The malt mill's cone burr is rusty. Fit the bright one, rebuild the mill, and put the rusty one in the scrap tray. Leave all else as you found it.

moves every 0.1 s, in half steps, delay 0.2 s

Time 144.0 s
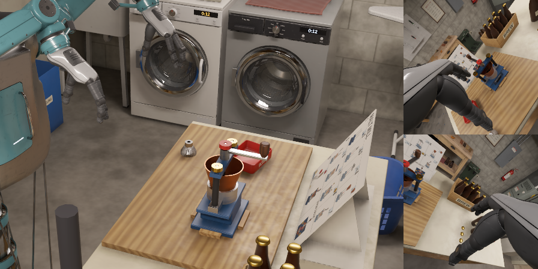C530 R445654551500600500581500441096t515488623i521606624m504606625e384619506 L483659636500600500419500559096t515512623i521394624m504394625e429627713

hold
B503502505
B510507519
B518513536
B525519551
B530523559
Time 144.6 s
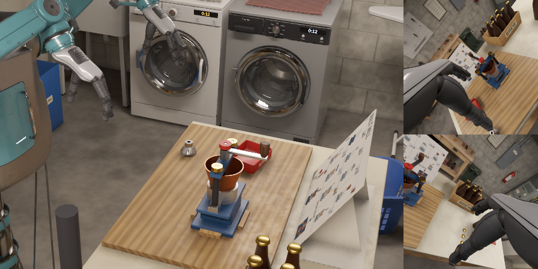C530 R450654554500600500583500445096t515488623i521606624m504606625e388619507 L484659641500600500417500555096t515512623i521394624m504394625e429627715

B531525562
B529523559
B524519549
B517513535
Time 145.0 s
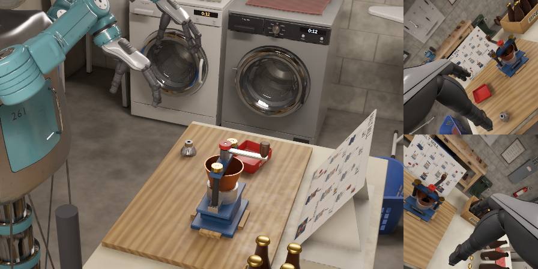C530 R475655573500600500592500460096t515488623i521606624m504606625e420619514 L492659664500600500408500540096t515512623i521394624m504394625e424627727

B508506517
hold
hold
hold
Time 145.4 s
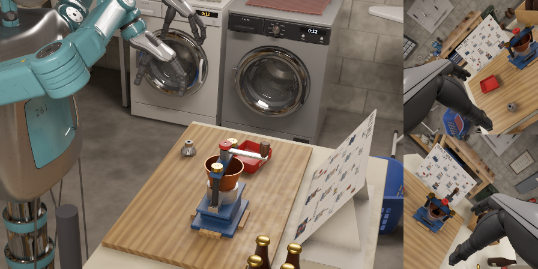C530 R485655584500600500595500469096t515488623i521606624m504606625e440619522 L495659677500600500405500531096t515512623i521394624m504394625e420627734

hold
hold
hold
hold
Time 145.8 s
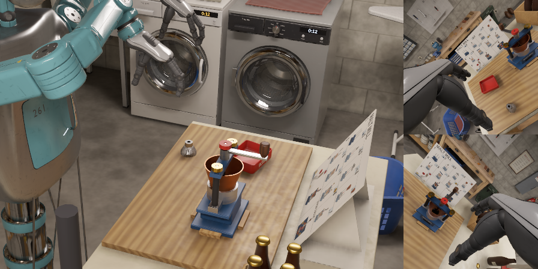C530 R484655583500600500595500468096t515488623i521606624m504606625e439619522 L494659676500600500405500532096t515512623i521394624m504394625e420627734

hold
L503502499
L509506495496502500500e512516503
L516508490491504500500e525528503
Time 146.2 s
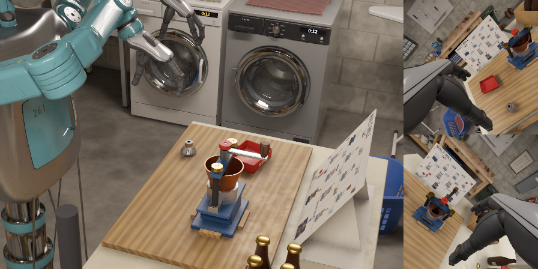C530 R484654583500600500595500468096t515488623i521606624m504606625e439619522 L494659676500600500405500532096t515512623i521394624m504394625e420627734

L524512482488508501500e536538503
L530518474486510502500e546546501
L537522462486512502500e559552496
L540522450486516502500e570558491
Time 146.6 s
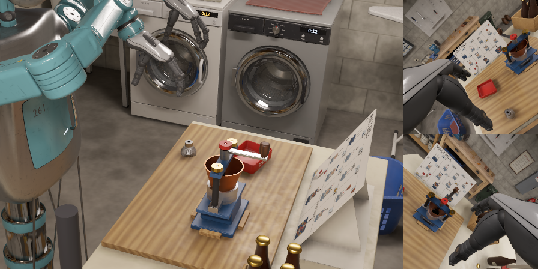C530 R484654583500600500595500468096t515488623i521606624m504606625e439619522 L499662672499600492407502536096t515512623i521394624m504394625e427635734

L543524436486520502500
L546522420488524501500
L541522406493526501500e598548455
L538518394496528500500e597532443
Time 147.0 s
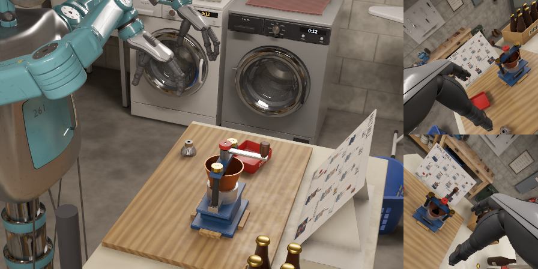C530 R484654583500600500595500468096t515488623i521606624m504606625e439619522 L506666661495598483412504547096t515512623i521394624m504394625e439644732

L530512386499530497500e592520434
L521510382503530497500e590512425
L514506383507528494500e581498420
L508502387510528492500e570492420
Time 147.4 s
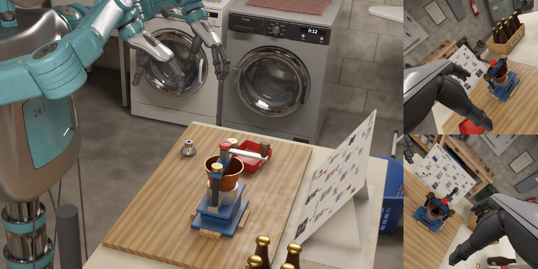C530 R484654583500600500595500468096t515488623i521606624m504606625e439619522 L513669638491598483424505565096t515512623i521394624m504394625e460652720

L502498395511526490500e561484420
L496498408511522490500e549482428
L493498424511520490500e536480435
L493496439510516492500e525482450
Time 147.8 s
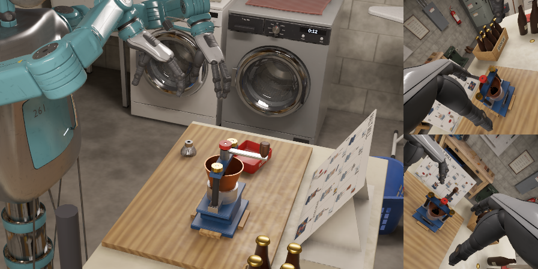C530 R484655583500600500595500468096t515488623i521606624m504606625e439619522 L514670615494600492438502579096t515512623i521394624m504394625e475650702

L494498455508510493500e517486464
L496500474504506495500e510490474
L499498488
L499502497
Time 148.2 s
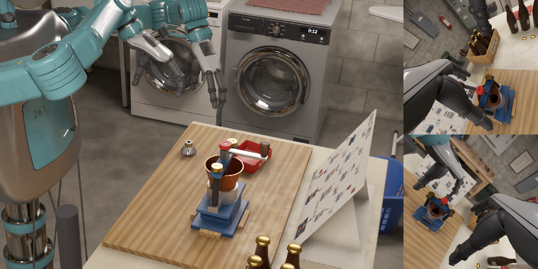C530 R484654583500600500595500468096t515488623i521606624m504606625e439619522 L513669603500600500447500585096t515512623i521394624m504394625e482646689

hold
hold
R495500467500494500500t500501500i500499500m500499500e479488464 L522508486500512500500t500499500i500501500m500501500
R486500434500488500500t500506501i500494501m500493500e462488430 L542516471500524500500t500494501i500506501m500507500
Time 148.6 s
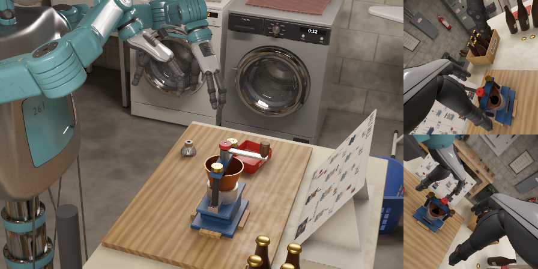C530 R484655583500600500595500469096t515488623i521606624m504606625e439619522 L513670603500600500447500585096t515512623i521394624m504394625e482646689

R481500408500486500500t500511501i500489501m500488500 L557526458500532500500t500489501i500511501m500512500
R479502398500484500500t500515501i500486501m500488500 L560532455501534498500t500485501i500514501m500512500
R479506398500482500500t500513500i500488500m500488500 L548550467501536498500t500487500i500512500m500512500
R478508400499482502500t500512500i500489500m500488500 L531566481501536498500t500488500i500511500m500512500
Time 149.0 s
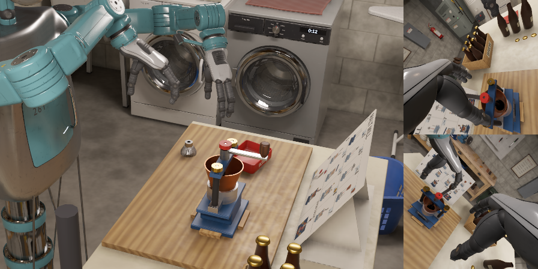C530 R481655569500600500597500476086t515496624i521596626m504597625e432618510 L522673596500600500463500593085t515504624i521404626m504403625e484648682

R478510400499482502500t500512500i500489500m500488500 L515566491498530499500t500488500i500511500m500512500
R480516400500482500500t500506500i500495500m500494500 L506554496498524499500t500494500i500505500m500506500
R480524400500482500500t500504500i500495500m500495500 L501532498501514498500t500496500i500505500m500505500
R481534408501484503500t500503500m500498500 Lt500497500m500502500
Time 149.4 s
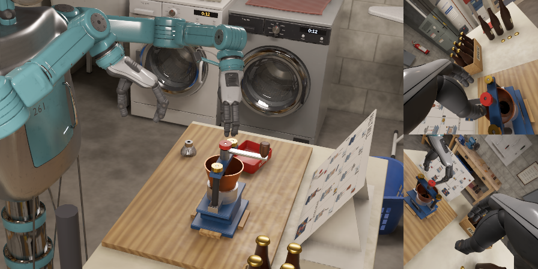C530 R476657548500600500599500490056t515512624i521582626m504583625e418625490 L528686593499600500486500599055t515488624i521418626m504417625e486654672

R485544432501486503500t501519497i500486498m500493499 Lt501481497i500514498m500507499
R492546459500490500500t500501500i500499500m500499500 Lt500499500i500501500m500501500
R498530481498494499500t500497500m500499500 Lt500503500m500501500
hold
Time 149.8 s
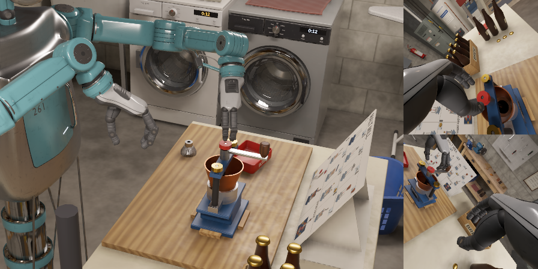C530 R473666530500600500600500502036t516523623i521572625m504577625e400636477 L528689592500600500490500600036t516476623i521428625m504423625e486656671

hold
hold
R500500500 L500518500t500497500i500503500m500503500
L500536500t500495500i500505500m500505500
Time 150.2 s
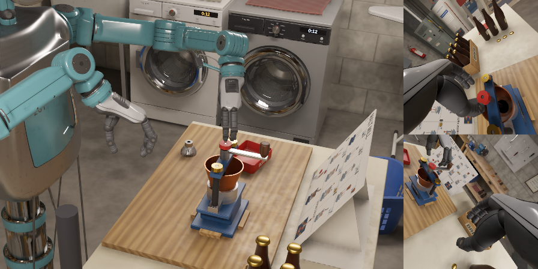C530 R473667529500600500600500503048t515515624i521578626m504578625e399637477 L528689592500600500490500600047t515485624i521422626m504422625e486656671

L500546500i500505500
L500540500t500496500i500506500m500505500
L500524500t500496500i500506500m500505500
Li500506500m500505500
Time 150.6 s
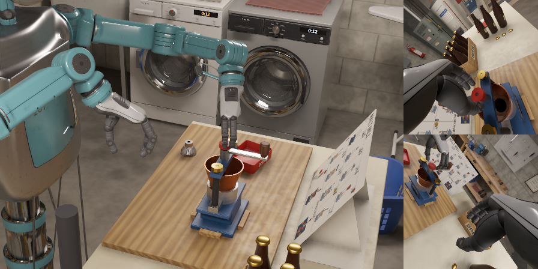C530 R473667529500600500600500503048t515515624i521578626m504578625e399637477 L528696592500600500490500600039t515480624i521427626m504427625e485659672

L500500500t500497500i500506500m500505500
Lt500496500i500501500m500505500
Lm500505500
Lt499496500m500499500
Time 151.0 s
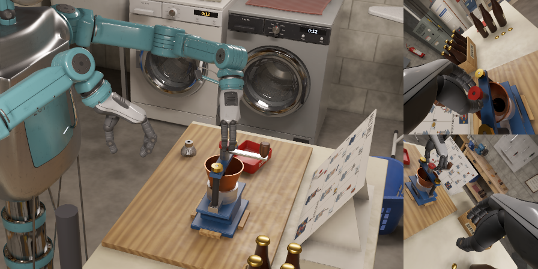C530 R473667529500600500600500503048t515515624i521578626m504578625e399637477 L528698592500600500490500600030t516477624i521432626m504432625e485660672

Lt500496499i500507498m500502499
L499502502499494502500t501487497i499514497m500505498
L500502500499462502500t502478493i499519494m500510496e497492525
L499500502500428500500t502476492i499519494
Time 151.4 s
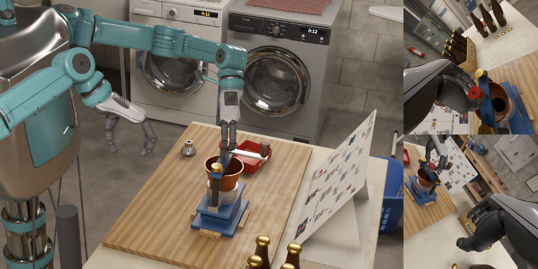C530 R473667529500600500600500503048t515515624i521578626m504578625e399637477 L528698592500600500490500599027t515474624i521432626m504433625e485660672

L499500502500412500500t503475492i499519494m501509497
L499500502498410499500t504476492
L499500502500410500500
L499500502500408500500t505476492m500509497
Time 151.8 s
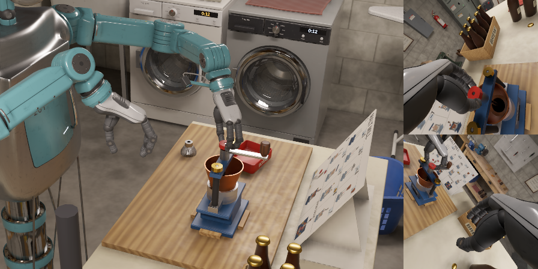C530 R473667529500600500600500503048t515515624i521578626m504578625e399637477 L528698592500600500443500582024t514473624i521433626m504435625e485659677

L499500502500408500500
L499500502500414500500
L500500500501444498500
hold
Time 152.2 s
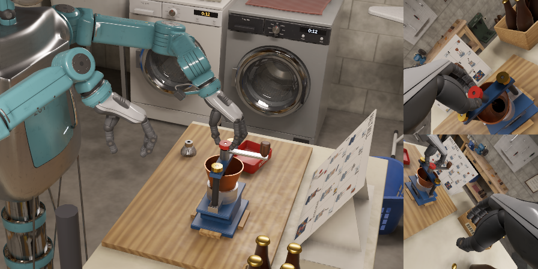C530 R473667529500600500600500503048t515515624i521578626m504578625e399637477 L528698592500600499405500531024t515473624i521433626m504435625e485658672

L499500502t504479493i499517494m501507497
Lt503483495i499514496m501506498
Lt502486497i500512497m500505499
Lt500495499i500504499m500502499
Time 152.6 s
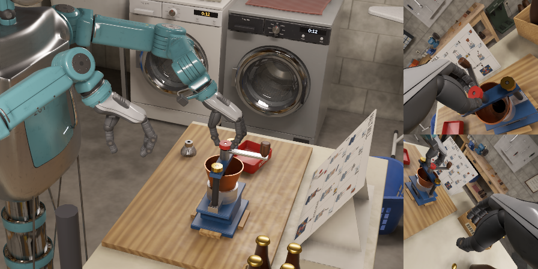C530 R473667529500600500600500503048t515515624i521578626m504578625e399637477 L528698592501600500401501515024t515474624i521433626m504435625e486659667

L499498502t499500500i500499500m499500500
Lt500501500i499499500m500499500
L503498503t500501500i499499500m500498500
L514500522t500502500i500498500m500497500
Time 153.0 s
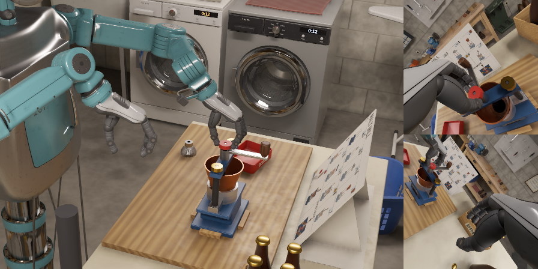C530 R473667529500600500600500503048t515515624i521578626m504578625e399637477 L528698592501600500401501515027t515475624i521431626m503434625e486658667

L525502531t500503500i500497500m500497500
L516502485
L494502431m500498500e506492434
L467500432500500500500t502499500
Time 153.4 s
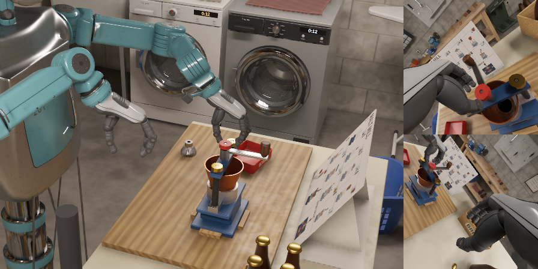C530 R472667529500600500600500503048t515515624i521578626m504578625e399637477 L531698596501600500401501514033t515478624i521429626m504431625e486659670

L456498475t507493500
L475500546t502496500
L503500589i500501500
L528502572m500507498
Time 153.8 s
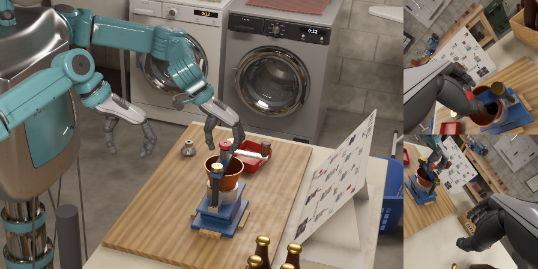C530 R473667528500600500600500503048t515515624i521578626m504578625e399637477 L525698587501600500401501515036t515478624i521428626m504426626e486658663

L538502518i499506499
L525498450i500502499
L499500411m500499500e507492422
L469500433
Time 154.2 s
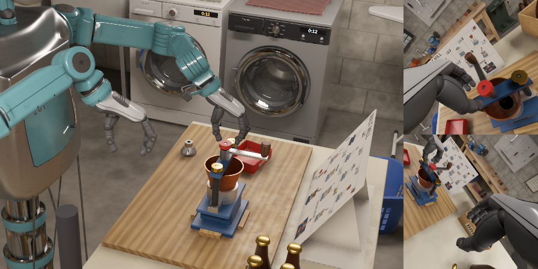C530 R472667530500600500600500503048t515515624i521578626m504578625e399637477 L531698597500600500401500514032t515477624i521429626m504430625e485659672

L458498481t507493499
L474500547t502497499
L504500588t500499500
L528502572m499507498
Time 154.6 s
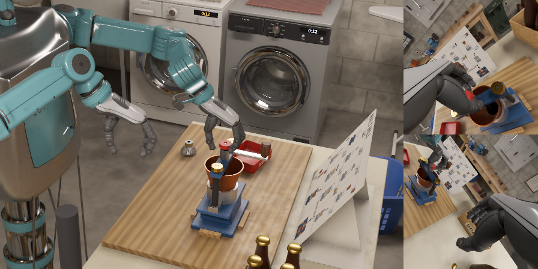C530 R473667529500600500600500503048t515515624i521578626m504578625e399637477 L525698587501600500401501515034t516477624i521429625m504426626e486658662

L538502522m500504499
L524498452m500501500
L499500411e508488420
L471500434t502499500e504492449
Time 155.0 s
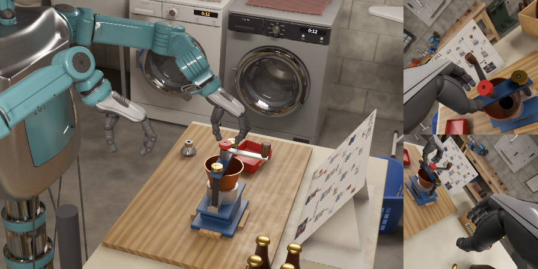C530 R472667530500600500600500503048t515515624i521578626m504578625e399637477 L531698597500600500401500514032t515477624i521429625m504430625e485659672

L460498482t507493499
L474500547t502498500
L502500587
L529504571
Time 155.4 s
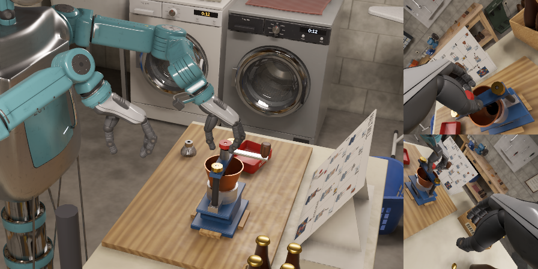C530 R473667529500600500600500503048t515515624i521578626m504578625e399637477 L525697587501600500401501515034t516477624i521429625m504426626e486658662

L539502520m500504499
L526498453m500501500
L498500413
L469500433e504494449
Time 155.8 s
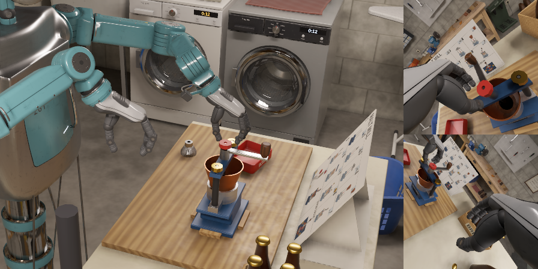C530 R472667530500600500600500503048t515515624i521578626m504578625e399637477 L531697597500600500401500514033t516477625i521429625m504430625e485658672

L459500483t506492499
L476500548t502497499
L502500587t500499500
L527502570
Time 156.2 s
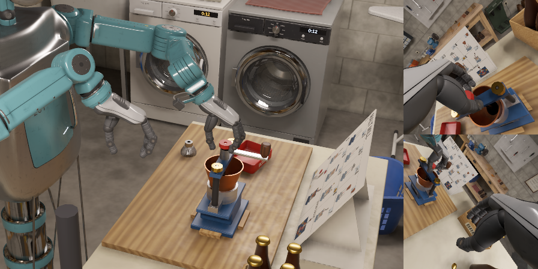C530 R473667529500600500600500503048t515515624i521578626m504578625e399637477 L525697587501600500401501515034t515477624i521429625m505426626e486658663

L539502520
L526498453
L498500413
L469500433
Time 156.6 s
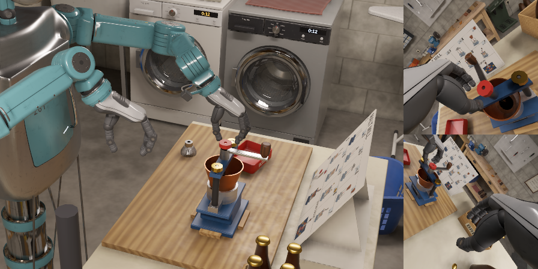C530 R472667530500600500600500503048t515515624i521578626m504578625e399637477 L531697595500600500401500514034t513478625i521429625m504429625e486658668

L460498482t507492500e501496494
L474500547t502497500e498496552
L502500587
L527504570
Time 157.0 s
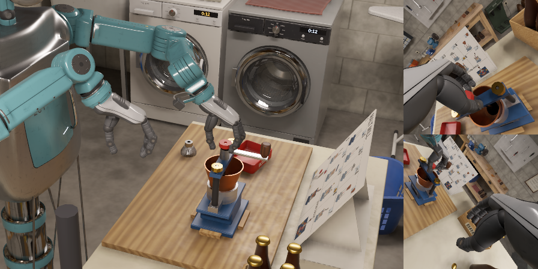C530 R473667529500600500600500503048t515515624i521578626m504578625e399637477 L525697587501600500401501515034t515477625i521429625m505427626e486658662

L539502520
L526498453t500501500
L498500413
L469500433
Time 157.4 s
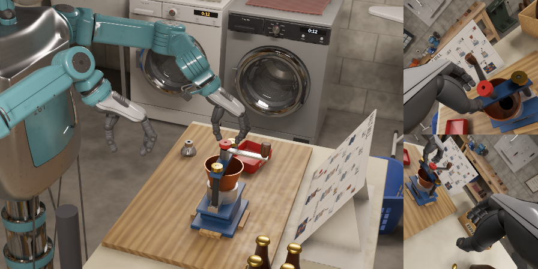C530 R472667530500600500600500503048t515515624i521578626m504578625e399637477 L531697597500600500401500514032t515477625i521429625m504429625e486658672

L460498482t507492499
L476500548t502497499e497496554
L502500587t500499500
L526502572
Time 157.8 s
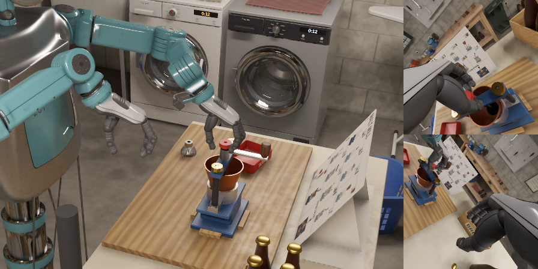C530 R473667529500600500600500503048t515515624i521578626m504578625e399637477 L525697587501600500401501515034t516477624i521429625m505427626e486658662

L539502520
L526500453
L499500411
L469498433
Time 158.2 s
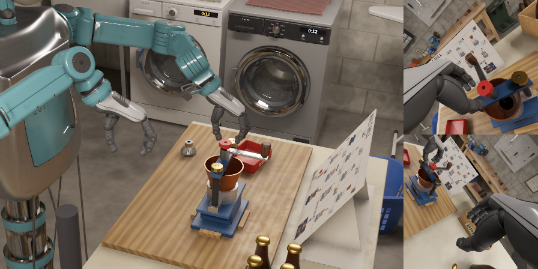C530 R472667530500600500600500503048t515515624i521578626m504578625e399637477 L531697597500600500401500514033t515477625i521429625m504429625e486658672

L459498483t507492499
L476500548t502497500
L502500587e494496581
L527504570
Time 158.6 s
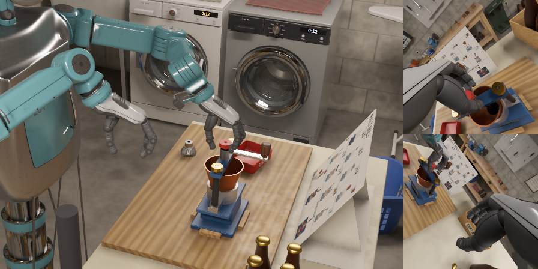C530 R473667529500600500600500503048t515515624i521578626m504578625e399637477 L525697589501600499401501515035t516477624i521429625m505423627e486659666

L539502520
L526498453
L498500413
L469500433
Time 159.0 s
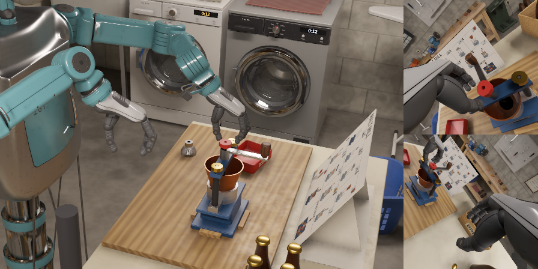C530 R472667530500600500600500503048t515515624i521578626m504578625e399637477 L531697595500600500401500514034t513478625i521429625m504429625e486658668

L460498482t507493499
L476500548t502498499
L499500583e494500576
L513502548t499500500e497492540
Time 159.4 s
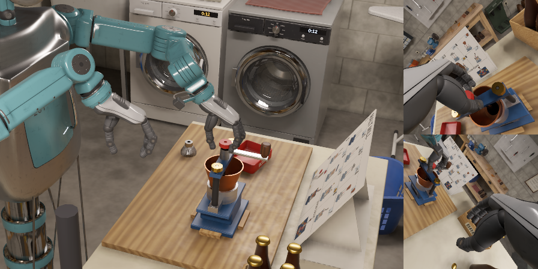C530 R473667529500600500600500503048t515515624i521578626m504578625e399637477 L525697587501600500401501515034t516477624i521429625m505427626e486658662

L513502486
L510500465i500504500
hold
Li500501500
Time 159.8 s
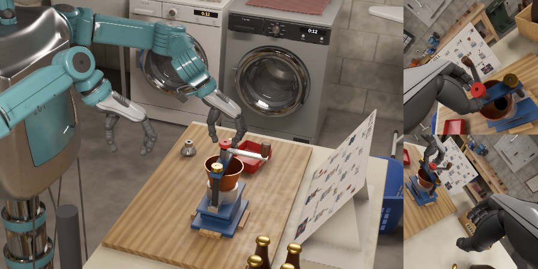C530 R472667529500600500600500503048t515515624i521578626m504578625e399637477 L528697592500600500401500514032t515477624i521429625m504429625e486657667

Li500499500
hold
hold
L501500498
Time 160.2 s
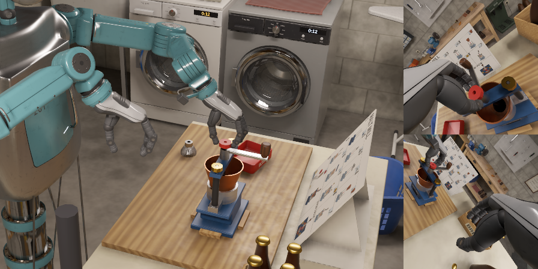C530 R472667530500600500600500503048t515515624i521578626m504578625e399637477 L528697593500600500401500514032t515477624i521430625m504429625e486657667

L501500498
hold
hold
hold
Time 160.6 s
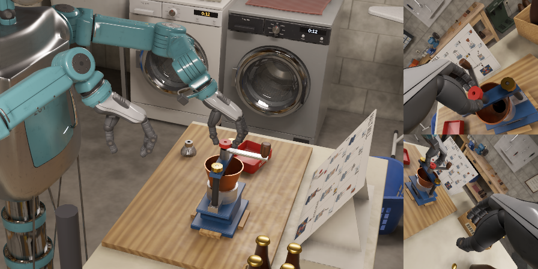C530 R473667529500600500600500503048t515515624i521578626m504578625e399637477 L528697592500600500401500514032t515477624i521429625m504429625e486657667

L500498500t500495500i500505500m500505500
L499496502
L499498502i500506500m500505500
L500502500t500499500i500502500m500501500
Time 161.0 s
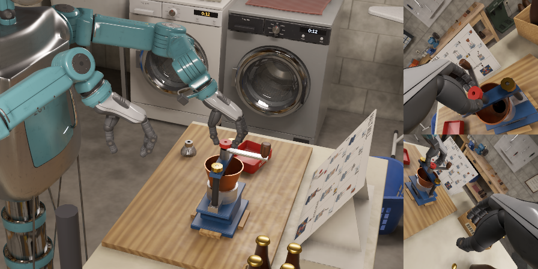C530 R473667529500600500600500503048t515515624i521578626m504578625e399637477 L528697592500600500401500514028t515475624i521432626m504432626e486657667

Lt501493498i500505498m500502499
Lt501487496i499508497m500503498
L500498500t501483496i499511497m500505498
L500496500500496500500t501484496
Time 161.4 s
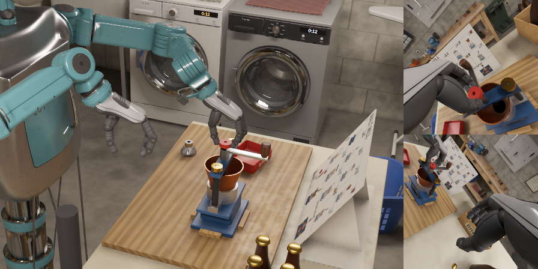C530 R473667529500600500600500503048t515515624i521578626m504578625e399637477 L528697592500600500401500514026t515474624i521433625m504434625e486657667

L500494500500472500500
L500496500500444500500
L500496500500430500500t503485496
L500494500500432500500
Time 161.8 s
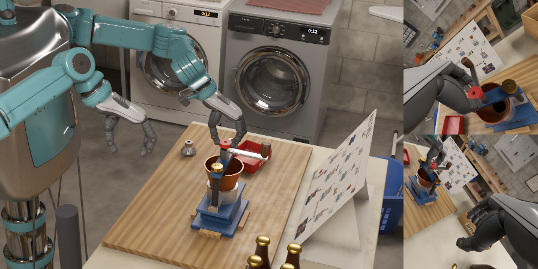C530 R473667529500600500600500503048t515515624i521578626m504578625e399637477 L528697592500600500400500501025t513473624i521433626m504434625e486657665

L499496502500458500500
L500500500502484501500
hold
hold
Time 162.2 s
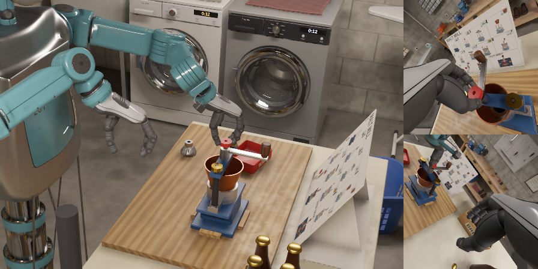C530 R473667529500600500600500503048t515515624i521578626m504578625e399637477 L528696592500600500407500463024t515473624i521433626m504435625e486658654

hold
hold
L499500502
hold
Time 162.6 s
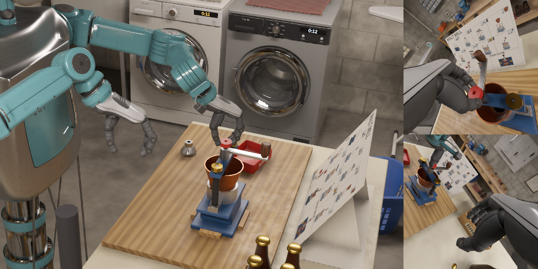C530 R473667529500600500600500503048t515515624i521578626m504578625e399637477 L528696592500600500407500463024t515473624i521433626m504435625e486658653

hold
hold
L500478500
L498460504500502500500e504474506
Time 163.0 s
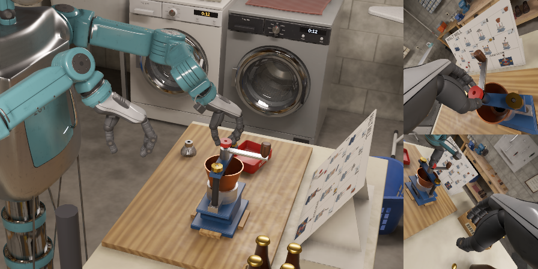C530 R473667529500600500600500503048t515515624i521578626m504578625e399637477 L528696592500600500407500463024t515473624i521433626m504435625e486658653

L487474518500516500500
L473506534500530500500
L467528542500536500500
L467536542500538500500
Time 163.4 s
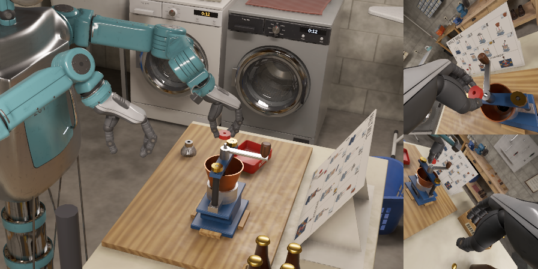C530 R472667529500600500600500503048t515515624i521578626m504578625e399637477 L525692596500600500404500473024t515473624i521433626m504435625e487656660

L468540540499538502500
L471540539499538502500
L471540539500538500500
L471542539500538500500
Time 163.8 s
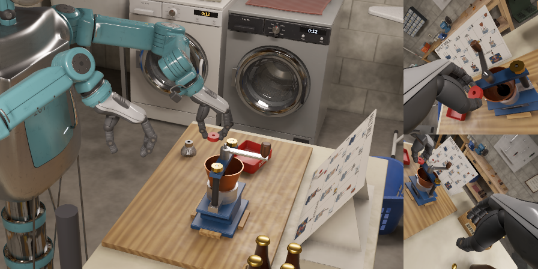C530 R473667529500600500600500503048t515515624i521578626m504578625e399637477 L519699603500600500400500497024t515473624i521433626m504435625e485660673

L470544537499538502500m500502499
L472544538499538502500e468504569
L472544538500538500500
L473544536500538500500
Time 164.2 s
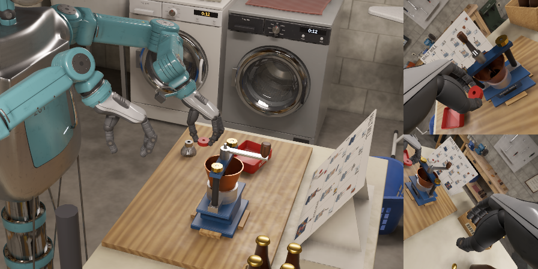C530 R473667529500600500600500503048t515515624i521578626m504578625e399637477 L513708612500600500403500525024t515473624i521433626m504435625e480664689

L473546536499538502500
L473544536499536502500
L473546536500536500500
L473548534500538500500
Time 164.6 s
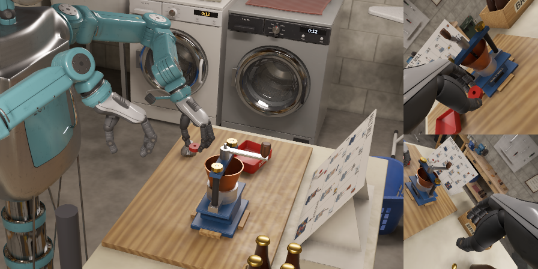C530 R473667529500600500600500503048t515515624i521578626m504578625e399637477 L507718619500600500414500551024t515473624i521433626m504435625e472664703

L476548533500538500500
L476548533499538502500
L476550533499538502500
L477550531500538500500
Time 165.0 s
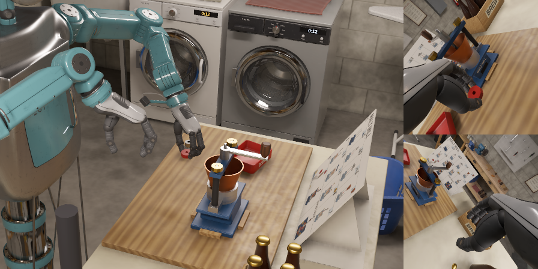C530 R472667529500600500600500503048t515515624i521578626m504578625e399637477 L502728627500600500431500573024t515473624i521433626m504435625e465664712

L478552529500538500500
L479554528500538500500
L480556524500538500500
L484554521500536500500
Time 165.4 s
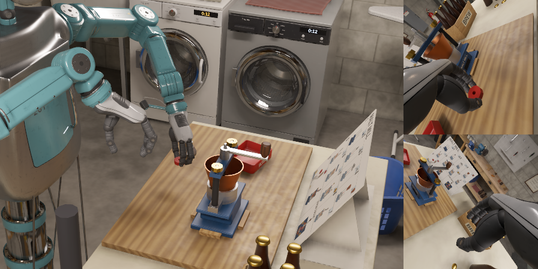C530 R472667529500600500600500503048t515515624i521578626m504578625e399637477 L497739633500600500454500589024t515473624i521433626m504435625e461663716

L491546514500530500500i499512496m501502500e512504488
L495538506500522500500
L498530504
L497526501
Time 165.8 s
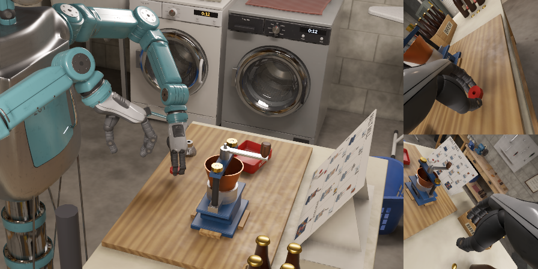C530 R473667529500600500600500503048t515515624i521578626m504578625e399637477 L494749637500600499476500597024t515473624i521433625m504435625e461664716

L498514499
L500506500
hold
hold
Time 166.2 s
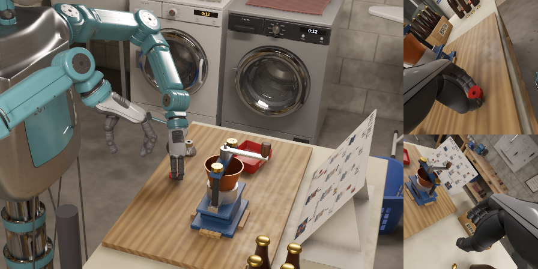C530 R472667529500600500600500503048t515515624i521578626m504578625e399637477 L494753637500600500479500598024t515473624i521433625m504435625e462666714

L502500501t501489497i500509498
Lt500496499i500503499m500501500
Lt500501500i500499500m500499500
L500500500t500501500m500498500
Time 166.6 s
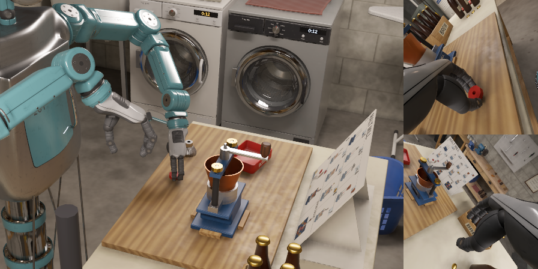C530 R472667529500600500600500503048t515515624i521578626m504578625e399637477 L494753637500600500479500598025t515474624i521433625m504435625e462666714

Lt500502500i500498500m500498500
L500494500t500502500i500498500m500497500
L500470500500502500500t500506500i500494500m500493500
L501442498500500500500t500508500i500492500m500491500
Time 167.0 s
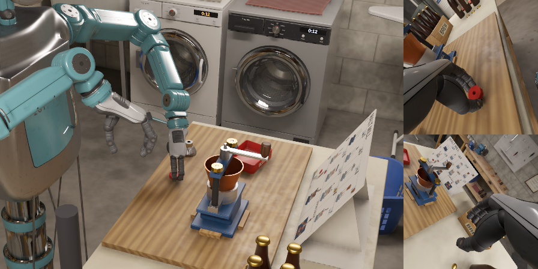C530 R473667529500600500600500503048t515515624i521578626m504578625e399637477 L494753637500600500479500598029t515476624i521430625m504433625e462666714

L504418495500490500500i500494500
L511402490500478500500m500496500
L523398480500472500500
L533402471502472501500
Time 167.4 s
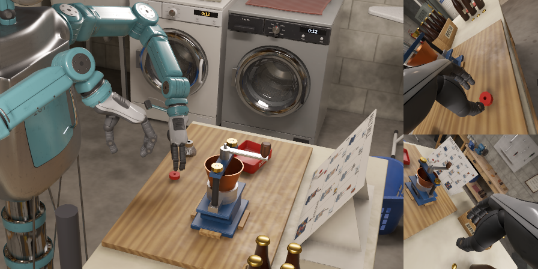C530 R473667529500600500600500503048t515515624i521578626m504578625e399637477 L495740636500600500475500597044t515483624i521423625m504424625e461662717

L544408463502472501500
L549414456500472500500e535478472
L553420452500472500500
L557426449500472500500
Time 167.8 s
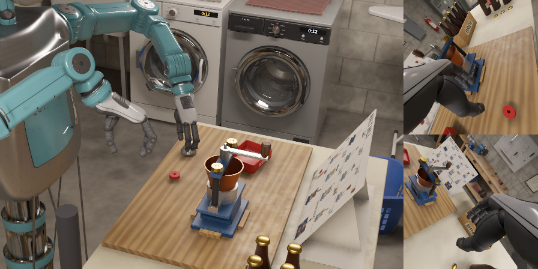C530 R473667529500600500600500503048t515515624i521578626m504578625e399637477 L502719630500600500455500589046t515484624i521423625m504423625e462657717

L563432445500474500500
L566436442500474500500
L567440441498472499500
L568444439499472497500
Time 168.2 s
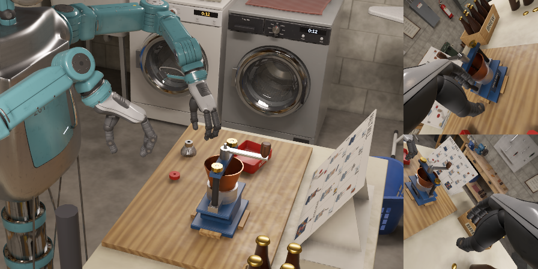C530 R472667529500600500600500503048t515515624i521578626m504578625e399637477 L514704619499600500438499579046t515484624i521423625m504423625e472653707

L570448438501472498500e542474418
L573454437501472498500e537474409
Re498504499 L575458433501472498500e531474404
L576464431499474497500e527478398
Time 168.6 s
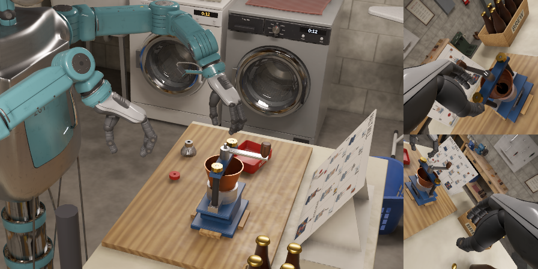C530 R472667529500600500600500503048t515515624i521578626m504578625e399637477 L529692606499600500423499564046t515484624i521423625m504423625e481649691

L577472432501474498500e517482391
L577478432501474498500
L563496443499476497500
L544518461499482497500
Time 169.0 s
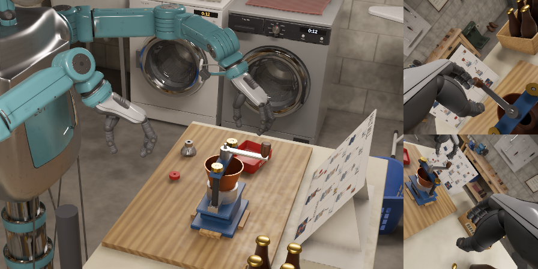C530 R473666529500600500600500503048t515515624i521578626m504578625e399637477 L547684589499600500411499546046t515484624i521423625m504423625e487643662

L527516479499490497500
hold
hold
hold
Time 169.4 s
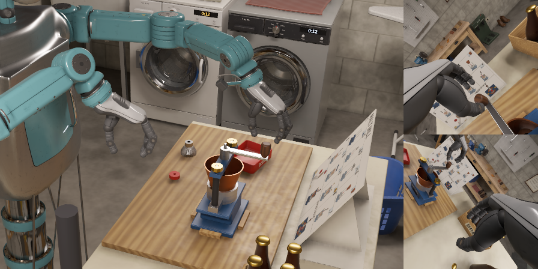C530 R473667529500600500600500503048t515515624i521578626m504578625e399637477 L553686584499600500407499538046t515484624i521423625m504423625e486644651

L502518505501496498500t500496500i500503500m500503500
L503536508500492500500t500491500i500508500m500508500
L503544508500490500500t500487500i500512500m500512500
L503538508500492500500t500489500i500512500m500512500
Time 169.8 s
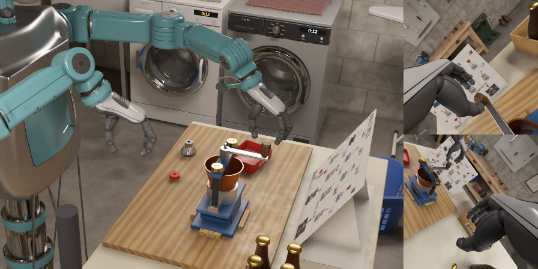C530 R472667529500600500600500503048t515515624i521578626m504578625e399637477 L553689584500600500407500536042t515482624i521424625m504424625e486644651

L500524504t500491500i500505500m500505500
L501510503500498500500t500502500i500506500m500505500
Lt501496499i500504499m500501499
Lt502486496i499510497m500504498
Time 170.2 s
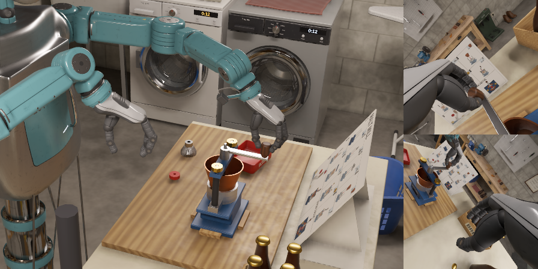C530 R472667529500600500600500503048t515515624i521578626m504578625e399637477 L554695586500600500405500532021t515472625i521435626m504436626e486648652

L499500497t503476492i499514495m500506497
Lt503476492i499513495
Lt503476492i499516495m500507498
hold
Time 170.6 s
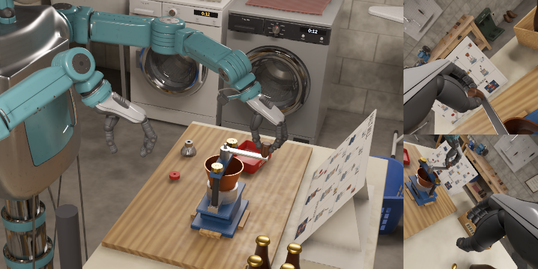C530 R472667529500600500600500503048t515515624i521578626m504578625e399637477 L554695586500600500405500531018t515471624i521437625m504438624e486648652

hold
Li499516494
hold
hold
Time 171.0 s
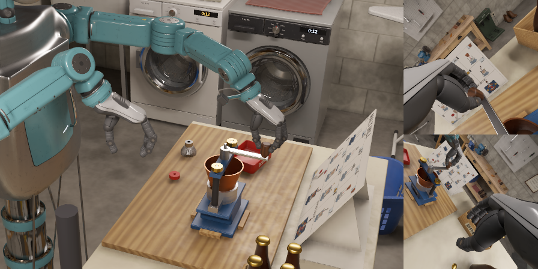C530 R473667529500600500600500503048t515515624i521578626m504578625e399637477 L554695586500600500405500531017t514471624i521438626m504439625e486648652

L499492502
L497480501
L497464501
L498448499
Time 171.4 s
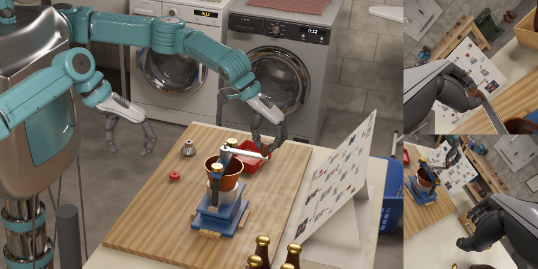C530 R473667529500600500600500503048t515515624i521578626m504578625e399637477 L554694586500600500405500531017t514471624i521438625m504439625e486648652

L498434499
L493428497502500501500e495458496
L461444484503500503500e497462503
L425470468502502505500e499476513
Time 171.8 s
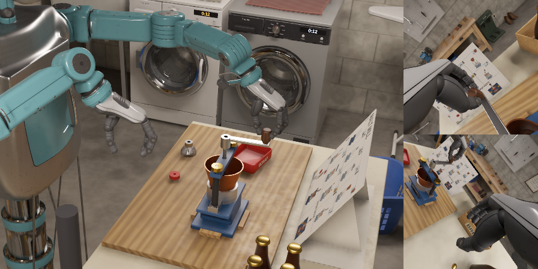C530 R473667529500600500600500503048t515515624i521578626m504578625e399637477 L553683586500600500405500531017t514471624i521438625m504439625e486644652

L406498459502502505500
L402516459502502505500
L402532459502502505500
L406542461502502505500
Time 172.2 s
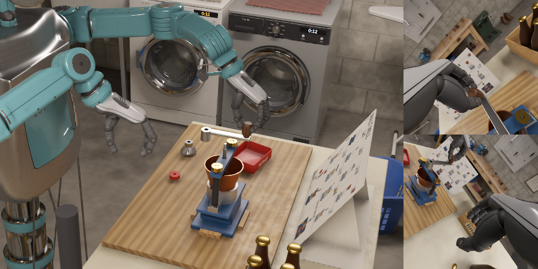C530 R473667529500600500600500503048t515515624i521578626m504578625e400638477 L538678579498600501405498532017t514471624i521438625m504439625e486638654

L410552461501502507500t504475491i499515494
L416560463501502507500
L421568466501502507500e497528477
L427576471502502505500e496530474
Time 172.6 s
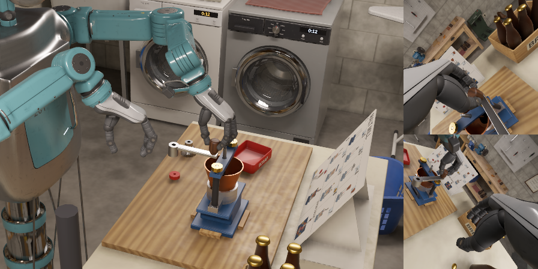C530 R473667529500600500600500503048t515515624i521578626m504578625e400638477 L516690570494600502406494534017t515471624i522438625m504439625e486643651

L436582473502502505500e495538473
L443592476501504507500e494548475
L454596481501504507500e492550474
L461600484502502505500e489554480
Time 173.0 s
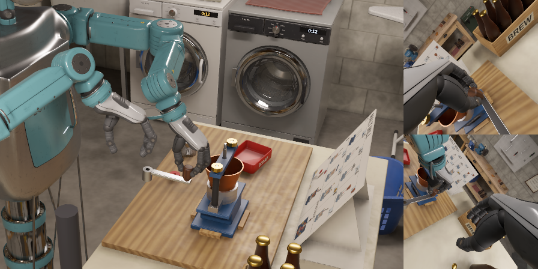C530 R472667529500600500600500503048t515515624i521578626m504578625e400638477 L503705565491600503407491535017t515471624i522438625m504439625e486649647

L471602487500502504500e487558481
L480604491500502504500e484560482
L486598496502502505500e484552486
L492588498500502504500e484546488
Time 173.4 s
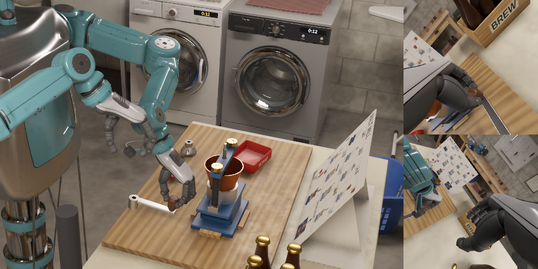C530 R473667529500600500600500503048t515515624i521578626m504578625e400638477 L495727562488599504408487537017t515471624i522438625m504439625e483660642

L496564498e486534491
L498540499e492522494
L500526500e495514496
L500522500
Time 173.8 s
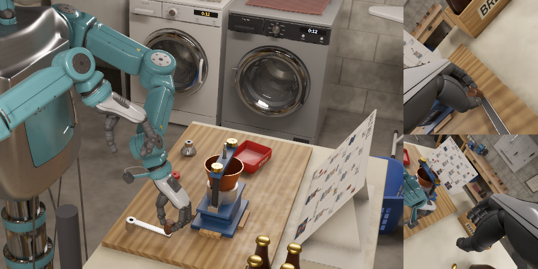C530 R473667529500600500600500503048t515515624i521578626m504578625e400638477 L494743561485599505409485537017t515471624i522438625m504439625e480670639

L499512502
L499504502
hold
hold
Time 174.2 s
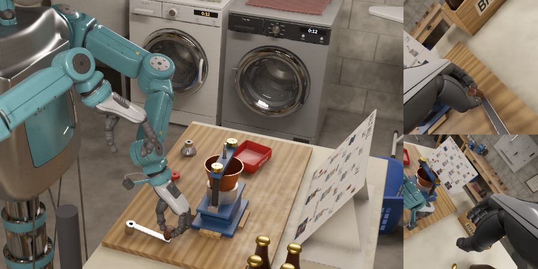C530 R473667529500600500600500503048t515515624i521578626m504578625e400638477 L494747561485599505409485537017t515470624i522438625m504439625e479673639

Lt501488496i499508497m500503499
Lt499500500i500501500m500501500
Lt500501500i500499500m500499500
Lt500501500i500499500m500498500
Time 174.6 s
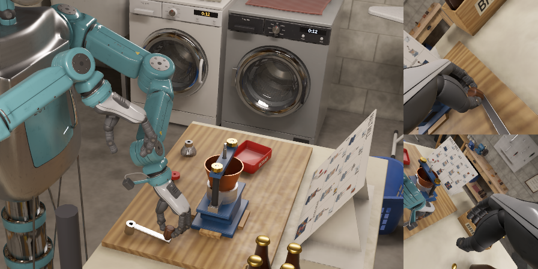C530 R473667529500600500600500503048t515515624i521578626m504578625e400638477 L494747561485599505409485537018t515471624i522437625m504438625e479673639

Lt500501500i500498500m500498500
L500494500t500502500i500498500m500497500
L505466498t500508500i500491500m500491500
L512432497500502500500t500510500i499489500m500488500
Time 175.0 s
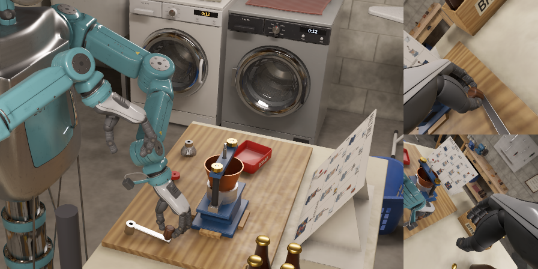C530 R473667529500600500600500503048t515515624i521578626m504578625e400638477 L494747561485599505409485537022t515473624i522434626m504436625e479673639

L516406499498516499500
L521396503497530497500i499496500e525436531
L525394512497536497500m501498500e524432544
L529396522497538497500e520436551
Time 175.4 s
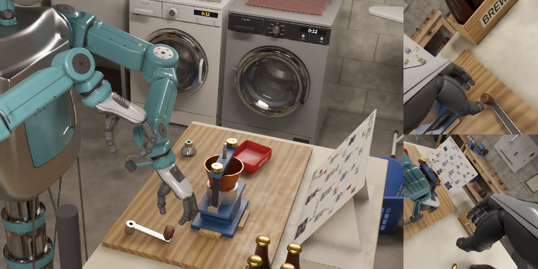C530 R473667529500600500600500503048t515515624i521578626m504578625e400638477 L496732561487599505412486544043t515482624i521424626m503425625e482666641

L535400534496540498500
L542408543496540498500
L549418556495538497500
L551428565495538496500
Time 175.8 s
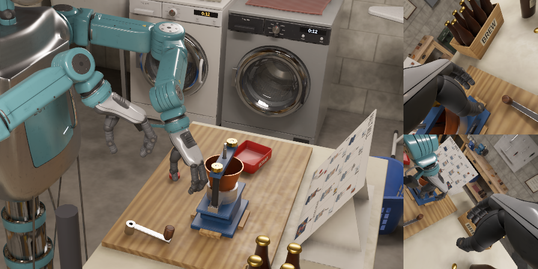C530 R472667529500600500600500503048t515515624i521578626m504578625e400638477 L505708568491599506430490570044t515483624i521424626m504423625e487651656

L554438573497538497500
L558448580497538497500
L559464587496538498500
L560476589495540497500
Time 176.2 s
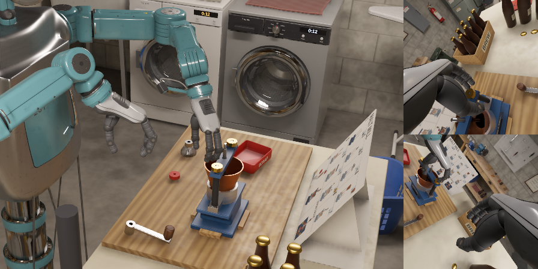C530 R472667529500600500600500503048t515515624i521578626m504578625e400638477 L515695581495600504449494586044t515483624i521424626m504423625e487647668

L561492592495540496500e490508546
L558506590497538497500
L544524573497532497500
L529534551497526497500
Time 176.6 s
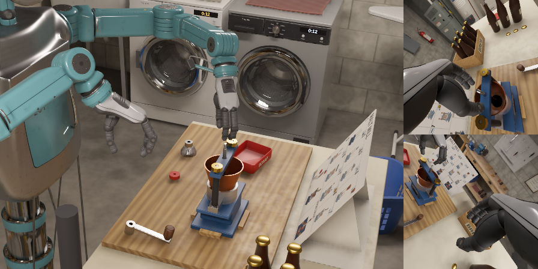C530 R473667529500600500600500503048t515515624i521578626m504578625e400638477 L528691599498600501474498597044t515483624i521424626m504423625e485648680

L515526525499516497500
L505510509
L500502500
hold
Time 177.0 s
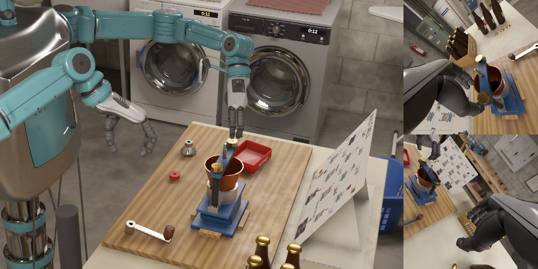C530 R473667529500600500600500503048t515515624i521578626m504578625e400638477 L533696608500600499490501599044t515483624i521424626m504423625e484653683

L500504500t500497500i500504500m500503500
L500518500t500495500i500506500m500505500
L500534500t500495500i500506500m500505500
L500542500502500501500t500496500i500506500m500505500
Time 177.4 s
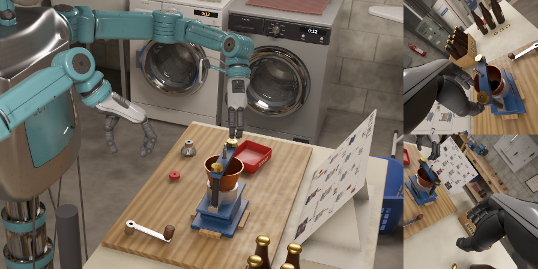C530 R473667529500600500600500503048t515515624i521578626m504578625e400638477 L533698609500600500490500599039t515481624i521427626m504426625e484654683

L501540498t500496500i500506500m500505500
L501526498t500496500i500506500m500505500
Lt500496500i500501500m500505500
L499500502t500496500m500505500
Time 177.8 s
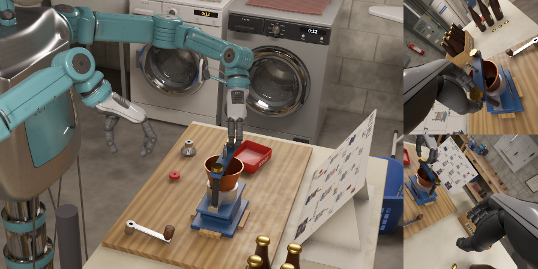C530 R473667529500600500600500503048t515515624i521578626m504578625e400638477 L533705608500600501490499599029t515477624i521433626m505431625e484657682

Lt500496500m500505500
Lt500496500m500501500
Lt500496499i500505499m500502499
Lt501487496i500512497m500506497
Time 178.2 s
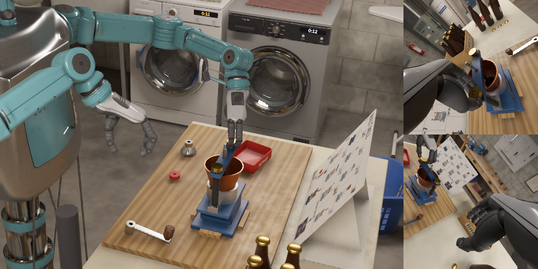C530 R473667529500600500600500503048t515515624i521578626m504578625e400638477 L533706608500600500490499599024t515473624i521432626m504435626e483657682

L500500500500494500500t502478492i500518494m500509496
L500500500500462500500t502482495i499514496m500508497
L499500502501430498500t502484495m500506498e487480542
L499500502501416498500t503481494i499514496m500506498
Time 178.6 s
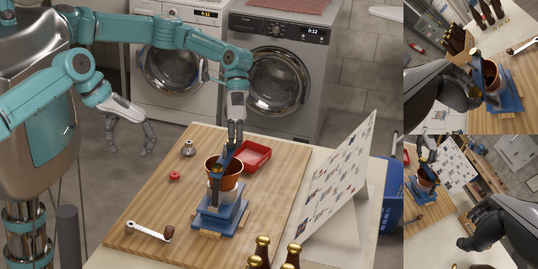C530 R473667529500600500600500503048t515515624i521578626m504578625e400638477 L533706608500600501479499598020t514471624i522435625m504437625e483657685

L499500502498412499500t503477492i499517494m500507497e493492521
L500500500498410499500t503476492i499518494m501508497
L500500500500410500500
L500500500500410500500t504477492
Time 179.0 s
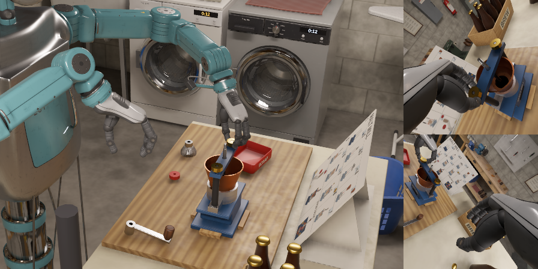C530 R473667529500600500600500503048t515515624i521578626m504578625e400638477 L533706608500600501431499573020t514471624i521434625m504437625e481654689

L500500500501412498500
L500498500501440498500
hold
Lt504479493i499516495
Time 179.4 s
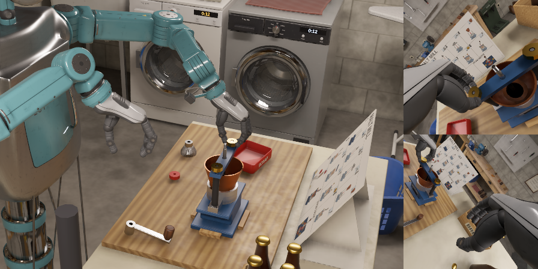C530 R473667529500600500600500503048t515515624i521578626m504578625e400638477 L533706608500600501402500519020t514471624i521435625m504437625e483655683

Lt503484495i499512496m500505498
L502500501500500500500t503487496i499510497m500504498
L500498500t501495499i500504499m500502500
Lt499500500i500499500m500499500
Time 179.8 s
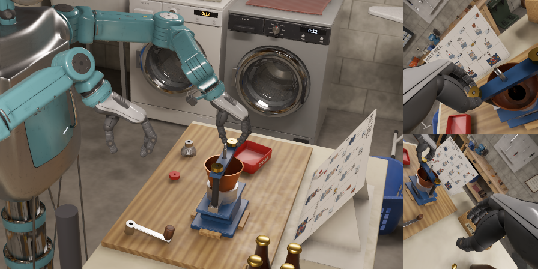C530 R473667529500600500600500503048t515515624i521578626m504578625e400638477 L533706608500600501401500514020t515471624i521435625m504437625e484655681

Lt500501500i500499500m500499500
L501498503t500501500i500498500m500498500
L513500519t500501500i500498500m500497500
L526502534t500502500i500497500
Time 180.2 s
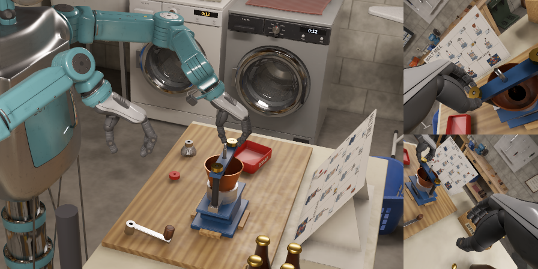C530 R473667529500600500600500503048t515515624i521578626m504578625e400638477 L533705608500600501401500514024t515473624i521433626m504436625e484655681

L517502492i500499500
L496502432m500498500
L471500429e513500449
L456498467t508493500e502496490
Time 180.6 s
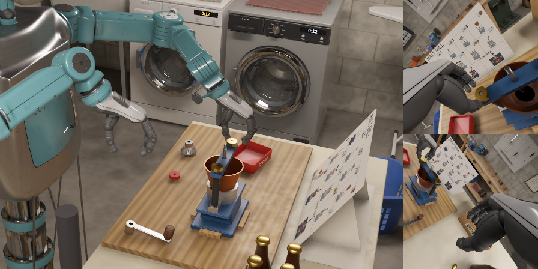C530 R473667530500600500600500503048t515515624i521578626m504578625e400638477 L536706608500600501401500514034t507481624i521431626m504433625e485656679

L472500538e489494548
L499500588t501499500e479498574
L526504578e484498554
L538502526i499506499
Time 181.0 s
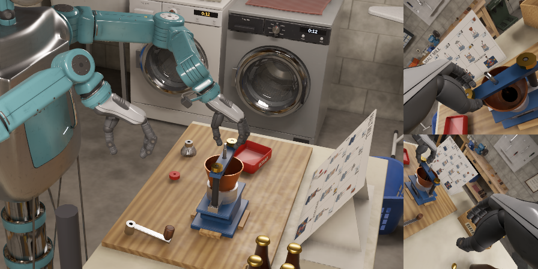C530 R473667529500600500600500503048t515515624i521578626m504578625e399638477 L532705610501600501401501514033t515475624i522426626m504428626e483655684

L526500457
L503500413
L473500430
L459498474t507492500
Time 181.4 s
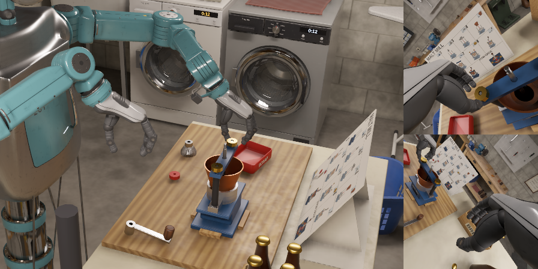C530 R473667529500600500600500503048t515515624i521578626m504578625e400638477 L536706609500600501401500514032t510479624i522432625m504431625e484655682

L472500542t502496500e488494550
L498500585t501499500e478494576
L525502575i500499500e483494556
L539504529i498506499
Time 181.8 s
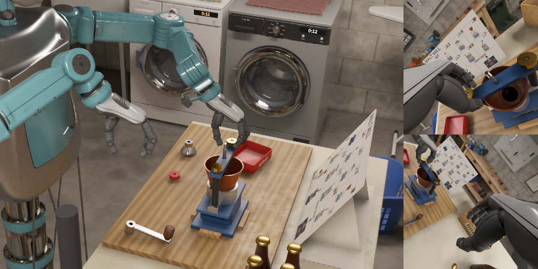C530 R473667529500600500600500503048t515515624i521578626m504578625e399638477 L531705607501600500401501514032t515475625i522430626m505425627e484655680

L529500461
L503500413i500501500
L473500430
L457498474t507492500
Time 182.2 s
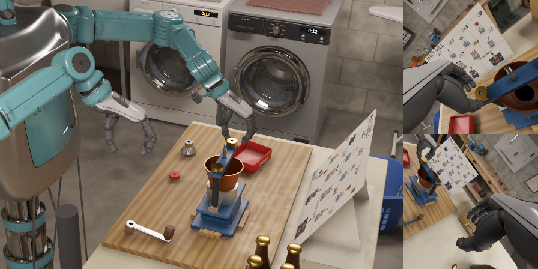C530 R473667530500600500600500503048t515515624i521578626m504578625e400638477 L536706609500600501401500514032t510479625i521432625m504431625e484655683

L472500542t502497500
L500500586e479494574
L527502576e484490554
L538502528
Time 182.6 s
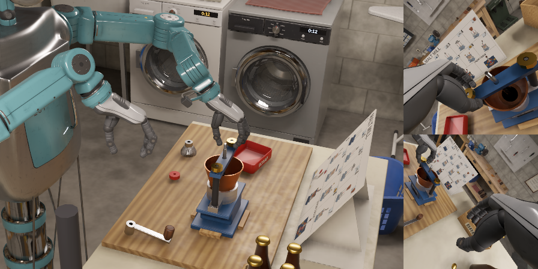C530 R473667529500600500600500503048t515515624i521578626m504578625e399638477 L531705610501600500401501514033t515475625i522426626m504428626e483655684

L527498460
L503500413
L473500430
L459498474t507493499
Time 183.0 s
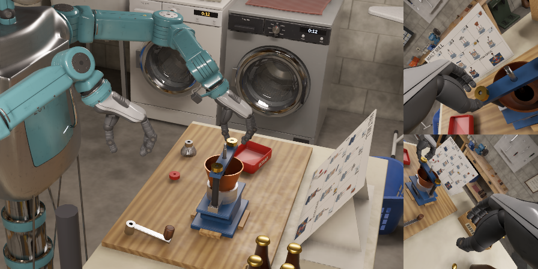C530 R473667529500600500600500503048t515515624i521578626m504578625e400638477 L536705607499600501401499514035t509482625i521431626m504431625e485655678

L474500543t502497499e489494548
L500500586e479490579
L525502575t499500500
L538502528
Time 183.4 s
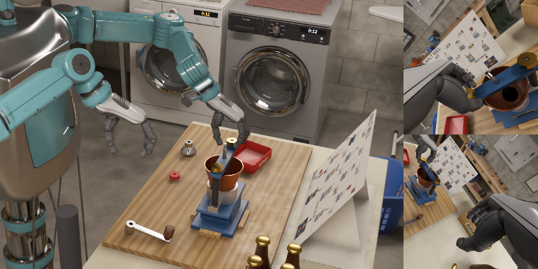C530 R473667529500600500600500503048t515515624i521578626m504578625e399638477 L531705607501600500401501514032t516475624i522430626m505426627e484655680

L528498458
L503500413
L473500430
L459498474t508493500
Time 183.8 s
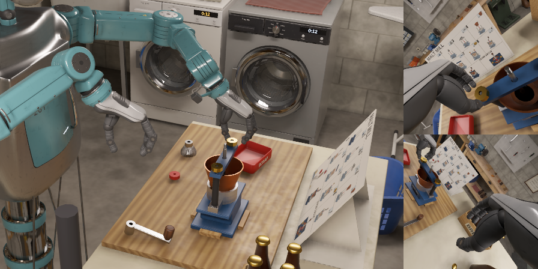C530 R473667530500600500600500503048t515515624i521578626m504578625e400638477 L536705609500600501401500514032t510479624i521431626m504431625e484654682

L472502542t503497500
L499500588t501499500e477492578
L527504576
L539502529
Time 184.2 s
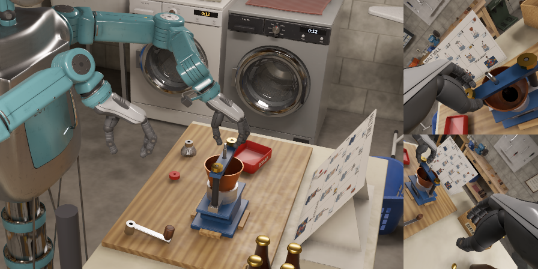C530 R473667529500600500600500503048t515515624i521578626m504578625e400638477 L531705607501600500401501514033t516475625i522430626m505425627e485655680

L526500459
L503500413
L473500430
L459498474
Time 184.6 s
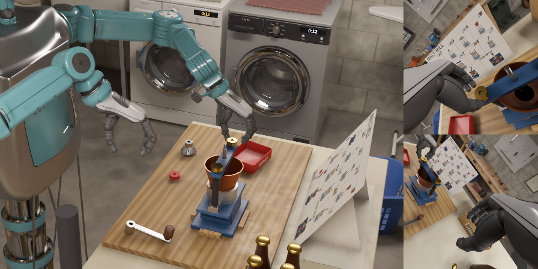C530 R472667530500600500600500503048t515515624i521578626m504578625e400638477 L536705609500600501401499514032t510479625i521431626m504431625e484654683

L472500542e489494548
L500500586e479488579
L527502576e484494554
L539502529
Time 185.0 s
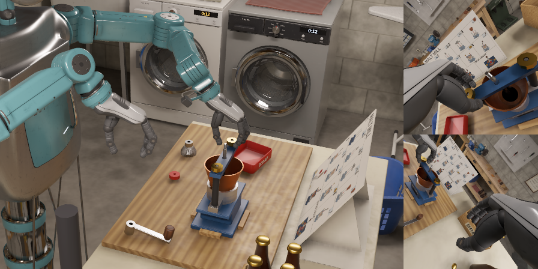C530 R473667529500600500600500503048t515515624i521578626m504578625e399638477 L531705607501600500401501514033t515475625i522430626m505425627e484655680

L527498460
L501502412
L473500430
L459498474t507493500
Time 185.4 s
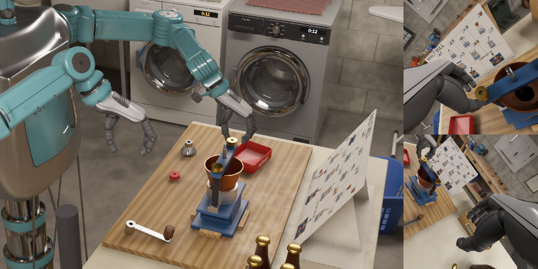C530 R473667530500600500600500503048t515515624i521578626m504578625e400638477 L536705607499600501401499514035t509482625i521431626m504431625e485655678

L472500542t502497500e489494548
L500500586t500499500e479488579
L527502576e484494554
L539502529
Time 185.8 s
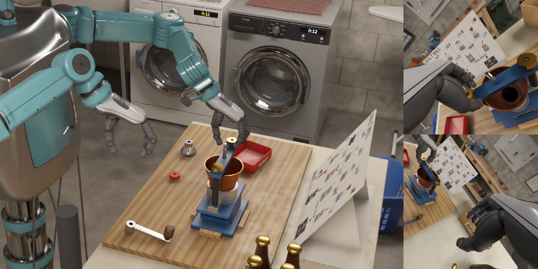C530 R473667529500600500600500503048t515515624i521578626m504578625e399638477 L531704607501600500401501514032t516475625i522430626m505425627e484655680

L527498460
L501502412
L473500430
L459498474t508493500
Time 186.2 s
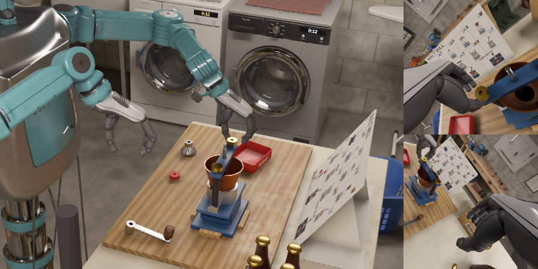C530 R472667530500600500600500503048t515515624i521578626m504578625e400638477 L536705609500600501401500514032t510479625i521431626m504431625e484654683

L472500542t502497500e489494548
L496500584e480494572
L513502554e488496541
L515502491
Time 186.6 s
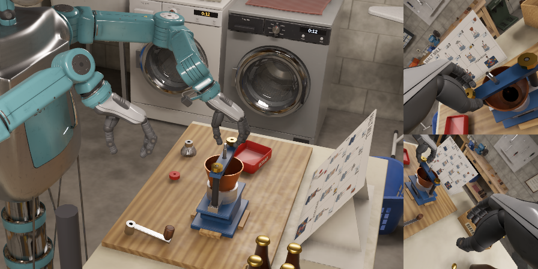C530 R473667529500600500600500503048t515515624i521578626m504578625e399638477 L531704608501600501401501514032t516475625i522429626m504426627e485654680

L511500466i499504499
hold
Li500501500
Li500499500
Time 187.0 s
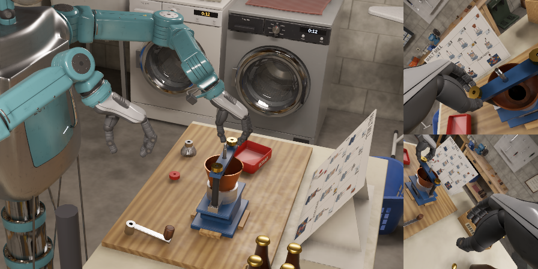C530 R473667529500600500600500503048t515515624i521578626m504578625e400638477 L533705608500600501401500514028t515475625i521432625m504431625e484654681

hold
hold
hold
L500500500
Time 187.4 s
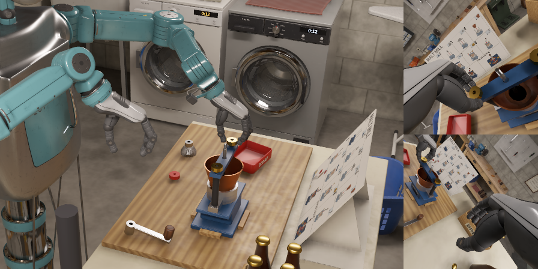C530 R472667529500600500600500503048t515515624i521578626m504578625e400638477 L533705609500600501401500514028t515475625i521431625m504431625e484654681

L500500500
hold
hold
L500498500t500493499i500504500m500505500
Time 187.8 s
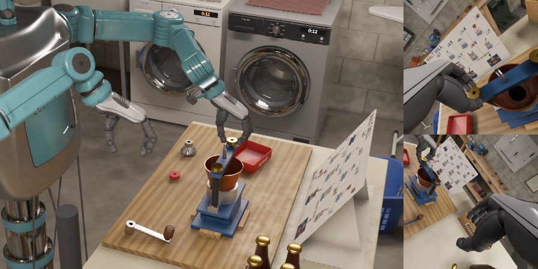C530 R473667529500600500600500503048t515515624i521578626m504578625e400638477 L533705608500600501401500514028t515475625i521431625m504431625e484654681

L500496500
L500498500i500504500m500505500
L500502500t500500499i500499500
Lt500494499i500504499m500502499
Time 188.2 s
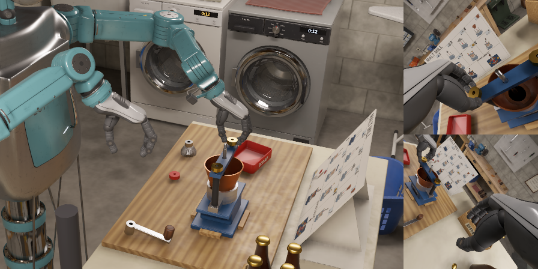C530 R472667529500600500600500503048t515515624i521578626m504578625e400638477 L533704608500600501401500514023t515472625i521433626m504435626e484654681

Lt501487497i500508498m500503498
L500498500t501485496i500509498m500504498
L500496500497496501500
L500496500498472499500t501486496i499509498m500505499
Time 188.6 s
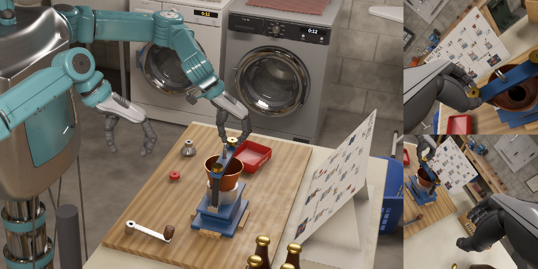C530 R473667529500600500600500503048t515515624i521578626m504578625e400638477 L533705608500600501401500514021t515471624i521434625m504436625e484654681

L500498500500444500500i499510497
L501498498500430500500t502485496
L501498498500434500500i500511497m501505498e511500437
L500498500500458500500
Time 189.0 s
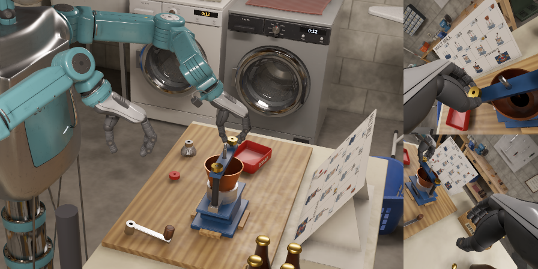C530 R473667529500600500600500503048t515515624i521578626m504578625e400638477 L533704608500600500402500481020t515471624i521434625m504437625e486655674

L500498500t502484495
hold
L500500500503500499500
hold
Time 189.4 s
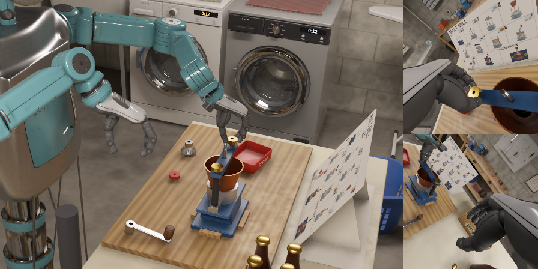C530 R473667529500600500600500503048t515515624i521578626m504578625e400638477 L533704608500600499407500463020t515471624i522434625m504437625e486655669

L500500500500500500500
L500496500
L500478500
L498462504500502500500
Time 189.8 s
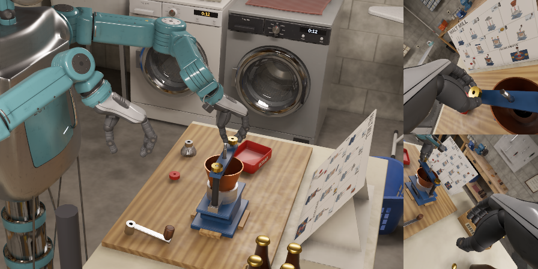C530 R473667529500600500600500503048t515515624i521578626m504578625e400638477 L533704608500600500407500462020t515471624i522434625m504437625e486655669

L486480526500510500500
L473514554500516500500
L467554566500520500500e479520583
L472580562500522500500e475526579
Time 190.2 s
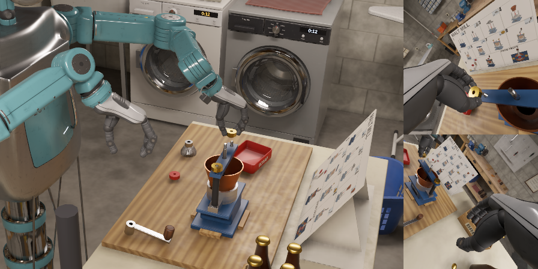C530 R473667529500600500600500503048t515515624i521578626m504578625e400638477 L531700612500600500406500467020t515471624i522434625m504437625e486653672

L474596552501522503500e473536564
L475600544499522502500e471534559
L480602539500522500500
L481604536500520500500
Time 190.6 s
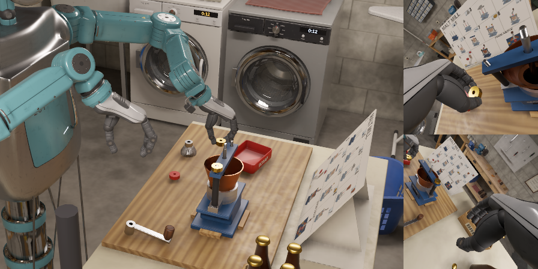C530 R473667529500600500600500503048t515515624i521578626m504578625e400638477 L526717624500600500402500482020t515471624i522434625m504437625e481659689

L486606526500520500500
L489606519500520500500
L494590513500518500500
L497568507500512500500e493524497
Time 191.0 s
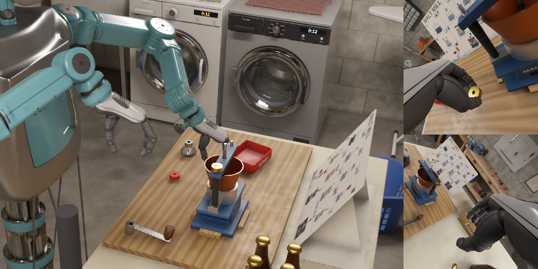C530 R473667529500600500600500503048t515515624i521578626m504578625e400638477 L522739631500600501400500498020t515471624i522434625m504437625e476667696

L499544502498506499500e499512493
L500530500
hold
L500504500
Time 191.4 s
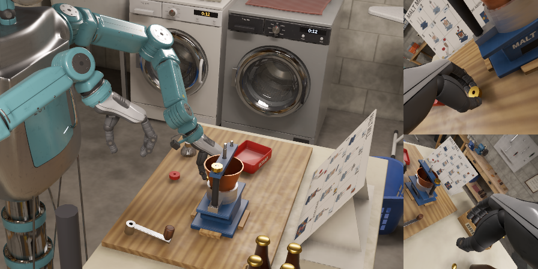C530 R473667529500600500600500503048t515515624i521578626m504578625e400638477 L521752632500600500400500505020t515471624i522434625m504437625e474672696

hold
hold
hold
hold
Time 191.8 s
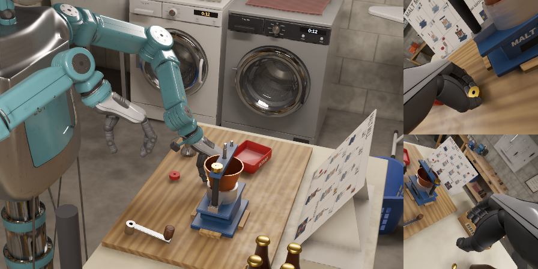C530 R472667529500600500600500503048t515515624i521578626m504578625e400638477 L521753632500600500400500505020t515471624i522434625m504437625e474673696

hold
L501502503
hold
hold
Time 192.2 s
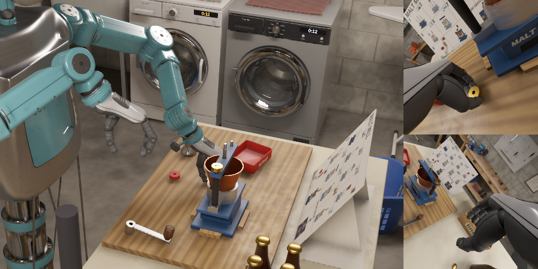C530 R473667529500600500600500503048t515515624i521578626m504578625e400638477 L521753632500600500400500505020t515471624i522434625m504437625e474673696

hold
L500500500t501492498i499506498m500502499
Lt499500500i500501500m500501500
Lt500501500i500499500m500499500
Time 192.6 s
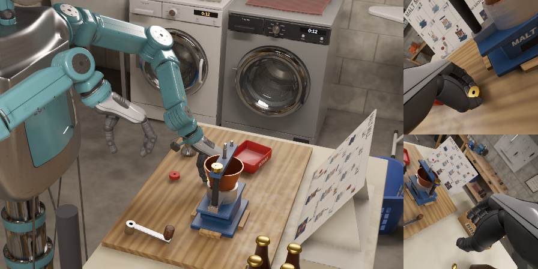C530 R472667529500600500600500503048t515515624i521578626m504578625e400638477 L522753632500600500400500505020t515471624i522434625m504437625e474673696

Lt500501500i500498500m500498500
Lt500501500i500497500m500497500
L500494500t500502500i500497500m500497500
L500470500t500509500i500492500m500491500
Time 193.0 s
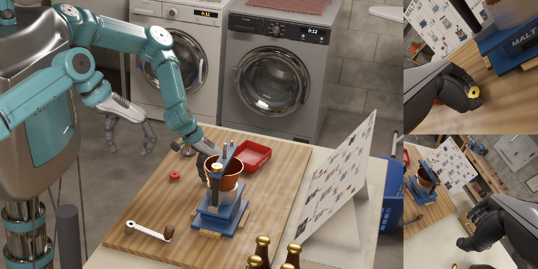C530 R473667529500600500600500503048t515515624i521578626m504578625e400638477 L521753632500600500400500505024t515473624i522432625m504435625e474673696

L500442500500504500500t500509500m500490500
L501422498500516500500
L502414496500528500500
L501412494500534500500i499500500
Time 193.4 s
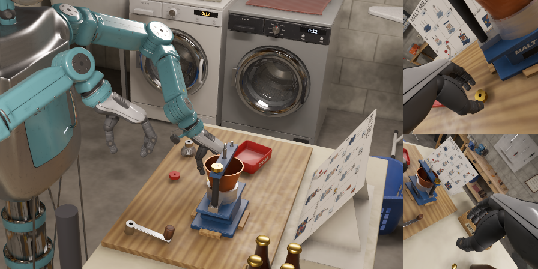C530 R473667529500600500600500503048t515515624i521578626m504578625e400638477 L521745632500600500400500508040t515481625i522424625m504426625e474670698

L500412491499536502500e495448526
L500412487501536503500e497448521
L501412483500536500500e499452513
L502414477500536500500e498462510
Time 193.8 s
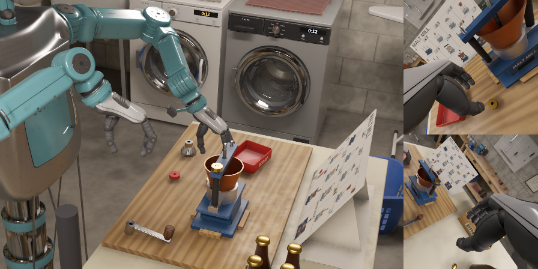C530 R473667529500600500600500503048t515515624i521578626m504578625e400638477 L521727631500600500405500532044t515483624i521424625m504423625e472660704

L502414472500536500500e502466501
L502418466500536500500e508468493
L502422457500536500500e515470483
L502428448499536502500e520470472
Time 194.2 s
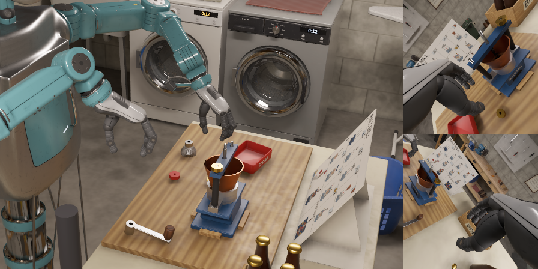C530 R472667529500600500600500503048t515515624i521578626m504578625e399637477 L522706625501600500419500558044t515483624i521424625m504423625e473650706

L503434442501536503500
L503442431500536500500
L502456424500536500500
L503466418500536500500
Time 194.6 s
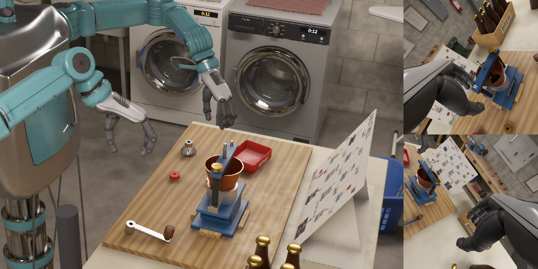C530 R473667529500600500600500503048t515515624i521578626m504578625e399637477 L522693614500600500434499576044t515483624i521424625m504423625e476645700

L504478416500536500500
L503494413500536500500
L503508413498536499500
L502522415498536499500
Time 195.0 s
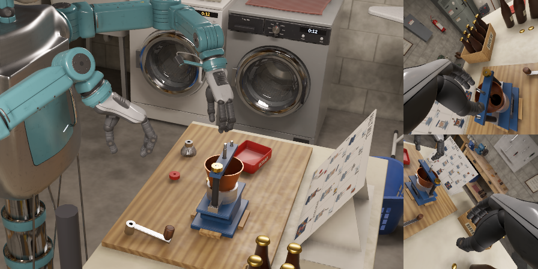C530 R473667529500600500600500503048t515515624i521578626m504578625e399637477 L522687597499600501457499590044t515483624i521424625m504423625e483643686

L503532422498536499500e513520418
L503540442501530498500
L501540463501522498500
L501526483498512499500
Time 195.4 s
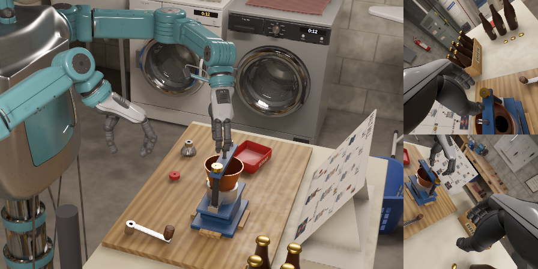C530 R472667529500600500600500503048t515515624i521578626m504578625e399637477 L523692580499600500482500598044t515483624i521424625m504423625e487647668

L500510496
hold
hold
L500518500t500497500i500503500m500503500
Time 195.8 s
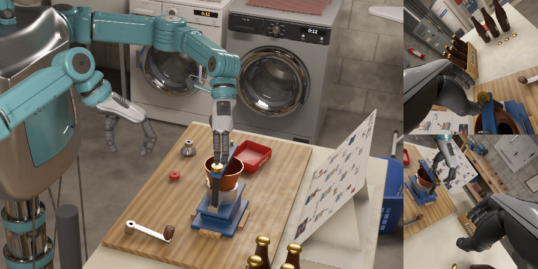C530 R473667529500600500600500503048t515515624i521578626m504578625e399638477 L523697576500600500489500599044t515483624i521424625m504423625e487650662

L500536500t500494500i500505500m500505500
L499544502i500505500m500505500
L502538501500502500500t500495500i500505500m500505500
L502524501t500496500i500505500m500505500
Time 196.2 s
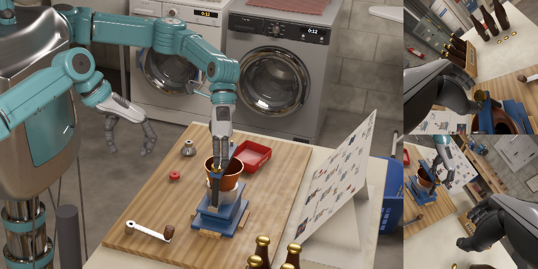C530 R473667529500600500600500503048t515515624i521578626m504578625e399638477 L523701576500600500489500599036t515479625i521428625m504427625e487652662

L500508500t500496500i500505500m500505500
Lt500495500i500505500m500505500
Lt500495500i500501500m500505500
Lt500495500m500505500
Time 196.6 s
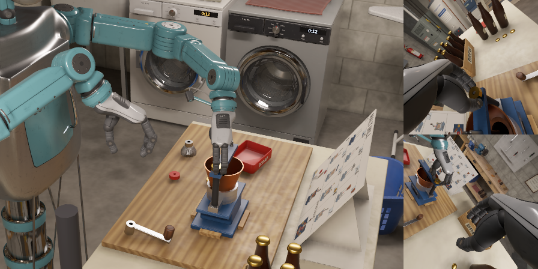C530 R473667529500600500600500503048t515515624i521578626m504578625e399638477 L523705576500600500490500600026t515474625i521433626m504433625e487655662

Lt500499499i500503499m500501499
Lt500490497i500510498m500503498
L500502500500494500500t501480494i500516496m500506497
L500500500501466498500t502474491i499519494m500509497
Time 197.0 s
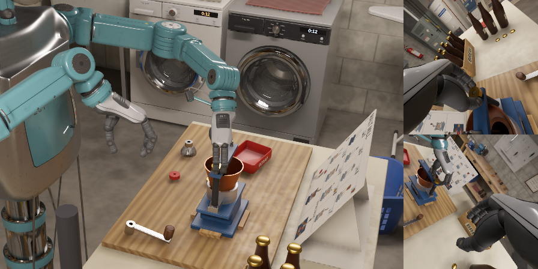C530 R473667529500600500600500503048t515515624i521578626m504578625e399638477 L523705576500600500490500600022t515472624i521433626m504435625e487655662

L499500502501436498500
L499500502500420500500t504474490i499518493
L500500500499414502500e501488503
L500500500500412500500t505475491i499519494
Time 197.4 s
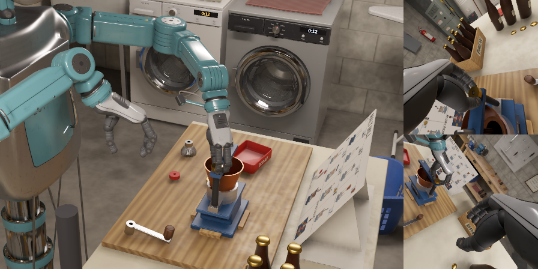C530 R472667529500600500600500503048t515515624i521578626m504578625e399638477 L523706576500600500453500588019t514470624i521434626m504437625e487651665

L500500500500410500500
L500500500500408500500
L500500500500410500500
L502500501500434500500
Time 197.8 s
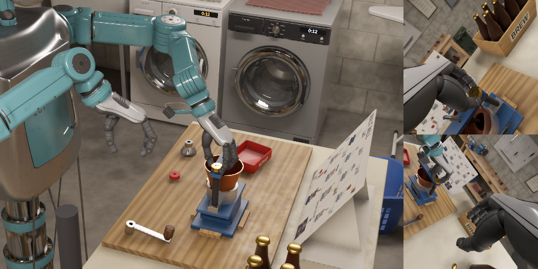C530 R473667529500600500600500503048t515515624i521578626m504578625e400638477 L523706576500600500413500550019t514470624i521434626m504437625e487651662

L502500501500470500500
hold
hold
Lt504477492i499517494
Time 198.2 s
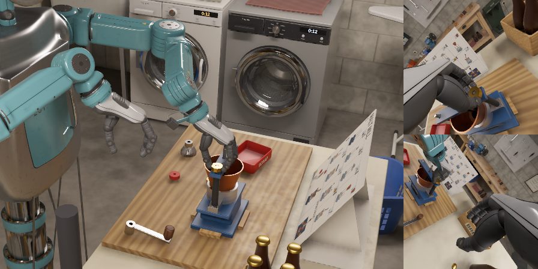C530 R472667529500600500600500503048t515515624i521578626m504578625e400638477 L523705576500600500401500514019t514471624i521435626m504438625e486651653

L500498500t502489497i500508498m500503499
Lt500501500i500499500m500499500
L503498503
L514500522t500501500i500498500m500498500e502492521
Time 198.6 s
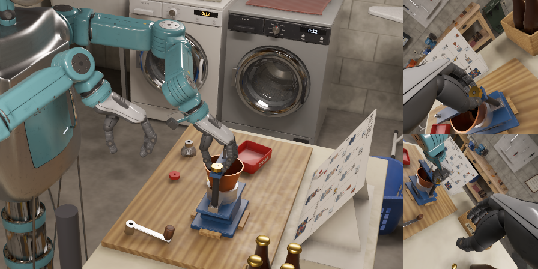C530 R473667529500600500600500503048t515515624i521578626m504578625e400638477 L523705576500600500401500514020t515471624i521434626m504438625e486651653

L525502531t500501500i500498500m500497500
L517502486t499502499i500496500m500496500
L494502431i500497500m500496500
L467500432t503500500i500499500
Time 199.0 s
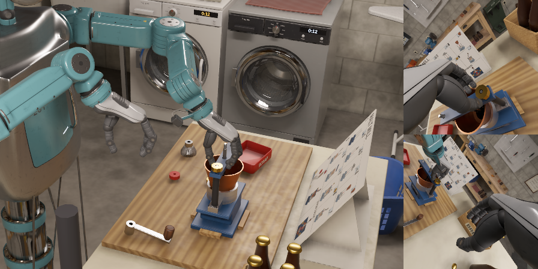C530 R472667529500600500600500503048t515515624i521578626m504578625e400638477 L526705580500600500401500514026t515474625i521432626m504435625e487650656

L455498473t510494500
L474500543t504496500e507494552
L503500589t501498500e510490584
L528502572
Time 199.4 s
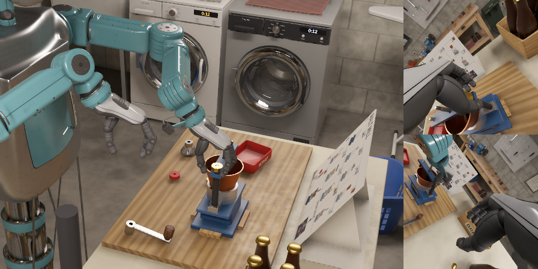C530 R472667528500600500600500503048t515515624i521578626m504578625e400638477 L520705571500600500401500515032t515476624i521430626m504429626e486651647

L537502519t499500500i499506499m500503499
L523500449m500501500
L499502411
L471500434t502499500
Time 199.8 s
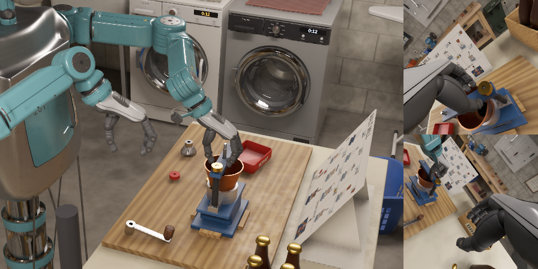C530 R472667530500600500600500503048t515515624i521578626m504578625e400638477 L526705581500600500401500514029t515475624i521431626m504431625e487650658

L459498483t508492500
L474500547t502497500e508492550
L502500587e509490586
L528502572
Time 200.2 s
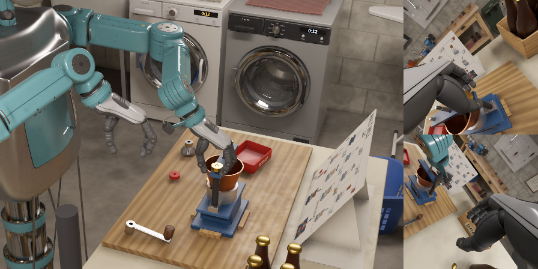C530 R473667529500600500600500503048t515515624i521578626m504578625e400638477 L520705571500600500401500515030t515475624i521431626m504428626e486651647

L538502522
L524500452
L499500411
L469500433
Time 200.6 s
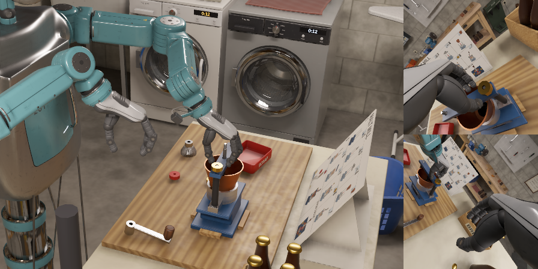C530 R472667530500600500600500503048t515515624i521578626m504578625e400638477 L526705581500600500401500514028t515475624i521431626m504431625e487650658

L460498482t507492500
L476500548t502497500e508492554
L504500588e510490584
L528502572
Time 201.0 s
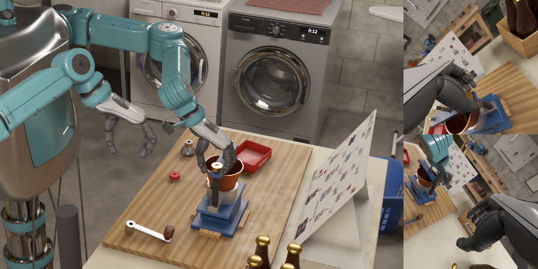C530 R473667529500600500600500503048t515515624i521578626m504578625e399638477 L520705571500600500401500515030t515475625i521431626m504429626e486651647

L537502519t500501500
L524500452
L499500411
L471498434
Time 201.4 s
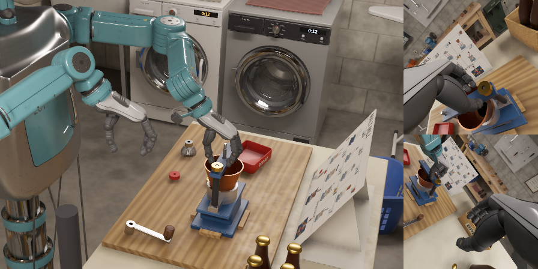C530 R472667530500600500600500503048t515515624i521578626m504578625e400638477 L526705581500600500401500514028t515475625i521431626m504431625e487650658

L459498483t507492500e500494491
L476500548e508492554
L502498587t500499500e509494586
L527502570e505498562
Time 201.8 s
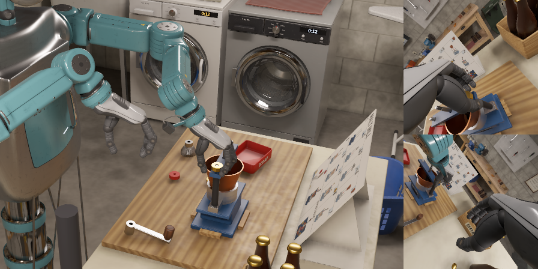C530 R473667529500600500600500503048t515515624i521578626m504578625e400638477 L520705571500600500401500515031t515476625i521431626m504428626e486651647

L539502520
L524500452
L498500413
L469500433
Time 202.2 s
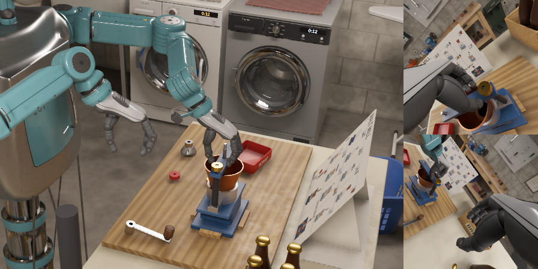C530 R472667530500600500600500503048t515515624i521578626m504578625e400638477 L526705579500600500401500514030t513477625i521431626m504431625e487650654

L460498482t507492499
L476500548t502497499e508492550
L502500587
L526502572
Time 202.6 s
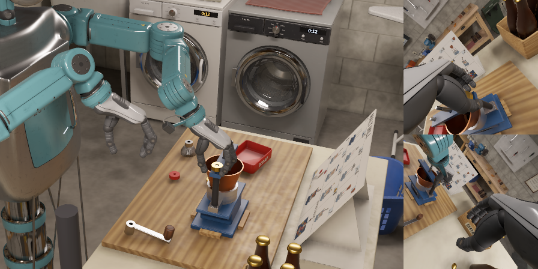C530 R473667529500600500600500503048t515515624i521578626m504578625e400638477 L520705571500600500401500515030t515475624i521431626m504429626e486651647

L538502522
L526500453
L499502411
L469500433
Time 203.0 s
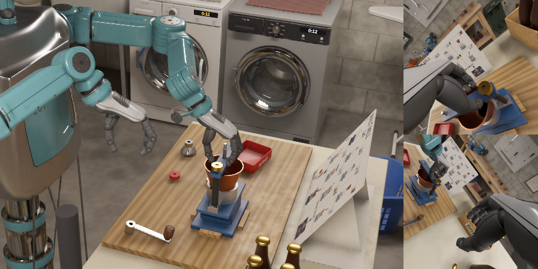C530 R472667530500600500600500503048t515515624i521578626m504578625e400638477 L526705581500600500401500514028t515475624i521431626m504431625e487650658

L458498481t508492500e499492493
L476500548t502497500
L504498588
L529502571
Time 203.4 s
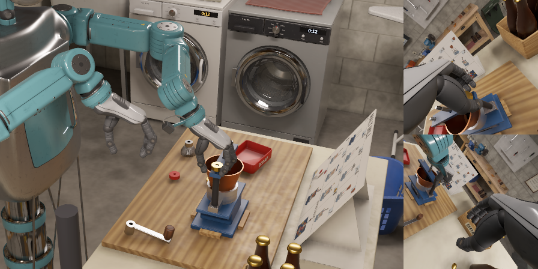C530 R473667529500600500600500503048t515515624i521578626m504578625e400638477 L520705571500600500401500515030t516475624i521431626m504428626e486650647

L537502519
L524500452
L498500413e491498414
L469500433t502499500
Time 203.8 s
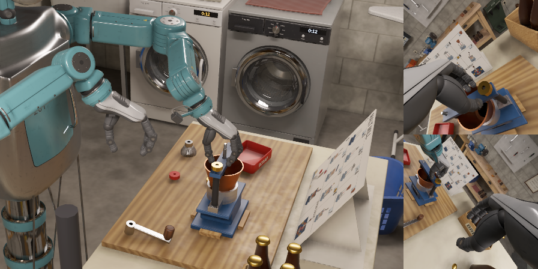C530 R472667530500600500600500503048t515515624i521578626m504578625e400638477 L526705581500600500401500514028t516475624i521431626m504431625e487650658

L460498482t507492500
L476500548t502497500
L502498587t500499500
L528502572
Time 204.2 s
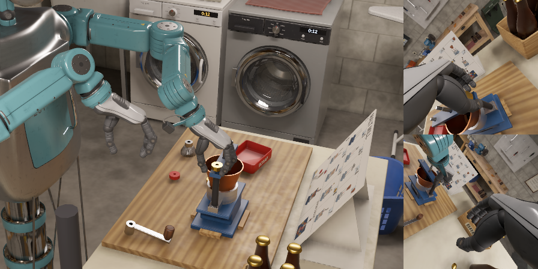C530 R473667529500600500600500503048t515515624i521578626m504578625e400638477 L520705571500600500401500515030t515475624i521431626m504429626e486650647

L539502520e500496509
L524500452e496494447
L499500411
L469500433t502499500
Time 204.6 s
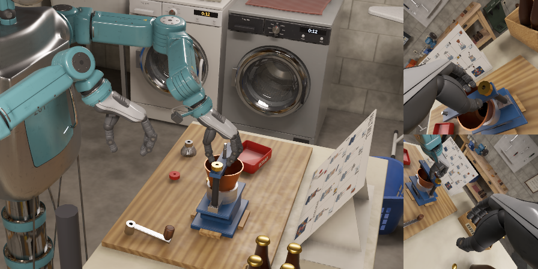C530 R472667530500600500600500503048t515515624i521578626m504578625e400638477 L526705581500600500401500514028t515475624i521431626m504431625e487650658

L458498481t508492500
L476500548t503497500
L501500584t501499500
L513502548e504496539
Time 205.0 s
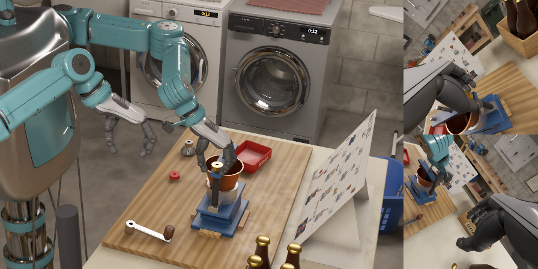C530 R473667529500600500600500503048t515515624i521578626m504578625e400638477 L520704571500600500401500515030t515475625i521431626m504428626e486650647

L513502486e498494479
L509498467
L504500482i500502499
Li500501500
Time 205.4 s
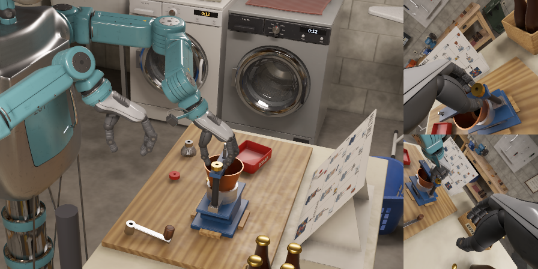C530 R472667529500600500600500503048t515515624i521578626m504578625e400638477 L522705576500600500401500514028t516475625i521431626m504431625e486650653

hold
Li500499500
hold
L499502497
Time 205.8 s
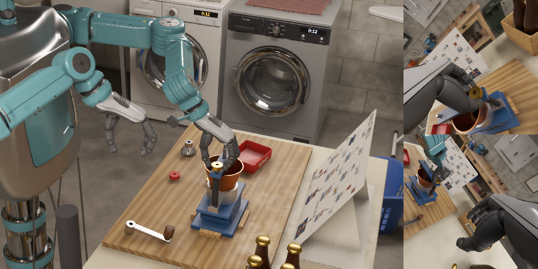C530 R473667530500600500600500503048t515515624i521578626m504578625e400638477 L523704577500600500401500514028t516475625i521432626m504432625e486649652

L501502498
hold
hold
L498500499
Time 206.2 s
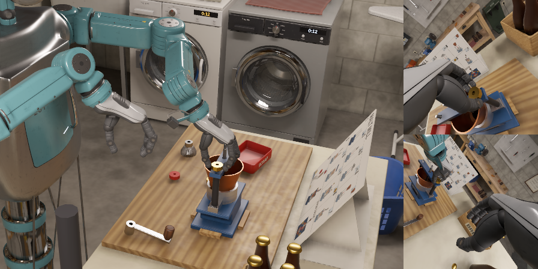C530 R473667529500600500600500503048t515515624i521578626m504578625e400638477 L523705576500600500401500514028t516475625i521431625m504432625e486650652

hold
Lt500497500i500502500m500503500
L500496500t500494500i500504500m500505500
L500494500i500504500m500505500
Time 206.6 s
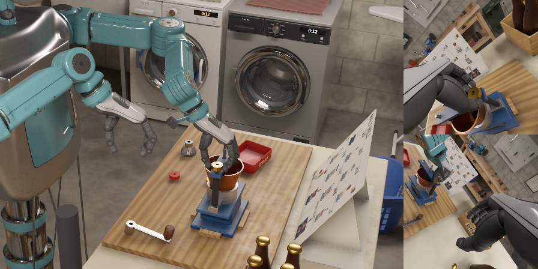C530 R473667529500600500600500503048t515515624i521578626m504578625e400638477 L523705576500600500401500514028t516475625i521431625m504432625e486650652

L500498500t499500500i500499500m500505500
L499502502t500496499i500502500m500501500
Lt500489497i500506499m500502499
Lt501484495i499509498m501503498
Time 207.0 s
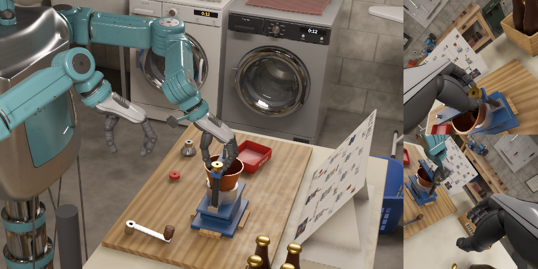C530 R473667529500600500600500503048t515515624i521578626m504578625e400638477 L523704576500600500401500514024t515473625i521432625m504436626e486649652

L500498500t501488497i499507498
L500496500500494500500t501488497i499508498m500505498
L501496498500470500500i500509497
L501498498500444500500t501488497
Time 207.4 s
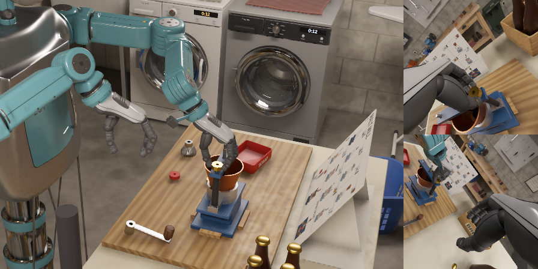C530 R473667529500600500600500503048t515515624i521578626m504578625e400638477 L522704576500600500401500514021t515470624i521433626m504436625e486649652

L500498500501432498500t501487497
L500498500501434498500t501485496i499509498
L498498499501458498500t502483495i499510497m501505498
L500500500500484500500i499511497
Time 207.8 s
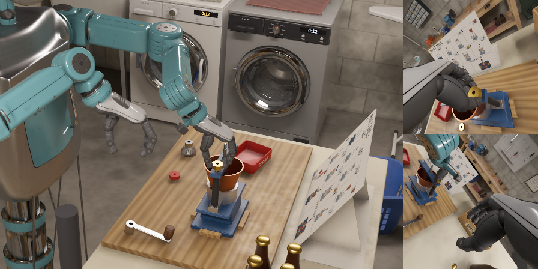C530 R473667529500600500600500503048t515515624i521578626m504578625e400638477 L523704576500600500403500475021t515471625i521434625m504436625e485650644

hold
L500500500
hold
hold
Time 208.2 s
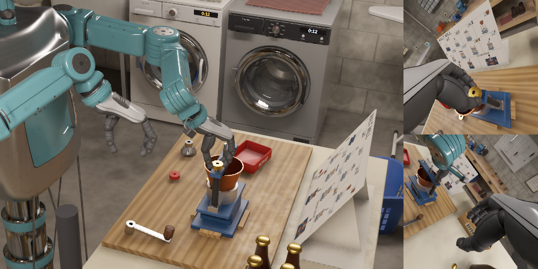C530 R473667529500600500600500503048t515515624i521578626m504578625e400638477 L523704576500600500407500462020t516471624i521434625m504436625e483651638

L499498502
L501498503
hold
hold
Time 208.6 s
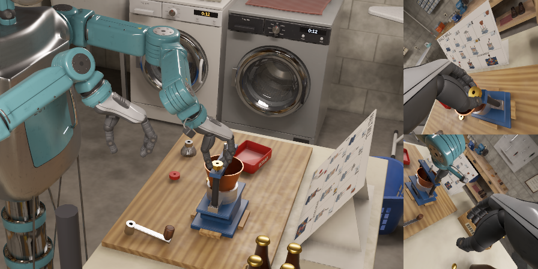C530 R473667529500600500600500503048t515515624i521578626m504578625e400638477 L522704576500600500407500463020t516471624i521434625m504436625e483651639

L500478500e501480498
L495460502
L463476503500508500500
L429510505500514500500
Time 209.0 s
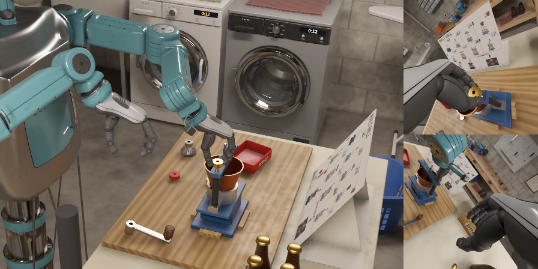C530 R473667529500600500600500503048t515515624i521578626m504578625e400638477 L523701576500600500407500463020t516471624i521434625m504436625e483650639

L415542507500518500500
L417562508502518501500
L418576506502518501500e500536513
L421578505500518500500
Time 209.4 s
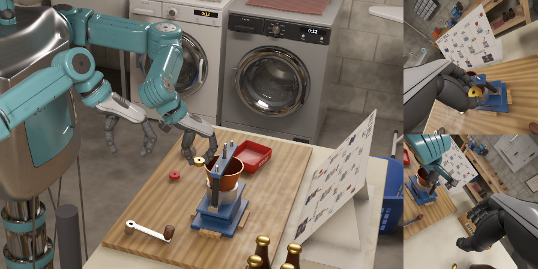C530 R472667529500600500600500503048t515515624i521578626m504578625e399638477 L508704578501600500404501473020t516471624i521434625m504436625e485650643

L425580505499518502500
L428584504501518503500
L432586504501518503500
L437588504500518500500e487546494
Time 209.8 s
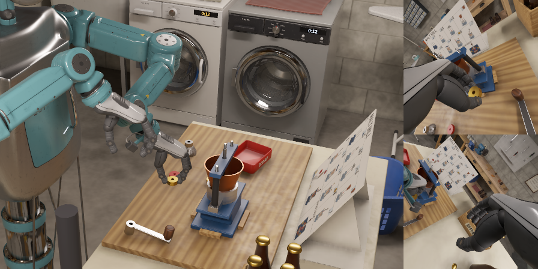C530 R473667529500600500600500503048t515515624i521578626m504578625e400638477 L490723579500600500401500487020t516471624i521434625m504436625e484662645

L441592504500518500500e485544493
L449592505500518500500e483548494
L465578504499514502500e484542497
L481560502499510502500e487530499
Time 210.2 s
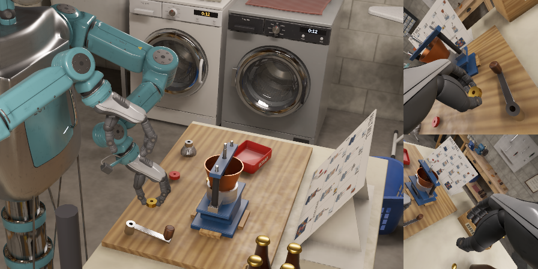C530 R473667529500600500600500503048t515515624i521578626m504578625e400638477 L479740580500600500400500499020t516471624i521434625m504436625e481669644

L494542499500506500500
L498530499
L500514500
hold
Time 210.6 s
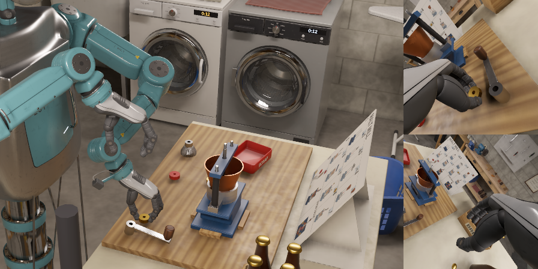C530 R473667529500600500600500503048t515515624i521578626m504578625e400638477 L475753580500600501400500506020t516470624i521434625m504436625e478677643

L500500500
hold
Lt501488497i500508498m500504499
Lt500496499i500503499m500501499
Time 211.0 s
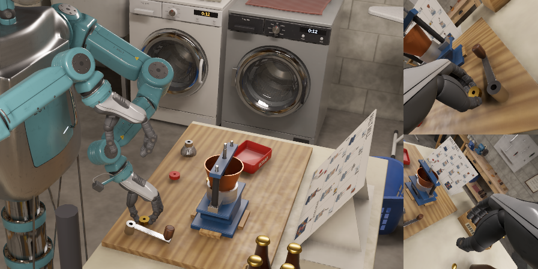C530 R473667529500600500600500503048t515515624i521578626m504578625e400638477 L475753580500600500400500505020t516471624i521434625m504436625e478678643

L500498500t500501500i500499500m500499500
Lt500501500i500499500m500499500
Lt500502500i500498500m500498500
Lt500502500i500498500m500497500
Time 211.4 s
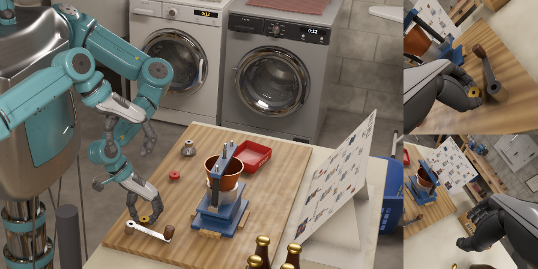C530 R473667529500600500600500503048t515515624i521578626m504578625e399638477 L475753580500600500400500505023t515472625i521432625m504435625e478678643

L500496500t500506500i500494500m500494500
L500472500t500511500i500489500m500489500
L504442502t500511500i500490500m500489500
L518420504500504500500i500495500e524448515
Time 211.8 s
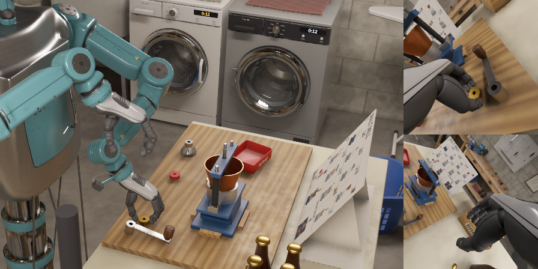C530 R473667529500600500600500503048t515515624i521578626m504578625e399638477 L475752580500600500400500506032t515476625i521428625m504431625e478677643

L534408507500508500500e530434527
L548406511500508500500e527432537
L555410514500508500500e522434543
L560414514500510500500
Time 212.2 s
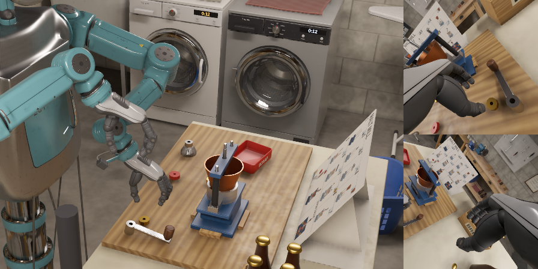C530 R473667529500600500600500503048t515515624i521578626m504578625e400638477 L482733582500600500400500510049t515485625i521421625m504421625e484664649

L561414515500510500500
L563416516502510501500
L566418515502510501500
L568420516500508500500e500446542
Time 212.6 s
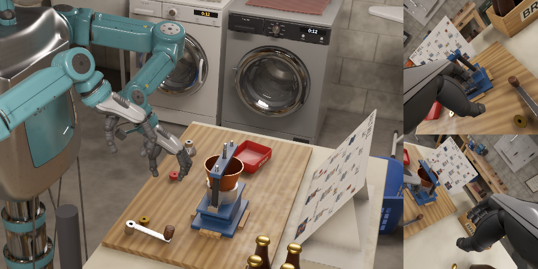C530 R473667529500600500600500503048t515515624i521578626m504578625e400638477 L494714585500600500401500517049t515486625i521421625m504421625e487652659

L571422517500508500500
L573424518500510500500
L577430520500510500500
L583440521500508500500
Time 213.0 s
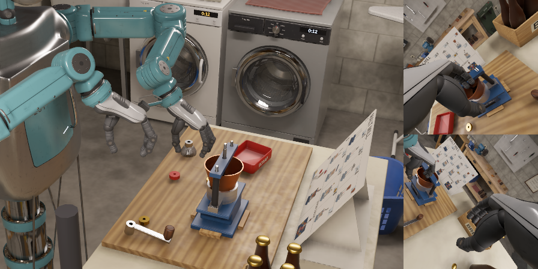C530 R472667529500600500600500503048t515515624i521578626m504578625e399638477 L507700588500600501403500523049t515486625i521421625m504421625e487644665

L586456520498508499500
L565494517499508497500
L539528511501506498500e500508504
L517530506e500510504
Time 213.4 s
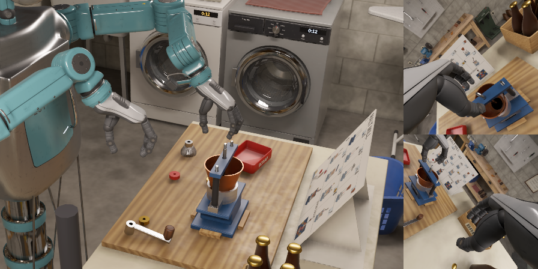C530 R473667529500600500600500503048t515515624i521578626m504578625e399638477 L525688592500600500404500529049t515486625i521421625m504421625e486639671

L506512501e501504498
hold
hold
L498522499t500496500i500503500m500503500
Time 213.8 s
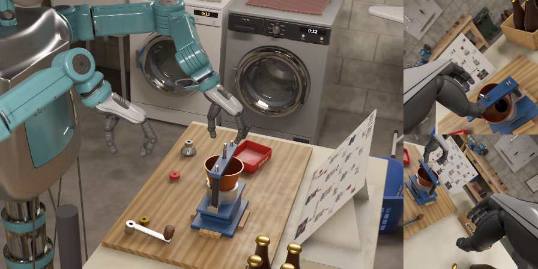C530 R473667529500600500600500503048t515515624i521578626m504578625e400638477 L528693592500600500405500531049t515486625i521421625m504421625e486641672

L499542497t500494500i500505500m500505500
L501552498t500494500i500505500m500505500
L501550498t500495500i500505500m500505500
L501550498t500495500i500505500m500505500
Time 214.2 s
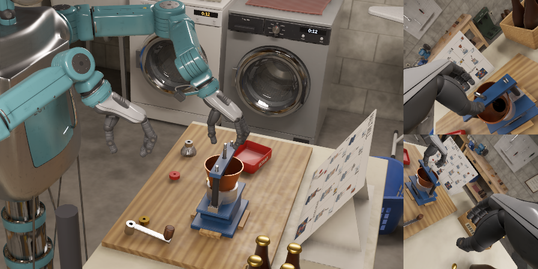C530 R473667529500600500600500503048t515515624i521578626m504578625e400638477 L528699592500600500405500531042t515482625i521424625m504424625e486643671

L501544498t500495500i500505500m500505500
L500526500t500495500i500505500m500505500
L500510500t500495500i500505500m500505500
Lt500495500i500505500m500505500
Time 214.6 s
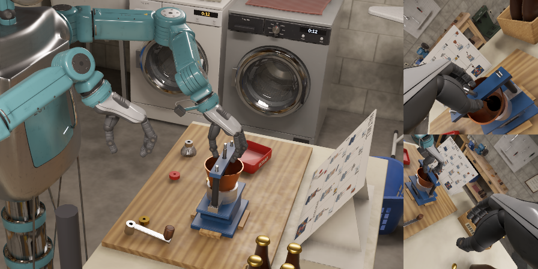C530 R473667529500600500600500503048t515515624i521578626m504578625e400638477 L528709592500600500405500531029t516475625i521431625m504431625e487649670

Lt500498499i500501500m500501500
Lt500488497i500506499m500503499
Lt501478493i499512496m500506497
Lt502472490i499517494m500509496
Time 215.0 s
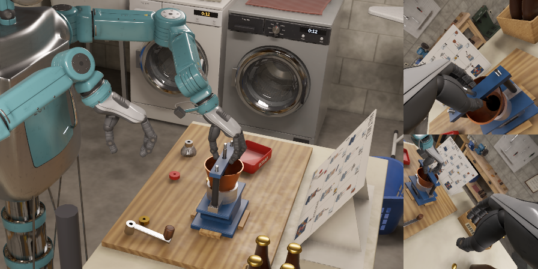C530 R472667529500600500600500503048t515515624i521578626m504578625e400638477 L528709592500600500405500531027t515475625i521433626m504433626e487649670

Lt503474491
Lt503474491m501510497
hold
hold
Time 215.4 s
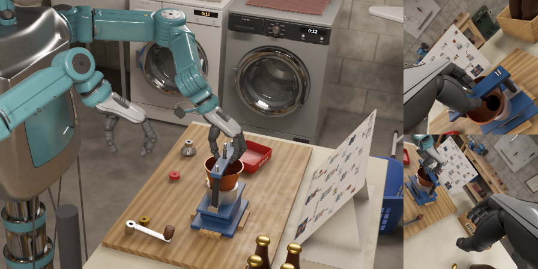C530 R473667529500600500600500503048t515515624i521578626m504578625e400638477 L528709592500600500405500531024t515473624i521434625m504433625e487649670

L500470500
L500440500e498466508
L500416500e498450504
L497412505
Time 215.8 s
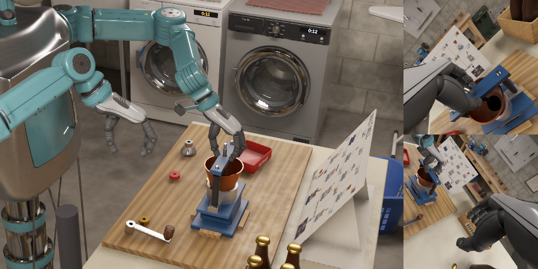C530 R473667529500600500600500503048t515515624i521578626m504578625e400638477 L528705592500600500405500531024t515473624i521434625m504433625e487649670

L491434533
L486470564
L484510583
L482540586
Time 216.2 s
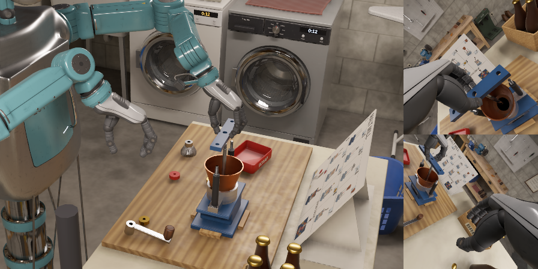C530 R472667529500600500600500503048t515515624i521578626m504578625e399637477 L527690596500600500405500531024t516473624i521434625m504433625e486640674

L479558585499500502500
L480564581
L482568578e466526568
L483572576e464522563
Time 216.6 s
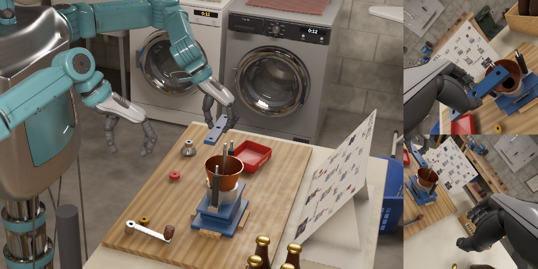C530 R473667529500600500600500503048t515515624i521578626m504578625e399638477 L523700617500600500405500531024t516473624i521434625m504433626e479645695

L484574572
L483576569
L482578567
L485582566
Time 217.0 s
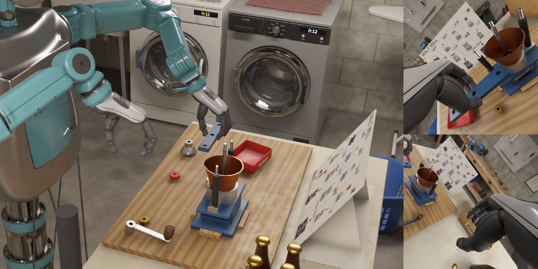C530 R473667529500600500600500503048t515515624i521578626m504578625e400638477 L520714630500600500405500531024t516473624i521434625m504433625e473649705

L488584560
L488588556
L489590548e483522512
L491588538e493522501
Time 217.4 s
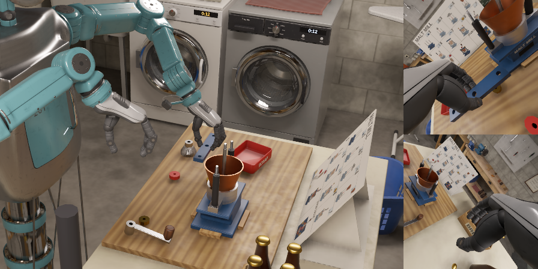C530 R473667529500600500600500503048t515515624i521578626m504578625e400638477 L517732644500600500405500531024t516473624i521434625m504433625e466656713

L494574523
L494558513
L498538504
L500524500
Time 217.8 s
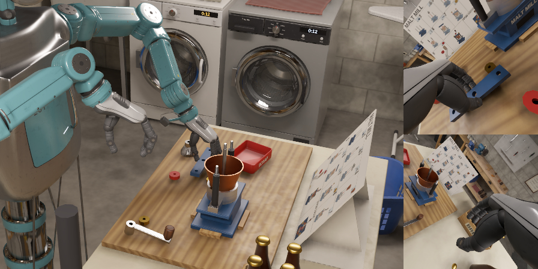C530 R473667529500600500600500503048t515515624i521578626m504578625e400638477 L515749651500600500405500531024t516473624i521434625m504433625e464661714

L500512500
hold
hold
Lt501486497i500508498m500505498
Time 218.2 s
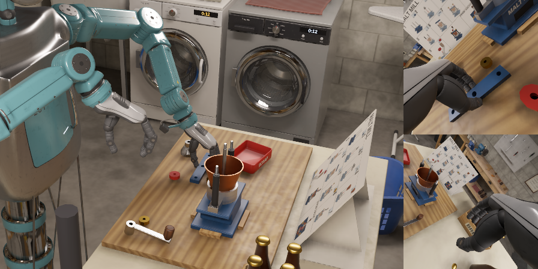C530 R472667529500600500600500503048t515515624i521578626m504578625e400638477 L515754651500600500405500531024t516473624i521434625m504434625e464664713

L500500500t499500500i500501500m500501500
Lt500501500i500499500m500499500
Lt500501500i500498500m500498500
Lt500501500i500498500m500498500
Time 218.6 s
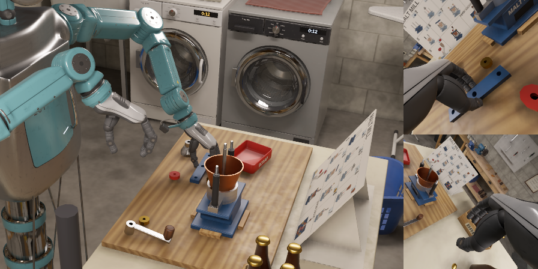C530 R473667529500600500600500503048t515515624i521578626m504578625e400638477 L515754651500600500405500531026t515475625i521433626m504433626e464664713

L500496500t500502500i500497500m500497500
L500472500t500505500i500496500m500496500
L502442496t500504500
L508420484t500502500
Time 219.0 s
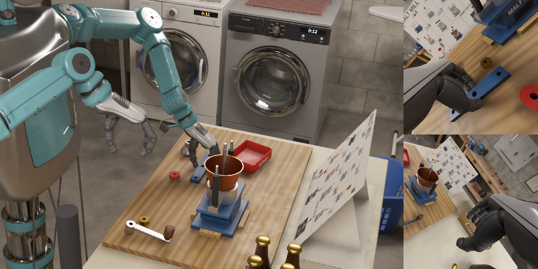C530 R473667529500600500600500503048t515515624i521578626m504578625e400638477 L515753651500600500405500531031t515476625i521430625m504430626e464664713

L514412469
L520414456e518468489
L522418446e528468478
L525420441
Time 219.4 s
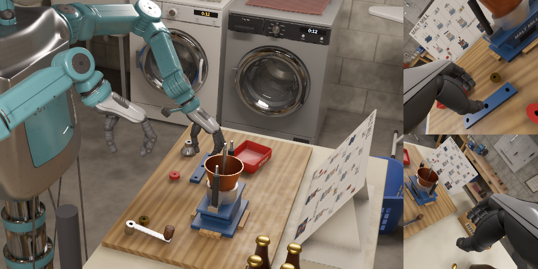C530 R472667529500600500600500503048t515515624i521578626m504578625e400638477 L517736647500600500405500531037t515479625i521427626m504427626e464658715

L526422439
L527424437
L527426437
L530428435
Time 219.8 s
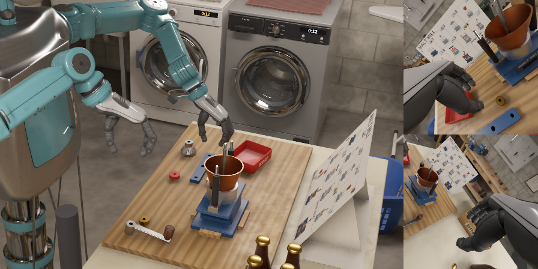C530 R473667529500600500600500503048t515515624i521578626m504578625e400638477 L522719634500600500405500531037t515479625i521427626m504427626e470653709

L529430432e536466442
L530434430
L530440430
L526466439
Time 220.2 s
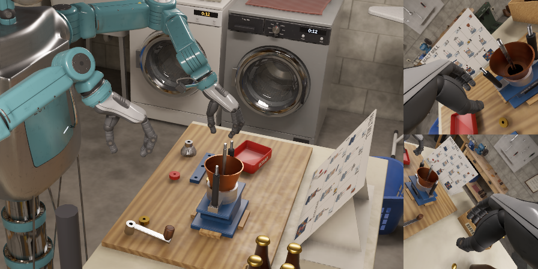C530 R473667529500600500600500503048t515515624i521578626m504578625e400638477 L528704620500600500405500531037t515479625i521427626m504427626e478647698

L520488452
L512502475
hold
hold
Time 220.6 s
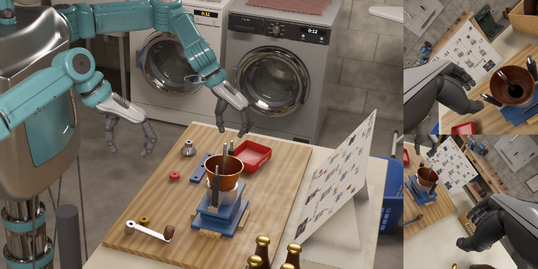C530 R473667529500600500600500503048t515515624i521578626m504578625e399638477 L533698608500600500405500531037t515479625i521427626m504427626e483643685

hold
L500500500
hold
L500510500t500493500i500506500m500506500
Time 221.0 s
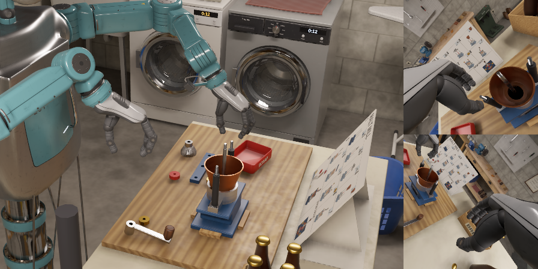C530 R473667529500600500600500503048t515515624i521578626m504578625e399637477 L533698608500600500405500531037t515479625i521427626m504427626e483644684

L498530499t500487500i500512500m500512500
L498546499t500487500i500513500m500513500
L500550500t500496499i500503499m500502499
L500550500t501490497i499506498m500503498e501518498
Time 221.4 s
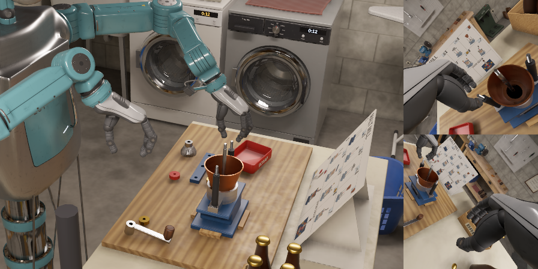C530 R472667529500600500600500503048t515515624i521578626m504578625e399637477 L533702608500600500405500531020t515471625i521435626m504435626e483645684

L498548499t500499500i500501500m500501500e501516498
L498536499t500493498i500506499m500505499
L499520502i500505499
Lt500492497i500506498
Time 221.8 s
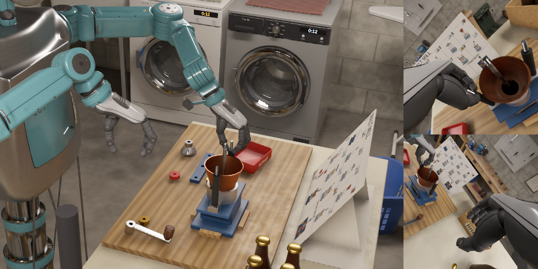C530 R472667529500600500600500503048t515515624i521578626m504578625e400638477 L533713608500600500405500531010t516465624i521440625m504439625e484650683

Lt500491497
Li499505498m500504499
Lt500490497i499506498
Lt500489497m500505499
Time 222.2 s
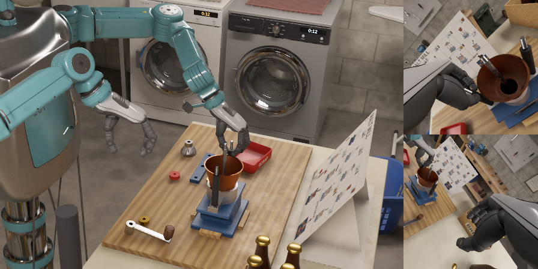C530 R472667529500600500600500503048t515515624i521578626m504578625e400638477 L533713608500600500405500531008t516464623i521442625m504440625e484650683

Lt501488496i499507498
hold
Lt501486495i499509497m501506497
hold
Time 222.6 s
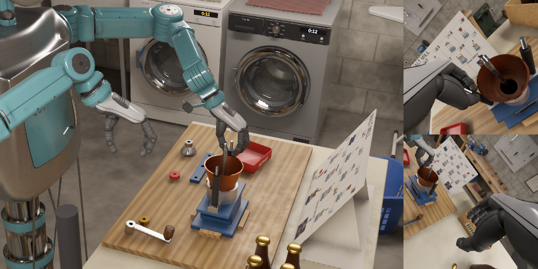C530 R472667529500600500600500503048t515515624i521578626m504578625e400638477 L533713607500600500405500531007t516464623i521442625m504440625e484650683

L500490504t500484494i500510496m501507497
L500466504
L501438503
L501418503
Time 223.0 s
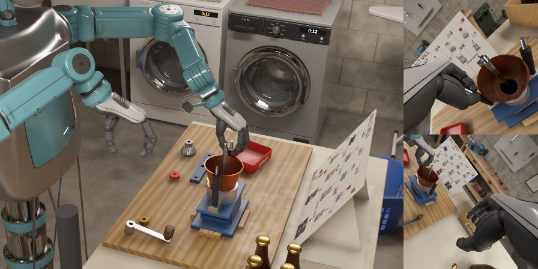C530 R473667529500600500600500503048t515515624i521578626m504578625e400638477 L533712608500600500405500531007t517463623i521443625m504440625e484650683

L501410503e497458507
L501410503e496456505
L500412500i499507498e495458502
L500410500e495454496
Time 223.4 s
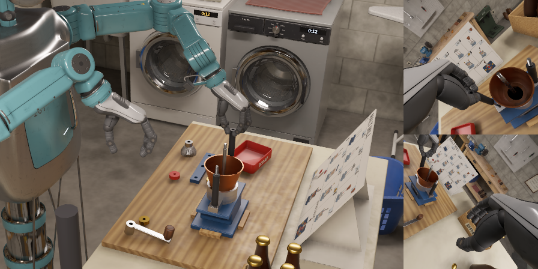C530 R472667529500600500600500503048t515515624i521578626m504578625e400638477 L533695608500600500405500531006t517463623i522444624m504440625e483643685

L513440506500504500500e497472497
L539488516500508500500
L557536524500512500500
L556574526500514500500
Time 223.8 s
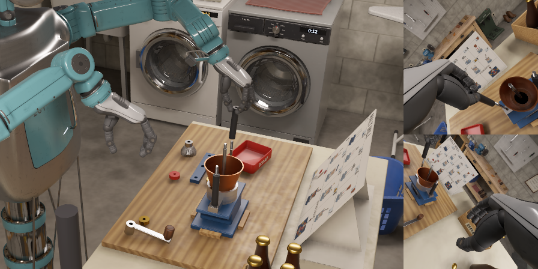C530 R472667529500600500600500503048t515515624i521578626m504578625e400638477 L535681609500600500405500533006t516463623i522444625m504439625e482635685

L548592524500514500500
L542600519500512500500
L536604517500512500500e501546494
L529606513501514498500t500486495m500509496e504546486
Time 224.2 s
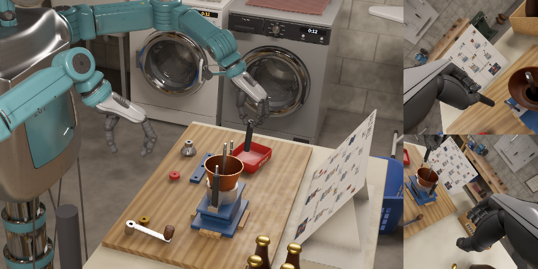C530 R473667529500600500600500503048t515515624i521578626m504578625e400638477 L546696614499600500409499542006t516463623i522444625m504439625e483643685

L524606511499514497500e503548484
L518610508500512500500
L513594506498510499500
L507576503499508497500
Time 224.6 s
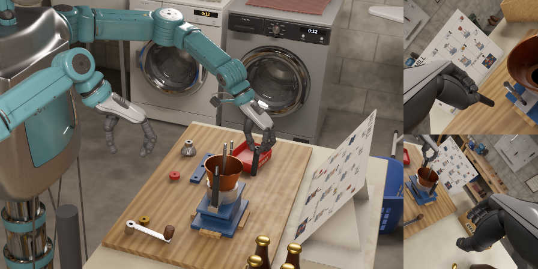C530 R472667529500600500600500503048t515515624i521578626m504578625e400638477 L552719617499600500413499550006t517463623i522444625m503440625e484653682

L502554501501506498500
L500538500
L500522500
hold
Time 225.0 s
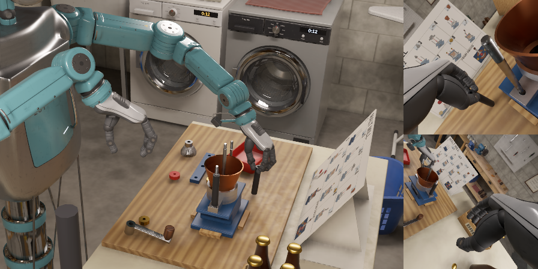C530 R473667529500600500600500503048t515515624i521578626m504578625e400638477 L553733617500600500416500555005t517463623i522444625m503440625e484662678

hold
hold
Lt499489497i499506498m501507498
Lt500496499i500502499m500502499
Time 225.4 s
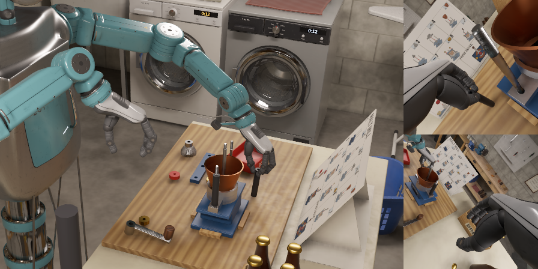C530 R472667529500600500600500503048t515515624i521578626m504578625e400638477 L553735617500600500416500555005t517463623i522444625m503440625e483664677

Lt500501500i500499500m500499500
Li500498500m500499500
Lt500502500i500498500m500498500
L500496500t500502500i500497500m500498500
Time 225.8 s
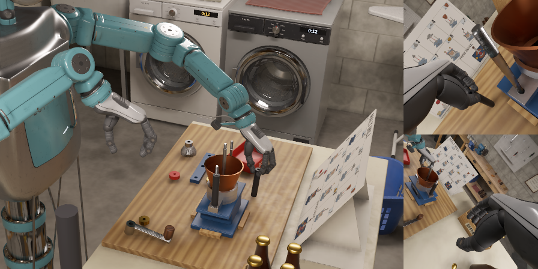C530 R472667529500600500600500503048t515515624i521578626m504578625e400638477 L553735617500600500416500555008t516464624i522443625m503439625e483663678

L500470500t500506500i500493500m500494499
L500440500t499512501i500487501m500490500
L494416493500502500500m501492500e502454519
L489402486499504502500t499508500e503448517
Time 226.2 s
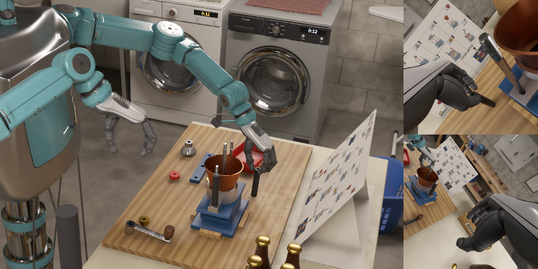C530 R473667529500600500600500503048t515515624i521578626m504578625e400638477 L554731617500600501416500555017t516468624i522438625m503434625e484663678

L479400473499504502500i500497500e505450509
L470408460500504500500t500502500e503456503
L462418448500504500500e503458493
L456426438500504500500
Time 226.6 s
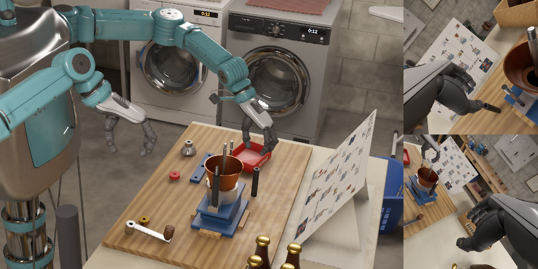C530 R473667529500600500600500503048t515515624i521578626m504578625e400638477 L550711613500600500418500557034t515478624i522429625m504428625e484653682

L448438430500504500500
L444448426499504502500
L441460422499504502500
L440470420500504500500
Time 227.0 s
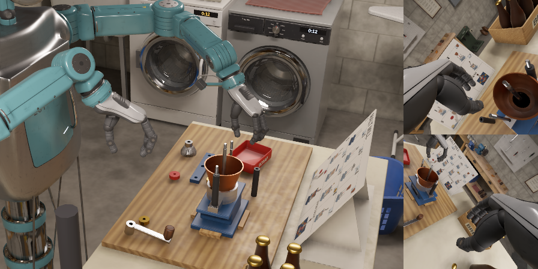C530 R473667529500600500600500503048t515515624i521578626m504578625e400638477 L540697600500600500419500559035t515479624i522428625m504428625e485645679

L439490417500504500500e507486446
L442510420500504500500e505492445
L457532441500504500500
L474544466
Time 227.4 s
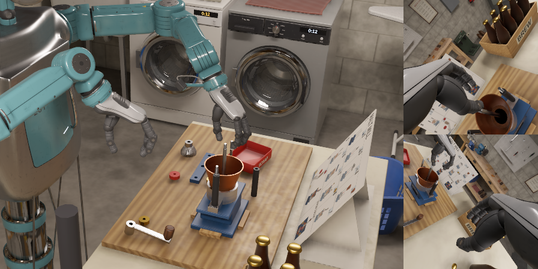C530 R472667529500600500600500503048t515515624i521578626m504578625e400638477 L527692583500600500421500561035t515479624i522428625m504428625e486641670

L489532486499502502500
hold
hold
hold
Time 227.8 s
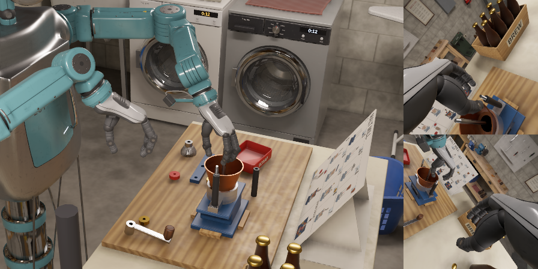C530 R473667529500600500600500503048t515515624i521578626m504578625e400638477 L522699576500600500422500563035t515479624i522428625m504428625e487644663

L500520500t500494500i499505500m500506500
L500540500t500488500i499511500m500511500
L497550501t500488500i500512500m500512500
L498550499t500498500i500502500m500501500
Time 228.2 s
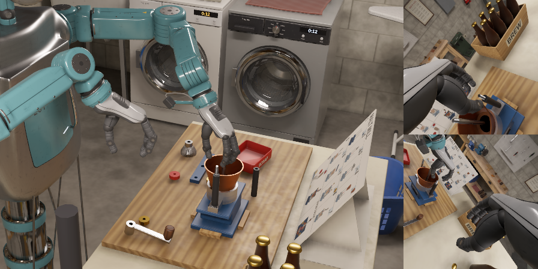C530 R472667529500600500600500503048t515515624i521578626m504578625e400638477 L522701576499600500422500563030t515476624i521431625m504431625e487645663

L498548499501502498500t501492498i500505498m500503499
L500542500t500497500i500503500m500503500
L500526500500500500500t500495499i500505499m500503499
Lt501491497i500507498m500504499
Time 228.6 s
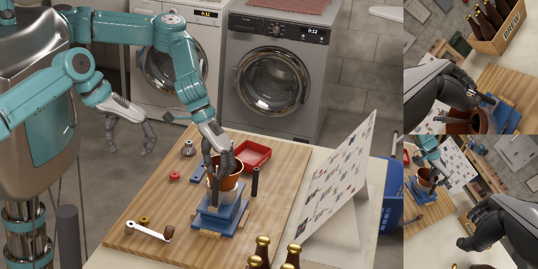C530 R473667529500600500600500503048t515515624i521578626m504578625e400638477 L522712576500600500423500563013t516466624i521439625m504438625e487650662

Lt501484494i499511496m500504498
hold
Lt501485495i499511496m501505498
hold
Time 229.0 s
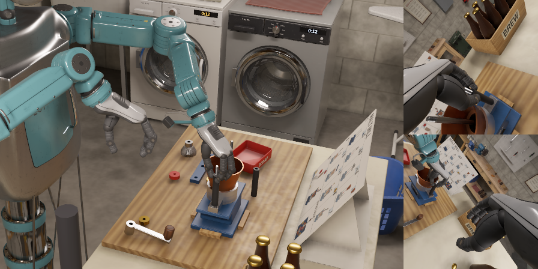C530 R472667529500600500600500503048t515515624i521578626m504578625e400638477 L522713576500600500423500563008t515464623i521441625m504440625e487652662

hold
L500476500e501480503
L500450500e502466501
L500426500e500458504
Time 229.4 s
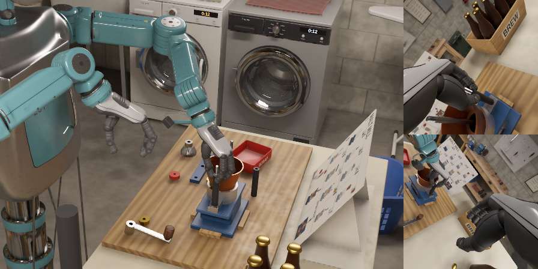C530 R472667529500600500600500503048t515515624i521578626m504578625e400638477 L522713576500600500423500563008t515464623i521441625m504440625e487652662

L500416500e498458508
L500410500e497452505
L500412500
L500410500
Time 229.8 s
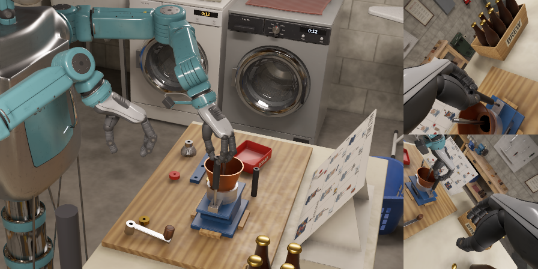C530 R472667529500600500600500503048t515515624i521578626m504578625e400638477 L522698576500600500422500563008t515464624i521441625m504440625e487644663

L497420497
L483464479500504500500
L470516460500506500500
L466560454500508500500
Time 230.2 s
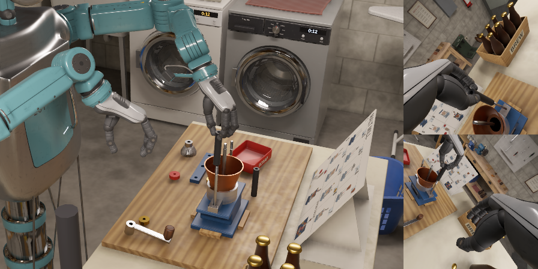C530 R472667529500600500600500503048t515515624i521578626m504578625e400638477 L521680575500600500423500563008t515464624i521442625m504440625e486635663

L471586458500508500500e503534470
L474600466500508500500
L478602472500508500500
L480606476500508500500t503485494
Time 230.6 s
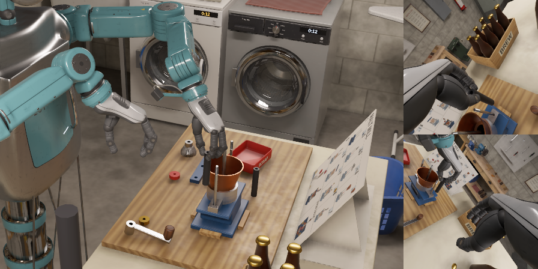C530 R473667529500600500600500503048t515515624i521578626m504578625e400638477 L515694567500600500426500568008t515464624i521442625m504440625e487640657

L483606479500506500500
L488606483500506500500e493556481
L492602490498508499500e492550483
L496582494498506499500e492544490
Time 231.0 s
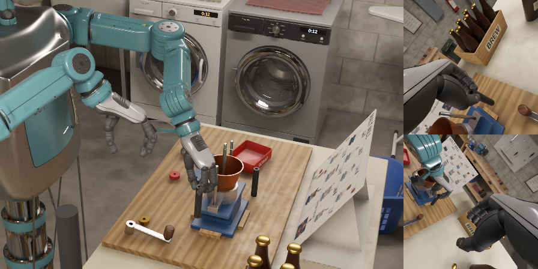C530 R473667529500600500600500503048t515515624i521578626m504578625e400638477 L511716562500600501430499571008t516464623i521441625m504440625e486652651

L497562497500504500500
L498542499
L498528499
L500514500
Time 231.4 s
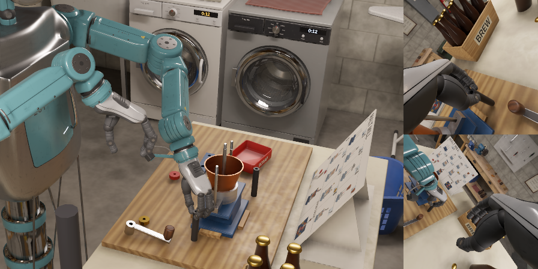C530 R473667529500600500600500503048t515515624i521578626m504578625e400638477 L510733560500600501433499574008t516464623i521441625m505440625e484661648

Lt501486495m500505498
hold
hold
L502502501500500500500t500493498i499506498m500502499
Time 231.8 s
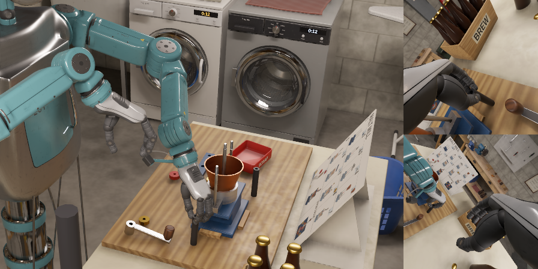C530 R472667529500600500600500503048t515515624i521578626m504578625e400638477 L510735560500600500433500574008t516464623i521441625m504440625e484664647

Lt501500500i500500501m501500500
Lt500501500i500499500m500499500
L499502502t500501500i500499500m500498500
Lt500502500i500498499m500497500
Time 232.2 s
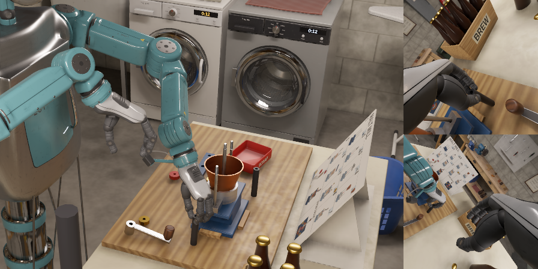C530 R472667529500600500600500503048t515515624i521578626m504578625e400638477 L510735560500600500433500574011t517466624i521440626m505440625e484664647

L500496500t500502500i500497500m500497500
L500470500t499510500i500490500m500491500
R503502503 L502440501t499515500i500485500m500486500
R519518515503504499500 L503414508496494500500t499515500i500486500m500487500e512448521
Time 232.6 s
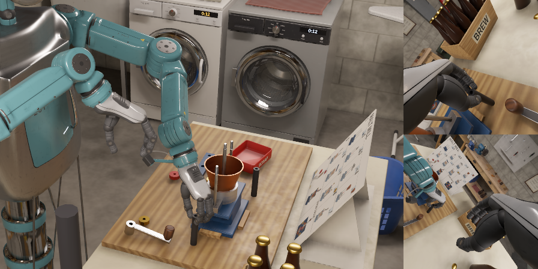C530 R473667529500600500600500503048t515515624i521578626m504578625e400638477 L510734560500600500433500574016t516468624i521437625m504437625e484664647

R537538530507506499500 L507400519495488502500
R550550545510510498500 L514396533494486504500t500505500
R558556551508512497500 L518400543491486505500t500502501
R563558553509512495500 L522408558491486505500
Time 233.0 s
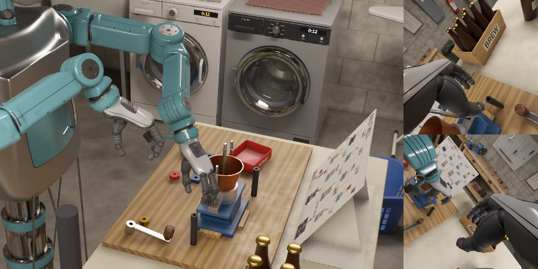C530 R478672534501600503600499500048t515515624i521578626m504578625e404639478 L511716563499600497429502570045t515483624i521422625m504423625e486654652

R563558553509510495500 L526418569493484506500
R562556553511510496500 L530430578494484504500e493460578
R562558553511512496500 L533438586492486503500
R562558553509512495500 L534452593492486503500
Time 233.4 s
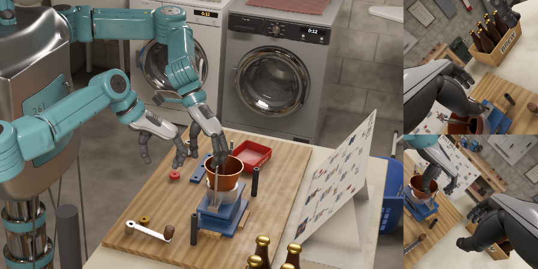C530 R491684545503600509600498491048t515515624i521578626m504578625e417645485 L516697575497600491422503562047t515485625i521422625m504422625e487646666

R562560553509512495500 L538466599494486504500
R560560552509512495500 L542486601493486506500
R558564551509512495500 L541506598491484505500
R554568549509512495500 L540534591492484503500e473520563
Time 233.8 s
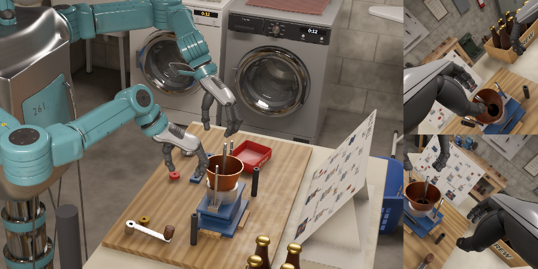C530 R506698558507598517598496482048t515515624i521578626m504578625e430655498 L525688598496599484415505552047t515485625i521422625m504422625e482642688

R552572546511512496500 L537560578494486504500e474524552
R544578542511512496500 L530584555494486504500e485534528
R536580536509512495500 L521598532492484503500
R524576529508510497500 L511610509492484503500
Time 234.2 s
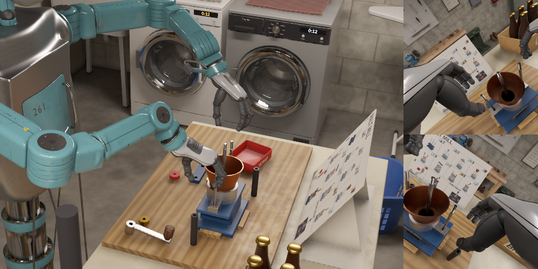C530 R516711567510597522596496474048t515515624i521578626m504578625e436662507 L532696613495598479410505543047t515485625i521422625m504422625e478646698

R516558518506506496500 L505606494492486503500
R507534510503504497500 L500594487495488502500
R501512503 L499572484495490502500
L500540491
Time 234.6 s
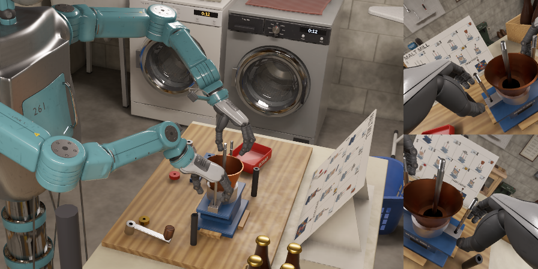C530 R521726573513596526595496468048t515515624i521578626m504578625e438671517 L534721614495596472405505532047t515485625i521422625m504422625e477659697

L500514496498498499500
L500500500
hold
hold
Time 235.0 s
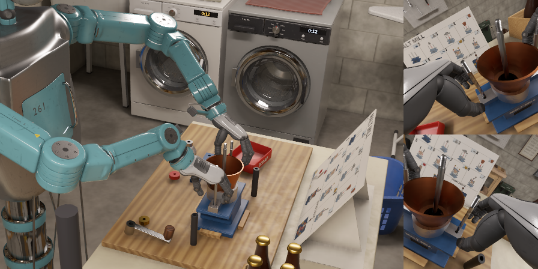C530 R521726573514595526594495467048t515515624i521578626m504578625e438671517 L534726612496595471405505530047t515485625i521422625m504422625e477662695

hold
R504522506t500506500i500494500m500495500 L501520494t500494500i500505501m500505501e505504489
R508544512t500511500i500488500m500489500 L500542487t500488500i500511501m500510501
R509554515t500512500i500488500m500488500 L499552484t500488500i500512500m500512500
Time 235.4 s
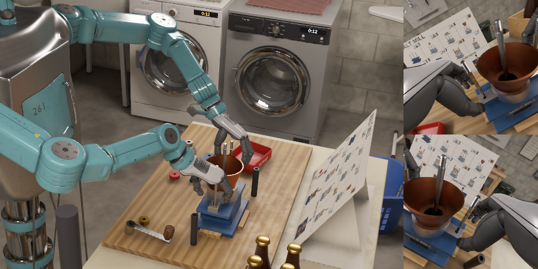C530 R521726573514595526594495467048t515515624i521578626m504578625e438671517 L534726612496595471405505530047t515484625i521422625m504422625e477662695

R507546514t500510500i500492500m500489500 L498546486i500506500
R503528508t500503500i500494500m500495500 L498528490t501488497i499510497m500505498
R500512504t500499500i500498500m500499500 Lt503471489i499520493m500509496
Rt501517494i499486495m500494497 Lt506456477i498530486m500515493
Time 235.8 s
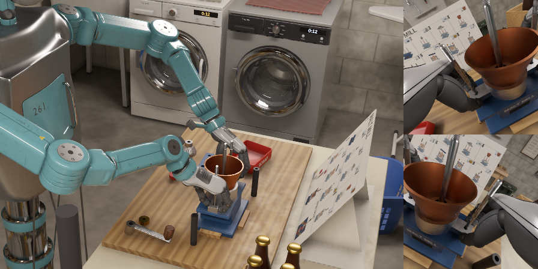C530 R522736575514596526594495468025t515527624i521567626m504566626e439676522 L534736609496595471405505530025t515474625i521433626m504433625e478666691

R497504501500500500500t504536485i499476490m500489495 L500502500t506454475i499532485m500517493
Rt506547475i499468484m501484493 Lt506454475i497533485m501518493
Lt506455475
Rt506546475i498467484m501483493 Lt506457477i499531486m501517494
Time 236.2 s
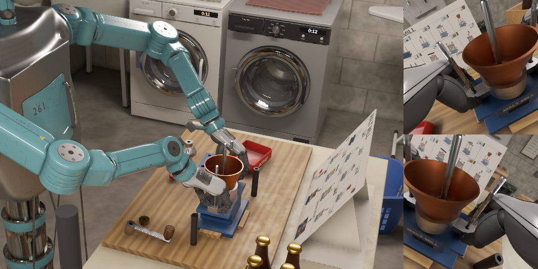C530 R523736575514595526594495467022t515528624i521564625m504565625e439677523 L533736609496595470405505530021t515470624i521435625m504434625e478667691

Rt506544476m500483493 Lt505461481i498528488m500515494
Rt505541479i499470486m500484494 Lt504466485i499524490m500513495
Rt504538483i498472488m499486495 Lt504470488i499522492m501511496
Rt504534486i498475490m500487496 Lt503474490i497519493m501510496
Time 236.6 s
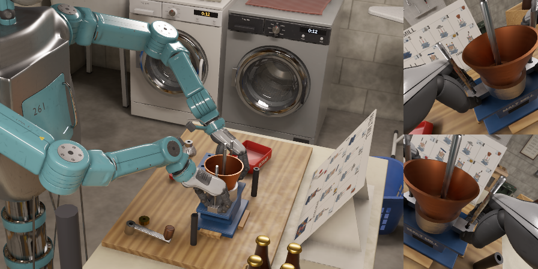C530 R522736575514595526594495467021t516529624i522564625m505565625e439677523 L533736609496596471405505530021t515471624i523435625m504434625e478667691

Rt503531488i499477491m500489496 Lt502476491i497518494m500509497
Rt503528489i500479492m500490496 L500502500t502477492i498517494
Rt503525491i500481493m500491497 Lt503475491i499518494
R500502500t503524492 Lt504469487i499522491m501511495
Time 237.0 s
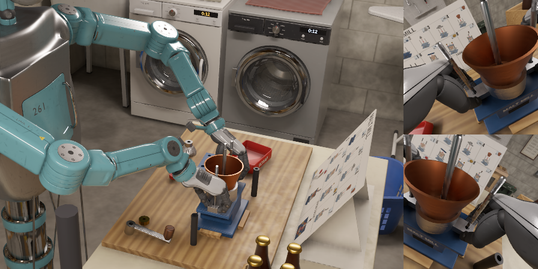C530 R522736575514595526594495468022t515528624i521565625m504565625e439677523 L533736609496595471405505530022t515471624i521435625m504434625e478667691

R500498500t503527490i499480493m500490497 L499498502t504467486i500524491m501512495
R500494500t503530489i500478492m500490496 L500492500t504465485i500525490m501513495
R500484500 L502482501t505463483i499526489
R499470502i499479492 L500470500
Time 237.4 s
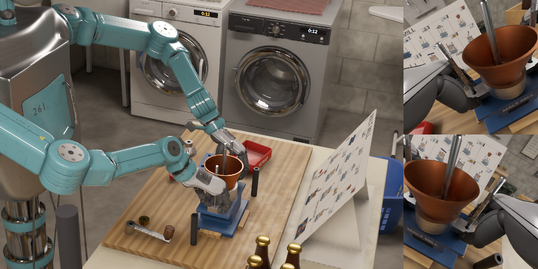C530 R523736575514596526594495468022t515528624i521565625m504565625e439677523 L533736609496596471405505530021t515471624i522435625m505434625e478667691

R499458502 L498460499t504464484i498524490
R498454499t503529489i498480492 L500454500
R498452499 L500452500t505466485m500512495
R499456502 L500456500t504467486i499523491e504472506
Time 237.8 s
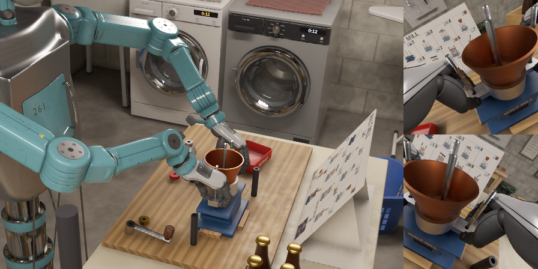C530 R523730576514595526594495467022t515528624i522564626m504565625e439674522 L533730609496596471405505530021t515471624i520435625m505434625e478665692

R499470502 L498470499500500500500t503468487i498522492m500511496
Lt503469487i497521492
Lt503469488m500510496
Lt503470488i498520492
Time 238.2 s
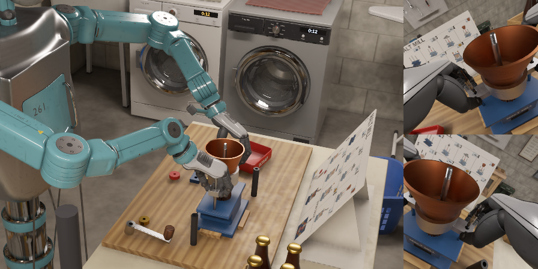C530 R523723575514595526594495467022t515528624i521564625m504565625e440670520 L534723609496596471405505529022t516472624i523435625m505434625e479660693

R498496499 L500496500
R498482499 L500482500
R500466500 L500466500
R499450502 L499450502
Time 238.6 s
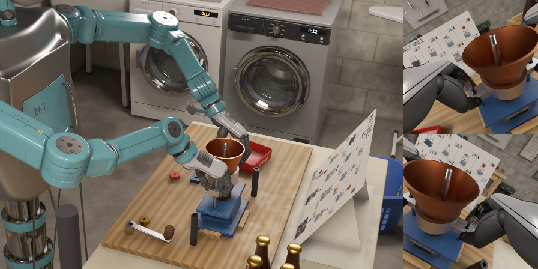C530 R523723575514595526594495467022t515528624i521564625m504565625e440670519 L534722609496596471405505530022t515472624i520435625m505434625e479660693

R498442499 L499442502
R498436499 L500436500
R498432499 L500432500
R500430500 L500430500
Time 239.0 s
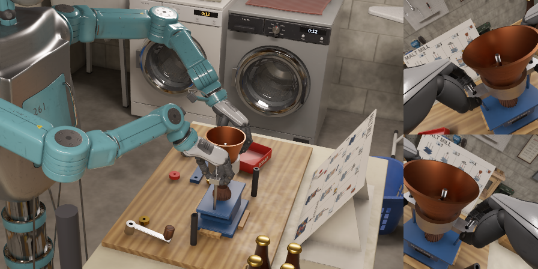C530 R523712576514595526594495467022t515528624i521564625m504565625e441665518 L534712609496596471405505530022t515472624i520435625m505434625e479656695

R500428500 L500430500e502466501
R500432500 L498432499e498464504
R493438501 L492438503
R461454513 L462454511
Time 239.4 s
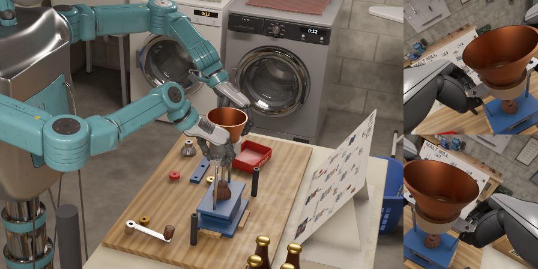C530 R523698576514595526594495467022t515528624i521564625m504565625e442658517 L534698609496596471405505530022t515472624i520435625m505434625e479650696

R427478524 L428478522
R412508528e488518474 L412508528
R411538530 L411536530e468516547
R420562525 L419562527e470518541
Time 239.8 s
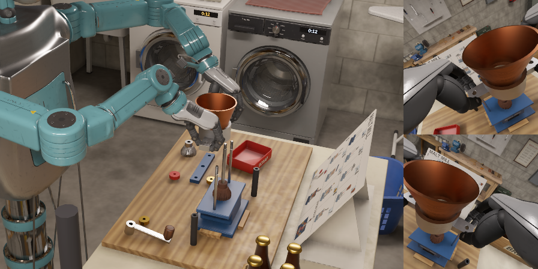C530 R513690579514595526594495467022t515528624i521564625m504565625e441653514 L524690612497596471405506529022t515472624i520435625m505434625e476646701

R431574521 L430574523
R441586519 L441586519
R449590516 L449590516
R458596514 L458596514
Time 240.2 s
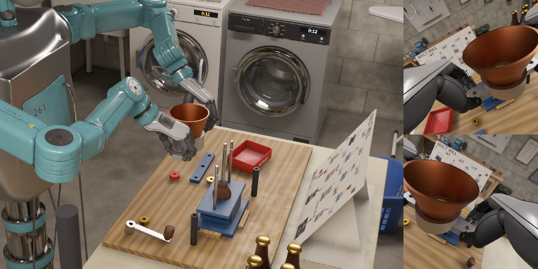C530 R497704584514595526594495467022t515528624i521564625m504565625e439661511 L508704618497596471405506529022t515472624i520435625m505434625e470650710

R467598509 L469600510
R474600508 L476602509
R481602507 L481602507e497542488
R487602505 L485602504e499544482
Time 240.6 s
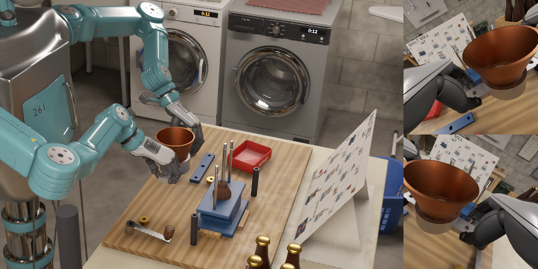C530 R489725587514595526594495467022t515528624i521564625m504565625e436673512 L500725620496596471405505530022t515472624i520435625m505434625e467659712

R490598502e503512521 L490596502e500546480
R493580501e526478525 L493580501e499542482
R500554500e530466527 L497556501
R500538500e522474523 L499538502
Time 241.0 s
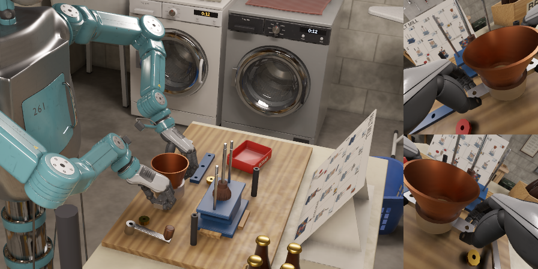C530 R486746588514596526594495467022t515528624i521564625m504565625e433681516 L497746621496596471405505530022t515472624i520435625m505434625e466669709

R500524500e516482518 L500524500
R499512497e508490510 L498512499
Re503496503
Lt504469487i500521492m500511496
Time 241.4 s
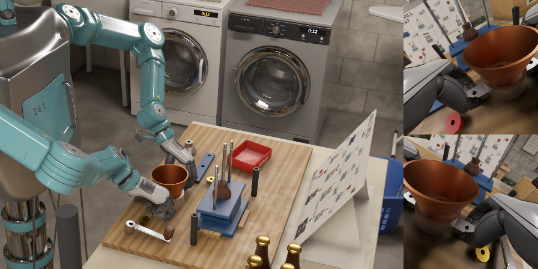C530 R486754588514595526594495467022t515528624i521564625m504565625e438676521 L497754621496596471405505530022t515472624i520435625m505434625e466674706

Rt503530488i499479492m501490497
R500502500t502523492i499484494m501493497 L500502500t503475492i500517495m500508497
Rt501508498i499494498m500497499 Lt501491498i499506499m500503499
Rt500499500i500501500m499500500 Lt500501500i499500500m500499500
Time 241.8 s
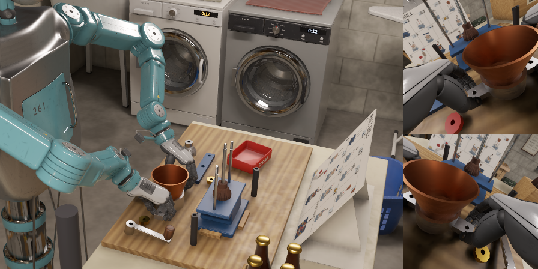C530 R486754588514595526594495468022t515528624i522564625m504565625e439675521 L497754621496596471405505529022t515471624i521435625m504434625e466674706

R498500499t500499500i500501500m499501500 Lt500501500i499499500m500499500
R499496497t500499500i500502500m500502500 L499496502t500501500i500498500m500498500
R495474491t500498500i500502500m500503500 L500472509t500502500i500498500m500498500
R492444483t500495500i500505500m500506500 L504444515500498500500t500506500i500495500m500494500
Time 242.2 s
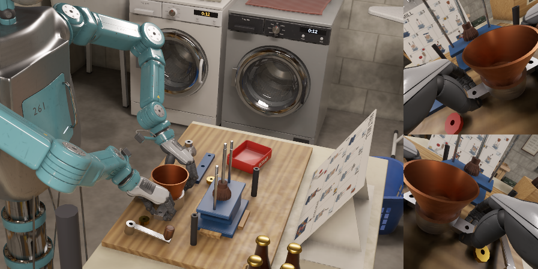C530 R486754588514595526594495468026t515526624i521567626m504566625e439675521 L497754621496595471405505530026t515474624i520433626m504433625e466674706

R491422476496494500500t500490500i500511500m500511500 L509418515498492499500t500510500i500490500m500490500
R492410470490488502500t500491500 L515406507496486498500t500508500i501492500m500493500
R493406468487486505500 L523402493496484498500
R494406464487486505500 L531404481496484498500e519464493
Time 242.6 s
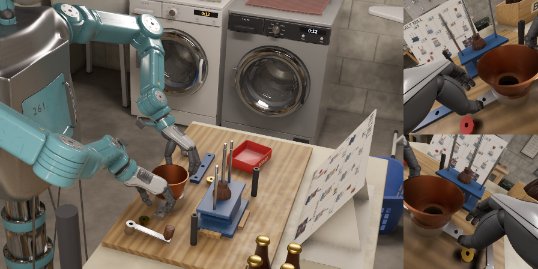C530 R484741584513596525595495470041t515519624i521574626m504575625e439668516 L498741624498595470404506526040t515481624i520425626m504425625e465669711

R497408463489484506500 L536408470496482498500
R498408462489484506500 L539412463496482498500
R497408459487486505500e476408467 L540414457496482498500
R497408459488486503500e468410470 L543418454496482498500
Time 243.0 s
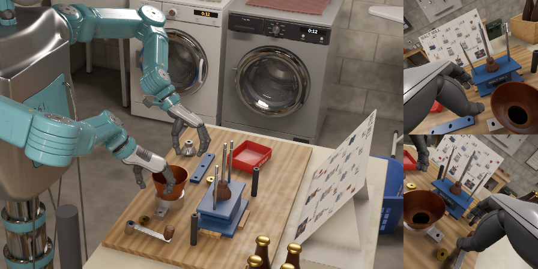C530 R483719575507598516598496483049t515515624i521578626m504579625e437646505 L506718618503594466401508511045t515483624i521423626m504423625e469661708

R498408457489486504500 L545422450496482498500
R499410455489486506500 L547426445496484498500
R498412453487486505500 L549430441496484498500
R499418453487486505500 L550434439495482497500e537470429
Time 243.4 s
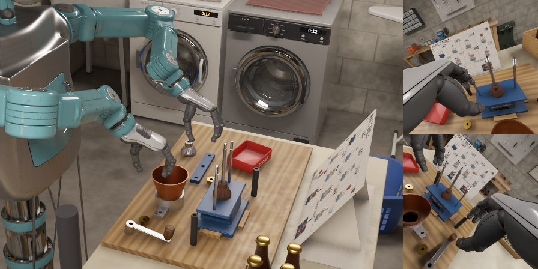C530 R482702566504599509600497492049t515515624i521578626m504579625e431632500 L515703609508593465400509500045t515483624i521423626m504423625e475657700

R500444458489488504500 L551452437495482497500e532480425
R499470464492490503500 L548482438496484498500e526494424
R499490478 L532534460498490499500
L511580485
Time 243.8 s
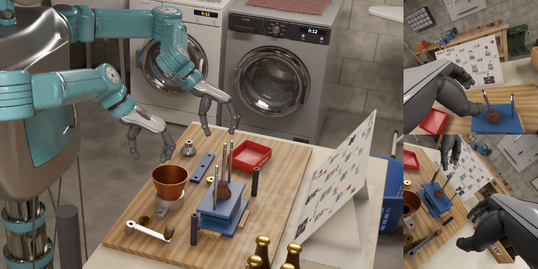C530 R481688557501600501600499501049t515515624i521578626m504579625e421621495 L525691596513592463401509487045t515483624i521423626m504423625e483652685

L501604503
L500602504e493548497
L497588501e494538495
L498568499
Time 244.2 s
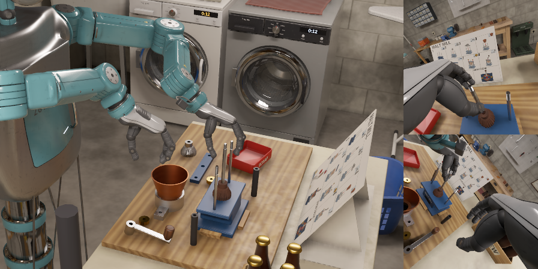C530 R481687555500600500600500503049t515515624i521578626m504579625e419620493 L528708593514592463402509484045t515483624i521423626m504423625e484659678

R500500500 L500538500
hold
hold
hold
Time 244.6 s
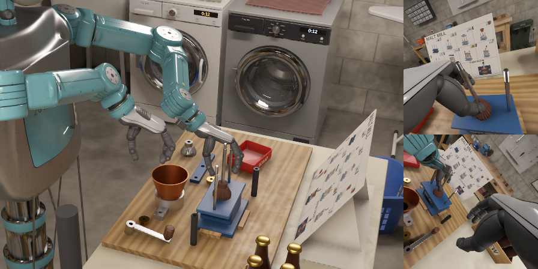C530 R481687555500600500600500503049t515515624i521578626m504579625e419620493 L528720592515592463402509484045t515483624i521423626m504423625e483666677

L500520500t500496500i500504500m500503500
L499540502t500494500i500506500m500505500
L499548502500498500500i500506500m500505500
L500544500t500495500i500507500m500505500
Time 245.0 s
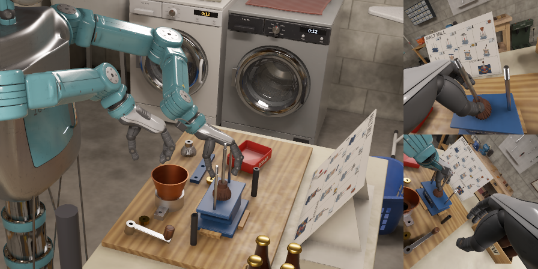C530 R481687555500600500600500503049t515515624i521578626m504579625e419620493 L528722592515592463402509484042t515482624i521425626m504425625e483667677

L498528499t500496500i500507500m500505500
Lt500496500i500507500m500505500
Lt500496500i500507500m500505500
Lt500496500i500507500m500505500
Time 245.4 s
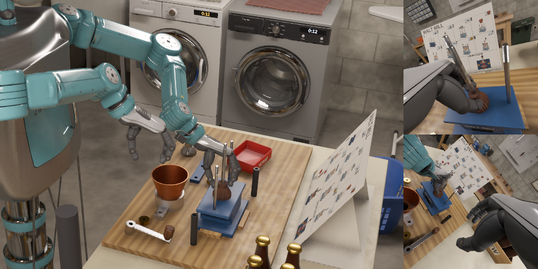C530 R481687555500600500600500503049t515515624i521578626m504579625e419620493 L528730592515592463402509483028t515476624i521434626m504431625e481672676

L500500500t500495500i500501499m500505500
Lt501500500m500505500
Lm500505500
Lt501494499i499506499m500501499
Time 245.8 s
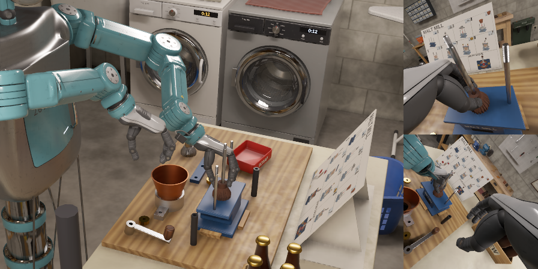C530 R481687555500600500600500503049t515515624i521578626m504579625e419620493 L528730593515592463402510483021t515473625i521436626m504437626e481672676

Lt501482495i499513496m500504497
Lt502473491i499518494m500507496
Lt503471489i499520493m500509496
hold
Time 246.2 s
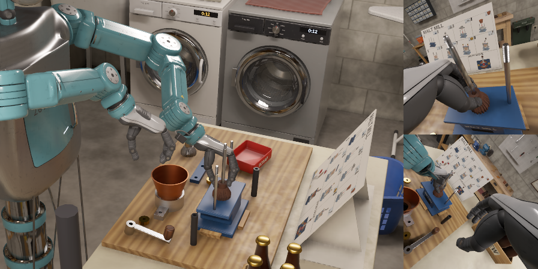C530 R481687555500600500600500503049t515515624i521578626m504579625e419620493 L528729593515592463402510483018t515471624i521438625m504438625e481672676

hold
hold
hold
L500466500e506476505
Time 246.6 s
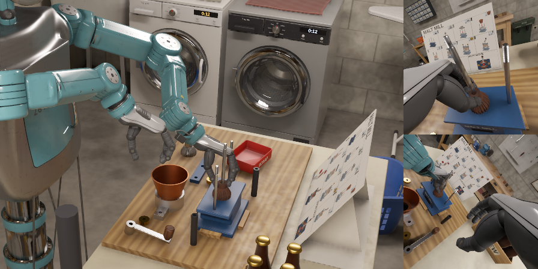C530 R481687555500600500600500503049t515515624i521578626m504579625e419620493 L528729593515592463402510483017t515470624i521438626m504438625e481672676

L500428500e510458511
L500396500e511448514
L500386500e510446511
L500382500e509442509
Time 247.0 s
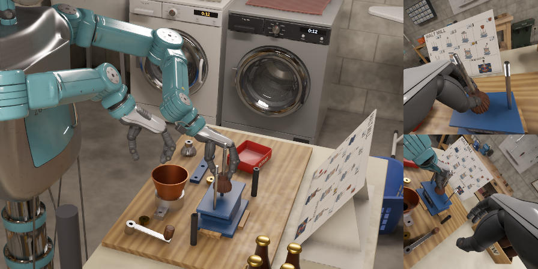C530 R482687555500600500600500503049t515515624i521578626m504579625e419620493 L528720593515592463402510483017t514470624i521438626m504438625e483667677

L500382500e507442508
L500384500e506444507
L502390505e502446510
L515414535498502499500e493458530
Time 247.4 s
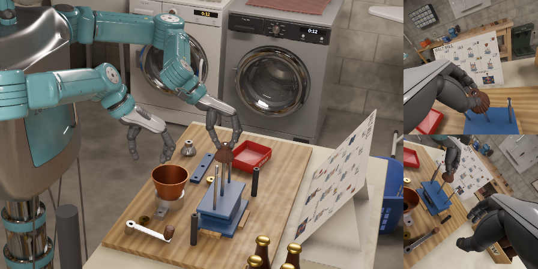C530 R481687555500600500600500503049t515515624i521578626m504579625e419620493 L528696593515592463402510483017t514470624i521438626m504438625e484656679

L532446570e482476558
L541488592500504500500e474496572
L544520595e468514574
L540552585500504500500e468524565
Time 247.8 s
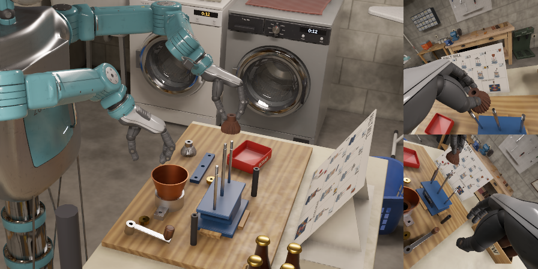C530 R481687555500600500600500503049t515515624i521578626m504579625e419620493 L533681605515592463402510485016t514470624i521438626m504440624e482648690

L535572573e472526551
L528588559500502500500i499521491m501507497e476530537
L522596548500504500500e482534525
L516602536e484540517
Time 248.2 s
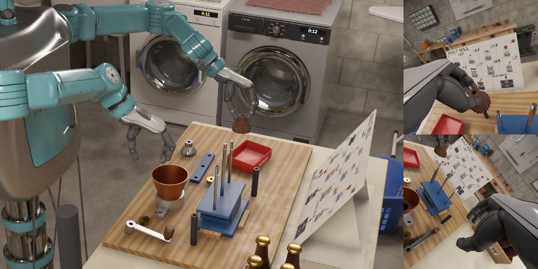C530 R481687555500600500600500503049t515515624i521578626m504579625e419620493 L541693619514592462401510487016t514470624i521438626m504440624e477651699

L513606530500502500500e488542508
L510606522498502499500e492540498
L508608517498504499500e495542491
L504610511e499546484
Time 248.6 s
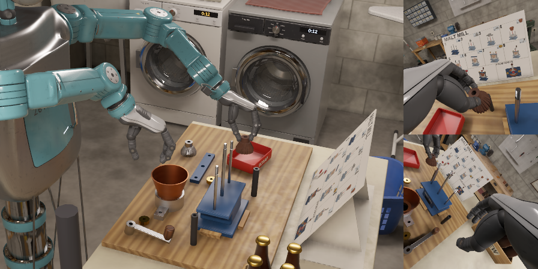C530 R481687555500600500600500503049t515515624i521578626m504579625e419620493 L544715627513592462401509489016t513470624i522438626m505439624e474660703

L503606508501502498500e499548478
L501588503501502498500
L501564503500502500500t506472489
L500544500
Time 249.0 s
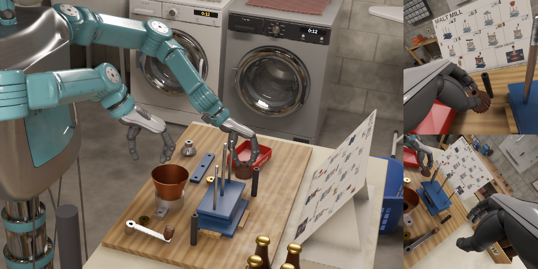C530 R482687555500600500600500503049t515515624i521578626m504579625e419620493 L545740629512591461401510492016t513470624i522438626m505439624e473671699

L500528500
L498514499
hold
Lt506472489i498520492m500506498
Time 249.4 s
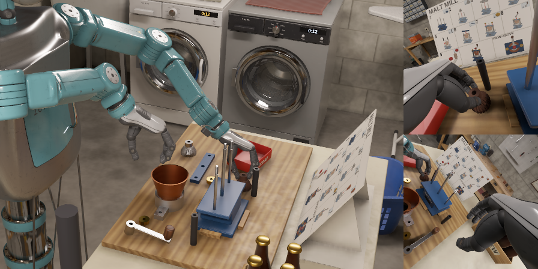C530 R481687555500600500600500503049t515515624i521578626m504579625e419620493 L545746628512591461401510493016t514470624i522438626m505440624e472675696

hold
Lt504479493i498515494m500505499
Lt501493498i499505498m500502499
L498504504t499501500i500500499m500499500
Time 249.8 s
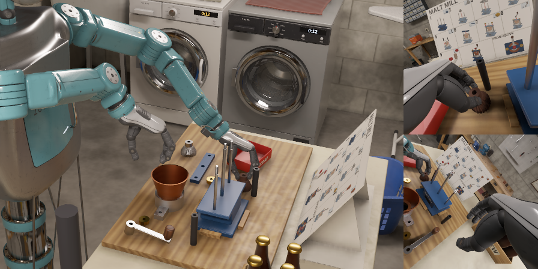C530 R481687555500600500600500503049t515515624i521578626m504579625e419620493 L545747628512591461401510493016t515470624i522438626m505440624e472675696

Lt499502500i500499500
Lt500502500i500499500m500498500
Lt500502500i500499500m500497500
L500494500t500505500i500494500m500493501
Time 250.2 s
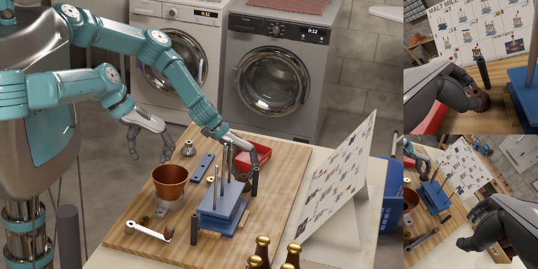C530 R481687555500600500600500503049t515515624i521578626m504579625e419620493 L545747629512591461401510493020t514472624i522435626m505439624e472675696

L500470500t500509500i499488499m500488501
L497444503500502500500t501510500i499488499m500488501
L480436524500510500500t501507500i499493500
L464442549500518500500
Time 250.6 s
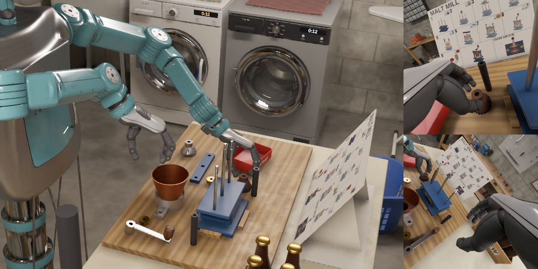C530 R481687555500600500600500503049t515515624i521578626m504579625e419620493 L545743629512591461401510493035t514479624i522427625m505429625e472674697

L450456570500520500500t500501500
L441472576500522500500i500501500m499499500
L437482579499522502500
L439488580499522502500
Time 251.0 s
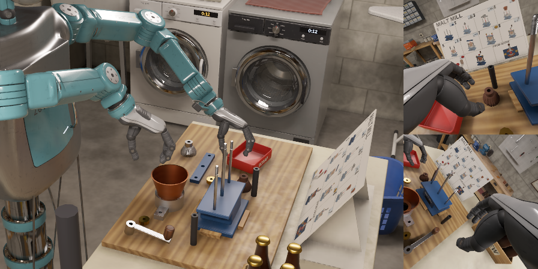C530 R481687555500600500600500503049t515515624i521578626m504579625e419620493 L537732640508592461401510504045t515484624i521422626m505424625e467665710

L440492578499522502500
L441496576500522500500
L448500566500520500500
L455502554499516502500
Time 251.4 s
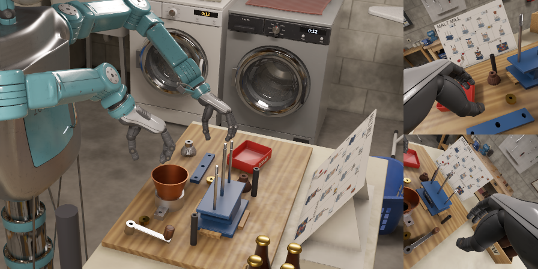C530 R481687555500600500600500503049t515515624i521578626m504579625e419620493 L524729657501592460402510520045t515484624i521423626m504423625e454656723

L461504546499514502500
L459506545500514500500
L459510547500514500500
L456512548500514500500
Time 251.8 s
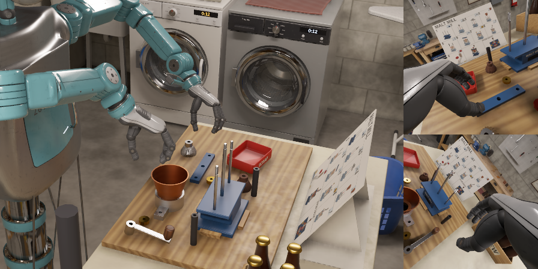C530 R481687555500600500600500503049t515515624i521578626m504579625e419620493 L515730668496591460405510531045t515484624i521423626m504423625e444652730

L459518541500514500500
L464528530500514500500
L477526516500512500500
L490514507
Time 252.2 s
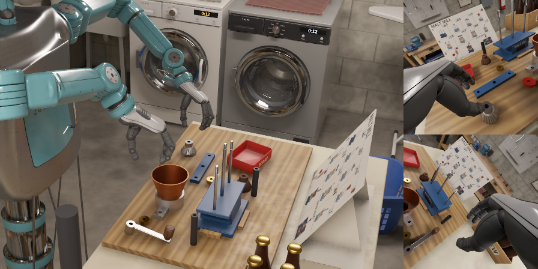C530 R481687555500600500600500503049t515515624i521578626m504579625e419620493 L506733678493592460409510540045t515484624i521423626m504423625e437650733

hold
hold
L501502498t500499500i500501500
L501514494t500495500i500505500m500505500
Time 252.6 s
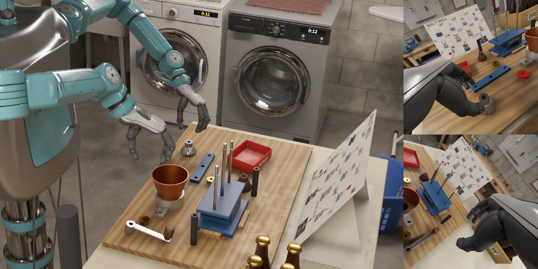C530 R481687555500600500600500503049t515515624i521578626m504579625e419620493 L504736679491592461410510543045t515484624i521423626m504423625e437650733

L499526488i500506500
L498522490t500495500i500506500m500505500
L500510496t500496500i500506500m500505500
Lt500496500i500506500m500505500
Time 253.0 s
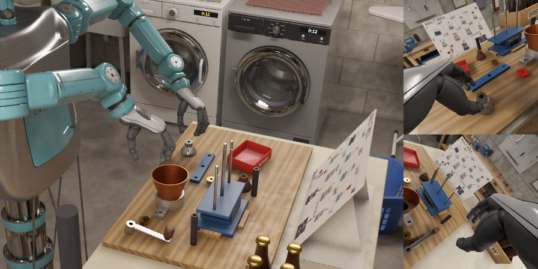C530 R481687555500600500600500503049t515515624i521578626m504579625e419620493 L503739678491591461410510543037t515480624i521428626m504427625e438651732

Lt500496500i500506500m500505500
Lt500496500i500506500m500505500
Lt500496500i500506500m500505500
Lt500496500i500506500m500505500
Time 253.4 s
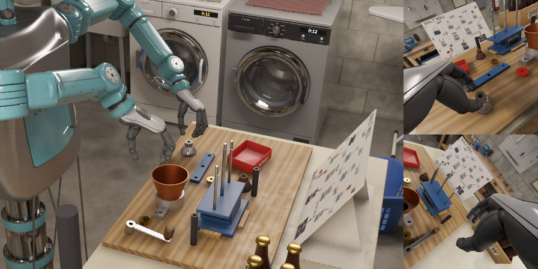C530 R481687555500600500600500503049t515515624i521578626m504579625e419620493 L503740677491592461410510543026t515475624i521435626m504433625e439652732

Lt500496500i500506500m500505500
Lt500495500i500506500m500505500
Lt500495500i500506500m500505500
Lt500495500i500506499m500505500
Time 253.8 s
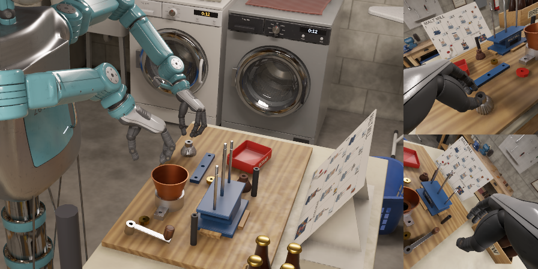C530 R481687555500600500600500503049t515515624i521578626m504579625e419620493 L504740677491592461410510543015t515471624i521442626m504439625e439652732

Lt500495500m500505500
Lt500495500m500505500
L500500500500502500500t500501500i500492500m500495500
L502498501500512500500t499508500i500485500m500488500
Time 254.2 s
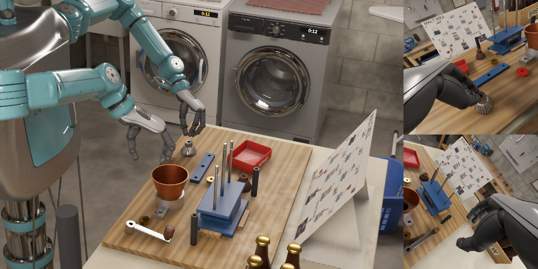C530 R481687555500600500600500503049t515515624i521578626m504579625e419620493 L504740677491592461410510543001t516464625i521449625m504446625e439652732

L506496501500522500500t499514500i500481501m500483500
L509496500500530500500t500517500i500481500m500482500
L509496500500534500500
L507496499500534500500
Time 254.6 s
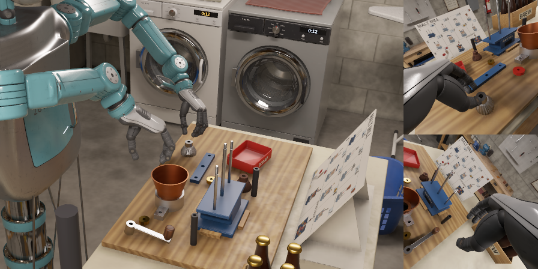C530 R481687555500600500600500503049t515515624i521578626m504579625e419620493 L504739678487592462416510553025t515473625i521433626m504433625e441652731

L507496499500532500500
L507496499502528501500
L504498500501522503500
L503498499499512502500
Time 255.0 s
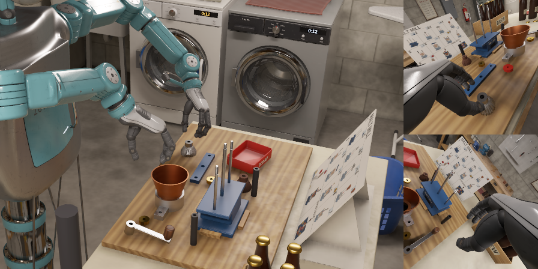C530 R481687555500600500600500503049t515515624i521578626m504579625e419620493 L505738678477592467433510573044t515483624i521423625m504423625e448654727

L500500500500504500500
hold
hold
L496518494t500496500i500503500m500503500
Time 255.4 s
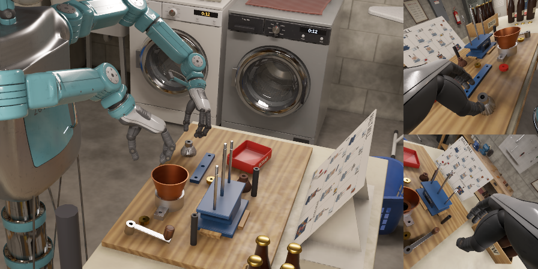C530 R481687555500600500600500503049t515515624i521578626m504579625e419620493 L506738678475592468437509577044t515483625i521423625m504423625e450654726

L492536490t500494500i500504500m500505500
L489542486i500504500m500505500
L490538489t500495500i500504500m500505500
L494524493t500496500i500504500m500505500
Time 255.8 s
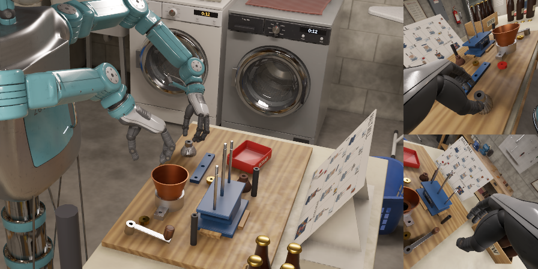C530 R481687555500600500600500503049t515515624i521578626m504579625e419620493 L504744676475591468437509577036t515478625i521427625m504427625e452657725

Lt500496500i500504500m500505500
L500500500t500496500i500504500m500505500
Lt500495500i500504500m500505500
Lt500495500i500504500m500505500
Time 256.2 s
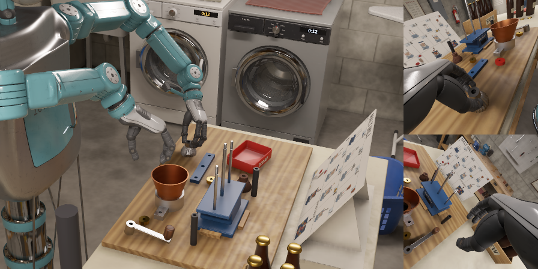C530 R481687555500600500600500503049t515515624i521578626m504579625e419620493 L503747675475592468437509577027t516474625i521431625m504433625e452658724

Lt500495500i500504500m500505500
Lt500496499i500502500m500502499
Lt501485495i499508497m501505497
Lt502475490i499514495m501508496
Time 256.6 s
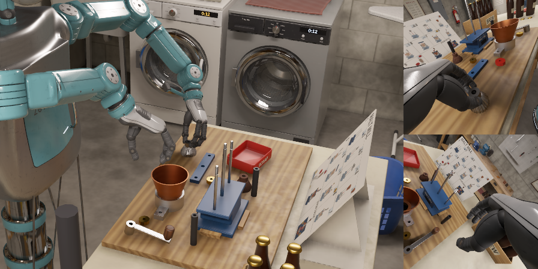C530 R481687555500600500600500503049t515515624i521578626m504579625e419620493 L504747675475592468437509577020t516471625i521434625m504436626e452658724

Li499514495m501509496
Lt501482494i500510497m500508497
Lt501483494m500509497
hold
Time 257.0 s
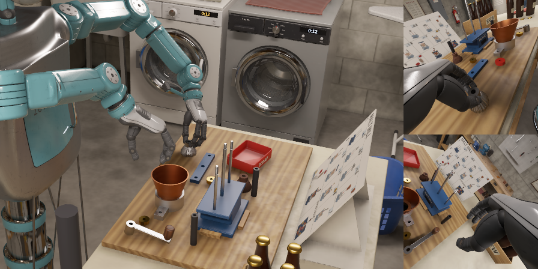C530 R481687555500600500600500503049t515515624i521578626m504579625e419620493 L503747675475592468437509577018t516468624i521435625m504435625e452658724

L500500500t502482494i499511497
Lt502479492i499513496m501510496
Lt502476491i499515495m501511496
L502496496t503475490m501512495e492504503
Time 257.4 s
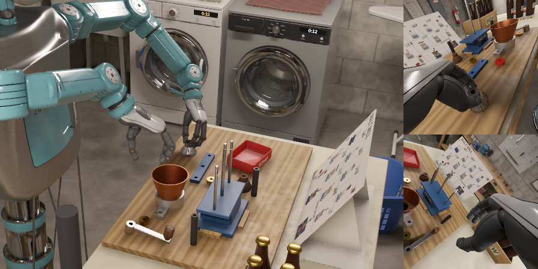C530 R481687555500600500600500503049t515515624i521578626m504579625e419620493 L503747675475592468437509577018t515468624i522435625m504435625e452658724

L504470482500490500500t502482494i499511497m500509497e481494513
L510442465500482500500
L516424446500474500500t502479492i499512495m501510496
L519420434500472500500t503477491i499514495
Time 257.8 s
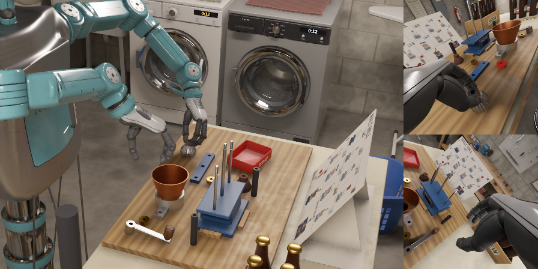C530 R482687555500600500600500503049t515515624i521578626m504579625e419620493 L504743672477592467433509574017t516468624i522436625m504436625e450658725

L520426432498472499500t503475490i499515494m501511495
L521434435498474499500
L518440436497476501500
L517442435499476502500
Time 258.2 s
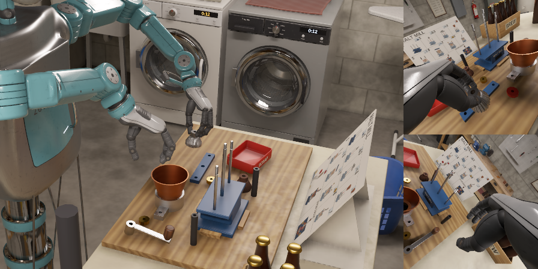C530 R481687555500600500600500503049t515515624i521578626m504579625e419620493 L508728659484592464420509560016t516468624i522436625m504436625e447652728

L518442436500476500500
L521440430500474500500
L524436425498470499500
L526432420498468499500
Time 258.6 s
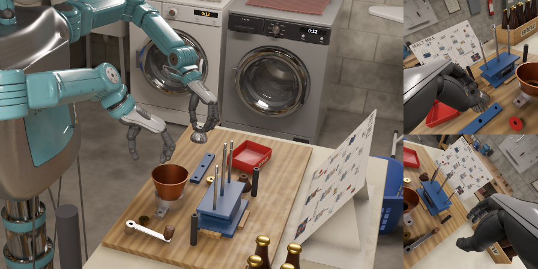C530 R481687555500600500600500503049t515515624i521578626m504579625e420620494 L512716645490592462411509545016t516468624i522436624m504436625e450651727

L525432417498468499500
L524432414498468499500e569484441
L526434415500470500500e571482431
L527434413500470500500e572480421
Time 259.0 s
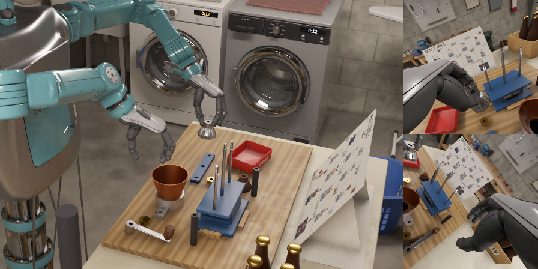C530 R481687555500600500600500503049t515515624i521578626m504579625e419620494 L518701626500591460403510522016t516468624i522436624m504436625e463649716

L526438411500470500500e570478411
L525442408498470499500e566478396
L525446408500470500500e556472392
L522462418500472500500
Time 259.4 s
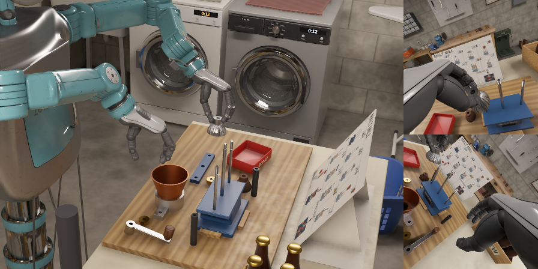C530 R481687555500600500600500503049t515515624i521578626m504579625e419620494 L523689609508592461400510503016t516468624i522436624m504436625e475646703

L517484435500478500500
L511496461498488499500
hold
L500498500
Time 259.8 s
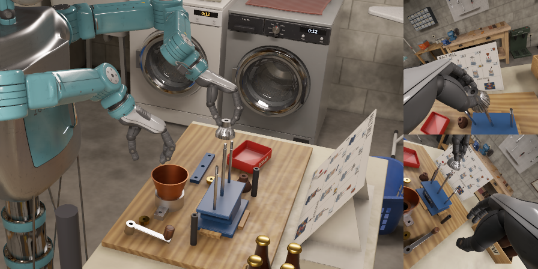C530 R481687555500600500600500503049t515515624i521578626m504579625e419620494 L527683593514592462402509485016t516468624i522436624m504436625e484642682

L497498501501500498500
hold
hold
L500508504
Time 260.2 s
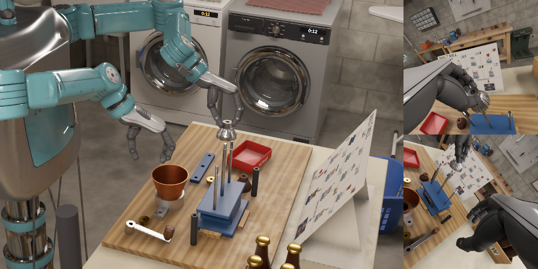C530 R481687555500600500600500503049t515515624i521578626m504579625e419620493 L528683593515591462402510484016t516468624i522436624m504436625e485642680

L498516508
L499520506
L499518502
L500518500
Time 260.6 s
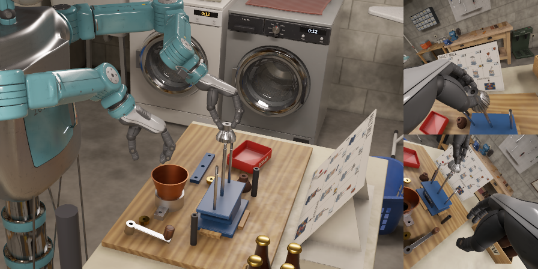C530 R481687555500600500600500503049t515515624i521578626m504579625e419620493 L528685593515591462402510484016t516468624i522436624m504436625e485643680

L500516500
L500510500
hold
hold
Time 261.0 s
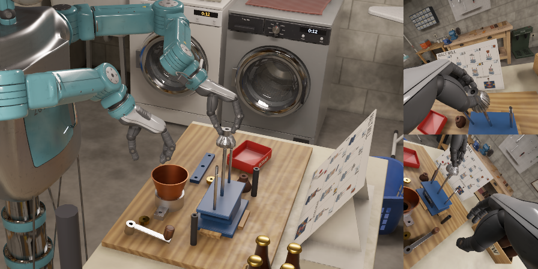C530 R481687555500600500600500503049t515515624i521578626m504579625e419620493 L528689593515591462402510484016t516468624i522436624m504436625e485645680

hold
L498512499
L497526497
L498536495e502512490
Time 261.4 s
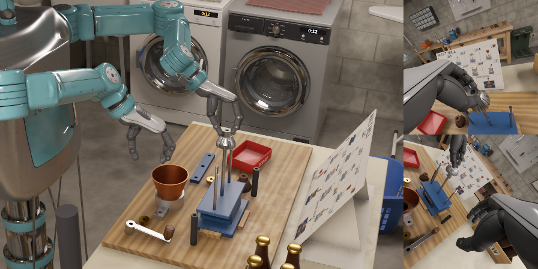C530 R481687555500600500600500503049t515515624i521578626m504579625e419620493 L528690593515591462402510484016t516468624i522436624m504436625e485645680

L501538494
L500548496t504476491m501512495
L497560497
L499572497
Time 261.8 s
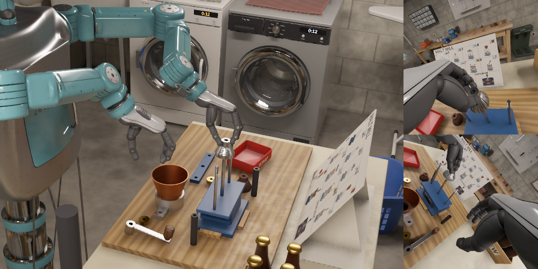C530 R481687555500600500600500503049t515515624i521578626m504579625e419620493 L528698592515592463402510484016t516468624i522436624m504436625e485648679

L499580497e498538490
L498582499e497540488
L498580499e496538489
L498570499
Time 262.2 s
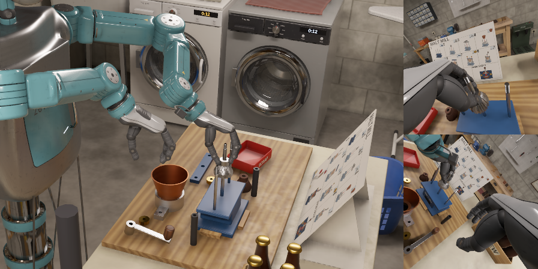C530 R481687555500600500600500503049t515515624i521578626m504579625e419620493 L528713592516592463402510484017t517468624i522437624m504436625e485656677

L498556499
L498538499
L498524499
L498510499
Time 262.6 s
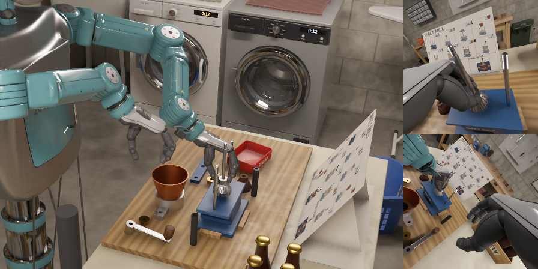C530 R481687555500600500600500503049t515515624i521578626m504579625e419620493 L528727592516592463402510484017t517468624i522437624m504436625e484664675

hold
hold
R501530518505504498500 Lt501481493i499510496m500509496
R500562538510510498500 Lt500493498i499504499m500503499
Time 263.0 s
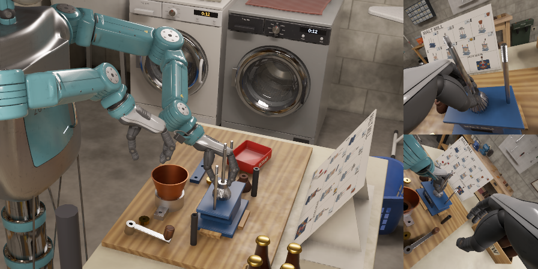C530 R481687555500600500600500503049t515515624i521578626m504579625e419620493 L528729592516591463402510484017t517468624i522437624m504436625e483666675

R499584550512516497500 Lt500501500i500499500m500499500
R500590557513518495500 L500496500t500501500i500499500m500499500
R498592563516518494500 L500474500t501502500i500498500m500498500
R497592565516518494500 L500448500t500502500i500498500m500497500
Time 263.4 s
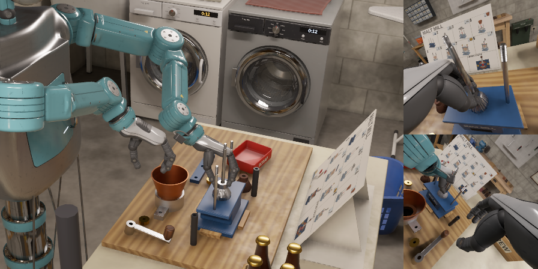C530 R482703565503600508600498493049t515515624i521578626m504579625e429631499 L527729592515591463402510484020t516470624i522435625m504435625e483666675

R497592560513518495500 L502428501t500507500i500494500m500494500e507458508
R500596553513518495500 L502420501t499512500i500488500m500489500e507450508
R507600543516516494500 L500414500t499512500i500489501m500490500e506452507
R512602532516516494500 L500414500i500493501e504456506
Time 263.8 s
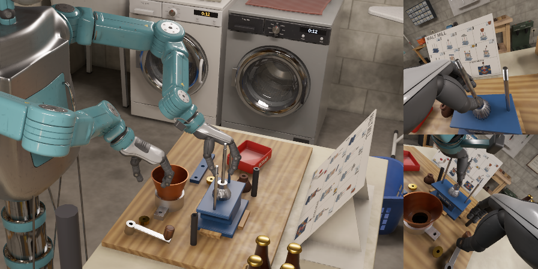C530 R482723578508598517598496479049t515515624i521578626m504579625e438649508 L528716592516591462402510484033t516476624i522429625m504428625e485658677

R511592523513514495500 L500414500e502454510
R510572518511512496500 L496420505
R505540509 L479450528504508502500i499500500
R501514503 L460486554505516503500
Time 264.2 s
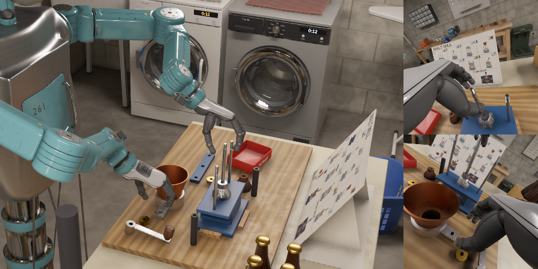C530 R484741584513596526595495469049t515515624i521578626m504579625e439666515 L527698592516591462402510484047t515484624i522422626m504422625e485649679

L449522569504518502500
L448548571504518502500
L448562564505518504500e463520571
L451568559505520504500e461516566
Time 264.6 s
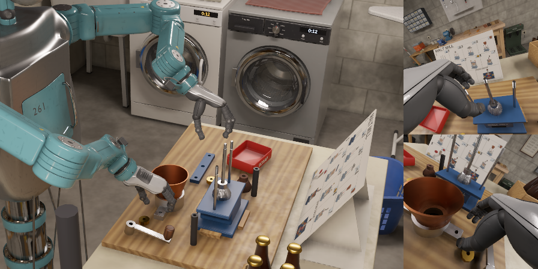C530 R484743585514595526595495468049t515515624i521578626m504579625e439668515 L519699604511592463401510494048t515484624i521422626m504422625e481648690

L453572555505520503500
L453576553505518503500
L456580548505518503500
L459586541504520502500
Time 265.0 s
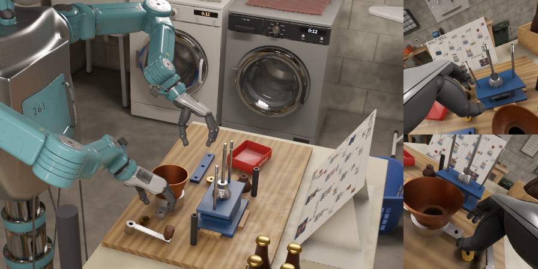C530 R484743585514595526595495468049t515515624i521578626m504579625e439668515 L508713616505594466401508509048t515485624i521422626m504422625e473653705

L463592532504518502500
L468592521505518503500e489528504
L479580508504516502500e502522490
L488564497502512501500e507522485
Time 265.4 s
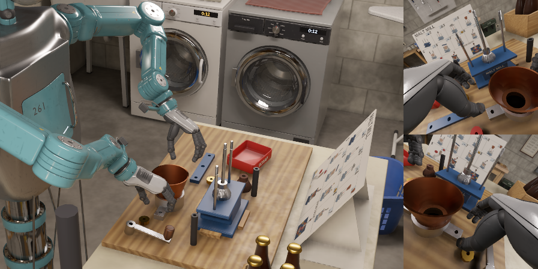C530 R484743585514595526595495468049t515515624i521578626m504579625e439668515 L500732624499595469403506522048t515485624i521422626m504422625e466660712

L494536495502506501500e505518489
L497512497
hold
hold
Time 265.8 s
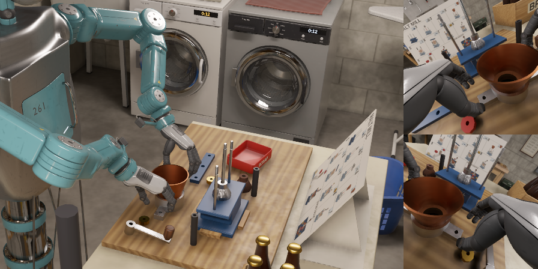C530 R484743585514595526595495468049t515515624i521578626m504579625e439668515 L497743624496596471405505530048t515485624i521422626m504422625e467664710

hold
R503522508500502500500t500503500i500497500m500497500 L501522494t500497500i500503500m500502500
R505544513t500509500i500491500m500492500 L499544488499502502500t500492500i500509500m500508500
R506552516500502500500t500512500i500488500m500488500 L498552486t500488500i500512500m500512500
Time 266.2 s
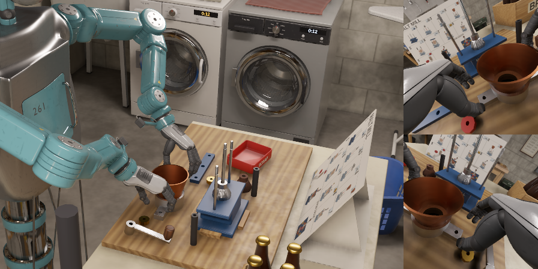C530 R485743585514595526595495468049t515515624i521578626m504579625e439668515 L497743624496596471405505530048t515484624i521422626m504422625e467664710

R506544516t500511500i500487500m500488500 L500546487t500489500i500513500m500511500
R502528510500502500500t500509500i500494500m500495500 L500530491t500491500i500506500m500505500
Rt500502500i500498500m501500500 Lt500501500i500501500m500499500
Rt501515496i499487496m501494498 Lt501484495i500513496m500505498
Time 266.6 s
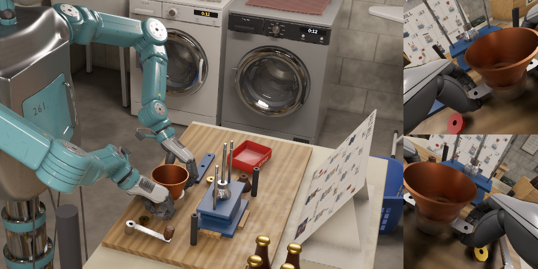C530 R486753588514595526594495467025t515526624i521567626m504567626e439675521 L497753621495595471405504531025t516474624i521434626m504433625e468670706

Rt504533486i499474490m501487495 Lt504466485i499525490m500511496
Rt506545475i498465483m500481492 Lt506454475i499533484m501517493
Ri498467483m500483492
Ri497465483m500481492 Lt506455475i499534483m501517493
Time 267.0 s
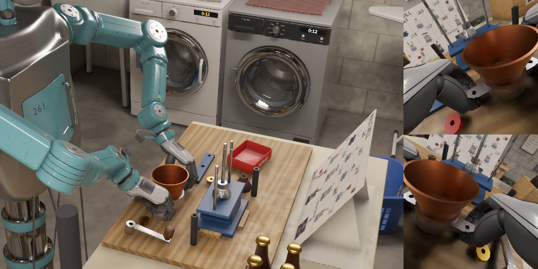C530 R486754588514595526594495466022t516529624i522565626m505566625e439675521 L497754621495595471405505530022t515472624i521435625m504434624e468671705

Rt505541479i498467485m501482493 Lt506456476i499534484
Rt505538482i498470487m501484494 Lt505459478i499532485m500516494
Rt504534485i499473489m501486495 Lt504462482i498528488m500514495
Rt503529488i499477491m501488496 Lt504467486i498525490m500512496
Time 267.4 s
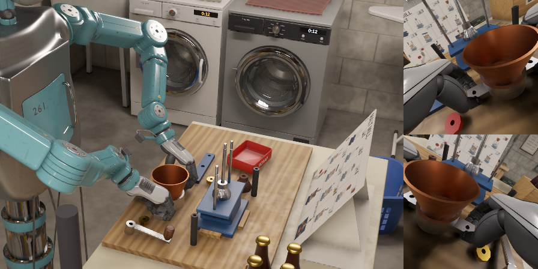C530 R486754588514595526594495466021t515529624i521565626m504566625e439675521 L497754621495595471405504530021t516471624i522435626m505434624e468671705

R499502502t502525491i497480493m500490497 L498500499t503470488i498523491m500511496
Rt501522493i496482494m500491498 Lt502473490i497521492m499510497
Rt501521493i498483494 Lt503475491i500520493m500509497
Rm501492497 Lt503476491i499519493
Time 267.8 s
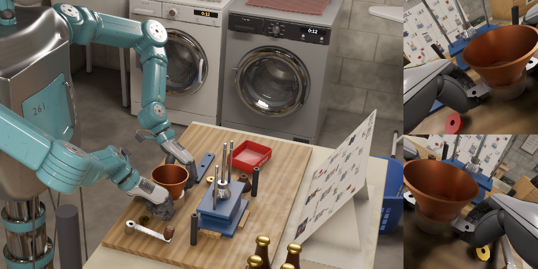C530 R486754588514596526594495466022t516528624i522565626m504565625e439675521 L497754621495595471405504530022t515472624i522435626m505434625e468671705

R499498502 L500498500t503474491i499520493
R499494502t503525492i498482494m501491497 L500492500t503471489i499522492m500511497
R500486500t503528489i498479492m500490496 L500484500t504468487i499524491m500512496
R502476501t503530489i498478492 L500476500t504467486m500511496
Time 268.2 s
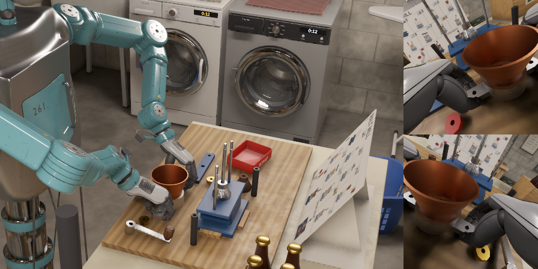C530 R486753588514596526594496466022t515527624i522564626m504565625e439675521 L497753621495596471405504531022t515472624i521436625m504435625e468671705

R503468499i499479492 L500470500t504468487i498522491m500510496e504478506
R503468499 L501466498t503470488
R501478498t504529489 L500476500t503471489i497520492m500509496
R500490500t504528490i500481493m501491497 Lt503472490
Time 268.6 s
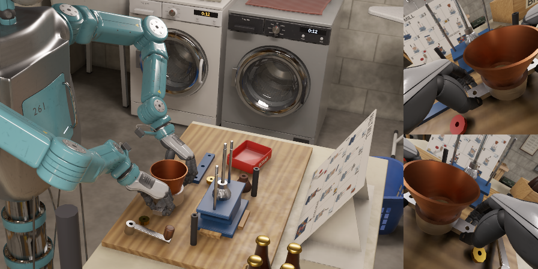C530 R486749588514595526594495466022t515527624i520564626m504565625e439673520 L497749621495595471405504530022t516472624i522436626m504435625e469669706

hold
Rt504527491 Lt503471489
R500494500t503526491i499482494 L500494500
R500464500t503525491m500492497 L503464499
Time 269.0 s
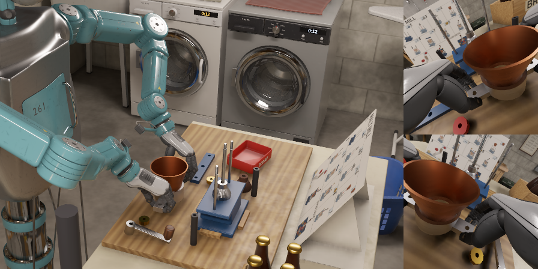C530 R486747588514595526594495466022t515527624i521564626m504565625e440671520 L497747621495595471405504530022t516473624i521436625m504435625e469667707

R503428497t503525492i499483494 L505428498
R511402496t503524492e511434485 L511404496
R516394494e509424484 L516394494
R524392491t503523492i499484494 L524392491t504470488
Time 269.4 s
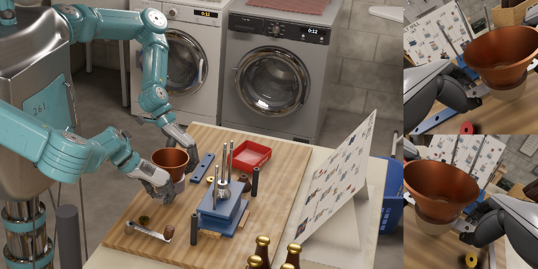C530 R487737588514595526594495466022t515527624i521564626m504565625e440667518 L498737621495595471405504530022t515473624i521436625m504435625e468663708

R532394488500498500500m500493497 L531394490
R540396485 L539396487e507446499
R547398484t503525491i499483494m500492497 L547398484e511448490
R558404480t503528490i499481493m500491497 L557404482e515452483
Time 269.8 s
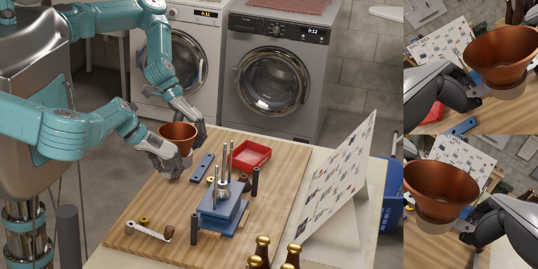C530 R493712585514595526594495467022t516527624i521564626m504564625e441648514 L505712619495595471405504530022t516472624i521436626m504435625e469649710

R565410477 L565410479500498500500
R573420474 L573420476
R581428471 L582430474
R591448469t503527491 L590448471
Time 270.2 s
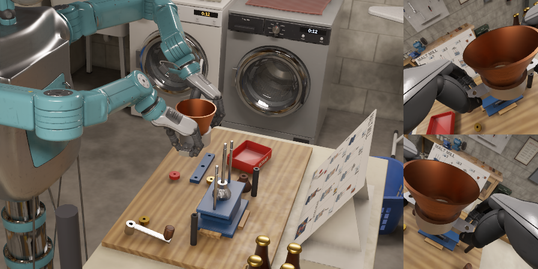C530 R505695582514596526594495467022t515527624i521564626m503564625e441639513 L516695615495595471405504530022t516472624i521436626m504435625e472642707

R594472468 L593470470e530482444
R573508476t503526491i499483494m501492497 L573506476499498497500
R545534483t503525492 L546534486
R519532493 L518532495
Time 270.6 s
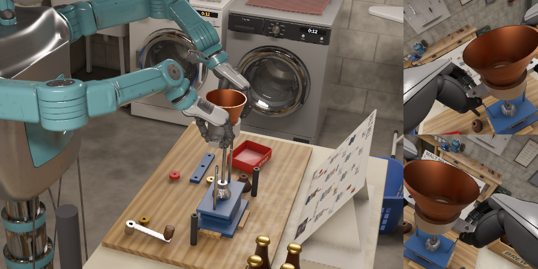C530 R525687575513596526594496467022t515527624i521564626m504564625e443637518 L536687608495595471405504530022t516472624i521436626m504435625e479637694

L504512500
Rt503524492i499484494m500493497
hold
R500500500500498500500
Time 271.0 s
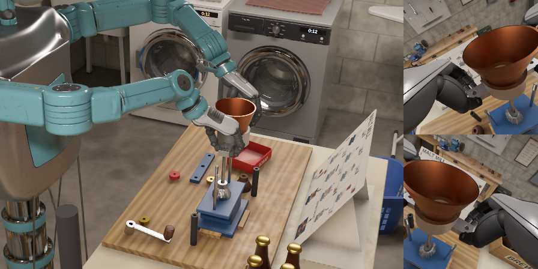C530 R527691574514595526594495467022t515527624i521564626m504564625e443639519 L538691607496595470405505529022t516472624i521436626m504435625e480639692

R500500500t503526491i499483494m501492497
Rt503527491i499482494 L499498502
R498498499t503528490
L499498502
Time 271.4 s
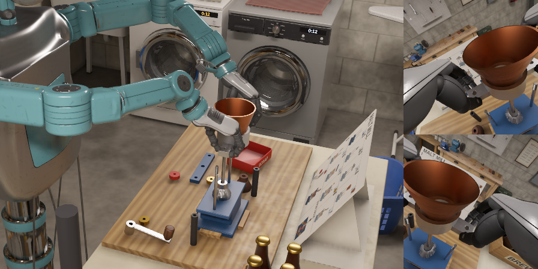C530 R527691574514596526595495468022t515527624i521564626m504564625e443640519 L538692607496595470405505529022t516472624i521436626m504435625e480639692

Rt503526491
hold
hold
R482500505t503524492i499483494 L481502507
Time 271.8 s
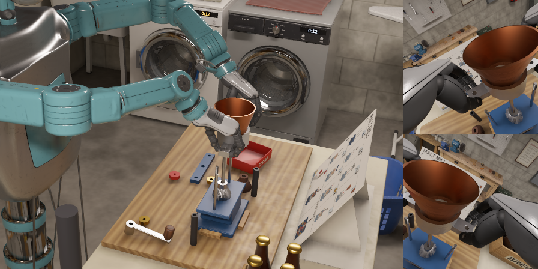C530 R527691574514595526595495468022t516527624i522564626m505564625e443640519 L538692607496595470405505529022t516472624i521436626m504435625e480639692

R466504511 L468506512
R472514509 L473516510
R488524503 L489526504
R498530499 L498530499
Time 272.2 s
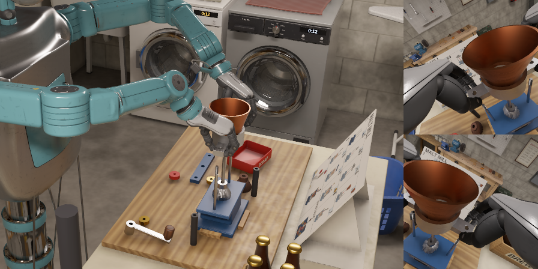C530 R523693575514595526595495468022t516527624i522564626m505564625e443640517 L534693609496595470404505529022t516472624i521436626m504435625e479640695

R501528498 L503526499
R498522499 L500522500
R497516501 L497518501
R500512500 L499514502
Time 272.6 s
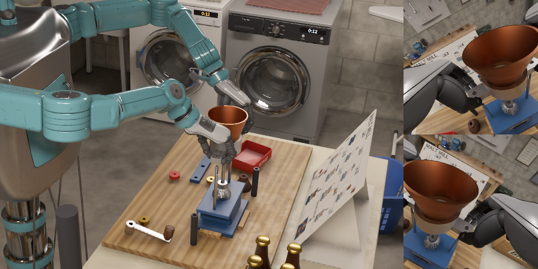C530 R523699575514596526595495468022t516527624i522564626m505564625e443642517 L534699609496595470405505529022t516472624i521436626m504435625e479643695

R500512500 L499512502
R500512500 L500510500
R498512499 L500512500
R498516499 L500516500
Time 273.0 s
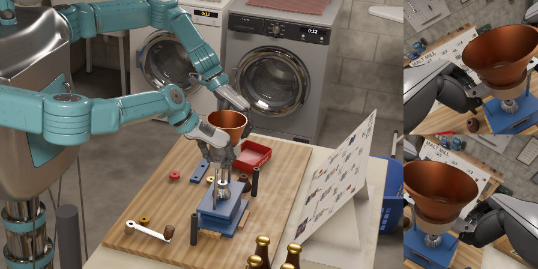C530 R523702575514595526595495468022t516527624i522564626m505564625e443644518 L534702609496595470405505529022t516472624i521436626m504435625e479644695

R498520499 L497520501e502502496
R500520500 L499520502
R500516500 L500514500500500500500
R498514499 L500514500
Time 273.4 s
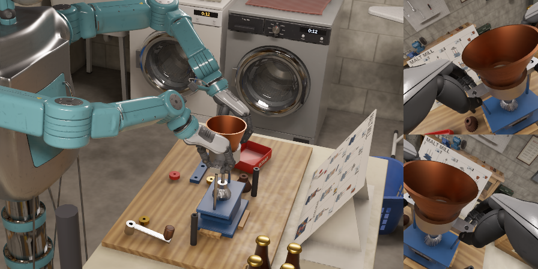C530 R523706575514596526595495468022t516527624i522564626m505564625e443646518 L534706609496595470405505529022t516472624i521436626m504435625e479646694

R498510499 L500510500
R498506499 L499506502
L499502502
R500498500 Lt504470488i498521492m501509497
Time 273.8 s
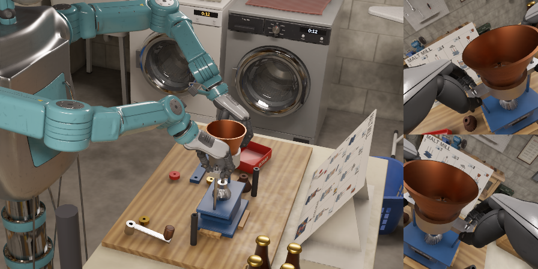C530 R523709575514595526595495468022t516527624i522564626m505564625e443648518 L534709609496595470405505529022t516472624i521436626m504435625e480647694

L500498500
R500502500 L500502500
R498522499 L500522500
R498546499 L499544502
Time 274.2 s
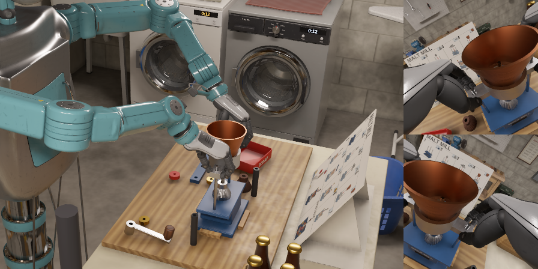C530 R523709575514595526595495468022t516527624i522564626m505564625e443648518 L534710609496595470405505529022t515472624i519436625m505435625e480647694

R498558499 L499558502
R500562500 L500562500
R500562500 L500562500
R498562499 L499560502e501530489
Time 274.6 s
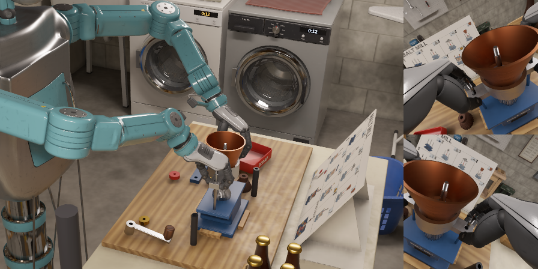C530 R523719575514596526595495468022t516527624i522564626m505564625e444653519 L534719609495595470405505530022t515472624i519436625m505435625e480652693

R498554499 L499554502e501526489
R498546499 L499546502e500524491
R498534499 L499534502e502518492
R498522499 L500522500
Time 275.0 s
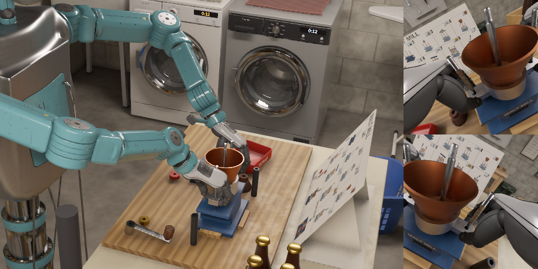C530 R523731575514596526595495468022t516527624i522564626m505564625e443661522 L534732609495595470405505530022t515472624i519436625m505435625e480658690

R500510500
hold
R500498500 L499500502
hold
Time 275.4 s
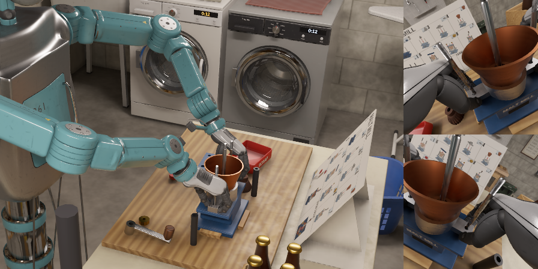C530 R523736575514596526595495468022t516527624i522564626m505564625e443665524 L534736609496595470405505530022t515472624i519436625m505435625e481661689

Rt502519494i498488496m500495498 L499502502t503477493i501516495m500507498
Rt501506499i499496499m500498500 L499500502t501492498i500506498m500502499
Rt500499500i500501500m500501500 Lt500501500i499500500m500499500
Rt500499500i501501500m500501500 Lt500501500i499499500m500499500
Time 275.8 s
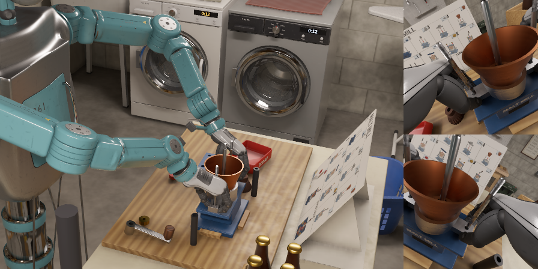C530 R523736575514595526595495468023t516526624i521564626m505565626e443665524 L534736609496595470405505529023t515473624i520435626m505435625e480661689

R499492497t500499500i501502500m500502500 L501494503t500502500i500498500m500498500
R495470491t500498500i500502500m500502500 L502472510t500502500i500498500m500498500
R488446483t500495500i500507500m500505500 L503444517500502500500t500505500i500494500m500494500
R474430470495496502500t500491500i499511500m500510500 L502418521503506499500i501495500m500495500
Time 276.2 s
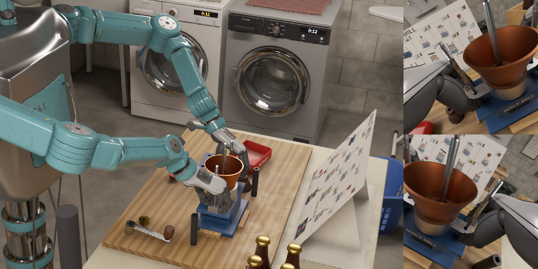C530 R523735575514595526595495468027t516524625i522566626m505567626e443664523 L534735610496595470404505529027t515475624i519433626m505433625e480661689

R462424458492490503500t499492500i499510500m500510500 L501402522505510498500t500503500m500497500
R452426451489488504500 L500394520508514497500i502499500e490430526
R445432446489488504500i500502499 L499394513508514497500
R440436444489488504500e458436434 L495394502508514497500
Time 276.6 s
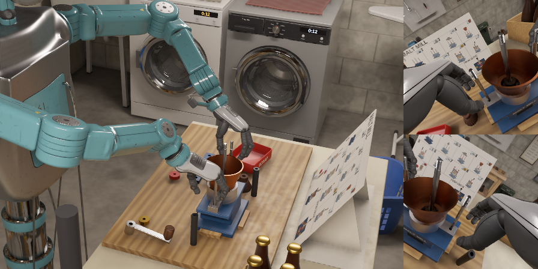C530 R515718567512597522596494473047t515516625i521578626m505577626e439651510 L534715615496596474407505536036t515479624i520428626m504428625e478648697

R438440443490486507500 L488396492507514499500t500499500
R439442441489486506500 L480402471507514499500
R439444441489488506500 L472414450508514497500
R435446439489488506500 L465438429508514497500e517460453
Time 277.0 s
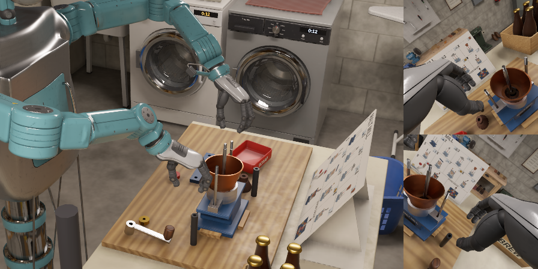C530 R502705555508598516598495483048t515515625i522578625m505578626e429639497 L532693613495598479411505545036t515479624i521428626m504428625e477637698

R435446439491486505500 L460462414508514497500e522466438
R434448439491486505500 L458492404508514497500e524478428
R434452439489488506500 L459518402508514497500e525494421
R432456438489488506500 L462536405505512498500e522500418
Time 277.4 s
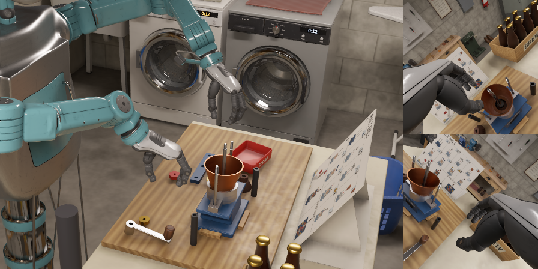C530 R490694544505599510600496491048t515515625i522578625m505578626e418632488 L525684599496599485415504553035t515478624i521428626m504428625e480631690

R434464439489488506500 L465548413505512498500
R443484447491488505500 L467560419506514496500
R458502461494492504500 L470568422506514496500
R477508478497496503500 L474580433506514496500
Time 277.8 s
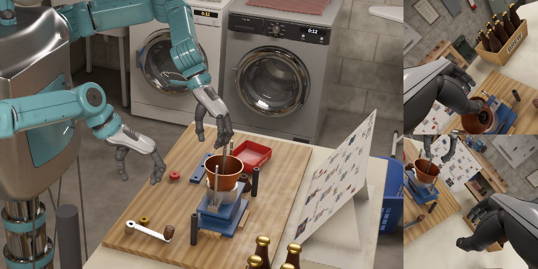C530 R476686531502600502600498500048t515515625i522578625m505578626e401628479 L517692580496599491421503561035t515478624i521428626m504428625e485631673

L478588443506514496500
L481594454506514496500e501546441
L486594463506512496500e497546444
L491584476505510498500
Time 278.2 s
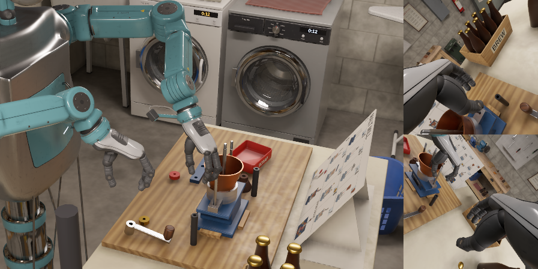C530 R472687527500600500600500503048t515515625i522578625m505578626e393630476 L511709566498600496428501569035t515478624i521428626m504428625e487640657

L494568489503508497500
L497538497501506498500
hold
L500500500500500500500
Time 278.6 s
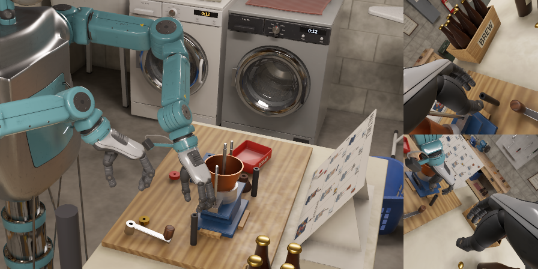C530 R472687527500600500600500503048t515515625i522578625m505578626e394630476 L509726562500600500433500574035t515478624i521428626m504428625e486649648

L500500500
L500504500t500498500i500504500m500503500
L500518500t500492500i500510500m500508500
L501534498t500488500i500513500m500512500
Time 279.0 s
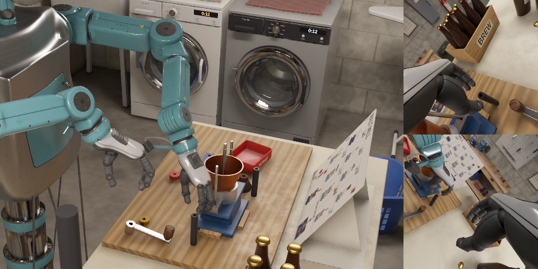C530 R472687527500600500600500503048t515515625i522578625m505578626e394630476 L509726562500600500433500574035t515478624i521428626m504428625e486650648

L501542498t500489500i500507499m500511500
L501540498t500496500i500505499m500505500
L501524498501500498500t500497500m500503500
Lt500496498i500505499m500501499
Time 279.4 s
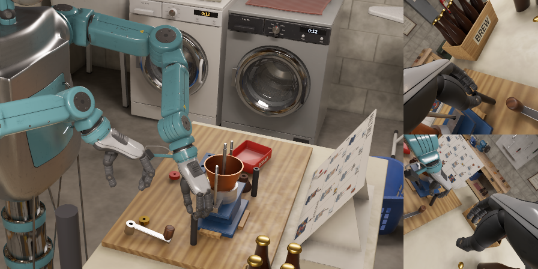C530 R472687527500600500600500503048t515515625i522578625m505578626e394630476 L509733561499600500433500574012t515467624i521440625m504440626e485655647

Lt501488496i499509497m500503498
Lt501483494i499512496m500505498
Lt501490497i499508498m500503499
Lt501490497m500504499
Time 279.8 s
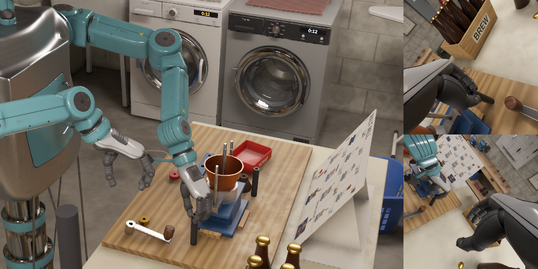C530 R472687527500600500600500503048t515515625i522578625m505578626e394630476 L509735561500600500433500574009t515466624i521442625m504441625e485657646

hold
Li500508497
hold
hold
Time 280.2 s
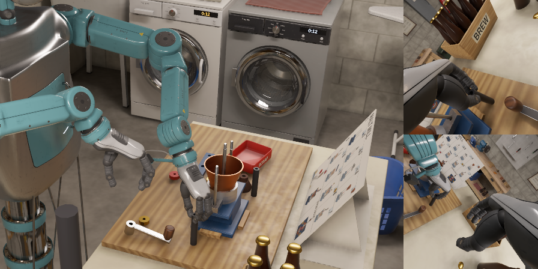C530 R472687527500600500600500503048t515515625i522578625m505578626e394630476 L509735561500600500433500574009t515466624i521442625m504441625e485657646

L501470503500498500500e504474502
L505438504500496500500
L507414508500494500500t502488496
L510406511499494502500t502489497
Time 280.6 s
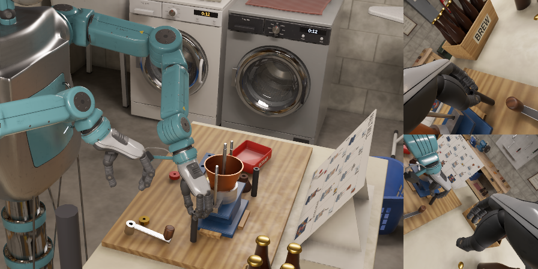C530 R472687527500600500600500503048t515515625i522578625m505578626e394630476 L510731562500600500433500574009t515466624i522442625m504442625e485655646

L513400515499494502500e503440521
L516400518502494501500t502488496i499508497e500436520
L518402519502492501500e495442524
L519404522500492500500t501490497i499507498e495448524
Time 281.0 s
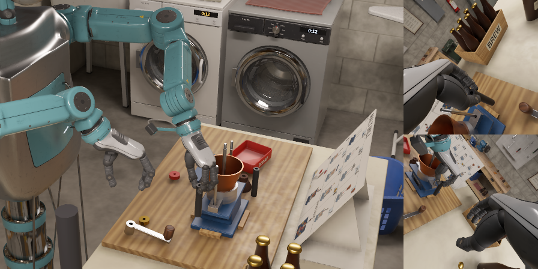C530 R472687527500600500600500503048t515515625i522578625m505578626e394630476 L512711564500600500429500571009t515466624i522442625m504442625e486643651

L521406525500494500500e494450523
L523406526500494500500
L524408529500494500500
L526414530500494500500m500503498
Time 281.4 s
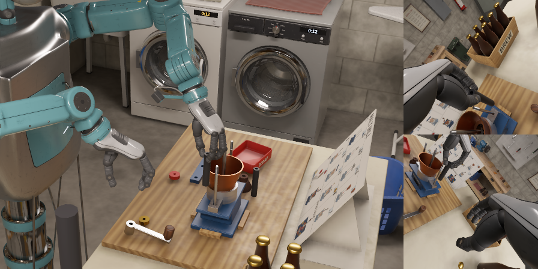C530 R472687527500600500600500503048t515515625i522578625m505578626e394630476 L516691569500600500426500567009t516466624i521442626m504442625e485631656

L526440530502494501500t501491497
L522470523502494501500
L512490512m500502499
L505498504
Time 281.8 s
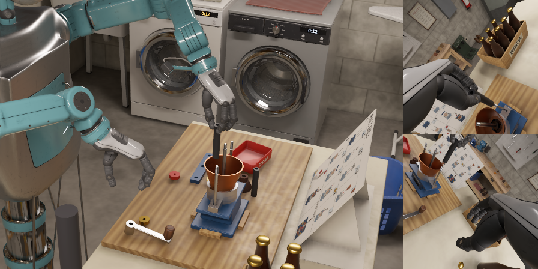C530 R472687527500600500600500503048t515515625i522578625m505578626e394630476 L522676575500600500423500564009t515466624i521442626m504442625e484625661

Lt501489497i499508497
Li499509497m501504499
L500502500498500499500
L499512497494500499500
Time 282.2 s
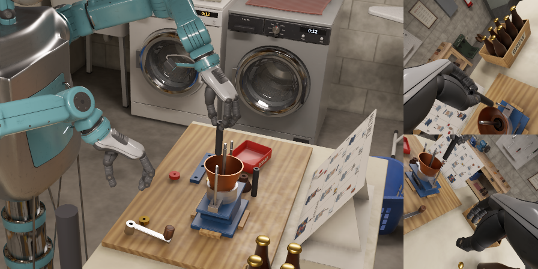C530 R472687527500600500600500503048t515515625i522578625m505578626e394630476 L523675576500600500422500563009t515466624i521442625m504441625e484624662

L499522497491500500500
L498526499493500501500
L497526501t501490497i500507497m500503499e501506507
L498522499
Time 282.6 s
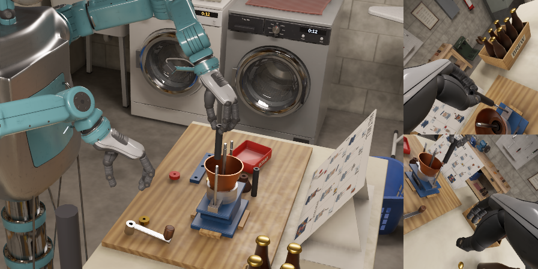C530 R472687527500600500600500503048t515515625i522578625m505578626e394630476 L522678576500600496422502563009t515466624i521442625m505442625e484626664

L501518498t501491497i500506498m500502499
L500520500m500503499
L500520500t501490497i499507498
L500524500t501489497i499508497
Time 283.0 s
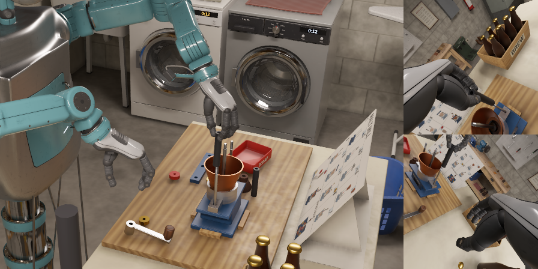C530 R472687527500600500600500503048t515515625i522578625m505578626e394630476 L522683576500600495422503563009t515466624i521442625m504441625e485628664

L499534502500500500500t501487496i499510496m500504498
L499542502t501485495i499511496m500505498
L501542503t501483495i499511496
L501534503t501483494
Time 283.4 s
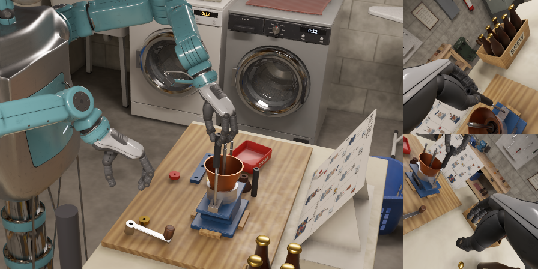C530 R471687527500600500600500503048t515515625i522578625m505578626e394630476 L522686575500600494422504563008t516466624i521443625m504442625e485630664

hold
Lt501485495m501506498
hold
L503516503t501486496i499509497
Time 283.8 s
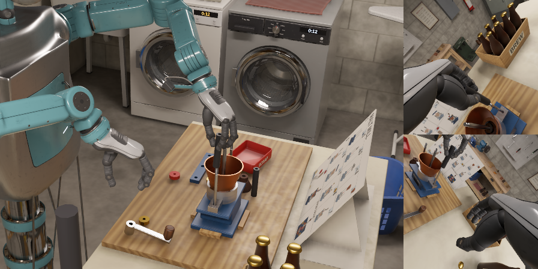C530 R471687527500600500600500503048t515515625i522578625m505578626e394630476 L522689575501600494422504563007t516465624i521444625m504441625e485632664

L506514501
L509512500t501487496m501505498
L506512505i499508497
L501512512t500489496i499507497
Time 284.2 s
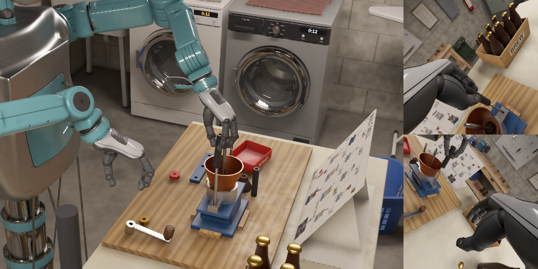C530 R472687527500600500600500503048t515515625i522578625m505578626e394630476 L523689575500600494422504563007t516465624i521444625m504441625e485632664

L496512514t500490497m500504498
L491512509m500505498
L491512500t501486495i500508497m500506497
L492512494t501484495i500509497
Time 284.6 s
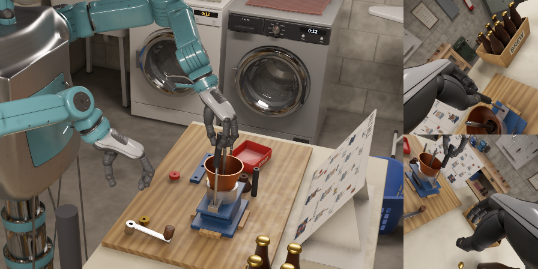C530 R472687527500600500600500503048t515515625i522578625m505578626e394630476 L522689576500600494422504563008t516466624i521444625m504441625e485632665

L498512490t501483494m501506498
L504512491i499509497
L506514501i498510496
L505516509e500498500
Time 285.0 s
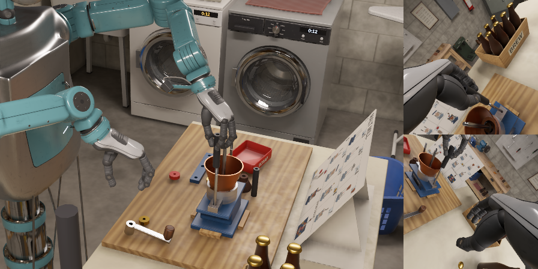C530 R472687527500600500600500503048t515515625i522578625m505578626e394630476 L521689575501600494422504563007t515465624i522444625m504441625e485632664

L505516509e500498500
Le501506503
hold
hold
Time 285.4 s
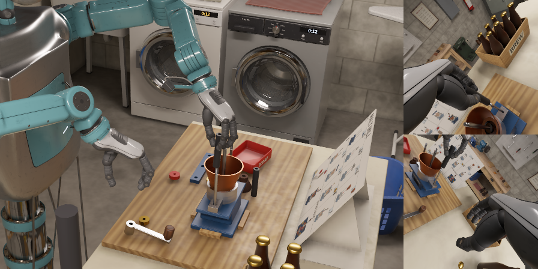C530 R471687527500600500600500503048t515515625i522578625m505578626e394630476 L522689575501600494422504563007t515465624i521444625m504441625e485631664

L501506503
L501498503
L502496501
hold
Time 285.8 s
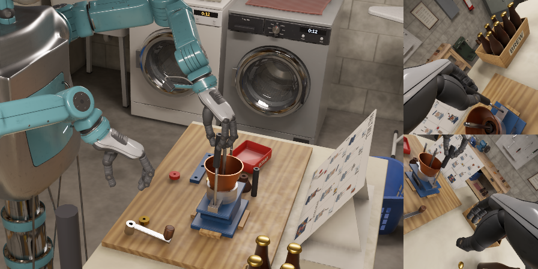C530 R472687527500600500600500503048t515515625i522578625m505578626e394630476 L522689575500600495422504563008t515465624i521444625m504441625e485631664

L500502500t502485495i500509497m500508497
L500508500
L500512500t502486496
L500516500t501487496i499508497m501507497
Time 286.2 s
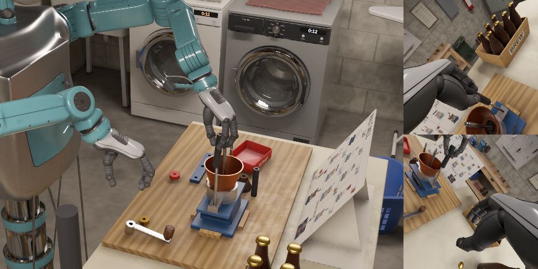C530 R472687527500600500600500503048t515515625i522578625m505578626e394630476 L522689575500600495422503563007t515465624i522444625m503441626e485631664

L501518503t501488496m501506497
L501516503t501489497i499506498m501505498
Lt501490497
Lt501488496i499507498
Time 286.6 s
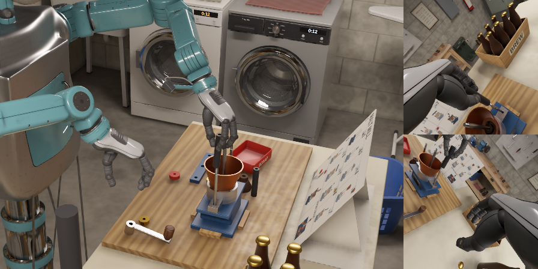C530 R471687527500600500600500503048t515515625i522578625m505578626e394630476 L522689575501600494422504563007t515466624i522444625m504442625e485632664

hold
L506512501
L509510500
L506510505
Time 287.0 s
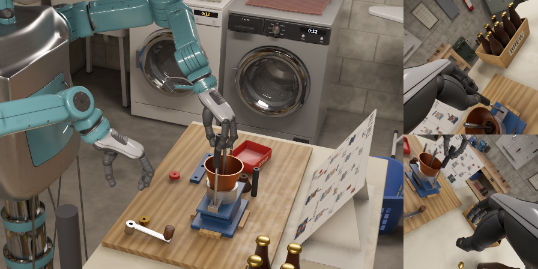C530 R471687527500600500600500503048t515515625i522578625m505578626e394630476 L522689575501600494422504563008t515466624i522444625m504441625e485632664

L501510512
L497510512t501490497i499507497
L490512507
L489512499
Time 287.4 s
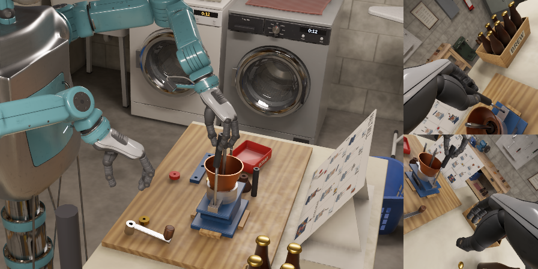C530 R472687527500600500600500503048t515515625i522578625m505578626e394630476 L523689576500600494422504563008t515465624i522444625m504441625e486632664

L492510494t501487496m501506497
L497510492t501484495i499509497
L503510493m500506497
L507512499t501483494
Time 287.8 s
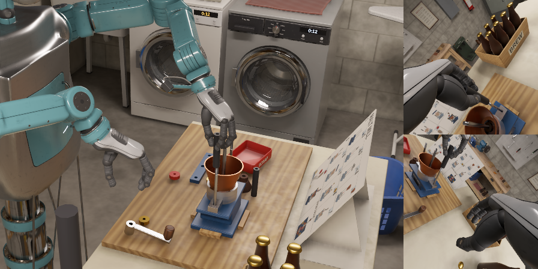C530 R472687527500600500600500503048t515515625i522578625m505578626e394630476 L521689575501600494422504563008t516466624i521444625m504442625e485632664

L506514507i499510496e499498502
L505514509t501485495
hold
hold
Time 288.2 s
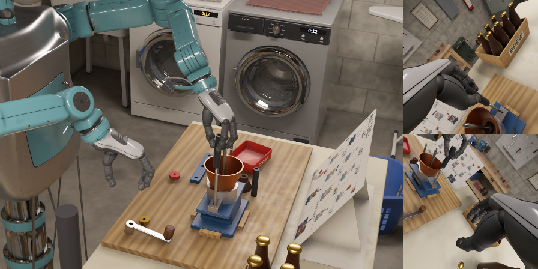C530 R471687527500600500600500503048t515515625i522578625m505578626e394630476 L522689575501600494422504563007t516465624i521444625m503442624e485631664

hold
L501504503
L501496503
L502496501
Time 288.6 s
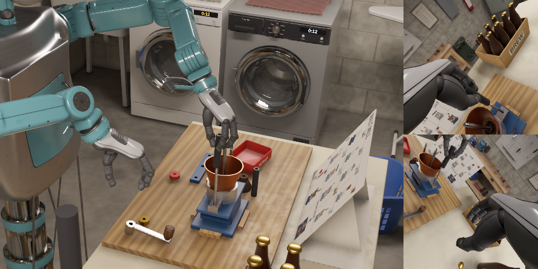C530 R472687527500600500600500503048t515515625i522578625m505578626e394630476 L522689575500600494422504563007t516465624i522444625m503442624e485631664

hold
L498502499
L498506499
L500512500
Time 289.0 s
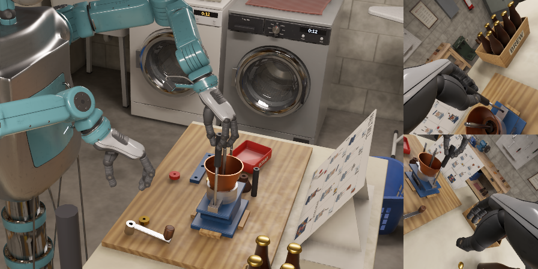C530 R472687527500600500600500503048t515515625i522578625m505578626e394630476 L522689575500600495422503563007t516465624i521444625m503442625e485631664

L502514501t500486495i499509497m501506498
L500510500
hold
Lt501487496i499508496
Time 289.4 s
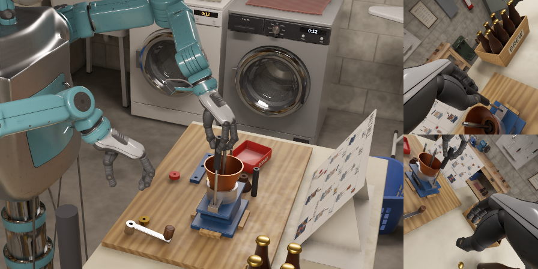C530 R472687527500600500600500503048t515515625i522578625m505578626e394630476 L522691575500600495422503563008t515465624i522444625m504441625e485632663

Lt501489497i499507497
L500504500t501490497m501506497
L500526500t501488496
L500554500t501487496
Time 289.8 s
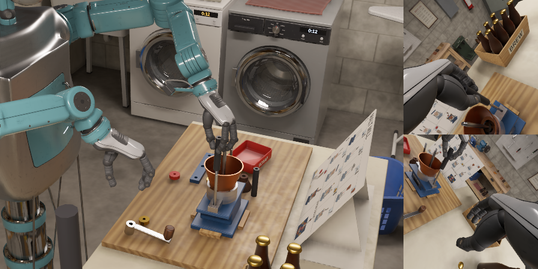C530 R472687527500600500600500503048t515515625i522578625m505578626e394630476 L522691575500600495422503563008t515466624i521444625m504441625e486632663

L500572500t501486495i499508497
L502576501t501484495i499509497m500507498e505534489
L500566500m500507497
L500552500
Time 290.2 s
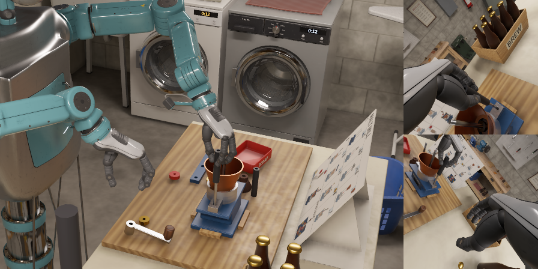C530 R472687527500600500600500503048t515515625i522578625m505578626e394630476 L522703575500600495422503563008t515466624i521444625m504441625e486637663

L500536500t501486495i499508497
L500524500t501488496i499507497m501505498
L500512500t501490497i499506498
Lt501491497i499505498m501504498
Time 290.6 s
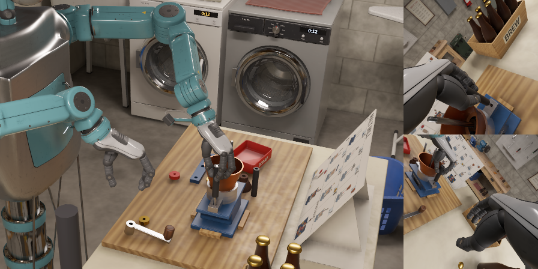C530 R472687527500600500600500503048t515515625i522578625m505578626e394630476 L522713575500600495422503563008t515466624i521444625m504441625e487643661

hold
hold
Lt500495499i500502499m500502499
L500498500t500499500i501500500m500500501
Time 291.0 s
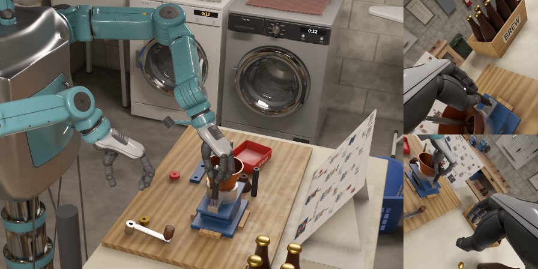C530 R472687527500600500600500503048t515515625i522578625m505578626e394630476 L522714575500600495422503563009t515466624i521444625m504441625e487644661

Lt500501500i500499500m500499500
L500496500t500501500i500498500m500499500
L500482500t500502500i499498500m500498499
L500466500t500503500i500497500m500497500
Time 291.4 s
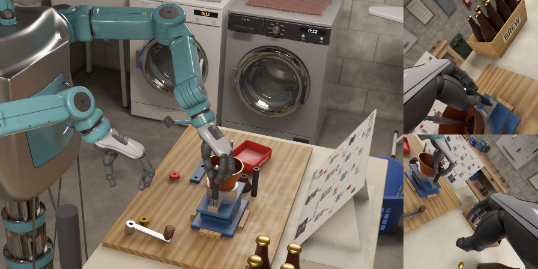C530 R472687527500600500600500503048t515515625i522578625m505578626e394630476 L522714575500600495422503563011t515468624i521443625m504440626e487644661

L500450500t500509500i500489500m500491500
L502440501t500510500i500487500m500489500
L509428513502498501500m500492500e493454515
L520422529
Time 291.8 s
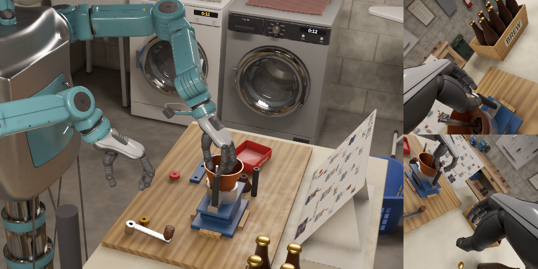C530 R472687527500600500600500503048t515515625i522578625m505578626e394630476 L522705575500600495422503563024t515474624i521435625m504434625e487640662

L536438552502496501500t501501500
L547464570502496501500
L554490580502496501500
L555508582
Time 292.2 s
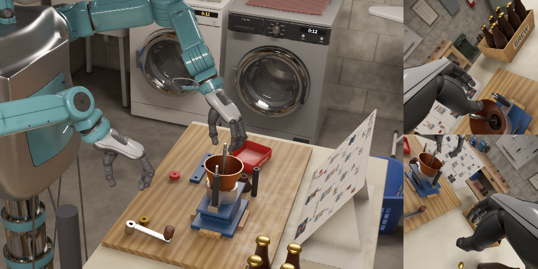C530 R472687527500600500600500503048t515515625i522578625m505578626e394630476 L528692583500600496421502561036t515479624i521428625m504428625e485633667

L554526580503496499500e493516543
L551538576503496499500e495520535
L548546573503496499500e495522531
L546556567502496501500
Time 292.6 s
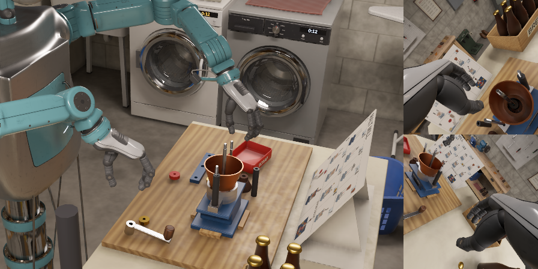C530 R472687527500600500600500503048t515515625i522578625m505578626e394630476 L539694600500600497419502559036t515479624i521428625m504428625e484635678

L542566561502496501500
L537574554502496501500
L530582545503496499500
L524586535
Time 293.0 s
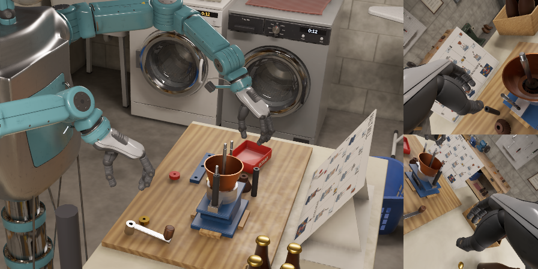C530 R472687527500600500600500503048t515515625i522578625m505578626e394630476 L550709615499600499418500557036t515479624i521428625m504428625e484644683

L514578522503498499500
L507562510e502526486
L502534501500498500500
L500512500
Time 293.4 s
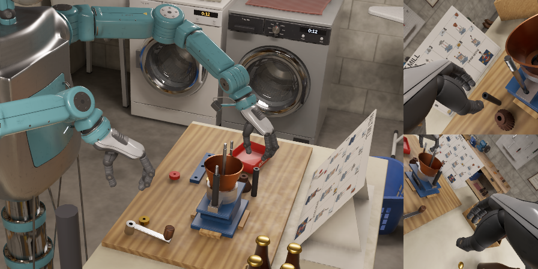C530 R472687527500600500600500503048t515515625i522578625m505578626e394630476 L553725620500600500417500555036t515479624i521428625m504428625e484652681

hold
hold
L501516498t500497500i500502500m500503500
L501534494501500498500t500491500i500508500m500509500
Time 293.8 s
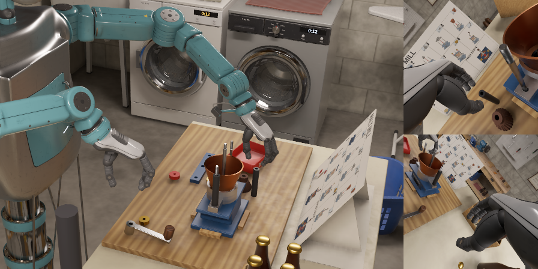C530 R472687527500600500600500503048t515515625i522578625m505578626e394630476 L553727620499600500416500555036t515479624i521428625m504428625e484652681

L500542491t500488500i500511500m500512500
L500538491t500489500i500511500m500510500
L500524496t500496499i500502499m500502499
Lt499500500i500501500m500502500
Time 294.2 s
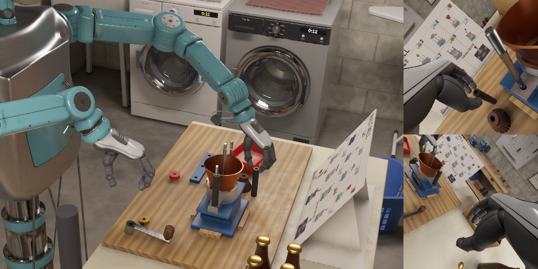C530 R472687527500600500600500503048t515515625i522578625m505578626e394630476 L553733619500600500416500555018t515470624i521436625m504438626e484656679

Lt500496498i500504499m500502499
Lt501489497i500509498m500505499
Lt502482494i499512496m500506497
hold
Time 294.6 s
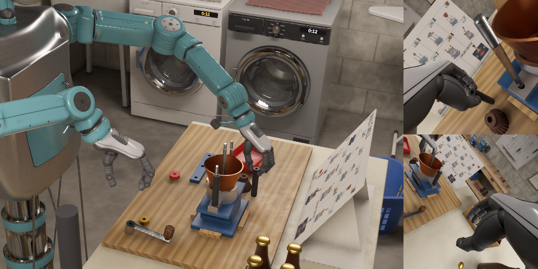C530 R472687527500600500600500503048t515515625i522578625m505578626e394630476 L553735619500600500416500555012t515467624i521439625m504441625e485658677

Li499511496
Lt502485495m501504499
hold
hold
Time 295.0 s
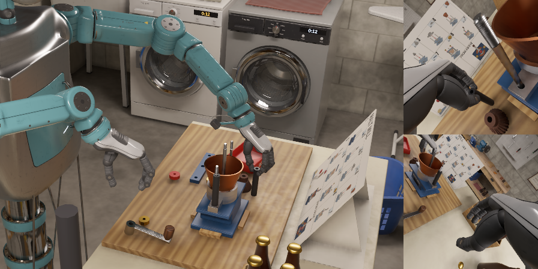C530 R472687527500600500600500503048t515515625i522578625m505578626e394630476 L553735619500600500416500555009t515465623i521440625m504442624e485658677

L496470498500496500500
L491436496500492500500i499512496m500506498
L486412491500490500500e498444523
L481406489500490500500e496442522
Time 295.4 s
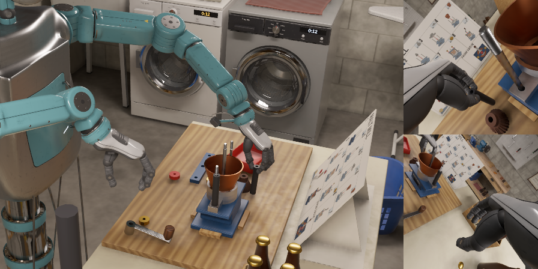C530 R472687527500600500600500503048t515515625i522578625m505578626e394630476 L553731619500600500415500553009t515465623i521440625m504442625e485656678

L477404487500490500500e496444518
L473404487500488500500e495446515
L472404485499488502500e492448512
L470406484499488502500e493452506
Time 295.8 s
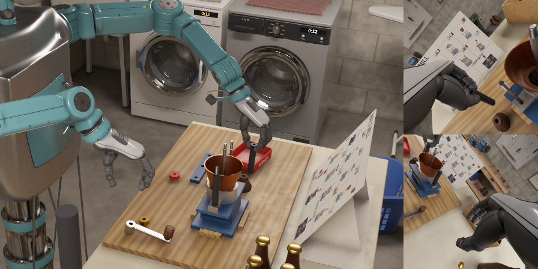C530 R472687527500600500600500503048t515515625i522578625m505578626e394630476 L548711616501600500411501546008t515465624i521441625m504442625e484645683

L468404483500490500500e492450503
L466408482502490501500e492454498
L465408480501490503500e491454496
L461416480501490503500e491454491
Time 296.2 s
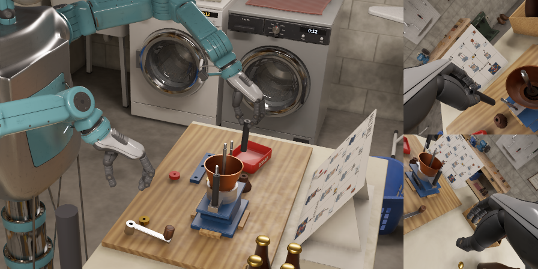C530 R472687527500600500600500503048t515515625i522578625m505578626e394630476 L542691613501600500408501539008t515465624i521441625m504442625e482634685

L464438481500490500500
L472468485500492500500
L484488491
hold
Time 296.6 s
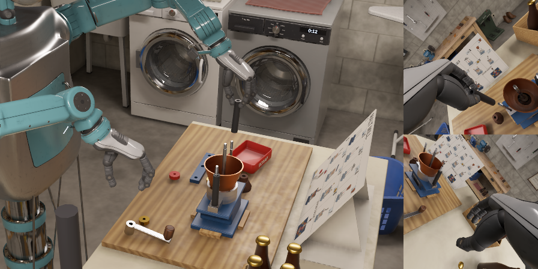C530 R472687527500600500600500503048t515515625i522578625m505578626e394630476 L534676609501600500405501532008t515465624i521441625m504442625e480625684

hold
hold
L499512497502500496500
L497522497502500492500
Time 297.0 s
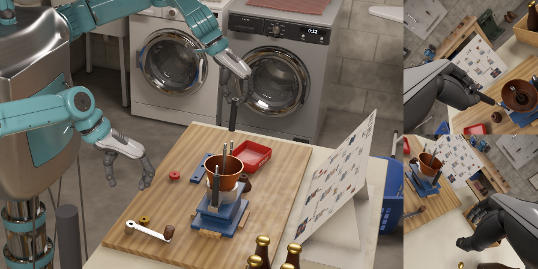C530 R472687527500600500600500503048t515515625i522578625m505578626e394630476 L533675609500600500405500531008t515465624i521441625m504442625e480624684

L497526497
L498524499
L500524500501500498500
L500522500t504485495
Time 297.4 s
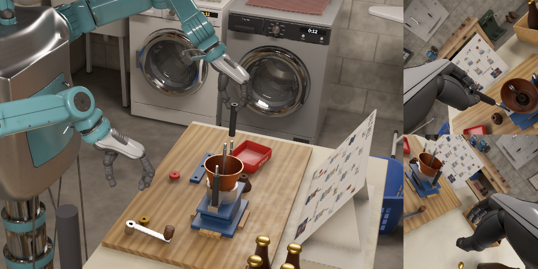C530 R472687527500600500600500503048t515515625i522578625m505578626e394630476 L533679608504600501405503531008t515465624i521441625m504442625e480625684

L500520500
L500518500
L500522500
L500528500
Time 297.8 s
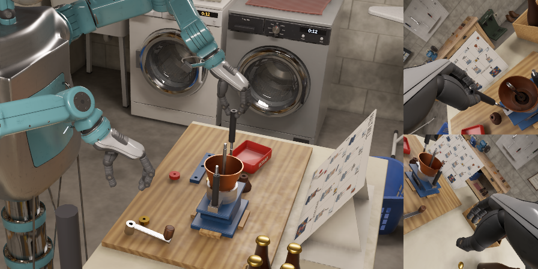C530 R472687527500600500600500503048t515515625i522578625m505578626e394630476 L533684608504600501405504531008t516465624i521441625m504443625e481628684

L500532500
L500530500e503508499
L500518500e501502498
L500506500
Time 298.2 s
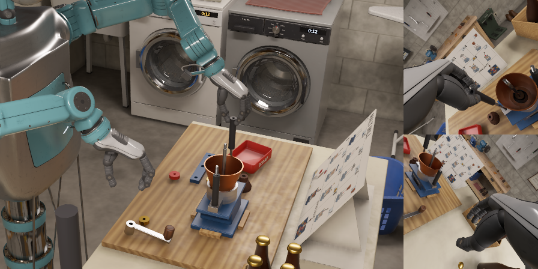C530 R472687527500600500600500503048t515515625i522578625m505578626e394630476 L533691608504600501405504531008t516465624i521441625m504443625e482630683

hold
hold
hold
hold
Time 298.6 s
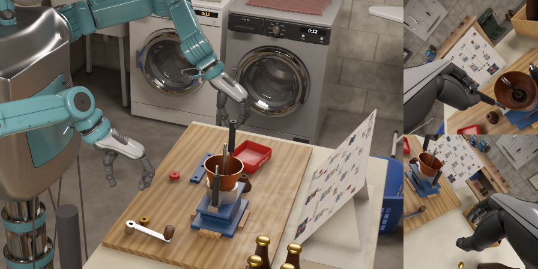C530 R472687527500600500600500503048t515515625i522578625m505578626e394630476 L533691608504600501405504531008t516465624i521441625m504443625e482630683

L500526500
L500556500t502485495
L500574500
L500574500e509534491
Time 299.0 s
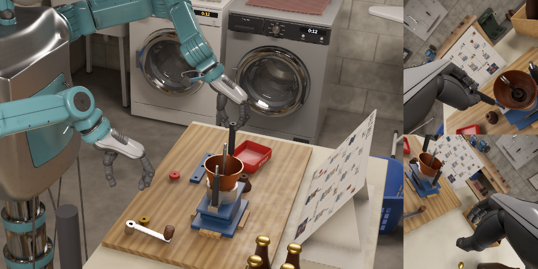C530 R472687527500600500600500503048t515515625i522578625m505578626e394630476 L533695608504600501405504531008t516465624i521441625m504443625e482631683

L500566500e509528491
L500552500e506520492
Re500498500 L500536500e504518495
L500522500
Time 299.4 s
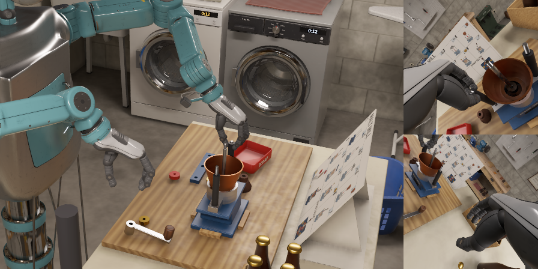C530 R472687527500600500600500503048t515515625i522578625m505578626e394630476 L533709608504600501405504531008t515465624i521441625m504443625e484638681

L500510500
hold
hold
Lt501488496i499509497m500504498
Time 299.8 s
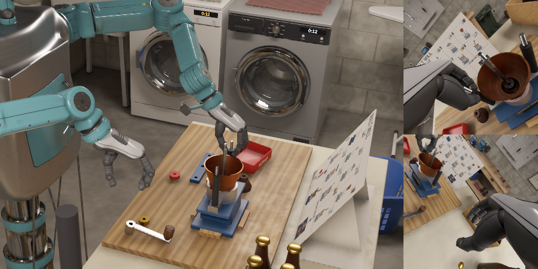C530 R472687527500600500600500503048t515515625i522578625m505578626e394630476 L533714608504600501405504531008t515465624i521441625m504443625e484641681

Lt500496499i500503499m500501499
L500498500t500501500i500499500m500499500
L500496500t500501500i500499500m500499500
L500482500t501502500i500498500m500498500
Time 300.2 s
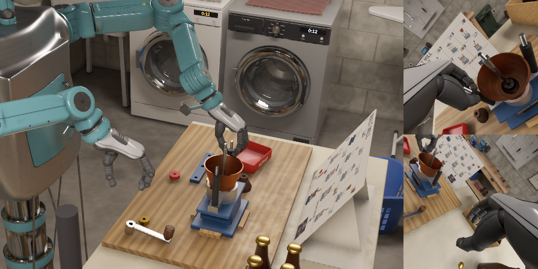C530 R472687527500600500600500503048t515515625i522578625m505578626e394630476 L533714608504600501405504531010t515466624i521440625m504442625e484641681

L500466500t501502500i500498500m500498500
L500450500t501506500i500494500m500492500
L497444505t500511500i500489500m500487500
L487450527t500516500i500485500m500483500
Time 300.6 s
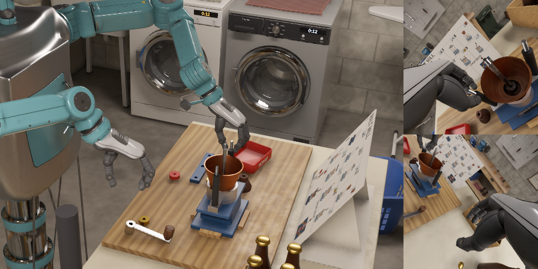C530 R472687527500600500600500503048t515515625i522578625m505578626e394630476 L533707608505600501405504531017t515469624i521436625m504438625e484638682

L477470555499500502500i500488500m501487500e477480555
L470504574
L468536580500500504500
L468558575m500499500
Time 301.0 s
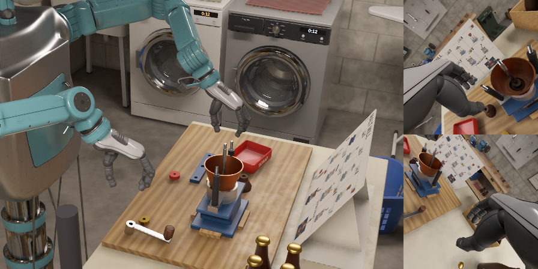C530 R472687527500600500600500503048t515515625i522578625m505578626e394630476 L530700616504600500405504531046t515484624i521422625m504422625e481635689

L471566573
L471570568499500502500
L472572566
L473576563499500502500e472526538
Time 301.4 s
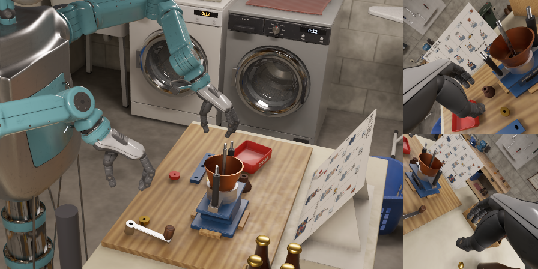C530 R472687527500600500600500503048t515515625i522578625m505578626e394630476 L523712632503600501405502531049t515485624i521421625m504421625e474640703

L475580559501500503500e475524530
L478582554
L480584548499500502500
L487576534499500502500
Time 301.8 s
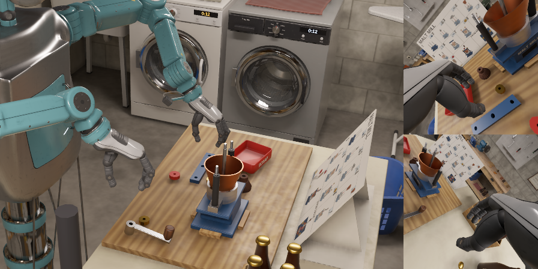C530 R472687527500600500600500503048t515515625i522578625m505578626e393630476 L518729645501600500405501531049t515485624i521421625m504421625e468647712

L493560519
L497534505
L499512502
hold
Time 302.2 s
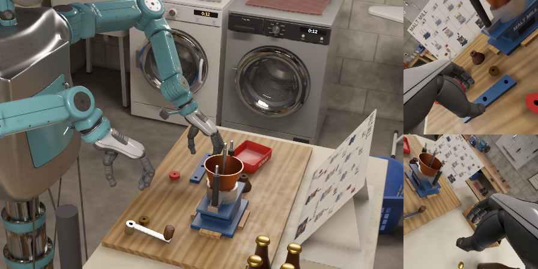C530 R472687527500600500600500503048t515515625i522578625m505578626e393630476 L515743651500600500405500531049t515486624i521421625m504421625e466653714

hold
L500520500t500495500i500505500m500505500
L500540500499498502500
L498548499t500495500i500505500m500505500
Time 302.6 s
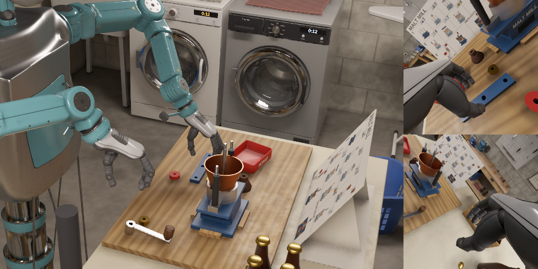C530 R472687527500600500600500503048t515515625i522578625m505578626e394630476 L515744651500600500405500531049t515485624i521421625m504421625e466654714

L498542499500498500500t500496500i500505500m500505500
L500526500t500497500i500505500m500505500
Lt500497500i500505500m500505500
L500500500t500497500i500505500m500505500
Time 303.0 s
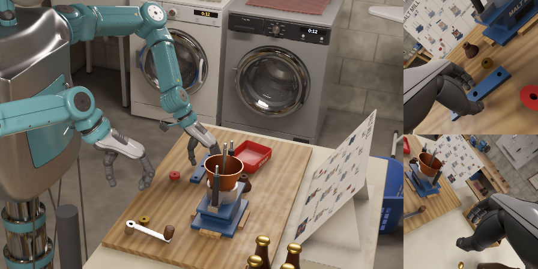C530 R472687527500600500600500503048t515515625i522578625m505578626e394630476 L515753651499600500405499530037t516480624i521428625m504428625e468659711

Lt499497500i500505500m500505500
Lt499497500i499500500m499500500
Lt500497500i500499500m500499500
Li500504499m500502499
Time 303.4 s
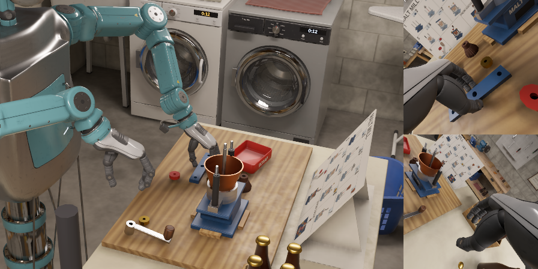C530 R472687527500600500600500503048t515515625i522578625m505578626e394630476 L515754651500600500405500530028t515477624i521433626m504433625e468660710

Lt501487497i500511497m500506498
Lt502478493i499517495m500509497
Lt502476492i499516495m500509497
Lt502476492i499517495m501509497
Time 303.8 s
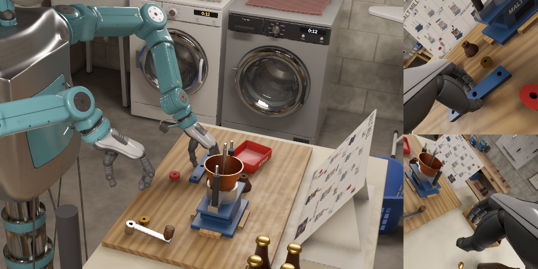C530 R472687527500600500600500503048t515515625i522578625m505578626e394630476 L515754651500600500405500530025t515474624i521435625m504434625e468660710

hold
hold
hold
L502466492e501478503
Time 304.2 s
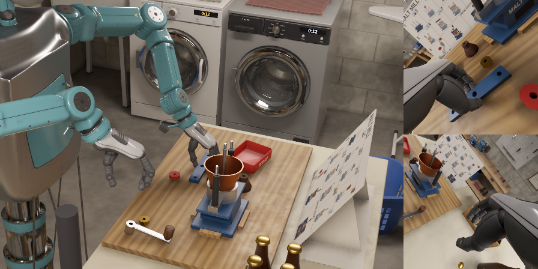C530 R472687527500600500600500503048t515515625i522578625m505578626e394630476 L515754651500600500405500530024t515474624i521435625m504434625e468660710

L503432484e499462506
L507412470e503454503
L510408458
L513406449
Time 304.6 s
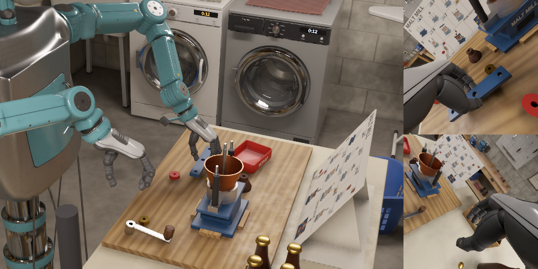C530 R472687527500600500600500503048t515515625i522578625m505578626e394630476 L515745649500600500405500530024t515474624i521435625m505434625e468656711

L513410442
L514414436500502500500
L516416432e529458461
L517418431e532458453
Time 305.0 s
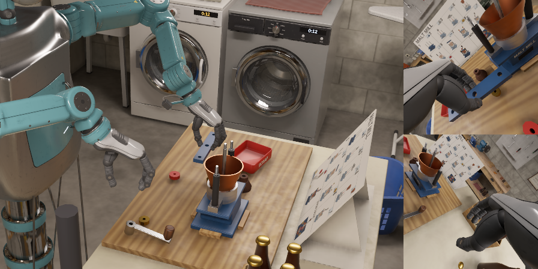C530 R472687527500600500600500503048t515515625i522578625m505578626e394630476 L518726638500600500405500530024t515474624i521435625m505434625e470648709

L517420429e530456445
L516424428
L519424425
L518426422
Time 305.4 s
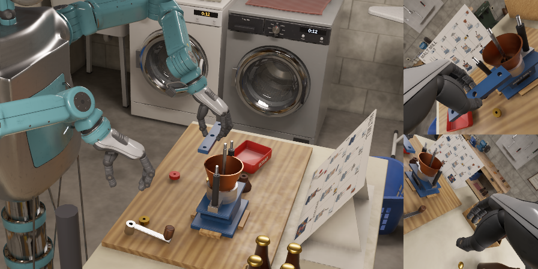C530 R472687527500600500600500503048t515515625i522578625m505578626e394630476 L521707621500600500405500530024t515474624i521435625m505434625e478637696

L519428421
L518434418
L519442416e515472423
L516466426e512482431
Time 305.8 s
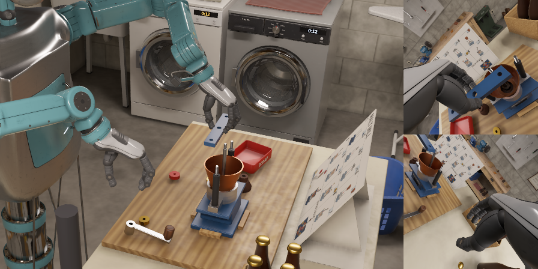C530 R472687527500600500600500503048t515515625i522578625m505578626e394630476 L525693607499600500405500530024t515474624i521435625m505434625e481631686

L512488444e509492442
L507500470
L504500491499502497500
hold
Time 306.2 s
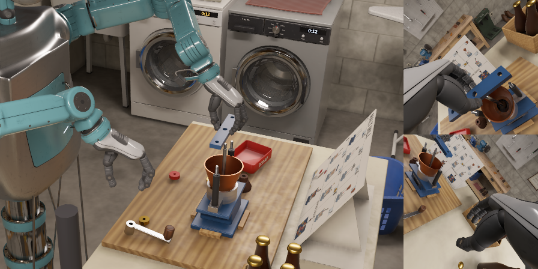C530 R472687527500600500600500503048t515515625i522578625m505578626e394630476 L528688592499600500405499531024t515474624i521435625m505434625e484628671

hold
L500506500498498499500
L500516500496498498500
L502524501
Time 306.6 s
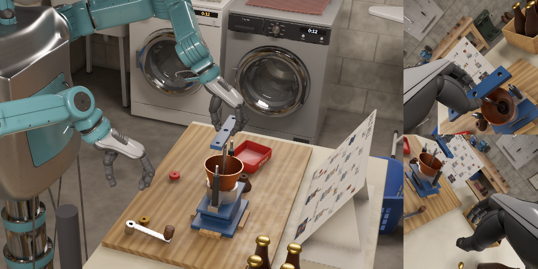C530 R472687527500600500600500503048t515515625i522578625m505578626e394630476 L528688592501600499405501531024t515474624i521435625m505434625e484628670

L502526501
L500528500500498500500
L500528500
L500528500
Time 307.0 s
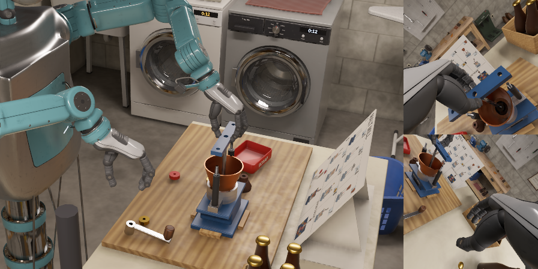C530 R472687527500600500600500503048t515515625i522578625m505578626e394630476 L528693592501600498405502530024t515474624i521435625m505434625e485630670

L500530500
L500528500
L500524500
L498522499e502508496
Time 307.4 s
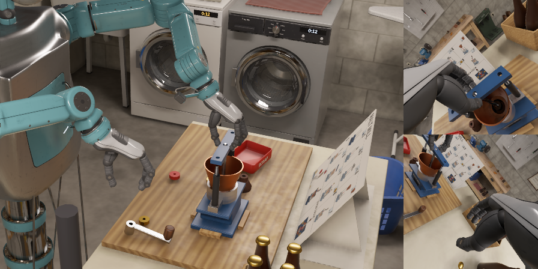C530 R472687527500600500600500503048t515515625i522578625m505578626e394630476 L528699592501600498405501530024t515474624i521435625m505434625e485634670

L500522500e501506498
L500524500e502508496
L500526500
L498522499
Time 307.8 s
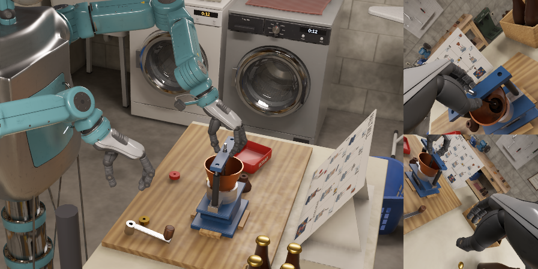C530 R472687527500600500600500503048t515515625i522578625m505578626e394630476 L528704592501600498405502530024t515474624i521435625m505434625e486636669

L499516502
L499508502
hold
L500500500
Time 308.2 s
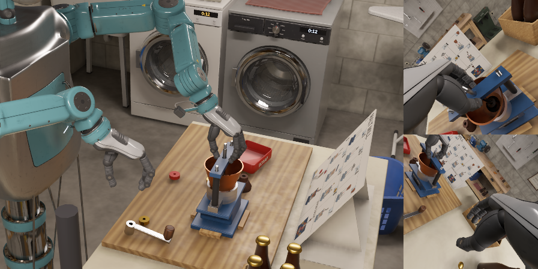C530 R472687527500600500600500503048t515515625i522578625m505578626e394630476 L528709592501600498405502530024t515474624i521435625m505434625e486639668

hold
Lt502482495i499513496m500506498
Lt501494499i500504499m500502500
L500498500t500501500i500499500m500499500
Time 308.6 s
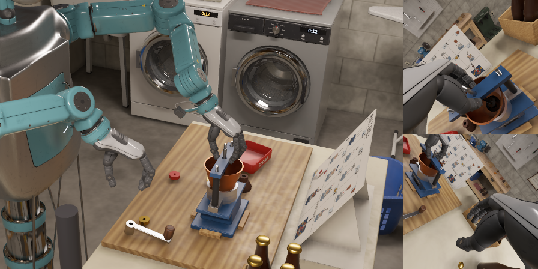C530 R472687527500600500600500503048t515515625i522578625m505578626e394630476 L528709592501600498405502530024t515474624i521435625m505434625e486639668

Lt500501500i500499500m500499500
L500496500t500501500i500498500m500498500
L500476500t500502500i500498500m500498500
L500452500t500505500i500493500m500495500
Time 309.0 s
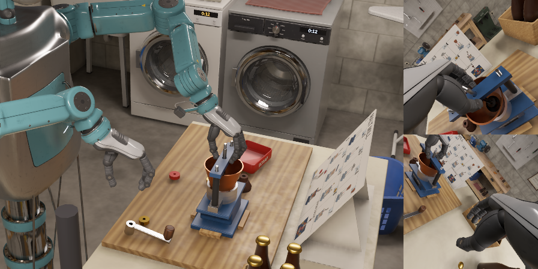C530 R472687527500600500600500503048t515515625i522578625m505578626e394630476 L528709592501600498405502530028t515476624i521433626m504432625e486639668

L500434500t500507500i500492500m500492500
L495426497t500505500e491456505
L468436492500496500500
L439456485502494501500
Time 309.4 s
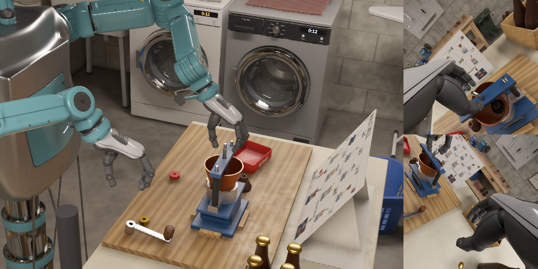C530 R472687527500600500600500503048t515515625i522578625m505578626e394630476 L528698592501600498405502530040t515481624i521426626m504426625e486635670

L417492479502492501500
L409526478502490501500
L411550479501490503500e505508465
L414558480501492503500e506514459
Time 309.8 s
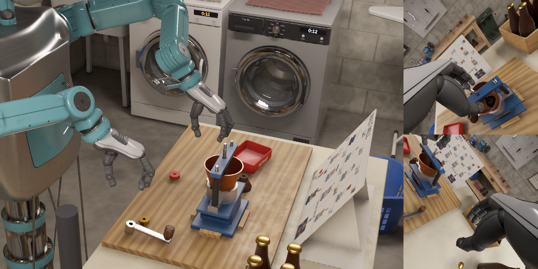C530 R472687527500600500600500503048t515515625i522578625m505578626e394630476 L515692589501600499403502525043t515482624i521424626m504424625e484628669

L419564480500492500500e506524452
L421570481500490500500e506536443
L427576482502490501500e504544438
L431580483501492503500e500550438
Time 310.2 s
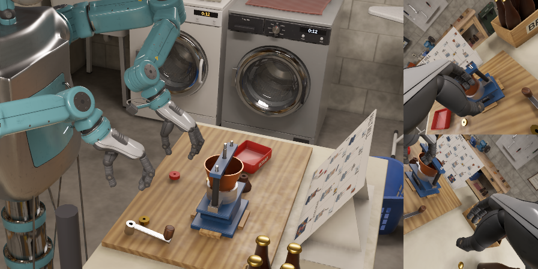C530 R472687527500600500600500503048t515515625i522578625m505578626e394630476 L497704585501600499402501519043t515482624i521424626m504424625e485631660

L436584486501492503500
L444588488500492500500
L455594488500492500500e490594460
L463594490500492500500
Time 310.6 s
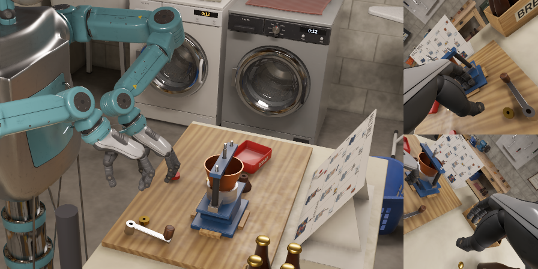C530 R472687527500600500600500503048t515515625i522578625m505578626e394630476 L482722582500600500401500512043t515482624i521424626m504424625e485642647

L476584495500492500500
L487566499500494500500e486570496
L496538500e492550507
hold
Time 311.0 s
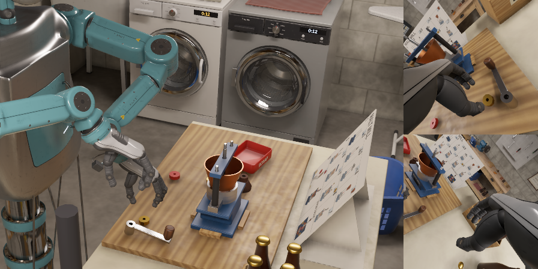C530 R472687527500600500600500503048t515515625i522578625m505578626e394630476 L476740580500600500400500506043t515482624i521424626m504424625e483659639

hold
hold
L501520498t500497500i500504500m500503500
L501542498t500495500i500506500m500505500e490536502
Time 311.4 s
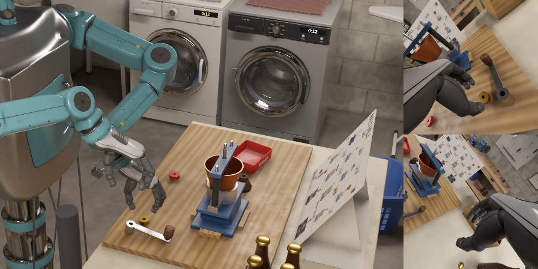C530 R472687527500600500600500503048t515515625i522578625m505578626e394630476 L475743580500600500400500506043t515482624i521424626m504424625e482666640

L500550500t500495500i500506500m500505500e486550507
L502542501t500496500i500506500m500505500e487540505
L502526501t500496500i500506500m500505500
Li500506500m500505500
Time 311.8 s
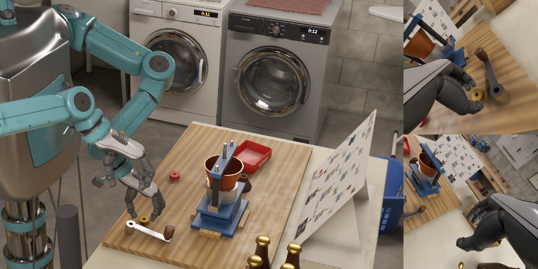C530 R472687527500600500600500503048t515515625i522578625m505578626e394630476 L475751580500600500400500505034t515478624i521430626m504428625e480672641

Lt500497500i500506500m500505500
Lt500496500i500501500m500505500
L500500500t500501500m500505500
Lm500505500
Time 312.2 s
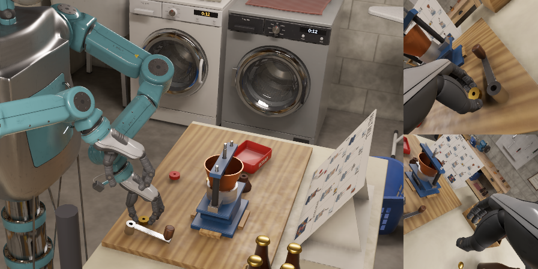C530 R472687527500600500600500503048t515515625i522578625m505578626e394630476 L476753580500600500400500506025t515475624i521435626m504434626e479674641

Lt500498500i500504499m500501500
Lt501492499i500506499m500501499
Lt501490498i500507498
Lt501489498m500502499
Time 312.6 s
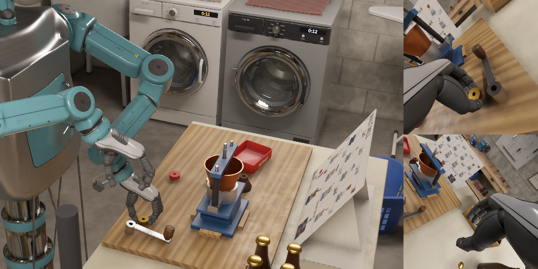C530 R472687527500600500600500503048t515515625i522578625m505578626e394630476 L476753580500600500400500506024t515476625i521436626m504438626e479674641

Lt501488498i499508498
Lt501488497m500503498
L503496499
L512470499500498500500i500509497m500503499
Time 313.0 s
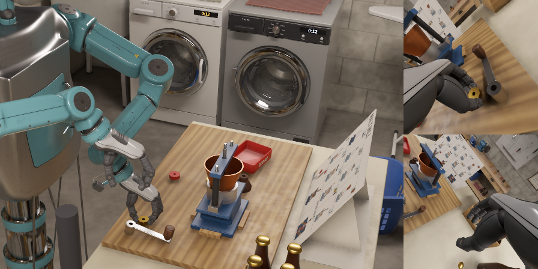C530 R472687527500600500600500503048t515515625i522578625m505578626e394630476 L475753580500600500400500506022t515474625i521436626m504438625e479674641

L522442499
L537424497500498500500
L546416495502496501500t501487497i499510497e520442514
L553414496t501485497m500503499e519438515
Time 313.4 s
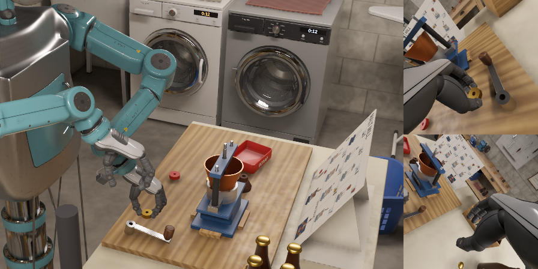C530 R472687527500600500600500503048t515515625i522578625m505578626e394630476 L479745580500600500400500505021t515474624i522437626m504438625e481671642

L555414495500498500500t502484495i499511496m500504498e516442518
L559416496500496500500e512444517
L562416495500496500500i499512496
L562418493500496500500t502485496
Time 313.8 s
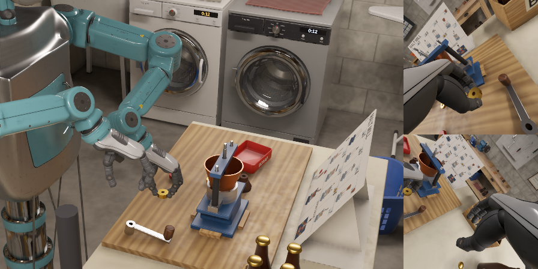C530 R472687527500600500600500503048t515515625i522578625m505578626e394630476 L490727579500600500400500502021t515473624i521436625m504438625e484659646

L564420494
L566422495501496498500
L568424496
L569426494500496500500e498460499
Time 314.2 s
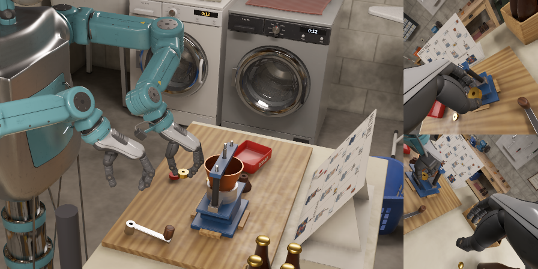C530 R472687527500600500600500503048t515515625i522578625m505578626e394630476 L503710577500600500400500500021t515473624i521437625m504438625e486649649

L569432494e497462492
L560454494498498499500
L547480498499498497500
L527496499
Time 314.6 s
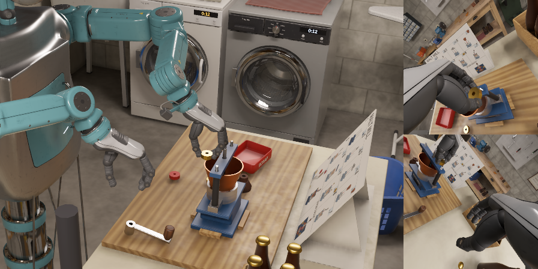C530 R472687527500600500600500503048t515515625i522578625m505578626e394630476 L518695576499600500400499497021t515473624i521437625m504438625e486641649

L511500501
hold
L500500500
hold
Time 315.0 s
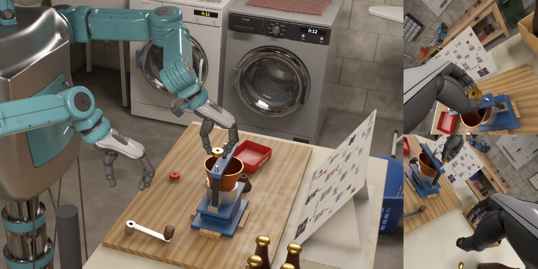C530 R472687527500600500600500503048t515515625i522578625m505578626e394630476 L523694576500600500400500497021t515473624i521437625m504438625e485640648

L501508498
L501516498
L500522500
L500524500
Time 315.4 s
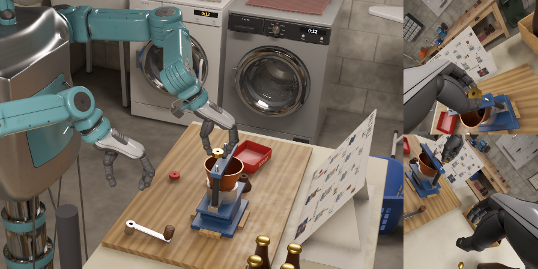C530 R472687527500600500600500503048t515515625i522578625m505578626e394630476 L523695576500600500400500496021t515473624i521437625m504438625e485641648

L500522500
L500520500t502489498i499509498m500502500
L500518500
L500516500
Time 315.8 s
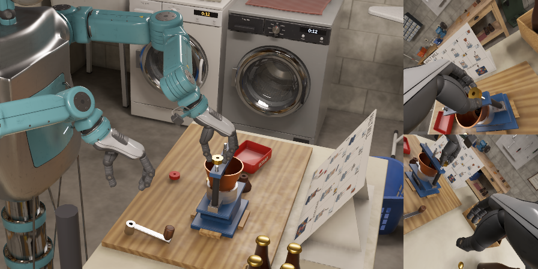C530 R472687527500600500600500503048t515515625i522578625m505578626e394630476 L523700576500600500400500496021t515473624i521437625m504438625e486643647

L500510500
hold
hold
hold
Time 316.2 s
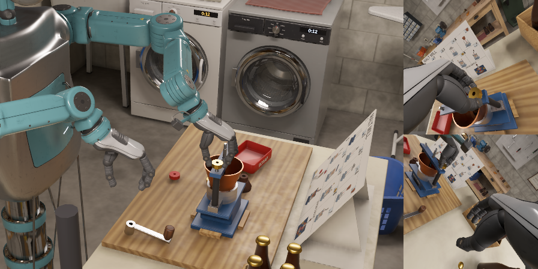C530 R472687527500600500600500503048t515515625i522578625m505578626e394630476 L523703576500600500400500496021t515474624i521436626m504438625e486645647

L500506500t500494499i500505499m500501500
L500510500t500500499i500501500m500501500
L500510500t500501500i500499500m500499500
L502504496t500501500i500498500m500498500
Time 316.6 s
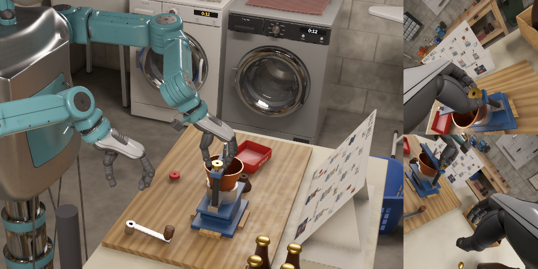C530 R472687527500600500600500503048t515515625i522578625m505578626e394630476 L523704576500600500400500496022t515474624i521436626m504438626e486645647

L511502476t500502500i500498500m500497500
L520500467t501502500i500497500m500497500
L516500514t501502500m500497500e502490510
L499500570t501500500i500497500m500496500e513484568
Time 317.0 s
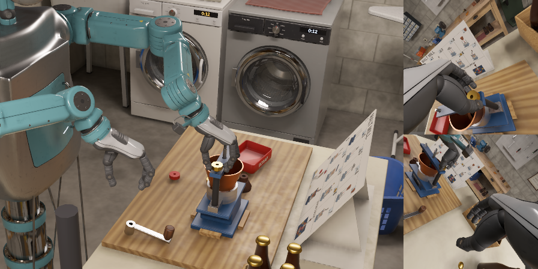C530 R472687527500600500600500503048t515515625i522578625m505578626e394630476 L524705573500600500400500497027t515477624i521434626m504435626e485647645

L475500568t499498500e511494571
L461500526t496494499e504500530
L470502455501500503500t498496500e494504460
L494500412i500500499e485504414
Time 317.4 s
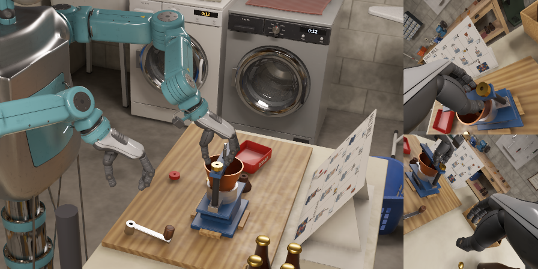C530 R472687527500600500600500503048t515515625i522578625m505578626e394630476 L522705582501600499400501496032t516478625i521431626m504431626e486645652

L520500428t500499500i501503499
L535500476i500504499m501504499
L529500546i500501500m501503499
L506500587
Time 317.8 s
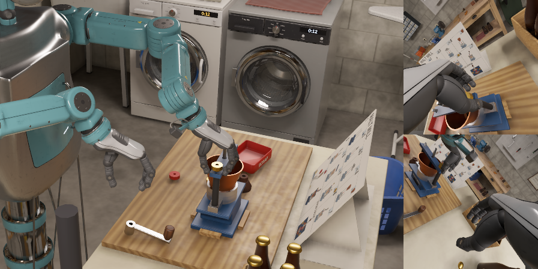C530 R472687526500600500600500503048t515515625i522578625m505578626e394630476 L523705569499600501400499496030t515475624i521430626m504430626e484646641

L477500569
L464502525t495494499e504492526
L470502455e494496455
L494500413t500499500e485502414
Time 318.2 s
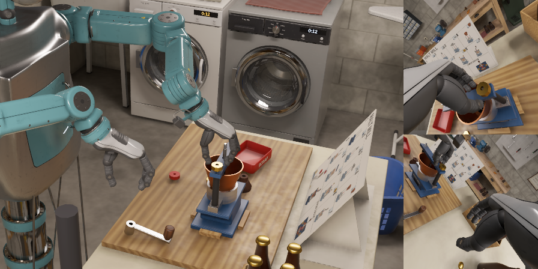C530 R472687527500600500600500503048t515515625i522578625m505578626e393630476 L522705582500600500400500496030t516477624i521431626m504431625e487646653

L518500427
L534500474i501504499
L528500544
L506500587
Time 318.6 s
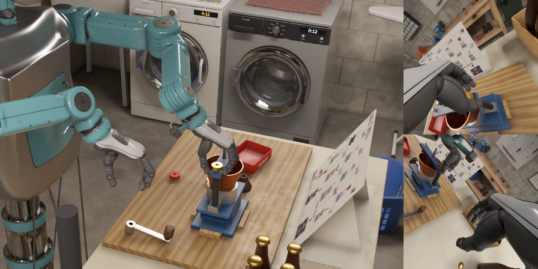C530 R472687526500600500600500503048t515515625i522578625m505578626e394630476 L523705570499600501400499496029t515475624i521431626m504430626e484646641

L479500570
L464500525t495495499i500499500
L469500453e494498455
L494502412t500499500e485500414
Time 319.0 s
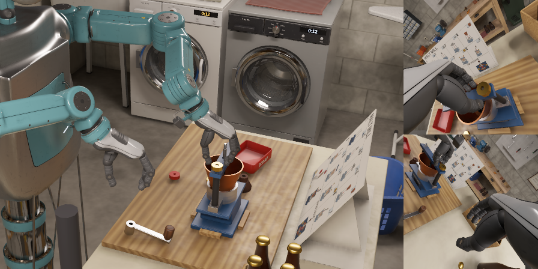C530 R472687527500600500600500503048t515515625i522578625m505578626e394630476 L521705582500600500400500496029t515476624i522432625m504431625e487646653

L519500425i500503500
L533500476i500504500
L527500546i500501500
L506500587
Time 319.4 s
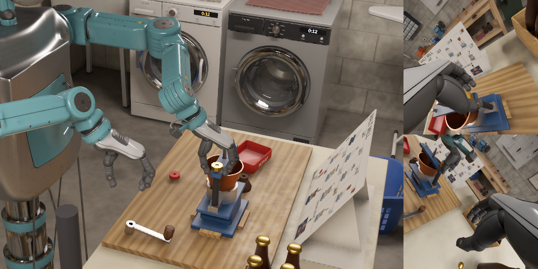C530 R472687526500600500600500503048t515515625i522578625m505578626e394630476 L523705570499600501400499496029t515475624i521431625m504430626e484646641

L479500570
L465500524t495495499e504494526
L471502454e493494457
L494500413
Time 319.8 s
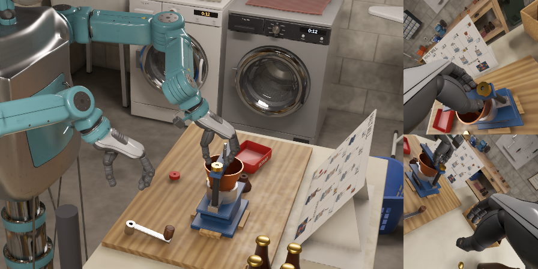C530 R472687527500600500600500503048t515515625i522578625m505578626e394630476 L521705582500600500400500496029t515476625i521431625m504431625e487646653

L518500427
L532502473m500503499
L528500544
L506500587
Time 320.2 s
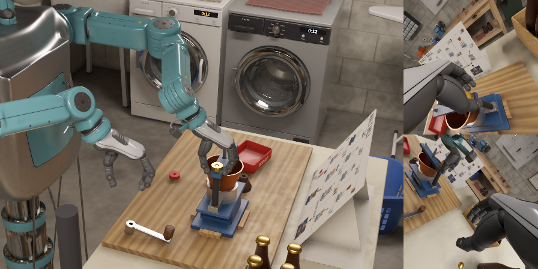C530 R472687526500600500600500503048t515515625i522578625m505578626e394630476 L523705570499600501400499496029t515475624i521431625m504430626e484646641

L479500570e512492574
L465500524e504490526
L471500454e494500455
L494500412e485504414
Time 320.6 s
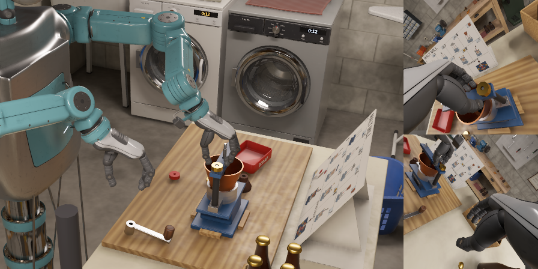C530 R472687527500600500600500503048t515515625i522578625m505578626e394630476 L522705582500600500400500496030t515476624i521431625m504431625e486646653

L518502427
L533502476
L528500544
L506500587
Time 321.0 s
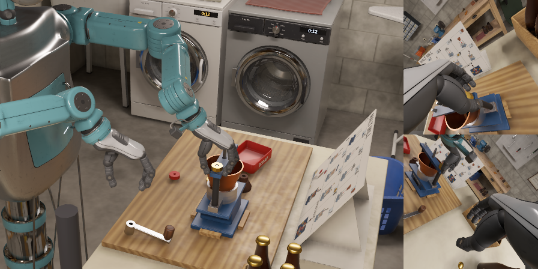C530 R472687526500600500600500503048t515515625i522578625m505578626e394630476 L523705570499600501400499496030t515475624i521431625m504430625e484646641

L479500570
L464500525
L471500454e494498455
L494500412e484498416
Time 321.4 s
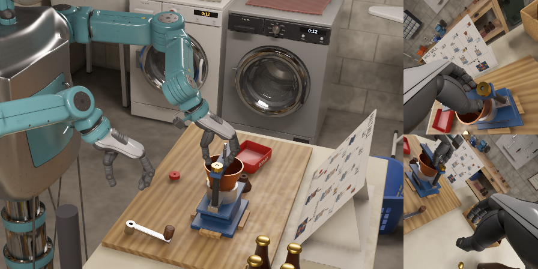C530 R472687527500600500600500503048t515515625i522578625m505578626e393630476 L522705582500600500400500496030t515476624i521431625m504431625e487646653

L519500425
L533502476
L527500546
L506500587
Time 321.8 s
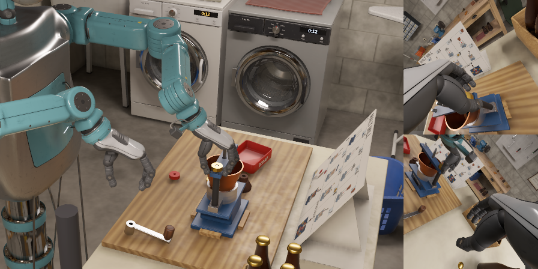C530 R472687526500600500600500503048t515515625i522578625m505578626e394630476 L523705570499600501400499496030t515475624i521431625m504430625e484646641

L479500570
L465500524
L471500454e494496455
L494500413e485498414
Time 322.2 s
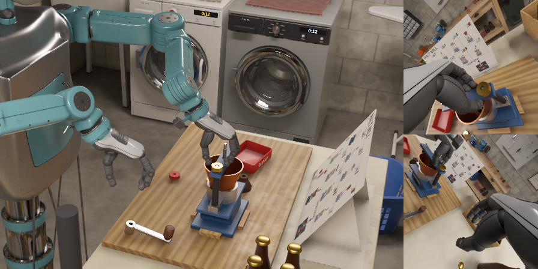C530 R472687527500600500600500503048t515515625i522578625m505578626e394630476 L521705582500600500400500496029t515476624i521431625m504431625e487646653

L518500427
L534502474
L528500544
L506500587
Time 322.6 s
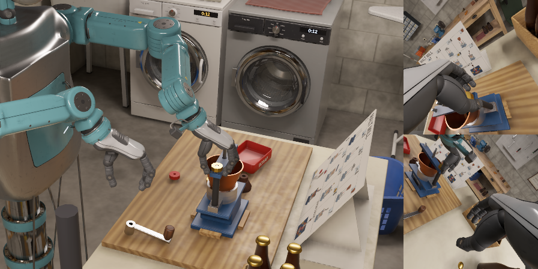C530 R472687526500600500600500503048t515515625i522578625m505578626e394630476 L523705570499600501400499496030t515475624i521431625m504430625e484646641

L479500570
L465500524
L469500453e494498455
L490500416e486500421
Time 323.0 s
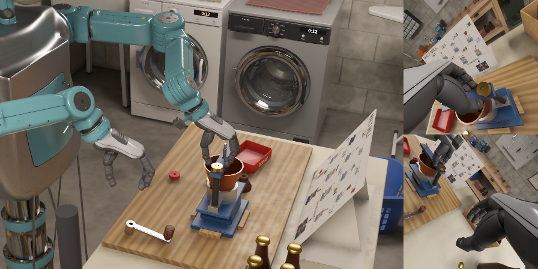C530 R472687527500600500600500503048t515515625i522578625m505578626e394630476 L522705582500600500400500496030t515476624i521431625m504431625e486646653

L506500450e491500452
L512502508i500504499e502498510
L511500529i500501500m501506499
hold
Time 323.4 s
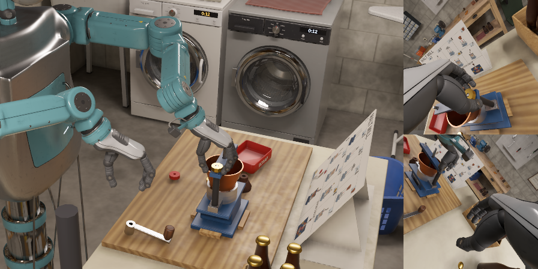C530 R472687526500600500600500503048t515515625i522578625m505578626e394630476 L522706574500600501400500496030t515475624i521431625m504429626e485646645

L502500501m500501500
hold
Lm500499500
hold
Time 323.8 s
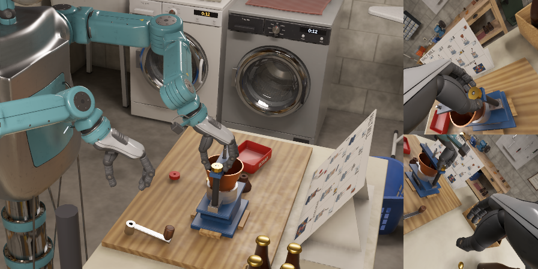C530 R472687527500600500600500503048t515515625i522578625m505578626e394630476 L523706576500600500400500496028t515475624i521431625m504432625e486646647

L501498503t500496500i500505500m500505500
L500496500m500505500
Lt500496500i500505500m500505500
L500500500t500501500i500500499
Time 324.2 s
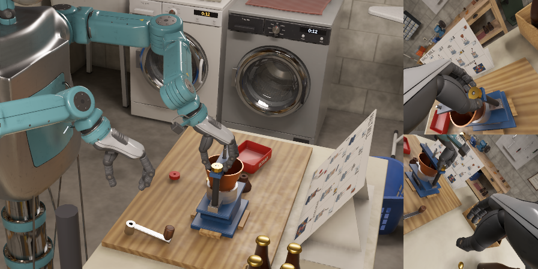C530 R472687527500600500600500503048t515515625i522578625m505578626e394630476 L523705576500600500400500496025t515474624i521433626m504434625e486646647

L500502500t501490498i499508498m500503499
Lt502479493i499514495m500506497
L498502499500506500500t503471489i499519493m500509496
L498502499500514500500
L500500500500522500500i499519494
L500500500500524500500i499520493
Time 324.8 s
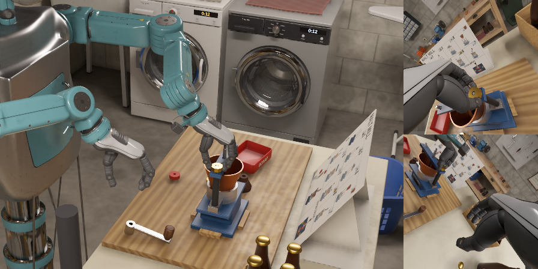C530 R472687527500600500600500503048t515515625i522578625m505578626e394630476 L523705576500600500400500498020t515471624i521435625m504437625e486646647

L501500498500524500500
L501500498500524500500
L500500500500534500500
L501500498500552500500
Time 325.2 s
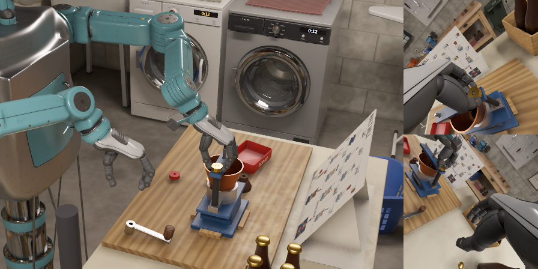C530 R472687527500600500600500503048t515515625i522578625m505578626e394630476 L523706576500600500401500514020t514471624i521435625m504437625e486646651

L501500498499566502500e502498549
L500500500499572502500
L500500500500572500500
L501500498500572500500
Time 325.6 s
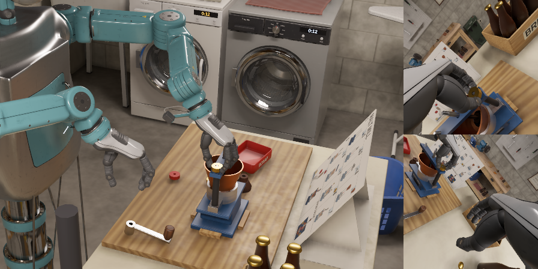C530 R472687527500600500600500503048t515515625i522578625m505578626e394630476 L523705576500600500412500547020t514471624i521435625m504437625e487646659

L501500498500572500500
L499500497500572500500
L498500499500572500500
L498500499500572500500
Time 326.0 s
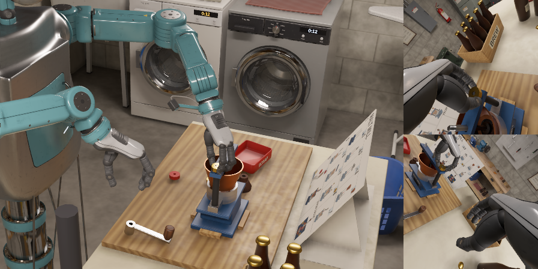C530 R472687527500600500600500503048t515515625i522578625m505578626e394630476 L523706576500600500453500588019t516471624i521435625m504438625e487650664

L498500499499562502500
L496500498500546500500t498473490
L496500498500532500500
L496500498500526500500
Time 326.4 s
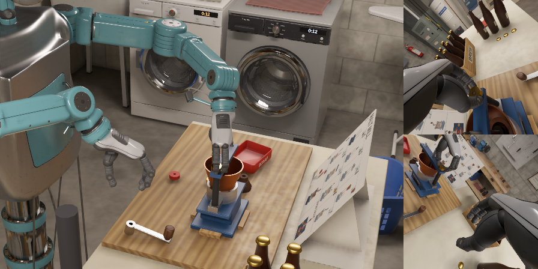C530 R472687527500600500600500503048t515515625i522578625m505578626e394630476 L523706576499600500493500600019t519471624i521435625m503439624e487654661

L498500499501524498500t496473490m501505498
L498500499503524499500
L498500499503524499500
L498500499500524500500
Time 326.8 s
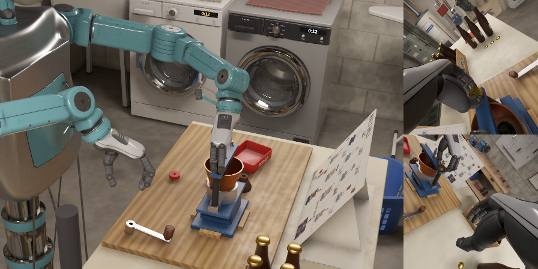C530 R472687527500600500600500503048t515515625i522578625m505578626e394630476 L523706576500600500515500599019t518471624i521435625m503439624e486656654

L498500499500524500500
L498500499503524499500
L498500499503524499500t496473489
L498500499500524500500
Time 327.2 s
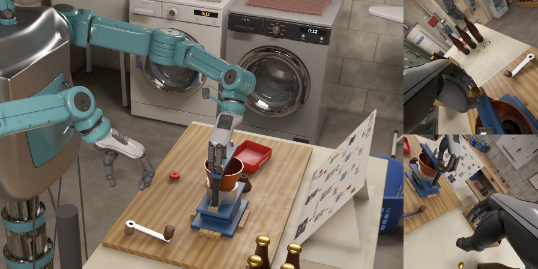C530 R472687527500600500600500503048t515515625i522578625m505578626e394630476 L523706576499600499531501595019t518471624i521435625m504439625e485656648

L500500500500492500500
Lt495473490
hold
hold
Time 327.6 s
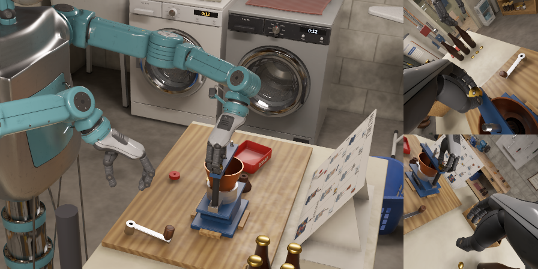C530 R472687527500600500600500503048t515515625i522578625m505578626e394630476 L523706576499600500537501593019t518471624i521435625m504439625e485656646

hold
Lt497486496i499510497m501503499
L500498500t500499500i500500501m500500501
Lt500501500i500499500m500499500
L500494500t500501500i500499500m500498500
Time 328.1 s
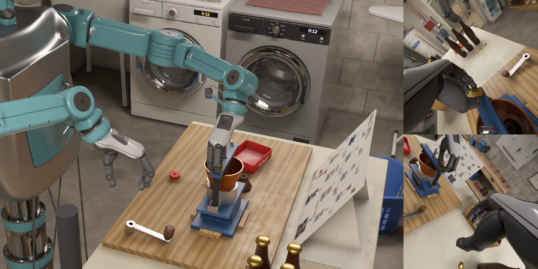C530 R472687527500600500600500503048t515515625i522578625m505578626e394630476 L523706576499600500534500594020t516472624i521435625m504438625e485656648

L500470500t499501499i500498499m500497499
L499444502500498500500t499502500i500497500m500497500
L499440517500484500500t499507500i500492500m500490500
L499450535500470500500t499509500i500492500m500489500
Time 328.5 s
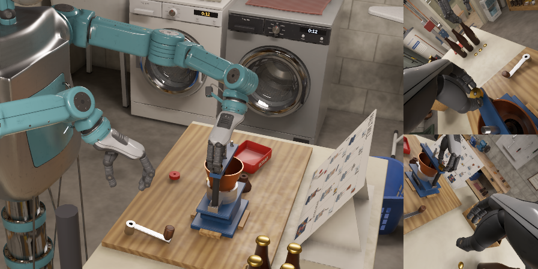C530 R472687527500600500600500503048t515515625i522578625m505578626e394630476 L523703576500600500534500594025t517474624i521433626m504436625e485655648

L501464551500464500500t499507500e507476591
L498476561500464500500e501480593
L497486565499464502500
L497492565499464502500
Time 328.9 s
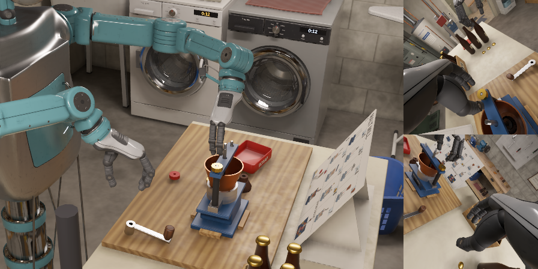C530 R472687527500600500600500503048t515515625i522578625m505578626e394630476 L523692582500600500517500599042t515482624i521424625m504425625e487650661

L499500565500462500500
L499508565500462500500
L499514565500464500500
L498518563500464500500
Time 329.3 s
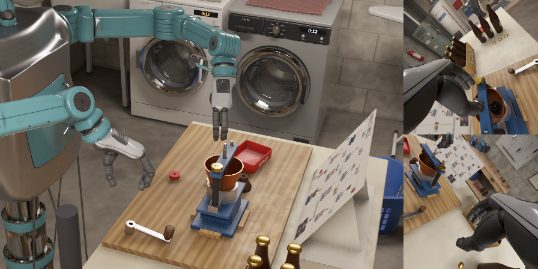C530 R472687527500600500600500503048t515515625i522578625m505578626e393630476 L522690597500600500486500599044t515483624i521424625m504424625e484648684

L498524561500464500500
L499530559499464502500e474498552
L499534555499464502500
L498538552502462501500
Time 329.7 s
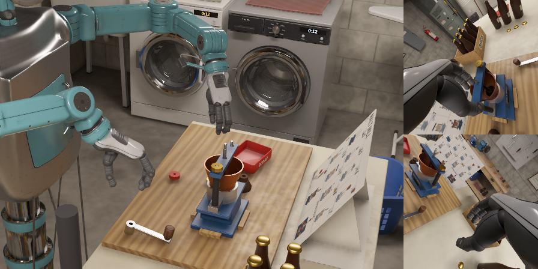C530 R472687527500600500600500503048t515515625i522578625m505578626e393630476 L522694609501600500463501593044t515483624i521424625m504424625e479649695

L498546547502462501500
L500550544500464500500
L499552539500464500500
L499556535500462500500
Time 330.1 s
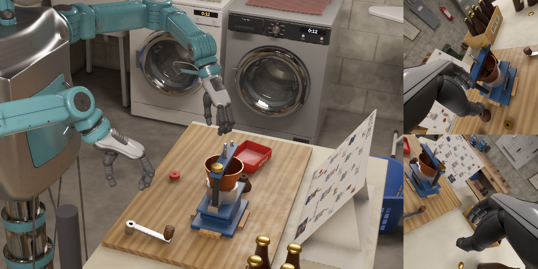C530 R472687527500600500600500503048t515515625i522578625m505578626e394630476 L522702620500600500439500580044t515483624i521424625m504424625e474650704

L499558530500462500500
L499560526500464500500
L499562522500464500500
L501564518501462498500
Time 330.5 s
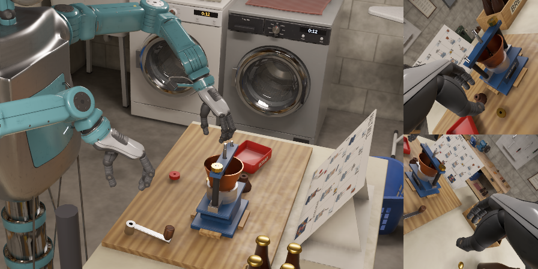C530 R472687527500600500600500503048t515515625i522578625m505578626e394630476 L522714628500600500420500560044t515483624i521424625m504424625e471654708

L500564513501462498500
L499564511500464500500
L500564509500464500500e509530476
L499562506500464500500
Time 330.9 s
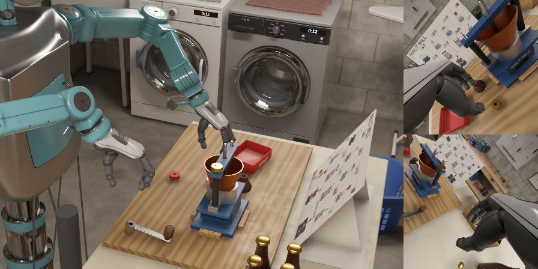C530 R472687527500600500600500503048t515515625i522578625m505578626e394630476 L522727632500600500407500537044t515483624i521424625m504424625e471661707

L501554503500468500500
L499544502500476500500
L499524502501486498500
hold
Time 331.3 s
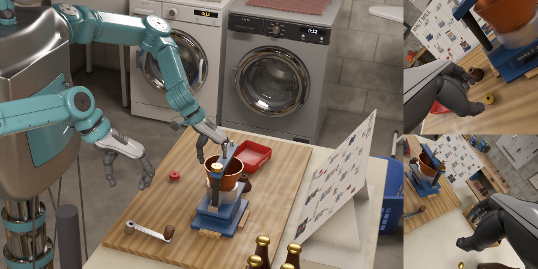C530 R472687527500600500600500503048t515515625i522578625m505578626e394630476 L522740633500600500401500512044t515483624i521424625m504424625e472668701

L500500500
hold
L501504498t500496500i500503500m501502500
L500520496t500494500i500505500m501504500
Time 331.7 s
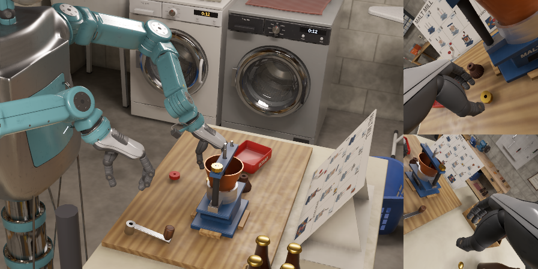C530 R472687527500600500600500503048t515515625i522578625m505578626e394630476 L522743634501600500400501506044t515483624i521424625m504424625e472670700

L498538495499500502500i500505500m500504500
L497548492t500496500i500505500m500504500
L499544493t500496500i500505500m500504500
L498528495i500505500m500504500
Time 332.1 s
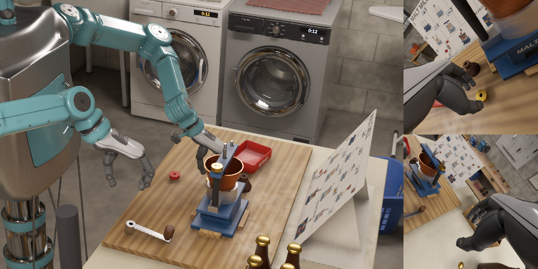C530 R472687527500600500600500503048t515515625i522578625m505578626e394630476 L522749633500600500400500506034t515478624i521428625m504428625e472672698

Lt500496500i500505500m500504500
Lt500496500i500505500m500504500
Lt500496500i500501500m500504500
Lt500501500m500504501
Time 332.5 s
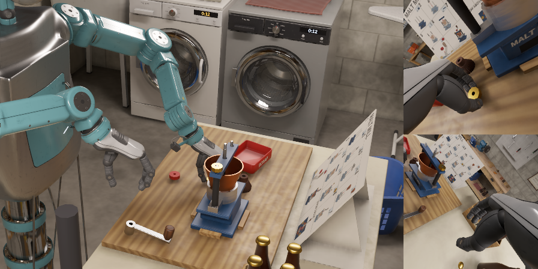C530 R472687527500600500600500503048t515515625i522578625m505578626e394630476 L522753632500600500400500506026t515474624i521434626m504433625e472675696

Lm500504501
Lt500496499i500504499m500500499
Lt501488497i499508498m500501498
Lt501486497i499509498
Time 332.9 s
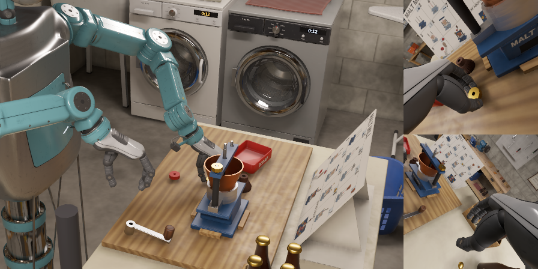C530 R472687527500600500600500503048t515515625i522578625m505578626e394630476 L522753632500600500400500506024t515475624i521434626m504436626e472675696

Lm500502499
Lt501489498
hold
hold
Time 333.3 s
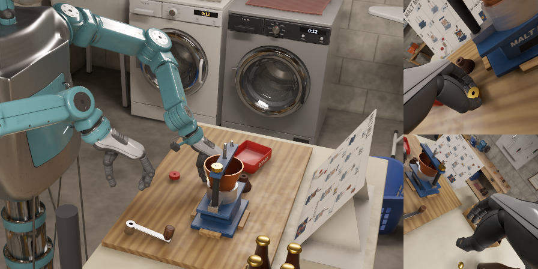C530 R472687527500600500600500503048t515515625i522578625m505578626e394630476 L521753632500600500400500506022t515472624i521435626m504435625e472675696

hold
L502500501
hold
hold
hold
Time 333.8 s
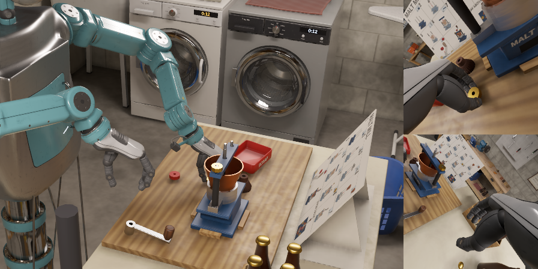C530 R472687527500600500600500503048t515515625i522578625m505578626e394630476 L522753632500600500400500506022t515472624i521435626m504435625e472675696

L503468499e507480503
L504434495502498501500
L506408487500496500500t501488497i500509497m500503499
L508400484500496500500i500510497
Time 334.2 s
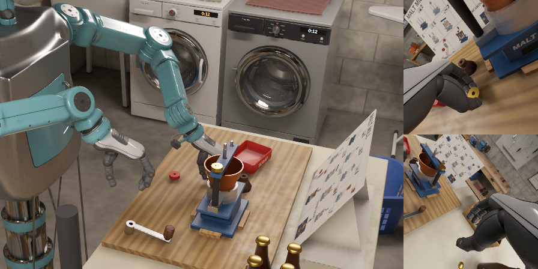C530 R472687527500600500600500503048t515515625i522578625m505578626e394630476 L522749632500600500400500506022t515472624i521435626m504435625e473674697

L510398478500496500500t502486496i500511497
L514400474502496501500t502484496i499511497m500504499e520458485
L517402468502496501500e524456476
L518402462500496500500e525458470
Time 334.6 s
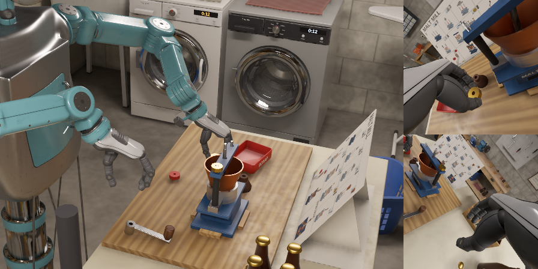C530 R472687527500600500600500503048t515515625i522578625m505578626e394630476 L524728628500600500400500502021t515472624i522435626m504436625e475666698

L519404458500496500500t502485496
L523406455500496500500
L524410452500496500500
L526420448
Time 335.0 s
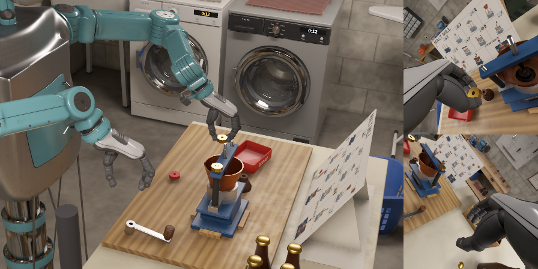C530 R472687527500600500600500503048t515515625i522578625m505578626e394630476 L528708620500600500400500499021t515471624i521435626m504436625e480657691

L524450452500498500500
L520480461500496500500
L512498479
hold
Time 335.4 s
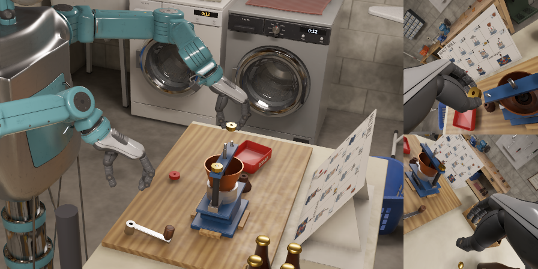C530 R472687527500600500600500503048t515515625i522578625m505578626e394630476 L533694610500600500400500497021t515471624i521435626m504436625e485651680

L500500500
hold
hold
L500506500
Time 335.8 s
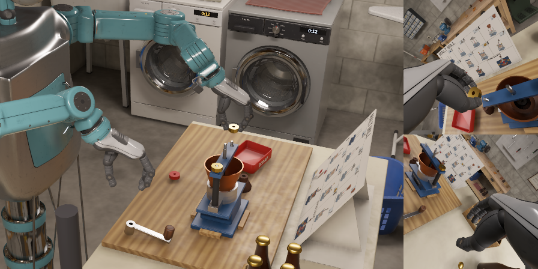C530 R472687527500600500600500503048t515515625i522578625m505578626e394630476 L534694608500600500400500496021t515471624i521435626m504436625e485651677

L497514501
L497522501
L499524502e499504502
L500524500
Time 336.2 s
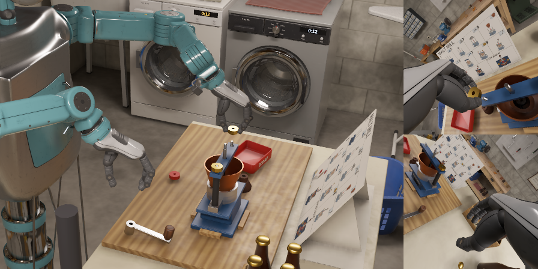C530 R472687527500600500600500503048t515515625i522578625m505578626e394630476 L533696608500600500400500496021t515471624i521435626m504436625e485652677

L500518500
L500520500
L500516500
L500512500
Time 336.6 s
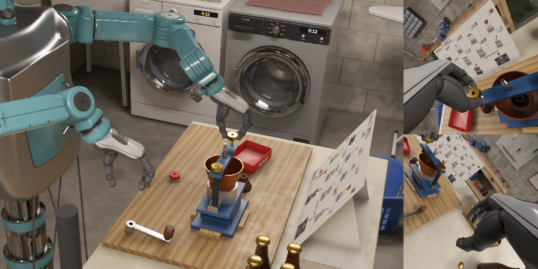C530 R472687527500600500600500503048t515515625i522578625m505578626e394630476 L533701608500600500400500496021t515471624i521435626m504436625e485653677

hold
L500500500
hold
L500500500t502489497i500509497m500503499
L500504500t501496499i500503499m500501500
L500510500t500501500i500499500m500499500
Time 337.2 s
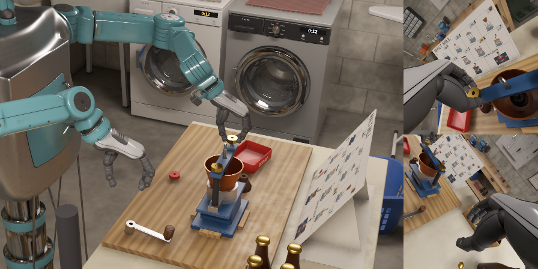C530 R472687527500600500600500503048t515515625i522578625m505578626e394630476 L533703608500600500400500496021t515471624i521435626m504436625e485655677

L500510500t500501500i500499500m500498500
L502504496t500502500i500498500m500498500
L513500477t500502500i500498500m500497500
L522500466t500502500i500497500
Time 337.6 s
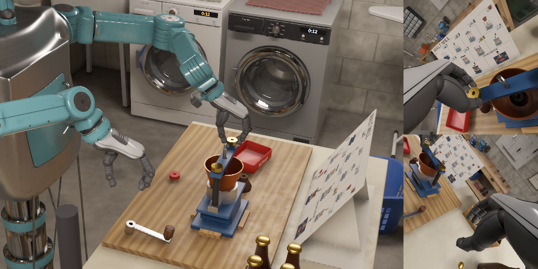C530 R472687527500600500600500503048t515515625i522578625m505578626e394630476 L533704608500600500400500496024t515473625i521433626m504435625e485655677

L516500514
L501502571
L476502571e483498569
L462502529t495494499e490496535
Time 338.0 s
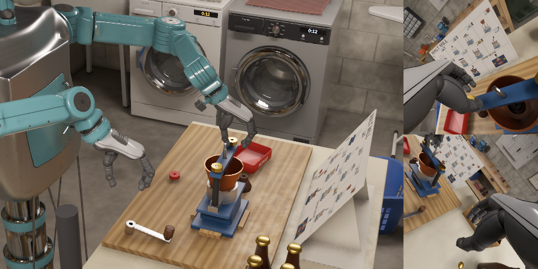C530 R472687526500600500600500503048t515515625i522578625m505578626e394630476 L536704605500600500400500497031t516477625i521430626m504432625e485656674

L470502455500502500500e508496473
L494500412t500499500i500501500
L521500426
L534500474i500504499m501504499
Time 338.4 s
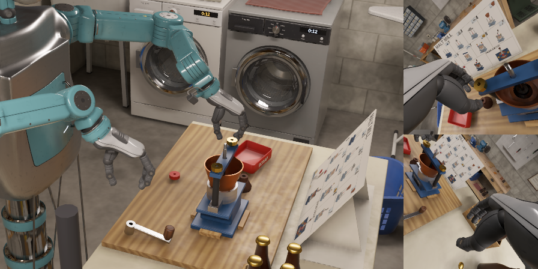C530 R472687527500600500600500503048t515515625i522578625m505578626e394630476 L531705612501600500400501496031t515476624i521427626m504432625e484655681

L527500546
L506500588
L479500570
L464500525t495494499
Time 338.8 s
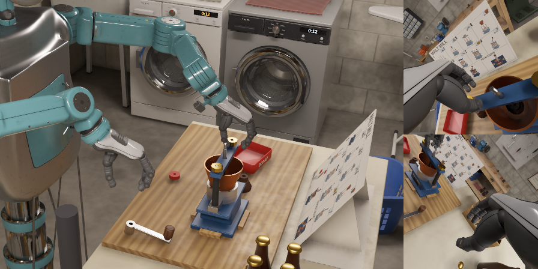C530 R472687526500600500600500503048t515515625i522578625m505578626e393630476 L536705605500600500400500497030t516476625i521431625m504431625e486655674

L471502454t499497499e508498468
L494500413e518498422
L519500425e516498428
L535500472t500501500
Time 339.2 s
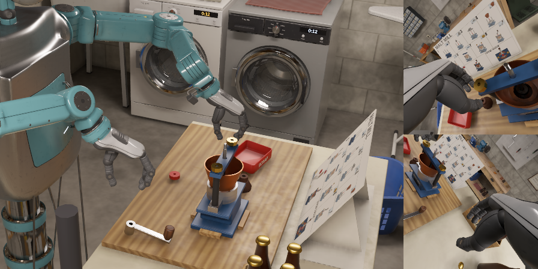C530 R472687527500600500600500503048t515515625i522578625m505578626e394630476 L531705612501600500400501496030t515475624i521428626m504432625e484656681

L528498544
L506498587
L476502571
L464502525t495494499
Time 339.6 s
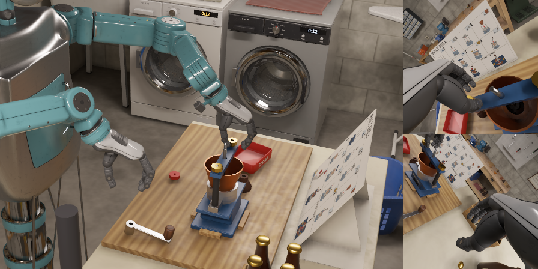C530 R472687526500600500600500502048t515515625i522578625m505578626e393630476 L536705607500600500400500497032t520479625i521431625m504431625e485656679

L471502454t499497500e509500467
L494500412t500499500e519498421
L519500425e516498428
L534500474i500504500e506498468
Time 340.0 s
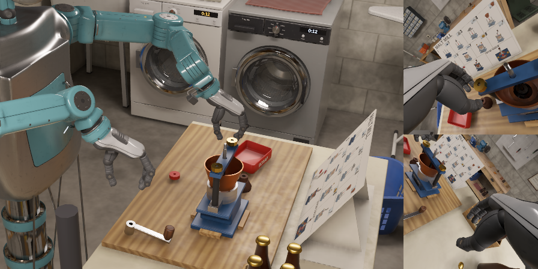C530 R472687527500600500600500503048t515515625i522578625m505578626e394630476 L531705612501600500400501496030t515475624i521428626m504432625e484656681

L528498544e495498531
L506500587e485496577
L476502571
L464500525t494494499
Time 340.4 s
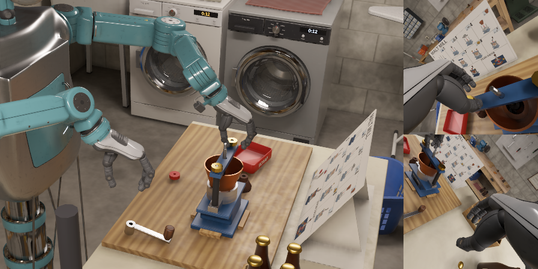C530 R472687526500600500600500503048t515515625i522578625m505578626e393630476 L536705607500600500400500497032t520478625i521431626m504431625e485655679

L471500454t499498500
L494500412
L519502425
L535502472
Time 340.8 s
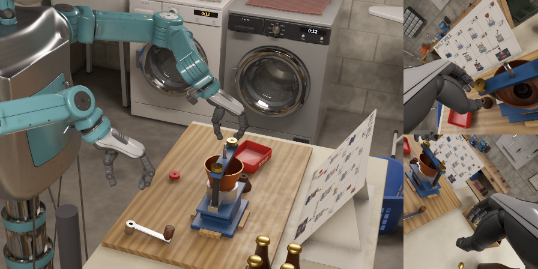C530 R472687527500600500600500503048t515515625i522578625m505578626e394630476 L531705612501600500400501496030t515475624i520428626m504432625e484656681

L528500544
L506500587e485492577
L476500571
L464500525t494494499
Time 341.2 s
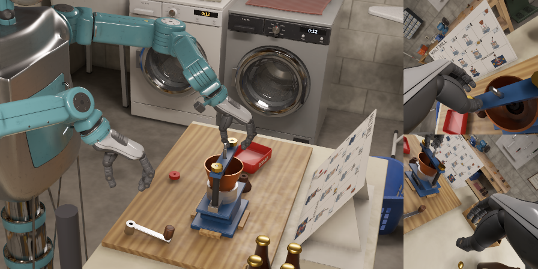C530 R472687526500600500600500502048t515515625i522578625m505578626e394630476 L536705605500600500400500497029t516476625i521431626m504431625e485656674

L471502454t498497499
L494500412t500499500
L519500425
L534500474
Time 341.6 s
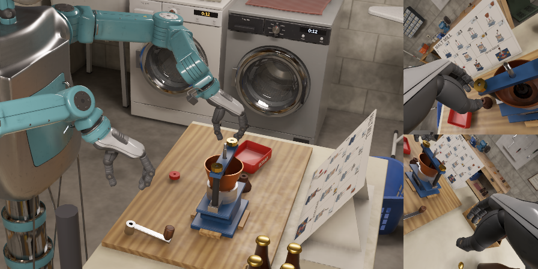C530 R472687527500600500600500503048t515515625i522578625m505578626e394630476 L531705609501600500400501496031t515475624i520426626m504431625e485656676

L528500544
L506500587e485492575
L477502569
L464502525t494494499
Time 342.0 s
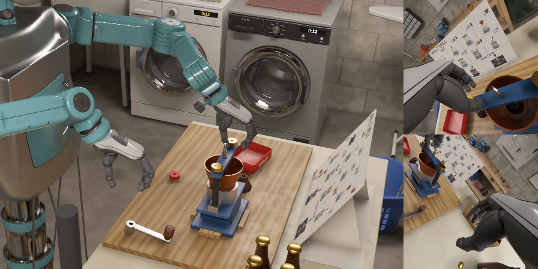C530 R472687526500600500600500502048t515515625i522578625m505578626e394630476 L536705605500600500400500497029t517476625i521431626m504431625e485656674

L470502455
L494500413t500499500
L520500423
L535500472
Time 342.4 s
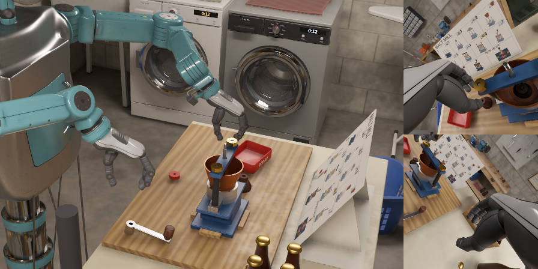C530 R472687527500600500600500503048t515515625i522578625m505578626e394630476 L531705612501600500400501496030t515475625i520428626m504432625e484656681

L528498544e496494529
L506500587e485492577
L476502571
L463502527t493494499
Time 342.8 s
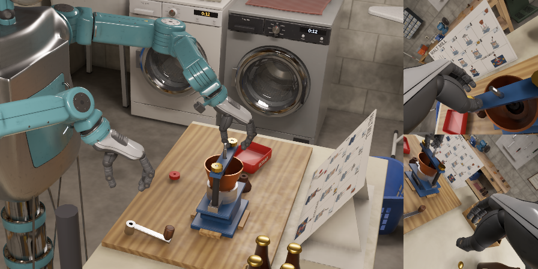C530 R472687526500600500600500503048t515515625i522578625m505578626e393630476 L536705607500600500400500497031t521478625i521431626m504431625e485656679

L471500454t498498499
L494500412
L519500425
L534500474
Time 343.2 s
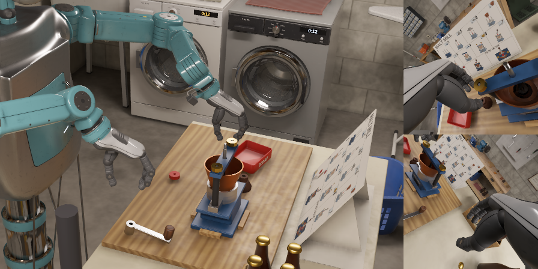C530 R472687527500600500600500503048t515515625i522578625m505578626e394630476 L531705612501600500400501496030t515475625i520428626m504432625e484656681

L528498544e496494529
L506500587e485492575
L479502570e484498568
L464502525t495494499e491500533
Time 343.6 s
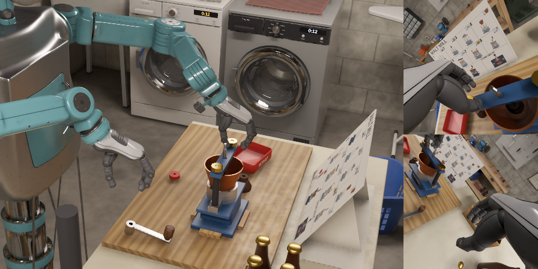C530 R472687526500600500600500503048t515515625i522578625m505578626e394630476 L536705605500600500400500497029t516476624i521431626m504431625e485656674

L471502454e509504467
L492500417t500499500e518502427
L506500448
L513500506
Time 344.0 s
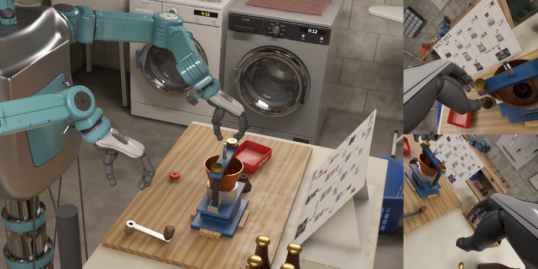C530 R472687527500600500600500503048t515515625i522578625m505578626e394630476 L531706612501600500400501496030t515475624i520429626m504432625e484656681

L511498529m501505499
Lm501503499
Lm500501500
Lm500499500
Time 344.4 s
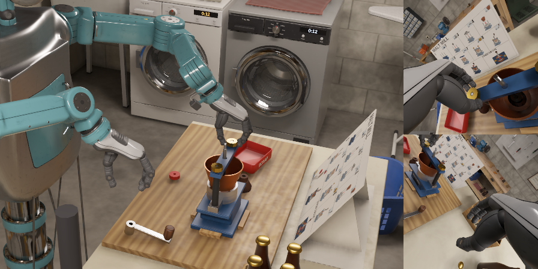C530 R472687527500600500600500503048t515515625i522578625m505578626e394630476 L533705608500600500400500497028t515475624i521431626m504431625e485656677

hold
hold
hold
L500500500
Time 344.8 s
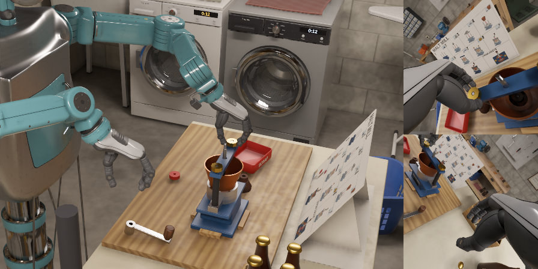C530 R472687526500600500600500503048t515515625i522578625m505578626e394630476 L533705608500600500400500497028t515475624i521431626m504431625e485656677

L500500500
hold
hold
L500498500t500496500i500506500m500505500
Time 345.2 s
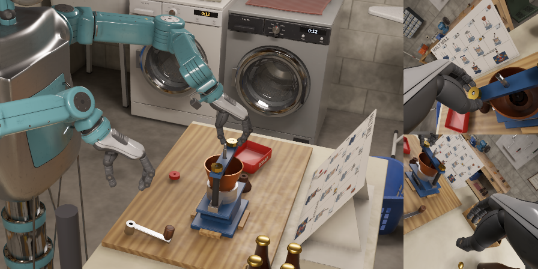C530 R472687527500600500600500503048t515515625i522578625m505578626e394630476 L533705608500600500400500497029t515475624i521431626m504431625e485656678

L500496500
L500498500t500496500i500501499m500505500
L500502500t500501500i500500499m500505500
Lt500499500i500503499m499500500
L498502499500504500500t501489497i500511498m500502499
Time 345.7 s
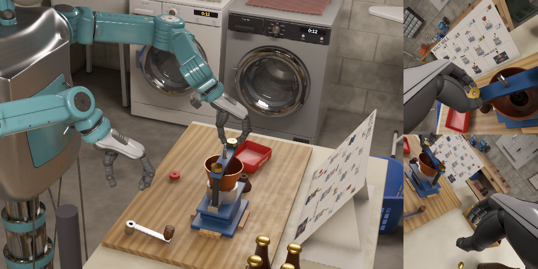C530 R472687527500600500600500503048t515515625i522578625m505578626e394630476 L533705608500600500400500497024t515473625i521433626m504435625e485656678

L498502499500528500500t502480494i499516496m500504497
L498502499500556500500t502479493i499516495m501506497
L500500500500570500500
L500500500499572502500i499516495e487490542
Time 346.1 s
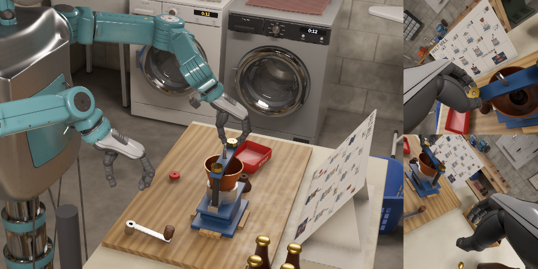C530 R472687527500600500600500503048t515515625i522578625m505578626e394630476 L533705608500600500400500505021t515472624i521435626m504437625e484656679

L500500500499572502500t502480494
L500500500500570500500t503479493i500517495m500506498
L500500500500570500500t503476492i500519494m500507498
L498500499500572500500t503474491i499519493
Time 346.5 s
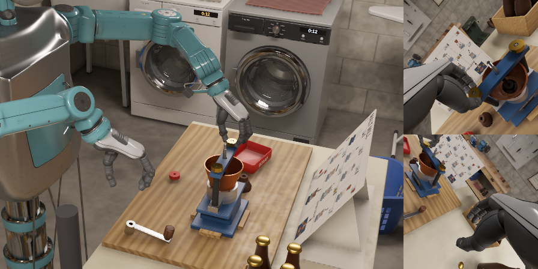C530 R472687527500600500600500503048t515515625i522578625m505578626e394630476 L533705608500600500416500554020t515471624i521435626m504437624e482655688

L498500499500572500500t503473490i498520493m501507497
L498502499500572500500
L498500499500574500500
L498500499500574500500m500507497
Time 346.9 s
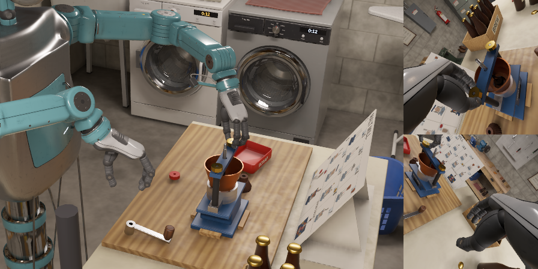C530 R472687527500600500600500503048t515515625i522578625m505578626e394630476 L533705608500600500453500588020t515471624i521435626m504438625e482656688

L498500499500572500500
L498500499501572498500
L498502499503574499500
L498502499503568499500
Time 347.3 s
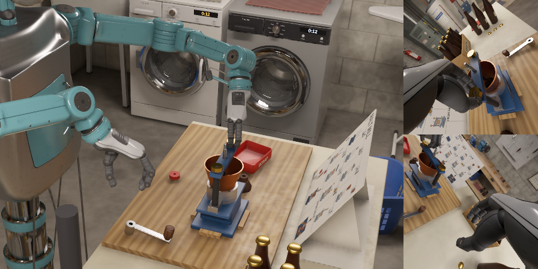C530 R472687527500600500600500503048t515515625i522578625m505578626e394630476 L533705608500600499510501600020t516471624i520435626m504438624e485659675

L497500501500544500500t499473490i500522492m501505498
L500500500500488500500
hold
L497500501t496472489
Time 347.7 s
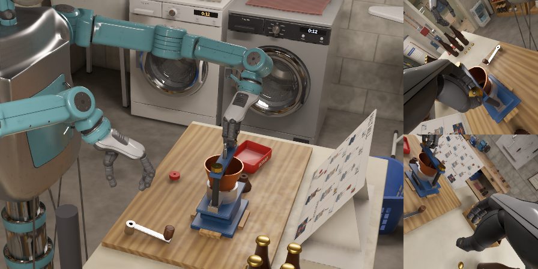C530 R472687527500600500600500503048t515515625i522578625m505578626e394630476 L534705608500600499545501589019t519471624i520434626m503439624e486657662

hold
hold
L500498500t498480493i500515495m500504498
Lt499494499i500504499m500501500
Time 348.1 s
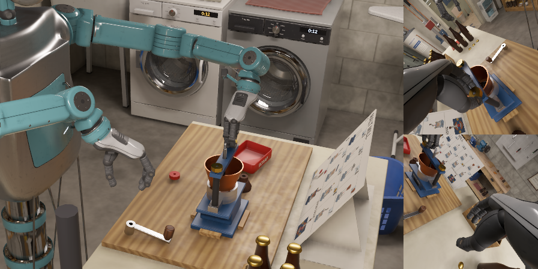C530 R472687527500600500600500503048t515515625i522578625m505578626e394630476 L534705608500600499535501594020t517471624i520435626m504438624e486658667

Lt500501500i500499500m500499500
L500494500t500501500i500499500m500498500
L500470500t500501500i500498500m500498500
L497442497t500502500i500498500m500498500
L479430484t499505500i500494500m500493500
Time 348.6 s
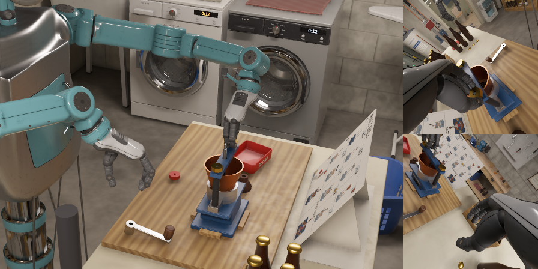C530 R472687527500600500600500503048t515515625i522578625m505578626e394630476 L534705608500600499535501594024t517474625i520433626m504437625e486658667

L460438466502498501500t499506500m500491501
L444470450501498503500t499504500i501496500e500488515
L432506438t499502500i501499499
L427532438501500503500t499501500
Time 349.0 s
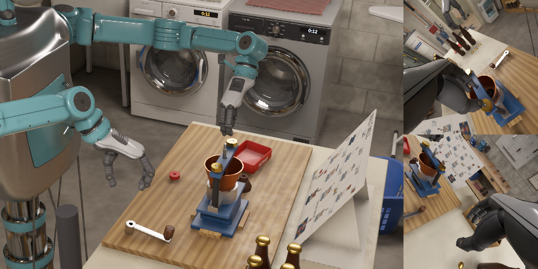C530 R472687527500600500600500503048t515515625i522578625m505578626e394630476 L529692605500600500535500594033t517478624i520428626m504431625e486653669

L429544439501498503500
L431550440500498504500
L432556442m501500500
L436560444499500502500
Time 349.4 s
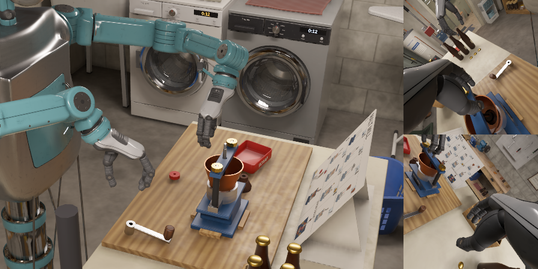C530 R472687527500600500600500503048t515515625i522578625m505578626e394630476 L513698590498600501533500594037t516480624i521427625m504427626e486658669

L438564447501500503500
L442568449501498503500e495528473
L443572452e494532471
L444574454499498502500e491536472
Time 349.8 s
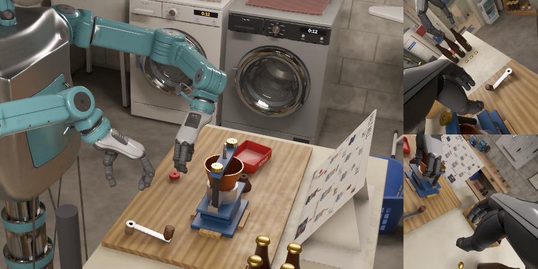C530 R472687527500600500600500503048t515515625i522578625m505578626e394630476 L501709580496600502533500594037t516480624i521427625m504427626e485664666

L447580458e488540468
L454584461499500502500
L460586468
L472578480502498501500
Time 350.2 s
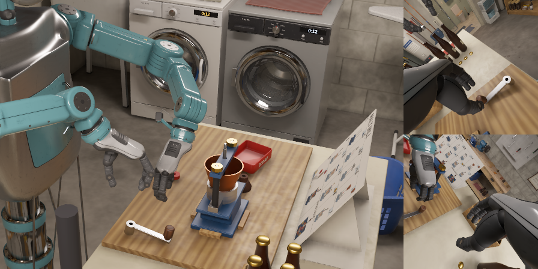C530 R472687527500600500600500503048t515515625i522578625m505578626e394630476 L489725570495600502532500595037t516480624i521427625m504427626e483671660

L484562491
L493534497
L496512498
L500502500
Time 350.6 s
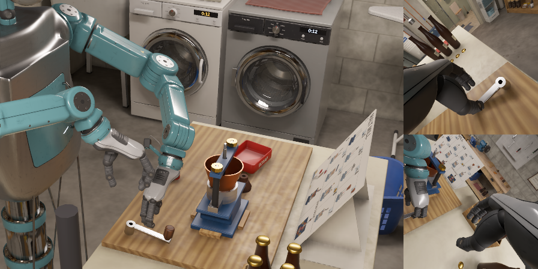C530 R472687527500600500600500503048t515515625i522578625m505578626e394630476 L482741566494600503531499595037t516480624i521427625m504427626e479679654

hold
L500502500t500497500i500502501m500504500
L500520500t500495500i500504501m500506500
L498538499499498502500t500495500i500505500
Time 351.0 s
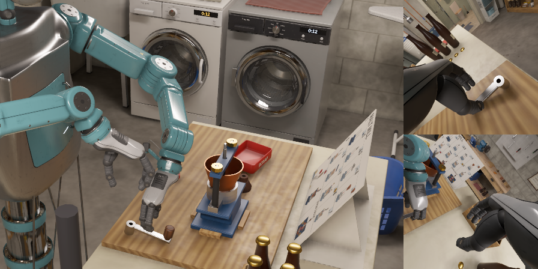C530 R472687527500600500600500503048t515515625i522578625m505578626e394630476 L482743565494600503531499595037t516480624i521427625m504427626e479680654

L498546499t499495500i500507500m500506500
L500540500498496499500t499496500i500507500m500506500
L500524500t500496500i500506500m500506500
Lt500495500i500507500m500506500
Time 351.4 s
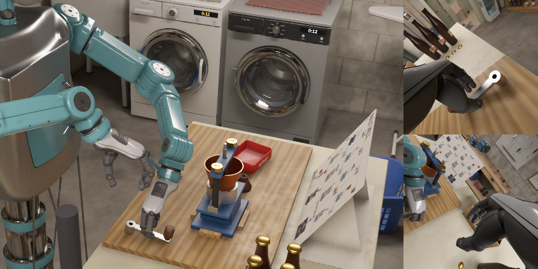C530 R472687527500600500600500503048t515515625i522578625m505578626e394630476 L482752565493600502530500596023t515473624i521435626m505436626e476685652

L500502500t500495500i500507500m500501500
Lt500495500i500502499m500500499
Lt500496499i500504499m500503499
Lt501489496i500509496m500507497
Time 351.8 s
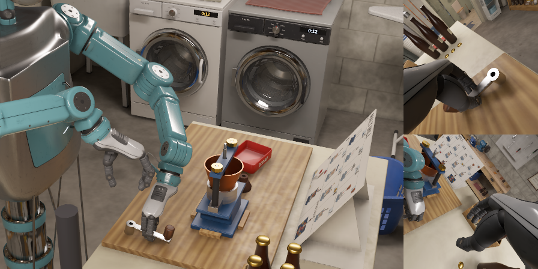C530 R472687527500600500600500503048t515515625i522578625m505578626e394630476 L481753565494600502529500596015t515469625i521439626m505438626e476685652

Lt502482494i499515495m500509497
Lt502480493i499515494m500509497
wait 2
L502464501500498500500e515476511
L504428502499494497500
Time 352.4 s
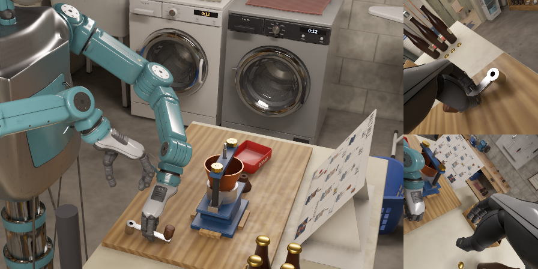C530 R472687527500600500600500503048t515515625i522578625m505578626e394630476 L481753565494600502529500596012t515468624i521441625m504441626e476685652

L510400502498492495500
L515392507501490494500
L524390509501490494500
L530394512500490496500e522440523
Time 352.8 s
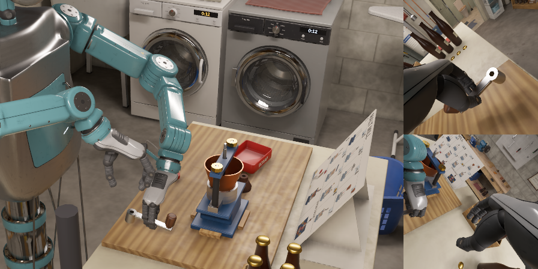C530 R472687527500600500600500503048t515515625i522578625m505578626e394630476 L483738566496600501525500597012t515469624i521441625m504441626e481676658

L537398515500490496500e518440524
L546400519498490495500e514444522
L555406523498490495500
L561412526501490494500
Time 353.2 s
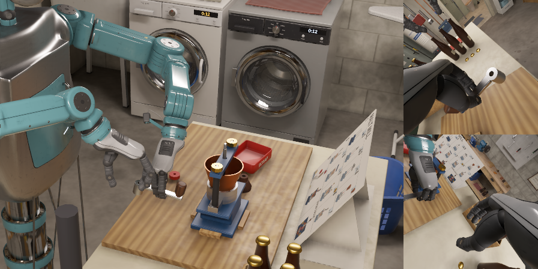C530 R472687527500600500600500503048t515515625i522578625m505578626e394630476 L490715569501600501517499598012t515469624i521441625m504441626e485663663

L569418527501490494500
L574424530501490494500
L579432534499490493500
L583438536498490495500
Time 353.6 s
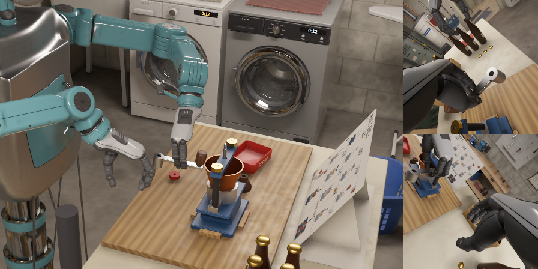C530 R472687527500600500600500503048t515515625i522578625m505578626e394630476 L504697574505600500510499599012t515469624i521441625m504441626e487655666

L589448536500490496500
L593456536501490494500
L597470538500490491500e502476486
L594482539499490493500e502480481
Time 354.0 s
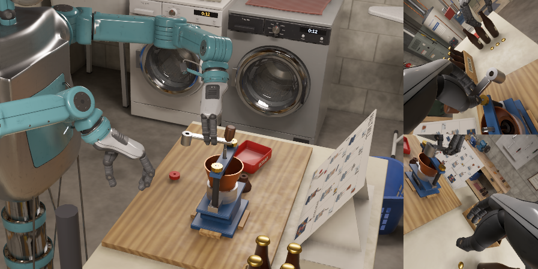C530 R472687527500600500600500503048t515515625i522578625m505578626e394630476 L520686581508600500503500600012t515469624i521441625m504441626e487651666

L579502534501492494500
L555520523501494494500
L530518512500496496500
hold
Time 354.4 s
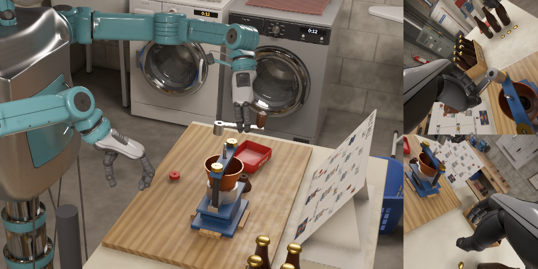C530 R472687527500600500600500503048t515515625i522578625m505578626e394630476 L539683588512599501497500600012t515469624i521441625m504441626e487647662

hold
hold
hold
hold
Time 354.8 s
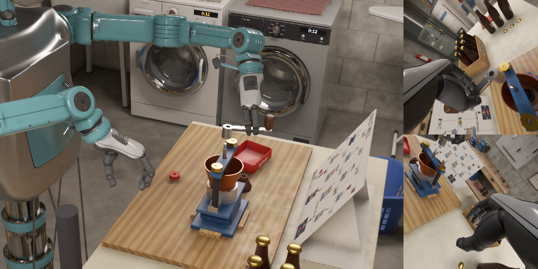C530 R472687527500600500600500503048t515515625i522578625m505578626e394630476 L543685590514599501495500600012t515469624i521441625m504441626e487648661

Lt502479492i500513495
L499500497
hold
hold
L500498500
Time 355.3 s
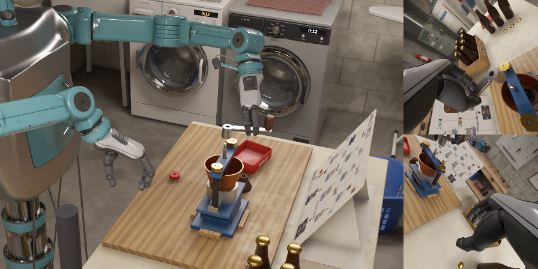C530 R472687527500600500600500503048t515515625i522578625m505578626e394630476 L543685590514599501495500600012t515468624i522441625m504441626e487648661

hold
L497498505498504495500
L494502513493512486500
L492508516494514484500
L495512511
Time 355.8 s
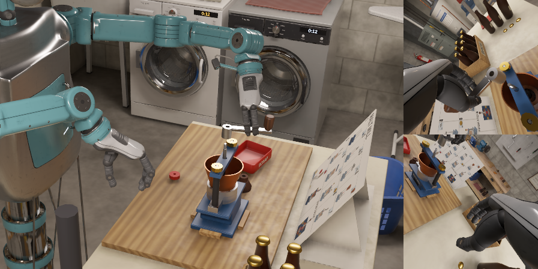C530 R472687527500600500600500503048t515515625i522578625m505578626e394630476 L543685590517599499497501600012t515468624i522441625m504441626e487649662

L499514502499502497500
L501516498
L501516498
L500516500
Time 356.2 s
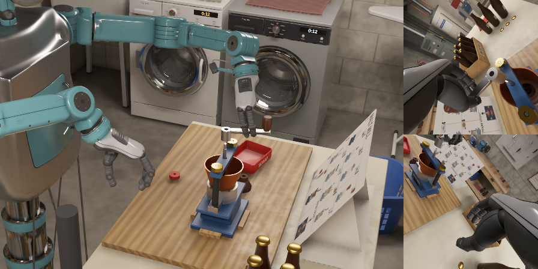C530 R472687527500600500600500503048t515515625i522578625m505578626e393630476 L543689592523597496503503600012t515468624i522441625m504441626e487652668

L498512499
L498506499
hold
hold
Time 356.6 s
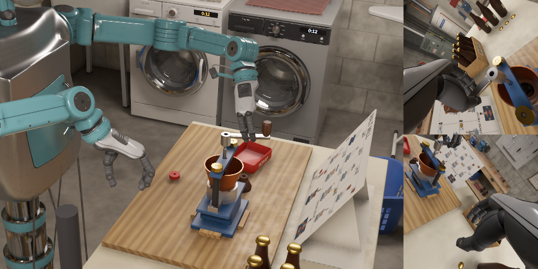C530 R472687527500600500600500503048t515515625i522578625m505578626e394630476 L542691591522597496503503600012t515468624i522441625m504441626e487654668

hold
L501504503500496500500
L501512503500492500500
L499514502
L500512500
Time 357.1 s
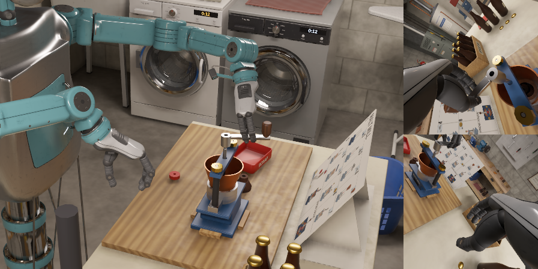C530 R472687527500600500600500503048t515515625i522578625m505578626e394630476 L543692592523597497501503600012t515468624i522441625m504441626e487654668

L500512500
L500512500
L500508500
L500502500
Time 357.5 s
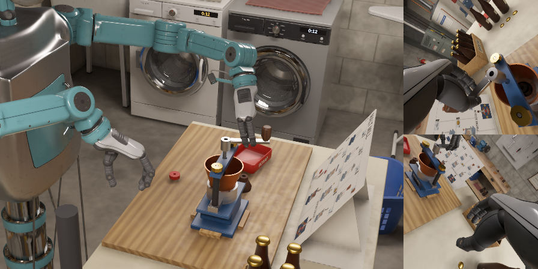C530 R472687527500600500600500503048t515515625i522578625m505578626e394630476 L543695592522597497499503600012t515468624i522441625m504441626e486655669

hold
Lm500508496
L500500500
L500508500
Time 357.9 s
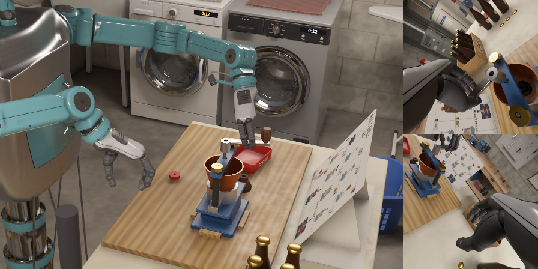C530 R472687527500600500600500503048t515515625i522578625m505578626e394630476 L543696592522597497499503600012t515468624i522441625m504441626e486656669

L500518500
L500520500
L500518500
L498516499
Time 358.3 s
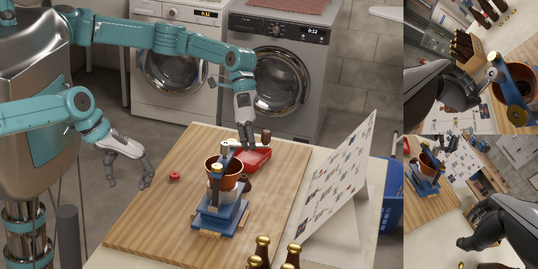C530 R472687527500600500600500503048t515515625i522578625m505578626e394630476 L543699592522597497499503600012t515468624i522441625m504441626e486657669

L498512499
L500506500
hold
hold
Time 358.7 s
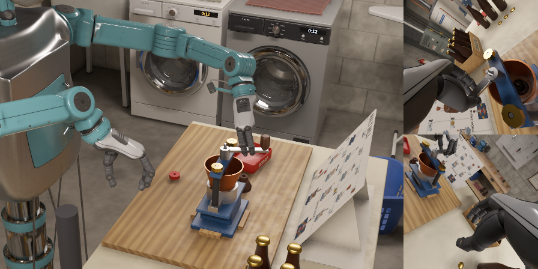C530 R472687527500600500600500503048t515515625i522578625m505578626e394630476 L543702592523597497499503600012t515468624i522441625m504441626e486659669

hold
Lt501489497i499507498m501504498
Lt501500500i500501500m500501500
Lt500501500i500499500m500499500
L498494499t500501500i500499500m499498500
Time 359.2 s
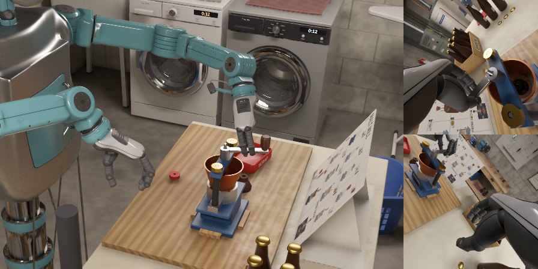C530 R472687527500600500600500503048t515515625i522578625m505578626e394630476 L543702592522597497499503600013t515469624i522441626m504440626e486659669

L493470501t499501500i500498500m500497500e504478506
L484446506501500503500t500502500i500497500m500497500
L465442524500498504500t500508500i500490500m500491500
L445458543501494507500t500513500i500486500m500486500
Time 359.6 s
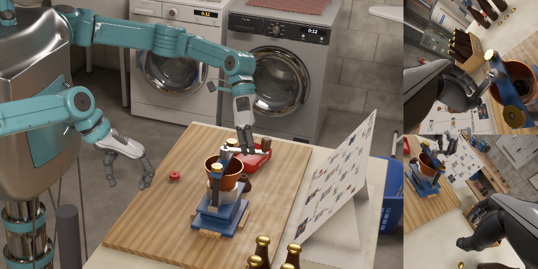C530 R472687527500600500600500503048t515515625i522578625m505578626e394630476 L542700592523597497499503600017t516471624i522439626m504438626e486657670

L433486559501494507500t500512500i499486500m500486500
L428512566501494507500t500507500
L430532567500494509500m500496499
L432542566500494509500e459512585
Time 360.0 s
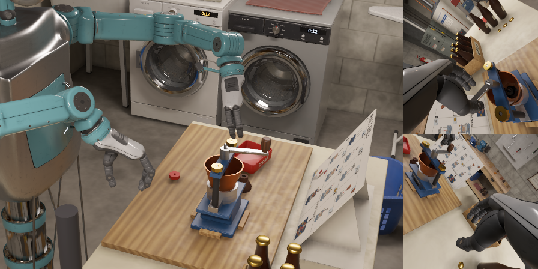C530 R472687527500600500600500503048t515515625i522578625m505578626e394630476 L532691600519598498496503600041t515482624i522426626m504425626e484654682

L435550565500494509500e455510578
L438556564500494509500e454510571
L441560561500494509500
L442564559500494509500
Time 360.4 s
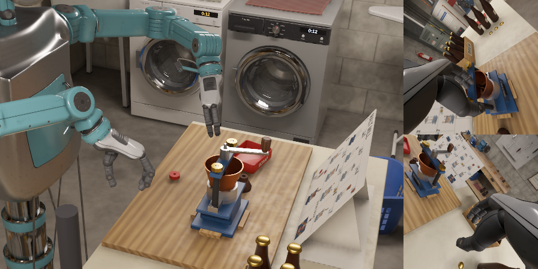C530 R472687527500600500600500503048t515515625i522578625m505578626e393630476 L517699614515599499491502600048t515485624i521422626m504421625e476656700

L445568556500496509500
L450572552500494509500
L454578547500494509500
L458584544501494507500
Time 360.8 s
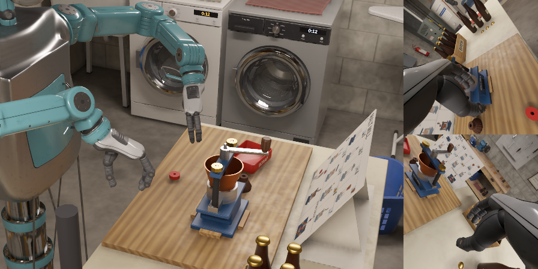C530 R472687527500600500600500503048t515515625i522578625m505578626e393630476 L505712626509600499487502599048t515485624i521422626m504421625e466659713

L465588537501494507500
L472590531501494507500
L482580520499496506500
L491564511500496504500
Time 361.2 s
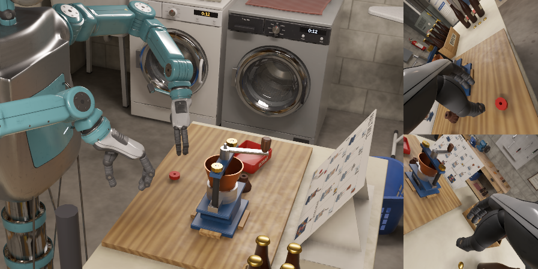C530 R472687527500600500600500503048t515515625i522578625m505578626e393630476 L496730636503600500482501598048t515485624i521422626m504421625e458661719

L497536503
hold
hold
hold
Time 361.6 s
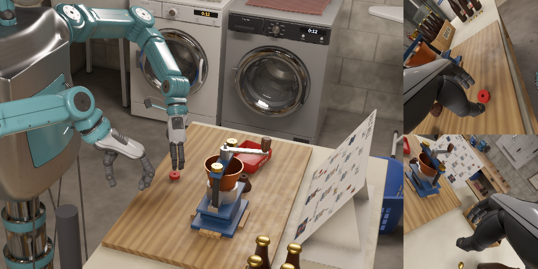C530 R472687527500600500600500503048t515515625i522578625m505578626e394630476 L493743639500600500479500598048t515485624i521422626m504421625e457665719

L502520496t500494500i500506500m500505500
L501542494e511514485
L499550493t500494500i500506500m500505500
L501542494t500496500i500506500m500505500
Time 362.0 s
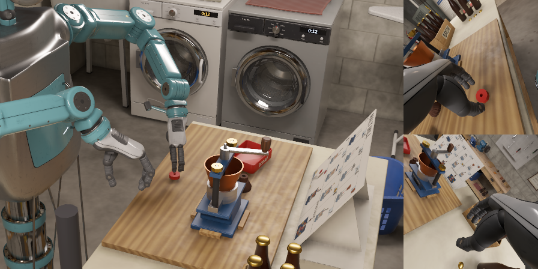C530 R472687527500600500600500503048t515515625i522578625m505578626e394630476 L493746638500600500479500598043t515482624i521425626m504424625e458666718

L499526497t500496500i500506500m500505500
L500510500t500496500i500506500m500505500
Lt500496500i500507500m500505500
Lt499500500i500501499m500505500
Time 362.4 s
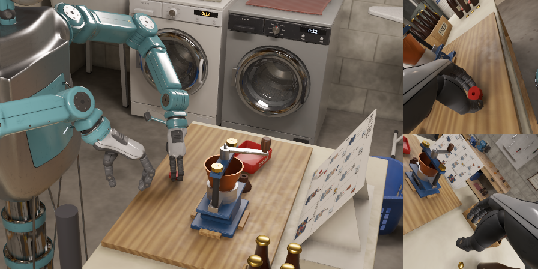C530 R472687527500600500600500503048t515515625i522578625m505578626e394630476 L493753637500600500479500598031t516477625i521432626m504430625e460670715

Li500501499m500505500
Lm500502500
Lt501492499i500507499
L500500500t501486497i500510498m500501499
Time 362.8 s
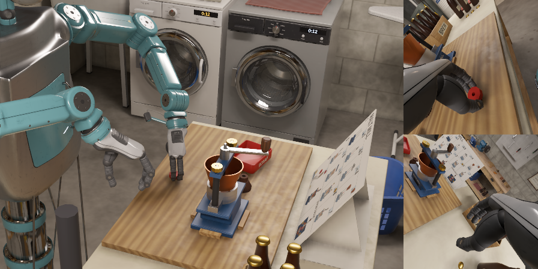C530 R472687527500600500600500503048t515515625i522578625m505578626e394630476 L493753637500600500479500598028t515478625i521433625m504435625e460670715

Lt501486497m500502499
Li499510498m500503499
hold
Lt502487497i499511497
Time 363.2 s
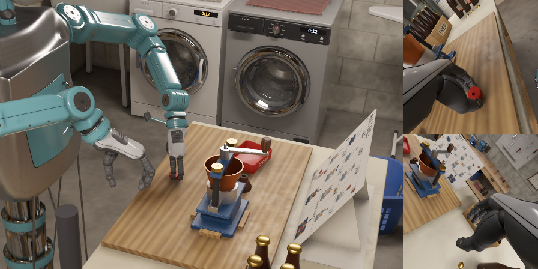C530 R472687527500600500600500503048t515515625i522578625m505578626e394630476 L493753637500600500479500598026t515475624i522434626m504435625e460670715

L501496498t502486497
L505476494500490500500
L513454486500478500500m501503499
L520438476500468500500t502485497
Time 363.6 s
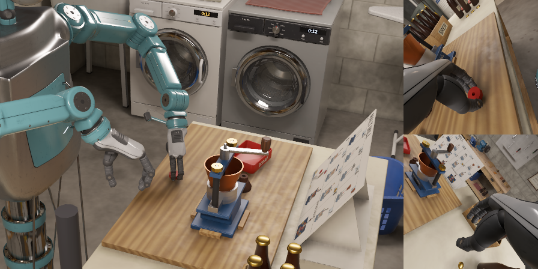C530 R472687527500600500600500503048t515515625i522578625m505578626e394630476 L493753637500600500479500598025t515475625i521435626m504435625e460670715

L523432469500464500500t502485496
L527430464500464500500t502484496i499512496m500504498
L528430462500464500500t502483495i499513496
L529432461499462502500
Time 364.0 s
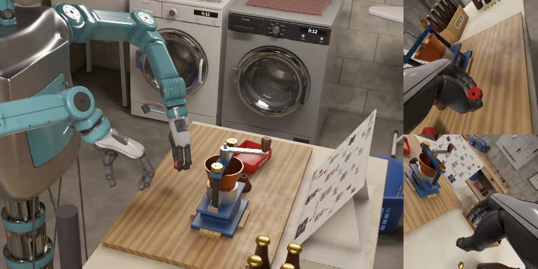C530 R472687527500600500600500503048t515515625i522578625m505578626e394630476 L498740632500600500457500590025t515475625i521435626m504435625e460667716

L531434461498462499500
L532434460498464499500
L530436459500464500500e539496458
L533436458500464500500
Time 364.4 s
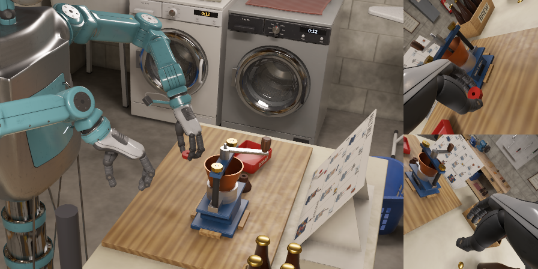C530 R472687527500600500600500503048t515515625i522578625m505578626e394630476 L504725624500600500434500575025t515475624i521435626m504435625e464668711

L533436458500464500500
L533436458500464500500
L533438458500464500500
L533440456500464500500
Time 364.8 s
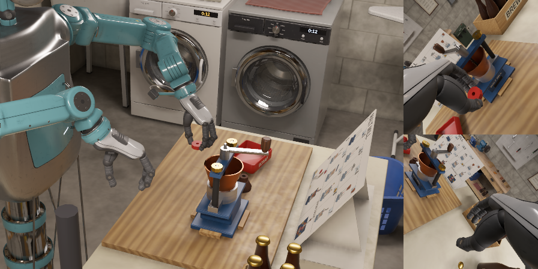C530 R472687527500600500600500503048t515515625i522578625m505578626e394630476 L511712615500600500417500555025t515475624i521435626m504435625e473667702

L534440454501464498500
L534440454503464499500
L534442454502462501500
L535444452500464500500e525464417
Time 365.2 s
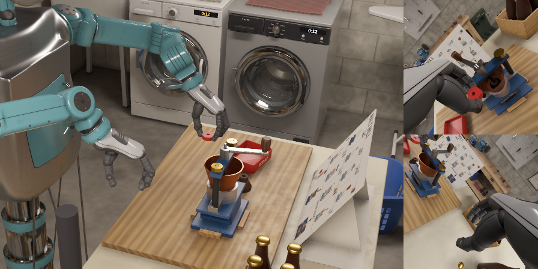C530 R472687527500600500600500503048t515515625i522578625m505578626e394630476 L518699605500600500405500531025t515475624i521435626m504435625e481664687

L537448453501466498500
L533466458501470498500
L524488467501476498500
L515498483501486498500
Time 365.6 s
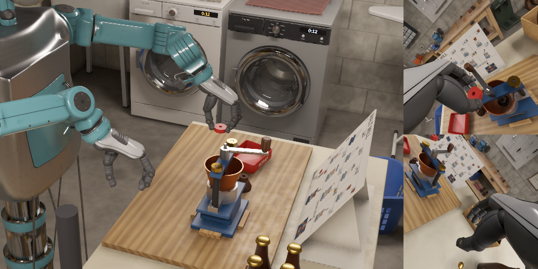C530 R472687527500600500600500503048t515515625i522578625m505578626e394630476 L525687595499600500400499505025t515475624i521435626m504435625e486657669

hold
L500500500498500499500
hold
L500502500
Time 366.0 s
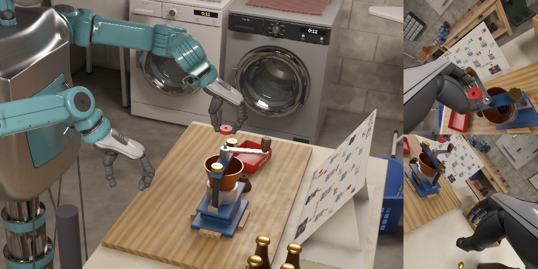C530 R472687527500600500600500503048t515515625i522578625m505578626e394630476 L528687592500600500400500497025t515475624i521435626m504435625e487656661

L502510501
L503518499
L503522499t503483496
L501524498
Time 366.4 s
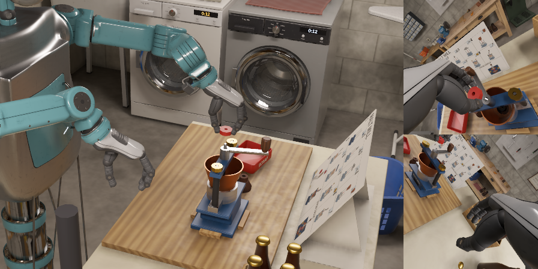C530 R472687527500600500600500503048t515515625i522578625m505578626e394630476 L528688592500600500400500497025t515475624i521435626m504435625e487656661

L500522500
L500520500
L500518500
L500518500
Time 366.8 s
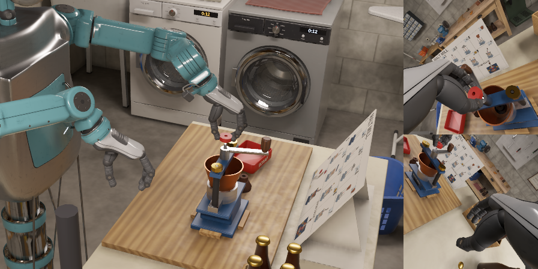C530 R472687527500600500600500503048t515515625i522578625m505578626e394630476 L528693592500600500400500497025t516475624i521435626m504435625e486659661

L500512500
hold
hold
L500504500t501487497i499510497m500503499
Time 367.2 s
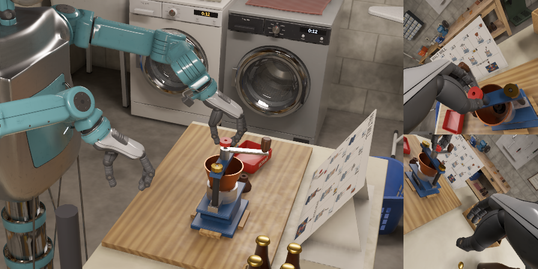C530 R472687527500600500600500503048t515515625i522578625m505578626e394630476 L528696592500600500400500497025t516475624i521435626m504435625e486661661

L500508500t500496499i500503499m500501500
L500508500t500501500i500499500m500499500
L502504496t500501500i500499500m500499500
L511502476t500501500i500498500m500498500
L520502467t501502500i500498500m500497500
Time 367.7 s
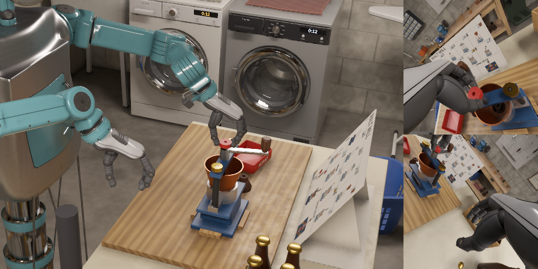C530 R472687527500600500600500503048t515515625i522578625m505578626e394630476 L528697592500600500400500497027t515477624i521434626m504435625e486661662

L515500516i500497500m500497500
L500500572i500496500e499500574
L476500571t498499500
L462500529t495494499
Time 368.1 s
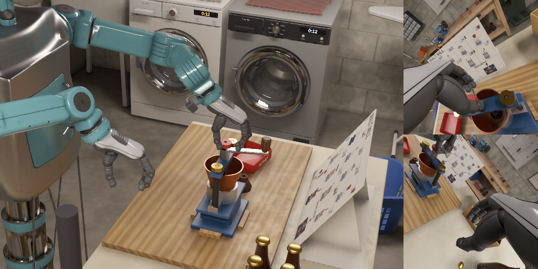C530 R472687526500600500600500503048t515515625i522578625m505578626e394630476 L531697589500600500400500497033t517480625i521431626m504432625e486661659

L470502455m500499500
L494502412
L521500426t500499500i501503499
L534500474i500504499
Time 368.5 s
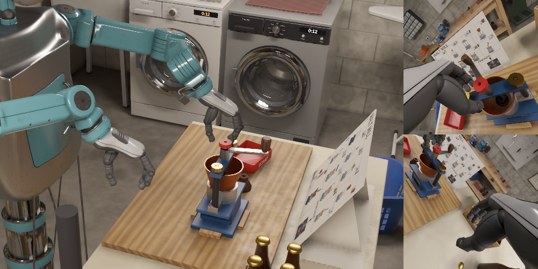C530 R472687527500600500600500503048t515515625i522578625m505578626e394630476 L526697596500600500400500496035t515478624i521426626m504430625e486662665

L527498546
L506500587e499500583
L478502571
L464502525t495494499
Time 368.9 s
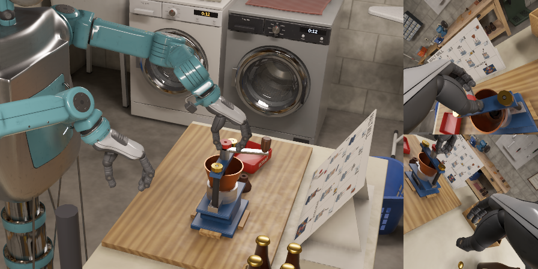C530 R472687526500600500600500502048t515515625i522578625m505578626e393630476 L531697589500600500400500497034t517478624i521429625m504429625e486661659

L471502454
L493500411t500499500
L519500425
L534500474
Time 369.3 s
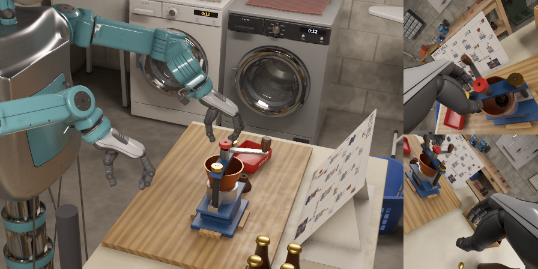C530 R472687527500600500600500503048t515515625i522578625m505578626e394630476 L526698596500600500400500496034t515477624i520427626m504429625e485662665

L527498546
L508500587e500498586
L479502570e498502572
L465500524t495494499
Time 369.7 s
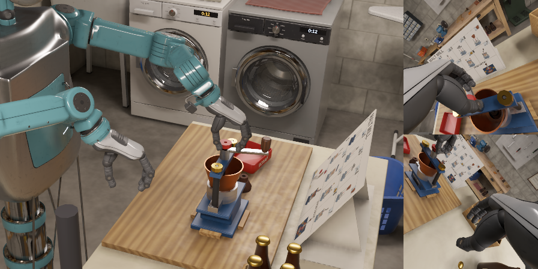C530 R472687526500600500600500502048t515515625i522578625m505578626e393630476 L530697589500600500400500497033t517478624i521429625m504429625e486661659

L471500454
L494500413t500499500
L518500427
L534500474
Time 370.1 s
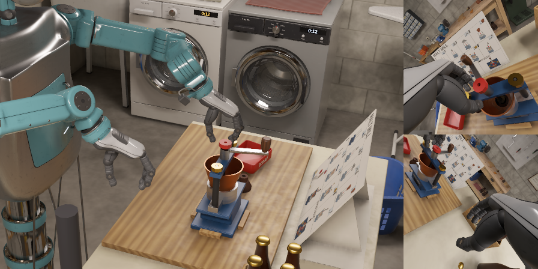C530 R472687527500600500600500503048t515515625i522578625m505578626e394630476 L526697593500600500400500496035t515477624i520424626m504429625e486662660

L528500544
L506500587e499502583
L478502571e497502573
L464502525t494494499
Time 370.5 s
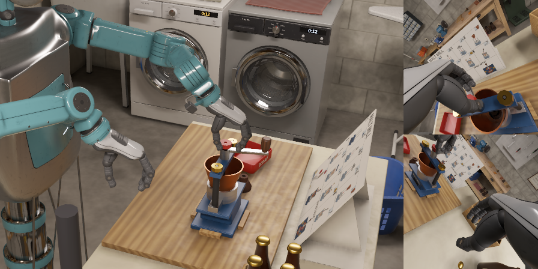C530 R472687526500600500600500502048t515515625i522578625m505578626e393630476 L531697589500600500400500497033t517478624i521429625m504429625e486661659

L471502454t498498500
L494500412
L519500425
L534500474
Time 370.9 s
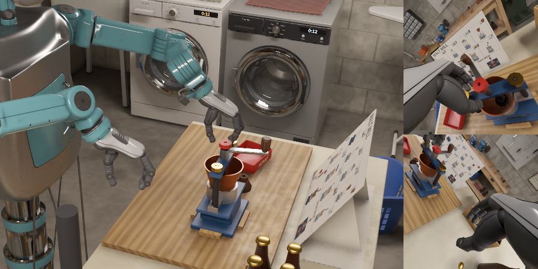C530 R472687527500600500600500503048t515515625i522578625m505578626e394630476 L526698596500600500400500496034t515477624i520426626m504429625e486662665

L528498544m501502500
L508500587
L478502571e496504575
L464502525t495494499
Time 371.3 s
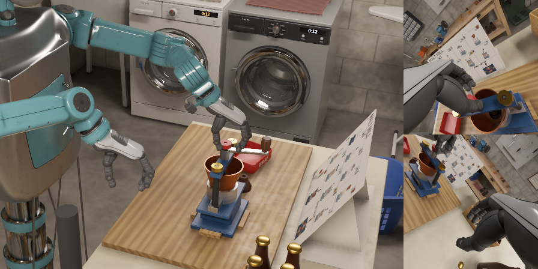C530 R472687526500600500600500502048t515515625i522578625m505578626e393630476 L531698589500600500400500497034t517478625i521429625m504429625e486661659

L471500454
L493500411t500499500
L519500425
L534500474
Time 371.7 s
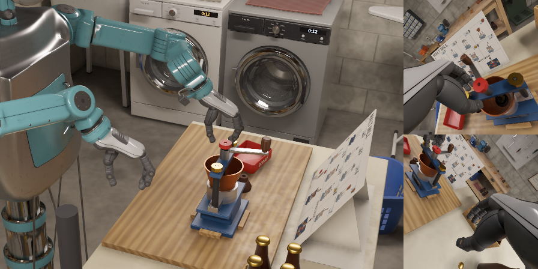C530 R472687527500600500600500503048t515515625i522578625m505578626e394630476 L526698596500600500400500496034t514477624i520427626m504429625e486662665

L529498546
L508500587e499500583
L478502571
L462502524t495494499
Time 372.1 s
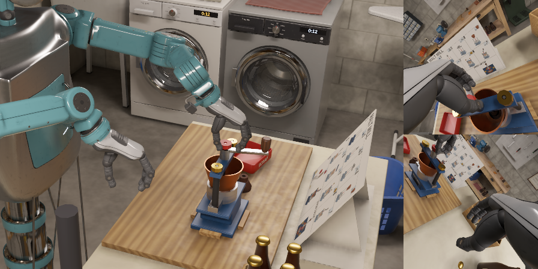C530 R472687526500600500600500502048t515515625i522578625m505578626e393630476 L531698589500600500400500497034t517478625i521429625m504429626e486661659

L471502454
L494500412
L519500425
L534500474
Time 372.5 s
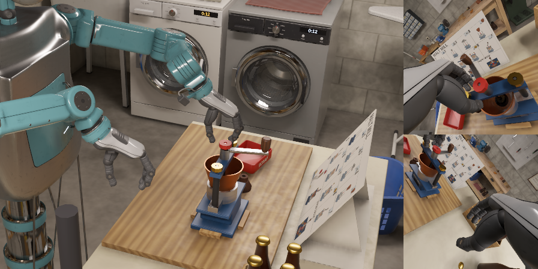C530 R472687527500600500600500503048t515515625i522578625m505578626e394630476 L526698596500600500400500496034t515477625i520426626m504429626e485662665

L528498544m500503499
L506500587m500501500e500500581
L478502571t498499500
L464502525t495494499
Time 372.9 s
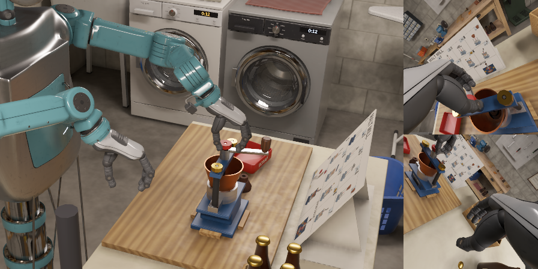C530 R472687526500600500600500502048t515515625i522578625m505578626e393630476 L530698591500600499400499497036t520480625i521429625m504429625e486661664

L471500454
L494500412t500499500
L519500425t501500500
L534500474t501501500i501504500
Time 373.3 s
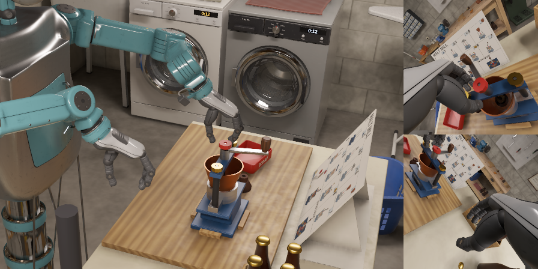C530 R472687527500600500600500503048t515515625i522578625m505578626e394630476 L526698596500600500400500496034t514477624i520426626m504429626e485662665

L528498544i500501500m500502499
L506500587e499500583
L478502571
L464502525t494494499
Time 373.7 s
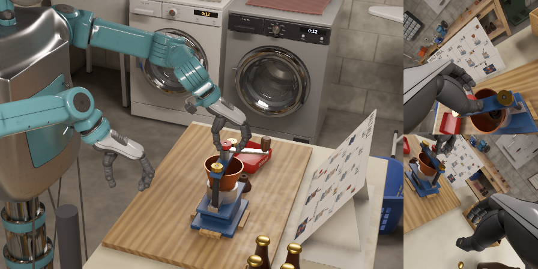C530 R472687526500600500600500502048t515515625i522578625m505578626e393630476 L531698589500600500400500497033t517478624i521430625m504429626e486661659

L471502454t498497500
L491500414t500499500
L506500448
L513500506
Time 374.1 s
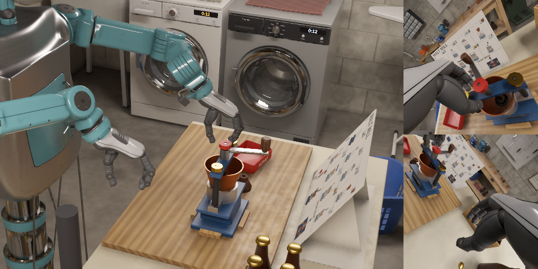C530 R472687527500600500600500503048t515515625i522578625m505578626e394630476 L526698596500600500400500496034t515477624i520427626m504429625e485662665

L511500529m501505499
L505500518
hold
hold
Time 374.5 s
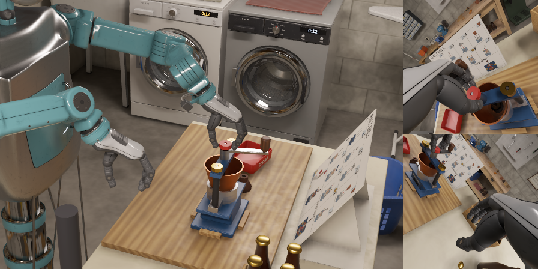C530 R472687527500600500600500503048t515515625i522578625m505578626e393630476 L528698592500600500400500497033t515477624i521429625m504429625e486662662

hold
hold
hold
L502500501
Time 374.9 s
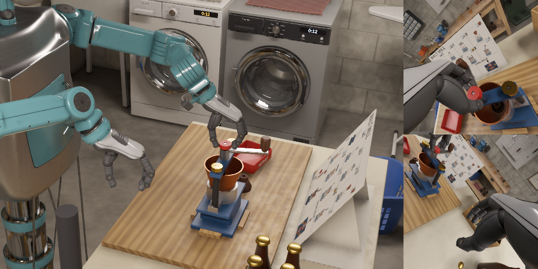C530 R472687527500600500600500503048t515515625i522578625m505578626e394630476 L528698592500600500400500497032t515477624i521429625m504430625e486662662

hold
hold
hold
L500498500t500496500i500505500m500505500
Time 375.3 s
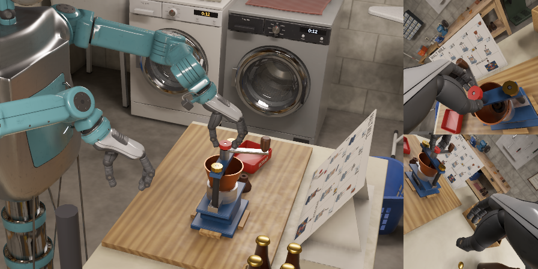C530 R472687527500600500600500503048t515515625i522578625m505578626e394630476 L528698592500600500400500497032t515477624i521429625m504430625e486662662

L500496500
L500498500t500496500i500505500m500505500
L500502500t500501500i500499500m500502500
Lt501489498i500507498m500503499
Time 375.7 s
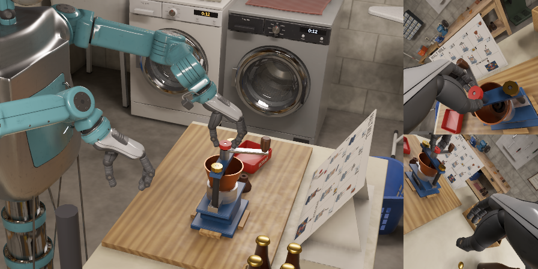C530 R472687527500600500600500503048t515515625i522578625m505578626e394630476 L528698592500600500400500497028t515476625i521432626m504433625e486662662

L498502499500504500500t502478494i500514496m500506498
L498500499500530500500t503470489i499520493m500509496
L500500500500556500500t502472490i499519494e499496546
L500500500500568500500t503472490i499520493m500509496
L500500500500572500500
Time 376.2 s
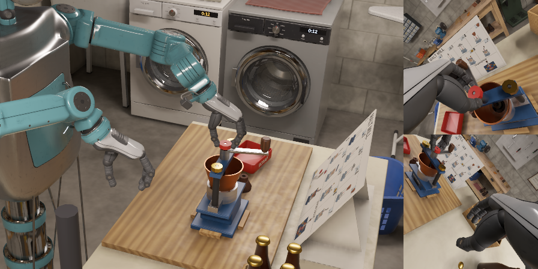C530 R472687527500600500600500503048t515515625i522578625m505578626e394630476 L528698592500600500400500505024t515473624i521432625m504435625e485662664

L500500500500572500500m501509497
L500500500498572499500
L500500500500572500500
L500500500500572500500
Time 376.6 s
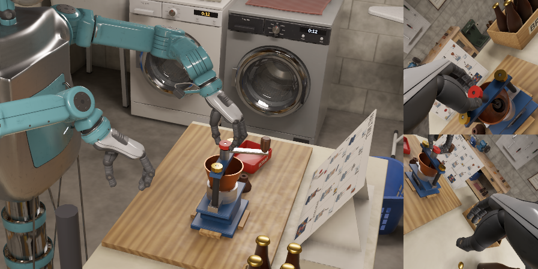C530 R472687527500600500600500503048t515515625i522578625m505578626e394630476 L528698592500600500419500559024t515473624i521432625m504435625e484662676

L500500500500570500500
L498500499500572500500
L498500499500572500500
L498500499500572500500
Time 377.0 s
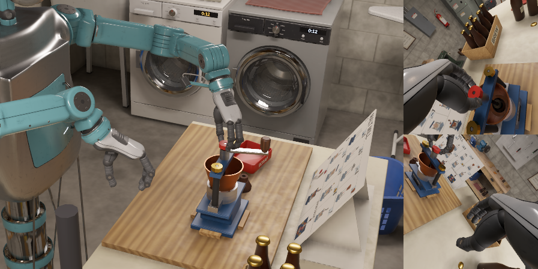C530 R472687527500600500600500503048t515515625i522578625m505578626e394630476 L528698592500600500459500591024t515473624i521432625m504435625e484662675

L498500499500572500500
L498500499500572500500
L500500500501572498500
L500500500501568498500
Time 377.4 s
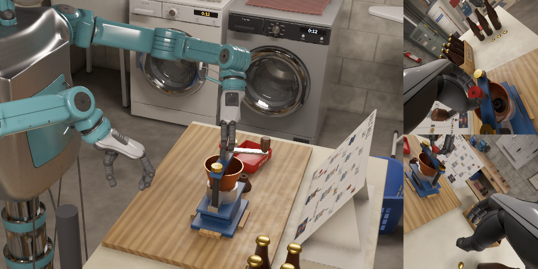C530 R472687527500600500600500503048t515515625i522578625m505578626e394630476 L528698592500600499504501600024t515473624i521433625m504435625e485662668

L497500501501544498500
hold
hold
hold
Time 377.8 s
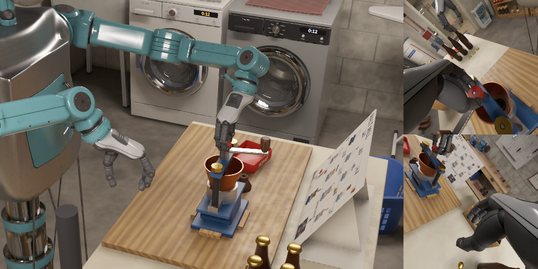C530 R472687526500600500600500503048t515515625i522578625m505578626e394630476 L528698592500600499546501589024t516473624i521433625m504436625e486657653

Lt500479494i500516496m500506498
L497498501t500493498i500505499m500502499
Lt500501500i500499500m500499500
L499494502t500501500i500499500
L499470502t500501500i500498500m500498500
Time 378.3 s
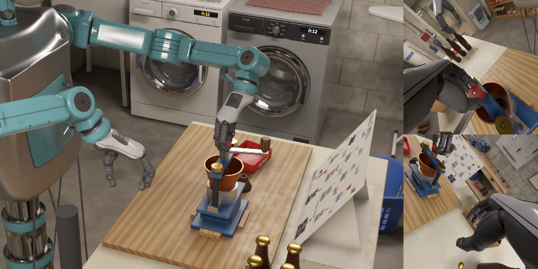C530 R472687527500600500600500503048t515515625i522578625m505578626e394630476 L528698592500600499547501588025t516474624i521432626m504435625e486657653

L500446504500498500500t500502500i500498500m500498500
L504448515499486502500t500505500i500495500m500494500e504476530
L507468528496472505500t500508500i500492500m501490500
L510488540493464506500t499507500i500495500
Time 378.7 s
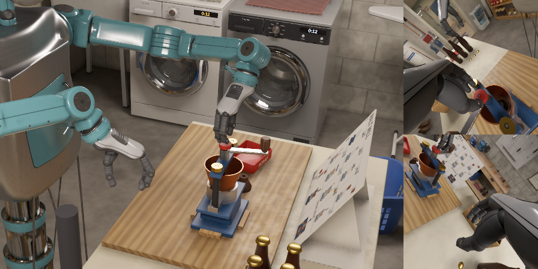C530 R472687527500600500600500503048t515515625i522578625m505578626e394630476 L528691593500600499546501589030t516476624i521429626m504433625e486654653

L510502544492464507500t499504500
L510510544492464507500
L511514543492464507500
L511518543495464506500
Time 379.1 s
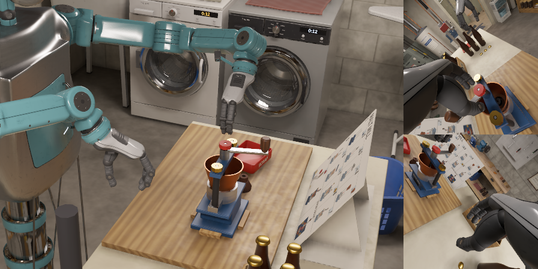C530 R472687527500600500600500503048t515515625i522578625m505578626e393630476 L530689601496600494522506597045t516483625i521423626m504424625e486656667

L511518543495464506500
L509520542493464506500
L509522542493464506500
L510524540493464506500
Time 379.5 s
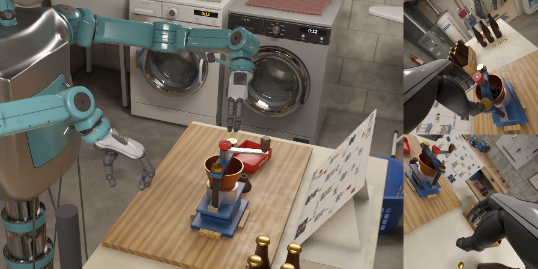C530 R472687527500600500600500503048t515515625i522578625m505578626e393630476 L532692609494599489495511599045t515483625i521423626m504423625e484661680

L511526538493464506500
L509528537493464506500
L509528537495464506500e475506546
L510528535493464506500e476502542
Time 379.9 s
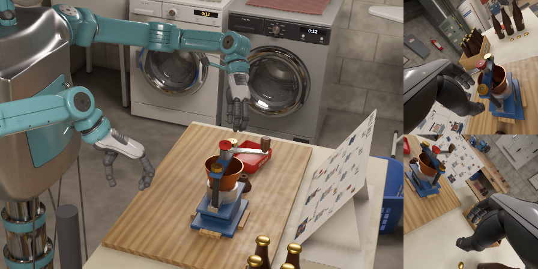C530 R472687527500600500600500503048t515515625i522578625m505578626e393630476 L535697617494598482468515594045t515483625i521423626m504423625e478665692

L511530534493464506500
L509532533493464506500
L510534531493464506500
L508534530495466506500
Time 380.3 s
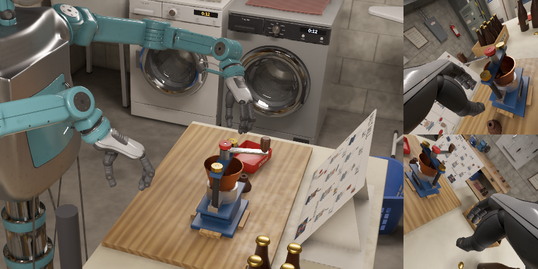C530 R472687527500600500600500503048t515515625i522578625m505578626e393630476 L537703624495597476444517581045t515483625i521423626m504423625e473666701

L509536528495466506500
L510538527493464506500
L511538525493462506500
L510540522495464506500
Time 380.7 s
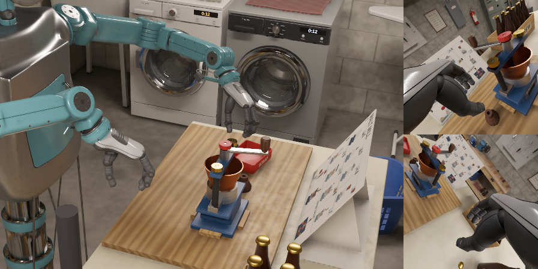C530 R472687527500600500600500503048t515515625i522578625m505578626e394630476 L539711630497596471424517563045t515483625i521423626m505423625e469668707

L509542519495464506500
L509542515493464506500
L508542510493464506500
L508544506493464506500
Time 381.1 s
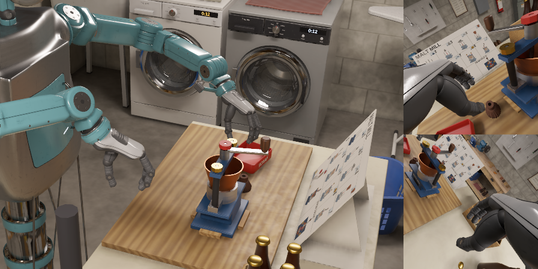C530 R472687527500600500600500503048t515515625i522578625m505578626e394630476 L541719635501594466410516540045t515483625i521423626m505423625e466670709

L507546503495464506500
L505546498495464506500
L507542494493464506500
L506536492494468504500
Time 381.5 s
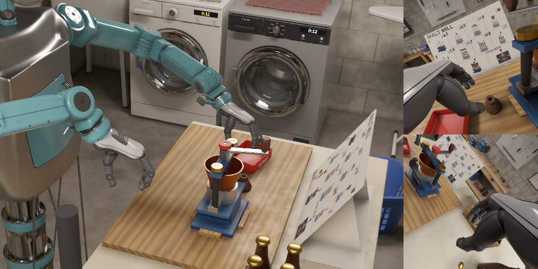C530 R472687527500600500600500503048t515515625i522578625m505578626e394630476 L543730636507592463401512511045t515483625i521423626m505423625e464678707

L503528493497474503500e500524480
L501516494
L499506497500496500500
hold
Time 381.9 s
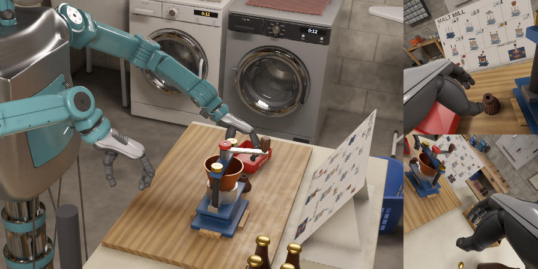C530 R472687527500600500600500503048t515515625i522578625m505578626e394630476 L544736634511591461401510493045t515483625i521423626m505423625e463683704

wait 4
L501500498
hold
hold
hold
L502514492t500493500i500506500m500505500
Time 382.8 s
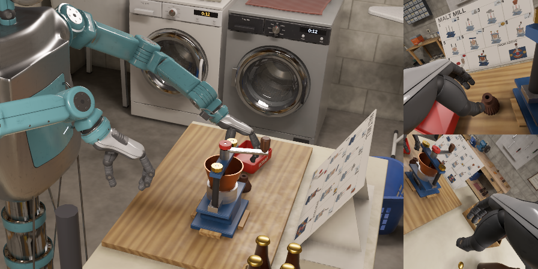C530 R472687527500600500600500503048t515515625i522578625m505578626e394630476 L544736634512591461401510493045t515483625i521423626m505423625e463683703

L504530482
L504538478i500506500m500505500
L503536479t500495500i500506500m500505500
L504534482t500496500i500506500m500505500
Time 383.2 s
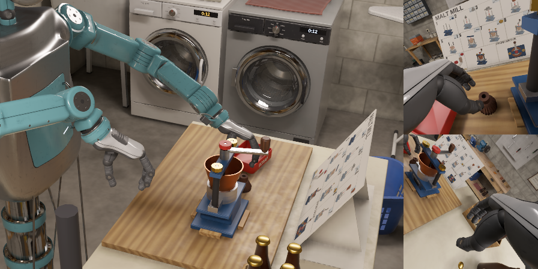C530 R472687527500600500600500503048t515515625i522578625m505578626e394630476 L545740631512591461401510493035t515478625i521428626m505428625e464685701

L503532484500498500500t500496500i500506500m500505500
L502520490t500495500i500506500m500505500
Lt500495500i500506500m500505500
L500500500t500498500i500501499m500505500
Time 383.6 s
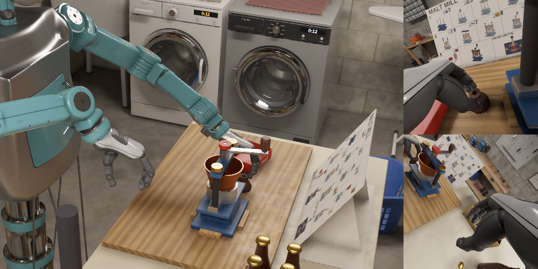C530 R472687527500600500600500503048t515515625i522578625m505578626e394630476 L545747628512591461401509492023t516473625i521435626m505434625e464690695

Lt500500499i500500499m500505500
Lt500492498i500508498m500501499
Lt501481495i500515496m500504498
Lt502472490i499520493m500507496
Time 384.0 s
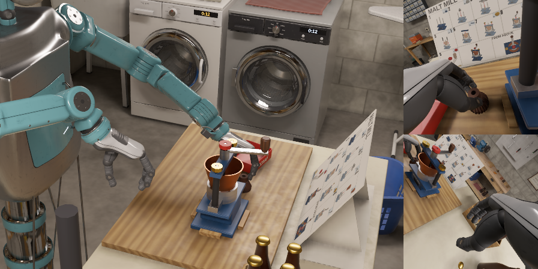C530 R472687527500600500600500503048t515515625i522578625m505578626e394630476 L545747628512591461401510492021t515473625i521436625m505437626e464690695

Lt503471489i499521492m500509496
hold
hold
Li497521492
Lt504472489i496519492m500510496
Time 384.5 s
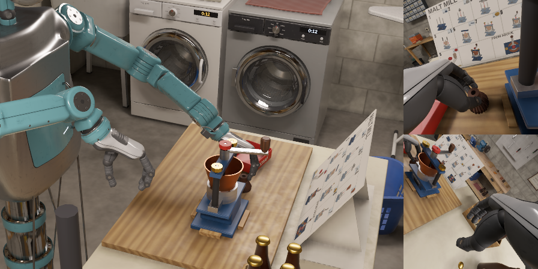C530 R472687527500600500600500503048t515515625i522578625m505578626e394630476 L545747628512591461401510492017t515470624i523438626m504437625e464690695

hold
hold
L503476517499494502500
L506452536499486502500
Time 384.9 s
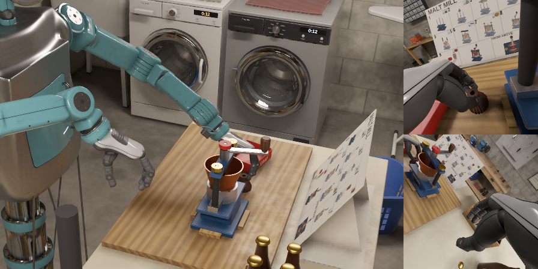C530 R472687527500600500600500503048t515515625i522578625m505578626e394630476 L545747627512591461401510492016t514469624i522439626m503437625e464690695

L513438559500482500500
L513440577500480500500e492462547
L516450589500478500500e489460548
L518462594500478500500e486466544
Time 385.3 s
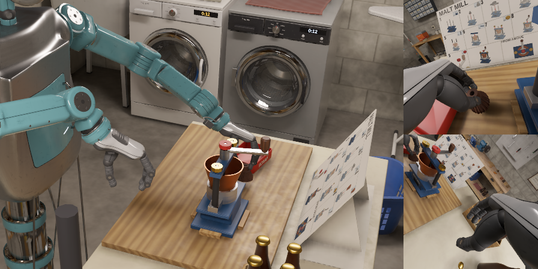C530 R472687527500600500600500503048t515515625i522578625m505578626e394630476 L547739634515592463402509484016t514469624i521439626m503437625e464687700

L517478598500478500500e482474538
L516490595500478500500e483478532
L514510575500482500500
L511524549500486500500t505473489m502510496
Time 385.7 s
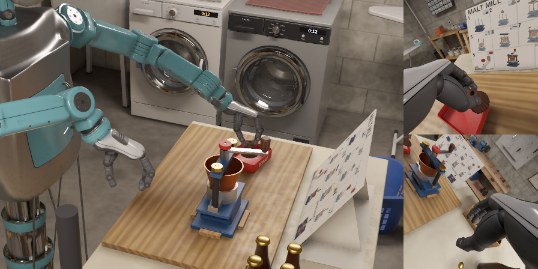C530 R472687527500600500600500503048t515515625i522578625m505578626e394630476 L551731657521592466406509467016t514469624i521439626m503437625e460678710

L503520521
L499508506
L499498502
hold
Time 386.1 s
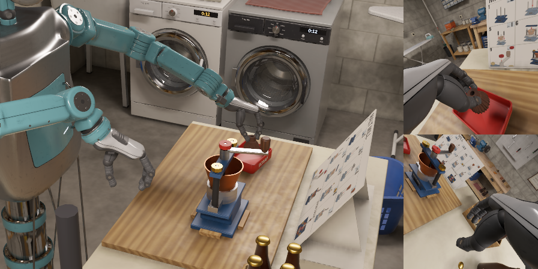C530 R472687527500600500600500503048t515515625i522578625m505578626e394630476 L553735666523592467409509459016t515469624i521439626m504437625e459679711

L500498500
hold
L498508499
L495526502
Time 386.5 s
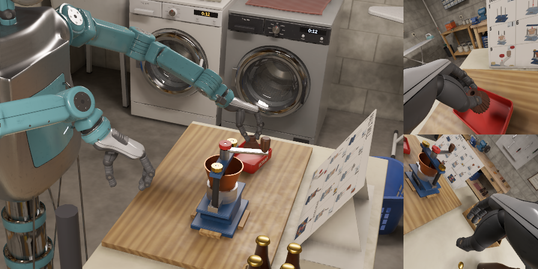C530 R472687527500600500600500503048t515515625i522578625m505578626e394630476 L553735666524592468409509459016t516469624i521439626m504438625e459679711

L494540504
L497540503
L500532500
L498526499
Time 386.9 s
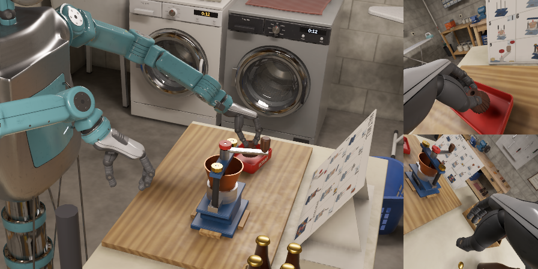C530 R472687527500600500600500503048t515515625i522578625m505578626e394630476 L552741666524592468409509459016t516470624i521439626m504438625e458681710

L498516499
hold
hold
L499504502
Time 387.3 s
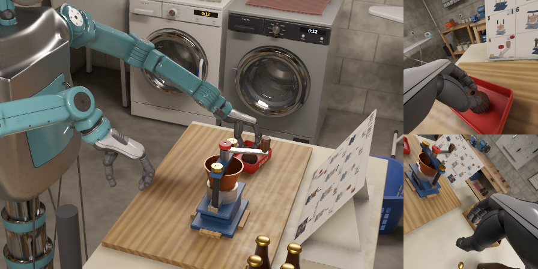C530 R472687527500600500600500503048t515515625i522578625m505578626e394630476 L552745666524591467409509459016t516470624i521439626m504438624e458684708

hold
Lt501485496i499510497m500505499
Lt499500500i500501500m500500501
Lt500501500i500499500m500499500
L499502502t500501500i500499500m500498500
Lt500501499i500498499m500498499
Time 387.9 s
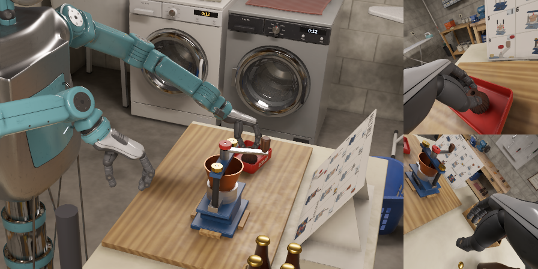C530 R472687527500600500600500503048t515515625i522578625m505578626e394630476 L552745666524592468409509460018t516471625i521438626m503438625e458684708

Lt500502500i500497500m500497500
L500484500t500507499i500489499m500492500
L500456500t500512500i500484500m500486501
L497426501t500515500i500483500m500483501
L490404502t499517500i500483500m501482500
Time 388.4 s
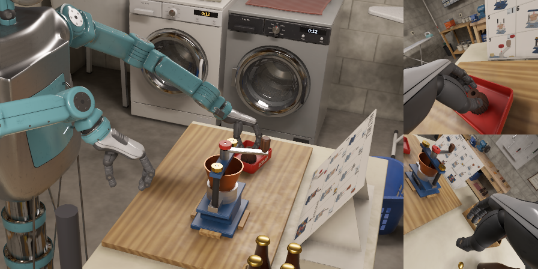C530 R472687527500600500600500503048t515515625i522578625m505578626e394630476 L552744666524592468409509459031t516477624i521431625m504431625e458682710

L482396505m501488500e494444537
L477394507m500494500
L469396510
L465398510
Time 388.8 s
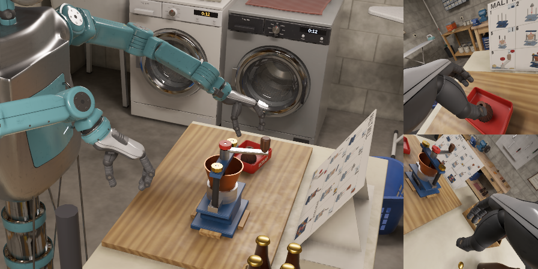C530 R472687527500600500600500503048t515515625i522578625m505578626e394630476 L550726667524591468409510459066t515493624i521412625m504412625e457675715

L465418510
L469452510
L477482507
L489496504
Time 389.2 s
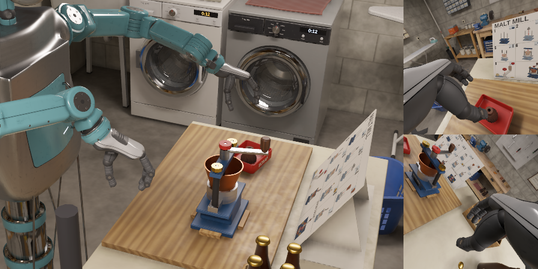C530 R472687527500600500600500503048t515515625i522578625m505578626e394630476 L542705669524592468409510459070t515496624i521411625m504410626e452662724

hold
hold
hold
hold
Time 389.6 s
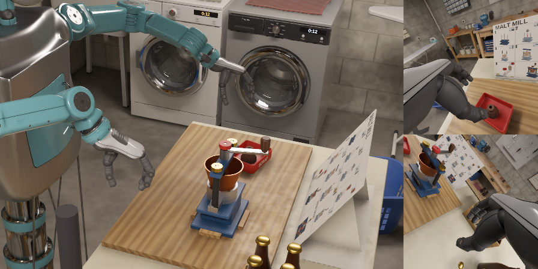C530 R472687527500600500600500503048t515515625i522578625m505578626e394630476 L540704670524592468409509459070t515496624i521411625m504410626e451661724

hold
hold
hold
hold
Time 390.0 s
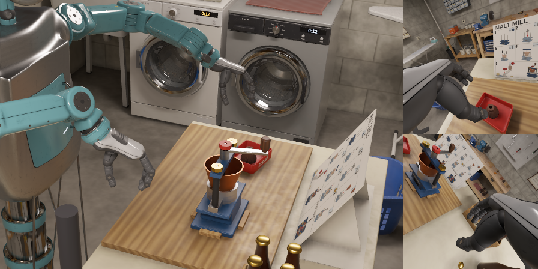C530 R472687527500600500600500503048t515515625i522578625m505578626e394630476 L540704670524592468409509459070t515496624i521411625m504410626e451661724

hold
hold
hold
hold
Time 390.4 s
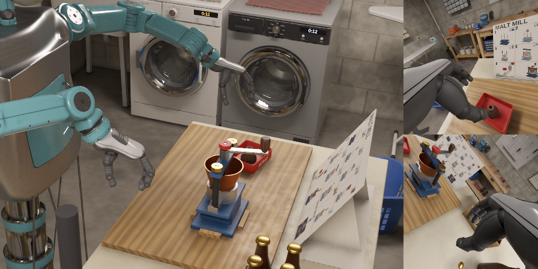C530 R472687527500600500600500503048t515515625i522578625m505578626e394630476 L540704670524592468409509459070t515496624i521411625m504410626e451661724

done
